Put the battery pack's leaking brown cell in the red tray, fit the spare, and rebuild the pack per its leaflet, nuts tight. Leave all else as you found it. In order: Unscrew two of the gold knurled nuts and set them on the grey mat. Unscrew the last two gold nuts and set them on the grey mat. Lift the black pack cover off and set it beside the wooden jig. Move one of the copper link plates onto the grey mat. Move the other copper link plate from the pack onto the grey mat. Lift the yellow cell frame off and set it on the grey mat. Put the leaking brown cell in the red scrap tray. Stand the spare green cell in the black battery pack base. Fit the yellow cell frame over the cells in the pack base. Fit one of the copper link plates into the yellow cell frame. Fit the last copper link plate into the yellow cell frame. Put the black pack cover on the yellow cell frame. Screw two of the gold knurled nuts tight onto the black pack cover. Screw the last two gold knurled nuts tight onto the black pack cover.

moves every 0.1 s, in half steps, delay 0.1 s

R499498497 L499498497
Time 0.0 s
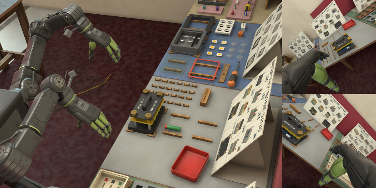C540 R435737487500600500596500471096t515488623i521606624m504606625r487607622l472604602e387700422 L440725577500600500405500530096t515512623i521394624m504394625r487393622l472396602e364712626

R499494497 L499494497
R499484497e501484503 L499482497e500488500
R498470499e501470503 L499468497e501472503
R498456499e501458503 L501456498e500460500
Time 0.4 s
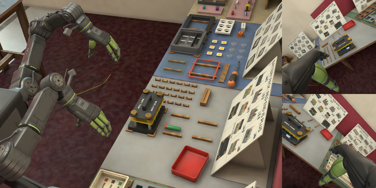C540 R435734487500600500596500471096t515488623i521606624m504606625r487607622l472604602e387699422 L440722577500600500405500530096t515512623i521394624m504394625r487393622l472396602e364711625

R499448497e499454504 L501448498e499452497
R501448498e499454504 L499448497e499454497
R499454497e500458504 L499454497e500460500
R498460499e501460503 L498458499e501464503
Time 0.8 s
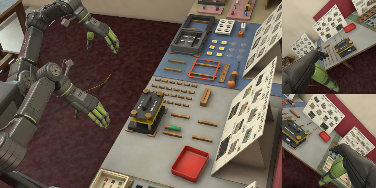C540 R435724487500600500596500471096t515488623i521606624m504606625r487607622l472604602e387689422 L440712577500600500405500530096t515512623i521394624m504394625r487393622l472396602e364701625

R498458499e501458503 L498456499e499462502
R499458497e501458503 L499456497e500462500
R499458497e501460503 L499458497e500462500
R499460497e501460503 L499460497e501464503
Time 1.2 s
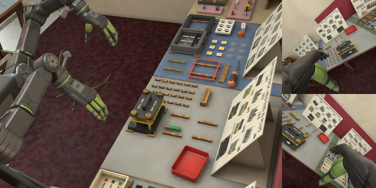C540 R435715487500600500596500471096t515488623i521606624m504606625r487607622l472604602e387680422 L440703577500600500405500530096t515512623i521394624m504394625r487393622l472396602e364692625

R498460499e501460503 L499458497e501462503
R498464499e502462501 L499462497e501466503
R499474497e504468501 L498472499e502476505
R499488497
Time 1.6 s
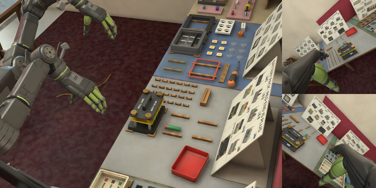C540 R435707487500600500596500471096t515488623i521606624m504606625r487607622l472604602e387672422 L440695577500600500405500530096t515512623i521394624m504394625r487393622l472396602e364683625

L499496497
hold
hold
hold
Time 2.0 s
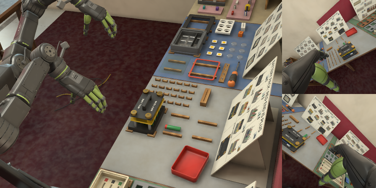C540 R435707487500600500596500471096t515488623i521606624m504606625r487607622l472604602e387670422 L440695577500600500405500530096t515512623i521394624m504394625r487393622l472396602e364682626

hold
B501504499
B502511499
B504519498
B505527496
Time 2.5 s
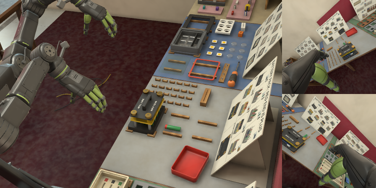C540 R435706488500600500596500471096t515488623i521606624m504606625r487607622l472604602e388670424 L440694578500600501405500530096t515512623i521394624m504394625r487393622l472396602e366682627

B507534495
R501498503 B508540495
B510546494
B510550493
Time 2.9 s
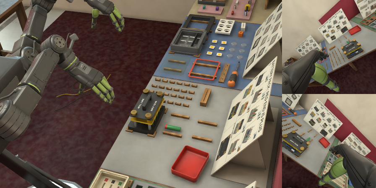C540 R442706500500600500595500469096t515488623i521606624m504606625r487607622l472604602e394670436 L449694589500600500405500531096t515512623i521394624m504394625r487393622l472396602e374682639

B511553493
B511555493
B512558492
B512558492
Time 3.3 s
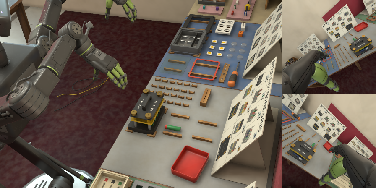C540 R453706518500600500595500467096t515488623i521606624m504606625r487607622l472604602e404670455 L462694608500600500406500533096t515512623i521394624m504394625r487393622l472396602e388682659

B512556492
B511554493
B510551493
B509547493
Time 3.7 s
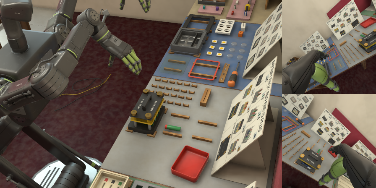C540 R466707537500600500594500465096t515488623i521606624m504606625r487607622l472604602e414670475 L477695627500600500407500535096t515512623i521394624m504394625r487393622l472396602e404682679

B509542494
B508536495
B506529496
B504522497
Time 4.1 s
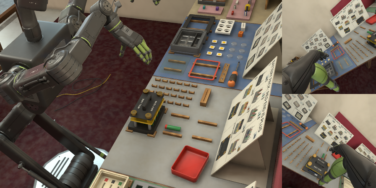C540 R476706551500600500593500463096t515488623i521606624m504606625r487607622l472604602e423670490 L488695641500600500407500537096t515512623i521394624m504394625r487393622l472396602e416681695

B503514498
B501506499
hold
hold
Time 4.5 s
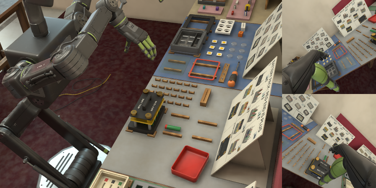C540 R479707556500600500593500463096t515488623i521606624m504606625r487607622l472604602e426670495 L492695646500600500407500538096t515512623i521394624m504394625r487393622l472396602e421681700

hold
hold
E499501
R498498499 E486510
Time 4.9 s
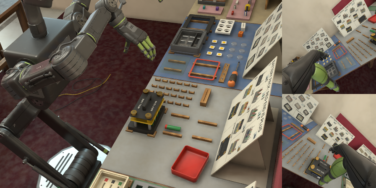C540 R479706556500600500593500463096t515488623i521606624m504606625r487607622l472604602e426670496 L492694645500600500407500538096t515512623i521394624m504394625r487393622l472396602e421682700

E458529
E425553
E398572
E388579
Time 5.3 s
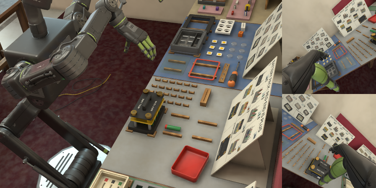C540 R479706556500600500593500463096t515488623i521606624m504606625r487607622l472604602e426670495 L492694645500600500407500538096t515512623i521394624m504394625r487393622l472396602e421682700

E397572
E425553
hold
hold
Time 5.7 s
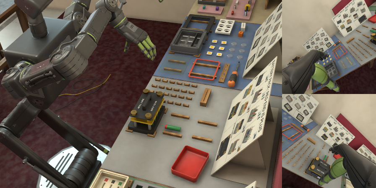C540 R479706556500600500593500463096t515488623i521606624m504606625r487607622l472604602e426670496 L492695645500600500407500538096t515512623i521394624m504394625r487393622l472396602e421682700

hold
hold
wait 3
Lm500501500
Li498500500m500515500r500508501l500501501
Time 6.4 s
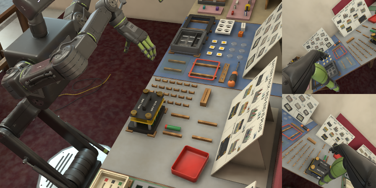C540 R479706556500600500593500463096t515488623i521606624m504606625r487607622l472604602e426670496 L492694645500600500407500538096t515512623i521394624m504394625r487393622l472396602e421682700

Li496500500m500547485r500538496l502520507
Li495500500m501554465r502562471l505552498
Lm502540454r502552451l507562471
Li498500500m502516466r503524452l505539452
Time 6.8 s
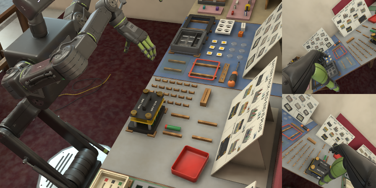C540 R479706556500600500593500463096t515488623i521606624m504606625r487607622l472604602e426670496 L492694645500600500407500538076t515512623i517395624m505447600r488448604l475437606e421682700

Ll502512464
Lm501501495l500499484
hold
Lr500500499l500499497
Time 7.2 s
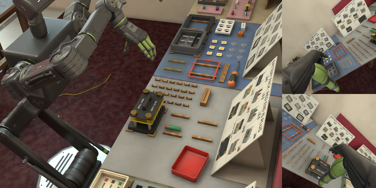C540 R479706556500600500593500463096t515488623i521606624m504606625r487607622l472604602e426670496 L492694645500600500407500538072t515512623i515395624m507456575r490460567l478461561e421682700

L499502498498502501500
L501508497496502501500
L504514499494504502500e505520507
L506520498492508501500e507530508
L508526493490510502500e512536508
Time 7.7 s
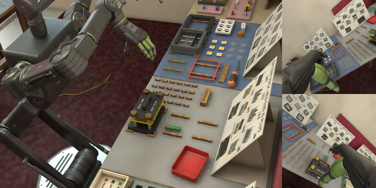C540 R479706556500600500593500463096t515488623i521606624m504606625r487607622l472604602e426669496 L492697645499600498408500539072t515512623i515394624m507456575r490460566l478461560e421684701

L510532487488512503500e517540506
L512538480486516503500e522550506
L513542469484520504500e530550501
L515544457484524504500e538554498
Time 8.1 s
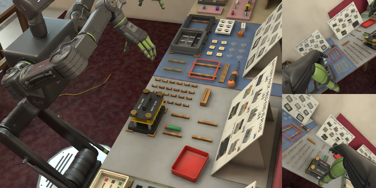C540 R479706556500600500593500463096t515488623i521606624m504606625r487607622l472604602e426670496 L495704643496599489412502548072t515512623i515394624m507456575r490460566l478461560e425693702

L515544447486528503500e545552493
L514540432487532501500e551546486
L509538421487534501500e556542478
Re501500504 L505534410488536498500e560534472
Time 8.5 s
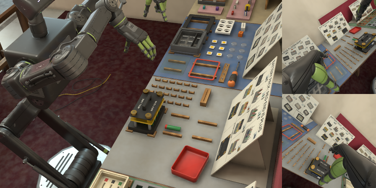C540 R479706556500600500593500463096t515488623i521606624m504606625r487607622l472604602e426670496 L498714631490597479424506565072t515512623i515394624m507456575r490460566l478461560e435704700

L500528403492538497500e561524469
Re501498504 L493522395495540493500e566512461
L488522395497540493500e565504457
Re500500504 L482516400501538491500e560494455
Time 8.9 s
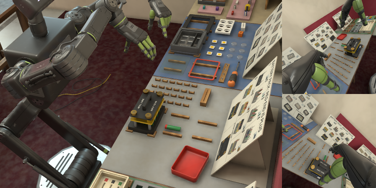C540 R479706556500600500593500463096t515488623i521606624m504606625r487607622l472604602e426669495 L498721610486596477445512583072t515512623i515394624m507456575r490460566l478461560e449710693

Re500498504 L477514404504538490500e556482452
L473512412506536489500e549476450
L473510420508532488500e544470453
L473510433508528488500e536468455
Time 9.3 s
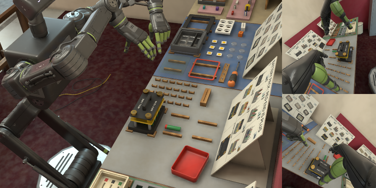C540 R479706556500600500593500463096t515488623i521606624m504606625r487607622l472604602e426669496 L494725590487598484472512595072t515512623i515394624m507456575r490460566l478461560e462707682

L475510443510526487500e529466460
L479510452510524487500e523466465
L480510461508520488500e517464467
L484508472509516490500e512472476
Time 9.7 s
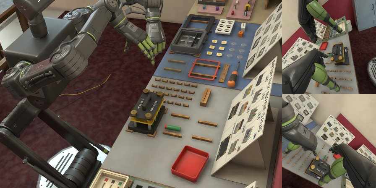C540 R479706556500600500593500463096t515488623i521606624m504606625r487607622l472604602e426669496 L490728577493600493493506600072t515512623i515394624m507456575r490460566l478461560e469699673

L487504479508512493500e509474479
L491504484506508493500e506484487
L494502491e503488490
L497500497501502497500
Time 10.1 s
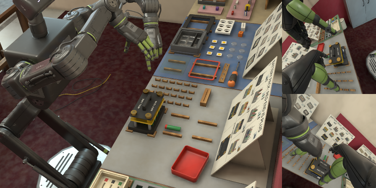C540 R479706556500600500593500463096t515488623i521606624m504606625r487607622l472604602e426669496 L488730573499600499503501600072t515512623i515394624m507456575r490460566l478461560e471694668

hold
hold
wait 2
L495496498
hold
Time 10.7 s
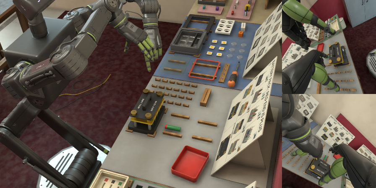C540 R479706556500600500593500463096t515488623i521606624m504606625r487607622l472604602e426669496 L488730572500600500504500600072t515512623i515394624m507456575r490460566l478461560e471693667

L495496498
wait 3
Rm500497500
Ri498500500m500480498r500487501l500497502
Ri496500500m501453483r500460494l502476507
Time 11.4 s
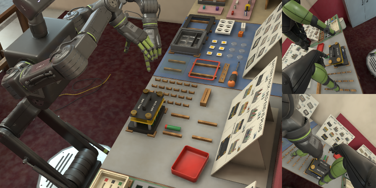C540 R479706556500600500593500463096t515488623i521606624m504604625r487606622l472604602e426669496 L487730572500600500504500600072t515512623i515394624m507456575r490460566l478461560e471693667

Ri495500500m502445459r502440468l506444494
Rm502463455r503451451l507440465
Ri498500500m501486469r503478455l504464454
Rl501493468
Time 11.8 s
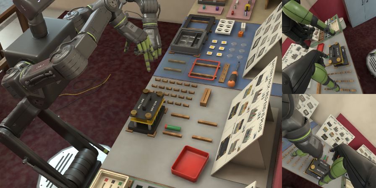C540 R479706556500600500593500463072t515488623i516604624m506545581r490541582l479540583e426669496 L487730572500600500504500600072t515512623i515394624m507456575r490460566l478461560e471693667

Rm500499496r500500492l500501487
Rr500500497l501501495
Rl501500498
R494498500503502501500l500500498
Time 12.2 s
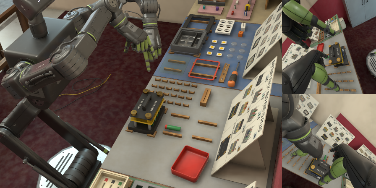C540 R479706556500600500593500463072t515488623i515606624m506543574r490540567l479539561e426669496 L487730572500600500504500600072t515512623i515394624m507456575r490460566l478461560e471693667

R490496506507502501500l500500499
R485494510512504504500
R480494514516506507500e493492499
R477492518518508508500e491488499
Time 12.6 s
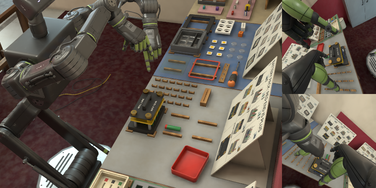C540 R477706558498600506592505461072t515488623i515606624m506543574r490540566l479539560e426669495 L487730572500600500504500600072t515512623i515394624m507456575r490460566l478461560e471693667

R471488524521508509500e491486499
R466486529527510513500e490486497
R459482531530514516500e488486496
R454478536533514517500e485486495
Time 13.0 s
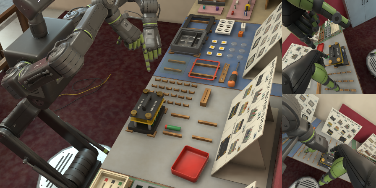C540 R471704565491597524588519456072t515488623i515606624m506543574r490540566l479539560e424666495 L487730572500600500504500600072t515512623i515394624m507456575r490460566l478461560e471693667

R449476540536514520500e484486493
R448474542540514525500e485488489
R446474543544510530500e486494482
R447472540550504534500e487504473
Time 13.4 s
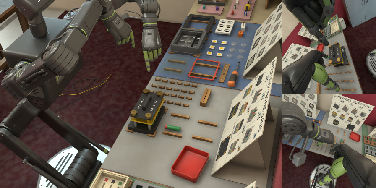C540 R460698575480583551578545457072t515488623i515606624m506543574r490540566l479539560e420663493 L487729572500600500504500600072t515512623i515394624m507456575r490460566l478461560e471693667

R453466538560498536500e489518461
R463458532568494535500e491532450
R478446522577494532500e490544442
R500434504584500527500e487554436
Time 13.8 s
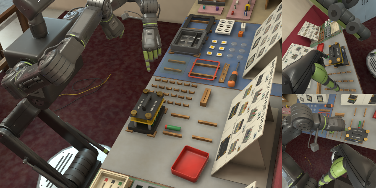C540 R450689585462545581562577487072t515488623i515606624m506543574r490540566l479539560e417666486 L487730572500600500504500600072t515512623i515394624m507456575r490460566l478461560e471693667

R523424487589510523500e485562435
R548420464588522521500e479564435
R570422438586534522500e474562439
R590432417580546528500e470558445
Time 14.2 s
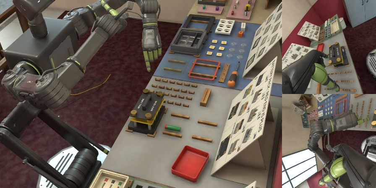C540 R458670581469481593550580533072t515488623i515606624m506543574r490540566l479539560e414677472 L487730572500600500504500600072t515512623i515394624m507456575r490460566l478461560e471693667

R607450401575556543500e469550454
R613472395570560563500e471538464
R612494393569558580500e474524474
R603520397569552591500e480514482
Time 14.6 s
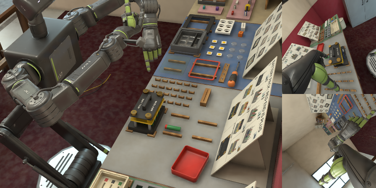C540 R483659559523432570540572557072t515488623i515606624m506543574r490540566l479539560e407687463 L487730572500600500504500600072t515512623i515394624m507456575r490460566l478461560e471693667

R593550398571550597500e482504488
R576574399572550599500e484496491
R554592399571548597500e483498490
R530608402567548594500e483500490
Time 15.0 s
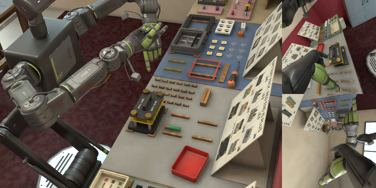C540 R504672534586451514518555582072t515488623i515606624m506543574r490540566l479539560e403688460 L487730572500600500504500600072t515512623i515394624m507456575r490460566l478461560e471693667

R505608410564546586500
R483604419565544582500
R466594432562542574500
R454586445558540570500
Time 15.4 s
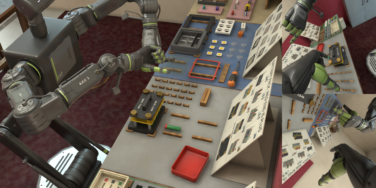C540 R505698514595515473523522595072t515488623i515606624m506543574r490540566l479539560e398689457 L487730572500600500504500600072t515512623i515394624m507456575r490460566l478461560e471693667

R444576458556538564500
R438566469552534559500
R434558479546532557500e475500491
R433550488543530554500e477500492
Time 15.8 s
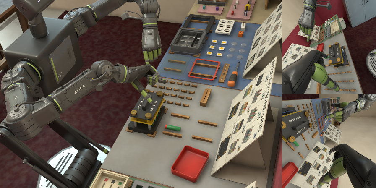C540 R491717505566568468544499590072t515488623i515606624m506543574r490540566l479539560e392691454 L487730572500600500504500600072t515512623i515394624m507456575r490460566l478461560e471693667

R433538494539526549500e480502493
R435532500534522547500e482504492
R439524503530520542500e483502494
R444518505526518537500
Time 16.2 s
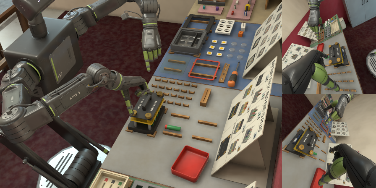C540 R476726505532593482562495578072t515488623i515606624m506543574r490540566l479539560e387691452 L487729572500600500504500600072t515512623i515394624m507456575r490460566l478461560e471693667

R451512507521516532500
R458506508520512529500
R464504506516510524500
R472502505511506517500
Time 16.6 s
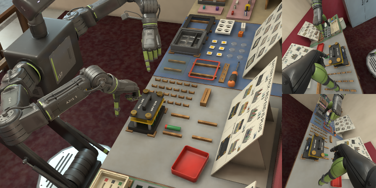C540 R465729506508600495571498570072t515488623i515606624m506543574r490540566l479539560e384692451 L487730572500600500504500600072t515512623i515394624m507456575r490460566l478461560e471693667

R480500504507504512500
R488500503503502507500
hold
hold
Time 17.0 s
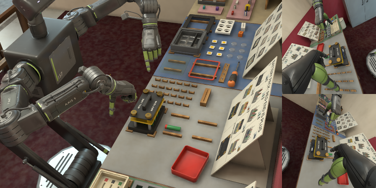C540 R461730507500600500573500568072t515488623i515606624m506543574r490540566l479539560e383692450 L487730572500600500504500600072t515512623i515394624m507456575r490460566l478461560e471693667

hold
hold
hold
R496496501
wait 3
R504508516502500499500t500511502i500489502 L494504491500514500500t500489502i500511502
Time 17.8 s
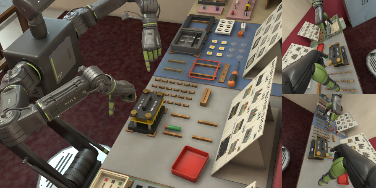C540 R461730507500600500573500568072t515488623i515606624m506543574r490540566l479539560e383692450 L487730572500600500504500600072t515512623i515394624m507456575r490460566l478461560e471693667

R511520534 L490512480500528500500t500488501
R521534552t500514501i500487501 L485522467499546503500t500486501i500513501
R524542561501502497500t500510500i500489500e548494518 L481530458498560501500t500490500i500511500
R520538556t500509499i500490499 L479532452498566501500t500489500i500510500
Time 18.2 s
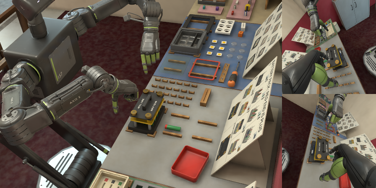C540 R464734514500600500573500568053t515500625i515593626m506543574r490540566l479539560e388693452 L485732568500600500523500597053t515500625i515407626m507456575r490460566l478461560e475695662

R513526542501500497500t500509499i500490499 L477530453498566501500t500489500i500510500
R506516526t500510500i500488500 L481524462498554501500t500490500i500510500e523516428
R501508514t500511500i500488500 L487518473500538500500t500490500i500511500
R499500509t500510500i500495500 L491510484500524500500t500491500i500505500
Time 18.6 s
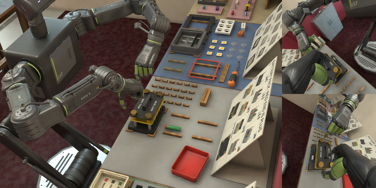C540 R468741523501600501573499568034t515512624i515579625m506543574r490540566l479539560e395692454 L482739558499600499564502577033t515487625i515421626m507456575r490460566l478461560e481700646

R500498504t500508500i500496500 L493506492500514500500t500497500i500503500
Rt500510498i501486497m500501499r500500499l500500499 Lt501488497i502517496m500500498r500500499l501500499
Rt500502500i500497500m500501500r499500500l501500500 L498498501t500497500i500503500m500500499r499500500l501500500
Rt501515496i501486496m500500499r500500499l500500499 L500498500t501482495i502517495m500500498r500500499l500500499
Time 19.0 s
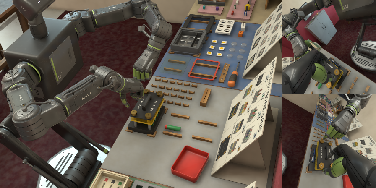C540 R468741524501600501573498568017t515524624i516569625m506543574r490540566l479539559e396693455 L480741556499600499573502568019t515477624i516431625m507456574r490460566l479461559e482701641

Rt500497501i499506502m500500501r500500501l500500501 Lt499503501i498494501m499500501r500500501l500500501
L498498501
Rt499492502 Lm500500501
hold
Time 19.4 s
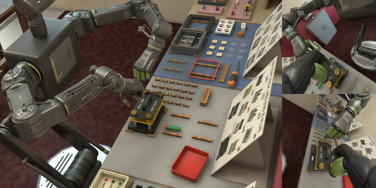C540 R468741524501600501573498568014t515526624i515568625m506544574r490540566l479539560e396693455 L481741555499600499573502568013t515473624i515434625m506456574r490460566l479461560e482701641

hold
Li500499500
hold
L499498503
hold
L499498503
hold
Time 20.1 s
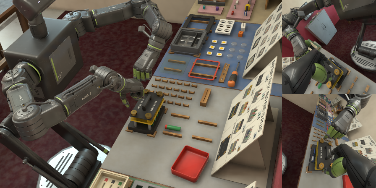C540 R468741524501600501573498568019t515523625i515570626m506544574r490540566l479539560e396693455 L481741556499600499573502568019t515477624i515430625m506456574r490460566l479461560e482701641

hold
R497520499 L503524501
R499542496500498500500 L504548500498502501500
R499550496 L504554499
R499544498 L502546499e501520502
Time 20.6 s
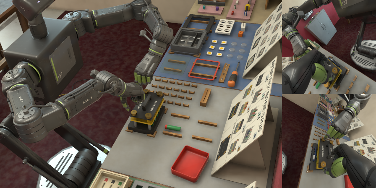C540 R468747523501600501573498569019t515523625i515570626m506544574r490540566l479539560e396695454 L481748556498600499574502568019t515477624i515430625m506456574r490460566l479461560e483704641

R498534501 L498536501e501512497
R497524503 L496526501e501510497
R496514501 L496514501
L498502501
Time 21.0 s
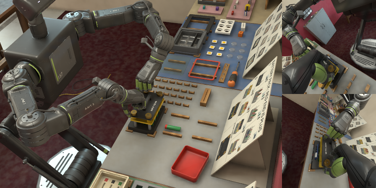C540 R468754523501600501573498569019t515523625i515570626m506544574r490540566l479539560e397699454 L481756555498600499574502567019t515477624i515430625m506456574r490460566l479461560e483708641

hold
hold
Rt500506500i500493500 Lt500495500i500504500
hold
Rt500506500i500493500 Lt500495500i500504500
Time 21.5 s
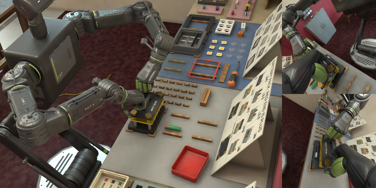C540 R468755523501600501573498569014t515526625i515567626m506544574r490540566l479539560e397699454 L481756555498600498574502567015t515474624i515432625m506456574r490460566l479461560e483708641

R499498503500496500500t500503499i500495498l500500499 L498498501500496500500t500495500i500504500
R499498503500486500500t502515495i503483494m500500498r500500498l500500498 L498498501500486500500t501500500i500504500
R498498501500474500500t503527490i505473489m500500497r500500497l501500497 L498498501500474500500t501494499i501505499r500500499l500500499
R498498501500452500500t503533486i506468485m500500497r500500497e517538504 L498498501499450498500t502481494i503517494m500500497r500500497l500500498
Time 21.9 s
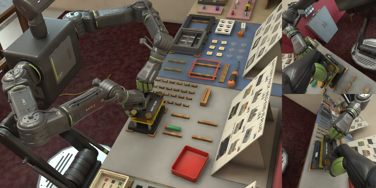C540 R468755523501600501568498574009t516529624i515563625m506544573r490540565l478539559e397699454 L481756555498600498569502573011t515472625i515435626m506456574r490460566l479461560e482708643

R499498503500430500500t502533486i506467484m500500497r500500497l501501497 L498498501499428498500t504469487i505528488l501500497
R499496503502420499500m500500497r500500497 L498498501500420500500t505466485i505531486m500500497r500500497e484468547
R499496503502420499500i506467484m500500497r500500497l500500498 L496498501500420500500t508466485i506531486m500500497r500500497l501500497
R498498501499424498500t503531487i505469485m500500497r500500497l500500498 L496496501499424498500m500500497r500500497
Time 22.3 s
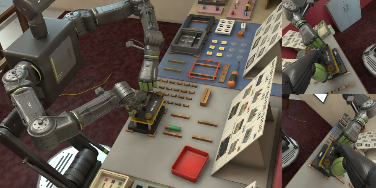C540 R468755523500600502523498597008t515530624i517562625m506544570r490540561l479540555e403707456 L482756555499600499524501597007t511469624i516437625m507456571r490460563l479460557e480704652

R498498501499428498500t504528489i504472488m500500497l500500498e555506536 L497496499497428499500t510470488i505527488m500500497r500500497l500500498
R500496500500444500500t503525491i504475490m500500497r500501497l500501498 L497496499498444501500t510468487i506529487m500500497r500500497l500500498
R500496500500472500500t503523492i504477491m500500497l500501498 L497496499498472501500t510471488i505525489m500500497l500500498
R498498501t502521493i504479492m500500497 Lt508474490i504522491m500500497r500499497l500499498
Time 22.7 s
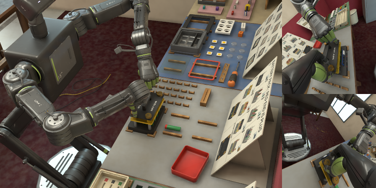C540 R468754523499600503477497597009t516529624i515562625m506544566r490541558l479540553e413710463 L482756556500600498479502598008t512469624i515438625m507456567r490460559l479460554e478697656

Rt501518494i503482493r500501499l500501499 Lt507476492i503519493m500500497l500499498
Rt500517495i502483494m500501498l500501499 Lt507478492i503518493
R506498493t500509498i501491498m500501500 L489498504t503488497i501509497
R518498480499502498500t501500500i501500500m500500501r500499500l500499501 L479498517t500499500i500501500m500500502r500501501l500501501
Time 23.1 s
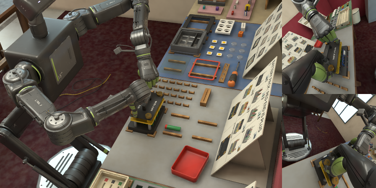C540 R468755523499600502476497597010t515529624i515562625m506545563r490542557l478542551e414710464 L482756556500600498478502598008t513470624i515437625m507456564r490459557l478459552e478697656

R514498475499504498500t500497500i500501500l500499501 L483498522502502499500t500503500i500499500m500500502
R492500480t499493501i500500499 L501500519503504501500t500508501i501502499
R474500483498504501500t500494500 L519502516503504501500t500507500
R470500480 L524502518
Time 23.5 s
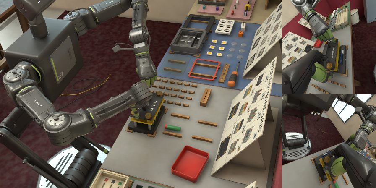C540 R469754520500600503478497598018t516526624i514575627m506544564r491541557l478541552e413710463 L481755559500600497480503598018t513473624i515424626m507456565r491460558l478460553e476697659

R477500501i502490499 L518500497502502499500i501510498e504494488
R488500541497504499500i502488498 L508500456502504499500i501510498
R502500555i502491498 L496498441i501507498
R518500534500502500500i500500499m500499504r500500502l501499502 L480498465500502500500t501501500i500501500m500500503r500500502l501500502
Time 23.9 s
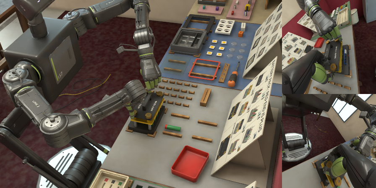C540 R465754525500600501480499598017t516523624i516566625m506544564r491541557l478541552e411710462 L484756554501600498482502598013t513475624i516438623m507456566r491460558l478460553e478697656

R524498518502504499500t497505500i499503501m500499505e522494517 L467500481i499491503m500500502
R524498516t493510499l501499502 L459500478500506500500t502498500i498486504m500500502
R515496494502502499500t494515499r500500502 L459502495i498483504m500500501r500500502l500500501
R504498451t498515498l500500501 L480500536502504499500t508491500i498486502r500500501
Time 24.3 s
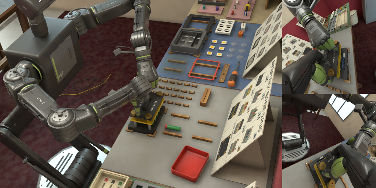C540 R471754529500600502482498598022t514519625i515568626m506543569r491540559l479539554e416709465 L480756552500600497483503598025t508485624i515436625m507456568r491460560l479460555e479696652

R491498439t500509499 L500498554502504499500t507489499i500499500
R478498466500504500500t501501500m500500502r500500502l500500502 L517498538t502496500i500503500m500500502r500500502l500500502
R471500486t501497501i501496499 L526500517501504502500t500499500m499500503
R470500484t501495501i502491499r500500502 L529500514t499501501i501510499
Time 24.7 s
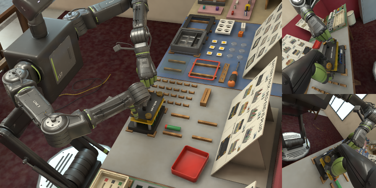C540 R468754520500600502484498599016t514529624i513576627m507543570r491540562l479539556e412710462 L481755559501600497485503599019t516474624i515423626m507456569r491460562l479460556e476697659

R477500503500502500500t501497500i502489498l500500501 L519500494502502499500t499501500i501512498r500500501l500500501
R491498542499504498500t501498500i502487498e509492507 L504500455502502499500i501512498m500500501e518492454
R505498556i501490498 L490498442500502500500i501507498e521486438
R518498534500502500500i500499500m500500502r500500501l500500501 L478498466500502500500i500501500m500500501r500500501l501500501
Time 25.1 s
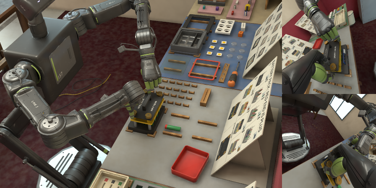C540 R465754525500600502486498599016t516523625i516565625m507543571r491540563l478539557e409710460 L484756554500600498487502599013t515475624i516439624m506456571r491460563l478460557e478698656

R526498518t497505500i499503501 L465498482498504501500i499490502m500500501
R526498516502502499500t493511499i499504501 L460500479500506500500t502496500i498484504
R517500493502502499500t494515498 L474500500t507491500i499487503
R504498455500502500500t498516497 L487498542t508485499i499497500
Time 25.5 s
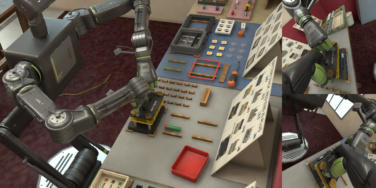C540 R471754528500600502488498599022t513519625i515567625m507543572r491540564l478539558e415709464 L479756551500600498489502599027t510486625i515432625m506456572r491460564l479461558e479696651

R488498442500502500500t500509498 L505498556500502500500t505486499i500501500
R476498467500504500500t501500500r499500501l501500501 L519498536500504500500t501496499
R469500487t502496501m500500501 L527498515t499502500i500505499
R469500487500502500500t502495501i502492499r500500501 L529500514500502500500i500510498
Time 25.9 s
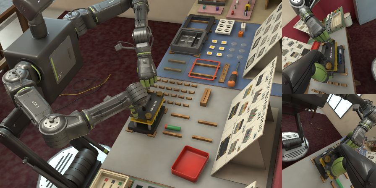C540 R468754520500600502490498599015t514530623i513576626m507543572r490540564l479539558e410710461 L481755559500600497491503600017t517472624i515423627m506456572r491460564l479461558e476698659

R478500504500502500500i502489499e487492490 L517500495i500512498
R492500544i502487498 L503498454502502499500t499501500i501512498
R507498555500502500500i501490498 L488498442t499501500i501508499m500500501e521488440
R521498532500504500500i500499499 L476498467500502500500i500500501r499500501e510488466
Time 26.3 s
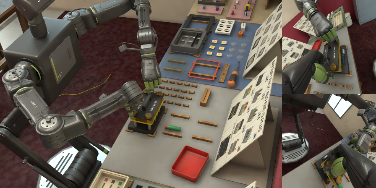C540 R465755525500600502491498600016t516524624i516566625m507543573r490540565l479539559e408709460 L484756554500600498492502600011t515475624i516440623m506457572r491460564l479461558e478698656

R527498515t497505500i499503501 L463500482498504501500i498489503
R527498515t492510499i499504501 L461502483500504500500t504496500i498484503
R517498495502502499500t492515498 L474500506500504500500t509490500i499491501
R502498456t497516498 L490498545t510484499i500498500
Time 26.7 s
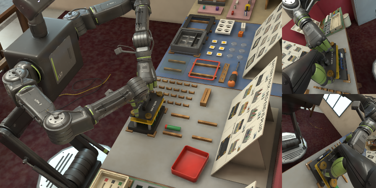C540 R471754528500600502493498600022t514518625i515568625m507543573r490540565l479539559e414709464 L479756551500600498494502600028t510487625i515432625m506456573r490460565l479460558e479696651

R486498443 L507498555500502500500t506485499
R474498467499502498500t502499500r500500501 L520498533t501496500l500500501
R467500487498504501500t502496501 L529500514502502499500t498502500
R467500487i502492499 L531500513502502499500i500509499
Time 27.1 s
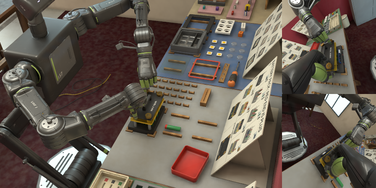C540 R468754520501600502495498600016t514529624i513576626m507543573r490540565l479539559e409710460 L481755559500600497496503600016t517471624i515423626m506456573r490460565l479461559e477698659

R479500506500502500500i502488499 L519500493500502500500t498503500i500512498
R496500545500502500500i502487498e517492510 L501498454500502500500i501512498m500500501e518492452
R511498556500502500500i501490498 L484498444500504500500i501508498e519488441
R523498532500502500500i500499500m500500501 L475498469i500500501
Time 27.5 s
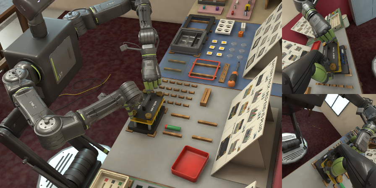C540 R465755525500600502497498600016t515524625i516565625m507543573r490540566l479539559e407709459 L484756554500600498498502600011t515475624i516441623m506457574r490460565l479460559e478698655

R527498515i499503501 L465500484500502500500i498488503
R529498512502502499500t494511498i499504501 L467500487500502500500t506494500i498488503
R517498495502502499500t493514497 L475500508t509488500i499495501
R498498458500502500500t497515497 L492500546498502501500t510483499i500499500
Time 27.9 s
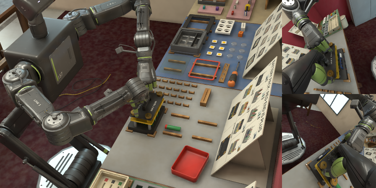C540 R471754527500600502499498600022t514519625i515567625m507543574r490540566l479539559e413709463 L479756551500600498500502600028t511487625i515432626m506456574r490460565l479460559e479697651

R482498443500504500500t500510498 L510498556500504500500t506485498
R472498468t501500501l500500501 L521498532t501496499
R468500489500502500500t502496501 L530498510502502499500t498502500
R468500491i502491499 L532500511502502499500t497504501i500510499
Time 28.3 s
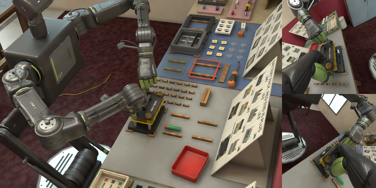C540 R468754520500600502501498600016t514529623i513576626m507543574r490540566l479539559e408710459 L481756559500600497502503600016t518471624i515423626m506456574r490460565l479460559e477699659

R480500508498502501500t501497501i502488499 L519500493i501512498e506498487
R498500544i502486498e518490512 L499498455500502500500t499502500i501512498e516488455
R515498554500502500500i501490498 L480498444i501508498
R525498531500504500500i500499500 L473498470500502500500i500501500
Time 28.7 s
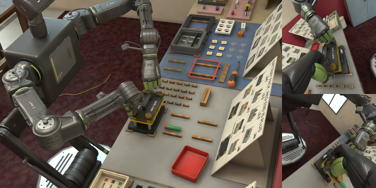C540 R466755525500600502502498600015t516524625i516565625m507543574r490540566l479539560e406709458 L484756554500600498504502600011t515475624i516441623m506456574r490460565l479460559e478698655

R529498512i499504501 L469498487i499490502
R530498510501502497500t493510498 L466498490500502500500t506492500i499493502
R517498493t493514497 L474498510t509487500
R496498457502502499500t496516497 L494500545498504501500t509482499
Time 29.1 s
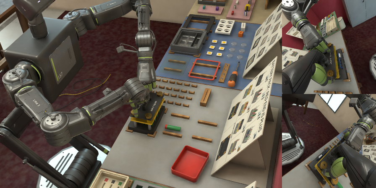C540 R472754527500600502505498600022t514518625i515567626m507543574r490540566l479539560e412708462 L478756552500600499506501600027t512486625i515433625m506456574r490460565l479460559e479697651

R479498446t500510498 L514498552t505485498
R471498471500502500500t501501501 L524498529500502500500t500497499r500500501
R468498489498502501500t502496501e476494482 L530498512502502499500t498503500i500504499
R467500492498502501500i502491499e476494484 L532498511502502499500t497505501i500509498
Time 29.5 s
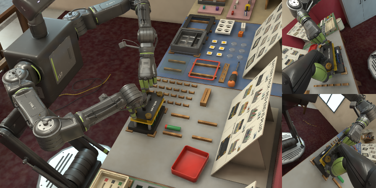C540 R468754520500600502506498600015t513530623i513577626m507543574r490540566l479539560e406710458 L481756559500600498508502600015t517470624i515424627m506456574r490460566l479460559e477699658

R486500501t501496500i502488498e489496494 L515500500t498504501i500512498
R513500521500502500500t501498501i502486498e520498512 L485500478i501512498
R524498527i501488498 L474498472500500500500i501511498
R515498516i500492498 L481498484
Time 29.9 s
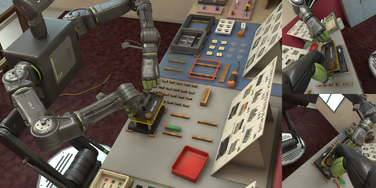C540 R467754522500600502507498600015t515525624i516568625m507543574r490540566l479539560e405709457 L483756557500600498509502600016t515475625i515432625m506457574r490460566l479460559e478700656

hold
hold
Ri500499500 Li501501500
Ri500500501
Ri500501501 Li500500501
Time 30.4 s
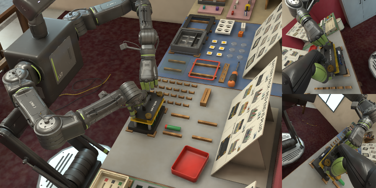C540 R468754523500600502508498600014t515525625i515564625m507543574r490540566l479539560e407709459 L481756555500600498509502600014t515475625i516435625m506457574r490460566l479460559e478699655

Ri500501500 Li500499501
Ri500502500
R503498492i500503500 L493498509i500498500
R509498475498500501500 L486498525502502499500i499498500e491492521
R502498473498502501500 L491498527
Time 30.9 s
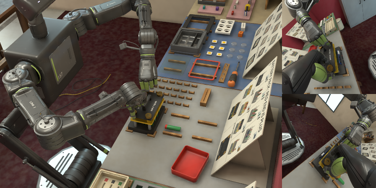C540 R469754522500600502508498600016t515525625i515569625m507543574r490540566l479539560e407709459 L481756557500600498509502600016t515475625i516431626m506456574r490460566l479460559e478699655

R485498484i500497500 L510498515500502500500
R472498494500502500500i500492499 L524500507i501508499
R467500494500502500500i502488499 L532500509502502499500i501511498
R480500510i502485498 L518500491i501514498
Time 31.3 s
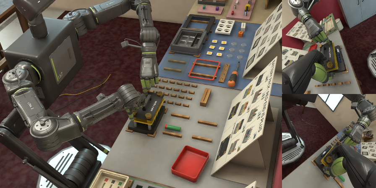C540 R466754519500600502509498600021t515525625i513578626m507543574r490540566l479539560e404709457 L483755559500600498511502599020t515475625i514423626m506456574r490460566l479460559e477699658

R503498544498502501500i502484498 L493500455501502502500i501515498
R519498553i501487498 L477498447500502500500i501511498
R526498528500502500500i500498500e532490522 L472498472500502500500i500502500
R528498510t498504499i500504501e520496513 L467496492500502500500i499496501
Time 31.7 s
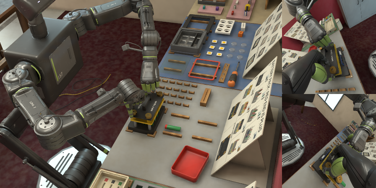C540 R467754526499600501510499599018t519519626i516562624m507543574r490540566l479539560e407709459 L482756552500600499512501599019t512481625i516438624m506456574r490460566l479460559e480699651

R528496510501502497500t494509498i499506501e524500516 L464498495500502500500t505491499i499494501
R514496492501502497500t494512498 L477498511498504501500t508487499
R493498455t497514497 L501498545t507484498
R475498448500502500500t500508498i500501500 L519498553t503488498i500499500
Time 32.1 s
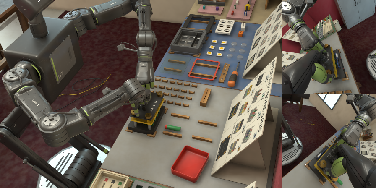C540 R472754524500600501512499599015t513525624i515567625m507543574r490540566l479539560e410708461 L478756554500600499514501599017t516476625i515433625m506456574r490460566l479460559e479698652

R468498474500504500500t502500500 L526498526500502500500t499499499
R465500494t502496501 L533498506t498504501
R467500494i502490499 L536500505502502499500t498505501i500509499e501498497
R482500509498502501500i502487499e495494498 L520500490i500513499
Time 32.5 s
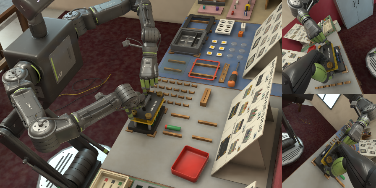C540 R466754520501600502514498599019t515527624i514578626m507543574r490540566l479539560e403709456 L483755559499600498516502599018t516473624i515423626m506456574r490460566l479460559e478701657

R504498543i502485498e522490513 L493498455500502500500i501514498
R521498552500502500500i501488498e539492523 L475498448i501510498
R528498528i500498499 L468498474499502498500i500501500
R530496510502502499500i499504501 L465496494i500496501
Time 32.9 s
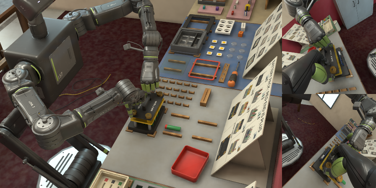C540 R467754526500600501516499599019t518519625i516563624m507543574r490540566l479539560e406707458 L482756552500600499517501599020t512481625i515437624m506457574r490460566l479460559e480699651

R529498508t495509499i499505501 L464498497500502500500t505491499
R516496491501502497500t495512499 L477498513t508487499
R489496457t498513499 L501498545498502501500t507484498
R472498446500504500500t500508499i500501500 L520498550500502500500t503487498
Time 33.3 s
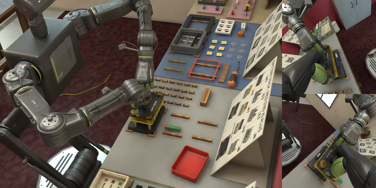C540 R472754524500600501517499598015t514525624i515568625m507543574r490540566l479539560e409708460 L478755554500600499519501598017t516477624i516433625m506456574r490460566l479460559e479698651

R466498475t501500500 L527498526500504500500t500498500
R466500496t501497500 L533500506t498503501
R467500498498500501500i502489499 L535500506t498505501i499509498
R481500512498502501500t501498500i502486498e492490497 L519500488503502501500i499513498
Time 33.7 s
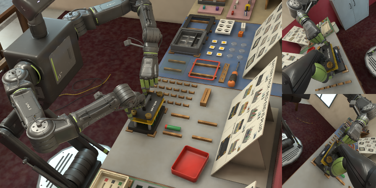C540 R465754520501600502519498598019t514527624i514578626m507543574r490540566l479539560e402709456 L484755559500600498521502598018t516472624i515422627m506456574r490460566l479460559e478701657

R506500543i502485498 L491498456i500514498e516490453
R524498551500502500500i501488498 L471498449500502500500i501510498e514484454
R530498527i500499500 L469498476499502498500i500501500e505490481
R531498507502502499500i499504501 L466498496i500496501
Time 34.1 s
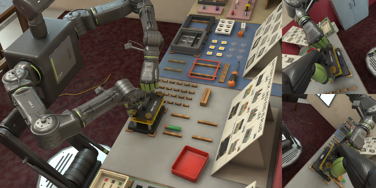C540 R467754526500600501521499598019t519519625i516563624m507543574r490540566l479539560e405707458 L482755552500600499522501597020t512481625i515437624m506457574r490460566l479460559e480699650

R530498505502502499500t494509499 L465498499500502500500t505491499
R515498490500502500500t494512499 L477498513t507487499
R488498459499502498500t497513498i500502500 L502498542498502501500t506484498
R469496450t499509499i500501500 L524496549498502501500t503488498
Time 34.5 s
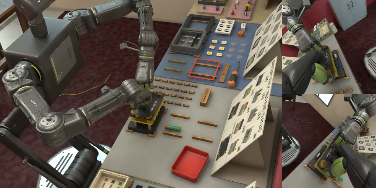C540 R472754524500600501522499598016t514525624i515567625m507543574r490540566l479539560e409707460 L478755555500600499524501597017t516476624i515432625m506456574r490460566l479460559e480699651

R464496475500502500500t501500500 L529498525500504500500t500498500
R466500496501502502500t502497501 L532500505t499504501
R469502497i502490499 L536500503500502500500t498505501i499509499
R484500513498502501500t501498500i502487498 L519500488i500512498
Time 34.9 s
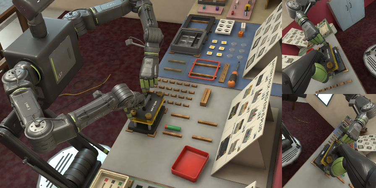C540 R465754520500600502524498597019t515527624i514578626m507543574r490540566l479539560e401708455 L484755559500600498526502597018t516472624i515423626m506456574r490460566l479460559e478701656

R509500544i502485498e528490517 L487500458i501513498e513490458
R526498550500502500500t500499500i501488498 L467498451502502499500i501509498
R530496522i500499500 L467498477i500501500
R530498505502502499500i499504501 L466498496500502500500i499497501
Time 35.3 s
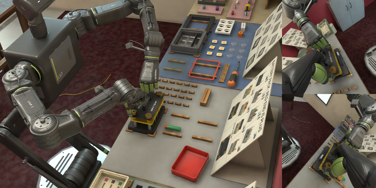C540 R468754526500600501525499597019t519519625i516563624m507543574r490540566l479539560e405707457 L482755552500600499527501596020t512481625i515436624m506457574r490460566l479460559e480700649

R530498505501504497500t494509499 L464498501498502501500t505490499i500496501
R513498490t494512498 L478498515498502501500t508487499
R486496458t498514498 L504498543498504501500t508483499
R467498451500502500500t500509498i500501500 L526498548t505487498
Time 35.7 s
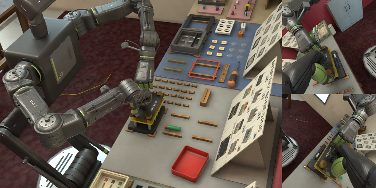C540 R472754524500600501527499596015t513525624i515568625m507543574r490540566l479539560e407707459 L478755555499600499529502596018t515477624i515432625m506456574r490460566l479460559e480700651

R464498475t501500500 L530498522500502500500t500498500e495504515
R467500498500502500500t502496501 L533498502t498503500
R468500500i502490499e476494488 L535500501502502499500t497505501i499508499
R484500513499502503500i502487499e497492499 L516500487i499512498
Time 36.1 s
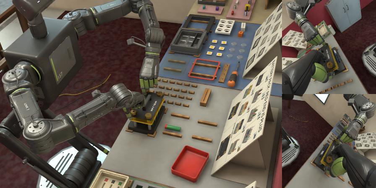C540 R465754520501600502529498596019t515527624i514578626m507543574r490540566l479539560e400708455 L484755559499600498531502595018t516472624i515423626m506456574r490460566l479460559e479701655

R511500543i502485498e533492517 L486500458i500513498
R528500549498502501500i501488498 L466498453500502500500i501510498
R531498524500502500500i500498500 L466496479i500501500
R530496505i499504501 L465496499499502498500i500497501
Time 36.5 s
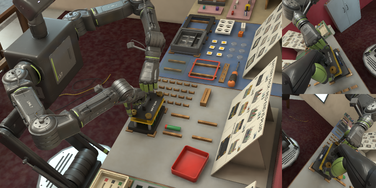C540 R468754526500600501530499595019t519519625i516563624m507543574r490540566l479539560e404706457 L482755552499600499532501595020t512481625i515436624m506457574r490460566l479460559e481701648

R530498501501502497500t494509499 L464498501500502500500t506491499i500496501
R515498488t493513498 L480498514t508487499
R484498459500502500500t496514498 L509498544498502501500t507483498
R464498454500504500500 L529498546498504501500t504487498e488506539
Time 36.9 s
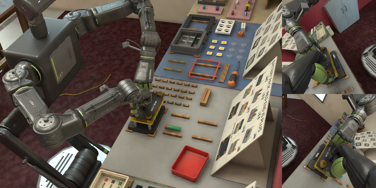C540 R472754524500600501531499595015t513525624i515568626m507543574r490540566l479539560e407707459 L478755555499600499533501594017t516477625i515432625m506456574r490460566l479460559e480700650

R464496480t501500500 L530498520t500498500e496504512
R467498498500502500500t502497500 L532498500502502499500t498504501
R470500499t502496501i502491499 L536500499i499508499
R489500504i501488498e495494498 L516500496i499512498
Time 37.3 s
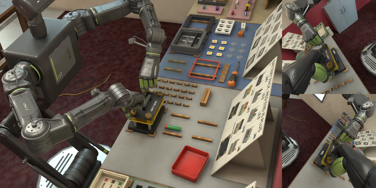C540 R465754520501600502533498594018t514527624i514577627m507543574r490540566l479539560e399708454 L484755558499600498536502593018t516472624i515423626m506456574r490460566l479460559e479702654

R522500517i501487498e524492512 L481500486500500500500t499502500i501513498
R534498521i500490498 L467498483i501511498
L477500490i501509499
L492498497
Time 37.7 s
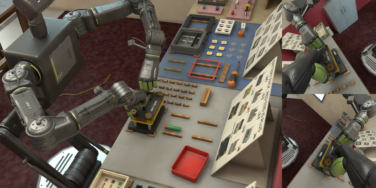C540 R468754523500600501533499594014t515525625i515565625m507543574r490540566l479539560e402707456 L482755556499600499536502593015t515475624i515434625m506457574r490460566l479460559e480702651

hold
R498498501i500498500 Li501502500
Ri500499500 Li501501500
Li500500499
Ri500500499 Li500500499
Ri500501500 Li500499500
R499498492500502500500 L496498510
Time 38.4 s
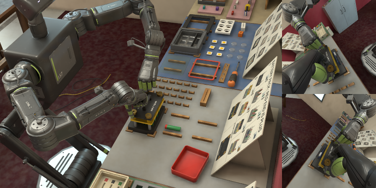C540 R468754523500600501534499594014t515525625i515565625m507543574r490540566l479539560e402706456 L481755555499600499536502593014t515475624i515435624m506456574r490460566l479460559e480701651

R503498475 L494498528499502498500i499499501
R496500474500502500500i500501500 L501498530i499499500
R483500490500504500500i500497500 L515500511500504500500
R472500500i501493499 L526500500i501509499
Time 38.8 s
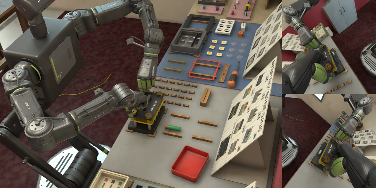C540 R468754520501600502535498594018t515525625i514574626m507543574r490540566l479539560e400707455 L481755559500600498537502593019t515475624i514425626m506456574r490460566l479460559e479702655

R467500503498502501500i502489499 L532500498502502499500i501512498
R484500515i502486498 L514500486i501515498
R514500542500502500500i501485498 L484500459502502499500i502515498e512492459
R533500545500504500500i501490498 L465498456499504498500i502511498e509488464
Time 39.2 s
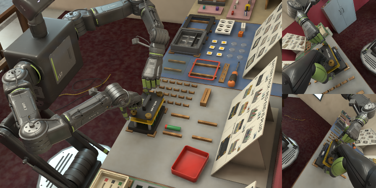C540 R464754521501600501537499593017t515525625i515571626m507543574r490540566l479539560e398707454 L485755557499600498538502592018t515475624i514429626m506457574r490460566l479460559e480703652

R534498521i500499500 L465496482i500501500
R530496501i499504501e520496512 L465496503500502500500i499495501
R529498502501502497500t496510498i499506501e517496510 L464498506t505492499i499494501
R509498490t498512498 L481498516498502501500t507488499
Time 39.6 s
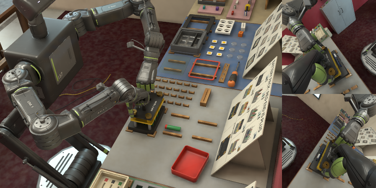C540 R471754525500600501539499592022t516517625i516564625m507543574r490540566l479539560e405706457 L479755553500600499540501592023t510484625i516436625m506456574r490460566l479460559e481701648

R477496459500502500500t502511498 L513498542498504501500t506485498
R460496453500504500500 L532498543t502490498
R462498481t501500500 L533498517500502500500t499499500
R467500503500502500500t501496501 L533498497500502500500t498504501
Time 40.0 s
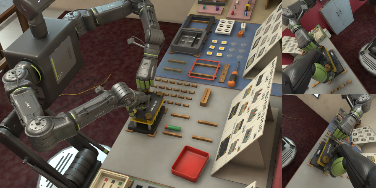C540 R469754520501600501541498591013t514529623i515571626m507543574r490540566l479539560e400706455 L480755559499600498542502591013t517471623i515429626m506456574r490460566l479460559e479703654

R469502504i502490499 L535500497502502499500i500509499
R486500514498502501500i501488499 L512500487502502499500i501512499
R516500541498504501500i501487498e537488518 L477498459i501512498e510488460
R535500544i501490498 L459498456500504500500i501508499
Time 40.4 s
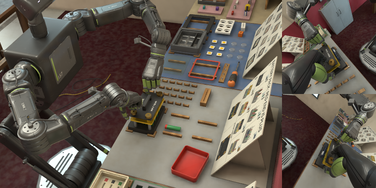C540 R464754521501600501542498591017t515526624i515572626m507543574r490540566l479539560e396706453 L486755557499600498544502590016t516474624i514429626m506457574r490460566l479460559e480704651

R535498518500502500500i500499500 L462498485i500501500
R532496498502504499500i500504501 L465498505i500497501
R530498499t496510499i499504501 L466498507500502500500t506492500i500496501
R508498488500502500500t498512499 L480498519500504500500t510490499
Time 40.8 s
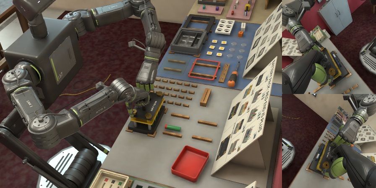C540 R471754525500600501544499590023t516517625i516565625m507543574r490540566l479539560e404705457 L480755552500600498545501589022t507482624i515435625m506457574r490460566l479460559e481702647

R474498461499502498500t500509499i499502500 L507500545t514487500
R457496457 L530498542498502501500t509487499
R461498483500502500500t501499500 L534498515t501498500
R469500504501504502500t501497501e482492492 L535498495503502501500t497503500
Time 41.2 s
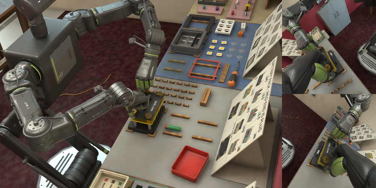C540 R468754520501600501545498589013t514529624i514572626m507543574r490540566l479539560e398706454 L480755559500600498547502588014t518471624i515428626m506456574r490460566l479460559e480703653

R472502505t501496500i502490499 L538498493502502499500i499507498
R491500514500502500500i502488499 L517500484i499512498
R521500541498504501500i501487498 L480500461500500500500t499501500i500514497e508492467
R539498543i500490498 L458498461500502500500i500510498e507488469
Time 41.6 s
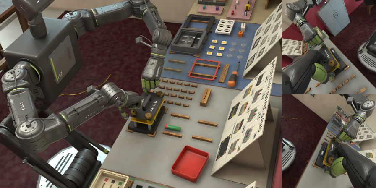C540 R463754522501600502547498588017t515526624i515572626m507543574r490540566l479539560e396705453 L486755557499600499549502587017t516474624i515427626m506456574r490460566l479460559e481704649

R535498516500502500500i500499500 L463498487499504498500i500502500e502492488
R529498497i500503501 L464498506i500497501
R529498497501502497500t496510499i499504501 L464498508500502500500t505492499i500496501
R510498487t498512499 L482500520501502502500t510489500
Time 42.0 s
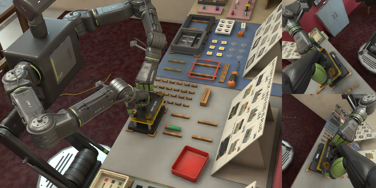C540 R471754525500600501549499587023t516517625i516565625m507543574r490540566l479539560e403705457 L479755553500600498551501586023t507483624i515434625m506457574r490460566l479460559e481702646

R474498461500504500500t501510499i499503500 L511500545t514486500
R457496457i499503500 L533496541498502501500t509486498
R459498484500504500500t502501500i500501500e465494484 L535498512500502500500t501498499
R467500504t501497501 L534500493500502500500t497503500
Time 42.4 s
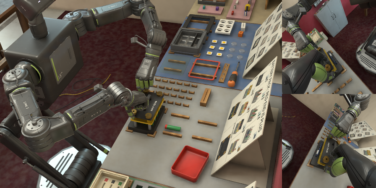C540 R468754520501600501551499586013t514529624i514572626m507543574r490540566l479539560e398706454 L481755559499600498552502585014t518471624i515428626m506456574r490460566l479460559e480704652

R471502507500502500500t501496501i502490499 L536498492499502498500i499507499
R490502506i501487499 L517500493i499511499
R522500513i500487498 L480500488502500499500i500514498
R536498514i500490498 L465500488i501513498
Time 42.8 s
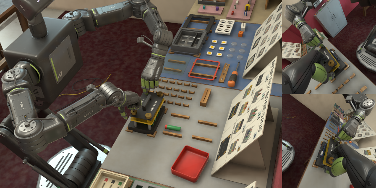C540 R463754521501600502552498585017t515526625i516572626m507543574r490540566l479539560e395705452 L486755557499600498554502584018t516474624i514425626m506457574r490460566l479460559e481704648

R522498506 L478500494i501510498
L491498499
hold
Ri500499500 Li500503499
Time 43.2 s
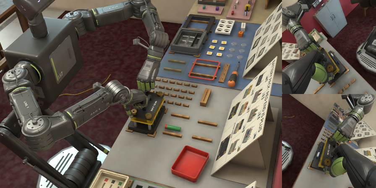C540 R468754523501600501552498585013t515526625i515565624m507543574r490540566l479539560e399705454 L482755555499600499554501584013t515474624i515435625m506457574r490460566l479460559e481704648

Li500501500
Ri500499500 L499498503
Ri500500501 Li500500501
hold
Rt500504500i500499500 Lt500496500i500499500
Rt501512498i501491498m500500498r500500499l500500498
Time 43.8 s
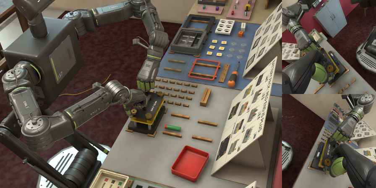C540 R468754523501600501552498585014t515526625i515566626m507543574r490540566l479539560e399705454 L481755556499600499554501584014t515474624i515434626m506457574r490460566l479460559e481704648

R498500501t501519495i502484495m500500497r500500497l500500497 L501498502
Rt502522493i503479493m500500497l501500497 Li501504499
R496498501m500500497r500500497l501501497 Lt501491497i502512497m500500498r500499498l500500498
R496496501t502521493i504479493m500500497r500500497 Lt501483495i503519494m500500497r500500497
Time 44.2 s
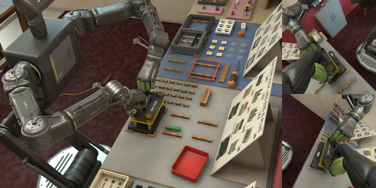C540 R468754523501600501552498585009t515530624i515564625m507543572r490540564l479539557e399705454 L482755556499600499554501584011t516471624i515434625m506456574r490460566l479460559e481704648

Rm500500497l500500498 L498496501t502481494i503520493m500500497l501500497
R498494501m500500497r500500497l500500498 L498494501t501482494m500500497r500500497
L498492501t501482494i502520493m500500497r500500497l501499498
R496492501i502479492m500500497r499500497l500501498 Lm500500497r500500497l501500498
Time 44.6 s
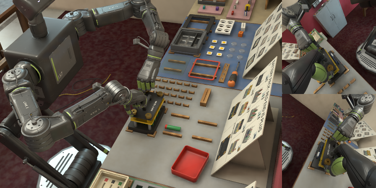C540 R468754523501600501552498585009t515530624i516564626m507543568r491540560l479540554e399705454 L482755556499600499554501584008t516469624i516436625m506456571r490460563l479460557e481704648

L498492501m500500497r500500497l500500498
Rm500500497r500501498l500501498
Lm500500497r500499497l500500498
hold
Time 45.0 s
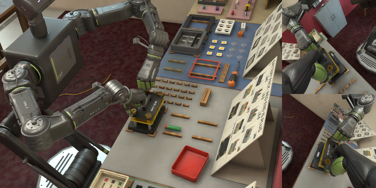C540 R468753523501600501552498585009t515530624i515564625m507544565r490540557l478541552e399705454 L482754556500600499554501584008t515470624i515436625m507456567r490460560l479460554e481703648

Rm500501499r499501499 Lm500500497l500499498
hold
Lm500499498r500499499
Rr500502499
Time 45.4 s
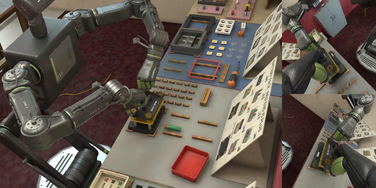C540 R468753523501600501552498585009t515530624i515564625m507544563r490542556l478541551e399705454 L482754556499600499554501584008t516470624i515436625m507456564r490459557l478459552e481704648

hold
R498492501 L498492501r500499499l500499499
R498482501 L498482501e499488498
R496476491500506500500 L504474500500490500500e497482503
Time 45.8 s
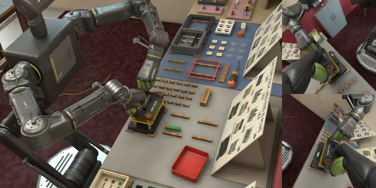C540 R468753523501600501552498585009t515530624i515564625m507544563r490543556l478541551e399705454 L482754556499600499554501584009t516470624i515436625m507455563r490458557l478459551e481703648

R493478473500516500500e477484490 L516474498500476500500e495480509
R489484446499526503500 L531480496500458500500
R487496423499538503500 L543490494500440500500
R485508409501544502500 L550500491500428500500
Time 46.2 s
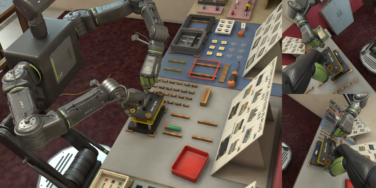C540 R467749517500600501561499579009t515530624i515564625m507545563r490543556l478541551e394702452 L486749555500600499538501592009t515470624i515436625m507455563r490458556l478458551e480699649

R486514405501546502500 L554500489501426497500e493464503
R486530411501544504500 L555502491501426497500e493458494
R486554422501540502500 L555502491499426498500e495456483
R490576442501530502500 L555506491499428498500e500464472
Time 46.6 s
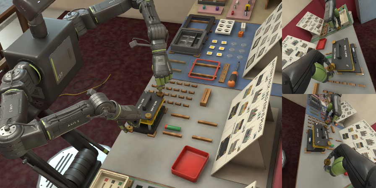C540 R464753497499600502584500554009t515530624i515564625m507545563r490543556l478541551e379704448 L498750553500600500485500599009t515470624i515436625m507455563r490458556l478458551e479692650

R493592462500518500500 L557508492501426497500
R496588480498510501500 L553528492502430499500
R498564494 L545558493500440500500
R500538500 L533584496499456498500
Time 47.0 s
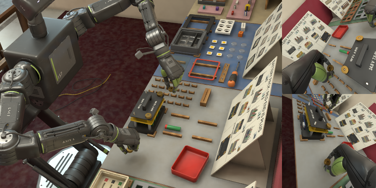C540 R462771487498600503592501540009t515530624i515564625m507545563r490543556l478541551e374710447 L509753551500600501437499578009t515470624i515436625m507455563r490458556l478458551e479687643

R499520503499500498500 L519596499499474498500e516544464
R497508503 L510588503501486497500e512544471
R497502503 L501566502e508534482
Re502494499 L498540501
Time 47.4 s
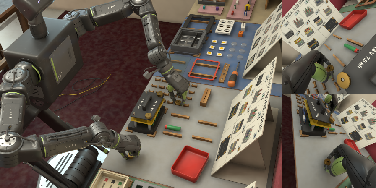C540 R463777487499600503592500539009t515530624i515563625m507545563r490543556l478541551e374712447 L514773551500600501421499561009t515470624i515436625m507455563r490458556l478458551e482695636

L499522503
L499510503
L499504503
hold
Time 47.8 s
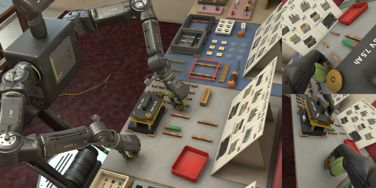C540 R463777487499600502592500539009t515530624i515563625m507545563r490543556l478541551e375711447 L514779551501600501421500561009t515470624i515436625m507455563r490458556l478458551e483698634

hold
Rt502511497i502490497 Lt501490497i502510497
R497498503t500501500i500499500 L499498503t500499500i500500501
R497480503t500498500i500502500 L499482503t500502500i500498500
R500454504t500496500i500504500 L499458503500502500500t500504500i500496500
R509420516500496500500t500494500i500505500m500500502r500499502l500499502 L494430502500512500500i500497499
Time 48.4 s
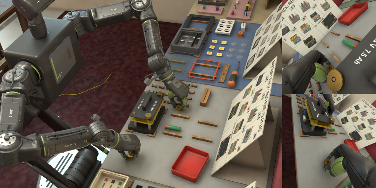C540 R462776487498600503592500539012t515528625i515565626m507545563r490543556l478541551e374711447 L514778551500600501421500561012t515471624i515434626m507455563r490458556l478458551e483698635

R517400532499490498500m500499506r500496503l501497503 L486416503500526500500
R532408558497480499500t500498500m499499508r500499505l500498505 L477424503500548500500t500502500m500501505r500500503l501502504
R547426580497474499500m499499507r500499503l500499503e581468519 L473444502501564502500t500502500i500499500m500501506r500501503l500501503
R557448589499472498500m500500505r500501505l500500502e590472527 L475464501499572503500i500499501m500500506r500502507l501502506
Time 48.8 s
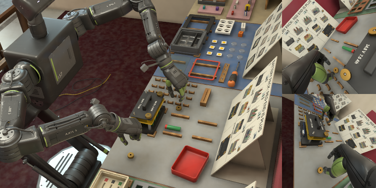C540 R466758493499600502589500546019t515523625i515570626m507543568r490540559l479539554e379706448 L512762550501600501434500576016t515474624i515431625m507456564r490458557l478459552e481691640

R556462587499472498500m500500502l501500502e589480534 L474474500498574501500i500499501m500500506r500500504l500501503e503538525
R546472577499476498500m500501502e577488532 L471480503498576501500m500500502r500500503l500500503e506554515
R535476561499480496500r500500502l501500502 L469478504499578503500m500500502r500500502l500500502
R523484541500486496500l500500502 L468478502498580501500m499500502r500501503
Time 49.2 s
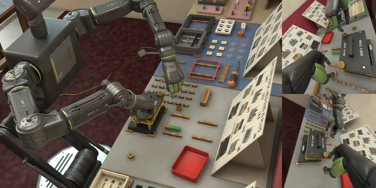C540 R478749511500600501578500563019t515523624i515571626m506543573r490541564l479539557e398701454 L507756550501600500482500598018t515476624i515430626m507456571r490459563l478460557e481696645

R511490523m500500501 L467478498498582501500
R504496509500498500500r500499501 L467478498500580500500m500500502l501500501
L470478499500576500500e509512447
R498498501 L476482499500562500500m500500501e506504450
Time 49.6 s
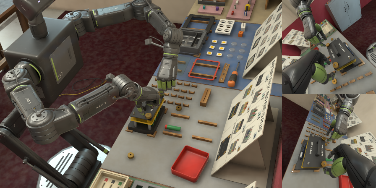C540 R482747517501600501573499568019t515523624i515571626m506543574r490541565l478539559e404700457 L500751550500600499541501591018t515476624i515430626m506457573r490460565l479461559e483704640

L480486499500548500500e504498455
L487492501500532500500
L493494503500516500500r500500501
L496496501500508500500
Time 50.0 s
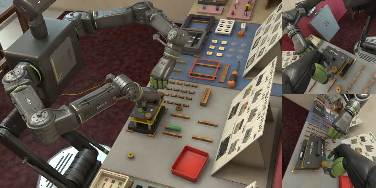C540 R482748517501600501573499568019t515523624i515571626m506543574r490540566l478539559e404701457 L496749550499600498571502570018t515476624i515430626m506457574r490460566l479461559e484704631

L498498501
hold
hold
hold
R498516501 L498518501
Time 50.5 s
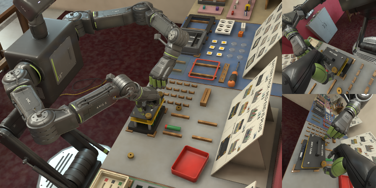C540 R482747517501600501573499568019t515523624i515571626m506543574r490540566l478539559e404701457 L496748550499600498574502568018t515476624i515430626m506457574r490460566l479461559e484704630

R497534499 L499536503502500499500
R497536499502498499500 L499536503
R498526501 L498524501
Re503500501 L498512501
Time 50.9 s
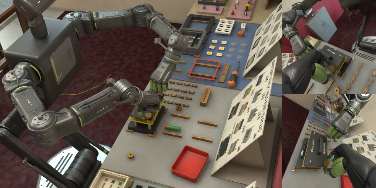C540 R482753517501600501573498569019t515523624i515571626m506543574r490540566l478539559e404704457 L496754550499600499574501568018t515476624i515430626m506457574r490460566l479461559e484707630

R499502503
R499498503 L498498501
hold
Rt500506500i500494500 Lt500496501i500506500
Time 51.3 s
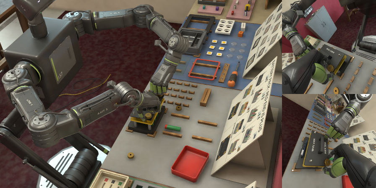C540 R482755517501600501572498569019t515523624i515571626m506543574r490540566l478539559e404704457 L496756550499600499574501568018t515476624i515430626m506457574r490460566l479461559e484707630

hold
Rt500505500i500494500 Lt500496500i500507499
Rt500501500i500498500 Lt500497500i500503500
R498498501500498500500t501513496i502486496m500500499r500500499l501500499 L499498503500498500500t501487496i502514496m500500499r500500498l500500499
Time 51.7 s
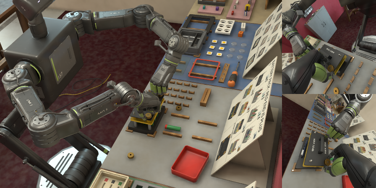C540 R482755517501600501572498569012t515528625i515566626m506543574r490540566l478539559e404704457 L496756550499600499574501568012t515473625i515435626m506457574r490460566l479461559e484707630

R498498501500488500500t503526491i505474490m500500497r500500497l501500497 L499498503500488500500t502474491i504526490m500500497r500500497l500500497
R498498501500474500500t504533485i506467484 L499498503500472500500t504466485i507534483
R497498503498450501500m500500497r500500497l501500497 L499496503500448500500m500500497r500500497l500500498e495486547
R499498503498428501500t502529488i502470486m500500497r500500497l501501497 L499496503499428498500t506466486i507533484m500500497r500500497l500500498
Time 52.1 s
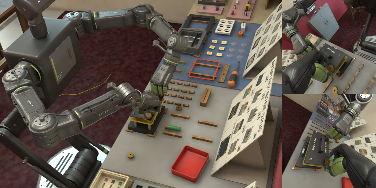C540 R482755517501600502565498576008t517531624i519564626m506544572r490540563l479539557e404705457 L496756550499600499567501575008t514470624i515437625m506456571r491460564l479460557e484707633

R501498502500418500500t501530487i504468485m500500497 L499496503499418498500m500500497l501499498
R500498500500416500500t500531486i507467484m500500497r500500497l500500498e558514544 L496496501500416500500t510470488i506530487m500500497r500500497l501499498
R498498501500422500500t497528488i506471487m500500497l500500498 L496496501500422500500t512475491i505525490m500500497l500499498e487446531
R496498501500430500500t494527489m500500497r500501497 L496496501499430498500t514480494i503519493m500500497r499500497l500500498
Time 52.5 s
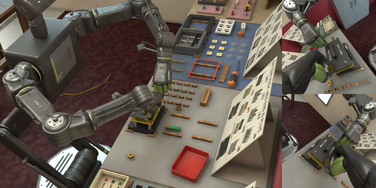C540 R483755517500600502514498599007t522532624i515564625m507544568r490540560l479540554e414710464 L496756550500600499516501599007t507469623i515438625m506456568r491460560l479460554e481701645

R496498501500448500500i506470487m500500497l500501498 L490496502498448501500t513487497i502513496m500500497l500500498e490448506
R496498501499474498500m500500497 L487496501498474501500t513491498i501509497m500500497r500499498e494474502
Rt494527489i506471487m500501498r499501499l500501499 Lt511494499i501506498m500499498l500499499
Rt494526489r499501499 Lt509496499i500505499r500498499
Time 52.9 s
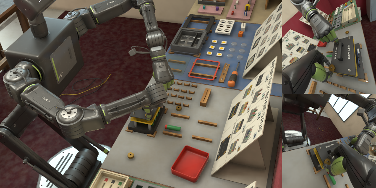C540 R483755517499600502477498597007t520531624i515563625m507544564r490541557l479540552e422710471 L497756550501600498479502598006t510468624i515439625m506456564r490460558l479459552e479692648

R498498501i505472488m500501499l500501500 Lt508496499i500505499m500499501r499498500
R504498494t498514496i503485496 L483498505t503497499i500503499m500500501r500499500
R517498483500502500500t502500500i499500500m500499500r501500500l500499500 L472498517502502499500t499499500i500501500m500501500r500501500
R515498477497504499500t503498500i499501499m500499501l500499500 L481500523t498501500i500501499l500501500
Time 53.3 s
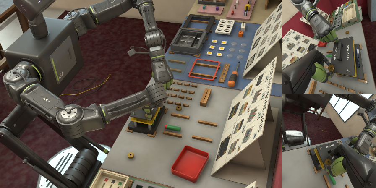C540 R483755517499600502476498597009t517531624i516564626m507545563r490542557l478541551e422710472 L496756551500600498478502598010t512470624i515435626m506455564r490458557l478458551e479692649

R496500478497506499500t502493501i499500499 L506502519503502501500t498505500i501503498r500501500
R479500480 L524504516503504501500t499505500i501505498
R475500480498504501500 L529502519
R479500502498504501500t500499500i502489499 L521500498502502499500i501510499
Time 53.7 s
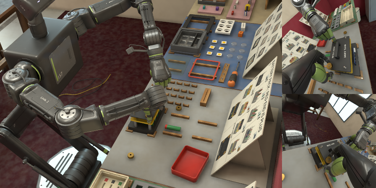C540 R482754514500600502478498597018t519527624i513577626m507544564r491542557l478540551e421711470 L495755553501600498481502598018t510473624i515424626m506456563r490459557l478459552e478693651

R487500542497504499500i502488498 L509500458t500501500i501511499
R501498556499504498500i501491498 L492500443502504499500i501508499e515494440
R516498535500504500500t498499500i500499500m500500503r500498502l501500502 L479498463t501501500i500501499m500500503r500500502l501500502e507490463
R527498519i499506502m500499505r500498503 L470496484500502500500t504498500i500498500m500500502r500501504l501501503e501492487
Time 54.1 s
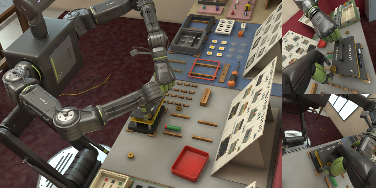C540 R480755519499600501479499598012t520526624i516561624m507544564r491542557l478540551e420711470 L498756548501600499482501598016t508477624i515435625m506456563r490459557l478459552e480693645

R530498522501504497500t495501500i498511503 L468498489498502501500t510493500m500500502r500500503e501496491
R526500507501504497500t493502499i497514502m500500502l500500502 L473498509t515489501i500498501m500500502r500500502e498496505
R512500465500504500500t493509499i498509501r499500501 L483498543498504501500t518484500l500500501e490502540
R491498445t496509498i499502500r499501501l500499501 L498496555t512484499m500500502e488510552
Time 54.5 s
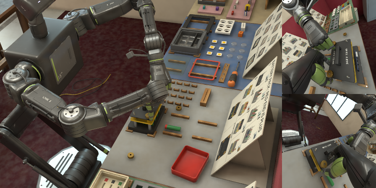C540 R485755521499600502481498598022t518519625i515568626m507543568r491540560l479540554e424711473 L494756547500600499484501599025t508484624i515432625m506456566r490460561l479460554e480691644

R476498462499504498500t500503500i500499500 L514498535500502500500t502496500m500500502r500500502l500500502e494512528
R470498484t502500500i501496499r500500501l500499501 L526500516t497502500m500500503
R470500484498502501500i502491499r500500501 L532500515502502499500t495504500i499508498
R480500504498504501500t501499500i502487498 L525500499t497503500i499511498
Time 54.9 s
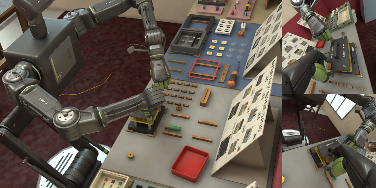C540 R482754513500600502484498599019t516527624i513578626m507543568r490540561l478539555e419711469 L495756553500600498486502599016t517471624i516424627m506456569r490460562l479460556e479693651

R494498545i502487498e507496506 L510500460501502502500i500513498
R506498558500502500500i501490498e523492521 L491498445i501510498
R519498536500502500500i500499500m500500502r500500501l501500501 L478498466500502500500i500501500m500500502r500500501l500500501
R526498518502504499500i498507502r500500502 L468498485499502498500i500497501
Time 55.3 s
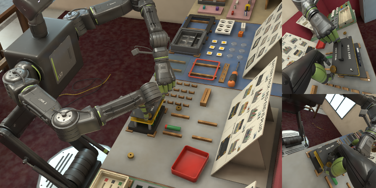C540 R480754519499600501485499599013t518523624i517559623m507543568r490540561l478539556e419710469 L498756548500600499488501599018t512478624i515436624m507456570r490460563l479460557e480693645

R530500520t496504500i497513503 L467500487t507490500i500496501
R520500503500502500500t494507499i498512502 L473498507498504501500t512487500
R506498461t495512499i500503501 L487498544t512482499
R488498442499504498500t498510498 L504496554500502500500t507484498
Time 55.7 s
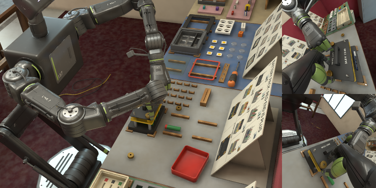C540 R486755521499600502487498599021t516520625i515569625m507543570r490540563l479539557e423710473 L493756547500600499490501599023t512483625i515432625m507457572r490460564l478460557e480692644

R475498465t500502500i500498500m500500502r500500501l500500501 L517498532500502500500t501496499m500500501r500500501l501500501
R468500485500502500500t501498500 L527500515t498503500
R469500487498502501500i502490498l500500501 L532500515500502500500t496506501i499508499
R478500504498504501500i502487498 L522500496i500511499
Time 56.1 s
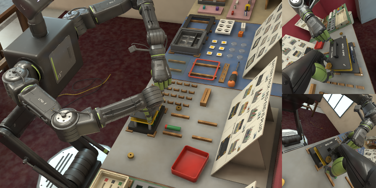C540 R482754514500600502489498599018t515527624i513578627m507543572r490540564l479539557e418711467 L496756553500600498492502600015t517470623i515424626m507457572r490460564l479460558e479695651

R494498543i502486497e507496506 L505500457502502499500i501512498
R509498555i501489498e523494521 L487498445i501509498e512490444
R520498533500502500500i500499500r500500501l500500501e527496526 L474496467500502500500i500501500m500500501r500500501e505486468
R529498519502504499500i498508502m499500501 L469496487t503495500i500497501
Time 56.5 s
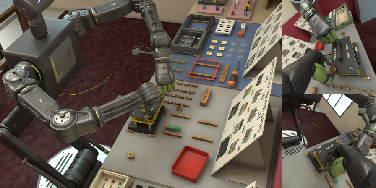C540 R480755519500600501491499600012t516524624i517559623m507543572r490540564l479539558e418711467 L498756548501600499493501600018t512479625i515435624m507457573r490460565l479460558e481695644

R530500520t496504500i498513503 L468498489498504501500t507490499
R519500499500502500500t495509499 L475498508t510485499
R501500459t497512499 L489496543t509482498i500499500
R484498444500504500500t500509498i500501500 L508496553500502500500t504489498i500502499l500501501
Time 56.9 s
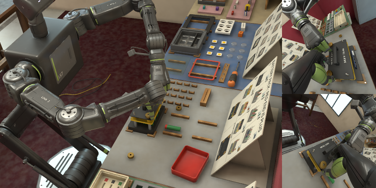C540 R486755521499600502493498600020t514521625i515568625m506543573r490540565l478539559e422710471 L493756547500600499495501600022t514481625i515433625m507457573r490460565l479460558e481694644

R473498465t501501500 L521498531t499500500i500499500m499500501
R468498485t501498500i500496499 L529500514500502500500l500500501
R470500488498502501500i501490499 L534500515502502499500t498504501i499507499
R481500507i502487499e487492488 L522500496502502499500i499510499
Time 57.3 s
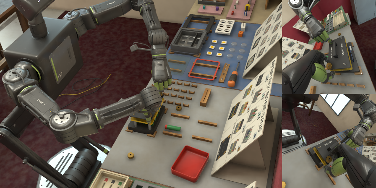C540 R481754513500600502495498600019t515527624i514578626m506543573r490540565l478539559e417711466 L496756553500600498497502600018t516473624i516424626m506457574r490460566l479461559e479696651

R496498545500504500500i502486498 L502500456i500512498e512494450
R511498554i501489498 L482498445500502500500i501509499e512486448
R521498532i500497500 L474496467i500501500e505488474
R529500519500502500500i498506502 L468500489500502500500t502494499i500498500e501494491
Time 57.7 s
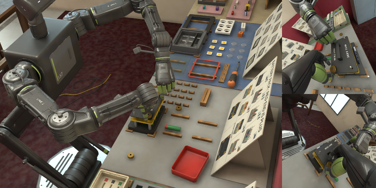C540 R480754519499600501497499600012t516524624i517558623m506543573r490540565l478539559e417709466 L498756547500600499499501600019t514480625i515434625m506457574r490460566l479461560e481695644

R529500519500504500500i498510503 L467500492498504501500t506488499i500497500
R518498497t496510499i499506501 L476500510498504501500t509485499
R500498457t498512499 L494498543t507482498
R482498445499502498500t500510499i500503500 L511496554500502500500t504486498
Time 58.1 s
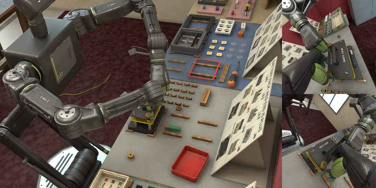C540 R486755521499600501499499600020t515520625i515566626m506543573r490540565l478539559e421709470 L493756547500600499501501600021t515481625i516433625m506456574r490460566l479461560e481695644

R472498468499504498500t500502500 L521498530t500497500
R467500487t501498500i501496499 L529500512500502500500t498504501
R468500489500502500500i502490499 L532500511500502500500t497506501i499508499
R481500507i502487498 L521500494i499511499
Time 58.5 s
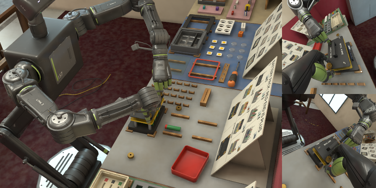C540 R481754514500600502501498600018t515528624i514578626m506543573r490540565l478539559e415710465 L496756553500600498503502600015t517470624i516423626m506457574r490460566l479461560e480697650

R499500546498504501500t500499500i501486498 L500500457502502499500i500513499e511494452
R514498557i501490498 L483500446i501509499e511486446
R523498532500502500500i500499500m500500501 L473498470500502500500i500501500
R530498516502502499500i498510502 L466496490498502501500i500497500
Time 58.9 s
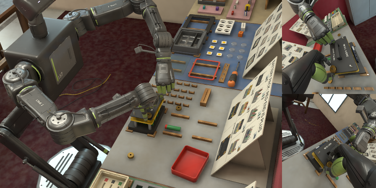C540 R480755519500600501503499600011t516524624i517557623m506543573r490540565l478539559e416710465 L498756547500600500504500600019t513479625i515435625m506457574r490460566l479461560e481696643

R530498516500502500500i498511502 L465498494498504501500t506489499
R517498495500502500500t495510499i499505501 L474498510t509485499i500497500
R496498457t497513499 L495498543t508482498
R478498444502502499500t499510498 L514498552499502498500t504486498
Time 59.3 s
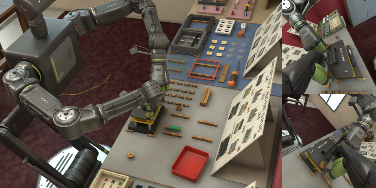C540 R486754520499600501504499600021t514520625i515568625m506543574r490540565l478539559e420710469 L492756547500600499507501600021t514481625i515433625m506456575r490460566l479461560e481696644

R471498471500504500500t501501500r500500501e470498473 L524498529500504500500t500498500e495508521
R468500489t501498500i500495499l500500501e474492478 L530498510t498504501i500503500
R468500491498502501500t501496501i502490499 L533500508t497506501i499508499
R485500500i502487499 L515500500502502499500i499512499
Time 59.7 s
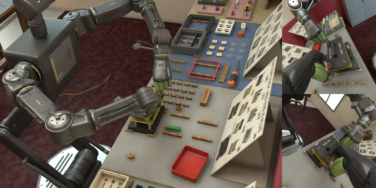C540 R481754514500600502506498600018t515528624i513578626m506543574r490540566l478539559e414710464 L497756553500600498508502600016t517471624i515423626m506456575r490460566l479461560e480697649

R513498521i502486498 L486498480t499502500i500513498
R524498529i501487498 L474498472500500500500i501512498
Ri500491498 L481500486
Li501505499
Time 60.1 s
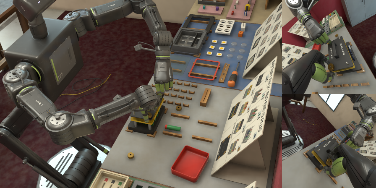C540 R481755517499600501507499600015t515525625i516567625m506543574r490540566l478539560e415710465 L496756550500600499509501600014t515474624i515434625m506457574r490460566l479461560e481698647

Ri500496499 Li500502500
Ri500497500 Li500501500
Ri499498500
Li500501500
R500498500i499499499 Li500499500
hold
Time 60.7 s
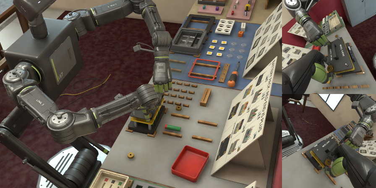C540 R482755517500600501507499600014t515525625i515565625m506543574r490540566l478539560e416710465 L496756550500600499509501600014t515475624i515435625m506457574r490460566l479461560e481698646

R503498492i500500499 L495498509i500499500
R512496476501502497500 L488498524i500498500
R507496474i500499500 L495498526499502498500i500499500
R486498486500502500500 L512498515500504500500
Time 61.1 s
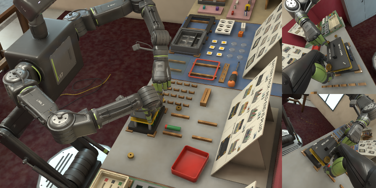C540 R484754514501600502508498600018t515525625i514572625m506543574r490540566l478539560e416710466 L494756553500600498509502600018t515475624i515427626m506457574r490460566l479461560e480698649

R471498492500502500500i501492499 L524500507i500508499
R466500490500502500500i502488499 L529500508i500511499e502500495
R478500509498502501500i502485498 L516500491502502499500i500514498
R498500544498502501500i502482498 L495498455i501514498
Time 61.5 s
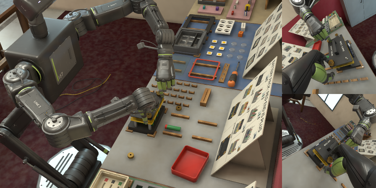C540 R480754514501600502509498600020t515525625i514577626m506543574r490540566l478539560e412711462 L500756554500600498511502599019t515475624i514426626m506457574r490460566l479461560e480699649

R515500550i502486497 L476500445500502500500i501510498
R526498528501502502500i500498500 L469498471i500501500
R529498512500502500500i499506501 L467496494499502498500i500496501
R528498510501502497500t496508499i499507502 L464498495t506492500i500495501
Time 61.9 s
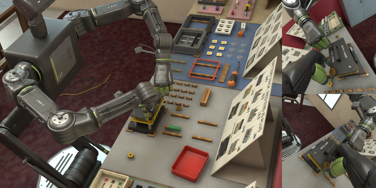C540 R484754520500600501511499599020t519518625i516561624m506543574r490540566l478539560e416710466 L496756547501600499512501599021t509482625i515436624m506457574r490460566l479461560e482698643

R514498492502502499500t496511498i499505501e507496506 L476498510498502501500t509488499
R491498456t498512498e486496486 L497498542499502503500t509484499e491504538
R474498446500502500500t500508499i500502500 L516496552500502500500t505486498
R467496472t501500500 L526496526500502500500t500498500
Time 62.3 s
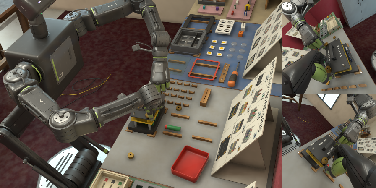C540 R485754515500600502512498599013t514528624i515568626m506543574r490540566l478539560e417710466 L494756552500600498514502599014t517472624i516431626m506456574r490460566l479461560e481698647

R467500492500502500500t501497501 L532500509500502500500t498503500i499504499
R468502495i502490499 L533500508500502500500t497505501i499509499
R480500510498502501500i502486498 L518500491i500512498
R503500544i502485498 L493500455i501513498
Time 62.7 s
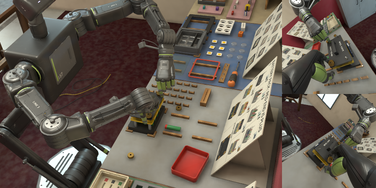C540 R479754514501600502514498599019t515526625i514577626m506543574r490540566l478539560e411710461 L500756554500600498515502599018t516474624i514426626m506457574r490460566l479461560e480700649

R519498553500502500500i501487498 L475498448502502499500i501509499
R527498526i500497500 L470498473i500501500e503488480
R530498510500502500500i499503501 L465498494498502501500i499497501e499488498
R530498510t496508499i499505501 L464498497498502501500t505491499
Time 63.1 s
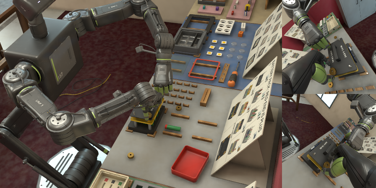C540 R484754520500600502516498599021t519518626i516563625m506543574r490540566l478539560e415710465 L496756547501600499517501599022t509483625i515435625m506457574r490460566l479461560e482699642

R515498494t496511498 L477498513498502501500t509487499
R489498457502502499500t499512498e480498482 L500498543t509484498i500499500
R472498445t500507498 L519496548500502500500t505487498i500499500
R466498473499502498500t501500500i500501500 L527496524t500498500
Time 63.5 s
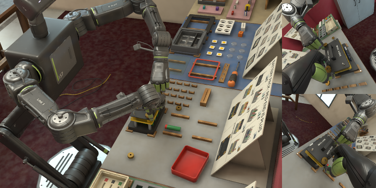C540 R485754515500600502517498599012t514528624i515568626m506543574r490540566l478539560e416710466 L494756552500600498518502598014t517472624i515430626m506457574r490460566l479461560e481698647

R465500494498502501500t501497501 L533498506500502500500t498503501
R466500496t501496501i502490499 L533500506500502500500t497505501i500509499
R481500512i502486498 L516500491i500511498
R504500543500502500500i501485498 L491498456502502499500i501512498e509494458
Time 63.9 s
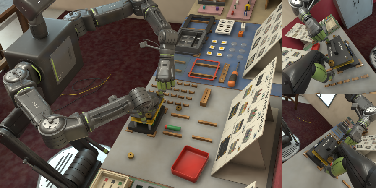C540 R479754514501600502518498598019t515526624i514577626m506543574r490540566l478539560e410710461 L500756554500600498520502598018t516474624i514426626m506457574r490460566l479461560e481701648

R523498551i501488498 L473498448i501509498e508488456
R529498525500502500500i500499500 L468496474499502498500i500501500
R531498507i499503501 L466498496i500497501
R531496507499502498500t495508499i499504501 L463500500498502501500t505491499
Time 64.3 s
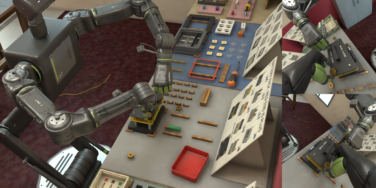C540 R484754520500600501520499598021t519518625i516564625m506543574r490540566l478539560e414710464 L496756546501600498521501598022t509483625i515435625m506457574r490460566l479461560e482699641

R514496492t495511498i500503500 L475498514501502502500t509488499
R490496459502502499500t498512498i500502500 L500498543501502502500t509484498
R470498447t500508499 L521496548500502500500t506487498
R464498474500502500500t501500500e468496474 L529498523500502500500t500498500
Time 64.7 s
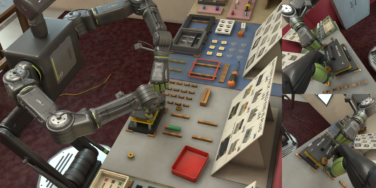C540 R485754515501600502522498598013t514528624i515568625m506543574r490540566l478539560e415710465 L494756552500600499523501597014t517472624i516431626m506457574r490460566l479461560e481699646

R466500496t501497501 L532500505500502500500t498503501i499504499e503504490
R467500498498502501500t501496501i502490499 L535500506t497504501i499508499
R481500512i502486498 L517498489t498503500i499511498
R506500543i502485498 L489498457500502500500t499502500i501512498
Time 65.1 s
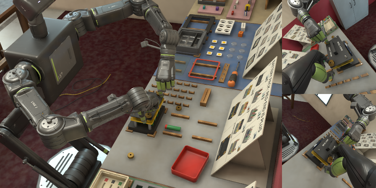C540 R479754514501600502523498597019t515526624i514577626m506543574r490540566l478539560e409709460 L500756553500600498524502597017t516473624i514426626m506457574r490460566l479461560e481701647

R526498550500502500500i501487498 L469498450i501508498
R531498524i500498500 L467500477i500501500
R531498507500502500500i499503501 L466498496500502500500i500497501
R530498505t495509499i499505501 L463500500500504500500t506491500e498490505
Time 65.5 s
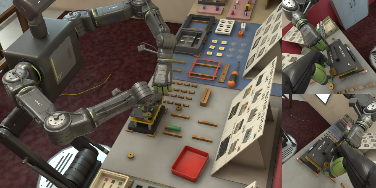C540 R484754520500600501524499597021t519517626i516564625m506543574r490540566l478539560e414709464 L495756546500600498525501597022t509483624i515435625m506457574r490460566l479461560e482700641

R513496490502502499500t495512498 L476500516t509487500e496492517
R486496458t498512498 L503496544t509483499e492504540
R467498449499502498500 L523496547500502500500t505486498e492510535
R464498475499502498500t501499500 L530498520t500498499
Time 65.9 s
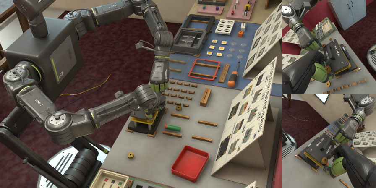C540 R485754515500600502526498597012t513528624i515568625m506543574r490540566l478539560e414710464 L494756553500600498527502596013t517472624i515431626m506457574r490460566l479461560e481699646

R466500496t502497501 L534498504500502500500t498504500
R468500500499502503500i502490499e479492485 L536500503t497505501i499508499
R484500513t501498500i503486498 L517500489i499511499
R509498544500502500500t500499500i502485498 L487498458502502499500i500512498
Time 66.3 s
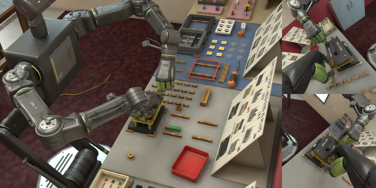C540 R479754514501600501527498596019t515526625i514577626m506543574r490540566l478539560e408710459 L500756553500600498528502596017t515474624i514427626m506457574r490460566l479461560e481701646

R526500548500502500500i501488498 L467498451i501508498
R530498522500502500500i500498500 L465498477500502500500i501500500
R532498505i499503501 L465498499i500497501
R531498503t494508499i499505501 L464500501498502501500t506491499
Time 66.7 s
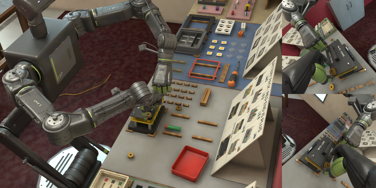C540 R484754520500600501529499596021t520517625i516564625m506543574r490540566l478539560e413709463 L495755547500600499530501595022t508482625i516434625m506457574r490460566l479461560e482701640

R513496490502502499500t494512498 L478500515t509488499e497494514
R484496459t498512498 L504496542500502500500t510484498
R465496449499502498500t500508499 L525494546500502500500t506486498
R463498476499502498500t502500500e469494476 L530496520500502500500t501498500
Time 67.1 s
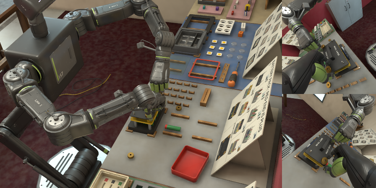C540 R485754515500600502530498595013t513528624i515568626m506543574r490540566l478539560e413710463 L494755552500600498531501595013t517472624i515431626m506457574r490460566l479461560e481700645

R467500498t502497501 L534500504500502500500t498503501
R468500502499502503500t501496501i502489499 L535500501t497505501i500508499
R485500506i502486498 L514500497i500511498
R515500516i502484498 L479498485i501512498
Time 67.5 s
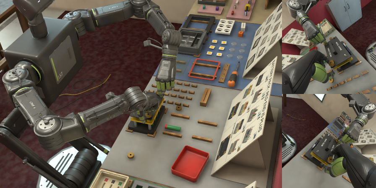C540 R479754514501600502532498595019t515526624i514577626m506543574r490540566l478539560e407709459 L501755553500600498533502595017t516474624i515426626m506457574r490460566l479461560e482702644

R527500519i501485498 L467498481i501509498
R519498510 L476498488500502500500
Ri500494498
hold
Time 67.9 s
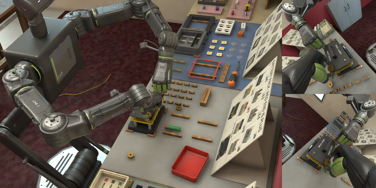C540 R483754517500600501532499595013t515526625i515564625m506543574r490540566l478539560e411709461 L496756550500600498533502594014t515475624i515435624m506457574r490460566l479461560e482701643

Ri500497499 L498498501i500501500
Ri500498500
Ri500499500 Li499500500
Ri500499500
Ri500500499 Li500499501
R498498490i500501500 L497498510i500498501
R500498474 L493500526502502499500i500498501
R494498474500502500500 L498500529i500499500e495494519
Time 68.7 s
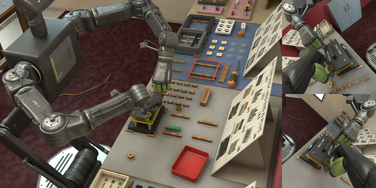C540 R483754516501600501532499595014t515526625i515567625m506543574r490540566l478539560e411709461 L496756551500600498533502594015t515475624i515433626m506457574r490460566l479461560e482702644

R481498490 L513500512
R470500499500502500500i501491499 L526500500500502500500i501508498
R467500498500502500500i502487499 L530500501i500512498
R483500511i502484498e493494494 L515500488i501514498
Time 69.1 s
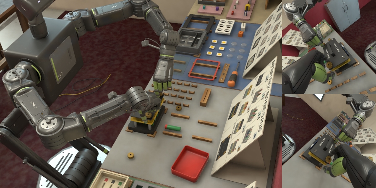C540 R480754514501600502533498594020t515526625i514578626m506543574r490540566l478539560e408710459 L498756553500600498535502594020t515475624i515422626m506457574r490460566l479461560e482701645

R513500542500502500500i501483498e524488518 L486498458502502499500i501514498
R532498548i500488497e544494530 L466498453i501511498
R532498522500502500500i500498500 L466498479i500502500
R531498503i499506501 L466496501i499496501
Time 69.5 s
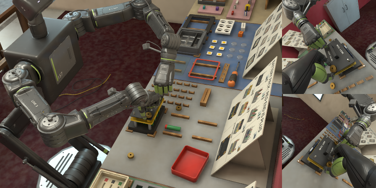C540 R481754520500600502534498594015t517522625i516561624m506543574r490540566l478539560e411708461 L497756547500600499536501593016t514478625i516437624m506457574r490460566l479461560e483701639

R530498501499502498500t495508498i499507501 L465498503498502501500t505492499i499495501
R513496489t495511498 L479498517t508488499
R480496461500502500500t499511498i500503500 L508498542498502501500t508484498i500498500
R462498453t500507499 L529498545500502500500t504487498e495504526
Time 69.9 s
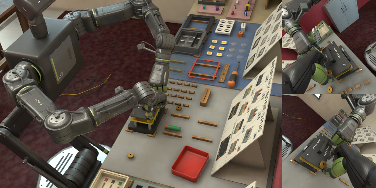C540 R487754519501600501535499594017t514523624i515567625m506543574r490540566l478539560e414709464 L492756549500600499537501593021t514481625i515433625m506456575r490460566l479461560e482701642

R462498481t501500500 L531498518t500498500
R466500501500502500500t501497501 L532498500500502500500t498504501
R465502505i502489499 L534500499i499509499
R481500516i503485499e497494497 L515500488i499512499
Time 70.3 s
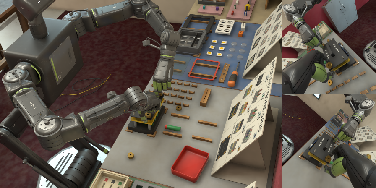C540 R480754514502600502537498593019t514527624i513579626m506543574r490540566l478539560e407709458 L498756553499600498539502592017t517471624i515423626m506456575r490460566l479461560e482702644

R511498543i502483498e527488519 L482498460502502499500i500513498
R531498546500502500500i501486498e547494531 L463498455i501510499
R533500519i500498500 L465500482i500501500
R532496500i499504501 L466496501i500497501
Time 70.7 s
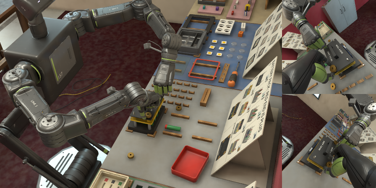C540 R481754520501600501538499593016t517522625i516563624m506543574r490540566l478539560e410708461 L497756547500600499540501592017t514478625i515435625m506457574r490460566l479461560e483702638

R532498498501502497500t495508499i499505501 L465498505498502501500t505492499
R513496489t494512498i499504500 L481498516498504501500t507488499i500497500
R480498461500502500500t498511498 L510498541t507485499
R461498455t500507498i500501500 L530496544t504488499e495502526
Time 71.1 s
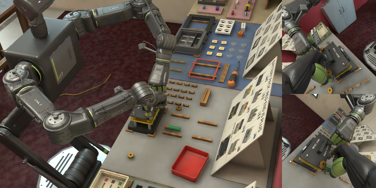C540 R487754519501600501539498592017t514523625i515567625m506543574r490540566l478539560e413709463 L492756549500600499541501591021t514480625i515433626m506456574r490460566l479461560e482701641

R460498481500502500500t501500500 L533496519500502500500t500498500e500500500
R465498503t502497501 L533498497t498503500i500504499
R464500506499500503500t501496501i502490499 L535500497i499510499
R483502516i503486499 L515498488502500499500i500512498
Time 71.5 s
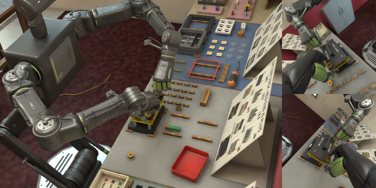C540 R480754514502600502541498591018t514528624i513579626m506543574r490540566l478539560e406709458 L498756553499600498542502591017t517472624i515423626m506456575r490460566l479461560e482702643

R516500541500502500500i502484498e532494520 L480498461502502499500t499502500i500513498
R535498544i501486498e544490530 L459498456t499501500
R535496518500502500500i499498499e536496525 L461498483500502500500i500501500
R530498499i499504501e521506515 L467498503i500497501
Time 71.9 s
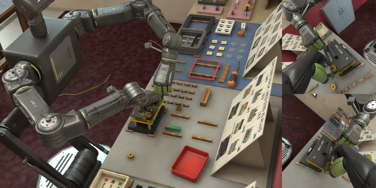C540 R482754520501600501542498591017t517522625i516564625m506543574r490540566l478539560e409707460 L497755547500600499543501590017t513478624i515435624m506457574r490460566l479461560e483701637

R530498499t495508499e522502517 L465500505498502501500t506492500
R513496489501502497500t495512499 L481498516t508489500
R478496461t499511498 L509498544501502502500t511485499i500499500
R458494454499502498500t500507499i500501500 L531494541500502500500t507487498
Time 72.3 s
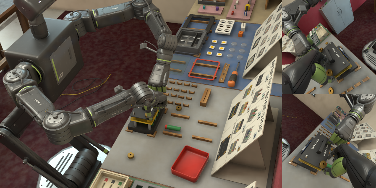C540 R487754519500600501543499590017t514523625i515567626m506543574r490540566l478539560e412708462 L492756549500600499544501590022t513481625i515432625m506457574r490460566l479461560e482702640

R460500481500502500500t501500500 L534498515500502500500t501498499
R467502504t501497501 L533498497t497503500e504498479
R464502508499500503500t501496501i502489499 L535500497500500500500i499509499
R483500517i502486498 L514498486500502500500t498503501i500511499
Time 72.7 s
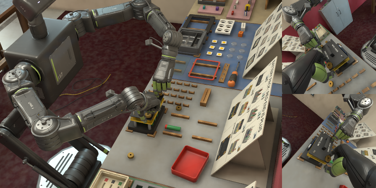C540 R480754514502600502545497590018t515528624i513579626m506543574r490540566l478539560e405708457 L498755553499600499546502589017t517472624i515423626m506457574r490460566l479461560e482703641

R516500541498502501500i502483498 L476498462i500512499
R536498542500502500500i502486497 L458498459i501508498
R535498516i500497500 L462498485499502498500i500501500
R532498498t498504499i499504501 L467498504i500497500
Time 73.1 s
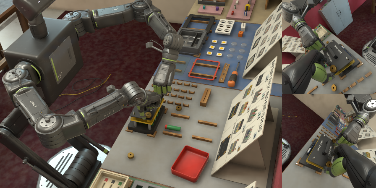C540 R482754520501600501546499589017t517522625i516564624m506543574r490540566l478539560e409708460 L497756547499600499547501588017t514478625i515436625m506457574r490460566l479461560e483703636

R531498496499502498500t494508498 L466500507500502500500t505492499
R512496487t494511498i499503500e503496503 L483500517501502502500t507488499i500497500e498494512
R476496462502502499500t499511498i500502500e470498478 L512498540t509484498
R455498458t500505499 L533494541500502500500t505487498
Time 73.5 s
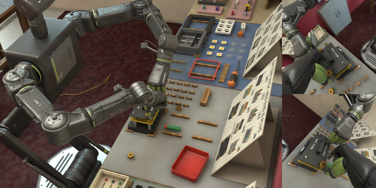C540 R487754518501600501547499588016t514524624i515567625m506543574r490540566l478539560e412708462 L492756549500600499548501588022t513481625i515433625m506456575r490460566l479461560e483702639

R459498484500502500500t501499500 L533496513t500498500
R467502504t501497501 L533500496500502500500t498503501i499505500
R467502509499500503500i502489499 L533500496t498505501i499509499
R484502519i503485499 L514500486i500512499
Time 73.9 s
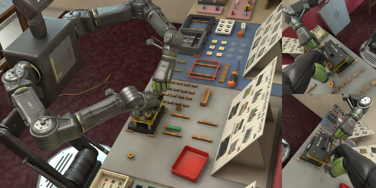C540 R480754514502600502548498588020t514527624i513580626m506543574r490540566l478539560e404708457 L498755552499600499550502587017t516471624i515423626m506456574r490460566l479461560e483702640

R516500541500502500500i502483498 L476498462i501512498
R535498540500502500500i501486498 L458498461499502498500i501509498
R536498514500502500500i500498499e533494523 L462498485i500501500
R531498496i499504501 L465498505500502500500i500497501
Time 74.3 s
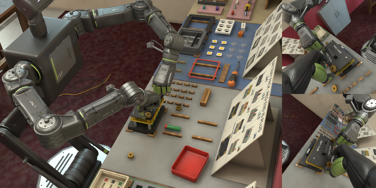C540 R482754520501600501549498587016t516522625i516563625m506543574r490540566l478539560e408708460 L497756547500600499550501586017t514478625i515436625m506457574r490460566l479461560e483703635

R531498496499502498500t494508499 L465500510501502502500t505492499i500496501
R512496487t494511499i499504501 L482498520501502502500t509488499e497494519
R474496463t498511498 L514498540t510484499e496496523
R453496458500502500500 L533496539500502500500t506487499
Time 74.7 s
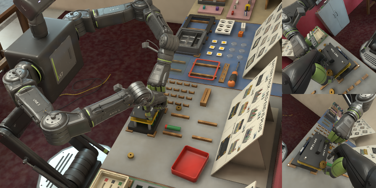C540 R487754518501600501550499586017t514524625i515567626m506543574r490540566l478539560e411707462 L492756549500600499552501586022t513481625i516432626m506457574r490460566l479461560e483702639

R460496486t501499500 L533496513t501498500
R468500506500502500500t502497501 L535498495500502500500t498503500i499504499
R468502511i502489499 L535500495t497505500i499508498
R485500510t501498500i503485498 L511500496i500511498
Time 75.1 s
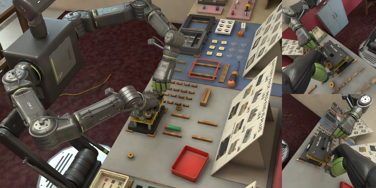C540 R480754514502600501552498585019t514527624i513580626m506543574r490540566l478539560e403708457 L499755552499600499553502585017t517472624i515423626m506457574r490460566l479461560e483703639

R517498515i503482497 L474498489i501511498
R531498513i502483497 L463498487i501510499
R519498505500502500500i501488497 L476498494i501508499
R506498500i500492498
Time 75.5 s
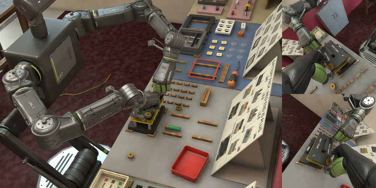C540 R481754517501600501552498586015t515525624i516567625m506543574r490540566l478539560e406708458 L497756550499600499553501585015t515475624i515433625m506457574r490460566l479461560e483703638

Ri500494499 L498498501
Ri500495499 Li500503500
Ri500496499 Li500502500
Ri500497499
Ri500497500 Li500501500
Ri500498500
Rt500505500i500502500 Lt500496500i500501500
Ri500503500 L496498501i500499500
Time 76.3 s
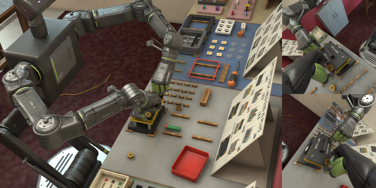C540 R482754517501600501552498585014t515525624i516566625m506543574r490540566l478539560e406708458 L496756550499600499553501585015t515475624i515434625m506457574r490460566l479461560e483703638

hold
Ri500497500 Lt500500501
Rt501510497i501489498m500500498r500500498l501500498 Lt501494499i501508498m500500499l500500499
R499496503t501517494i502482494m500500497r500500497 L498496501t501486496i502516495m501500497r500500497l500500497
Rt502519494i503481494m500500497r500500497l501501497 Lt502480493i503521493
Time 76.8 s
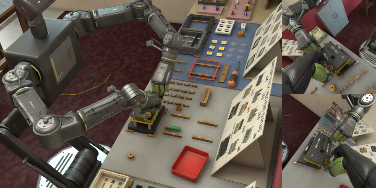C540 R482754517501600501552498585010t515530624i516566625m506543573r490540566l478539559e406708458 L496756550499600499553501585011t515472624i515434625m506457574r490460566l479461560e483703638

R499494503t502519494i503481494m500500497r500500497 L496494501m500500497r500500497l501500497
R496492501m500500497r500500497l501500498 L496492501t502481494m500500497r500500497l501499498
R496492501m500500497r500500497l500500498 Lt502483495i503518495m500500497l501499498
Rm500500497r500500497l500500498 L496492501t502481494i503520494m500500497r499500497l500500498
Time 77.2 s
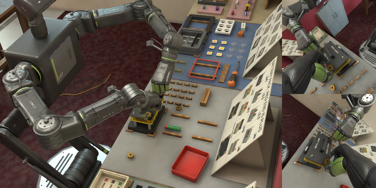C540 R482754517501600501552498585008t516531624i516565625m506543569r490540562l479540556e406708458 L496755550499600499553501585009t515470624i515436625m506457570r491460562l479460556e483703638

R499492503 L497492503499500498500m500500497l500500498
Rm500500497r500501497l500501498 Lt502484495i503516494m500500497r500499497l500500498
Lt502490498i502510497m500500497l500499498
Lt502488497i502512496m500500497r500499498
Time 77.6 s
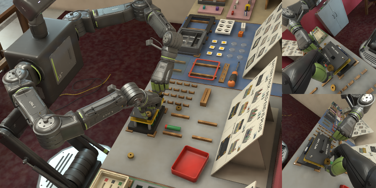C540 R482753517501600501552498585008t515531624i516565625m506543566r490540559l479540553e407707459 L496754550500600499553501585009t514470624i515436625m507456566r490460559l479460553e483703638

Rm500501498r499501499l500501498 Lt502490497i501511497m500499498r499499498l500499498
L498498501t502492498i501508498
Lm500499499r500498499l500499499
Rm500501499r500501499 Lt501492498
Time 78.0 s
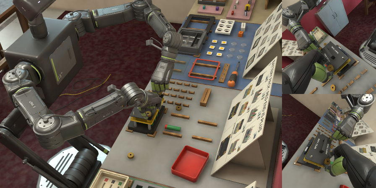C540 R483753517501600501552498585008t515531624i516565625m506544563r490542557l478542551e407707459 L496755550500600499553501585010t515471624i515436625m507456563r490459556l478459551e483703638

R498492501e503488503 L498492501
R496482501e503486501 L498482501e499492498
R489476494500504500500 L503476501500492500500e498480501
R473478481500514500500 L511476500500478500500
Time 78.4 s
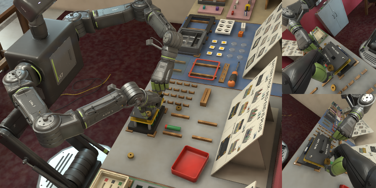C540 R482752517501600501552498585009t515531624i516565625m506545562r490542556l478542551e407706459 L496753550500600499553501585011t515471624i515436625m507455563r490457556l478458551e483702638

R452492461500526500500 L520492501501458502500
R435502446502536499500 L532498498501438502500
R423512436502542499500e393496459 L537508496501426502500e492474523
R420516435503544501500 L539512495500424500500t500491498i501510497e493468514
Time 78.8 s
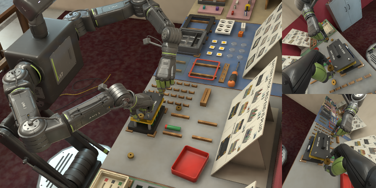C540 R473750509501600502567498574009t515531624i516565625m506545562r490542556l478542551e394705452 L501751550499600499526501597010t515471624i515436625m507455563r490457556l478458551e482698642

R424528438503542501500 L539514495498422501500t501489497i502512496e491456504
R430548442500538500500 L539516495498422501500t501486496i502514495
R443568454500532500500 L540516497498424501500t502484495i503515495
R460584471500522500500 L540514497498424501500t502482494i503517494e495460465
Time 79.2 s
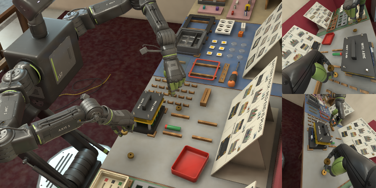C540 R457757496502600502587497550009t515531624i516565625m506545562r490542556l478542551e370706446 L509755549498600498469501595010t515471624i515437625m507455563r490457556l478458551e480689643

R477584485500512500500 L540514497498424501500t502480493i503519493e500482463
R490568496 L542514496497422499500
R497544499 L542520498499422498500
R499524503 L540526497499424498500
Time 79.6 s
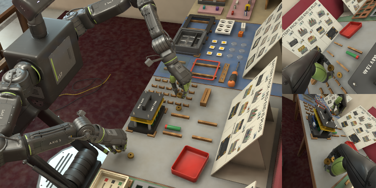C540 R451774491503600503592496540009t515531624i516565625m506545562r490542556l478542551e363711446 L518758548498600496423501564009t515470624i515437625m507455563r490457556l478458551e480684635

R499512503 L533544497499432498500
L525566499499448498500e509536441
L517576500499466498500t501483495i503517495e507542454
L509562501500484500500t501486496i503515496e507540474
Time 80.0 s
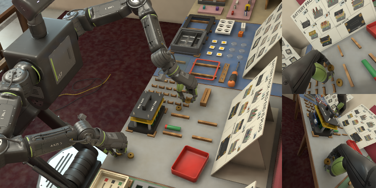C540 R451777491503600502592496540009t515531624i516565625m506545562r490542556l478542551e363712446 L525768547501600495402502520009t515470624i515437625m507455563r490457556l478458551e481689623

L501542502t501488497i502513496e507538495
L499522503t501490497i501511496e505528502
Rt504519494r500501500 L500512504499500498500t501492498i501508497e503518503
Le501508504
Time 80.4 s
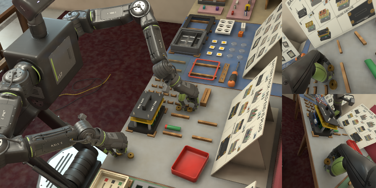C540 R451777491503600502592497540009t515531624i517565625m506545562r490542556l478542551e364712446 L526779547501600495401501514010t515471624i515437625m507455563r490457556l478458551e483697620

Lt501490498i501508498
Lt501488497i501511497
Lt501486496i502513496
Rt502511497i501489497 Lt500492498i501507498
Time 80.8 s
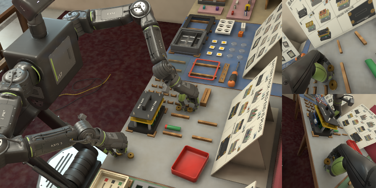C540 R451777491503600502592497540009t516531624i516565625m506545562r490543556l478542551e364712446 L526779547502600495401502514010t515471624i515436625m507455563r490457556l478458551e483698620

Rt500501500i500499500 Lt500499500i500501500
R499496503t500498500i500502500 L499492503t500502500i500498500
R499476503t500496500i500503500 L498472501t500504500i500496500
R504446500t500496500i500503500 L494444500500504500500t500510500i500491500m500500502r500501502l500501501
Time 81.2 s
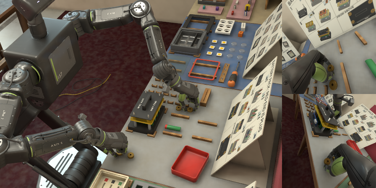C540 R451777491502600502592497540011t515530624i516567626m506545562r490543556l478542551e364712446 L527778547501600495401502513012t515472624i515435625m507455563r490457556l478458551e483697620

R514418499498500501500 L486416501500512500500t500521500i500478500m500501506r500502504l500502504
R526398496t500497500i500501500m500499505r500498503l500498504 L474408500500528500500t500529500i500471500r500501503l501503504e489446532
R535390495497500503500t500497500i499500500m500498507r500497504l500499503 L461424494503546501500i500478500m499500506r500501506l501501505
R536394494i499500500m500499508r500498506l501498506e540464503 L450448492504560500500m499500506
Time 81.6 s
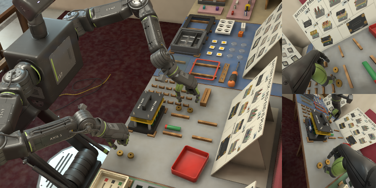C540 R455761490502600502592497540016t515526624i516570625m506545563r490542557l478541552e365708446 L524763546501600495403502524044t515493625i515413626m507456568r490459559l478460554e481689626

R533408496497500503500m500500506l501499504e538466504 L442466491502568499500r500501505l500500503
R525430497m500500502l500500503e530470505 L440478489502572499500m500500503r500500502
R514454499m500500502r500500502l500500502 L438482490502572499500r500500502l500500502
R506472500m500500502r500500502 L438480490502572499500
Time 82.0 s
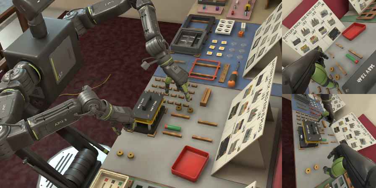C540 R462742488500600500592500540018t515524624i515570626m506544572r490540563l479539557e372701447 L512755544500600497425502567061t515505624i515402625m506456573r490460565l478461558e480685634

Rr500500502 L437480488502572499500
Rm500500502r500500502l501500501 L439482488500572500500
L440482490500572500500
Rl500500501 L441482491502572499500
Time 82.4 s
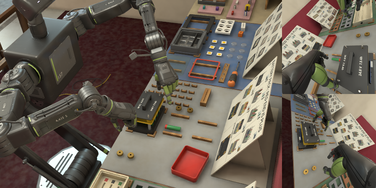C540 R462739488500600500592500540018t515524624i515570626m506543574r490540565l479539559e373700447 L499751541500600498470502595061t515505624i515402625m506456574r490460566l478461559e480688639

L441482491502572499500e509528484
L445484492500564500500e508526477
L457488494500550500500e506520478
L471492497500534500500e504514479
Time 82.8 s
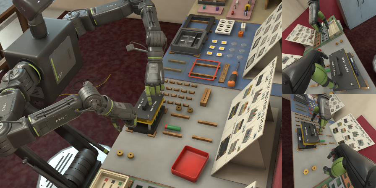C540 R462739488500600500592500540017t515524624i515570626m506543574r490540566l478539560e373700447 L487747538500600499520501598061t515505624i515402625m506456574r490460566l478461559e482694636

L482494498500520500500e502508488
L492496501500510500500e501506493
R499496503 Le500500496
L497498503
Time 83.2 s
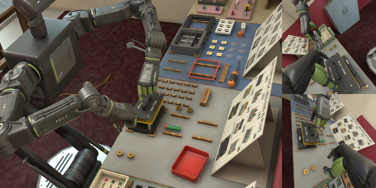C540 R462739488500600500592500540017t515524624i515570626m506543574r490540566l478539560e373700447 L483746537500600499537501593061t515505624i515402625m506456574r490460566l478461559e483696633

hold
hold
hold
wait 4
L499518503498502501500
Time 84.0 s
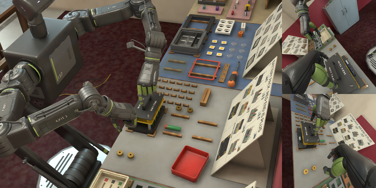C540 R462739488500600500592500540017t515524624i515570626m506543574r490540566l478539560e373700447 L482746537500600499537501593061t515505624i515402625m506456574r490460566l478461559e483696633

L499536503
L499538503
L501526502
L499512503
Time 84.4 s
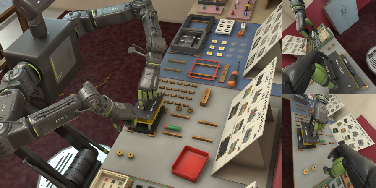C540 R462739488500600500592500540017t515524624i515570626m506543574r490540566l478539560e373700447 L482753537500600499538501592061t515505624i515402625m506456574r490460566l478461559e483700633

hold
L499498503
hold
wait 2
Lt500487500i500512500
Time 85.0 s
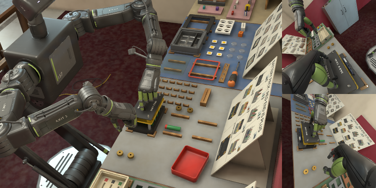C540 R462739488500600500592500540017t515524624i515570626m506543574r490540566l478539560e373700447 L483754537500600499538502592061t515505624i515402625m506456574r490460566l478461559e483701633

hold
Lt500497500i500501500
Lt500498501i500503501m500500499r500500499
Lt501492501i501509501m500500497r500500497l500500497
Lt501484500i501516500l501500497
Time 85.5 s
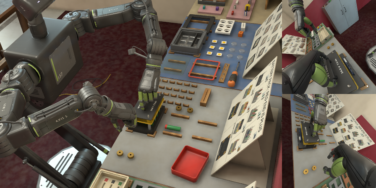C540 R462739488500600500592500540017t515524624i515570626m506543574r490540566l478539560e373700447 L482754537500600499538501592051t515498625i515408626m506456574r490459566l478461559e483701633

Lm500500497r500500497
Lm500500497r500500497l501499498
L498498501m500500497l500500498
L499496498m500500497r500500497l500500498
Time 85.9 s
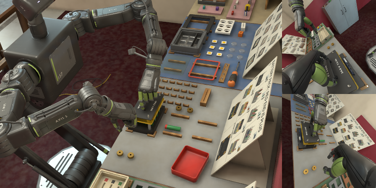C540 R462739488500600500592500540017t515524624i515570626m506543574r490540566l478539560e373700447 L483754537500600499538501592048t515496625i515410626m506456569r490460561l479460555e483701633

Lm500500497l500500498
L500496504t500486500m500500497r500500497l500499498
hold
L496496501m500500497r499499498l500499498
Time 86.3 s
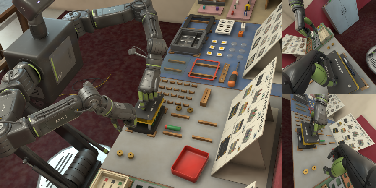C540 R462739488500600500592500540017t515524624i515570626m506543574r490540566l478539560e373700447 L483754537500600499538501592048t515496625i515410626m506456565r491460558l479460553e483701633

hold
L500494504
L502494506m500499499r500499499l500499499
L500492504
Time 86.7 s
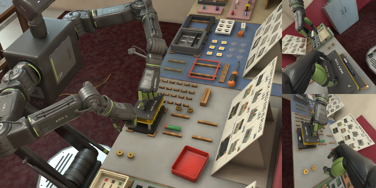C540 R462739488500600500592500540017t515524624i515570626m506543574r490540566l478539560e373700447 L483753537500600498538502592048t515496625i515410626m506456563r490459557l478459551e483700633

L498490501
L498488501
L499482503
L497474503
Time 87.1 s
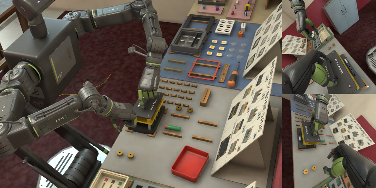C540 R462739488500600500592500540017t515524624i515570626m506543574r490540566l478539560e373700447 L483752537500600498538502592048t515496625i515410626m506455562r490458556l478458551e483700633

L499474503
L499478503e497482499
L499486503e499486496
Le499496498
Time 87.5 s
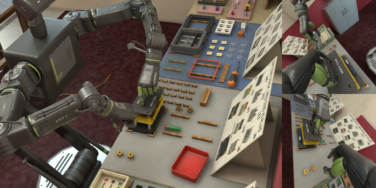C540 R462739488500600500592500540017t515524624i515570626m506543574r490540566l478539560e373700447 L483747537500600498538502592048t515496625i515410626m506455562r490458556l478458551e483697633

L499496503
hold
hold
hold
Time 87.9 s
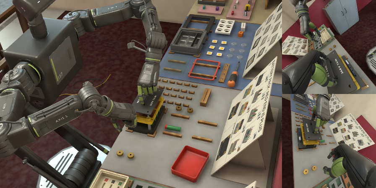C540 R462739488500600500592500540017t515524624i515570626m506543574r490540566l478539560e373700447 L483747537500600498538502592048t515496625i515410626m506455562r490458556l478458551e483696633

L510492524
L524484549
L541486581
L552492604e486510579
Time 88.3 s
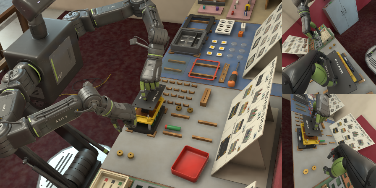C540 R462739488500600500592500540017t515524624i515570626m506543574r490540566l478539560e373700447 L486745544500600498538501592048t515496625i515410626m506455562r490458556l478458551e482697637

L557498615e481508581
L559502616
L556524609
L548552595
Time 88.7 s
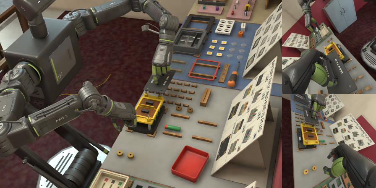C540 R462739488500600500592500540017t515524624i515570626m506543574r490540566l478539560e373700447 L499746568500600498538502592048t515496625i515410626m506455562r490458556l478458551e478700655

L534584568e486536536
L521600541e495538515
L510590520e499534503
L500564506
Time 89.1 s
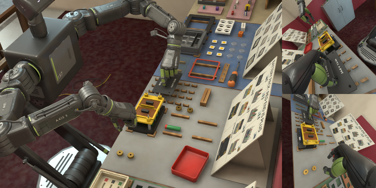C540 R463739488500600500592500540017t515524624i515570626m506543574r490540566l478539560e373700447 L506765582499600499538502592048t515496625i515410626m506455562r490458556l478458551e475708663

L498536501500500500500
L497518499
L497504499
hold
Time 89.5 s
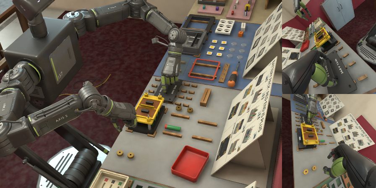C540 R462739488500600500592500540017t515524624i515570626m506543574r490540566l478539560e373700447 L506772582499600499538502592048t515496625i515410626m506455562r490458556l478458551e475712663

L498498501
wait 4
L497498499
hold
hold
hold
Rt500495501i500504500 Lt500493500i500507500r500499500
Lt501500500i500501500r500500499
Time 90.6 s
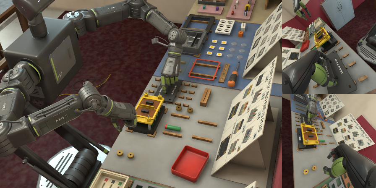C540 R463739488500600500592500540018t515524624i515570626m506543574r490540566l478539560e373700447 L506772582499600499538501592049t515496625i515410626m506455562r490458556l478458551e475712663

Rt500496500 Lt500502500i500498500r500501500
R500498504500502500500 L498494501t500504500i500496500r500501500
R506504519500510500500 L498474501t500506500i500493500m500501503r500501502l500501501
R513510538499520498500 L497450503500494500500t500506500m500501506r500499504l501503503
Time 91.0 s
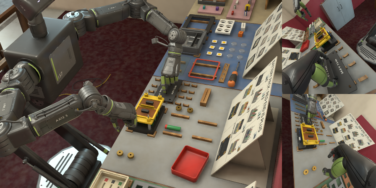C540 R463739489500600500592500538024t515519624i515574626m506543574r490540566l478539560e373700447 L506772582499600499538501592054t515500625i515406626m506455562r490459556l478458551e475712663

R521516565499534498500 L494428507502474499500r500501505l500501504
R530522585499544498500 L490416508502454499500t500501500m500500506l500501503e477456539
R533524594499550498500 L487416510502438499500m500500506r500501506l501501505e469452547
R534526596501552497500 L485424510502430499500e464456549
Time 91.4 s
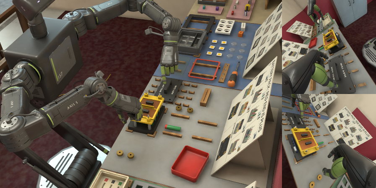C540 R469744503500600499599500513025t515519624i515574626m506543574r490540566l478539560e384698449 L504756583500600500515500599061t515505625i515402625m506456570r490460561l478460555e472706668

R534526596501552497500 L485432510500432500500m500500503l501500504
R531526593501550497500 L488442507500440500500
R526520576499542496500 L491458504500458500500r500500501l500500501
R518516557499532498500e574494561 L494474500500474500500
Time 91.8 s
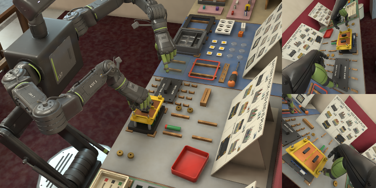C540 R476750523502600499597498476025t515519624i515574626m506543574r490540566l478539560e409695462 L502743584500600500469500595060t515504625i515402625m506456574r490460566l479461559e466698676

R511508534501520497500 L496488500500488500500
R505504517499510498500
R500502506500504500500
hold
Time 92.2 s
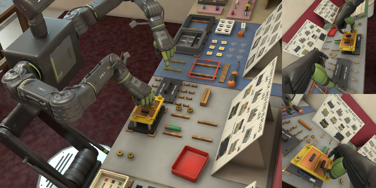C540 R479752530503600498593497463025t515519624i515574626m506543574r490540566l478539560e420695472 L502741585500600500462500592060t515504625i515402625m506456574r490460566l479461560e465696677

hold
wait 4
R497498497 L495496498
hold
R497498497 L497496499502500499500
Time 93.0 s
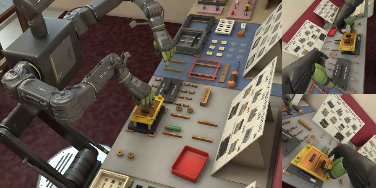C540 R479752530503600498593497463025t515519624i515574626m506543574r490540566l478539560e421695472 L501741585500600500462500592060t515504625i515402625m506456574r490460566l479461560e465696677

L497498499
hold
R497500499
R495518498
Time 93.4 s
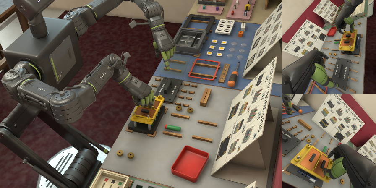C540 R479752530503600498593497463025t515519624i515574626m506543574r490540566l478539560e421695472 L501740585500600501462500592060t515504625i515402625m506456574r490460566l479461560e465696677

R495534498
R497534497
R497526499
R497514499
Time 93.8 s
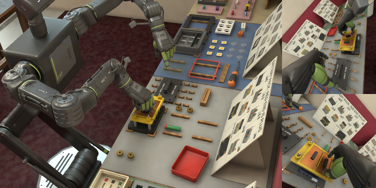C540 R479758529502600498593497463025t515519624i515574626m506543574r490540566l478539560e421698471 L501741585500600501462500592060t515504625i515402625m506456574r490460566l479461560e465696677

hold
hold
Rt500505500i499495500
hold
Rt500505500i500494500
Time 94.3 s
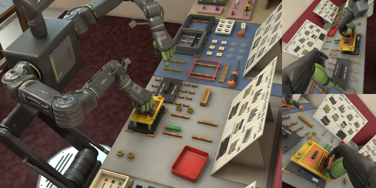C540 R479759529503600498593497463024t515519624i515573626m506543574r490540566l478539560e421699471 L501740585500600501462500592060t515504625i515402625m506456574r490460566l479461560e465696677

Rt500505500i500494500
Ri500499500
Rt500504500
Rt500505500
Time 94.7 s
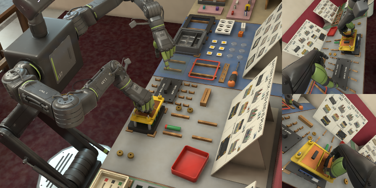C540 R479759529503600498593497463018t515524624i515569626m506543574r490540566l478539560e421699471 L501741585500600501462500592060t515504625i515402625m506456574r490460566l479461560e465696677

Rt501502500i501494499
Rt501506499i501489498m500500498r500500499l501500498
R497500499t501510497i502486496m500500497r500500497
R496498500t501512497i502486497m500500497l501500497
R496494500m500500497r500500497
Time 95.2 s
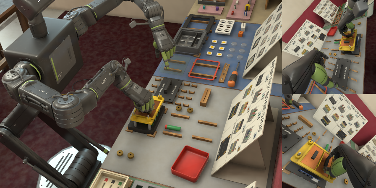C540 R479759529502600498593497463015t515525624i515567625m506543572r490540564l479539558e421699471 L501741585500600501462500592060t515504625i515402625m506456574r490460566l479461560e465696677

R497482499i501488497m500500497r500500497l501500497
R497464499m500500497r500500497
R501446487e487468494
R509434462t501511498m500500497r500500497l500500498e471462481
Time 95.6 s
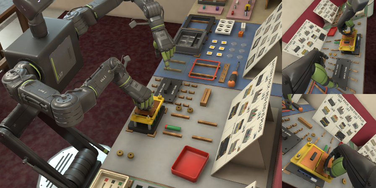C540 R479754529503600498593497463015t515525624i515567626m506543568r490540561l480539555e421698471 L501741585500600501462500592060t515504625i515402625m506456574r490460566l479461560e465696677

R520442432
R531464404m500500497r500501497l500500498
R535490389t501512497m500500497l500501498
R535512387
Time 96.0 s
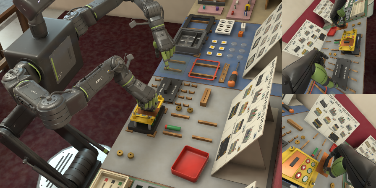C540 R484745513502600498593497463016t515524625i515566625m507544565r491540558l479539552e413693465 L501740585500600501462500592060t515504625i515402625m506456574r490460566l479461560e465696677

R530540402e467528472
R522574425m500501499r499501499l500501499e479538480
R515596451e494548490
R507606474e503554497
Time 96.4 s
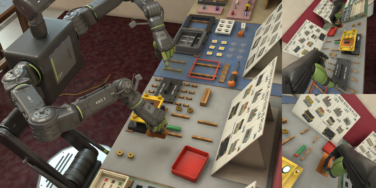C540 R490757494502600498593498463016t515525624i515566625m507544563r490541556l479541551e405699458 L501740584500600501462500592060t515504625i515402625m506456574r490460566l479461560e465696677

R502592488t500512497m500501500r500502500l500501500e507546501
R499568496
R498540501
R496522501
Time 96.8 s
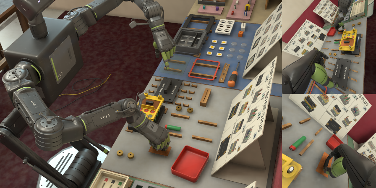C540 R491775491502600498593497463016t515525624i515567625m507545563r490543556l478542551e406709458 L501741584500600501462499592060t515504625i515402625m506456574r490460566l479461560e465696677

R498510501
hold
R498500501
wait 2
Rt501506499i501494499
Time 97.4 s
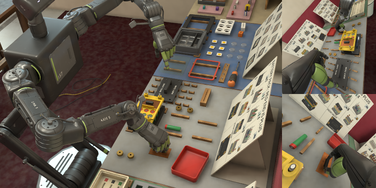C540 R491776491502600498593497463017t514524624i515567626m507545563r490543556l478542551e406711458 L501740584500600501462500592060t515504625i515402625m506456574r490460566l479461560e465696677

Rt501500500i500499500
Rt500498500i500502500
R498496501t500496500i500504500
R498478501t500494500i500508500m500500502r500499502l500499501
R499450503i500506500m500498507r500500504l500500503
R496416510t500499500m500498507r500499504l500499503e495458498
R493394524m500499507r500499503l501498506e501446504
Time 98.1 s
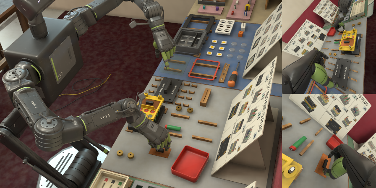C540 R491772491503600498593497463026t514518624i515574626m507544566r490543558l478541552e406709458 L501741584500600501462499592060t515504625i515402625m506456574r490460566l479461560e465696677

R489396554t501501500m500500505r500497504e517450515
R485416586i500499500r500498504l500500503e533452528
R482454611l500500502
R480482624r500500502
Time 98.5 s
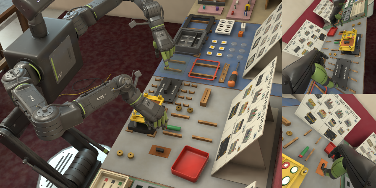C540 R489751503503600498593497463025t515519624i515575626m507543573r490540563l478540558e409698461 L501740584500600501462500592060t515504625i515402625m506456574r490460566l479461560e465696677

R477496627r500500502
R478500623e567488570
R481504602e557492568
R486506579e540494551
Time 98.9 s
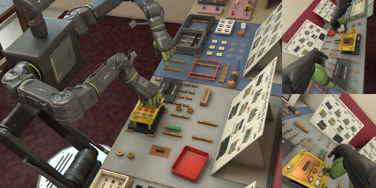C540 R485749530503600498593497463025t515519624i515574626m507543574r490540566l478539559e422695474 L501740585500600501462500592060t515504625i515402625m506456574r490460566l479461560e465696677

R491508547e523500532
R494506522e513506516
R496504506
hold
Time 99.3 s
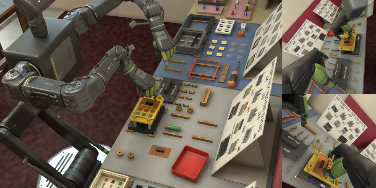C540 R484751542503600498593497463025t515519624i515574626m507543574r490540566l478539559e429695482 L501740585500600501462500592060t515504625i515402625m506456574r490460566l479461560e465696677

hold
hold
hold
R498518501
R501538502
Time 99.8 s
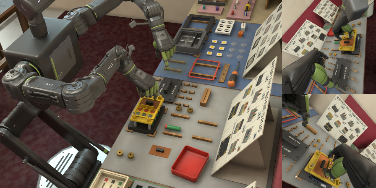C540 R484752542503600498593497463025t515519624i515574626m507543574r490540566l478539559e429695482 L501740585500600501462500592060t515504625i515402625m506456574r490460566l479461560e465696677

R500538500
R497526499
R497512499
R496504500
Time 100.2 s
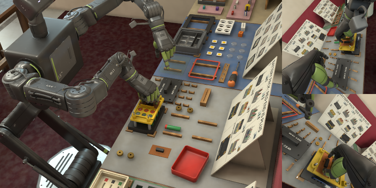C540 R484759542503600498593497463025t515519624i515574626m507543574r490540566l478539559e430699483 L501741585500600501462500592060t515504625i515402625m506456574r490460566l479461560e465696677

hold
R497502499
Rt500505501i500494500
Rt500509501
Rt500505500i500493500
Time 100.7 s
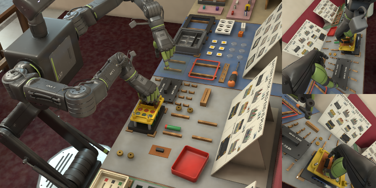C540 R484759542503600498593497463023t515520624i515573626m507543574r490540566l478539559e430700482 L501740585500600501462500592060t515504625i515402625m506456574r490460566l479461560e465696677

Rt500507499i500495499
Ri501495499
Rt501509498i502491498m500500498r500501498l501500499
Rt501513497i502488497m500500497r500500497l501500497
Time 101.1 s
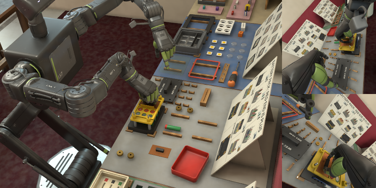C540 R484759542503600498593497463017t515524625i515568626m507543574r490540566l478539559e430700482 L501741585500600501462500592060t515504625i515402625m506456574r490460566l479461560e465696677

Rm500500497r500500497
Ri501488497m500500497r500500497l501500497
Rm500500497r500500497
Rm500500497r500500497l500500498
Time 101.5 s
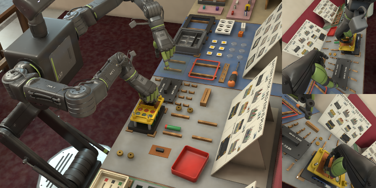C540 R484759542503600498593497463015t515525624i515567625m507543570r490540562l479540556e430700482 L501740585500600501462500592060t515504625i515402625m506456574r490460566l479461560e465696677

hold
Rm500500497r500500497l500500498
hold
R497500499m500500497r500501498l500501498
R497498499
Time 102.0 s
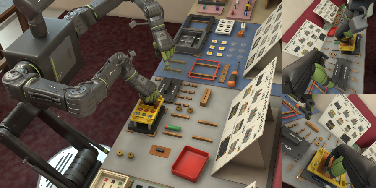C540 R484759542503600498593497463015t515525624i515567625m507543566r491540558l479540553e430700482 L501740585500600501462500592060t515504625i515402625m506456574r490460566l479461560e465696677

R497492499
R497474497m500501499r499501499l500501499
R495456493e491470493
R486446469
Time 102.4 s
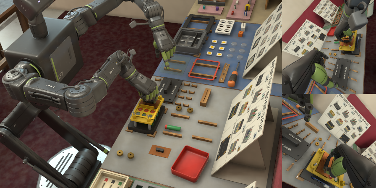C540 R484756542502600498593497463015t515525624i515567625m507544563r490541557l478541552e430699482 L501741585500600501462500592060t515504625i515402625m506456574r490460566l479461560e465696677

R474446439t502512497m500501499r500502499
R464464409
R456482390
R454500385e403506414
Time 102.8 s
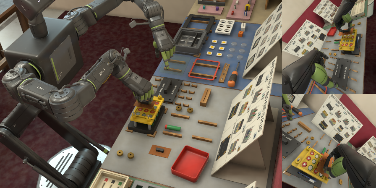C540 R478747527503600498593497463016t516526624i515567625m507545562r490543556l478541551e420693472 L501740585500600500462500592060t515504625i515402625m506456574r490460566l479461560e465696677

R457514392e405514428
R463546407e416534441
R470578430e439546460
R482596455e464552475
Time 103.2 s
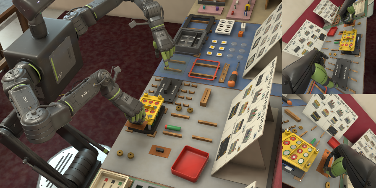C540 R469754506503600499593497463016t516526624i515567625m507545562r490543556l478541551e400698456 L501740584500600501462500592060t515504625i515402625m506456574r490460566l479461560e465696677

R490598476e484554487
R494580490t500511498e499542496
R495554498e503526501
R498528501
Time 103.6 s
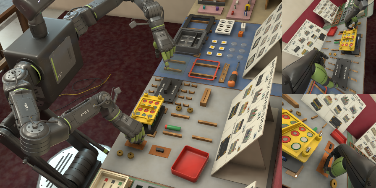C540 R468773501502600498593497463016t515525624i515567625m507545562r490543556l478541551e396708453 L501740584500600501462499592060t515504625i515402625m506456574r490460566l479461560e465696677

R498516501
hold
hold
hold
Rt500506499i501494499
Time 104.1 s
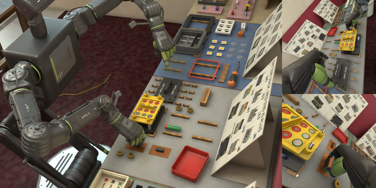C540 R468776501502600498593497463016t515525625i515567625m507545562r490543556l478541551e396710453 L501740584500600501462500592060t515504625i515402625m506456574r490460566l479461560e465696677

Rt500501500i500500501
Rt500498500i500502500
Rt500496500i500504500 L497498497498498501500
Rt500489500i500510499m500499503r500499502l500499501 L494504485497490503500
R497498499t500475499i500521499m500499506r500500504l500499504 L489510472497480508500
R498482501t500465498i500525500r500499503l500499503 L480518454493466514500
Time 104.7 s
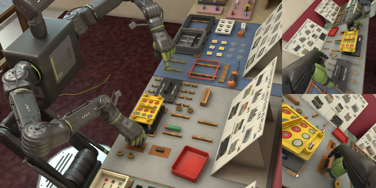C540 R468776501503600498593497463026t515519625i515576626m507544564r490542557l478541552e396710453 L501741582498600499457500590060t515504625i515402625m506456574r490460566l479461560e466696676

R500460504504500499500t501468496m499500506r500498506l501499505 L474524441487456516500
R507440523513500495500t500490499m499500506r500498505l501499504 L470528435485450517500
R514430542522500491500t500504501r500499505l501499504 L468528431483448516500
R518430557530500490500t500509502r500500502l500500502e505480502 L469528433482448514500e530496445
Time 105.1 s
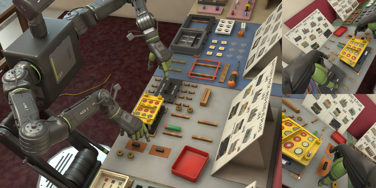C540 R469767504505600505593497463068t515488623i515598626m506544572r490540564l479539558e396708453 L495747569488599488430500572060t515504625i515402625m506456574r490460566l479461560e470695670

R521434563534500489500m500500501r500500502e509480505 L470528436481450512500
R516448552529500491500r500500501l500500501e509490505 L476520449482458509500
R513460538521498494500 L481514462485470506500
R508474525513498495500 L489506477491482504500
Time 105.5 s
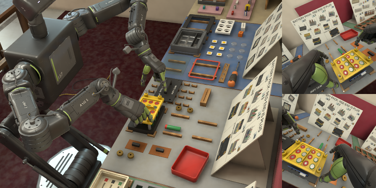C540 R473755517512596526593498463061t515495624i515598626m506544574r490540566l479539559e397704454 L489753556486595472411501545060t515504625i515402625m506456574r490460566l479461560e476696658

R503486514507500497500 L493504488496490501500
R499494507504500499500 L496500495498494501500
hold
R498498501 L498498501
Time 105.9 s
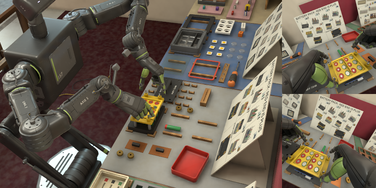C540 R474752520514594531593499463061t515495624i515598626m506544574r490540566l479539560e398704454 L488754553487594468408501539060t515504625i515402625m506456574r490460566l479461560e478697654

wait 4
R499498503 L499498503
hold
hold
hold
R498518501 L498518501
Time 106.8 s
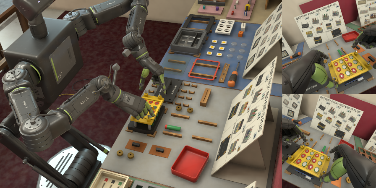C540 R475752520514594531593499463061t515495624i515598626m506544574r490540566l479539560e398704454 L488754554487594468408501539060t515504625i515402625m506456574r490460566l479461560e478698655

R498538501 L496538501
R499538503 L498538501503500501500
R499526503 L498526501
R498512501 L499514503500500500500
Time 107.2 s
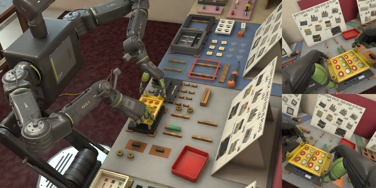C540 R475759520514594531593499463061t515495624i515598626m506544574r490540566l479539560e398708454 L488760554487594469408500539060t515504625i515402625m506456574r490460566l479461560e479701654

hold
hold
R498498501
Rt500507500i501495500 L498498501t500495500i500506500
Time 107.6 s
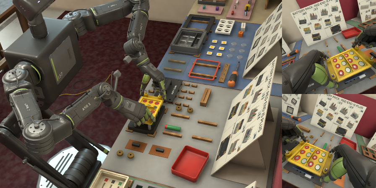C540 R475760520514594531593499463061t515495624i515598626m506544574r490540566l479539560e398709454 L488762554487594469408500539061t515505625i515402625m506456574r490460566l479461560e479702654

Rt500512500i501489500 Lt500489500i500512500
Rt500507500 Lt500496500i500503500
Rt499506500i499497499 Lt500492501i500506501m500500499r500500499l500500499
Ri500498500 Lt500492501i501508501m500500497r500500497l500500497
Rt500513501i500491501m500500498r500500497l500500498 Lt500489500i501511500
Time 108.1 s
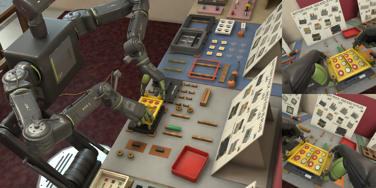C540 R475760520514594531593499463050t515502624i515591625m506544574r490540566l479539560e398709454 L488762554487594469408500539050t516498625i515409626m506456574r490460566l479461559e479702654

Rt501519500i501483501m500500497l501500497 Lt500489500i501511500m500500497r500500497l501500497
Ri501482501r500500497 Lt500488500i500512500m500500497r500500497
Rt500519499i501481500m500500497r500500497l501501497 Lt499485500i500515500m500500497r500500497l501499498
Rm500500497r500500497 Lt500484500i501516500m500500497r500500497l500500498
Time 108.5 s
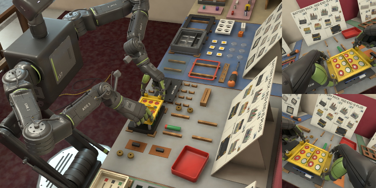C540 R475760520514594531593499463048t516504624i515591626m506544571r490540563l479539557e398709454 L488762554487594469408500539049t516497625i515410626m506456569r490460562l479461556e479702654

Rm501500497r500500497l500500498 Lt500483500i501517500m500500497r500500497l500500498
Rm501500497r500500497l500500498 Lt500482500i501518500m500500497l500499498
R498498501 L498498501
R499494498m500500497r500501497l500501498 L497494499m500500497r499499498l500499499
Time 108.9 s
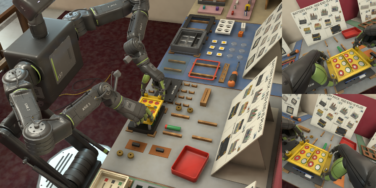C540 R475760520514594531593499463048t515504624i515591626m507544567r490540559l479540554e398709454 L488762554487594469408500539049t516497625i515410626m506456566r491460558l479460553e479702654

R499492498 L499492498
R500492500m500500497l500501498 L500492500
R499492503 L500492504m500499499r500499499l500499499
Rm500501498r499501499l500501499 L496494501
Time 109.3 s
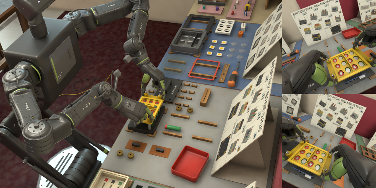C540 R475760520514594531593499463049t516504624i515591626m507544564r490541557l478541552e398709454 L488761554487594469408500539049t515497625i515409626m506456563r490459557l478459552e479702654

R496496500 L495496498
R496496500 L497496499r500498499
R499494503r500502500 L501494502
R500494500
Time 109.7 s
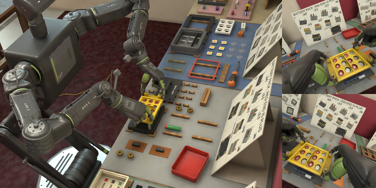C540 R475759520514594531593499463049t515504624i515591626m507545562r490542556l478542551e398708454 L488760554487594469408500539049t515496625i515409626m506455563r490458556l478458551e479702654

R499496498 L497494499
R497496499 L497494499
R498494501 L498494501
R498490501 L498490501
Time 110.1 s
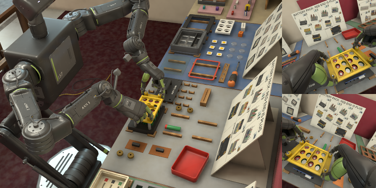C540 R475758520514594531593499463049t515504624i515591626m507545562r490543556l478542551e398708454 L488760554487594469408500539049t515496625i515409626m506455563r490457556l478458551e479701654

R498486501 L498486501
R498476501 L496478501e497480499
R498468501 L496468501e496478501
R498462501 L498462501e496480501
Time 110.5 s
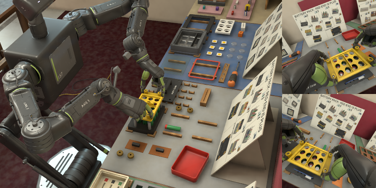C540 R475755520514594531593499463049t515504624i515591626m507545562r490543556l478542551e398707454 L488756554487594469408500539049t515496625i515409626m506455563r490457556l478458551e478699654

R498462501 L498464501
R498470501 L498470501
R498480501 L498480501
R498488501 L498488501
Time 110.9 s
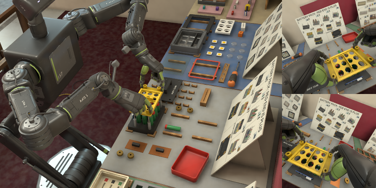C540 R475748520514594531593499463049t515504624i515591626m507545562r490543556l478542551e398703454 L488750554487594469408500539049t515496625i515409626m506455563r490457556l478458551e478695655

hold
hold
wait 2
R519498493e505494502 L519498493
R545498482e513496506 L545498482
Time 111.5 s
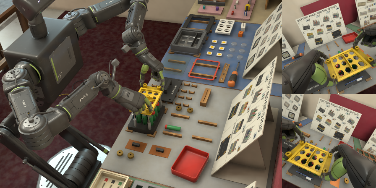C540 R475747520514594531593499463049t515504624i515591626m507545562r490543556l478542551e398702454 L488749554487594469408500539049t515496625i515409626m506455563r490457556l478458551e478695655

R574498470e527498515 L574498470
R595500462e535504518 L595500462
R604500459e545506525 L603498457
R608500457e555506534 L607498455
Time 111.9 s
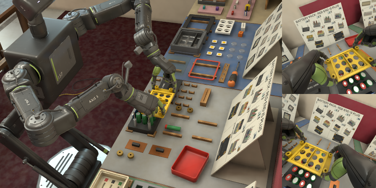C540 R490747514513594531593499463049t515504624i515591626m507545562r490543556l478542551e403702457 L503749548487594469408500539049t515496625i515409626m506455563r490457556l478458551e480696649

R610500456e557506540 L609498455
R609504459 L607504455
R599528463502502499500 L598528459
R586554468 L585554464500500500500
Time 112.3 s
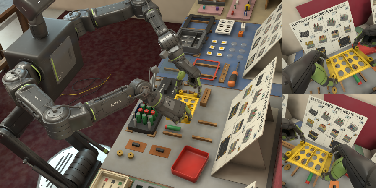C540 R514748504513594531593499463049t515504624i515591626m507545562r490543556l478542551e415704465 L527750538487594469408500539049t515496625i515409626m506455563r490457556l478458551e483698635

R558580479 L559578474e502550435
R532590489 L533590485
R512576497e517538521 L510576494
R501552502 L499552498
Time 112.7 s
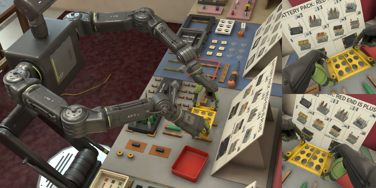C540 R528764498512594532593500463049t515504624i515591626m507545562r490543556l478542551e424714474 L542766533486594470408499539049t515496625i515409626m506455563r490457556l478458551e484709621

R497530503t502519500 L496530501
R497516503 L496516500
R499506503 L496506500
hold
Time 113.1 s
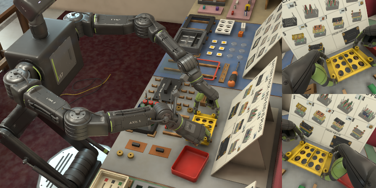C540 R528772498513594532593500463049t515504624i515591626m507545562r490543556l478542551e425717475 L542774533487594470408500539049t515496625i515409626m506455563r490457556l478458551e483714620

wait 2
Rt501510500i500491500 Lt501491500i501510500
Rt501500500i500501500 Lt501500500i500499500
Rt500498500i500502500 Lt500502500i500498500
R496496501t500496500i500504500 L498496501t500504500i500496500
R496484501t501492500i501506500m500499503r500499502l500499501 L498484501t500506500i500495500m500501503r500501502l500501501
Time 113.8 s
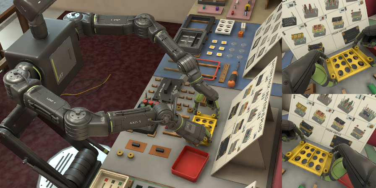C540 R528773498513594532593499463051t514503624i514592626m507545562r490543556l478542551e425717476 L542774533487594470408500539051t515497625i514407625m506455563r490457556l478458551e483714620

R498472501t501492500i501507500m500499506r500498506l501497503 L499472503t500506500i500495500m500501507r500503503l500500503
R498470501t500496500i500502500r500499504l500499504 L499470503m500502507r500501505l500501503
R496480501i500499500m500500506r500497504l500499503 L496478501m500500506r500501503l501502506
R498488501t500501500m499500506r500499504l500500502 L496488501m500500505r500500502
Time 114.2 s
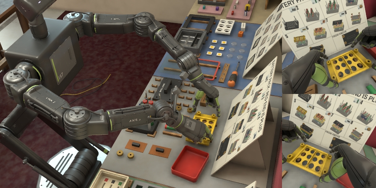C540 R528769498513594532593500463063t515494624i515600626m507544567r490542561l478540554e425716475 L542770532487594469408500539060t515504625i514401625m506457569r490459559l478459554e484712620

Rr500498503l500500503 Lr500500502l500500503
R498496501m500500503r500500502 Lm500500502r500500502l500500502
Rr500500502l501500502 Lr500500502
Rl501500502 L498496501r500500502
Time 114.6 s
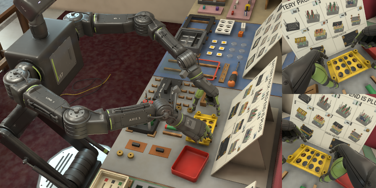C540 R528767498513594532593500463061t515495624i515598626m506544574r490540565l478540557e425715475 L542769532487594470408500539061t515505625i514401625m506457574r490459563l478461559e484711621

Lr500500502
Lr500500502
Rl500499501
R496494501t500506500i500495500 L495496504499502498500r500501501
R496474501t500512500i500489500 L487490516501506497500
R493450505497498499500t500511500i500489500 L476480531506512498500
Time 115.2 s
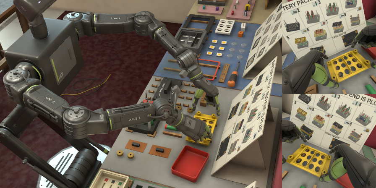C540 R528767498513594532593500463055t515499625i515594626m506544574r490540566l478539560e425715475 L541769533488594470408501540061t515505625i514401625m506457574r490460566l478461559e484711621

R481424518496492500500t500511500i500490500 L460468550509522496500
R468410532494486502500t500511500i500489500e489450487 L447462566510528494500e496466577
R447426551491478504500t500510500i500489500 L439456574512532493500
R432456568486470503500t500509500i500488500 L438456576512534493500
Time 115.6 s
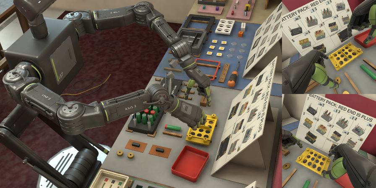C540 R524751503511595529595499470033t515514625i515579626m506544574r490540566l478539560e423707472 L533762545487597478416501554061t515505625i514401625m506457574r490460566l478461559e484706634

R424482575484466502500t500509500i500488500 L438458576512534493500
R423492578484464502500t500509500i500494500e484484487 L438456576512534491500
R421498579486462501500t500501499i500496499e487486490 L436454577512536491500
R421500577485464500500t501506499i501490498m500500499r500500499l501501499e491488493 L436456577512534491500
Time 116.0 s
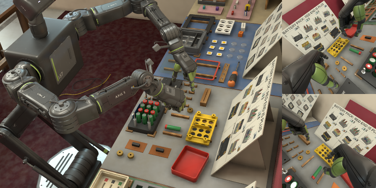C540 R507747519503598519600498495017t515524625i515568626m506544574r490540566l478539560e419702468 L520753561490599489432501574061t515505625i514401625m506457574r490460566l478461559e479701653

R420498579484464498500t500501500i500497500m499500500r500501500e498484501 L436456577511534489500
R422498579484464498500t501508499i501494499m500500499r500500499l500500499e501484504 L437458575509534490500
R421502577486464497500t500502501i499504501m500500501r500500501l500500501e505488507 L446462565507530491500
R426506573488466496500t500501500e508490510 L456470552506524493500
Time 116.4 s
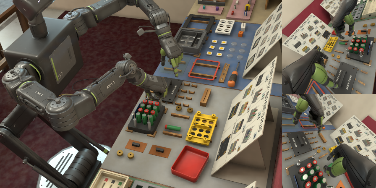C540 R491747536502600508598497522009t515529624i516561625m506544573r490540565l479539559e417698468 L507744578496600497452501588061t515505625i514401625m506457574r490460566l478461559e471698669

R440514556490474497500 L469478536505516496500
R459518538493482499500 L480486521503510497500
R478520520497490499500
R488516509 L496496500
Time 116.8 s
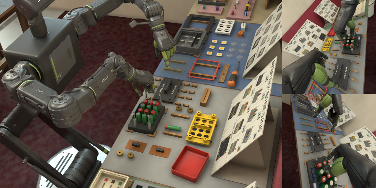C540 R480751547503600501592497539011t515528624i515565626m506544574r490540566l479539560e419697470 L502740585500600500462500592061t515505625i514401625m506457574r490460566l478461559e465698677

R494508502
R496502500500500500500
hold
hold
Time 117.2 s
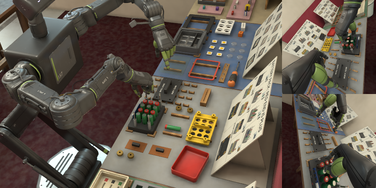C540 R479753548503600501592497540011t515528624i515565626m506544574r490540566l479539560e420699470 L501740585500600500462500592061t515505625i514401625m506457574r490460566l478461559e465698677

hold
hold
hold
R499496496 L497498497
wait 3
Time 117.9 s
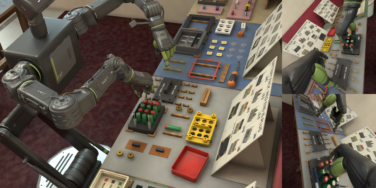C540 R479753547503600501592497539011t515528624i515565626m506544574r490540566l479539560e420699470 L501740585500600500462500592061t515505625i514401625m506457574r490460566l478461559e465698677

R497516499
R497534499
R497540499
R497534499
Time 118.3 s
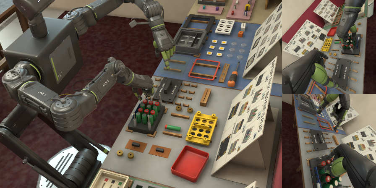C540 R479757547503600501592497539011t515528624i515565626m506544574r490540566l479539560e420701470 L501740585500600500462500592061t515505625i514401625m506457574r490460566l478461559e465698677

R497526499
R496518501
R498508501
hold
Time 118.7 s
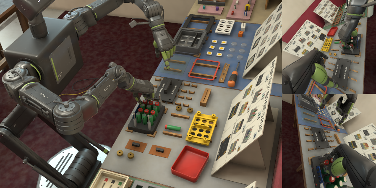C540 R479763547503600501592497539011t515528624i515565626m506544574r490540566l479539560e420705470 L501740585500600500462500592061t515505625i514401625m506457574r490460566l478461559e465698677

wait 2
Rt500504501i501494500
hold
Rt500505500i501494500
Rt500503499i500496499
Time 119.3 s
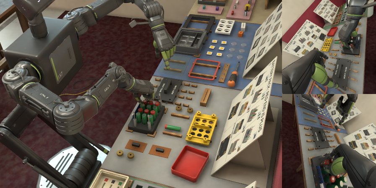C540 R479763547503600501592497539007t515530625i516562626m506544574r490540566l479539560e420705470 L501740585500600500462500592061t515505625i514401625m506457574r490460566l478461559e465698677

Rt500508497i501491497m500500498r500500498l500500498
Rt501513496i502486495m500500497r500500497
Rt501515495i502486495m500500497r500500497l501500497
R497496499t501516495i502486495m500500497r500500497
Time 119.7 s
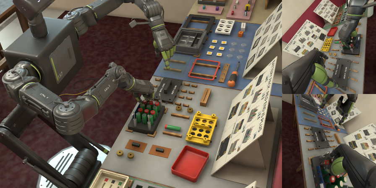C540 R479763547503600501592497539005t515531624i516559626m506544573r490540565l479539558e420705470 L501740585500600500462500592061t515505625i514401625m506457574r490460566l478461559e465698677

R497494499m500500497r500500497l501500497
R497492499m500500497r500500497
R497480499m500500497r500500497l500500498
R497460499m500500497r500500497l500500498e499472503
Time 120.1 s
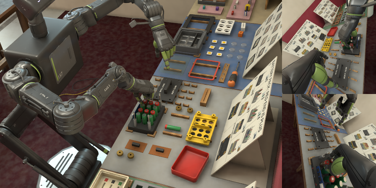C540 R479762547503600501592497539005t515532624i516559625m506544569r490540561l479540555e420705470 L501740585500600500462500592061t515505625i514401625m506457574r490460566l478461559e465698677

R497444499e496462501
R496432500m500500497r500501498l500501498e494458500
R499422496497500499500e492454501
R501410491497502499500e490452502
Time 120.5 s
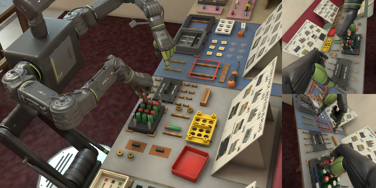C540 R479752547503600501592497539005t515532624i516559625m507544566r490540558l479540553e419698470 L501740585500600500462500592061t515505625i514401625m506457574r490460566l478461559e465698677

R509410475495508498500m500501498r499501499l500501499e486448503
R522416448488518496500
R535438426481526495500
R542470412478530494500t502515496r500501499
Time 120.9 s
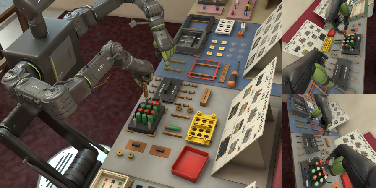C540 R482733541505600496594497533005t515532624i516559625m507545563r490541557l478541552e416687470 L501740585500600500462500592061t515505625i514401625m506457574r490460566l478461559e465698677

R547492406474534495500
R548498404473536496500
R548498404473534496500
R548498405473534498500e514488520
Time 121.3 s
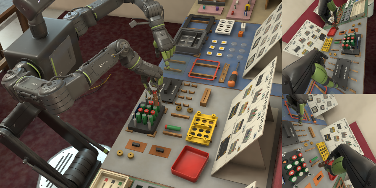C540 R492729521505597477599498510006t515532624i516559625m507545563r490542556l478541551e416683471 L501740585500600500462500592061t515505625i514401625m506457574r490460566l478461559e465698677

R548500405474534500500e522490528
R548500405473534502500e528498532
R550500403474534504500e534504538
R552500404474534504500e539510545
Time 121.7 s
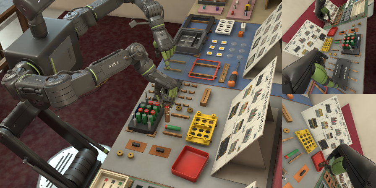C540 R503729499496591458599498485006t515532624i516559625m507545563r490542556l478541551e420681477 L501740585500600500462500592061t515505625i514401625m506457574r490460566l478461559e465698677

R550512405474534506500e547522552
R548532410475532508500e554540560
R541558425479526506500e548556556
R528590446484518504500
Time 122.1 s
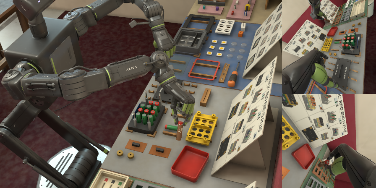C540 R513732478478581446592498460006t515532625i516559625m507545563r490542556l478541551e430686487 L501740585500600500462500592061t515505625i514401625m506457574r490460566l478461559e465698677

R515598468490510502500
R507586484
R500560496
R497534499
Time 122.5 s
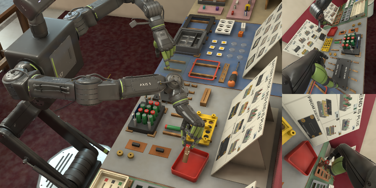C540 R517751470470576443588498452006t515532625i516559625m507545563r490542556l478541551e436699494 L502740585500600500462500592061t515505625i514401625m506457574r490460566l478461559e465698677

R498518501500500500500
hold
R498500501
hold
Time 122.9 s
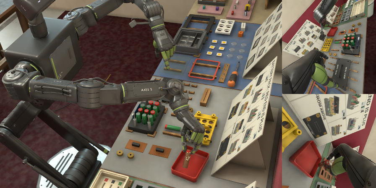C540 R518756470470576442588498452006t515532625i516559625m507545563r490542556l478541551e437703495 L501740585500600500462500592061t515505625i514401625m506457574r490460566l478461559e465698677

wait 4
R496498500
hold
hold
hold
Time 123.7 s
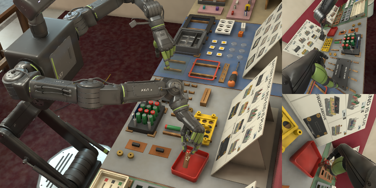C540 R517756470471576442588498452006t515532625i516559625m507545563r490542556l478541551e437703494 L501740585500600500462500592061t515505625i514401625m506457574r490460566l478461559e465698677

R494516496500504500500
R491534495500506500500
R494542496
R497534499
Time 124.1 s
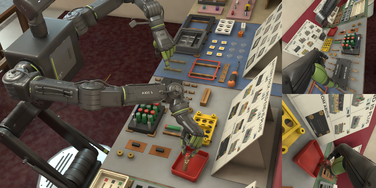C540 R517761469469576443586498450006t515532625i516559625m507545563r490542556l478541551e437705495 L501740585500600500462500592061t515505625i514401625m506457574r490460566l478461559e465698677

R500522504
R502510510
R506510515
R507512517
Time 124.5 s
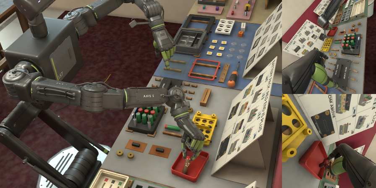C540 R518766471469576443586498450006t515532625i516559625m507545563r490542556l478541551e438709497 L501740585500600500462500592061t515505625i514401625m506457574r490460566l478461559e465698677

R507516519
R506520515
R506522515
R504520511
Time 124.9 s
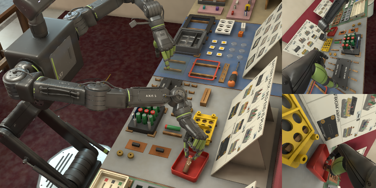C540 R520770474469576443586498450005t515532625i516559625m507545563r490542556l478541551e440713503 L501740585500600500462500592061t515505625i514401625m506457574r490460566l478461559e465698677

R504518509
R500516506
R500514504
R499508503
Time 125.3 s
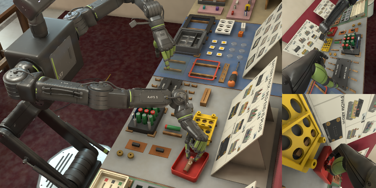C540 R521775476469576443586498450006t515532625i516559625m507545563r490542556l478541551e441717508 L501740585500600500462500592061t515505625i514401625m506457574r490460566l478461559e465698677

R498506501e501518513
R498502501e499516509
hold
hold
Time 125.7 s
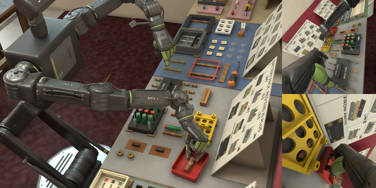C540 R522776477469576443586498450006t515532624i516559625m507545563r490542556l478541551e441720510 L501740585500600500462500592061t515505625i514401625m506457574r490460566l478461559e465698677

hold
Rt501508498i501493498 L497498499500502500500t500489500i500512500
R496496500t501500500i500499500 L499500496
R496478500t500498500i500502500 L499506481501506497500t500491499i500510499
R493458499502500499500t500496500i500504500e497486471 L501514459502514495500t500491500i500510500
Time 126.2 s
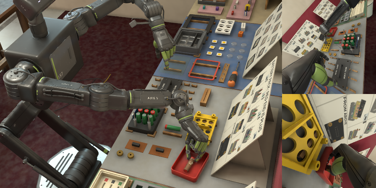C540 R522776477469576443586498450007t515531625i515560626m507545563r490542556l478541551e441720510 L501740585500600500463500593047t515496625i514411626m506457574r490460566l478461559e466698677

R486446497504496499500t500493499i500508499m500500502r500499502l500499502e484480438 L502526435502522495500t500490500i500512500
R476444499507492497500t500495500m500498507r500497503l500499504 L504534419501526493500t500489500i500512500
R462450502511486496500t500498500m500499504r500499506l500499503 L504532423499526492500t500491500i500512500e537504436
R450462505513480495500m500499507r500500504l501498503 L503526436499522492500t500491500i500505500
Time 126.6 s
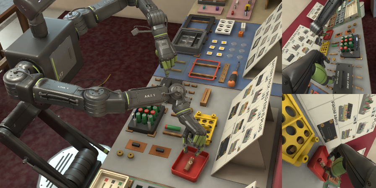C540 R520766477472578444588498453016t515525624i516567625m507545566r490541558l478541553e438715497 L503746572504600501477500597029t515485625i515425625m506457574r490460566l478461559e473699666

R445468507515478494500m500500505r500499503l501498503 L503522443500520494500t500492500i500505500
R436466508519476494500m500500502r500500502l501499503 L503526436500522494500t501497499i501506499
R420464510526468494500m499500502r500500502 L507534420497528493500t500497500i500503500
R409460510528462495500r500500502l500500502 L508542406498532490500t500495499i500505499
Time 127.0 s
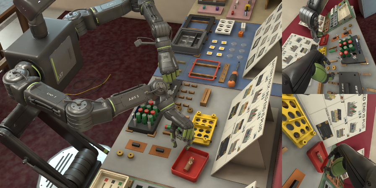C540 R509759479485585449595498468016t515525624i515569625m507544572r490539563l479538557e426710476 L504752558509600500493500600016t515475624i515432625m506457574r490460566l478461559e479701654

R405458510532460498500m500500502r500500502e392482412 L508542400498532490500t500498500i500499500e522532403
R403458511532458500500e389484426 L506542403496534491500e517534401
R404460512531458503500l500501501e393492442 L508542406494534491500e506538403
R406462514532458505500e395496453 L506538418494530491500e501542409
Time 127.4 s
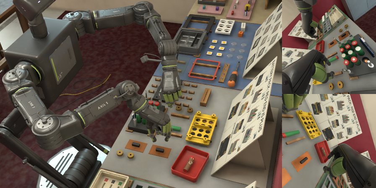C540 R490751482501594467600498496016t515525624i516569625m506544574r490540565l478538559e403707456 L507762537515599496518501598013t515473624i515434625m506457574r490460566l478461559e484708634

R409462515533460506500 L505528438497522493500
R413462515530462510500 L503518458498516494500
R426466514525466509500 L501508476497510497500
R445474513521474509500 L503504490
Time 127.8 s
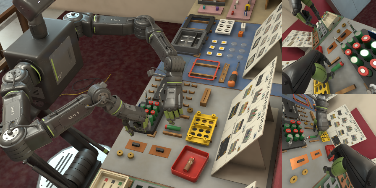C540 R471743486504599489597499526016t515525624i516569625m506544574r490540566l478539560e381707448 L508769522518598491536502593013t515473624i515433625m506457574r490460566l478461559e483715617

R463484510514482507500
R481492507509490505500 L501498502499500498500
R493496503 L499498503
hold
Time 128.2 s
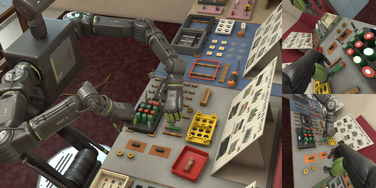C540 R462739488501600499592500540016t515525624i516569625m506544574r490540566l478539560e374707447 L509770520519598490537503593013t515473624i515433625m506457574r490460566l478461559e483716615

hold
hold
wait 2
R500498506 L500498504
L500498506
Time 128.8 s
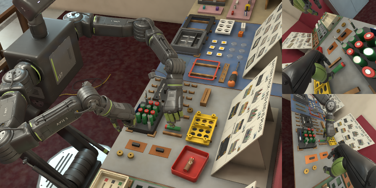C540 R462739488500600500592500540016t515525624i516569625m506544574r490540566l478539560e374707447 L509770520519598490537502593013t515473624i515433625m506457574r490460566l478461559e483716616

hold
hold
hold
L500512504
L502528506
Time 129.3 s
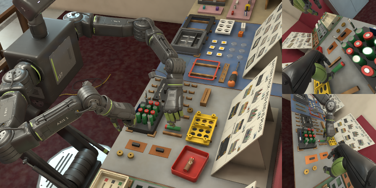C540 R462739488500600500592500540016t515525624i516569625m506544574r490540566l478539560e374707447 L509770521519598490537502593013t515473624i515433625m506457574r490460566l478461559e483716616

L502532506
L499528503
L499522503
L499514503
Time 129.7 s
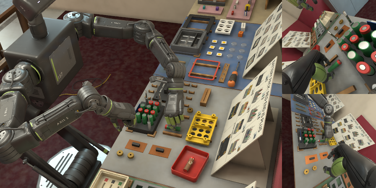C540 R462739488500600500592500540016t515525624i516569625m506544574r490540566l478539560e374707447 L509776521519598490537502593013t515473624i515433625m506457574r490460566l478461559e482720616

L499506503
hold
L498500501
Lt500501500
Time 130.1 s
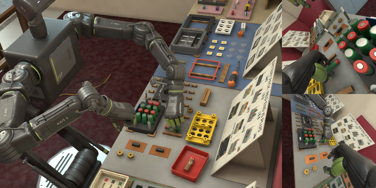C540 R462739488500600500592500540016t515525624i516569625m506544574r490540566l478539560e374707447 L509778521519598490537502593013t515473624i515433625m506457574r490460566l478461559e482721616

Lt500496500i500505500
L499500503i500509500
Li500504500
L499500503498500501500t500495500i500504500
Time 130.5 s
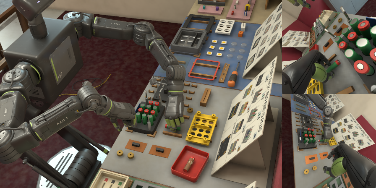C540 R462739488500600500592500540016t515525624i516569625m506544574r490540566l478539560e374707447 L509778521520598490537502593009t515472624i515439625m506457574r490460566l478461559e482721615

hold
Lt500499500i500501500
Lt501494498i501505498
Lt502489496i502510496m500500497r500500497l501500497
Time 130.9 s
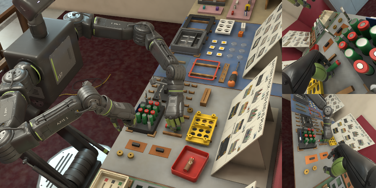C540 R462739488500600500592500540016t515525624i516569625m506544574r490540566l478539560e374707447 L509778521519598489537503593008t515471625i515439626m506457574r490460566l478461559e482721616

Lt502485495i502513495
Lm500500497r500500497
Lm500500497r500500497l501500498
Lm500500497r500500497l501500498
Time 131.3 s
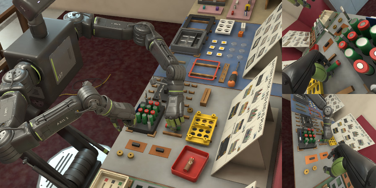C540 R462739488500600500592500540016t515525624i516569625m506544574r490540566l478539560e374707447 L510779521519598489537503593006t515469624i516441625m506456571r490460562l479461556e482721616

L496496501m500500497r500500497l500500498
L496494501m500500497r500500497l500500498
L499488503t502489497i502510497m500500497l500500498
L501470504t501493499i501505499m500500497r500499498l500499498e503480501
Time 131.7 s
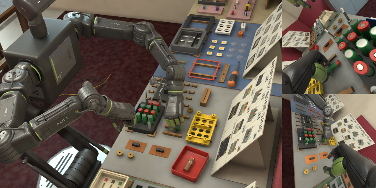C540 R462739488500600500592500540016t515525624i516569625m506544574r490540566l478539560e374707447 L509778521519598489537503593006t515469624i516441625m506456567r491460559l479461554e482721616

L500450504501498502500t501495499i501504499
L496428512504494509500m500499499r499498500
R500498506 L494416522507486519500r499498500l500499500
R507492527 L492424540509476533500
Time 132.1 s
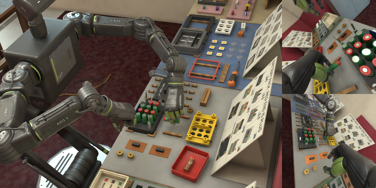C540 R462739488500600500592500540016t515525624i516569625m506544574r490540566l478539560e374707447 L509767523515599492534503594007t515469624i516440625m506456564r490459558l479460552e483716617

R517488554 L489444554513466549500e503470529
R530482585 L489464565512460558500t501494499i500506498
R538476607499498498500e584478522 L488476567507460560500t501493498i500508497
R541472619e595472533 L487482570502460559500t501495499i500505499
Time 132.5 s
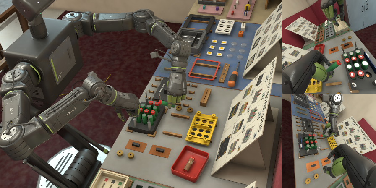C540 R467737501500600500592500540016t515525624i516569625m506544574r490540566l478539560e383706448 L505756534480598499507503600007t515469624i516440625m506455564r490458558l478459552e484709623

R542474621501500497500e599472544 L485482571498460559500t501493498i501506498
R542474621e602474556 L482482569493460559500t501494499i501505499
R542472621e599470566 L483480571487460559500t501493498i501507498
R540474622501500497500e594472574 L482484574482460559500t501491498i501508498r500499499
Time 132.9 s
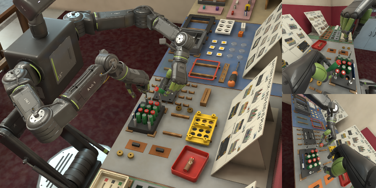C540 R477731527501600500592499540016t515525624i516569625m506544574r490540566l478539560e404699458 L501752548442580483475502597007t515469624i516440625m506455564r490458558l478459552e483713640

R540474622e586472582 L480486575480460558500t501490498i501510497m500500499l500500499
R540474617e579472589 L479486571476460553500t501492498i501509497l500499499
R539476614501500497500 L477488567472460550500t501494499i501507498e438558598
R531478595 L480488558473468541500t501492498i501508498e437560579
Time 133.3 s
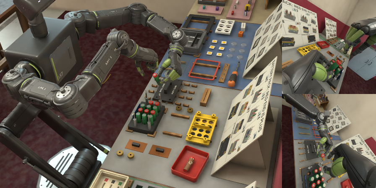C540 R487726553502600501592498540016t515525624i516569625m506544574r490540566l478539560e424693476 L496748563426545451445501584006t515469624i516440625m506455564r490457557l478458551e474721663

R521484569 L484492541479476528500t501490497i502510497r500500499e448546553
R512488541501500497500 L489492522487484516500t501492497i501508497e465530531
R506494519 L493496509493492509500t501494498i501506498e482518514
R502496506 L495498504496498506500m500500501r500500501l501501501e491510506
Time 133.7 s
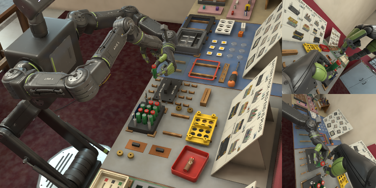C540 R491723567503600501592497540016t515525624i516569625m506544574r490540566l478539560e432689490 L494745571429524434432501573006t515469624i516441625m506455563r490457556l478458551e463731676

hold
R498498501 Le499512496
hold
hold
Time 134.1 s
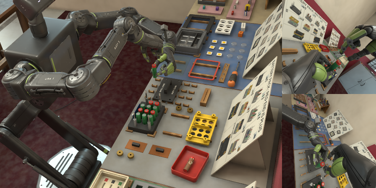C540 R492723568503600501592497540016t515525624i516569625m506544574r490540566l478539560e433689491 L493745571429522433432500573007t515470624i516441625m506455564r490457557l479459552e461733677

hold
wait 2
R497498497 L497498497
R495498493 L496498495
hold
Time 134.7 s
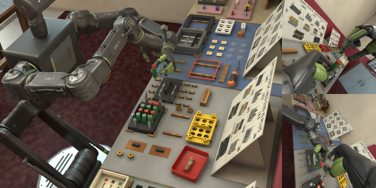C540 R492723568503600501592497540016t515525624i516569625m506544574r490540566l478539560e433689491 L493746571429522433432500573007t515470624i516441625m506455564r490457557l479459552e461734677

hold
hold
R496512501 Le497508499
R494528502 L497498499497498499500
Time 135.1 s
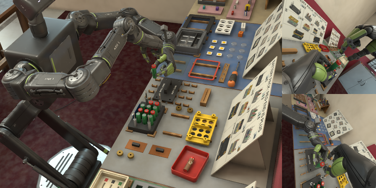C540 R492723567503600501592497540016t515525624i516569625m506544574r490540566l478539560e432689491 L493745570429522433432500573007t515470624i516441625m506455564r490457557l479459552e462734677

R496534500499500498500
R496532500
R497524499
R497516499
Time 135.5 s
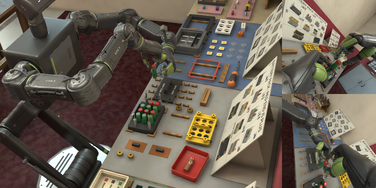C540 R491731568504600500592496540016t515525624i516569625m506544574r490540566l478539560e433693490 L493746570429521432431501573007t515470624i516441625m506455564r490457557l479459552e461735677

hold
R496500500
hold
hold
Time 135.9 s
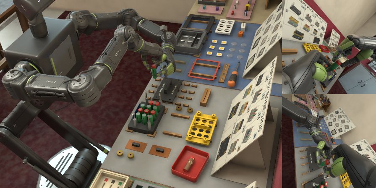C540 R491732568504600501592496540016t515525624i516569625m506544574r490540566l478539560e433694490 L493746570429521432431501573007t515470624i516441625m506455564r490457557l479459552e461735677

Rt500505500i499496501
Ri500490501
Rt500505500i501490500
Rt500504500
Rt500502500
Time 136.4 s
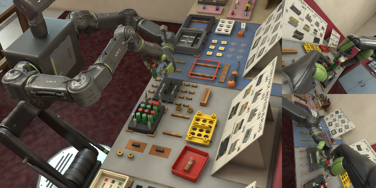C540 R491732568504600500592496540008t515530625i516561626m507544574r490540566l478539560e433694490 L493746570429521432431501573007t515470624i516441625m506455564r490457557l479459552e461735677

Rt500505498i500493498l501500499
Rt501510496i502488496m500500497r500501498l501500497
Rt501514495i502484494r500500497
Ri502485495m500500497r500500497l501500497
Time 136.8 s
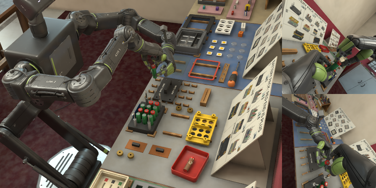C540 R491732568504600500592496540006t515531624i516559626m507544573r490540565l479539559e433694490 L493746570429521432431501573007t515470624i516441625m506455564r490457557l479459552e461735677

Ri502486495m500500497r500500497l501500498
Rm500500497r500500497l500500498
Rm500500497r500500497l500500498
hold
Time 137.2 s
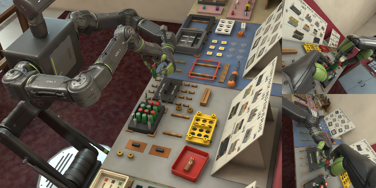C540 R491732568504600501592496540005t515531624i516559625m507544568r490540560l479539555e433694490 L493746570429521433431501573007t515470624i516441625m506455564r490457557l479459552e461735677

Rm500500497r500501497l500501498
hold
Lt500495499i500504499m500500501
Rm500500497r499501498l500501498 Lt500498500i500502500e499510496
Lt500501500i500499500m500500499
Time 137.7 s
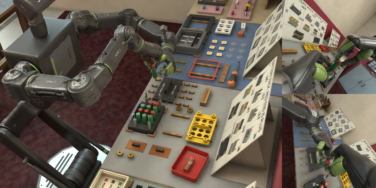C540 R491732568504600501592496540005t515531624i516559625m507544565r490541558l479541553e433694490 L493745570429521432431501573007t515470624i516440625m506455565r490457557l479459552e461735677

Lt500503500i500497500m500500499
Rm500501499r500502499 L501496502t500505500i500495500e499508496
L514492514t500508500i499490500m500499503r500500502l500501503e499508496
L528488528504502499500t500505500m500500505r500503504e502504495
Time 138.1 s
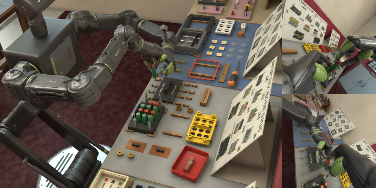C540 R491732568504600501592496540006t515531624i516559625m507545563r490542556l478541551e433694490 L494745571429521432431501573013t515474624i516436626m507455564r490457557l479459552e460737676

L534482536513504489500m500501504r500503504e509494494
R497496497 L530478538522508474500m500503505r500500502l500500502e516474496
R489488483 L520474533534514456500m500501505r500500502e523452497
R478482466 L508474525546518443500m500500505r500501503l500500502
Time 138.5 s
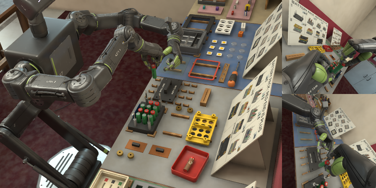C540 R491732567504600500592496540006t515531624i516559625m507545563r490543556l478541551e433694490 L501743579430538439435501576020t515478624i515429625m507457570r490459562l478460556e462735676

R461486440 L499474520550520435500m500500502r500501503
R449498421 L497474519548520431500m500499501l500500502
R452528422e450520429 L495476519545520430500r500500502
R462554438 L493480520541520430500r500500501
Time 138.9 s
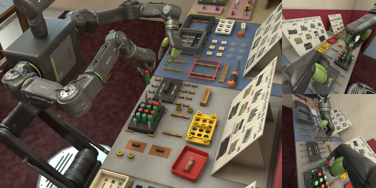C540 R483731554504600501592496540006t515531624i516559625m507545563r490543556l478541551e426694478 L503739585454584471448501586020t515478624i515429625m507457574r490460565l478460558e467723675

R477558464 L495484519535518437500
R489548487 L495488515528516446500l501501501
R497532497 L496492510519510462500
R497518499 L496494506510506477500
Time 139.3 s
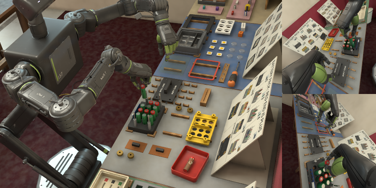C540 R479743547504600501592496540006t515531624i516559625m507545563r490543556l478541551e420701470 L503737590493600497460500592020t515478624i515429625m507456574r490460566l479461559e467717676

R497508499 L496496501504504490500
L496496500
hold
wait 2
R500504500501500504500
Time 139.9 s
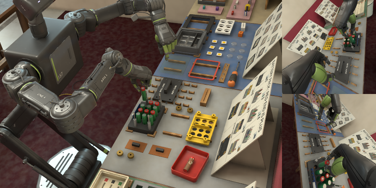C540 R479745547504600500592496540006t515531624i516559625m507545563r490543556l478541551e420703469 L503736591500600500462500593020t515478624i515429625m507456574r490460566l479461559e467716676

R503516501500500506500
R503534501
R500548500
R497550499
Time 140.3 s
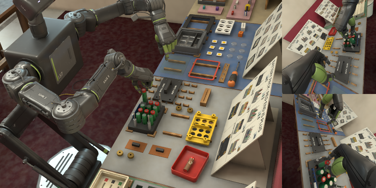C540 R480749548501600501592499540006t515531624i516559625m507545563r490543556l478541551e421705470 L503736591500600500462500593020t515478624i515429625m507456574r490460566l479461559e467716676

R497542499e502520499
R497534499
R497530499
R497524499 L497498499
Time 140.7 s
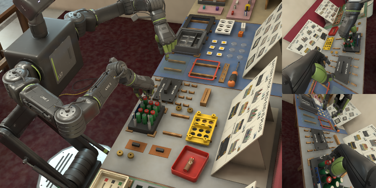C540 R480759548501600501592499540006t515531624i516559625m507545563r490543556l478541551e421710470 L503736591500600500462500593020t515478624i515429625m507456574r490460566l479461559e467716676

R497518499
R497508499
hold
R497498499
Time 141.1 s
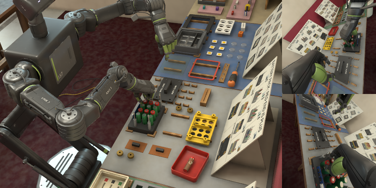C540 R480763548501600501592499540006t515531624i516559625m507545563r490543556l478541551e421713470 L503737591500600500462500593020t515478624i515429625m507456574r490460566l479461559e467716676

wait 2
Rt501507499i501493498
R497496499500502500500t500499500i500499500
R497486499t500498500i500502500
R497476499500500500500t500497500i500504500
R497472499
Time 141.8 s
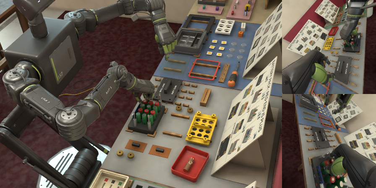C540 R479762548501600500592499539009t515529624i516560626m507545563r490543556l478541551e421712470 L503737591500600500462500593020t515478624i515429625m507456574r490460566l479461559e467716676

R497476499t500499500i499504500m500500502r500499501l500499501
R497486499t500501500r500499502l501498503
Rt500501500m500499507r500498506l501498505
Ri500501500m500497506r500499504
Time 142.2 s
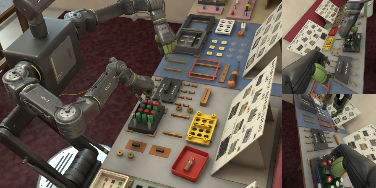C540 R479758548501600500592499540012t515528624i515565626m507545564r490542557l478540552e421710470 L503736591500600500462500593020t515478624i515429625m507456574r490460566l479461559e467716676

Rm499499506
R497494499t500494500i500506500m499500505r500498503l500500502 Lt500506500i500494500
R500474496t500482500i500517500r500498503 Lt500518500i500482500
R508452488503504501500t500471500i500528500r500499503l500500502 L499498496500498500500t500526500i500474500
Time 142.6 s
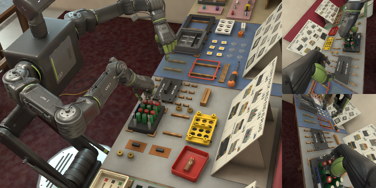C540 R479758548500600500592499540013t515527624i515567626m506543572r490540562l479539556e421710470 L503736591500600500462500593022t515479624i515427626m507456574r490460566l479461559e467716676

R531442464507516501500t500474500i500525499m500500501l500500502e490468491 L508506482499492503500
R552444441510526503500i500515499r500501502 L522516463498486505500
R567462426514532503500 L538528440495478509500
R575486418517534504500t500498500 L551538422494470511500e538514438
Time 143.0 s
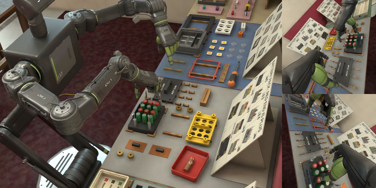C540 R486747541500600505596499529058t515497624i515597625m506543574r490540565l478539559e419704469 L506738587498600499457500590060t515504624i515402626m507456574r490460566l479461559e469717673

R578498415516536502500 L556542413492466512500
R576498416515536500500 L558542412491466510500
R575496418514536499500e507508506 L556542413488466509500
R573498419514538499500e511504511 L556542413488466507500
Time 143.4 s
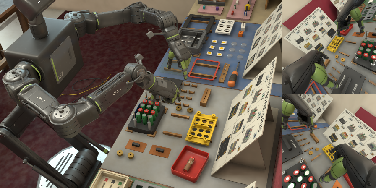C540 R503745523500599517600499503060t515495624i515598625m506543574r490540566l478539559e418707468 L518748569489599493438499578061t515505624i515402626m507456574r490460566l479461559e477720658

R575502418516538496500e517512515 L556544413488464507500
R574512421516536496500e521518520 L556544413488464507500
R563540432511530496500 L556542413487466505500
R549572446509526494500 L553544417487466505500
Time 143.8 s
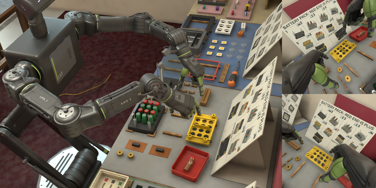C540 R520746506507596528597500476060t515495624i515598625m506543574r490540566l478539559e422708471 L530757550486597481420500560061t515505624i515402626m507456574r490460566l479461559e481725640

R531576468505516496500 L544532431489472504500
R513566489501508497500 L531524449490478502500
R502544499 L518514469494486500500
R498526501 L509506486496492500500
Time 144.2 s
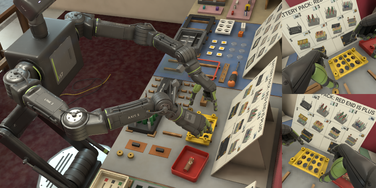C540 R528761498513594531593500464060t515495624i515598625m506543574r490540566l478539559e424717474 L540765534487595471409500542061t515505624i515402626m507456574r490460566l479461559e482728623

R497510503 L504500494
L502500499499498498500
R499498503
hold
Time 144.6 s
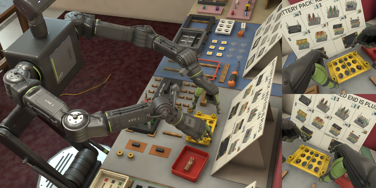C540 R528765498513594531593499463060t515495624i515598625m506543574r490540566l478539559e424719475 L542767532488594469408501539061t515505624i515402626m507456574r490460566l479461559e481728620

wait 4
R497496503 L497496503
hold
hold
hold
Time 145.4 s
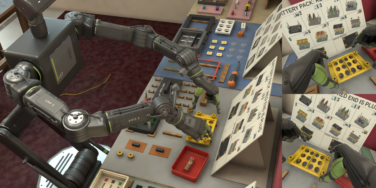C540 R528765498513594531593499463060t515495624i515598625m506543574r490540566l478539559e424719475 L542767532489594469408502539061t515505624i515402626m507456574r490460566l479461559e481728620

R499518503 L499518503
R499536503502500499500 L498536505
R497538503e505514507 L498538505
R498526501 L499526503
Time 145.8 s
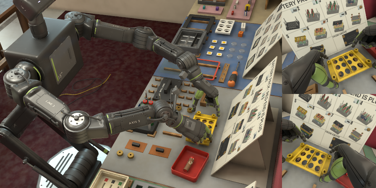C540 R528770498513594531593499463060t515495624i515598625m506543574r490540566l478539559e424721475 L542772533488594469408501539061t515505624i515402626m507456574r490460566l479461559e481730620

R498510501 L498512501500500500500
R496502501
hold
hold
Rt500506500i500493500 Lt500494500i500505500
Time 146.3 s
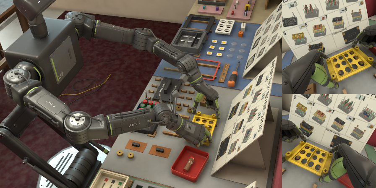C540 R528773498514594532593499463060t515495624i515598625m506543574r490540566l478539559e424722475 L542775533488594469408501539061t515505624i515402626m507456574r490460566l479461559e480732620

Rt500505501i500496501 Lt500488500i500511500
Rt500506501i500494501m500500499r500500499 Lt500489500i500511500
Rt500513501i500488501m500500497r500500497l501501498 Lt500494500i500505500
Rt501518500i501481500 Lt500489501i501510501m500500497r500499498l500500498
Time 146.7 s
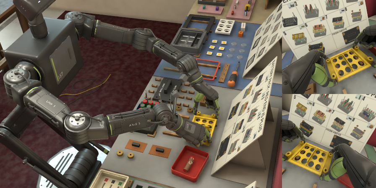C540 R528773498514594532593499463053t515500625i515593626m506543573r490540565l478539559e424722475 L542774533488594469408501539050t515497624i515409625m507456574r490460566l479461559e480732620

Rm500500497r500500497l501501497 Lt501483501i501516501r500500497
Rt500515500m500500497r500500497 Lm500500497r500500497l501500497
Rm500500497r500500497l500500498 Lt501482500i501518500m500500497r500500497
Rm500500497r500500497l500500498 Lt501482499m500500497r500500497l501499498
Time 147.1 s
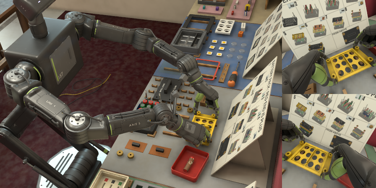C540 R528773498514594531593499463049t516503625i515590626m506543569r490540561l479540556e424722476 L542774533488594469408501539049t515496625i515409626m507456570r490460563l479461557e480732620

Rm500500497l500500498 L498496501m500500497r500500497l500500498
R498496501m500500497r500501497l500501498 Lm500500497r500500497l500500498
R498494501 L498492501
R498486501m500501498l500501498 L498486501m500500497r500499498l500499498
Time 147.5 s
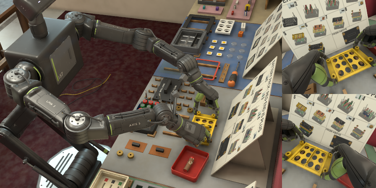C540 R528773498513594531593499463049t516503625i515590626m506543565r490541558l478541553e424722476 L542774533488594469408501539049t515496625i515409626m507456566r490460559l479460554e480732620

R496466501m500501498r499501499 L496466501
R493442503 L493442503
R476412510 L476412510m500499498r499499499l500499499e512460519
R454398518m500501499r500502499 L454398518e512458536
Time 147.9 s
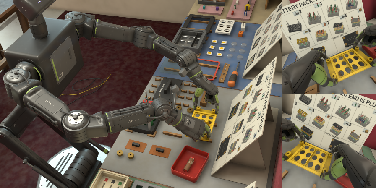C540 R527764498514594532593499463049t515503625i515590626m506544563r490542557l478542552e424719474 L541765533488594469408501539049t515496625i515409626m507456564r491459558l479459552e481730621

R422416531 L422416531e506476558
R396446541 L396446541r500499499l500499499e498494572
R381474547 L383474547e493504574
R375488550 L377490549
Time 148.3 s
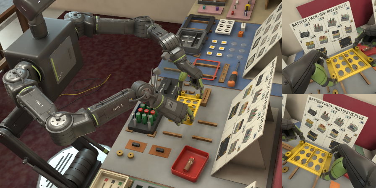C540 R510748506515594531593498463050t515503625i515590626m506545563r490543556l478542551e415711464 L523750540489594469408502539049t515496625i515409626m507455563r490458557l478458551e482724633

R377496549 L375498548
R381494547e452494472 L379494548
R400496540e464490480 L400496540
R422498531 L424498530
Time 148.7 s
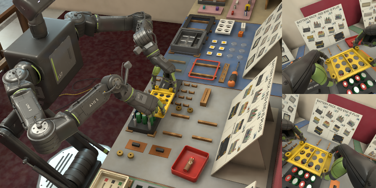C540 R484747516515594531593498463050t515503625i515590626m506545562r490543556l478542551e402710456 L497749550488594468408502539049t515496625i515409626m507455562r490458556l478458551e479726648

R450498520 L450500520
R472498511 L472498511
hold
R494498502 L494500502
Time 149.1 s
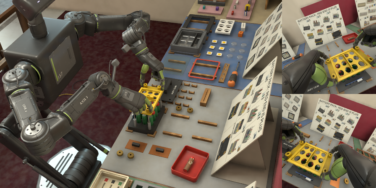C540 R475747520514594531593498463050t515503625i515590626m506545562r490543556l478542551e398709454 L488748553487594469408501539049t515496625i515409626m507455562r490458556l478458551e478726652

Lt502482500r500499499
hold
hold
R499508503 L498506501
R499516503 L499516503
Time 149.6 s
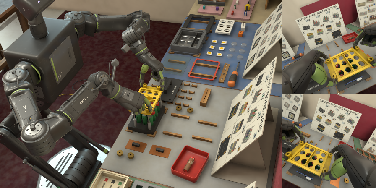C540 R475747520514594531593499463050t515503625i515590626m506545562r490543556l478542551e398709454 L488749554487594469408500539049t516496625i515409626m507455563r490457556l478458551e478726652

R499516503 L499518503
R499514503498500501500 L498514501
R496516501 L498514501
R496518501 L498516501
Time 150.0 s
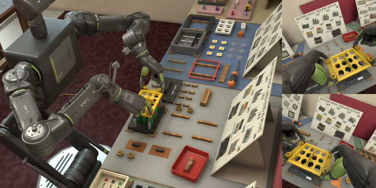C540 R475751520513594531593499463050t515503625i515590626m506545562r490543556l478542551e398711454 L488752554487594469408500539049t516496625i515409626m507455563r490457556l478458551e477728652

R498520501 L498520501e497504503
R498522501 L498522501
R498522501 L498522501
R498522501 L498522501
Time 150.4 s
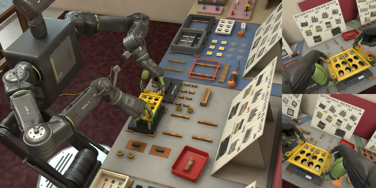C540 R475755520513594531593499463050t515503625i515590626m506545562r490543556l478542551e398713454 L488757554487594469408500539049t516496625i516409626m507455562r490457556l478458551e477730653

R498518501 L498520501
R498514501 L498514501
R498508501 L498506501
hold
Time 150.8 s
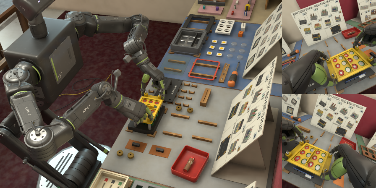C540 R475760520513594531593499463050t515503625i515590626m506545562r490543556l478542551e398716454 L488762554487594469408500539049t516496625i515409626m507455563r490457556l478458551e476732654

L498500501
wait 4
R498500501
hold
hold
Rt500508500i501492500 Lt501491500i500509500
Rt499500500i500499500 Lt499500500i499500500
Rt500498500i500502500 Lt500502500i500498500
R501498502t500496500i500504500 L498498501500498500500t500504500i500496500
R500488500 L498488501t500507500i500494500m500501503r500501502l500501501
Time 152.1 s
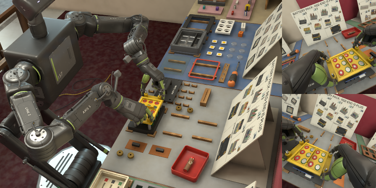C540 R475760520513594531593499463052t516502625i515592626m506545562r490543556l478542551e398716454 L488762554487594469408500539052t516498625i515407626m507455563r490457556l478458551e476732654

R498476501 L498476501t500508500i500493500m500501506r500502506l501502505
R498472501t500498500i500502500m500499502r500499502l500499501 L497472499t500505500i500497500r500501504l500501503
R496474501t500498500i500503500m500498506r500497503e503484501 L497474499t500501500m500500506r500501503l501502505
R498484501t500498500m500498507r500497504l501498505e499488498 L498484501m500500506r500501505l500501504
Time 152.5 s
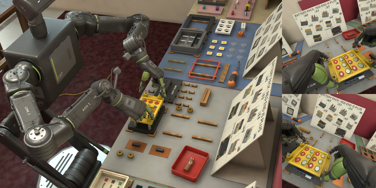C540 R475756520513594531593499463057t515498625i515596626m506545564r490542557l478541552e398715454 L488758554487594469408500539063t516506625i515401626m507456568r490459560l478459554e476731653

Rt500498500m500499507r500499506l500500504e500496500
Ri500501500m500500506r500500505l500499503 Lt499499500r500500504l500500502
Rr500499503l500500502
Rr500500502 Ll501500501
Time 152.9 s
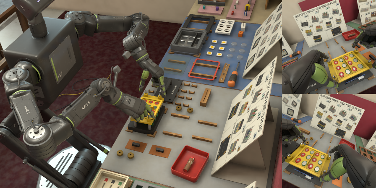C540 R475755520513594531593499463060t515496625i515598626m506543573r490540563l478540556e398713454 L488757554487594469408500539061t515505625i515401626m507456574r490460565l478461559e477730653

Rr500500502l501500502
R494500491496500501500t500510500i500489500l501499503 L500494506502506499500
R488506475486500503500 L505488517506514498500
R479516452473502508500t500509499i500491499l500500501 L513478533510526494500m499500501
R470526430462504513500t500508499i500491499 L520470550514538492500
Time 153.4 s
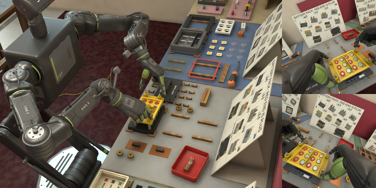C540 R474756517512596527593499463048t516504625i515589626m506543574r490540566l479539560e397713454 L488756555486595471410500543061t515504625i515401626m507456574r490460566l479461559e476729655

R472536429462504513500t500509500i500489500e490490496 L524464561515544490500
R479548448470502510500t500511500i500493500 L526462565516548487500
R488544470481500506500t500504500i500495500 L526462565517550484500
R493530488493500503500t500502500i500497500 L525464563515550483500
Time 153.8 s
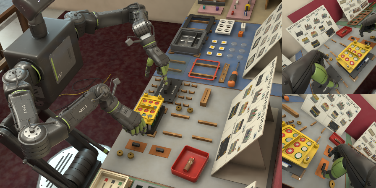C540 R468764503504600502592497461031t515514625i515578625m506543574r490540566l478539560e395712452 L494749568487598486427500569061t515504625i515401626m506456574r490460566l479461559e473721665

R496516495t500502500i500497500 L521466558513546484500
R498506501t500499500i500499500 L516470552509540486500
Rt500505499i500494499l500500499 L511478539506530489500
R498498501t500501500i500499500l501500500 L508486525506518493500
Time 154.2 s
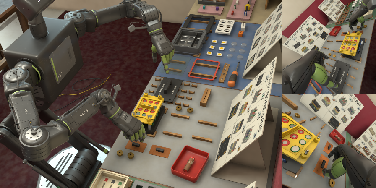C540 R467769501502600498592497462027t515517625i515575625m506543574r490540566l478539560e395714452 L499742581497600498454500589061t515504625i515401626m506456574r490460566l479461559e469717673

Rt500507499i501494499m500500499l501500499 L503492512503508497500
Rt499500500i500502500m500500501l500500501 L501496504501504497500
L498498501
hold
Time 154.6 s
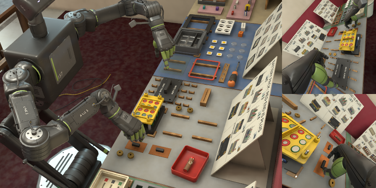C540 R467769501502600498592497462021t515521624i516571625m506543573r490540566l479539559e395714452 L501740585500600500462500593061t515504625i515401626m506456574r490460566l479461559e468716674

Rt500499500
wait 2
L497500499
hold
L497498499
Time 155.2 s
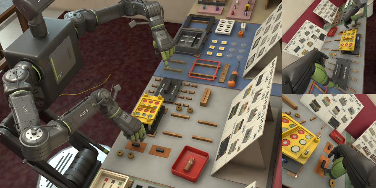C540 R467769501502600498592497462024t515519624i515574625m506543575r490540566l478539560e395714452 L501740585500600501463500593061t515504625i515401626m506456574r490460566l479461559e468716674

hold
hold
R497518499
R497536499499498498500
R497538499
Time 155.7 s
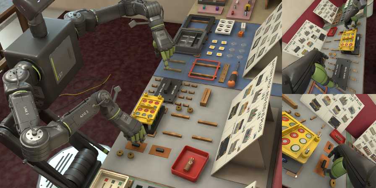C540 R467772501502600498592497462024t515519624i515574625m506543575r490540566l478539560e395714452 L501740585500600500463500593061t515504625i515401626m506456574r490460566l479461559e468716674

R497526499
R498512501
R498502501
hold
hold
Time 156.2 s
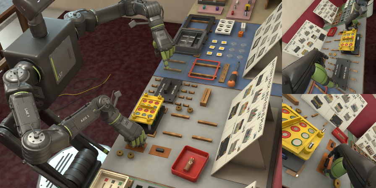C540 R467776501503600498593497462024t514519624i515574625m506543575r490540566l478539560e394718453 L501740585500600500463500593061t515504625i515401626m506456574r490460566l479461559e468716674

Rt501510501i500491501
Rt501504500i500497500m500500499l501500499
Rt501510499i500492499m500500497r500501498l501500497
Rt501512497i501489497r500500497
Rm500500497r500500497l501500497
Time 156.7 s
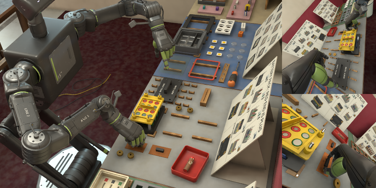C540 R467776501503600498593497463017t515524624i515570625m506543573r490540565l479539559e394718453 L501740585500600500463500593061t515504625i515401626m506456574r490460566l479461559e468716674

Rt501511498m500500497r500500497l501500497
Rm500500497r500500497
Ri501490498m500500497r500500497l500500498
Rm500500497r500500497l500500498
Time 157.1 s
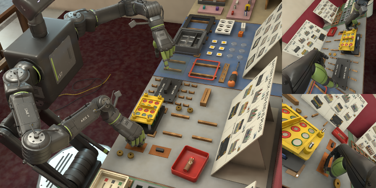C540 R467777501503600498593497462015t515526624i515568625m506543569r490540561l479539555e394718453 L501740585500600500463500593061t515504625i515401626m506456574r490460566l479461559e468716674

hold
R498498501m500500497r500501498l500501498
R498494501
R498482501
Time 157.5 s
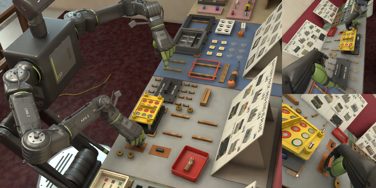C540 R467776501503600498593497462015t515526624i515568625m506543565r491540558l479540552e394718453 L501740585500600500463500593061t515504625i515401626m506456574r490460566l479461559e468716674

R498460501m500501498r499501499l500501499e502478499
R499434503e504464500
R501406508e506454500
R506392521m500501499r500501499l500501499e518448508 Le500496500
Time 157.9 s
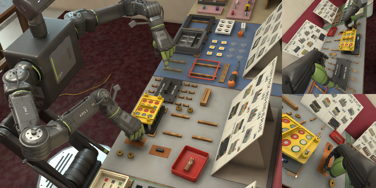C540 R467766501503600498593497462015t515526624i515568625m506544563r490541557l478541551e395714452 L501740585500600500463500593061t515504625i515401626m506456574r490460566l479461559e468716674

R514392540501500497500e538446519
R523412562503500497500
R532440586505500496500
R536470602504498494500
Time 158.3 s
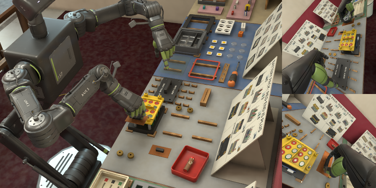C540 R472746512505600500592495462016t515526624i515568625m506545562r490542556l478542551e402703456 L501740585500600501463500593061t515504625i515401626m506456574r490460566l479461559e468716674

R541490609503498492500e588488568
R540508605504500494500
R535526598504500494500
R525544574504500494500
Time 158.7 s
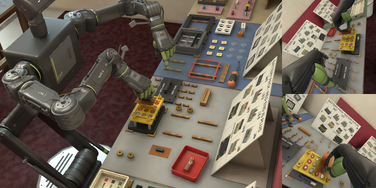C540 R481745535509600502592492463016t515526624i515568625m506545562r490542556l478542551e421700471 L501740585500600500463500593061t515504625i515401626m506456574r490460566l479461559e468716674

R511550539
R503544512
R498528501
R497514499
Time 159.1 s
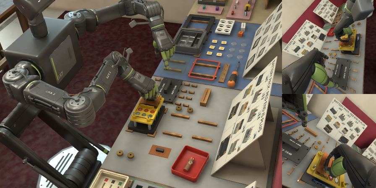C540 R484756543511599504592491462016t515526624i515568625m506545562r490542556l478542551e428707479 L501740585500600500463500593061t515504625i515401626m506456574r490460566l479461559e468716674

hold
hold
hold
hold
hold
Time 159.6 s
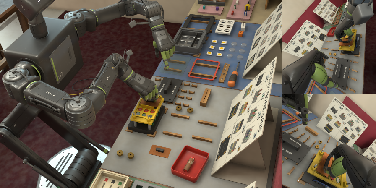C540 R484757543511599504592491463016t515526624i515568625m506545562r490542556l478542551e428708479 L501740585500600500463500593061t515504625i515401626m506456574r490460566l479461559e468716674

hold
hold
R497498497
Rt500510498r500501500
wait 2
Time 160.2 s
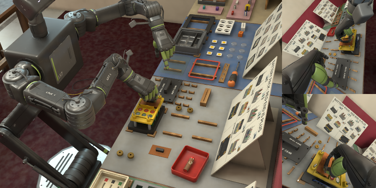C540 R484757542511599504592491463016t515526624i515568625m506545562r490543556l478542551e428708479 L501740585500600500463500593061t515504625i515401626m506456574r490460566l479461559e468716674

R495496498504496499500
R494496496507494497500
R495500493
R496502495
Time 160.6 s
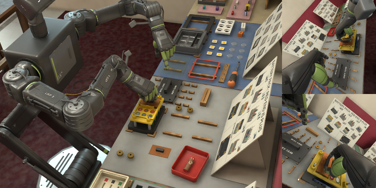C540 R484757542512599507593491465016t514526624i515568625m506545562r490543556l478542551e427709477 L501740585500600500463500593061t515504625i515401626m506456574r490460566l479461559e468716674

R492502497e499496496
R492500497
R494498496
R496498495499500503500
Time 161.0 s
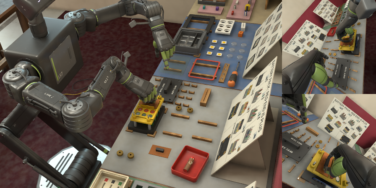C540 R483757542513599507593491465016t515526624i515568625m506545562r490543556l478542551e426709476 L501740585500600500463500593061t515504625i515401626m506456574r490460566l479461559e468716674

R497500497497500508500
R500502500494500511500
R501504502492500512500
R501504502491500510500
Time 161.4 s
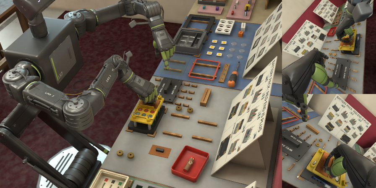C540 R483758542506600504594495465015t515526624i515569625m506545562r490543556l478542551e427708477 L501740585500600500463500593061t515504625i515401626m506456574r490460566l479461559e468716674

R501502502
R501500502
hold
hold
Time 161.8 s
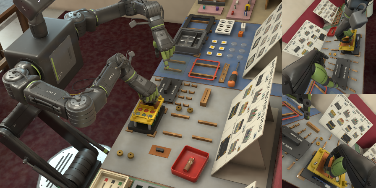C540 R484759542503600501594498465016t515526624i515568625m506545562r490543556l478542551e429708480 L501740585500600500463500593061t515504625i515401626m506456574r490460566l479461559e468716674

hold
Rt500505499i501495499
Rt501500500i500499500
Rt500498500i500502500
R497494499t500496500i500504500
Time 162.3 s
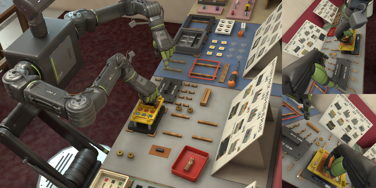C540 R484759542503600501594497465017t515525624i515569625m506545562r490543556l478542551e429708480 L501740585500600500463500593061t515504625i515401626m506456574r490460566l479461559e468716674

R497474499t500494500i500506500m500499503r500499502l500499501
R497456493i500504500m500499506r500500504l501497503
R503454458t500497500i500501500r500499503l500499504
R508460417498502501500m500500506r500498506l500499503e459478452
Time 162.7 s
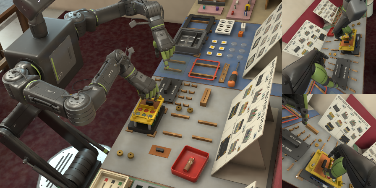C540 R484753541503600501594497465025t515519624i515575625m506544567r490542559l478540553e428705479 L501740585500600500463500593061t515504625i515401626m506456574r490460566l479461559e468716674

R513476387m500500506r500498505l500499506e443486437
R516490373r500499505e432498432
R515498371498500501500r500500502e433508439
R514508374m500500501r500500502e440510453
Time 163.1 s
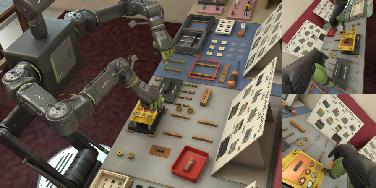C540 R487749516503600500593498464025t515519624i515574625m506544573r490540565l478539559e417703466 L501740585500600500463500593061t515504625i515401626m506456574r490460566l479461559e468716674

R514538389497500499500
R512566405
R507576441l501500500
R502570473499502498500
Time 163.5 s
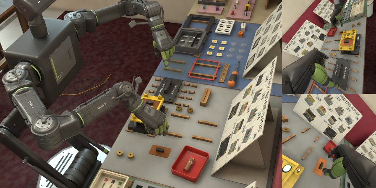C540 R490759493502600499593497464025t515519624i515574625m506544574r490540566l478539559e405708458 L501740585500600500463500593061t515504625i515401626m506456574r490460566l479461559e468716674

R500548494
R497526499
R498508501
hold
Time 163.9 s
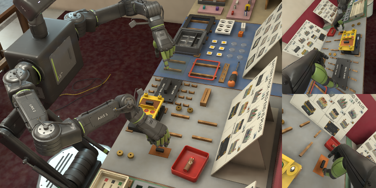C540 R490768491503600499593497464025t515519624i515574625m506544574r490540566l479539559e404714457 L501740585500600500463500593061t515504625i515401626m506456574r490460566l479461559e468716674

R498498501
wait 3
R498520501
R500538500500498500500e503512503
R500540500
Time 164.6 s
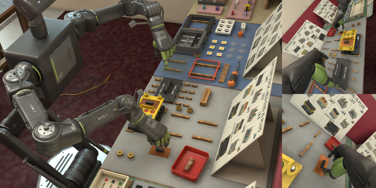C540 R490770492503600498593497464025t515519624i515574625m506544574r490540566l479539559e404715457 L501740585500600500463500593061t515504625i515401626m506456574r490460566l479461559e468716674

R499528498500500500500
R498514501
hold
Rt501501500
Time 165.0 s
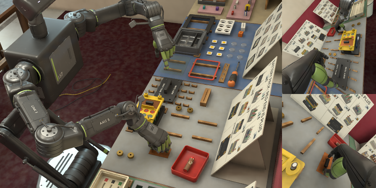C540 R491776492503600499593497464025t515519624i515574625m506544574r490540566l479539559e404717458 L501740585500600500463500593061t515504625i515401626m506456574r490460566l479461559e468716674

R497502499
Rt501505500i500495500
hold
Ri500495500
Rt501505500i500495500
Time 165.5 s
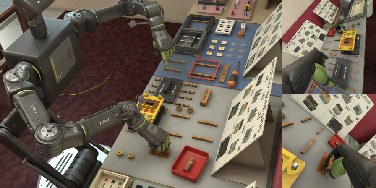C540 R491776492503600499593497464021t515521624i515570626m506544574r490540566l479539559e404717458 L501740585500600500463500593061t515504625i515401626m506456574r490460566l479461559e468716674

Ri500499500
Rt500505500
Rt500505500
Rt500502500i500497500
Rt501505499i501493499r500500499
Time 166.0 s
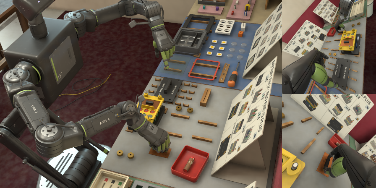C540 R491776492503600499593497464017t515524625i515569626m506544574r490540566l479539559e405717458 L501740585500600500463500593061t515504625i515401626m506456574r490460566l479461559e468716674

Rt501509498i501489498m500500497r500500497l500500498
R497500499t501512497i501487497l501500497
R497498499m500500497r500500497
R497492499t501513497i502487497m500500497r500500497l501501497
R496472500m500500497r500500497
R496448501t501512497m500500497r500500497l500500498
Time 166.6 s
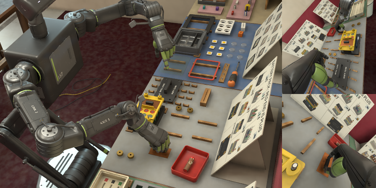C540 R491776492502600499593497464015t515525624i515567626m507544570r490540562l479539556e404717458 L501740585500600500463500593061t515504625i515401626m506456574r490460566l479461559e468716674

R496420506m500500497r500500497l500500498
R494398511498500501500e504450499
R490386523m500500497r500501497l500501498e509442505
R486392540497500499500e513444510
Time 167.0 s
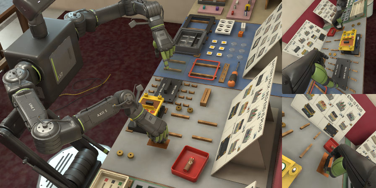C540 R490761493503600498593497464015t515525624i516567626m507544566r491540559l479540553e404710457 L501740585500600500463500593061t515504625i515401626m506456574r490460566l479461559e468715674

R476416565496500500500
R468438588493500499500m500501498r499501499l500501499
R464468605491500499500
R464498609491500499500
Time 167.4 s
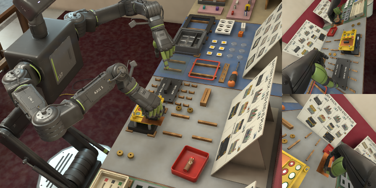C540 R486742506504600495593495464015t515525624i515567626m507544564r490541557l479541552e409700461 L501740585500600500463500593061t515504625i515401626m506456574r490460566l479461559e468716674

R466530599493502499500r500502499l500501500
R472552580493502499500e554514549
R480558547e534518532
R490552517
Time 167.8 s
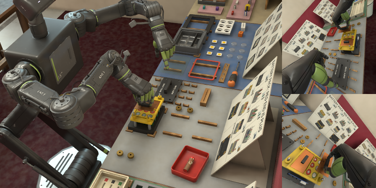C540 R479748527505599488593491464016t515525624i516567626m507545562r490543556l478542551e422699472 L501740585500600500463500593061t515504625i515401626m506456574r490460566l479461559e468716674

R495536504 L497498497
R497520499
hold
R497500499
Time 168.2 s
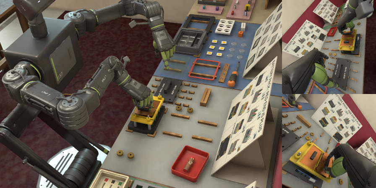C540 R478756529505599488593491464016t515525624i516567626m507545562r490543556l478542551e424703474 L501740585500600501463500593061t515504625i515401626m506456574r490460566l479461559e468716674

hold
hold
hold
R499500498499498496500
R500502500498498494500
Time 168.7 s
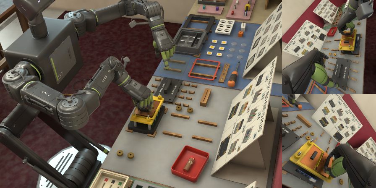C540 R478757529505599488593491464016t515525624i516567626m507545562r490543556l478542551e424704474 L501740585500600500463500593061t515504625i515401626m506456574r490460566l479461559e468716674

R501504502
R499504503
R497502503
R496500506
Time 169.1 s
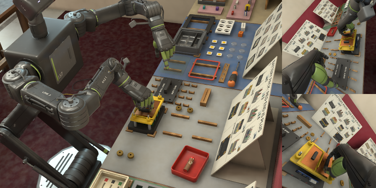C540 R479758530507599487593489465016t515525624i516567626m507545562r490543556l478542551e424704474 L501740585500600500463500593061t515504625i515401626m506456574r490460566l479461559e468716674

hold
R496498501502500499500
R497500499507500501500
R499502496512500502500
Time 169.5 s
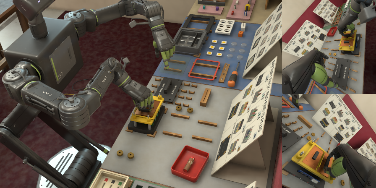C540 R479758530507599487593489465016t515526624i515567626m507545562r490543556l478542551e424705474 L501740585500600500463500593061t515504625i515401626m506456574r490460566l479461559e468716674

R500504494514500503500
R500504494513500501500
R498502494507500501500
R499502496503500501500
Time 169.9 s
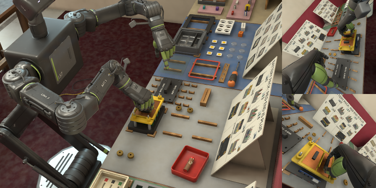C540 R479759530505600497593494464016t515525624i515567626m507545562r490543556l478542551e422707471 L501740585500600500463500593061t515504625i515401626m506456574r490460566l479461559e468716674

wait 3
R497502497t501506499i501494498
Rt500501500i500500501
Rt500498500i500502500
R497498499t500495500i500504500 L497500499
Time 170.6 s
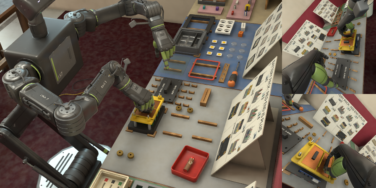C540 R479759530505600498593495464016t515525624i516568626m507545562r490543556l478542551e421707470 L501740585500600500463500593061t515504625i515401626m506456574r490460566l479461559e468716674

R497482499t500493500i500507499m500499503r500499502l500499501 L500512496500512500500
R496464495499498498500t500493500m500499506r500496503l501498505 L502526495500528500500
R489454477500488500500t500498500i500503499r500499505l500499503 L506544493500546500500
R479452452501476502500i499500500m500500506r500499503l501498503e441472450 L509558490500558500500
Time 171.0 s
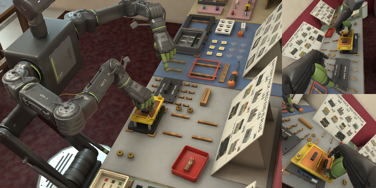C540 R479756529505600498593495464026t515519624i515575626m507544566r490541558l478541553e421706470 L502744584500600500472500596061t515504625i515401626m506456574r490460566l479461559e469717673

R470460430501464502500i500499500m500500506r500500502l501498503e410480430 L509564486498564501500
R467468416501456502500i500499500r500501504 L510562487497564499500
R465472413501454504500r500501504l500500502 L509552490497554499500
R463472413500454504500l500500502 L506538493499540498500
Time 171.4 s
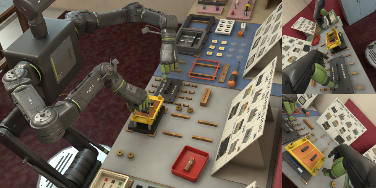C540 R473748516503600499599496488025t515519624i515575625m507544573r490541562l479538557e403702457 L504757582500600499517501599061t515504625i515401626m506456574r490460566l479461559e472724667

R464472415499454503500m500500501r500500502 L503522497500524500500
R467474418499454503500r500499501l500500501 L502512499500514500500
R471478428499460503500
R475482443499468503500r500499501 L498500501
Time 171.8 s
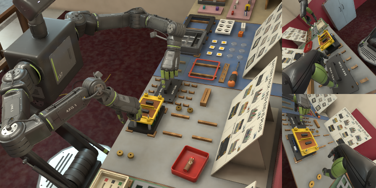C540 R466742498501600500597499522025t515519624i515574625m507544574r490541565l479538559e381703448 L505764581499600499537501593061t515504625i515401626m506456574r490460566l479461559e474727661

R483488462498478501500
R489492478500486500500 L499498503
R494496491
hold
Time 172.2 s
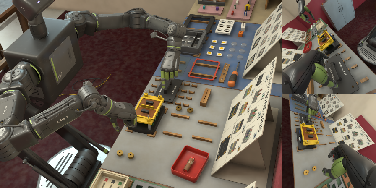C540 R462739488500600500592500539025t515519624i515574625m507544574r490540566l478538559e374705447 L505764581500600499538501593061t515504625i515401626m506456574r490460566l479461559e474728661

hold
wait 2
R499498503
Re503492501
hold
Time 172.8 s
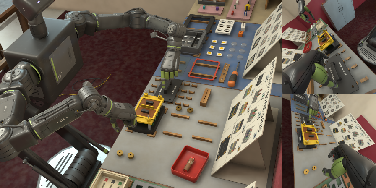C540 R462739488500600500592500540025t515519624i515574625m507544574r490540566l478538559e374705447 L505764581500600499538501593061t515504625i515401626m506456574r490460566l479461559e474728661

hold
hold
hold
L499518503500502500500
L497538503
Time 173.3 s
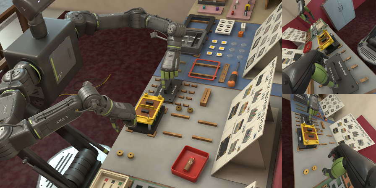C540 R462739488500600500592500540025t515519624i515574625m507544574r490540566l478538559e374704447 L505764581500600499538501593061t515504625i515401626m506456574r490460566l479461559e474727661

L497540503
L499526503
L499514503
hold
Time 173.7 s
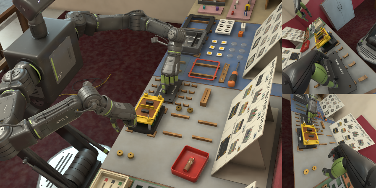C540 R462739488500600500592500540025t515519624i515574625m507544574r490540566l478538559e374704447 L505771582500600499539501592061t515504625i515401626m506456574r490460566l479461559e473731661

hold
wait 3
L500496500
hold
hold
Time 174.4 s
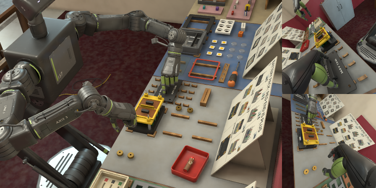C540 R462739488500600500592500540025t515519624i515574625m507544574r490540566l478538559e374704447 L505772582500600499538501592061t515504625i515401626m506456574r490460566l479461559e473731661

hold
Lt500489500i500510500
hold
Lt500491499i500509499
Lt500501500i500498500
Lt500496501i500504501m501500498r500500498l500500499
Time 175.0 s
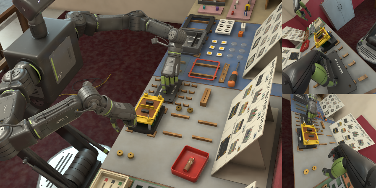C540 R462739488500600500592500540025t515519624i515574625m507544574r490540566l478538559e374704447 L505772581500600499539501592049t515497624i515409626m506456574r490460566l479461559e473731661

Lt500490501i500510501m501500497r500500497l500500497
Lt500488501i500512501m500500497
Lt501487500i501513500m500500497r500500497l501500497
Lt501487500m500500497r500500497
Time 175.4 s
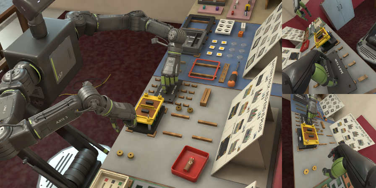C540 R462739488500600500592500540025t515519624i515574625m507544574r490540566l478538559e374704447 L505772581500600499539501592048t515496625i515410626m506456572r490460563l479461557e473731661

Lm500500497r500500497l501499498
L498494501m500500497r500500497l500500498
L498492501m500500497l500500498
L498478501m500500497r500499497l500500498
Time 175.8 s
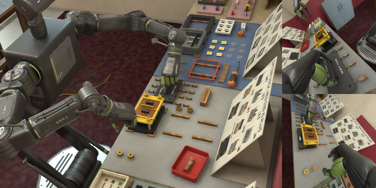C540 R462739488500600500592500540025t515519624i515574625m507544574r490540566l478538559e374704447 L505772581500600499539501592048t515496625i516410626m506456568r491460560l479460554e473731661

L498458501e505478502
L494428496m500500497l500499499
L490400485m500499498r499499499l500499499
L479394463
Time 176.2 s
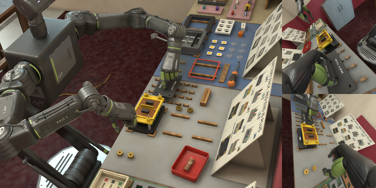C540 R462739488500600500592500540025t515519624i515574625m507544574r490540566l478538559e374704447 L505763581500600499538501592048t515496625i516410626m506456565r491459557l479460552e474727661

L463408435
L452438412m500500499r500499499l500499499
L443470396e524486430
L441492390e521488427
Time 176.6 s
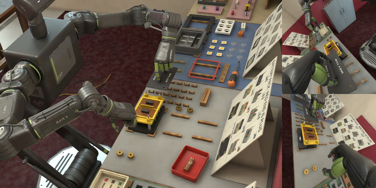C540 R462739488500600500592500540025t515519624i515574625m507544574r490540566l478538559e374704447 L499744568500600499539501592048t515496625i516410626m506455563r490458556l478459551e479720652

L439498391e516494422
L447502405
L458506426499500498500
L472510451
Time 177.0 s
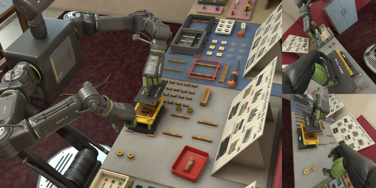C540 R462739488500600500592500540025t515519624i515574625m507544574r490540566l478538559e374704447 L486744544499600499539501592048t515496625i516410626m506455562r490458556l478458551e483719635

L486510475
R500498504 L493508494
L498504501
hold
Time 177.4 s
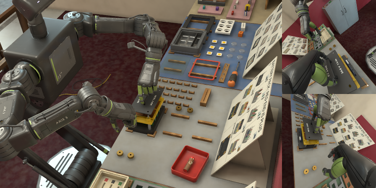C540 R462739488500600500592500540025t515519624i515574625m507544574r490540566l478538559e374704447 L482746537500600499539501592048t515496625i516410626m506455562r490458556l478458551e483720629

hold
hold
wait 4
L498498505
hold
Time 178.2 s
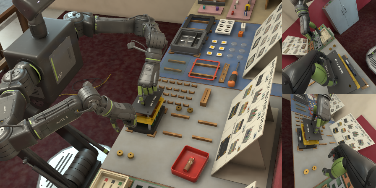C540 R462739488500600500592500540025t515519624i515574625m507544574r490540566l478538559e374704447 L482747537500600499539501592048t515496625i516410626m506455562r490458556l478458551e483720629

hold
hold
L499506503
L496514501
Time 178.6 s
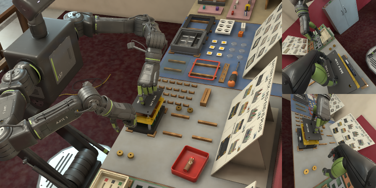C540 R462739488500600500592500540025t515519624i515574625m507544574r490540566l478538559e374704447 L482747537500600499539501592048t515496625i516410626m506455562r490458556l478458551e483720629

L496514501498498501500
L499510503
L500512504
L499516503
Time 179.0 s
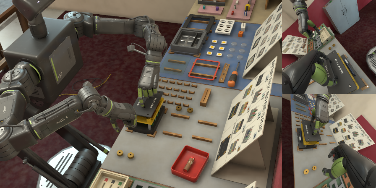C540 R462739488500600500592500540025t515519624i515574625m507544574r490540566l478538559e374704447 L482750537500600498538502593048t515496625i516410626m506455562r490458556l478458551e483722630

L499514503
L499510503
L499506503
hold
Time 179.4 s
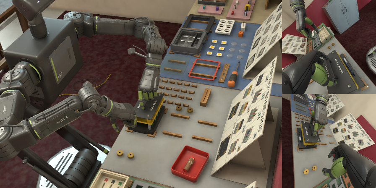C540 R462739488500600500592500540025t515519624i515574625m507544574r490540566l478538559e374704447 L482754537500600498538502593048t515496625i516410626m506455562r490458556l478458551e482724631

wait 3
Lt500494500i500506500
L499498503500502500500t501500500i500501500
Lt500502500i500498500
L499496503500498500500t500504500i500496500
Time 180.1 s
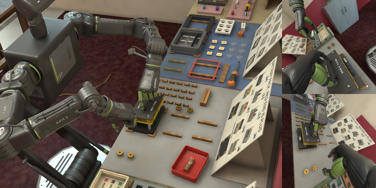C540 R462739488500600500592500540025t515519624i515574625m507544574r490540566l478538559e374704447 L482754537500600499539501592050t515497625i516409626m506455562r490458556l478458551e482724630

L499484503t500504500i500496500
L499474503499500498500i500496500m500501502r500501502l500501501
L498472501t500503500m500501506r500503503
L498478501t500503500i500498500m500502507r500501506l501502505
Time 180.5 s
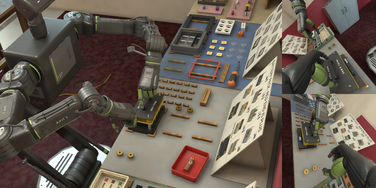C540 R462739488500600500592500540025t515519624i515574625m507544574r490540566l478538559e374704447 L482750537500600498538501592057t515501625i515403626m506456564r490459557l478459551e483723630

L499486503m500501507r500501504l501501504
Lm500500506r500500503l501501506
Lr500500502
Lr500500502l500501503
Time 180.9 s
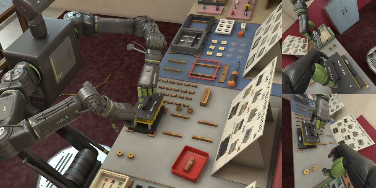C540 R462739488500600500592500540025t515519624i515574625m507544574r490540566l478538559e374704447 L482748537500600499538501592060t515504625i515402626m506457573r490460562l479461557e483721630

R499502503t500503500i500497500 L501496504500498500500t500496500i500505500r500500504l500500502
R498522501t500504500i500496500m500500499r500500499 L509490507500488500500t500490500i500512500m500500501r500500503l500500501
R498550501i500498500m499500500r499500500 L522484513498474501500t500490500
R499584498501500497500t500504500i500497500r500500499 L540484519498454501500t500491499i500510499
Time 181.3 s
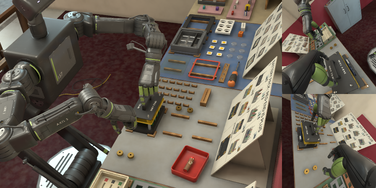C540 R462743488500600500592500540021t515522624i515571625m507544574r490540566l478539559e373704447 L484747538500600499532501595048t515497625i515411626m506457574r490460566l479461560e483721630

R499606498500500496500t500499500i500501500m500500501r500500501 L553490524498438501500t500491500i500511500e499480541
R499598498t500499500i499500500 L560496526500430500500t500490500i500512500
R499574498501500497500i500501500 L560498528500428500500t500490500i500510500
R498548501 L560498528497428499500t500491500i500505500
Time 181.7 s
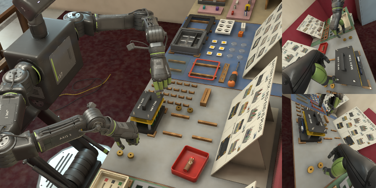C540 R462764487502600500592498540021t515522624i515572625m506544574r490540567l478539559e372711446 L496746542500600499487502599030t515486625i515425625m506457574r490460566l479461560e483717638

R498526501r500500499 L562500527497428499500t500500499i500503500
R499508503499500498500 L558514526499430498500t500496499i500509499m500500498r500500498l500500499
L555534523499434498500t500499500i500502500m500499500r499500500l501500500
L542566520500446500500t500492499i500505499m500500499r500500499l500500499
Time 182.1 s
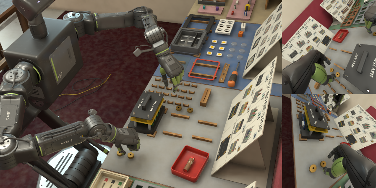C540 R462769487503600501592497540021t515522624i515572625m506544575r490540566l478539559e371714447 L509748548502600498438503579021t515480624i516432625m506457573r490460565l479461559e482716642

L529592514500464500500t499498500i499496500m500500501r500500501l500500501
L514590507500480500500
L504570505t500502501e495528498
L499542503499498498500
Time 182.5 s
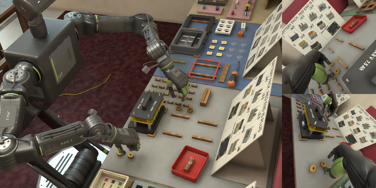C540 R462769487503600501592497540021t515522624i515572625m506544575r490540566l478539559e371714447 L514766550502600499422502562019t515477624i515429625m506457574r490460566l478461560e481724642

R498498501 L499524503
L499508503
L499502503
hold
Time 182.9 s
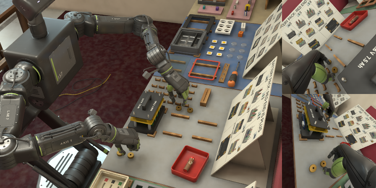C540 R462769487503600501592497540021t515522624i515572625m506544575r490540566l478539559e371714447 L514771550503600499421503562020t515478625i515429625m506457574r490460566l478461560e481726642

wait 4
R500496504
hold
hold
hold
R499518503 L498518501
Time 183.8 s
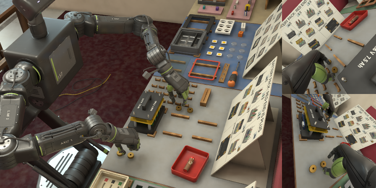C540 R462769487503600501592497540021t515522624i515572625m506544575r490540566l478539559e371714447 L514771550503600499422503562020t515478625i515429625m506457574r490460566l478461560e480727642

R499536503 L498536501
R499538503e507508501 L498538501
R499526503e504502500 L498526501500500500500
R498512501 L499512503
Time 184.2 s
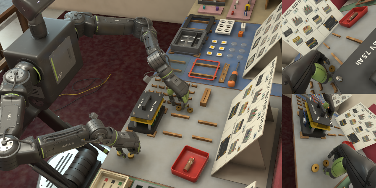C540 R462775487502600501592497540021t515522624i515572625m506544575r490540566l478539559e372715447 L514777550502600499422503562020t515478625i515429625m506457574r490460566l478461560e480730642

L499502503
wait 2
Rt499500500
hold
Rt500504500i500490500 Lt500494500i500504501
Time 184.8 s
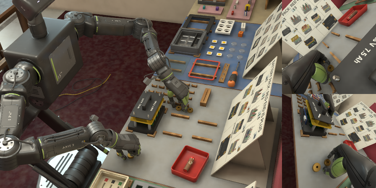C540 R462777487503600501592497540020t515522624i515572625m506544575r490540566l478539559e372716447 L514779550502600499422503562020t515478625i515429625m506457574r490460566l478461560e480730642

hold
Rt500504500i500495500 Lt500493500i500505500
Rt500504500 Lt500496499i500505499
Lt500493498i501508498m500500499r500500499l501500499
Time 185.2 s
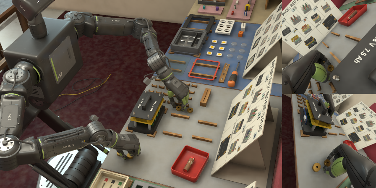C540 R462777487503600501592497540014t516525624i515564626m506544575r490540566l478539559e372716447 L514778550502600499422502562013t515473625i515433626m506457574r490460566l478461560e480730642

Rt499505500 Lt501487496i502514496m500500497r500500497l501500497
Rt500504499i500496499 Lt501480494i503520494
Rt500511497i501488497m500500497r500500498l501501499 Lt502479493i503520493m500500497r500500497l501500497
Rt502518494i503481493r500500497l501501497 Lm500500497r500500497l501500497
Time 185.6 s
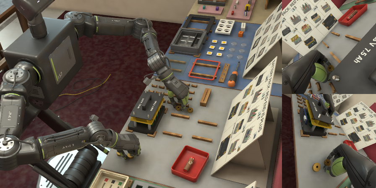C540 R462777487503600501592497540011t515528624i515564625m506544575r490540566l478539559e372716447 L514779550502600499422502562009t515471624i515437625m507457571r490460563l479461557e480730642

Rt502520493i504480492m500500497r500500497 Lm500500497r500500497
Rt502521494i504480493m500500497r500500497l501500497 Lm500500497r500500497l500500498
Rm500500497r500500497 Lm500500497r500500497l500500498
Rt502521493m500500497r500500497l500500498
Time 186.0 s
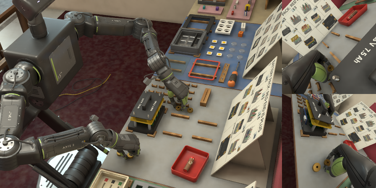C540 R462777487503600501592497540009t515529624i518562625m506544570r490540562l479539556e372716447 L514779550502600499422503562009t515470624i515437625m507456568r490460560l479461554e480730642

R501496502m500500497r500500497l500500498 Lm500500497r500499498l500499498
R501494502 L498494501
R499492503t504520494m500500497r500501498l500501498 L498492501
R499480503 L498478501m500499498r499499499l500499499
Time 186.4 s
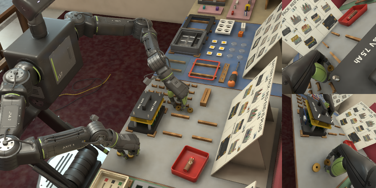C540 R463777487503600501592497540009t514530624i518563626m506544567r490540559l479540553e372716447 L514778550502600499421503562009t515470624i515437625m507456564r490460557l479460552e480730642

R499458503500498500500i501479492m500500497r500501498 L499454503
R500430504500494500500 L491422504500504500500
R499404509500490500500m500501498r499501499l500501499 L478394504500508500500r500498499l500499499e510448504
R501396519500478500500 L458390508500518500500e507448512
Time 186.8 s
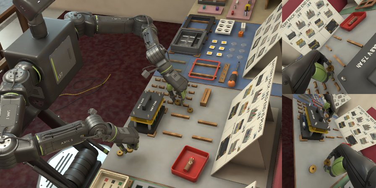C540 R463766488503600501590497542009t516529624i516562625m507544564r490541557l479541552e372713447 L513766550502600499423503563009t515470624i515437625m507455563r490459557l478459551e481726642

R503408533500460500500 L431412515500530500500e500458528
R506434547500444500500i503480493r500502499 L410444518500540500500
R507468555500432500500 L399478521501546502500
R508490559500426500500e575502515 L402496520501544502500
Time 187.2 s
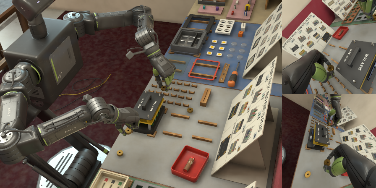C540 R464749495503600502571497570010t516529624i515562625m507545563r490543556l478541551e377709447 L497750553503600498440503580009t515470624i515437625m507455563r490457556l478458550e481717648

R509498561500426500500e580502522 L420502517501536502500
R509498561500426500500t502518494i503482493 L444504510501526502500
R509500561500424500500t502517495i503483494 L464506506501516502500
R508498559500424500500t502516495i503484494 L483504505500508500500
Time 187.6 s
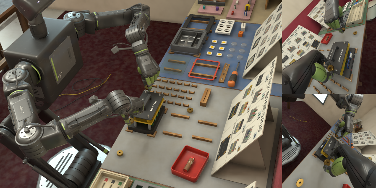C540 R466749508501600503523497597010t516529624i515562625m507545563r490543556l478541551e394710452 L482751555501600498460502592009t515470624i515437625m507455563r490457556l478458550e479718653

R507498560500428500500t501517495i503483494 L493500503
R506498553500436500500t501518495e574498550
R504502542500450500500t501520494i503481493
R502502527500466500500t501520493
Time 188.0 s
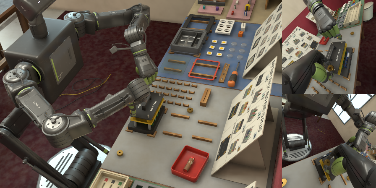C540 R468749520499600503472497596010t516529624i516562625m507545563r490543556l478541551e412711462 L481751556501600498462503593009t515470624i515437625m507455563r490457556l478458550e479719654

R500502517500480500500
R499502507
R498500501499498498500
hold
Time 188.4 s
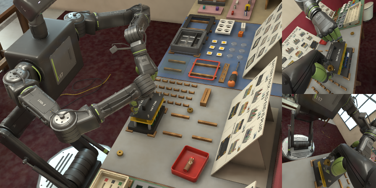C540 R468750523499600503460497592010t516529624i516562625m507545563r490543556l478541551e418711467 L481751556501600498462503593009t515470624i515437625m507455563r490457556l478458550e479719654

R498498501
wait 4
R496498500 L497498499
L497498497
R497498499i503480492
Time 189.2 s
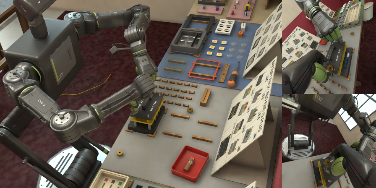C540 R468750523499600503460497592010t516529624i516562625m507545563r490543556l478541551e418711467 L481751556501600498462503593009t515470624i515437625m507455563r490457556l478458550e479719654

hold
hold
R496500501 L496496501501500502500
R494502502 L496496501500500504500
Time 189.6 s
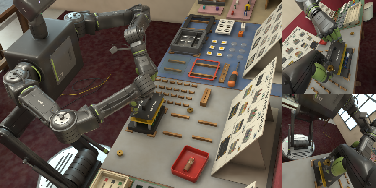C540 R468750523499600503460497592010t516529624i515562625m507545563r490543556l478541551e418712467 L481751556501600498462502593009t515470624i515437625m507455563r490457556l478458550e479719653

R494502502502500499500 L496498501
R496504501 L498504501
R498504501 L498506501
R499504498 L498506501
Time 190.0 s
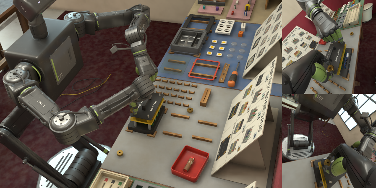C540 R468751523499600504460496592010t516529624i515562625m507545563r490543556l478541551e417712467 L480752556499600498462502593009t515470624i515437625m507455563r490457556l478458550e479719654

R497506499500502500500 L498504501500502500500
R498506501500504500500 L498504501500506500500
R498508501500508500500 L498506501500510500500
R497506499500514500500 L498508501502514499500
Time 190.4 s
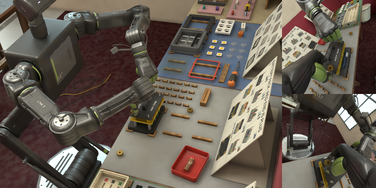C540 R468753523499600504462496592010t516529624i515562625m507545563r490543556l478541551e417713466 L480753556499600498465502594009t515470624i515437625m507455563r490457556l478458550e479720654

R497504499500526500500 L498506501500524500500
R500504500500540500500e471498477 L496504501500540500500
R499502498500562500500 L499502503500562500500
R499502498497582499500 L499502503500582500500t503481494
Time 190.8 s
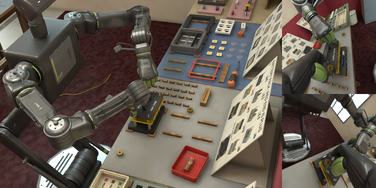C540 R468754523500600504485496599010t515529624i515562625m507545563r490543556l478541551e413714463 L481755556499600498488502599009t515469624i515436625m507455563r490457556l478458550e478721655

R499504498500590500500e440484462 L498500501500590500500
R499502498500588500500 L499498503500588500500
R499502498502566499500 L499498503501566502500
R500502500501542497500 L499498503500542500500
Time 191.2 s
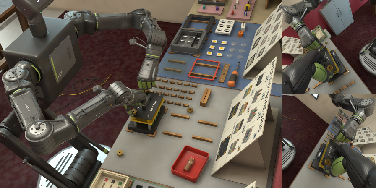C540 R468754523502600503547497588009t516529624i515563625m507545563r490543556l478541551e400710455 L481755556498600498549503587008t515469624i515436625m507455563r490457556l478458550e480722648

R498500501499522498500 L499496503502520499500
L499496503502508499500
hold
hold
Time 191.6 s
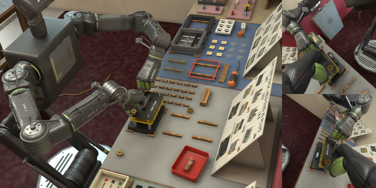C540 R468754523503600503558496581009t516529624i515562625m507545563r490543556l478541551e397708453 L481755556498600499561502580009t516469624i515436625m507455563r490457556l478458550e481723644

R482500492497500503500t501515496i503484495 L514500509499498498500t502486496i503516495
R470500484495500504500t500505499i501495499 L525500514t501495499i501506499
R483500479t501496500i500498499 L514500520500498496500t499503500i500501500
R505502474497498503500t500490501i500496498 L495502526t498508501i500502499
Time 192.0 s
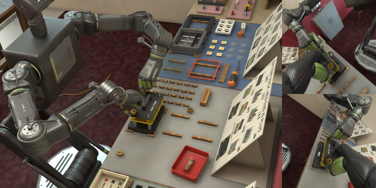C540 R465753522502600501558498581008t516536622i515572627m507545563r490543556l478541551e395708453 L483755557498600498560503580007t517464623i514428627m507455563r490457556l478458550e481723644

R516504470t500492501 L485504527t499508501
R516504476 L485504521502496499500
R520502513i502488499e527494513 L478500487i502510499e498502512
R524498551500498500500i502490499e548488524 L473498453i502511498
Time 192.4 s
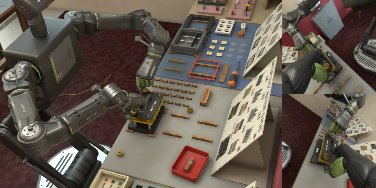C540 R469754518501600501558499581017t516526623i514571625m507545563r490543556l478541551e395709453 L480755560499600498559503580017t516472624i514426626m507455563r490457556l478458550e479723649

R507496551m500500501e538494519 L490498452t500501500i501505499m500500502r500501501l500501501
R487496533i500501500m500499504r500499502l500498502 L511498468i499500500m500501505r500503503
R478498526i499503500m500498503 L518498474499498498500t495494499i499498501m500501505r500502503l500501501
R477500522500498500500t506510499m500500502l500500502 L516500481t492490499l500500501
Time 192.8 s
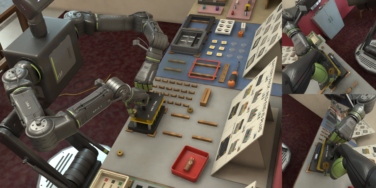C540 R470754526501600500557499582023t510516624i516565625m507544565r490542557l478540552e402707456 L480755552499600499559501581024t521483625i515433625m507456566r490460558l478459551e481722642

R472498490t508514499m500500501r500500502l501500501 L520498513t493486498r500500501l501500501
R471498454502498499500t505515499r500499502l501500501 L524496551498498501500t497486498r500500501l501500501
R488498453t502507499m500500502l501500501 L508498553t500494499m500500501r500500502l500500502
R510498470t499499500m500500502r500500502l500500502 L485498534t502502501m500500502l500500503
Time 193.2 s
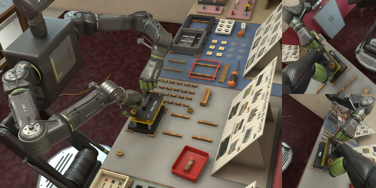C540 R464754522501600502556498583014t518530624i515574626m507544567r490542559l479540554e396708453 L484755557499600498558502582013t512470623i514427626m507457568r490460559l478459553e481722644

R521500472498500501500t498496500i501491499m500500503r500500502 L478500526502500499500t503505501i502508499m500500503r500500502
R521500477t498496501i501487499l500500502 L482502520i502513498r500500502
R521500515i502485499e529494512 L477500485i503515498l500501501e499502509
R523500551i501487498e548490524 L474498450500498500500i502514498r500500501
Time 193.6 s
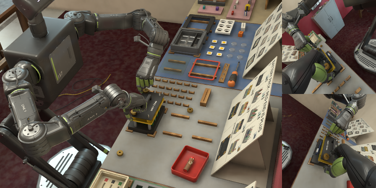C540 R469754518501600501556498583016t516526624i515571626m507544570r490541561l478540556e396709453 L480756560499600498558502582017t515474624i515427626m507457571r490460562l478459555e479723650

R505498552500498500500i501493498 L492496452i501506499r500500501
R485498532500498500500i500502500m500500502r500499502l500499501 L512498470i499498500m499500502r500500502l501500501
R476498527i499505501 L518500476500498500500t496493499i499495501
R477498522t506509499i499505501 L516500481t493490499l501500501
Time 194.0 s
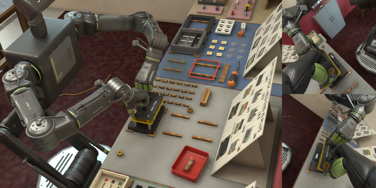C540 R469754526501600501555499583022t510517625i516564624m507544571r490541563l478539557e402707456 L480755552499600499557502582023t520484625i516435625m506457572r490460564l478460557e481722642

R474498489t507513499l501500500 L519498516t494486498
R474498452499498498500t505514498 L523496551t498487498l500501501
R490498452t502506499i500501500 L507498551t500496499
R510498470t499499500m500500501r500500501l500500501 L485500532499498498500t502502501r500500501l500500501
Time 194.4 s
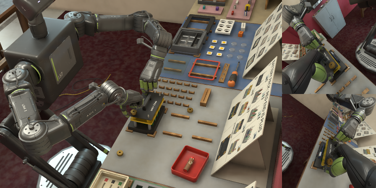C540 R464754522501600501554498584014t517529624i515573626m507544572r490540563l479539557e396708453 L485755557499600498556502583014t513470623i515427626m506457573r490460564l479461558e481723644

R521500472t498496501i500492499 L476502527t502504501i501508499l500500501
R522500478501500502500i500487499 L480500521i502512499
R521500515t499498500i501485498e531496513 L479500485i502514498
R523500551498498501500t499499500i501487498e546490523 L476500449i501514498
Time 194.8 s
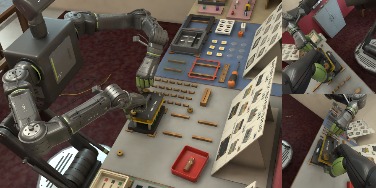C540 R469754518501600502554498584017t516526624i515572626m507544572r490540564l478539558e396709453 L480755560499600498556502583017t515474624i515427626m506457573r490460565l478461559e479723650

R506498553i500493498 L491498450500498500500t500501500i500507499m500500501
R485500534i500502500r500500501l500500501 L510498470i499498500
R474496527t503505500i500505501 L518498476t497493499i499495501
R474498521502498499500t507509499 L516498481t495490499
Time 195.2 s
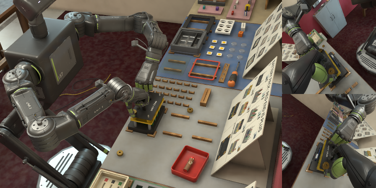C540 R470754526501600500553500584022t509517625i515564624m507544572r490540565l478539559e402707456 L480756552499600499555501584023t519484625i515435625m506457573r490460565l478461559e481723643

R473498487t508514499 L519498516500500500500t496487498e498494512
R473498453t506515498 L521498554t499488498e492492544
R492498452t502506499m500500501 L504498554500498500500t500495499
R512500471t499499500 L483498533t501502501
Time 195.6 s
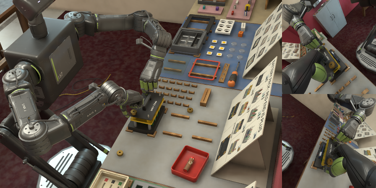C540 R464754522501600501553498585014t517529624i515573626m507544573r490540565l478539559e396708453 L484755557499600498554502584014t514471624i514427626m506457574r490460565l478461559e481722645

R522500474498500501500t497496501i499492499 L477500524t501504501i502508499
R520502479t498496501i499488499 L481502518i502513498
R521502515i500486498 L479500485500498500500i502515498
R521500552500498500500i502487498 L476498449i501514498
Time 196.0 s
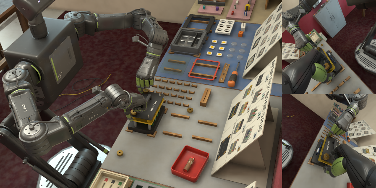C540 R469754518501600501553499585017t515526624i514571626m507544573r490540565l478539559e396709453 L480756560499600499554502584017t515474624i515427626m506457573r490460565l478461559e479723650

R505498552 L491498450
R485498532i500502501 L512498471i499498500l500500501
R476498527500498500500t502506499i499505501e500492500 L518498476500498500500t497493499i499495501
R476498520t506510499e500492500 L516498481t495490499
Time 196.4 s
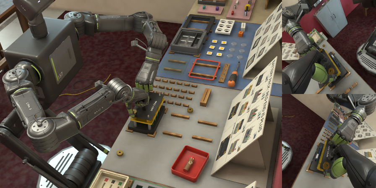C540 R469754526501600500551499586023t509516625i515565625m507544573r490540565l478539559e402708456 L480756552499600499553501585022t519483626i515435625m506457574r490460565l478461559e481723643

R473498487t508514499e476500488 L519498516t496487498
R474496452t505515498i500501500e452504476 L521498552t499488498l501500500
R492498454t502506499 L504498552t501496499
R512496471500498500500t499499500r500500501 L483496533500498500500t501502500m500500501r500500501
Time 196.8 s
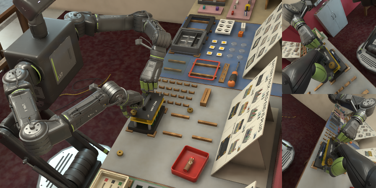C540 R464754522501600501551499586014t517529624i515574626m507544573r490540565l478539559e397708453 L484756557499600499552502585014t513471624i514428626m506457574r490460565l479461560e481723645

R524498473t498496501i500492499 L477500524t501504501
R522500478i500488499 L480500519i502512499
R521500515i501485498 L477500485i502514498
R520498555i501487498 L476498449500498500500i502514497
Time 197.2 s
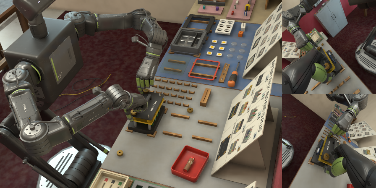C540 R469754518501600501550499586017t515526624i514572626m507544573r490540566l478539559e397709453 L480756560499600499552502586018t514475624i514426626m506457574r490460566l479461560e479723651

R504498554500498500500i501493498 L493498449i501507498e513494452
R485498532i500502500m499500501 L514498471i500499501
R475500525500498500500i500505501 L519498477t497493499i499496502
R473500519t507510499 L519498482t494489498i499496501
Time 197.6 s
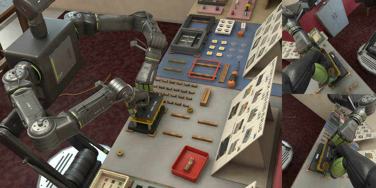C540 R469754526501600501549499587022t509517625i516564624m506544574r490540566l478539559e403708456 L480756552499600499551501586023t519484626i516435625m506457574r490460566l479461560e481723643

R473498487t508513499e476494488 L519498516497500499500t495486498
R474498452t506515498 L519498553t499487498
R492498454t502506499 L502498553500498500500t501496499
R515500473500498500500t499499500 L482498531500498500500t502502500
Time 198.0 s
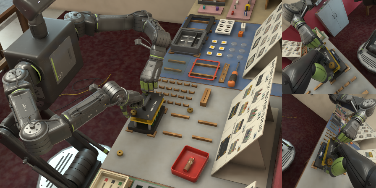C540 R464754522501600501549499587015t517529624i515573626m506544574r490540566l478539559e397708453 L484756557499600498551502586014t513470624i514427626m506457575r490460566l479461560e480723646

R525500475t498496501 L477500524t501504501i501508499
R519500477i499488499 L484500519t501504501i502512499
R507500506i500486498 L494500491i502514498
R495500536i501486498 L501498465i502515498
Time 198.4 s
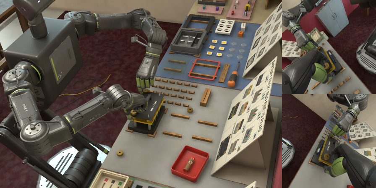C540 R469754518501600501548499588018t516526625i514574626m506544574r490540566l478539559e397709453 L480756560499600498550502586019t515474624i515425626m506457575r490460566l479461560e479723652

R492500533i501489498 L505498470i501512498
R493498516
hold
Ri501496499 Li500503499
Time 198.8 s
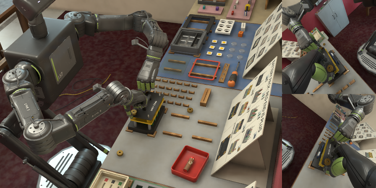C540 R468754523501600501548499588014t515526625i515565625m506544574r490540566l478539559e400708455 L481756555499600499550502586014t515475624i516436625m506457575r490460566l479461560e480724646

Li499502499
Ri501497499
Ri500498499 Li499501500
Li500501500
R496498500i500499500 L501498502i499500500
R482498492 L514498509500498500500i500500499
R473500485500498500500i500499500 L524498516i500499500
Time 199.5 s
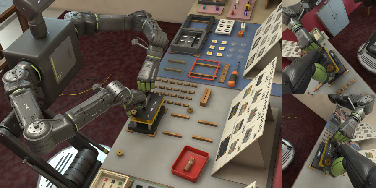C540 R467754523501600501548499588015t515526625i515567625m506544574r490540566l478539559e400708455 L481756556499600498550502586015t515475624i515433625m506457575r490460566l479461560e480724647

R486500482i500497499 L510498520
R510500481i501492499 L487498520i501507499
R521502477i501488498 L477500522i502511499
R522502478i501486498 L477500518502498499500i502515498e495496519
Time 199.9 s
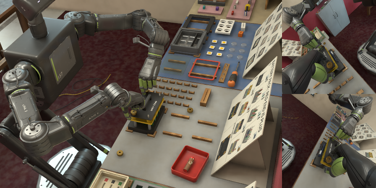C540 R467754520501600502547498588020t515526625i515577626m506544574r490540566l478539559e397709453 L482755559499600498549502587021t515475624i513422626m506457575r490460566l479461560e479724649

R519500516i501484498e527494513 L479500485i502517498e504494490
R517498554500498500500i501486498e543490522 L478500451i502516497e513498456
R502498553i501492498 L495498450i501510498e513498452
R484498530i500502500 L514498471i500498501
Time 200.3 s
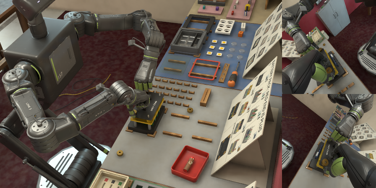C540 R471755525500600501547499588016t514521625i516561624m506544574r490540566l478539559e402708456 L478756554499600499548501587017t517480625i516439624m506457574r490460566l479461560e480723647

R473498524500498500500i499507501 L519498477t496492499i499493502
R473500519t506511499i499507502 L517498483497498499500t495489498
R475498486t507514498 L516498519t497487498i499496500
R478498451t505514498 L516498556t500490499
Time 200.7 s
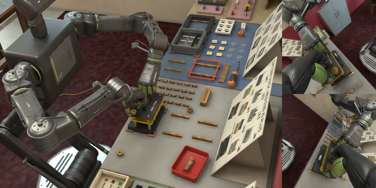C540 R466755527501600501546499589021t514520625i515567625m506544574r490540566l478539559e402708456 L483756550500600499548501588016t514476624i515433625m506457575r490460566l479461560e481723642

R496498452t502506499i500501500 L500498554t501497500
R515498473500498500500t499499501 L482498531t501502500
R525500475t498496501i500494499 L475500523503500501500t501504501
R524500480i499489498 L478500515i502513499
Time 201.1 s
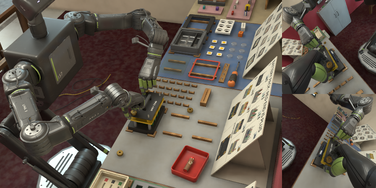C540 R467754520501600502545498589018t516528624i515578627m506544574r490540566l478539559e397709453 L482756559500600498547502588018t515472624i513421626m506457575r490460566l479461560e479723650

R522500517i500486498e529494512 L478500483i502516499
R517498554500498500500i501487498e541488522 L480500450500498500500t500501500i502515498
R499498552e530494516 L495498450
R482498531i500501500e506496504 L514498471i500499500
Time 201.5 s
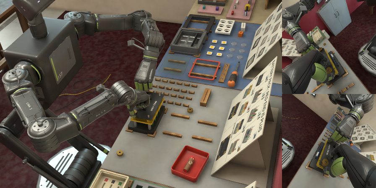C540 R471755524500600501544499590017t514522625i515565625m506544574r490540566l478539559e403708456 L478756554499600499546501589018t517479625i516436625m506457574r490460566l479461560e480723647

R473498524i500504501 L519498477t496493499i499495501
R473500519500498500500t507510499 L517498484498498501500t495489498
R475498486t508514499 L516498519t497487498
R478498451t505515498i499502500 L516498556t500490498e490496545
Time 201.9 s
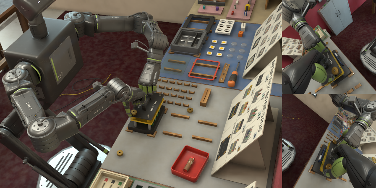C540 R466755527501600501543499590021t514519625i516567625m506544574r490540566l478539559e402708456 L483756550499600499545502589017t513477624i515433625m506457575r490460566l479461560e481723642

R496498452t501506499 L500498554t501497500
R517498472t499499500 L481498529t502502501
R527500476500500500500t498496501i499493499 L474502521503500501500t501504501
R525500481i500489499 L478500515503498501500i502512499
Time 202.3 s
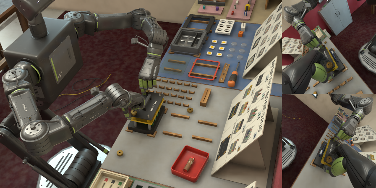C540 R467755520501600502543498590018t516528624i515578626m506544574r490540566l478539559e397709454 L482756559499600498545502589018t515472624i513422626m506457575r490460566l479461560e479723651

R518498519498498501500i501486498 L478500483i502514498
R516498556i501488498 L480498450i502515498
R500498554i501493499 L498498451i501509498
R482498531i500501501 L517498472i499499500
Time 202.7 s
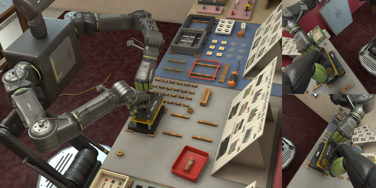C540 R471755525500600501542499591018t514521625i515565624m506544574r490540566l478539559e403709456 L478756554499600499544501590018t516479625i516436625m506457574r490460566l479461560e480723648

R472498522i499504501e492494497 L520498479499498498500t496493499i499495501
R472498517502498499500t507510499i499504501e495492498 L517498484t495489498
R474498484t509514499 L516498519t497487498
R478498451t507515498 L513498555t500489498
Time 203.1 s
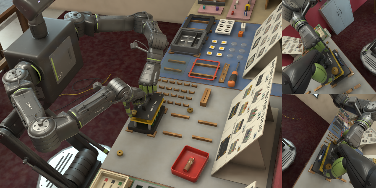C540 R466755527501600501541499591022t513519625i515568626m506544574r490540566l478539559e403708456 L483756551499600499544501590017t513477624i515433625m506457575r490460566l479461560e481723643

R497498454t502507499 L500498554498498501500t501497500i500499500
R517498474500498500500t499499500 L482498531t501502501
R527500476t498496501i500493499 L474500521t501504501e493494526
R523500482i500489498 L476500516502500499500i502513499
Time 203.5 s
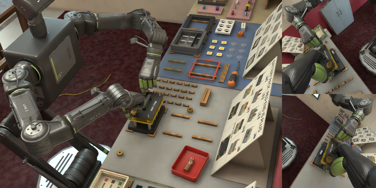C540 R467754520501600502540498592017t517529624i515578627m506544574r490540566l478539559e398709454 L482756559499600498542503591018t514472624i514421626m506457575r490460566l479461560e479724651

R518500519t499498500i501487497 L479498480i502515498
R513498555t499499500i501488498e543492522 L483498446502498499500i501515498
R497498553498498501500e531488518 L498498451i500507499
R481498529i500501501 L517498472i499498500
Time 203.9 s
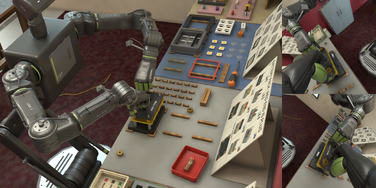C540 R471755525501600501540499592018t514521625i515565624m506544574r490540566l478539559e403709456 L478756554499600499542501591018t517479625i516437625m506457575r490460566l479461560e480723648

R473498524t503506499i500504501 L522498478t496493499i499495501
R472498517t507510499 L519498484497498499500t495489499
R476498484502498499500t508514499 L516498519t496487498
R482498449t504515498i499501500 L513498555t499489498i500498500
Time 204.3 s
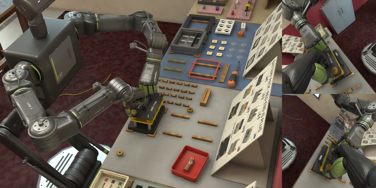C540 R466755527501600501539499592021t515520625i516568625m506544574r490540566l478539559e403708456 L483756551500600499541501591018t514477625i515433625m506457575r490460566l479461560e481722643

R499498453t501506499 L497498553t500496499
R517498474t499498500 L480498530t501502501
R527500476500500500500t498496501i500493499 L474500521501500502500t502504501i502507499
R525500481i500489499 L478500515i502512499
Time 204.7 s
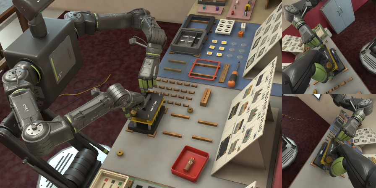C540 R467754520501600502538498592018t516528624i515578626m506544574r490540566l478539559e398710454 L481756559500600498541502591018t514472624i514422626m506457575r490460566l479461560e479723652

R518500519498500501500i501487498e527492513 L479500480502498499500i502514498
R512498558t500499500i501487498e541488522 L483498446i501514498
R495498553i500494499e525492514 L500498451
R481498527500498500500i500501501 L517498474i499499501
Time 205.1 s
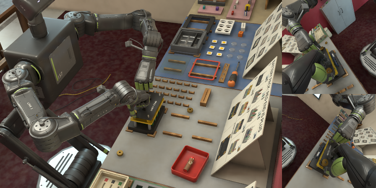C540 R471755525501600501538499592018t514521625i516564624m506544574r490540566l478539559e404709457 L478756554500600499540501592018t517480625i516436624m506457575r490460566l479461560e480723648

R472498522t503507499i500504501 L522498480498498501500t495493499i499496501
R472498517t507510499 L520498486t493489499i499496501
R476498484t507514499i499502500 L516498519t495486498i500497500
R484498448t505515498 L511498556t499488498
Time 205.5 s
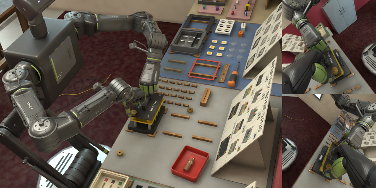C540 R466755527500600501537499593020t515520625i516567625m506544574r490540566l478539559e403708457 L483756551499600499539502592018t513477625i515433625m506457575r490460566l479461560e481723644

R500498452500498500500t501506499 L495498553499498498500t501496499i500499500
R517498474t499499501 L479498528t502502500e492494529
R525500477t498496501i500493499 L473500519t502504501i501508499e494494522
R522500480i500489499 L481500516t501504501i502512499e495496515
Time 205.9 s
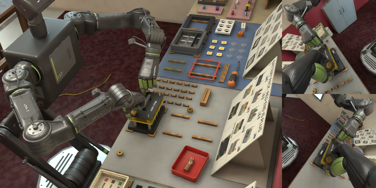C540 R467755520500600502536498593018t516528624i515578626m506544574r490540566l478539559e399710454 L481756559500600498538502593018t514472624i514422626m506457575r490460566l479461560e479723652

R506500509t499498500i501486498 L494500491i502515498
R489498537i501487498 L508498467i501515498
R487498533i502490498e510492503 L510498470i501512498
R493498514e503492501
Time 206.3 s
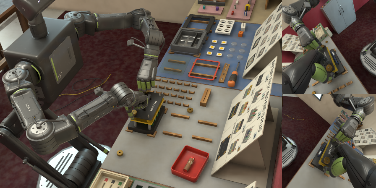C540 R468755522500600501536499593015t515526624i515567625m506544574r490540566l478539559e401710455 L481756556499600498538502592015t515475624i516433625m506457575r490460566l479461560e479723651

Li500505499
Ri500496499 Li500503499
Ri500497499 Li499502499
hold
Ri500498500 Li500501500
Ri500499500 Li500501500
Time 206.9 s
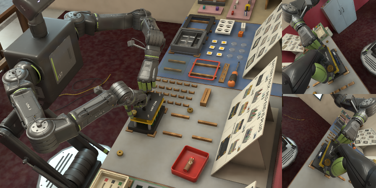C540 R468755523500600501536499593014t515525624i515566625m506544574r490540566l478539559e402709456 L481756555500600499538501592014t515475625i515435625m506457575r490460566l479461560e480723649

R496498500 L501498502i500499500
R484498491i500499500 L513498512
R476498482500498500500i500499500 L522498522500498500500
R492500480 L504498522i500502500
R512500482 L481500518
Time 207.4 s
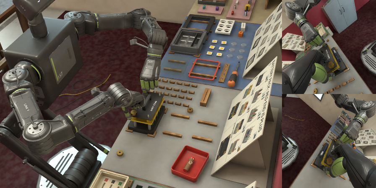C540 R465754521501600501536498593019t515525624i514575626m506544574r490540566l478539559e399709454 L484756558500600498537502593019t515475625i514426626m506457575r490460566l479461560e479723651

R522500480499500498500i501489498 L473500519i502511499
R523500482499500498500i501486498 L476500516i502514498
R519500516i501484497 L480500482i502517498
R511500554i501486497 L486500448500498500500i502516497
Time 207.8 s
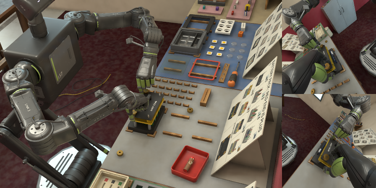C540 R470755518501600502535498594017t515525624i515571626m506544574r490540566l478539559e400710455 L479756560500600498537502593018t515475624i515427626m506457574r490460566l479461560e478723654

R495498552e524492512 L502498450i501510498
R479498528500498500500i499503501e503492501 L517498472i500498501
R471498520500498500500i499507502e491494495 L520498481t497492499i499493502
R472498517t508509500 L518496486t496489498i499493501
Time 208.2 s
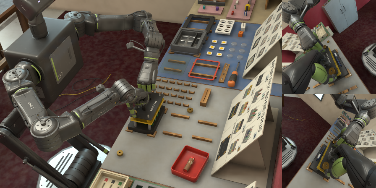C540 R469755526501600501534499594021t507518624i515563624m506544574r490540566l478539559e404709457 L481756552499600499536501593022t518484626i516437625m506457575r490460566l479461560e480723646

R473498485t513512500 L513496521500500500500t497487498i499495501
R476500451t515514499i500502500 L508498557500498500500t499491498i499496500e488496550
R499498453500500500500 L494498554t500496499e486496551
R518498476500498500500t499500500 L480500530t501502501i500499500
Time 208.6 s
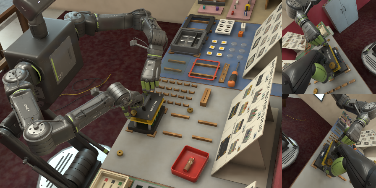C540 R465755521501600502534498594015t518528624i515573626m506544574r490540566l478539559e399709454 L484756558500600498535502594014t514471623i514428626m506457575r490460566l479461560e479723650

R528500478t497497501i500493499 L472502517t501504501i502508499
R529500482t497496501i499491499 L475500512i503514499
R522500517t498498500i499486498 L481498480i502516498
R511498554i500487498 L487498445500498500500i501515498
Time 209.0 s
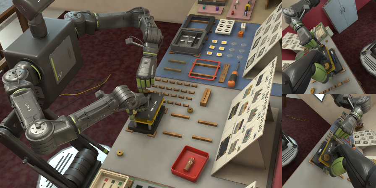C540 R470755519501600502533498594017t516526625i515573626m506544574r490540566l478539559e401710455 L479756560499600498535502594018t515474624i515426626m506457575r490460566l479461560e478723655

R493498552i500492499 L502498450
R479498528i500501500 L518498474i499498500
R471498520500498500500i500504501e493494494 L522498480t496492499i499495501
R472498516t508510500e492492497 L520496486t495489499i499495501
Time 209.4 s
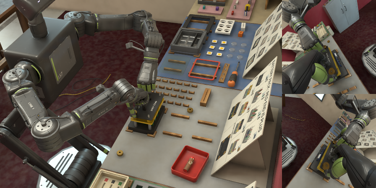C540 R469755526501600501533499594022t507517624i515565625m506544574r490540566l478539559e405709457 L481756552499600499534501594023t519484625i516436625m506457575r490460566l479461560e480723647

R474498484t511514499e474500484 L516496519t495486498i500496501
R482498449t510517498i500502500e464506480 L508498557499500498500t499488498i500498500
R502498452t503508499e478506489 L492498555499498498500t500496499
R520498475500498500500t498499500i499500500e505504502 L479498528500498500500t501502501
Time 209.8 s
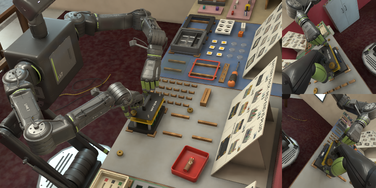C540 R465755521501600501532498595014t518529624i515573626m506544574r490540566l478539559e400709455 L484756558500600498534502594014t513470623i514427626m506457575r490460566l479461560e479723650

R529500480t497496501i499494499 L472500517t502504501i502508499
R526500483t498496501i499490499 L473502513t501504501i502514499
R518498519i500487498 L479500480i502516498
R509498555t499499500i500488498 L487498447t500501500i501515498e518496448
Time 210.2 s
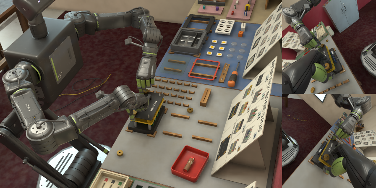C540 R470755519501600502532498595017t516526624i514573626m506544574r490540566l478539559e401710455 L479756560500600498533502594018t515474625i515426626m506457574r490460566l479461560e478723655

R495498552500498500500i500494499 L504498451500498500500i501507499
R479498528i500501501 L519498473i500498501
R471498520t503507499i500503501 L525498481t496493499i499495501
R472498516t507510499 L523498487t492490498
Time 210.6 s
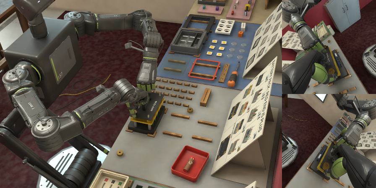C540 R469755527501600501531499595023t508516625i515566625m506544574r490540566l478539559e405709458 L480756552499600499532501595023t522484625i516435625m506457575r490460566l479461560e480723647

R478498483t511514499e480498487 L519498520t490485498i499497500
R486498448t508516498i500501500e467498481 L509498555t496486498i500497500
R502498452500500500500t503507499 L493498552500498500500t500495499i500498500
R518498476500498500500t499499501 L476498527t502502500
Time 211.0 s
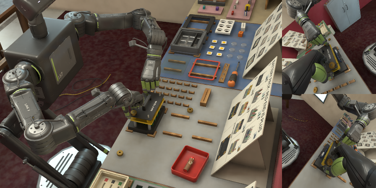C540 R465755521501600502531498595014t518529623i515573626m506544574r490540566l478539559e400709455 L484756558500600498532502595014t512471624i514427626m506457575r490460566l479461560e479723651

R529500480t497496501i499493499 L471500518i501508499
R526500483i499489498 L475500512t502503501i502513499
R516498519i500487498 L483500479t501502501i502515499
R507498555i501488498 L489498444i502514498
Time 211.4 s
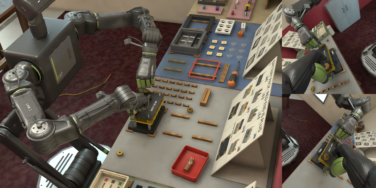C540 R470755518501600502530498595017t515526624i514572626m506544574r490540566l478539559e402710456 L479756560499600498532502595018t515474624i515426626m506457574r490460566l479461560e478723655

R493498552 L504498451500498500500
R479498528500498500500i500501500 L518498476i499498500
R471498520i500504501 L524498484t496493499i499495501
R472500516t507510499 L523498487t492490498
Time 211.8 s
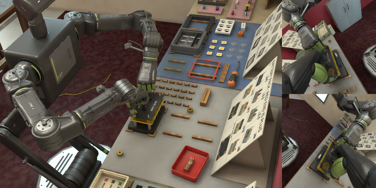C540 R469755527501600501529499596023t508516625i515565625m506544574r490540566l478539559e405709458 L481756552499600499531501595023t522484626i516435625m506457575r490460566l479461560e480723647

R476500482t510514499e475496486 L519496520t491486498e497492519
R486498448t508517498 L507498555t496486497i499498500
R504498451500498500500t503508499 L493498552499498498500t500494499
R520498475t499499500 L476498527t502501500
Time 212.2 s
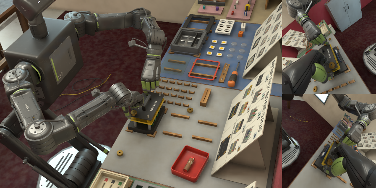C540 R465755521500600502529498596014t518529624i515573626m506544574r490540566l478539559e400709455 L484756558500600498530502595014t512471623i514427626m506457575r490460566l479461560e479722651

R529498480t497496501i499493499 L471500518t503504501i502508499
R526498483i499490499 L475502514t502504501i502513499
R506500509t499498500i500487498 L494500491i503516499
R486500536497498499500i501487498 L511498468500496500500i502516498
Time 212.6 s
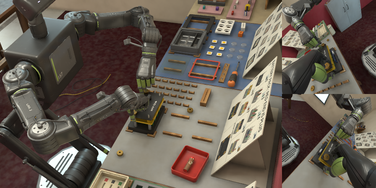C540 R470755518500600502528498596017t515526624i514574626m506544574r490540566l478539559e402710456 L479756560500600498530502595019t515474624i515424626m506457575r490460566l479461560e477722656

R484498530499484498500t500499500i501490498 L510498472500484500500i501513497
R493498514500470500500i501492498 L506498489500470500500i500509498
R499498503500464500500e526502516 L502498499500464500500i500505499
R499498503500462500500 L501498502500462500500i499503499
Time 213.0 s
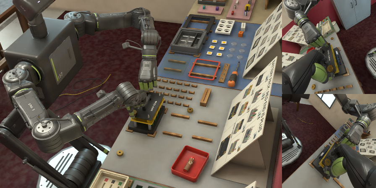C540 R468755523501600502513498599014t515525624i515565624m506544574r490540566l478539559e405711458 L481756555499600498516502599013t515474624i516436625m506457575r490460566l479461560e479722652

R498496501500462500500i500497500 L499498503500462500500i499502499
R498498501500464500500i500498500 L499498503499462498500
R498498501500464500500i500499500 L498498501499462498500i500501500
R498498501498464501500i500499500 L498498501500462500500
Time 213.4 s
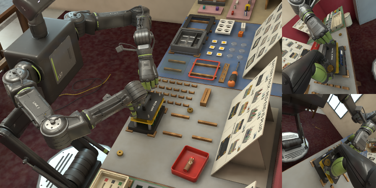C540 R468755523500600502486498599014t515525624i515565625m506544574r490540566l478539559e411712461 L481756556500600498488502599014t515474624i515435624m506457575r490460566l479461560e478721655

R498498501498462501500i500500501 L498498501500462500500i500500501
R498498501500466500500e526494522 L498498501500466500500
R498498501500480500500i501500500 L498498501500480500500i500499500
Ri500502500
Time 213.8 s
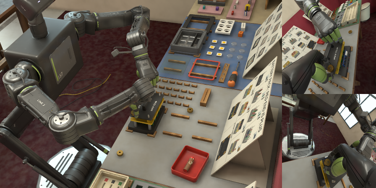C540 R468755523500600502461498592014t515525624i515566626m506544574r490540566l478539559e417712466 L481756556500600498463502593014t515474624i515434626m506457575r490460566l479461560e478721654

L497498499
R498498501500500500500 Li500499500
Li500498500
hold
hold
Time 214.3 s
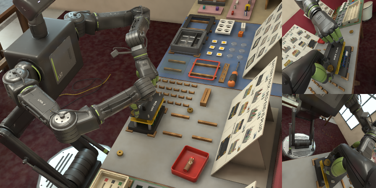C540 R468754523499600502460498591015t515525624i515568626m506544574r490540566l478539559e418711467 L481756556500600498463501593015t515474624i515432625m506457575r490460566l479461560e478721654

hold
R497498499t500505500i500495500 L498496501502500499500t500495500i500504500
hold
Rt500505500 L498498501t500495500i500504500
Rt500504499i500494498 Lt500497499
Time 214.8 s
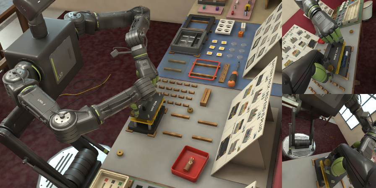C540 R468754523499600502460498591012t515528624i515565626m506544574r490540566l478539559e417711467 L481756556500600499463501593012t515472624i516434625m506457575r490460566l479461560e479721653

Rt501512496i502486495m500500497r500500497l501500498 Lt501489497i501510497m500500497r500500498l500500498
R497500499500502500500t502519493i503479492 Lt502481494i503518494r500500497
Rt502520493i503479492m500500497r500500497l501501497 Lt502480493i503520493m500500497r500500497l501500497
Rt503520494m500500497r500500497 L496498500500502500500t502479493i503520493m500500497r500500497
Rm500500497r500500497l500500498 L496498500m500500497r500500497l501500497
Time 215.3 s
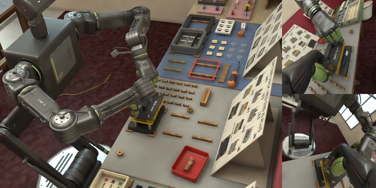C540 R468755523499600502460498592009t514530624i515563625m506544572r490540563l479539557e417711467 L481756556500600499463501593009t515470624i516436625m506457572r490460564l479461557e479721654

R500498500499502498500m500500497r500500497l500500498 L497498499500502500500m500500497r500500497
R500498500499512498500m500500497r500500497l500500498 L498498501500512500500m500500497r500500497l500500498e500490504
R497498499500528500500 L498498501500528500500m500500497r500500497l500500498
R497498499500556500500t502517495i503482494m500500497r500501497l500501498 L498498501500554500500
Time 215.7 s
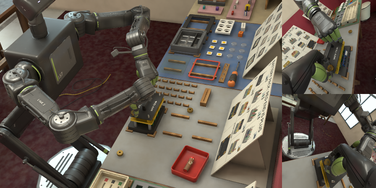C540 R468755523500600501463499593009t515530624i515563625m506544568r490540560l479540554e417711466 L481756556500600499467501594009t515469624i516436625m506456568r490460560l479461554e478720654

R497498499500580500500t503519494i503480493m500500497l500501498 L497498499500578500500m500500497r500499498l500499498
R497498497500590500500t505520494i504480493m500500497e435486455 L497498499500590500500t500483495i503518494
R497498497500592500500m500501498r499501499l500501499 L497498499500592500500t497486496i502516495m500499498
R497498499502588499500t509519494 L497498499498588501500t495484495i503519494r499499499l500499499
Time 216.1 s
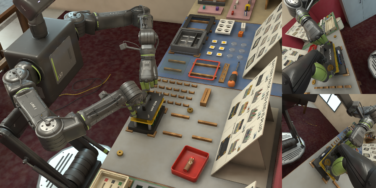C540 R468755523500600501515499599008t510530623i516563625m506544564r490541557l478541552e406710458 L481756556500600499517501599008t520468624i515435625m506456564r491459557l479460552e479720653

R496498500502584499500 L496498501498584501500t494485495i503518494m500499499
R497496499501558497500t512519494r500501499e474472489 L500498500499558498500t494483494i503519493r499499499l500499499
R498496501501526497500 Lt494482494i504520493r500498499
hold
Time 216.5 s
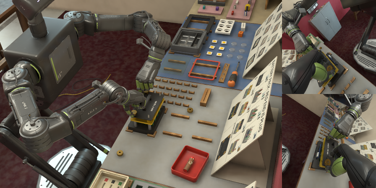C540 R468755523501600501565498576008t509531623i518563625m506545563r490542556l478542551e397705454 L481756556498600498567502574007t520468624i515437625m506455563r490459556l478459551e481723642

Rt513519493 L504496499499500498500t493482493
hold
Rt513518494 Lt494484494i501516494
Rt506508499i500492498 Lt497493498i500507498
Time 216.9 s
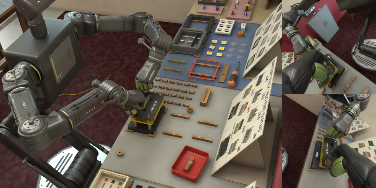C540 R468755523502600501567498574008t510531623i518563625m506545563r490543556l478542551e397704453 L480756556498600499569502572006t520468624i517438625m506455563r490457556l478458551e481723642

R497498499498502501500t499500500i500501500 Lt500501500i500499500
Rt499498500i500503500 Lt500503500i501498500
Rt499496500i500504500 Lt500504500i501496500
R498484501500500500500t502493500i499506500m500499504r500498502l500499501 L502484499t497508500i500493500m500501504r500501502l500501501
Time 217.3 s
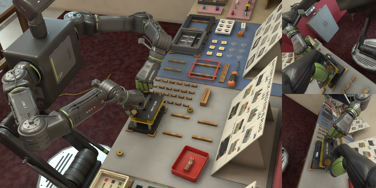C540 R468755523502600501567498574011t509529624i519565626m506545563r490543556l478542551e397704454 L481756556498600498569502572009t521470624i517436625m506455563r490457556l478458551e481723641

R497466499t504494501i498506500m500498507r500498506l500500503 L502464499502496499500t495508500i498492500m500502507r500502506l500502505
R487460477500508500500i497503500m500498508r500500505l500499503 L513460499500478500500t496505500i498496500m500502507r500501505l500501504
R471468449500520500500t503499501m500500506r500500503l501498506 L530474494500454500500t497501500m500500506r500501503l501502504
R460478426502528499500t502500500m500500504r500500502 L544488491499436498500m500499504r500500502l501501504
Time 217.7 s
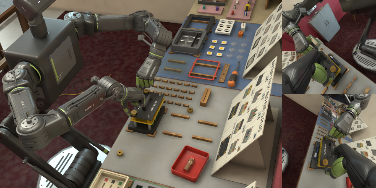C540 R467749521501600501569499572020t513522624i516572626m506543570r490541561l478541554e395702453 L483751555499600499564502577020t517478624i516428625m506457569r490459561l478460555e482720642

R454490413502532499500r500500502 L548498490499428498500m500499503r500500502l501501504e495486530
R452508407500534500500r500500502l500500502 L552502490500424500500r500500502
R454528413500534500500r500500502 L554504489500424500500r500500502
R463554429500528500500r500500502 L554504489499422498500m500500501r500500502
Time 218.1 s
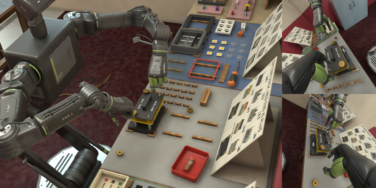C540 R458748503502600501584497554020t514522624i515572626m506543573r490541563l479539558e375703447 L493750553500600499517501598020t515478624i516428625m506456573r490459563l479461559e481717647

R474578452500518500500r500500502 L552504490499424498500
R485580474500510500500e475516501 L554504489499424498500r500501501
R493564488r500499501 L554504489499424498500r500501501
R499540496499502498500 L552504490499424496500
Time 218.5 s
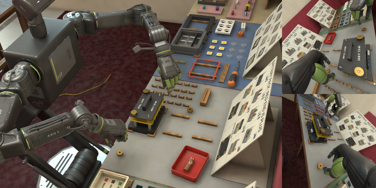C540 R452763491503600502591497541020t515522624i515572626m506543574r490541565l478539559e362708446 L505751550500600499461501592020t515478624i516428625m506456574r490459565l479461559e481715647

R498524501 L550504491499424496500
R497510503 L552506490499422498500
L552512490499424498500e508496434
L546532490501430497500e506502433
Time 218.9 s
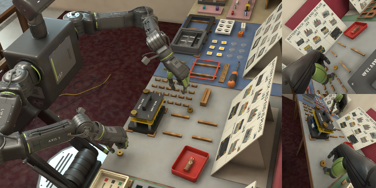C540 R451769491503600501592496540020t515522624i515572626m506543574r490540566l478539559e362710446 L517752548502600499418502557020t515478624i516428625m506456574r490460566l479461559e483714638

R501498502 L538558493502440499500
L526570496502460499500
L513564499501480497500
L503548503
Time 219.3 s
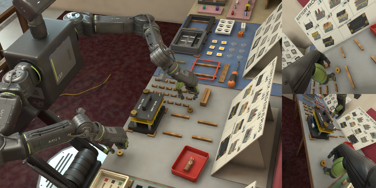C540 R452769490503600502592496540020t515522624i515572626m506543574r490540566l478539559e362710446 L525763546502600501402502517020t515478624i516428625m506456574r490460566l479461559e483718626

L499528503500498500500
L499512503
hold
hold
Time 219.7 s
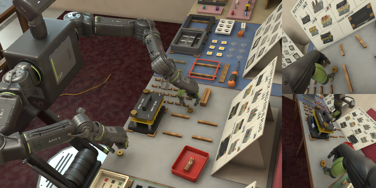C540 R452769491503600501592496540020t515522624i515572626m506543574r490540566l478539559e362710446 L526771546503600501401503514020t515478624i516428625m506456574r490460566l479461559e483722625

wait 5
R500496504
L500498504
hold
R499498503 L499498503
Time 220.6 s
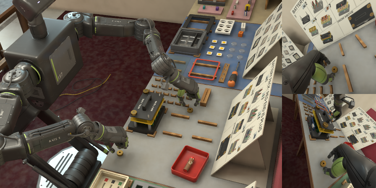C540 R452769491503600501592496540020t515522624i515572626m506543574r490540566l478539559e362710446 L526771546503600501401503514020t515478624i516428625m506456574r490460566l479461559e483722625

hold
R500512504 L500512500
R499530507 L503532501
R499536507 L501540502
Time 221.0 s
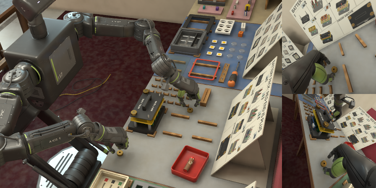C540 R452771491503600501592497540020t515522624i515572626m506543574r490540566l478539559e363711446 L526773546503600501401503514020t515478624i516428625m506456574r490460566l479461559e483722625

R500528504 L501532502
R499516503 L499518503
hold
hold
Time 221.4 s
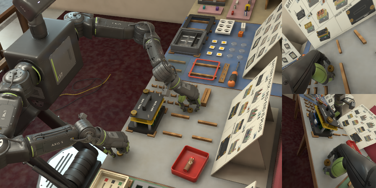C540 R452777491503600501592496540020t515522624i515572626m506543574r490540566l478539559e364712446 L526779546503600501401502514020t515477624i516428625m506456574r490460566l479461559e482726624

R499498503
Rt501502500i500497500 Lt499500501
Rt501505500i500494500 Lt500497501i500509501
Rt500505500i499494500 Lt500496500
Rt500504500i500494499 Lt500495500i500505500
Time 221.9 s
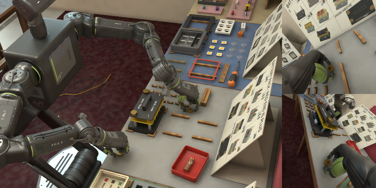C540 R452777491503600501592496540015t515525624i515568626m506543574r490540566l478539559e364713446 L526779546503600501401502514017t515476625i516433626m506456574r490460566l479461559e482726624

Rt500504500i500495499 Lt500494499i500502499
Rt500504500
Rt500505499i500494499 Lt500496500
Rt501512496i502487496m500501498r500500497l501500498 Lt500491498i501510498m500500498r500500499l500499499
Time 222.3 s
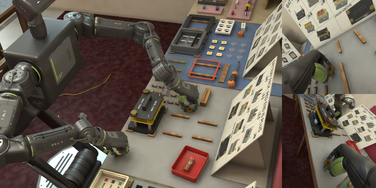C540 R452777491503600501592496540011t515528625i515564625m506543574r490540566l478539559e364713446 L526779546502600501401502514013t515474624i516436625m506456574r490460566l479461559e482726624

Rt502520493i504480493m500500497 Lt501484495i502517494m500500497r500500497l500500498
Ri504480492m500500497r500500497l501500497 Lt502478493i503521492m500500497l501500497
Rt502520494i503479493m500500497r500500497 Lm500500497r500500497l501500497
Rm500500497r500500497l501500498 Lt502478493m500500497r500500497
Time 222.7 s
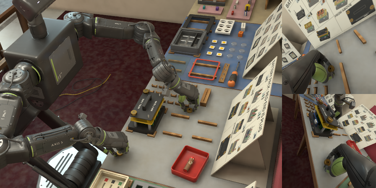C540 R452777491503600501592496540008t515530624i517563625m506543570r490540563l479539557e364713446 L526779546502600501401502514010t515473624i516439625m507456571r490460563l479461557e482726624

Rm500500497r500500497l500500498 Lm500500497r500500497l500500498
Rt502520493m500500497r500500497l500500498 Lm500500497r500500497l500500498
R499496503
R501494502t502519494i502481493m500500497r500501498l500501498 L501496504i503519493m500500497r500499497l500499498
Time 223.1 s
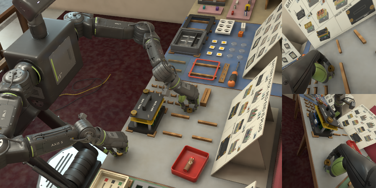C540 R452777491503600501592496540009t515529624i516562625m506544567r490540559l479539554e364713446 L526779546502600501401502514010t515472624i515439625m507456568r490460559l479461554e482726624

R501490502 L501492504
R499474503 L499474503499500498500i503518494m500500497l500499498e503482501
R497454503t502518494i503482493m500501498r499501499l500501499 L496450501t501486496i502513496m500500497r499499499l500499499e505470502
R502424506498494501500 L491418504500506500500t500491498i501509498m500499498l500499499e507460506
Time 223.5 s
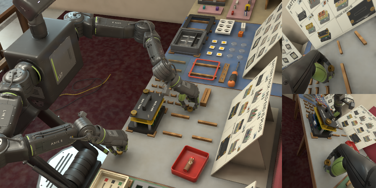C540 R452773491503600501592496540009t515529624i515563625m506544564r490541558l479540552e364712446 L527775546503600501401503514010t515472624i515438625m507456564r491459557l479460552e482724625

R507400508498488501500m500501499r500501499l500501499 L483394505500514500500r499499499l500499499e507450517
R520398518500472500500t502520494i503481493r500501499l500501499 L468392506500530500500t501490498i502511497r500498499
R530414527500456500500 L450414509500548500500t501491498i502510497
R540444536500440500500r500501499 L435448511500562500500t501489497i502511496
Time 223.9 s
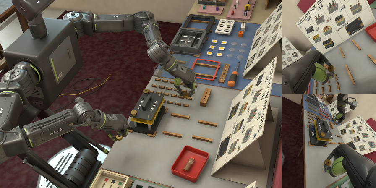C540 R455754494503600501584497554009t515529624i515562625m506545563r490542556l478542551e365707446 L521755547503600501405503530011t515472624i515438626m507455563r490458556l478459551e484714629

R547474544501430502500t503521493r500501499e596492514 L427476512501570502500t501487497i502513496
R548494545501428502500e606498522 L425496511499574503500t501484496i502515495
R550496545500426500500 L425500511499574503500t502482495i503517494
R548496545499424498500 L432500512498564501500t502480494i503519493e490504540
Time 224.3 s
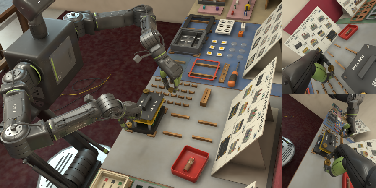C540 R465749502501600503547497588009t516529624i515562625m506545563r490543556l478542551e385705449 L506750548503600499432503573011t515472624i516438625m507455563r490457556l478459551e483713642

R548498545499426498500 L445500509498552501500t502479493i503520492
R548500545499426498500 L464504506499536503500
R548500545500428500500 L480506504501520502500t502480494
R541500538500438500500 L490502502500508500500t501487497i502513496
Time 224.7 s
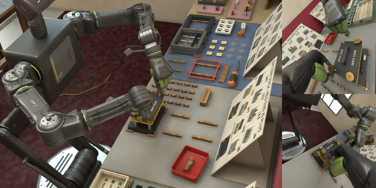C540 R476749512500600503493497600009t516529624i515562625m506545563r490543556l478542551e409707460 L496751550502600498460503592010t515471624i515438625m507455563r490457556l478459551e481714648

R529500529500452500500 Lt501492498i502509498
R516502517499470498500 Lt501491498
R508502510499484498500 Li501509497
R503502503499492498500 Lt501491498
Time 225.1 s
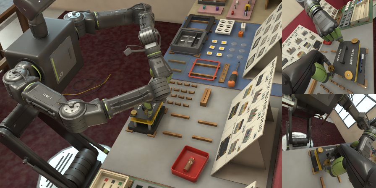C540 R482749517499600503462496592009t516529624i515562625m506545563r490543556l478542551e425708474 L496751550502600497462503593011t515472624i516437626m507455563r490457556l478459551e481715649

hold
hold
Rt501520493
hold
hold
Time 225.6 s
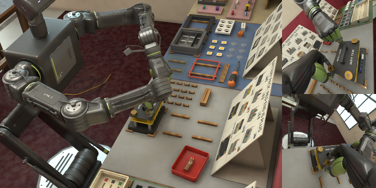C540 R483750518499600503460497592009t516529624i515562625m506545563r490543556l478542551e426708476 L496751550502600497462503592011t515472624i515438625m507455563r490457556l478459551e481715649

hold
hold
R497498497 L497498499
hold
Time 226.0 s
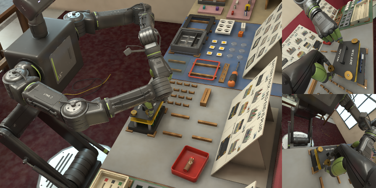C540 R483750517499600503460497592009t515529624i515562625m506545563r490543556l478542551e426708476 L495751550502600497462503592011t515472624i515438625m507455563r490457556l478459551e481715649

L497498499
hold
hold
R496498500e501494502 L497498499501502502500e500500500
R494500500 L499498498
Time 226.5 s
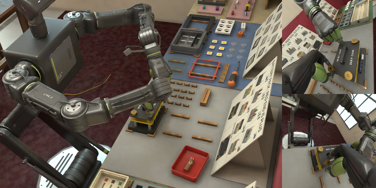C540 R483750517499600503460497592009t515529624i515562625m506545563r490543556l478542551e426708476 L495751550501600498462503593011t515472624i515438625m507455563r490457556l478459551e481715649

R494502500500500500500 L499500498
R496504500 L498504501
R498504501 L498504501
R498504501 L498504501
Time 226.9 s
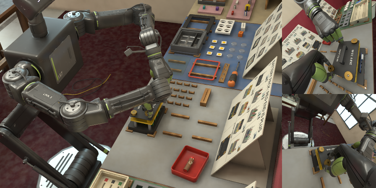C540 R482751517499600503460497592009t515529624i515562625m506545563r490543556l478542551e425708475 L496752550501600498463502593011t515472624i515438625m507455563r490457556l478459551e481715648

R498506501500502500500 L498504501500502500500
R498506501500504500500 L498506501500504500500
R497506499500508500500 L500506500500508500500
R497504499500514500500 L498506501500514500500
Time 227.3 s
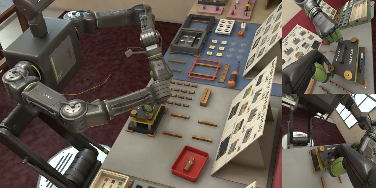C540 R482753517499600503462497592009t515529624i515562625m506545563r490543556l478542551e425709475 L496754550501600498465502594011t515472624i515438625m507455563r490457556l478459551e481716649

R496504501500526500500 L496504500500526500500
R496504501500538500500 L496504501500538500500
R498502501499560498500e456498455 L496502501500560500500
R498502501499580498500 L496500501500578500500t501490497i502512496
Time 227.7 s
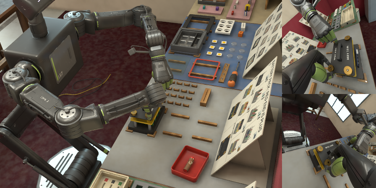C540 R482754517499600503485497599009t515529624i515562625m506545563r490543556l478542551e421710471 L496755550500600498487502599011t515472624i515437625m507455563r490457556l478459551e481717648

R498502501500590500500e435484446 L496500501500588500500t501488496i502515495e503510475
R498502501502590499500 L496500501500590500500t501486496i503517495
R496502501502568499500 L496498501500570500500t502484496i503519494
R498502501502542499500 L496498501500544500500t503482495i504521493
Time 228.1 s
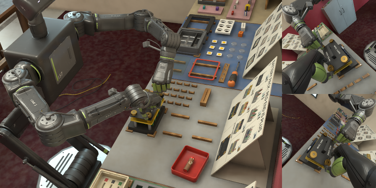C540 R482754517502600503546497589009t514529624i515562625m506545563r490543556l478542551e408706460 L496755549499600497548503588010t514471624i515437625m507455563r490457556l478459551e482719640

R498502501500520500500 L497498503502522499500t503480494i504521492
R498500501498510501500
Lt504480494
L497498503500500500500
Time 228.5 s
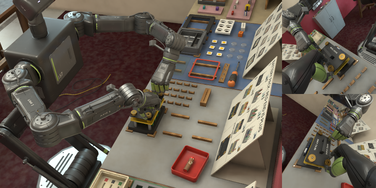C540 R482754517502600503559497581009t514529624i515562625m506545563r490543556l478542551e405704458 L496755549498600498560503580010t513471624i516438625m507455563r490457556l478459551e483719634

hold
hold
R482500492498500501500t502511497i502489496 L513498512501500497500t503489497i501512496
R470500484496498501500t500501500i500499500e478494487 L525500520503498497500t500499500i500501500
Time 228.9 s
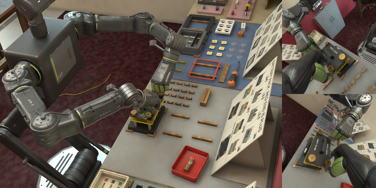C540 R482754517502600502559497581009t514530623i515563625m506545563r490543556l478542551e405704458 L496755549498600497560503580010t513471624i516437625m507455563r490457556l478459551e483719634

R484500481t500495501i500499500e486494493 L512500525t499504500i500500499
R507502476t500491501i501497499 L494502528t498509501i501503499
R519504471 L486504529
R520504475 L487502522
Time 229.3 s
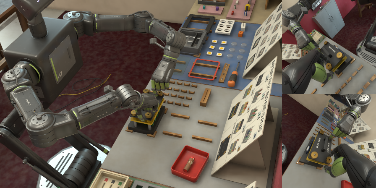C540 R480753514502600502558498582018t514527624i515577627m506545563r490543556l478542551e403703457 L496755553499600498560502580018t513473624i515425627m507455563r490457556l478459551e483719637

R523502510499498503500t500499500i501488498 L480500487502496499500i501510498
R523500547i501488498 L474498450i501508498
R505498550i500495499m500500501r500500501 L489498451i500502499
R485498532i499501500m500499505r500498503l500500502 L509498468t501500500i499494501m500501503r500501502l500501501
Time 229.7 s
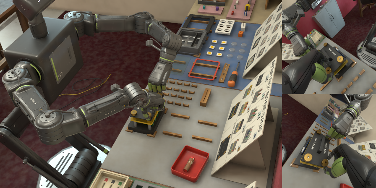C540 R486754518500600501557499582018t513522624i516565625m506545563r490543556l478542551e408704460 L493755549499600499559501581015t514478624i517442623m507455563r490457556l478459551e483720636

R476498527t504506500i500503501m500500502e495490498 L513498473499498498500t498494500i499493502
R477498522t508510500m500500502r500500502 L513498480t497490499i499497501l500500501
R472498490502498499500t509514499m500500502r500500501l500499501 L520496518t498487498r500500501l501500501
R471496455t506515499m500500502r500500501 L525496552t500488498l501500501
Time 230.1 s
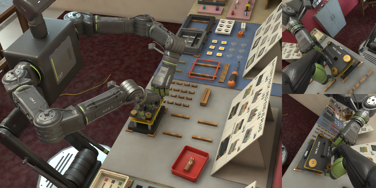C540 R481754522500600501557499582021t514520625i515567625m507544566r490541559l478542553e408702460 L496756545499600499559501581019t512479625i516433625m507456566r490458558l478459552e483720630

R490498452t502506499m500500502r500500502l500499501 L508498553t501495499m500500501r500501502l500500502
R512498470t499498501i499500500m500500502r500500502l500500502 L485500534500498500500t501502501i500501500m500500504r500500502l500501502
R521500472498500501500i499494499m500499503r500500502 L481502527t501504501i502508499r500500502
R521502477498500501500t498496500i499489498r500500502 L483500522i502512499r500500502l500500502
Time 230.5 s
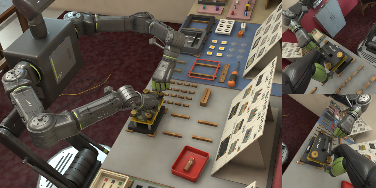C540 R480754514501600502556498583017t516528624i515577627m507544569r490541561l478541555e403704457 L496755553499600498558502582018t513472624i514423626m507456568r490458560l478460554e482720637

R522502513t499498500i501487498e526494518 L477500485i502513498l501500502e500496496
R524500549i501488498l501499501e541490527 L474498450500498500500i501512498r500501501e506492465
R507496549499498498500 L491496450i500505499
R485496532499498498500i500501500m500500502r500499502 L509498468500498500500t501500500i499495501m500500501r500501501l500500501
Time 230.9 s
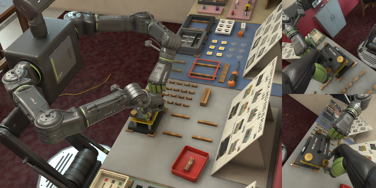C540 R486754518500600501556499583018t514521625i515565625m507543570r490541562l478541556e408703460 L493755549499600499557502582014t515478625i517441624m507456570r490459562l479460556e483720637

R476498527t503507499i500504501l500500501 L516498474i499493501
R477500522t507511499 L516498481t495490499r500500501
R474498489t508514499 L519498516t496487498
R473498453500498500500t505515498l501499501 L523498551t499488498
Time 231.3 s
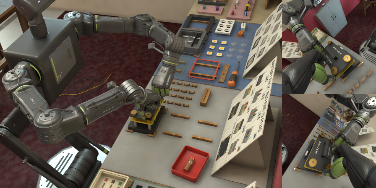C540 R481754522501600501555499584020t515520625i515568625m507543572r490540564l478540557e408703460 L496756545499600499557501582019t513479625i516433625m507456571r490459563l478460557e483719630

R490498452t501506499 L505498552499498498500t501495499i500499500m500500501
R510498472t499499500m500501501r500500501 L485498532t501502500m499500502r500500501l500500501
R522500474t498496501i500493499l500500501e509500505 L479500528i501508500
R522500478498500501500t498496501i500489499e509498505 L483500522t501503501i502512499
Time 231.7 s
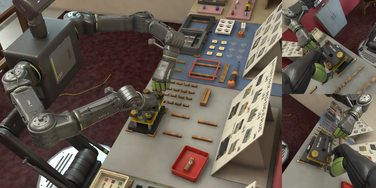C540 R480754514501600502554498584017t517529624i515578626m507543573r490540565l479539558e404704457 L496755553500600498556502583018t514472624i514423626m506456572r490459563l478460557e482720638

R522500513i500486498e526496518 L477500485500498500500i501514499
R523500551i500487498e541494527 L475498448i501513498e507494463
R505500550500498500500i500495499e526496518 L491498450i500505499e508494454
R484496530i500502500 L510496470500500500500i499495501r500500501l501501501
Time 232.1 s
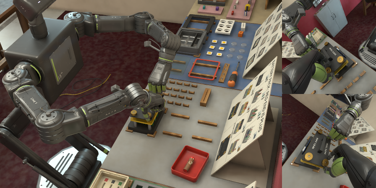C540 R486754518500600501554499584018t514521625i515564625m507544573r490540565l479539558e409704460 L493756549499600498555502583016t516478625i516439624m506456572r490459564l478460558e483720637

R475498525t503507499i500504501 L516498476500498500500i499494501
R477498522t507510499 L516496481t494491498
R474496489t508514499 L519496516t495487498
R473496453t505515498i500501500 L523496551t498487498
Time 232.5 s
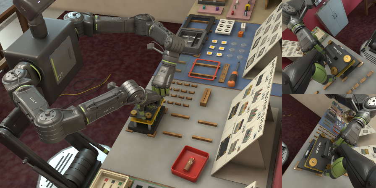C540 R481755522500600501553499585021t515520625i515567626m507544573r490540565l479539559e408703460 L497756545499600499555501584020t513480625i515433626m506456573r490459565l479461559e483720631

R490498452500498500500t502506499 L505498552t501494499i500499500
R512498471t499499500m500500501l500500501 L483500533500498500500t501501500m500501501r500500501
R522500474t498496501 L478502526t502504501i502508499
R522500478i499489499 L482500520t501504501i502512498
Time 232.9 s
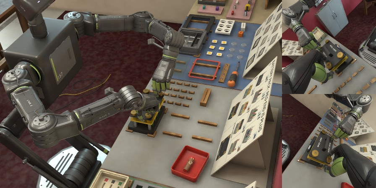C540 R481754514501600502552498585017t517528624i515578627m507544574r490540565l478539559e404704457 L496755554499600498554502584017t514472624i514422626m506457573r490459565l479461559e482721639

R523500515498500501500i500486498e526494518 L479500485i502514498e501494493
R523500551t499499500i501487498e542488529 L475498448i501512498
R505498550499498498500 L491498450500498500500
R484498530i500502500r500500501 L510500470500498500500i499497501
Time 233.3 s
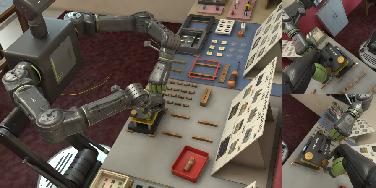C540 R486755518500600501552499586018t514521625i515564625m507544574r490540565l478539559e409704460 L493756549499600499554502584016t516478625i516437624m506457573r490459566l479461559e483720638

R474498526t503507499i500504501 L518498476t498494499i499495501
R477500522t507510499 L516496481t496491499
R476498488t508514499 L519496516t495487498
R474496452500498500500t505514498 L521496552t498487498
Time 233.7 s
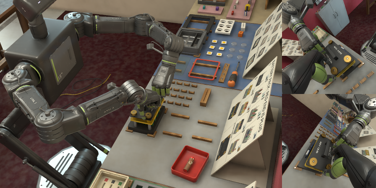C540 R481755522501600501551499586021t515519625i515567625m507544574r490540566l478539559e408703460 L497756545499600499553501585020t514480625i516433625m506457574r490459566l479461559e483720632

R492498452t502506499 L504498552500498500500t500494499
R512498471t499499500 L483500533t501501500
R522500474500500500500t498496501 L476502527t501504501
R522500480i499489498 L482500520502498499500i501512499e495496526
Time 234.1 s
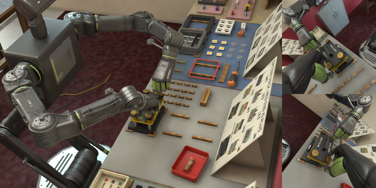C540 R481754514501600501550498587018t517528624i515578627m507544574r490540566l478539559e404705457 L496756554499600498552502585017t514472624i514422626m506457574r490459566l479461559e482721639

R523500515498500501500i500486498 L480500482i501513498e501492493
R521500552t499499500i501487498 L477498449500498500500i501512498
R503500551500498500500 L492498452l500500501
R482498531i500502500e503490503 L512498471i500498501
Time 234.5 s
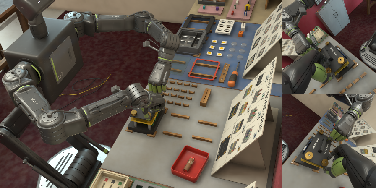C540 R485755518500600501550499587018t514521625i515564625m507544574r490540566l478539559e410705461 L492756549499600499551501586017t516478625i516436624m506457573r490459566l479461559e482720638

R475498525t503507500i500504501 L519498477t497494499i499496501
R476498520t507510500i500504501 L517498483t495490499i499496501
R473498487t508514499 L519498516t496487498
R476498451t505515498 L519498553500498500500t499488498
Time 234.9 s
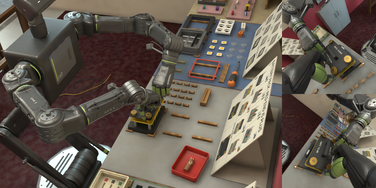C540 R481755522500600501549499587021t514519625i515567625m507544574r490540566l478539559e409703460 L497756545499600499551501586019t514479625i515432625m506457574r490459566l479461560e483720632

R494498453500498500500t502506499 L502498553t500495499
R513498473t499498500 L481498533t501502500m500500501
R523498476 L475502525500500500500i502509499
R519500477t498496500i499489498 L484500519i502513498
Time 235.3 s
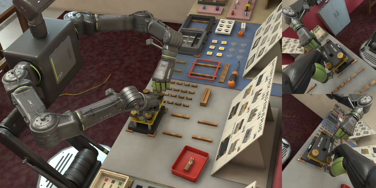C540 R481754514501600502548498588018t517528624i515577627m507544574r490540566l478539559e405705458 L496756554500600498550502587018t514472624i514422626m506457574r490459566l479461560e482720640

R507500506i500487498 L494500491t501502501i502514498
R494498535t499499500i501487498e512490508 L503498464i501513498
R491498532i501489498 L505496468i500510498
R495498515
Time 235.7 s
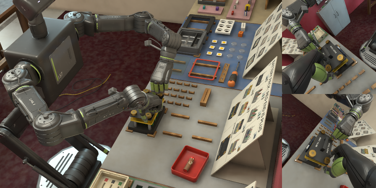C540 R482754516501600501548499587015t515525624i515567625m507544574r490540566l478539559e407704459 L495756551499600498550502586015t515475625i516434625m506457574r490459566l479461560e482721639

Ri501495499 L502498499i500504499
hold
Ri500498499 Li500502500
Ri500498500 Li500502500
Ri500499500 Li500501500
Ri500499500
R496498500i501500500 L501498502i500501500
R482498492500498500500i500501500 L514500509i499500500
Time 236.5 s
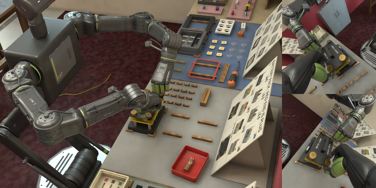C540 R482754517500600501548499587014t515525624i515565625m507544574r490540566l478539559e407704459 L496756550500600498550502587014t515475625i516434625m506457574r490459566l479461560e482721638

R474498482 L526500516500498500500
R488500481i500498500 L512500519
R512500480i501493499 L489500522e497498520
R521500477500498500500i501489499 L477502524i502511498e496498527
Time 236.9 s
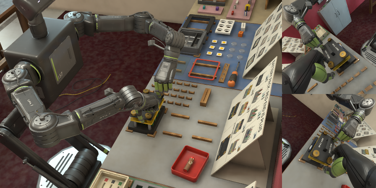C540 R479754515501600502548498588020t515525624i514576626m507544574r490540566l478539559e405704457 L499756552500600498549502587019t515475625i514425626m506457574r490459566l479461560e482721638

R520502481i501486498 L476502520502498499500i502514497
R518502519i501484498 L475500486i503517497
R517498554i501487497 L479498452i502516497
R501498551i501493498e521490515 L496498452
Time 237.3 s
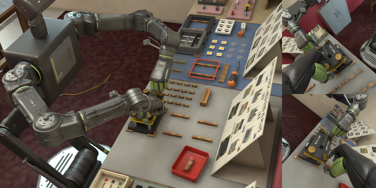C540 R484755514501600502547498588016t515525624i515567625m507544574r490540566l478539559e408705459 L494756553500600498548501588016t515475625i515432625m506457574r490459566l479461560e482720641

R483498528499498498500i500502500 L515498473i499497501
R474498526t503506500i499506502 L519498477498498501500t497493499i499493502
R474500521t506510500i499507502 L515498483t495490498
R475500486t508514499 L516496517t496488498
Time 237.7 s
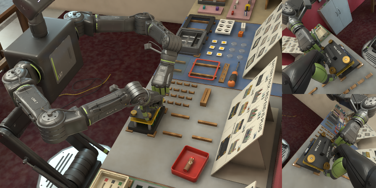C540 R483754521501600501546499589024t509515625i515564624m507544574r490540566l478539559e409704461 L496756546500600499547501588022t517483626i516435624m506457574r490459566l479461560e483720634

R478498451500498500500t506515498 L515496554t499490498
R494498453t502507499 L500498554t500497499
R515498473t499499500 L483500533500498500500t501502500
R525500475t498496501i500493499 L475502525
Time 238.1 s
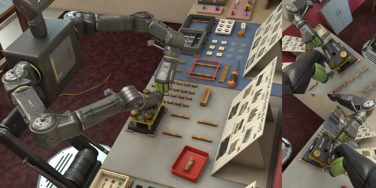C540 R479754515501600502545498589015t518530624i515575626m507544574r490540566l478539559e405705457 L499756552500600498547502588015t514471623i514425626m506457575r490459566l479461560e482721639

R522500480498500501500i500489498 L480502519t501503501i502512499
R520500518i501486498e526494518 L478500483502498499500i502515499e503492492
R516498556t499499500i501487498e536488526 L479498448i501515498
R499498552499498498500i500494499 L495498450i501509498
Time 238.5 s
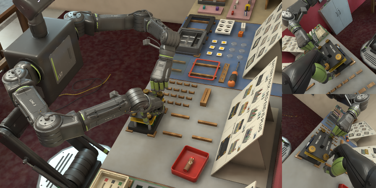C540 R484755514500600501545499589015t516526625i515569625m507544574r490540566l478539559e408705460 L494756553500600498546502589016t515475624i515430626m506457574r490459566l479461560e482720642

R481498529i500502500 L515498473i499500500
R475498523i500504501 L521498477t497494499i499495501
R475498519t506510499i500504501 L519498484497498499500t495490499i499494501
R475498486t508513499 L518498519t496488498
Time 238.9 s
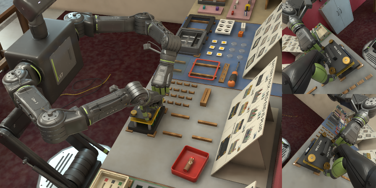C540 R483755521501600501544499590024t510516625i515566625m507544574r490540566l478539559e410704461 L496756546500600499545501589022t517483625i515436625m506457574r490459566l479461560e483720634

R479498452500498500500t505514498 L515498554t499489498i499496500
R497498454t502506499 L500498554t501497499i500498500
R517498472500498500500t499499500e505504502 L480498532t502502500i500499500
R525498475t498496501e514498509 L475500523503500501500t501504501i501507500
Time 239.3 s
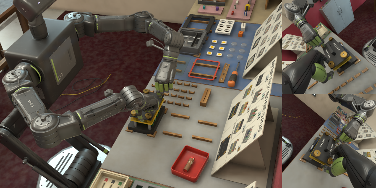C540 R479754515501600501543498590015t517529624i516574626m507544574r490540566l478539559e405705458 L499756552500600498544502590015t514471623i514424626m506457575r490459566l479461560e482721640

R522500480500500500500i499489499 L478500515i502512499e496500521
R518502519i500487498 L478502483503498501500i502515498e502502488
R517498554i501487498 L480498450i502515498e507494458
R499502552i501494499 L497500449500498500500i501508499
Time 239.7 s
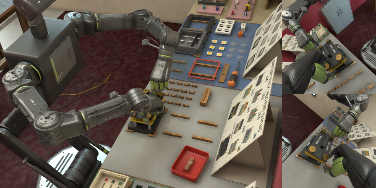C540 R484754514501600502542498591016t515526625i514569626m507544574r490540566l478539559e409704460 L494756553500600499544501590017t515475624i515429626m506457574r490459566l479461560e482720643

R481498529i500502500 L517496472i500500501
R475498523500498500500t503507499i500504501 L522498478t497494499i499496501
R475498519t507510499 L519498484t495490498
R475496486t508514498i500502500 L516498519t496488498i499496500
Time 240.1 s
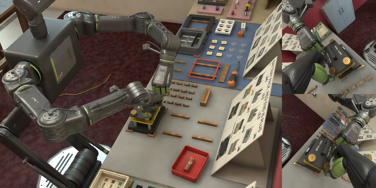C540 R483755521501600501542499591025t510515625i515566625m507544574r490540566l478539559e410704461 L496756546500600499543501590022t517483625i516435625m506457574r490459566l479461560e483720635

R480496450502498499500t505515498 L513498555t499489498
R498498451t501506499 L498498555499498498500t501496500
R517498474t498498500 L480498530t502501501
R525500477498500501500i499493499 L474500521t501503501i501508499
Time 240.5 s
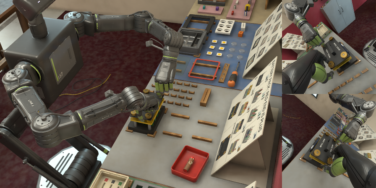C540 R479754515501600502540498592015t517530623i516574626m507544574r490540566l478539559e406705458 L499756552501600498542502591016t514471623i513424626m506457575r490459566l479461560e482721641

R523500482t498497501i499489499 L479500517501498502500t501503501i502513499
R518500519t499498501i500487499 L480500482t500502500i502515498e504494488
R513498555i502488499 L484498448i502514498
R497496553499498498500i501494499 L498498451
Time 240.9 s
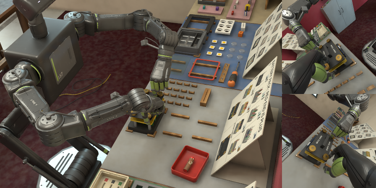C540 R484755514500600502540498592016t515526624i515568625m507544574r490540566l478539559e409706460 L494756553500600498541502591016t515474625i515430625m506457574r490459566l479461560e481721643

R479498528i500501500e500490500 L517498472500498500500i500499501
R472498522500498500500t503507499i499505500 L522498478t497494499i499496501
R474498517t507510499 L519498484t495490499i499496501
R476498484t508514499 L516498519499500498500t496487498i499497500
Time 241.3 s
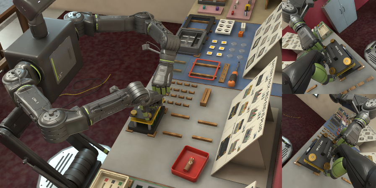C540 R482755521501600501539499592024t509515625i515565625m507544574r490540566l478539559e410704461 L496756546499600499540501591023t517484625i516435625m506457574r490459566l479461560e483720636

R482496449t505515498 L513498555t499488498i499497500
R499498453500498500500t502507499 L498498555500498500500t500495499
R518498476t499499500i500499500 L478498530t501502500
R527500476t498496501i500493500 L472500522t501504501i501507499
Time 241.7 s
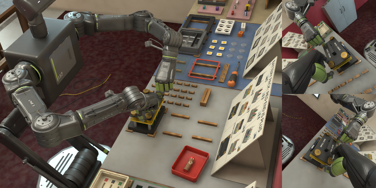C540 R479754515501600502538498593014t517530624i515574626m507544574r490540566l478539559e406705458 L499756552500600498540502592015t514470623i513424626m506457575r490459566l479461560e482720641

R523500482500500500500t498496501i501489499 L478500515i502512499
R518500519i501487499 L481500480500498500500i502514499
R513498555i501488498e531490524 L483498446i502514498e509492458
R497498551i501494499 L498498451i501509498e509490453
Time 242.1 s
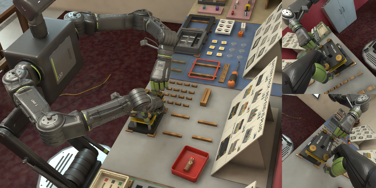C540 R484755514501600502537498593015t515526625i515569626m507544574r490540566l478539559e410706461 L494756553500600498539502592016t514474624i515429626m506457574r490459566l479461560e481721644

R479498528i500502500 L517496472i500503499
R470498523500498500500i500504501 L522498478499498498500t497494499i499497501
R472498517t507510499i499504501 L519498484t495490499i499495502
R476498484t508514498 L516496519t496487498i499496501
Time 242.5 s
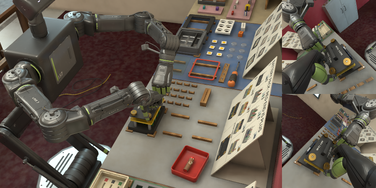C540 R482754521501600501537499593025t509515625i515566625m507544574r490540566l478539559e411704462 L496756546500600499538501592022t517484625i516436624m506457574r490459566l479461560e483719636

R484498448502498499500t506515498 L511496556t499488498i499497500
R500498452t502506499 L495498553500498500500t501496499i500499500
R518498476t498499500 L480498530t501502500
R526500479497500499500t497496501i500493499 L474500521i502508499
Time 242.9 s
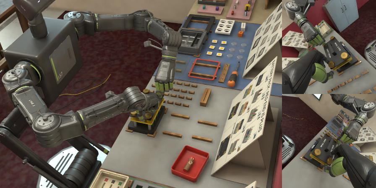C540 R479754515501600502535498593014t518530624i515574627m507544574r490540566l478539559e407706459 L498756552500600498537502593015t514471623i514424626m506457574r490459566l479461560e482720642

R520500481i500489498 L479502517t501503501i502513499
R503500507i501487498 L494500491i502515498
R490498534t500499500i502487497e509490507 L506498467i501515498
R487498531i502489498 L510498470500498500500i501512497e507494469
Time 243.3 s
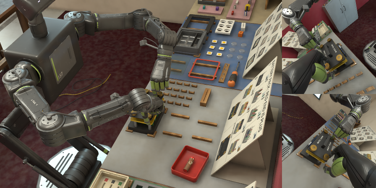C540 R484754513501600501536498593017t515526624i514572626m507544574r490540566l478539559e409706460 L494756554500600498538502593017t515474624i515427626m506457574r490459566l479461560e481721644

Li500508498
hold
Li500503499
Ri500497499
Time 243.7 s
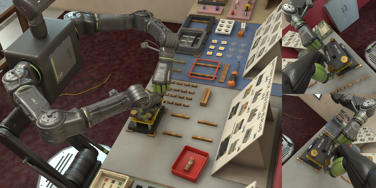C540 R482754517501600501535498593014t515525624i515565625m507544574r490540566l478539559e409704461 L496756550500600498537502593013t515474625i516436624m506457574r490459566l479461560e482720641

Li500502500
Ri500498500 Li499501500
R498498501 Li499501500
R496498500i501499500 L501498504i499500500
R486500491 L513498512
R477500481501498502500i500499500 L521500520i500500501
R492500480i500497500 L504500522500498500500i500503500
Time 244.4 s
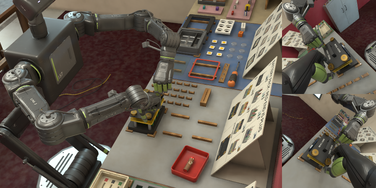C540 R481754516501600501535498594017t515525624i515571626m507544574r490540566l478539559e408705460 L498756551500600498537502593016t515474625i514429626m506457575r490459566l479461560e482720641

R512500482i501492499 L482500520i501506499
R522500480i501489498 L474502521i502510498
R521502483497498499500i501486498 L476502516502500499500i502514498
R518502519i501484497 L480500482502498499500i502517497
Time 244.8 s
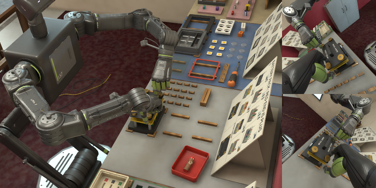C540 R483754513500600502534498594020t515525624i515577626m507544574r490540566l478539559e409706460 L495756554500600498536502593020t515474624i514422626m506457575r490459566l479461560e481720645

R511498554i501484497 L486498448i502517497
R494498550 L502498452
R479496528500498500500i499503501 L517498474500498500500i500498501
R472498522t503507500i499507502 L522498480i499493502
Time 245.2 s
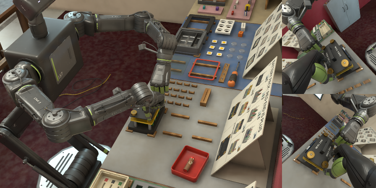C540 R484755520501600501533499594018t511519625i516560623m507544574r490540566l478539559e413706463 L494756547499600499535501594018t520481625i516440624m506457574r490459566l479461560e482720639

R474498517t506510499i499507501 L520498486t494490498
R478498483502498499500t508514499i500504501e479498485 L516498519497500499500t494487498i499494501
R484498450t507515498e470500480 L510498556t498489498
R501496454t502507499i500501500 L494498554t500496499i499497500
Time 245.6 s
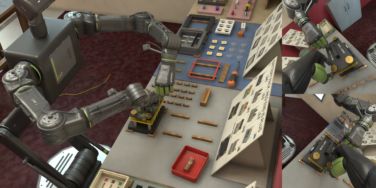C540 R480755518501600501532499595015t516526624i515568625m507544574r490540566l478539559e410705461 L499756549500600499534501594014t514473624i515432626m506457575r490459566l479461560e482720637

R518498476500498500500t499499500 L476498527500498500500t501502501i499499500
R528500478t498496501i500493499 L471500518i501507499
R526498483i499490499 L473502513t501503501i502512499e497494519
R516498519498500501500t499498500i500487498 L479500480i503515498
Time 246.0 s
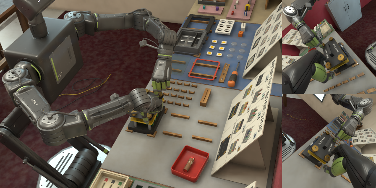C540 R483755512501600502531498595019t516527624i514577626m507544574r490540566l478539559e409706460 L495756554500600498533502594020t514474625i513420626m506457574r490459566l479461560e481721646

R510498556i501488498 L487498447502498499500i503515498
R495498552i501494499 L503498449
R479498528500498500500i500501500e497490499 L519498473i499499501
R470498521i500504501e488490492 L523498482t497493499i499496501
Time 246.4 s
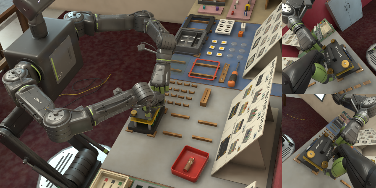C540 R484755520500600501531499595020t511518625i515564624m507544574r490540566l478539559e414706464 L494756547500600499532501595020t520482626i517436624m506457574r490459566l479461560e482720640

R472498516502498499500t506510500e487502490 L521498487497498499500t494490498i499496501
R478498483t508514499e481504486 L516498519t494487498i499496501
R487498447t506516498 L507498555t497488498i499497500
R502498452500498500500t502508499 L492498555t499495499i499499500
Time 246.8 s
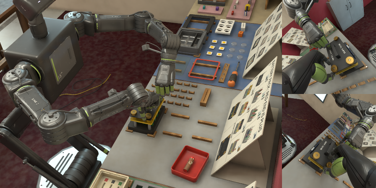C540 R480755518501600502529498596015t516526624i515568625m507544574r490540566l478539559e410705461 L499756548500600498531502595015t514474624i515431626m506457575r490459566l479461560e482720638

R518498476t499499500 L477498529500498500500t501501500
R529500480t498496501i500492499 L472500517t502504501i501508499
R523498482i499489498 L475502514i502513498
R503498507t499497500i500487498 L493500492i502515498e503494490
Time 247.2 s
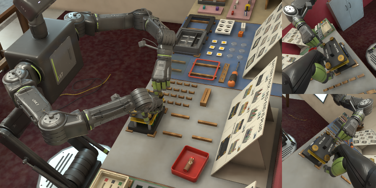C540 R484755512501600502528498596018t516527624i514575626m507544574r490540566l478539559e410707461 L495756554500600498530502595019t514473624i513421626m506457574r490459566l479461560e481721646

R486498536500496500500i501489498 L507498469502496499500i503516498e508490467
R485498532500482500500i501492499 L511498474502484499500i501513498
R490500513498470501500 L505498491500470500500
R497498503500464500500 L500496500500464500500
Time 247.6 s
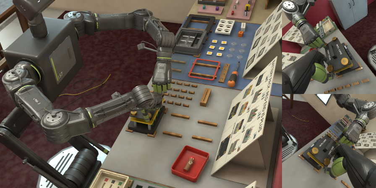C540 R483755517501600502520498598015t515525624i515566625m507544574r490540566l478539559e412706463 L495756550500600499523501597014t515475624i516435625m506457574r490459566l479461560e481720643

R499498503500464500500i501497499 L499496503500462500500i500504499
R498498501500464500500 L499498503499462498500i500503499
R498498501500462500500 L499498503499462498500i500502500
R498498501500462500500i500499500 L501496502500462500500i500501500
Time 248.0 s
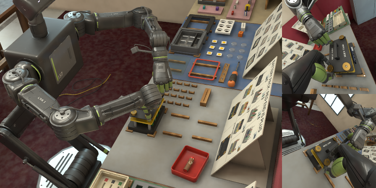C540 R483755517500600502493498600015t515525624i515565625m507544574r490540566l478539559e418708467 L495756550500600499495501600014t515475625i515435625m506457574r490459566l479461560e481719647

R498498501500464500500i500499500e530498531 L500496500500462500500
R497498499500464500500i499500500 L498498501499464498500i500501500
R498498501498466501500i500501500 L498498501499466498500
R496500501498480501500 L498498501500478500500i500500499
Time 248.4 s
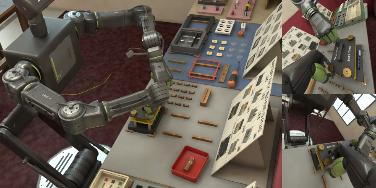C540 R483755517499600502465498594015t515525624i515566625m507544574r490540566l478539559e424708473 L496756550501600499468501595014t515475625i515434625m506457574r490459566l479461560e480717649

hold
Ri500501500 Li500499500
R497496499500500500500i500502500
Li499498501
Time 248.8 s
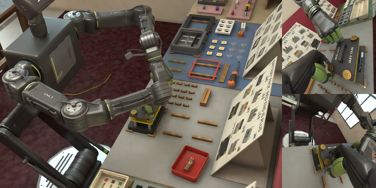C540 R483755517499600502460498592016t515525624i515567625m507544574r490540566l478539559e426708476 L496756550501600499462501593014t515475625i515434625m506457575r490459566l479461560e481717649

R498498501
Li500499500
hold
Rt500504500i500497500 Lt500494500i500505500
Li500504500
R496496501t500504500i500497500 L496498500i500504500
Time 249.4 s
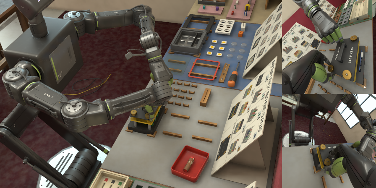C540 R483755517499600502460498592015t515526624i515568625m507544574r490540566l478539559e426708476 L496756550501600499462501593013t515473625i515433625m506457574r490459566l479461560e481717648

Rt500503500i500496500 Lt501495499i501504499m500500499
Rt500499500 Lt502488496i502512496m500500497r500500498l500500498
Rt500504499i500497499 L497498499500502500500t503480493i503519493r500500497l501500497
Rt501512497i502490497m500500497r500500497l501500498 Lt503479493i503520493m500500497
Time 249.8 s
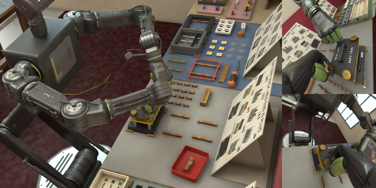C540 R483754517499600502460498592012t515528624i515565625m507544574r490540566l478539559e426708476 L495756550501600499462501593009t515471625i516436625m506457573r490459565l479461559e481717648

R497498499499502498500t502520494i503483494 Lt502479493m500500497r500500497l501499497
Rt502520493i503482493m500500497r500500497l501500497 Lm500500497r500500497
Rt502520493i502481493m500500497r500500497 Lm500500497l500500498
R498498501500502500500m500500497r500500497l500500498 L497498499500504500500m500500497r500500497l500500498
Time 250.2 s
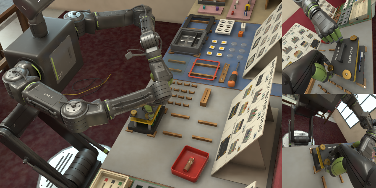C540 R483755517500600501461499592009t515530624i516564625m507544571r490540563l479540557e426708475 L495756550500600499463501593008t515470624i516436625m506457569r490459561l479460555e481717648

R498498501500512500500m500500497r500500497l500500498 L497496499500514500500
R497498499502528499500m500500497r500500497l500500498 L497496499500528500500m500500497r499499497l500499498
R497498499502554499500e462494459 L496498500500552500500e501502497
R499498498500578500500m500500497r500501498l500501498 L496498500500576500500
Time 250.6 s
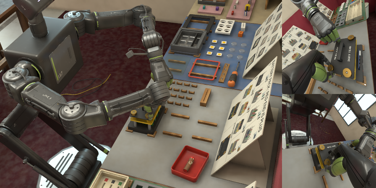C540 R482755517500600501470498595009t515530624i515564625m507544567r491540560l479540554e423709473 L496756550500600499473501596009t516470624i516436625m506457566r490459558l479460553e480717648

R499498498500588500500 L496498500500588500500m500499498r500499499l500499499
R496498500500592500500t505519494m500500497r499501498l500501498e434480449 L496498500500594500500
R496498500500592500500 L496498500500594500500
R494498500500586500500e455452475 L497498499500586500500t497480493i503520493m500499499r500499499l500499499
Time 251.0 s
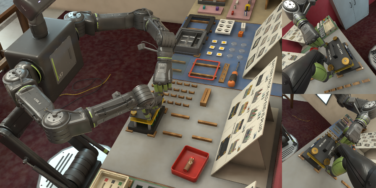C540 R483755517500600501532499595007t511531623i515563624m507544564r490541558l479541552e411705462 L496756550500600499533501594009t518469624i515436625m506456563r490458557l478459552e482719642

R493496503502554499500t509518494i503483494m499501499r500502499l500501499 L497496499500556500500
R493496503501520497500 L496496501
Rt512518494 L496498501499504498500t493480493
hold
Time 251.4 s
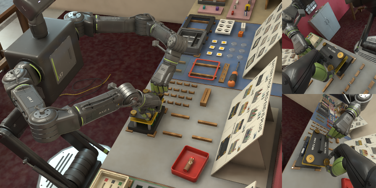C540 R483755517502600501567498574006t509532623i516562624m506545562r490542556l478542551e404699458 L496756549499600499568502573009t521469624i515436625m506455562r490457556l478458551e483719631

Rt510515496i502487496 Lt494484495i503516495
Rt504506499i501495499 L498496501t498494498i501506498
R493498505499500503500t500499500i500501500 Lt501501500i500499500
Rt500497500i500503500 Lt500503500i500497500
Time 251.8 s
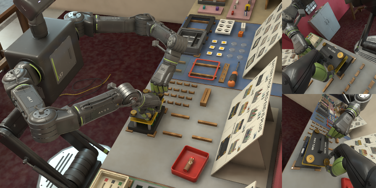C540 R483755517502600501567498574008t509532623i516563625m506545562r490543556l478542551e404699458 L496756549499600498568502573010t521470624i515436625m506455562r490457556l478458551e483719632

R494496502t501495500i500504500 Lt500504500i500495500
R498482501t504484500i500515500m500499505r500498503l500499501 L499480503t497515500i500485500m500500502r500502503l500500502
R499464496t505484501i499515501m500499506r500498506l501498505 L500462506500496500500t496514500i500488500m500501506r500502506l501502505
R483456479500508500500t504489501i499509500m500500506r500498506l500498504e475476491 L503456525502478499500t496509500r500502506l501503505
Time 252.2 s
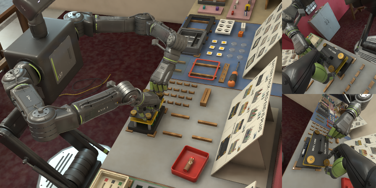C540 R482752517501600501567498574024t511521623i516574625m506544565r490541558l478541552e404698458 L496753549499600498568502573025t520480625i515425625m506455563r490459558l478458552e483719631

R464460454498520501500m500500506r500500503l501498504e448472478 L505464550502456499500t497503500i500498500m500500506r500500502l501502505
R451464436498528501500t502500500m500500505r500500502l501498503e428478471 L507470566500440500500m500500506r500500502l500500503
R444468425498532501500m500499504r500500502 L507474572500434500500t499500500r500500502l500500502
R445474421498534501500r500500502l500500502 L507480572502432499500m500501503l500500502e469482601
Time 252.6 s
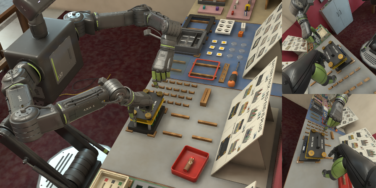C540 R474744506501600500578499562033t514514624i515579625m506544572r490540563l479538557e394693454 L497746560500600499539501592033t516486625i515421625m506456572r490460563l479460558e482716645

R449478426499532503500r500500502 L508482570502432499500r500500502e464476594
R457484440499524503500r500500502 L511484571500434500500t499500500r500500502
R468486457499518503500l500501501e458502491 L510484569501436502500
R481488475500512500500e474494495 L508484557501446502500
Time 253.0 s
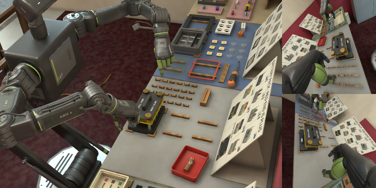C540 R464740491500600500590500544032t515514624i515579625m506543574r490540565l479538559e376694449 L500742576501600500490500599032t515486624i515421625m506457574r490460565l478461559e474712666

R490494487500506500500 L504488543500460500500
R495500493 L502494527500476500500
R497496497 L501494514500486500500
hold
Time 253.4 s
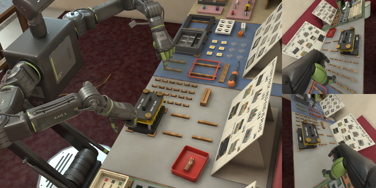C540 R462739489500600500592500540032t515514624i515579625m506543574r490540566l478539559e372694448 L501740584500600500464500593032t515486624i515421625m506457574r490460566l478460559e468709676

R498498501 L499498503502498499500
hold
hold
hold
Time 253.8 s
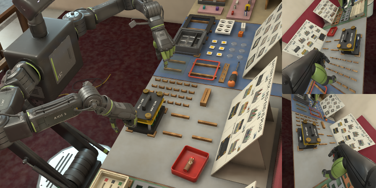C540 R462739488500600500591500540032t515514624i515579625m506543574r490540566l478539559e372694448 L501740585500600501462500593032t515486624i515421625m506457574r490460566l478460559e467708676

hold
hold
hold
hold
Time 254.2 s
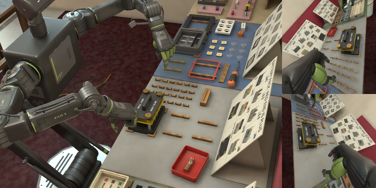C540 R462739488500600500591500540032t515514624i515579625m506543574r490540566l478539559e372694448 L501740585500600501462499593032t515486624i515421625m506457574r490460566l478460559e467708676

hold
hold
hold
hold
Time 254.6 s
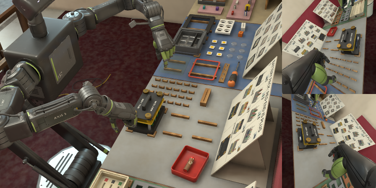C540 R462739489500600500591500540032t515514624i515579625m506543574r490540566l478539559e372694448 L501740585500600501462499593032t515486624i515421625m506457574r490460566l478460559e467708676

done
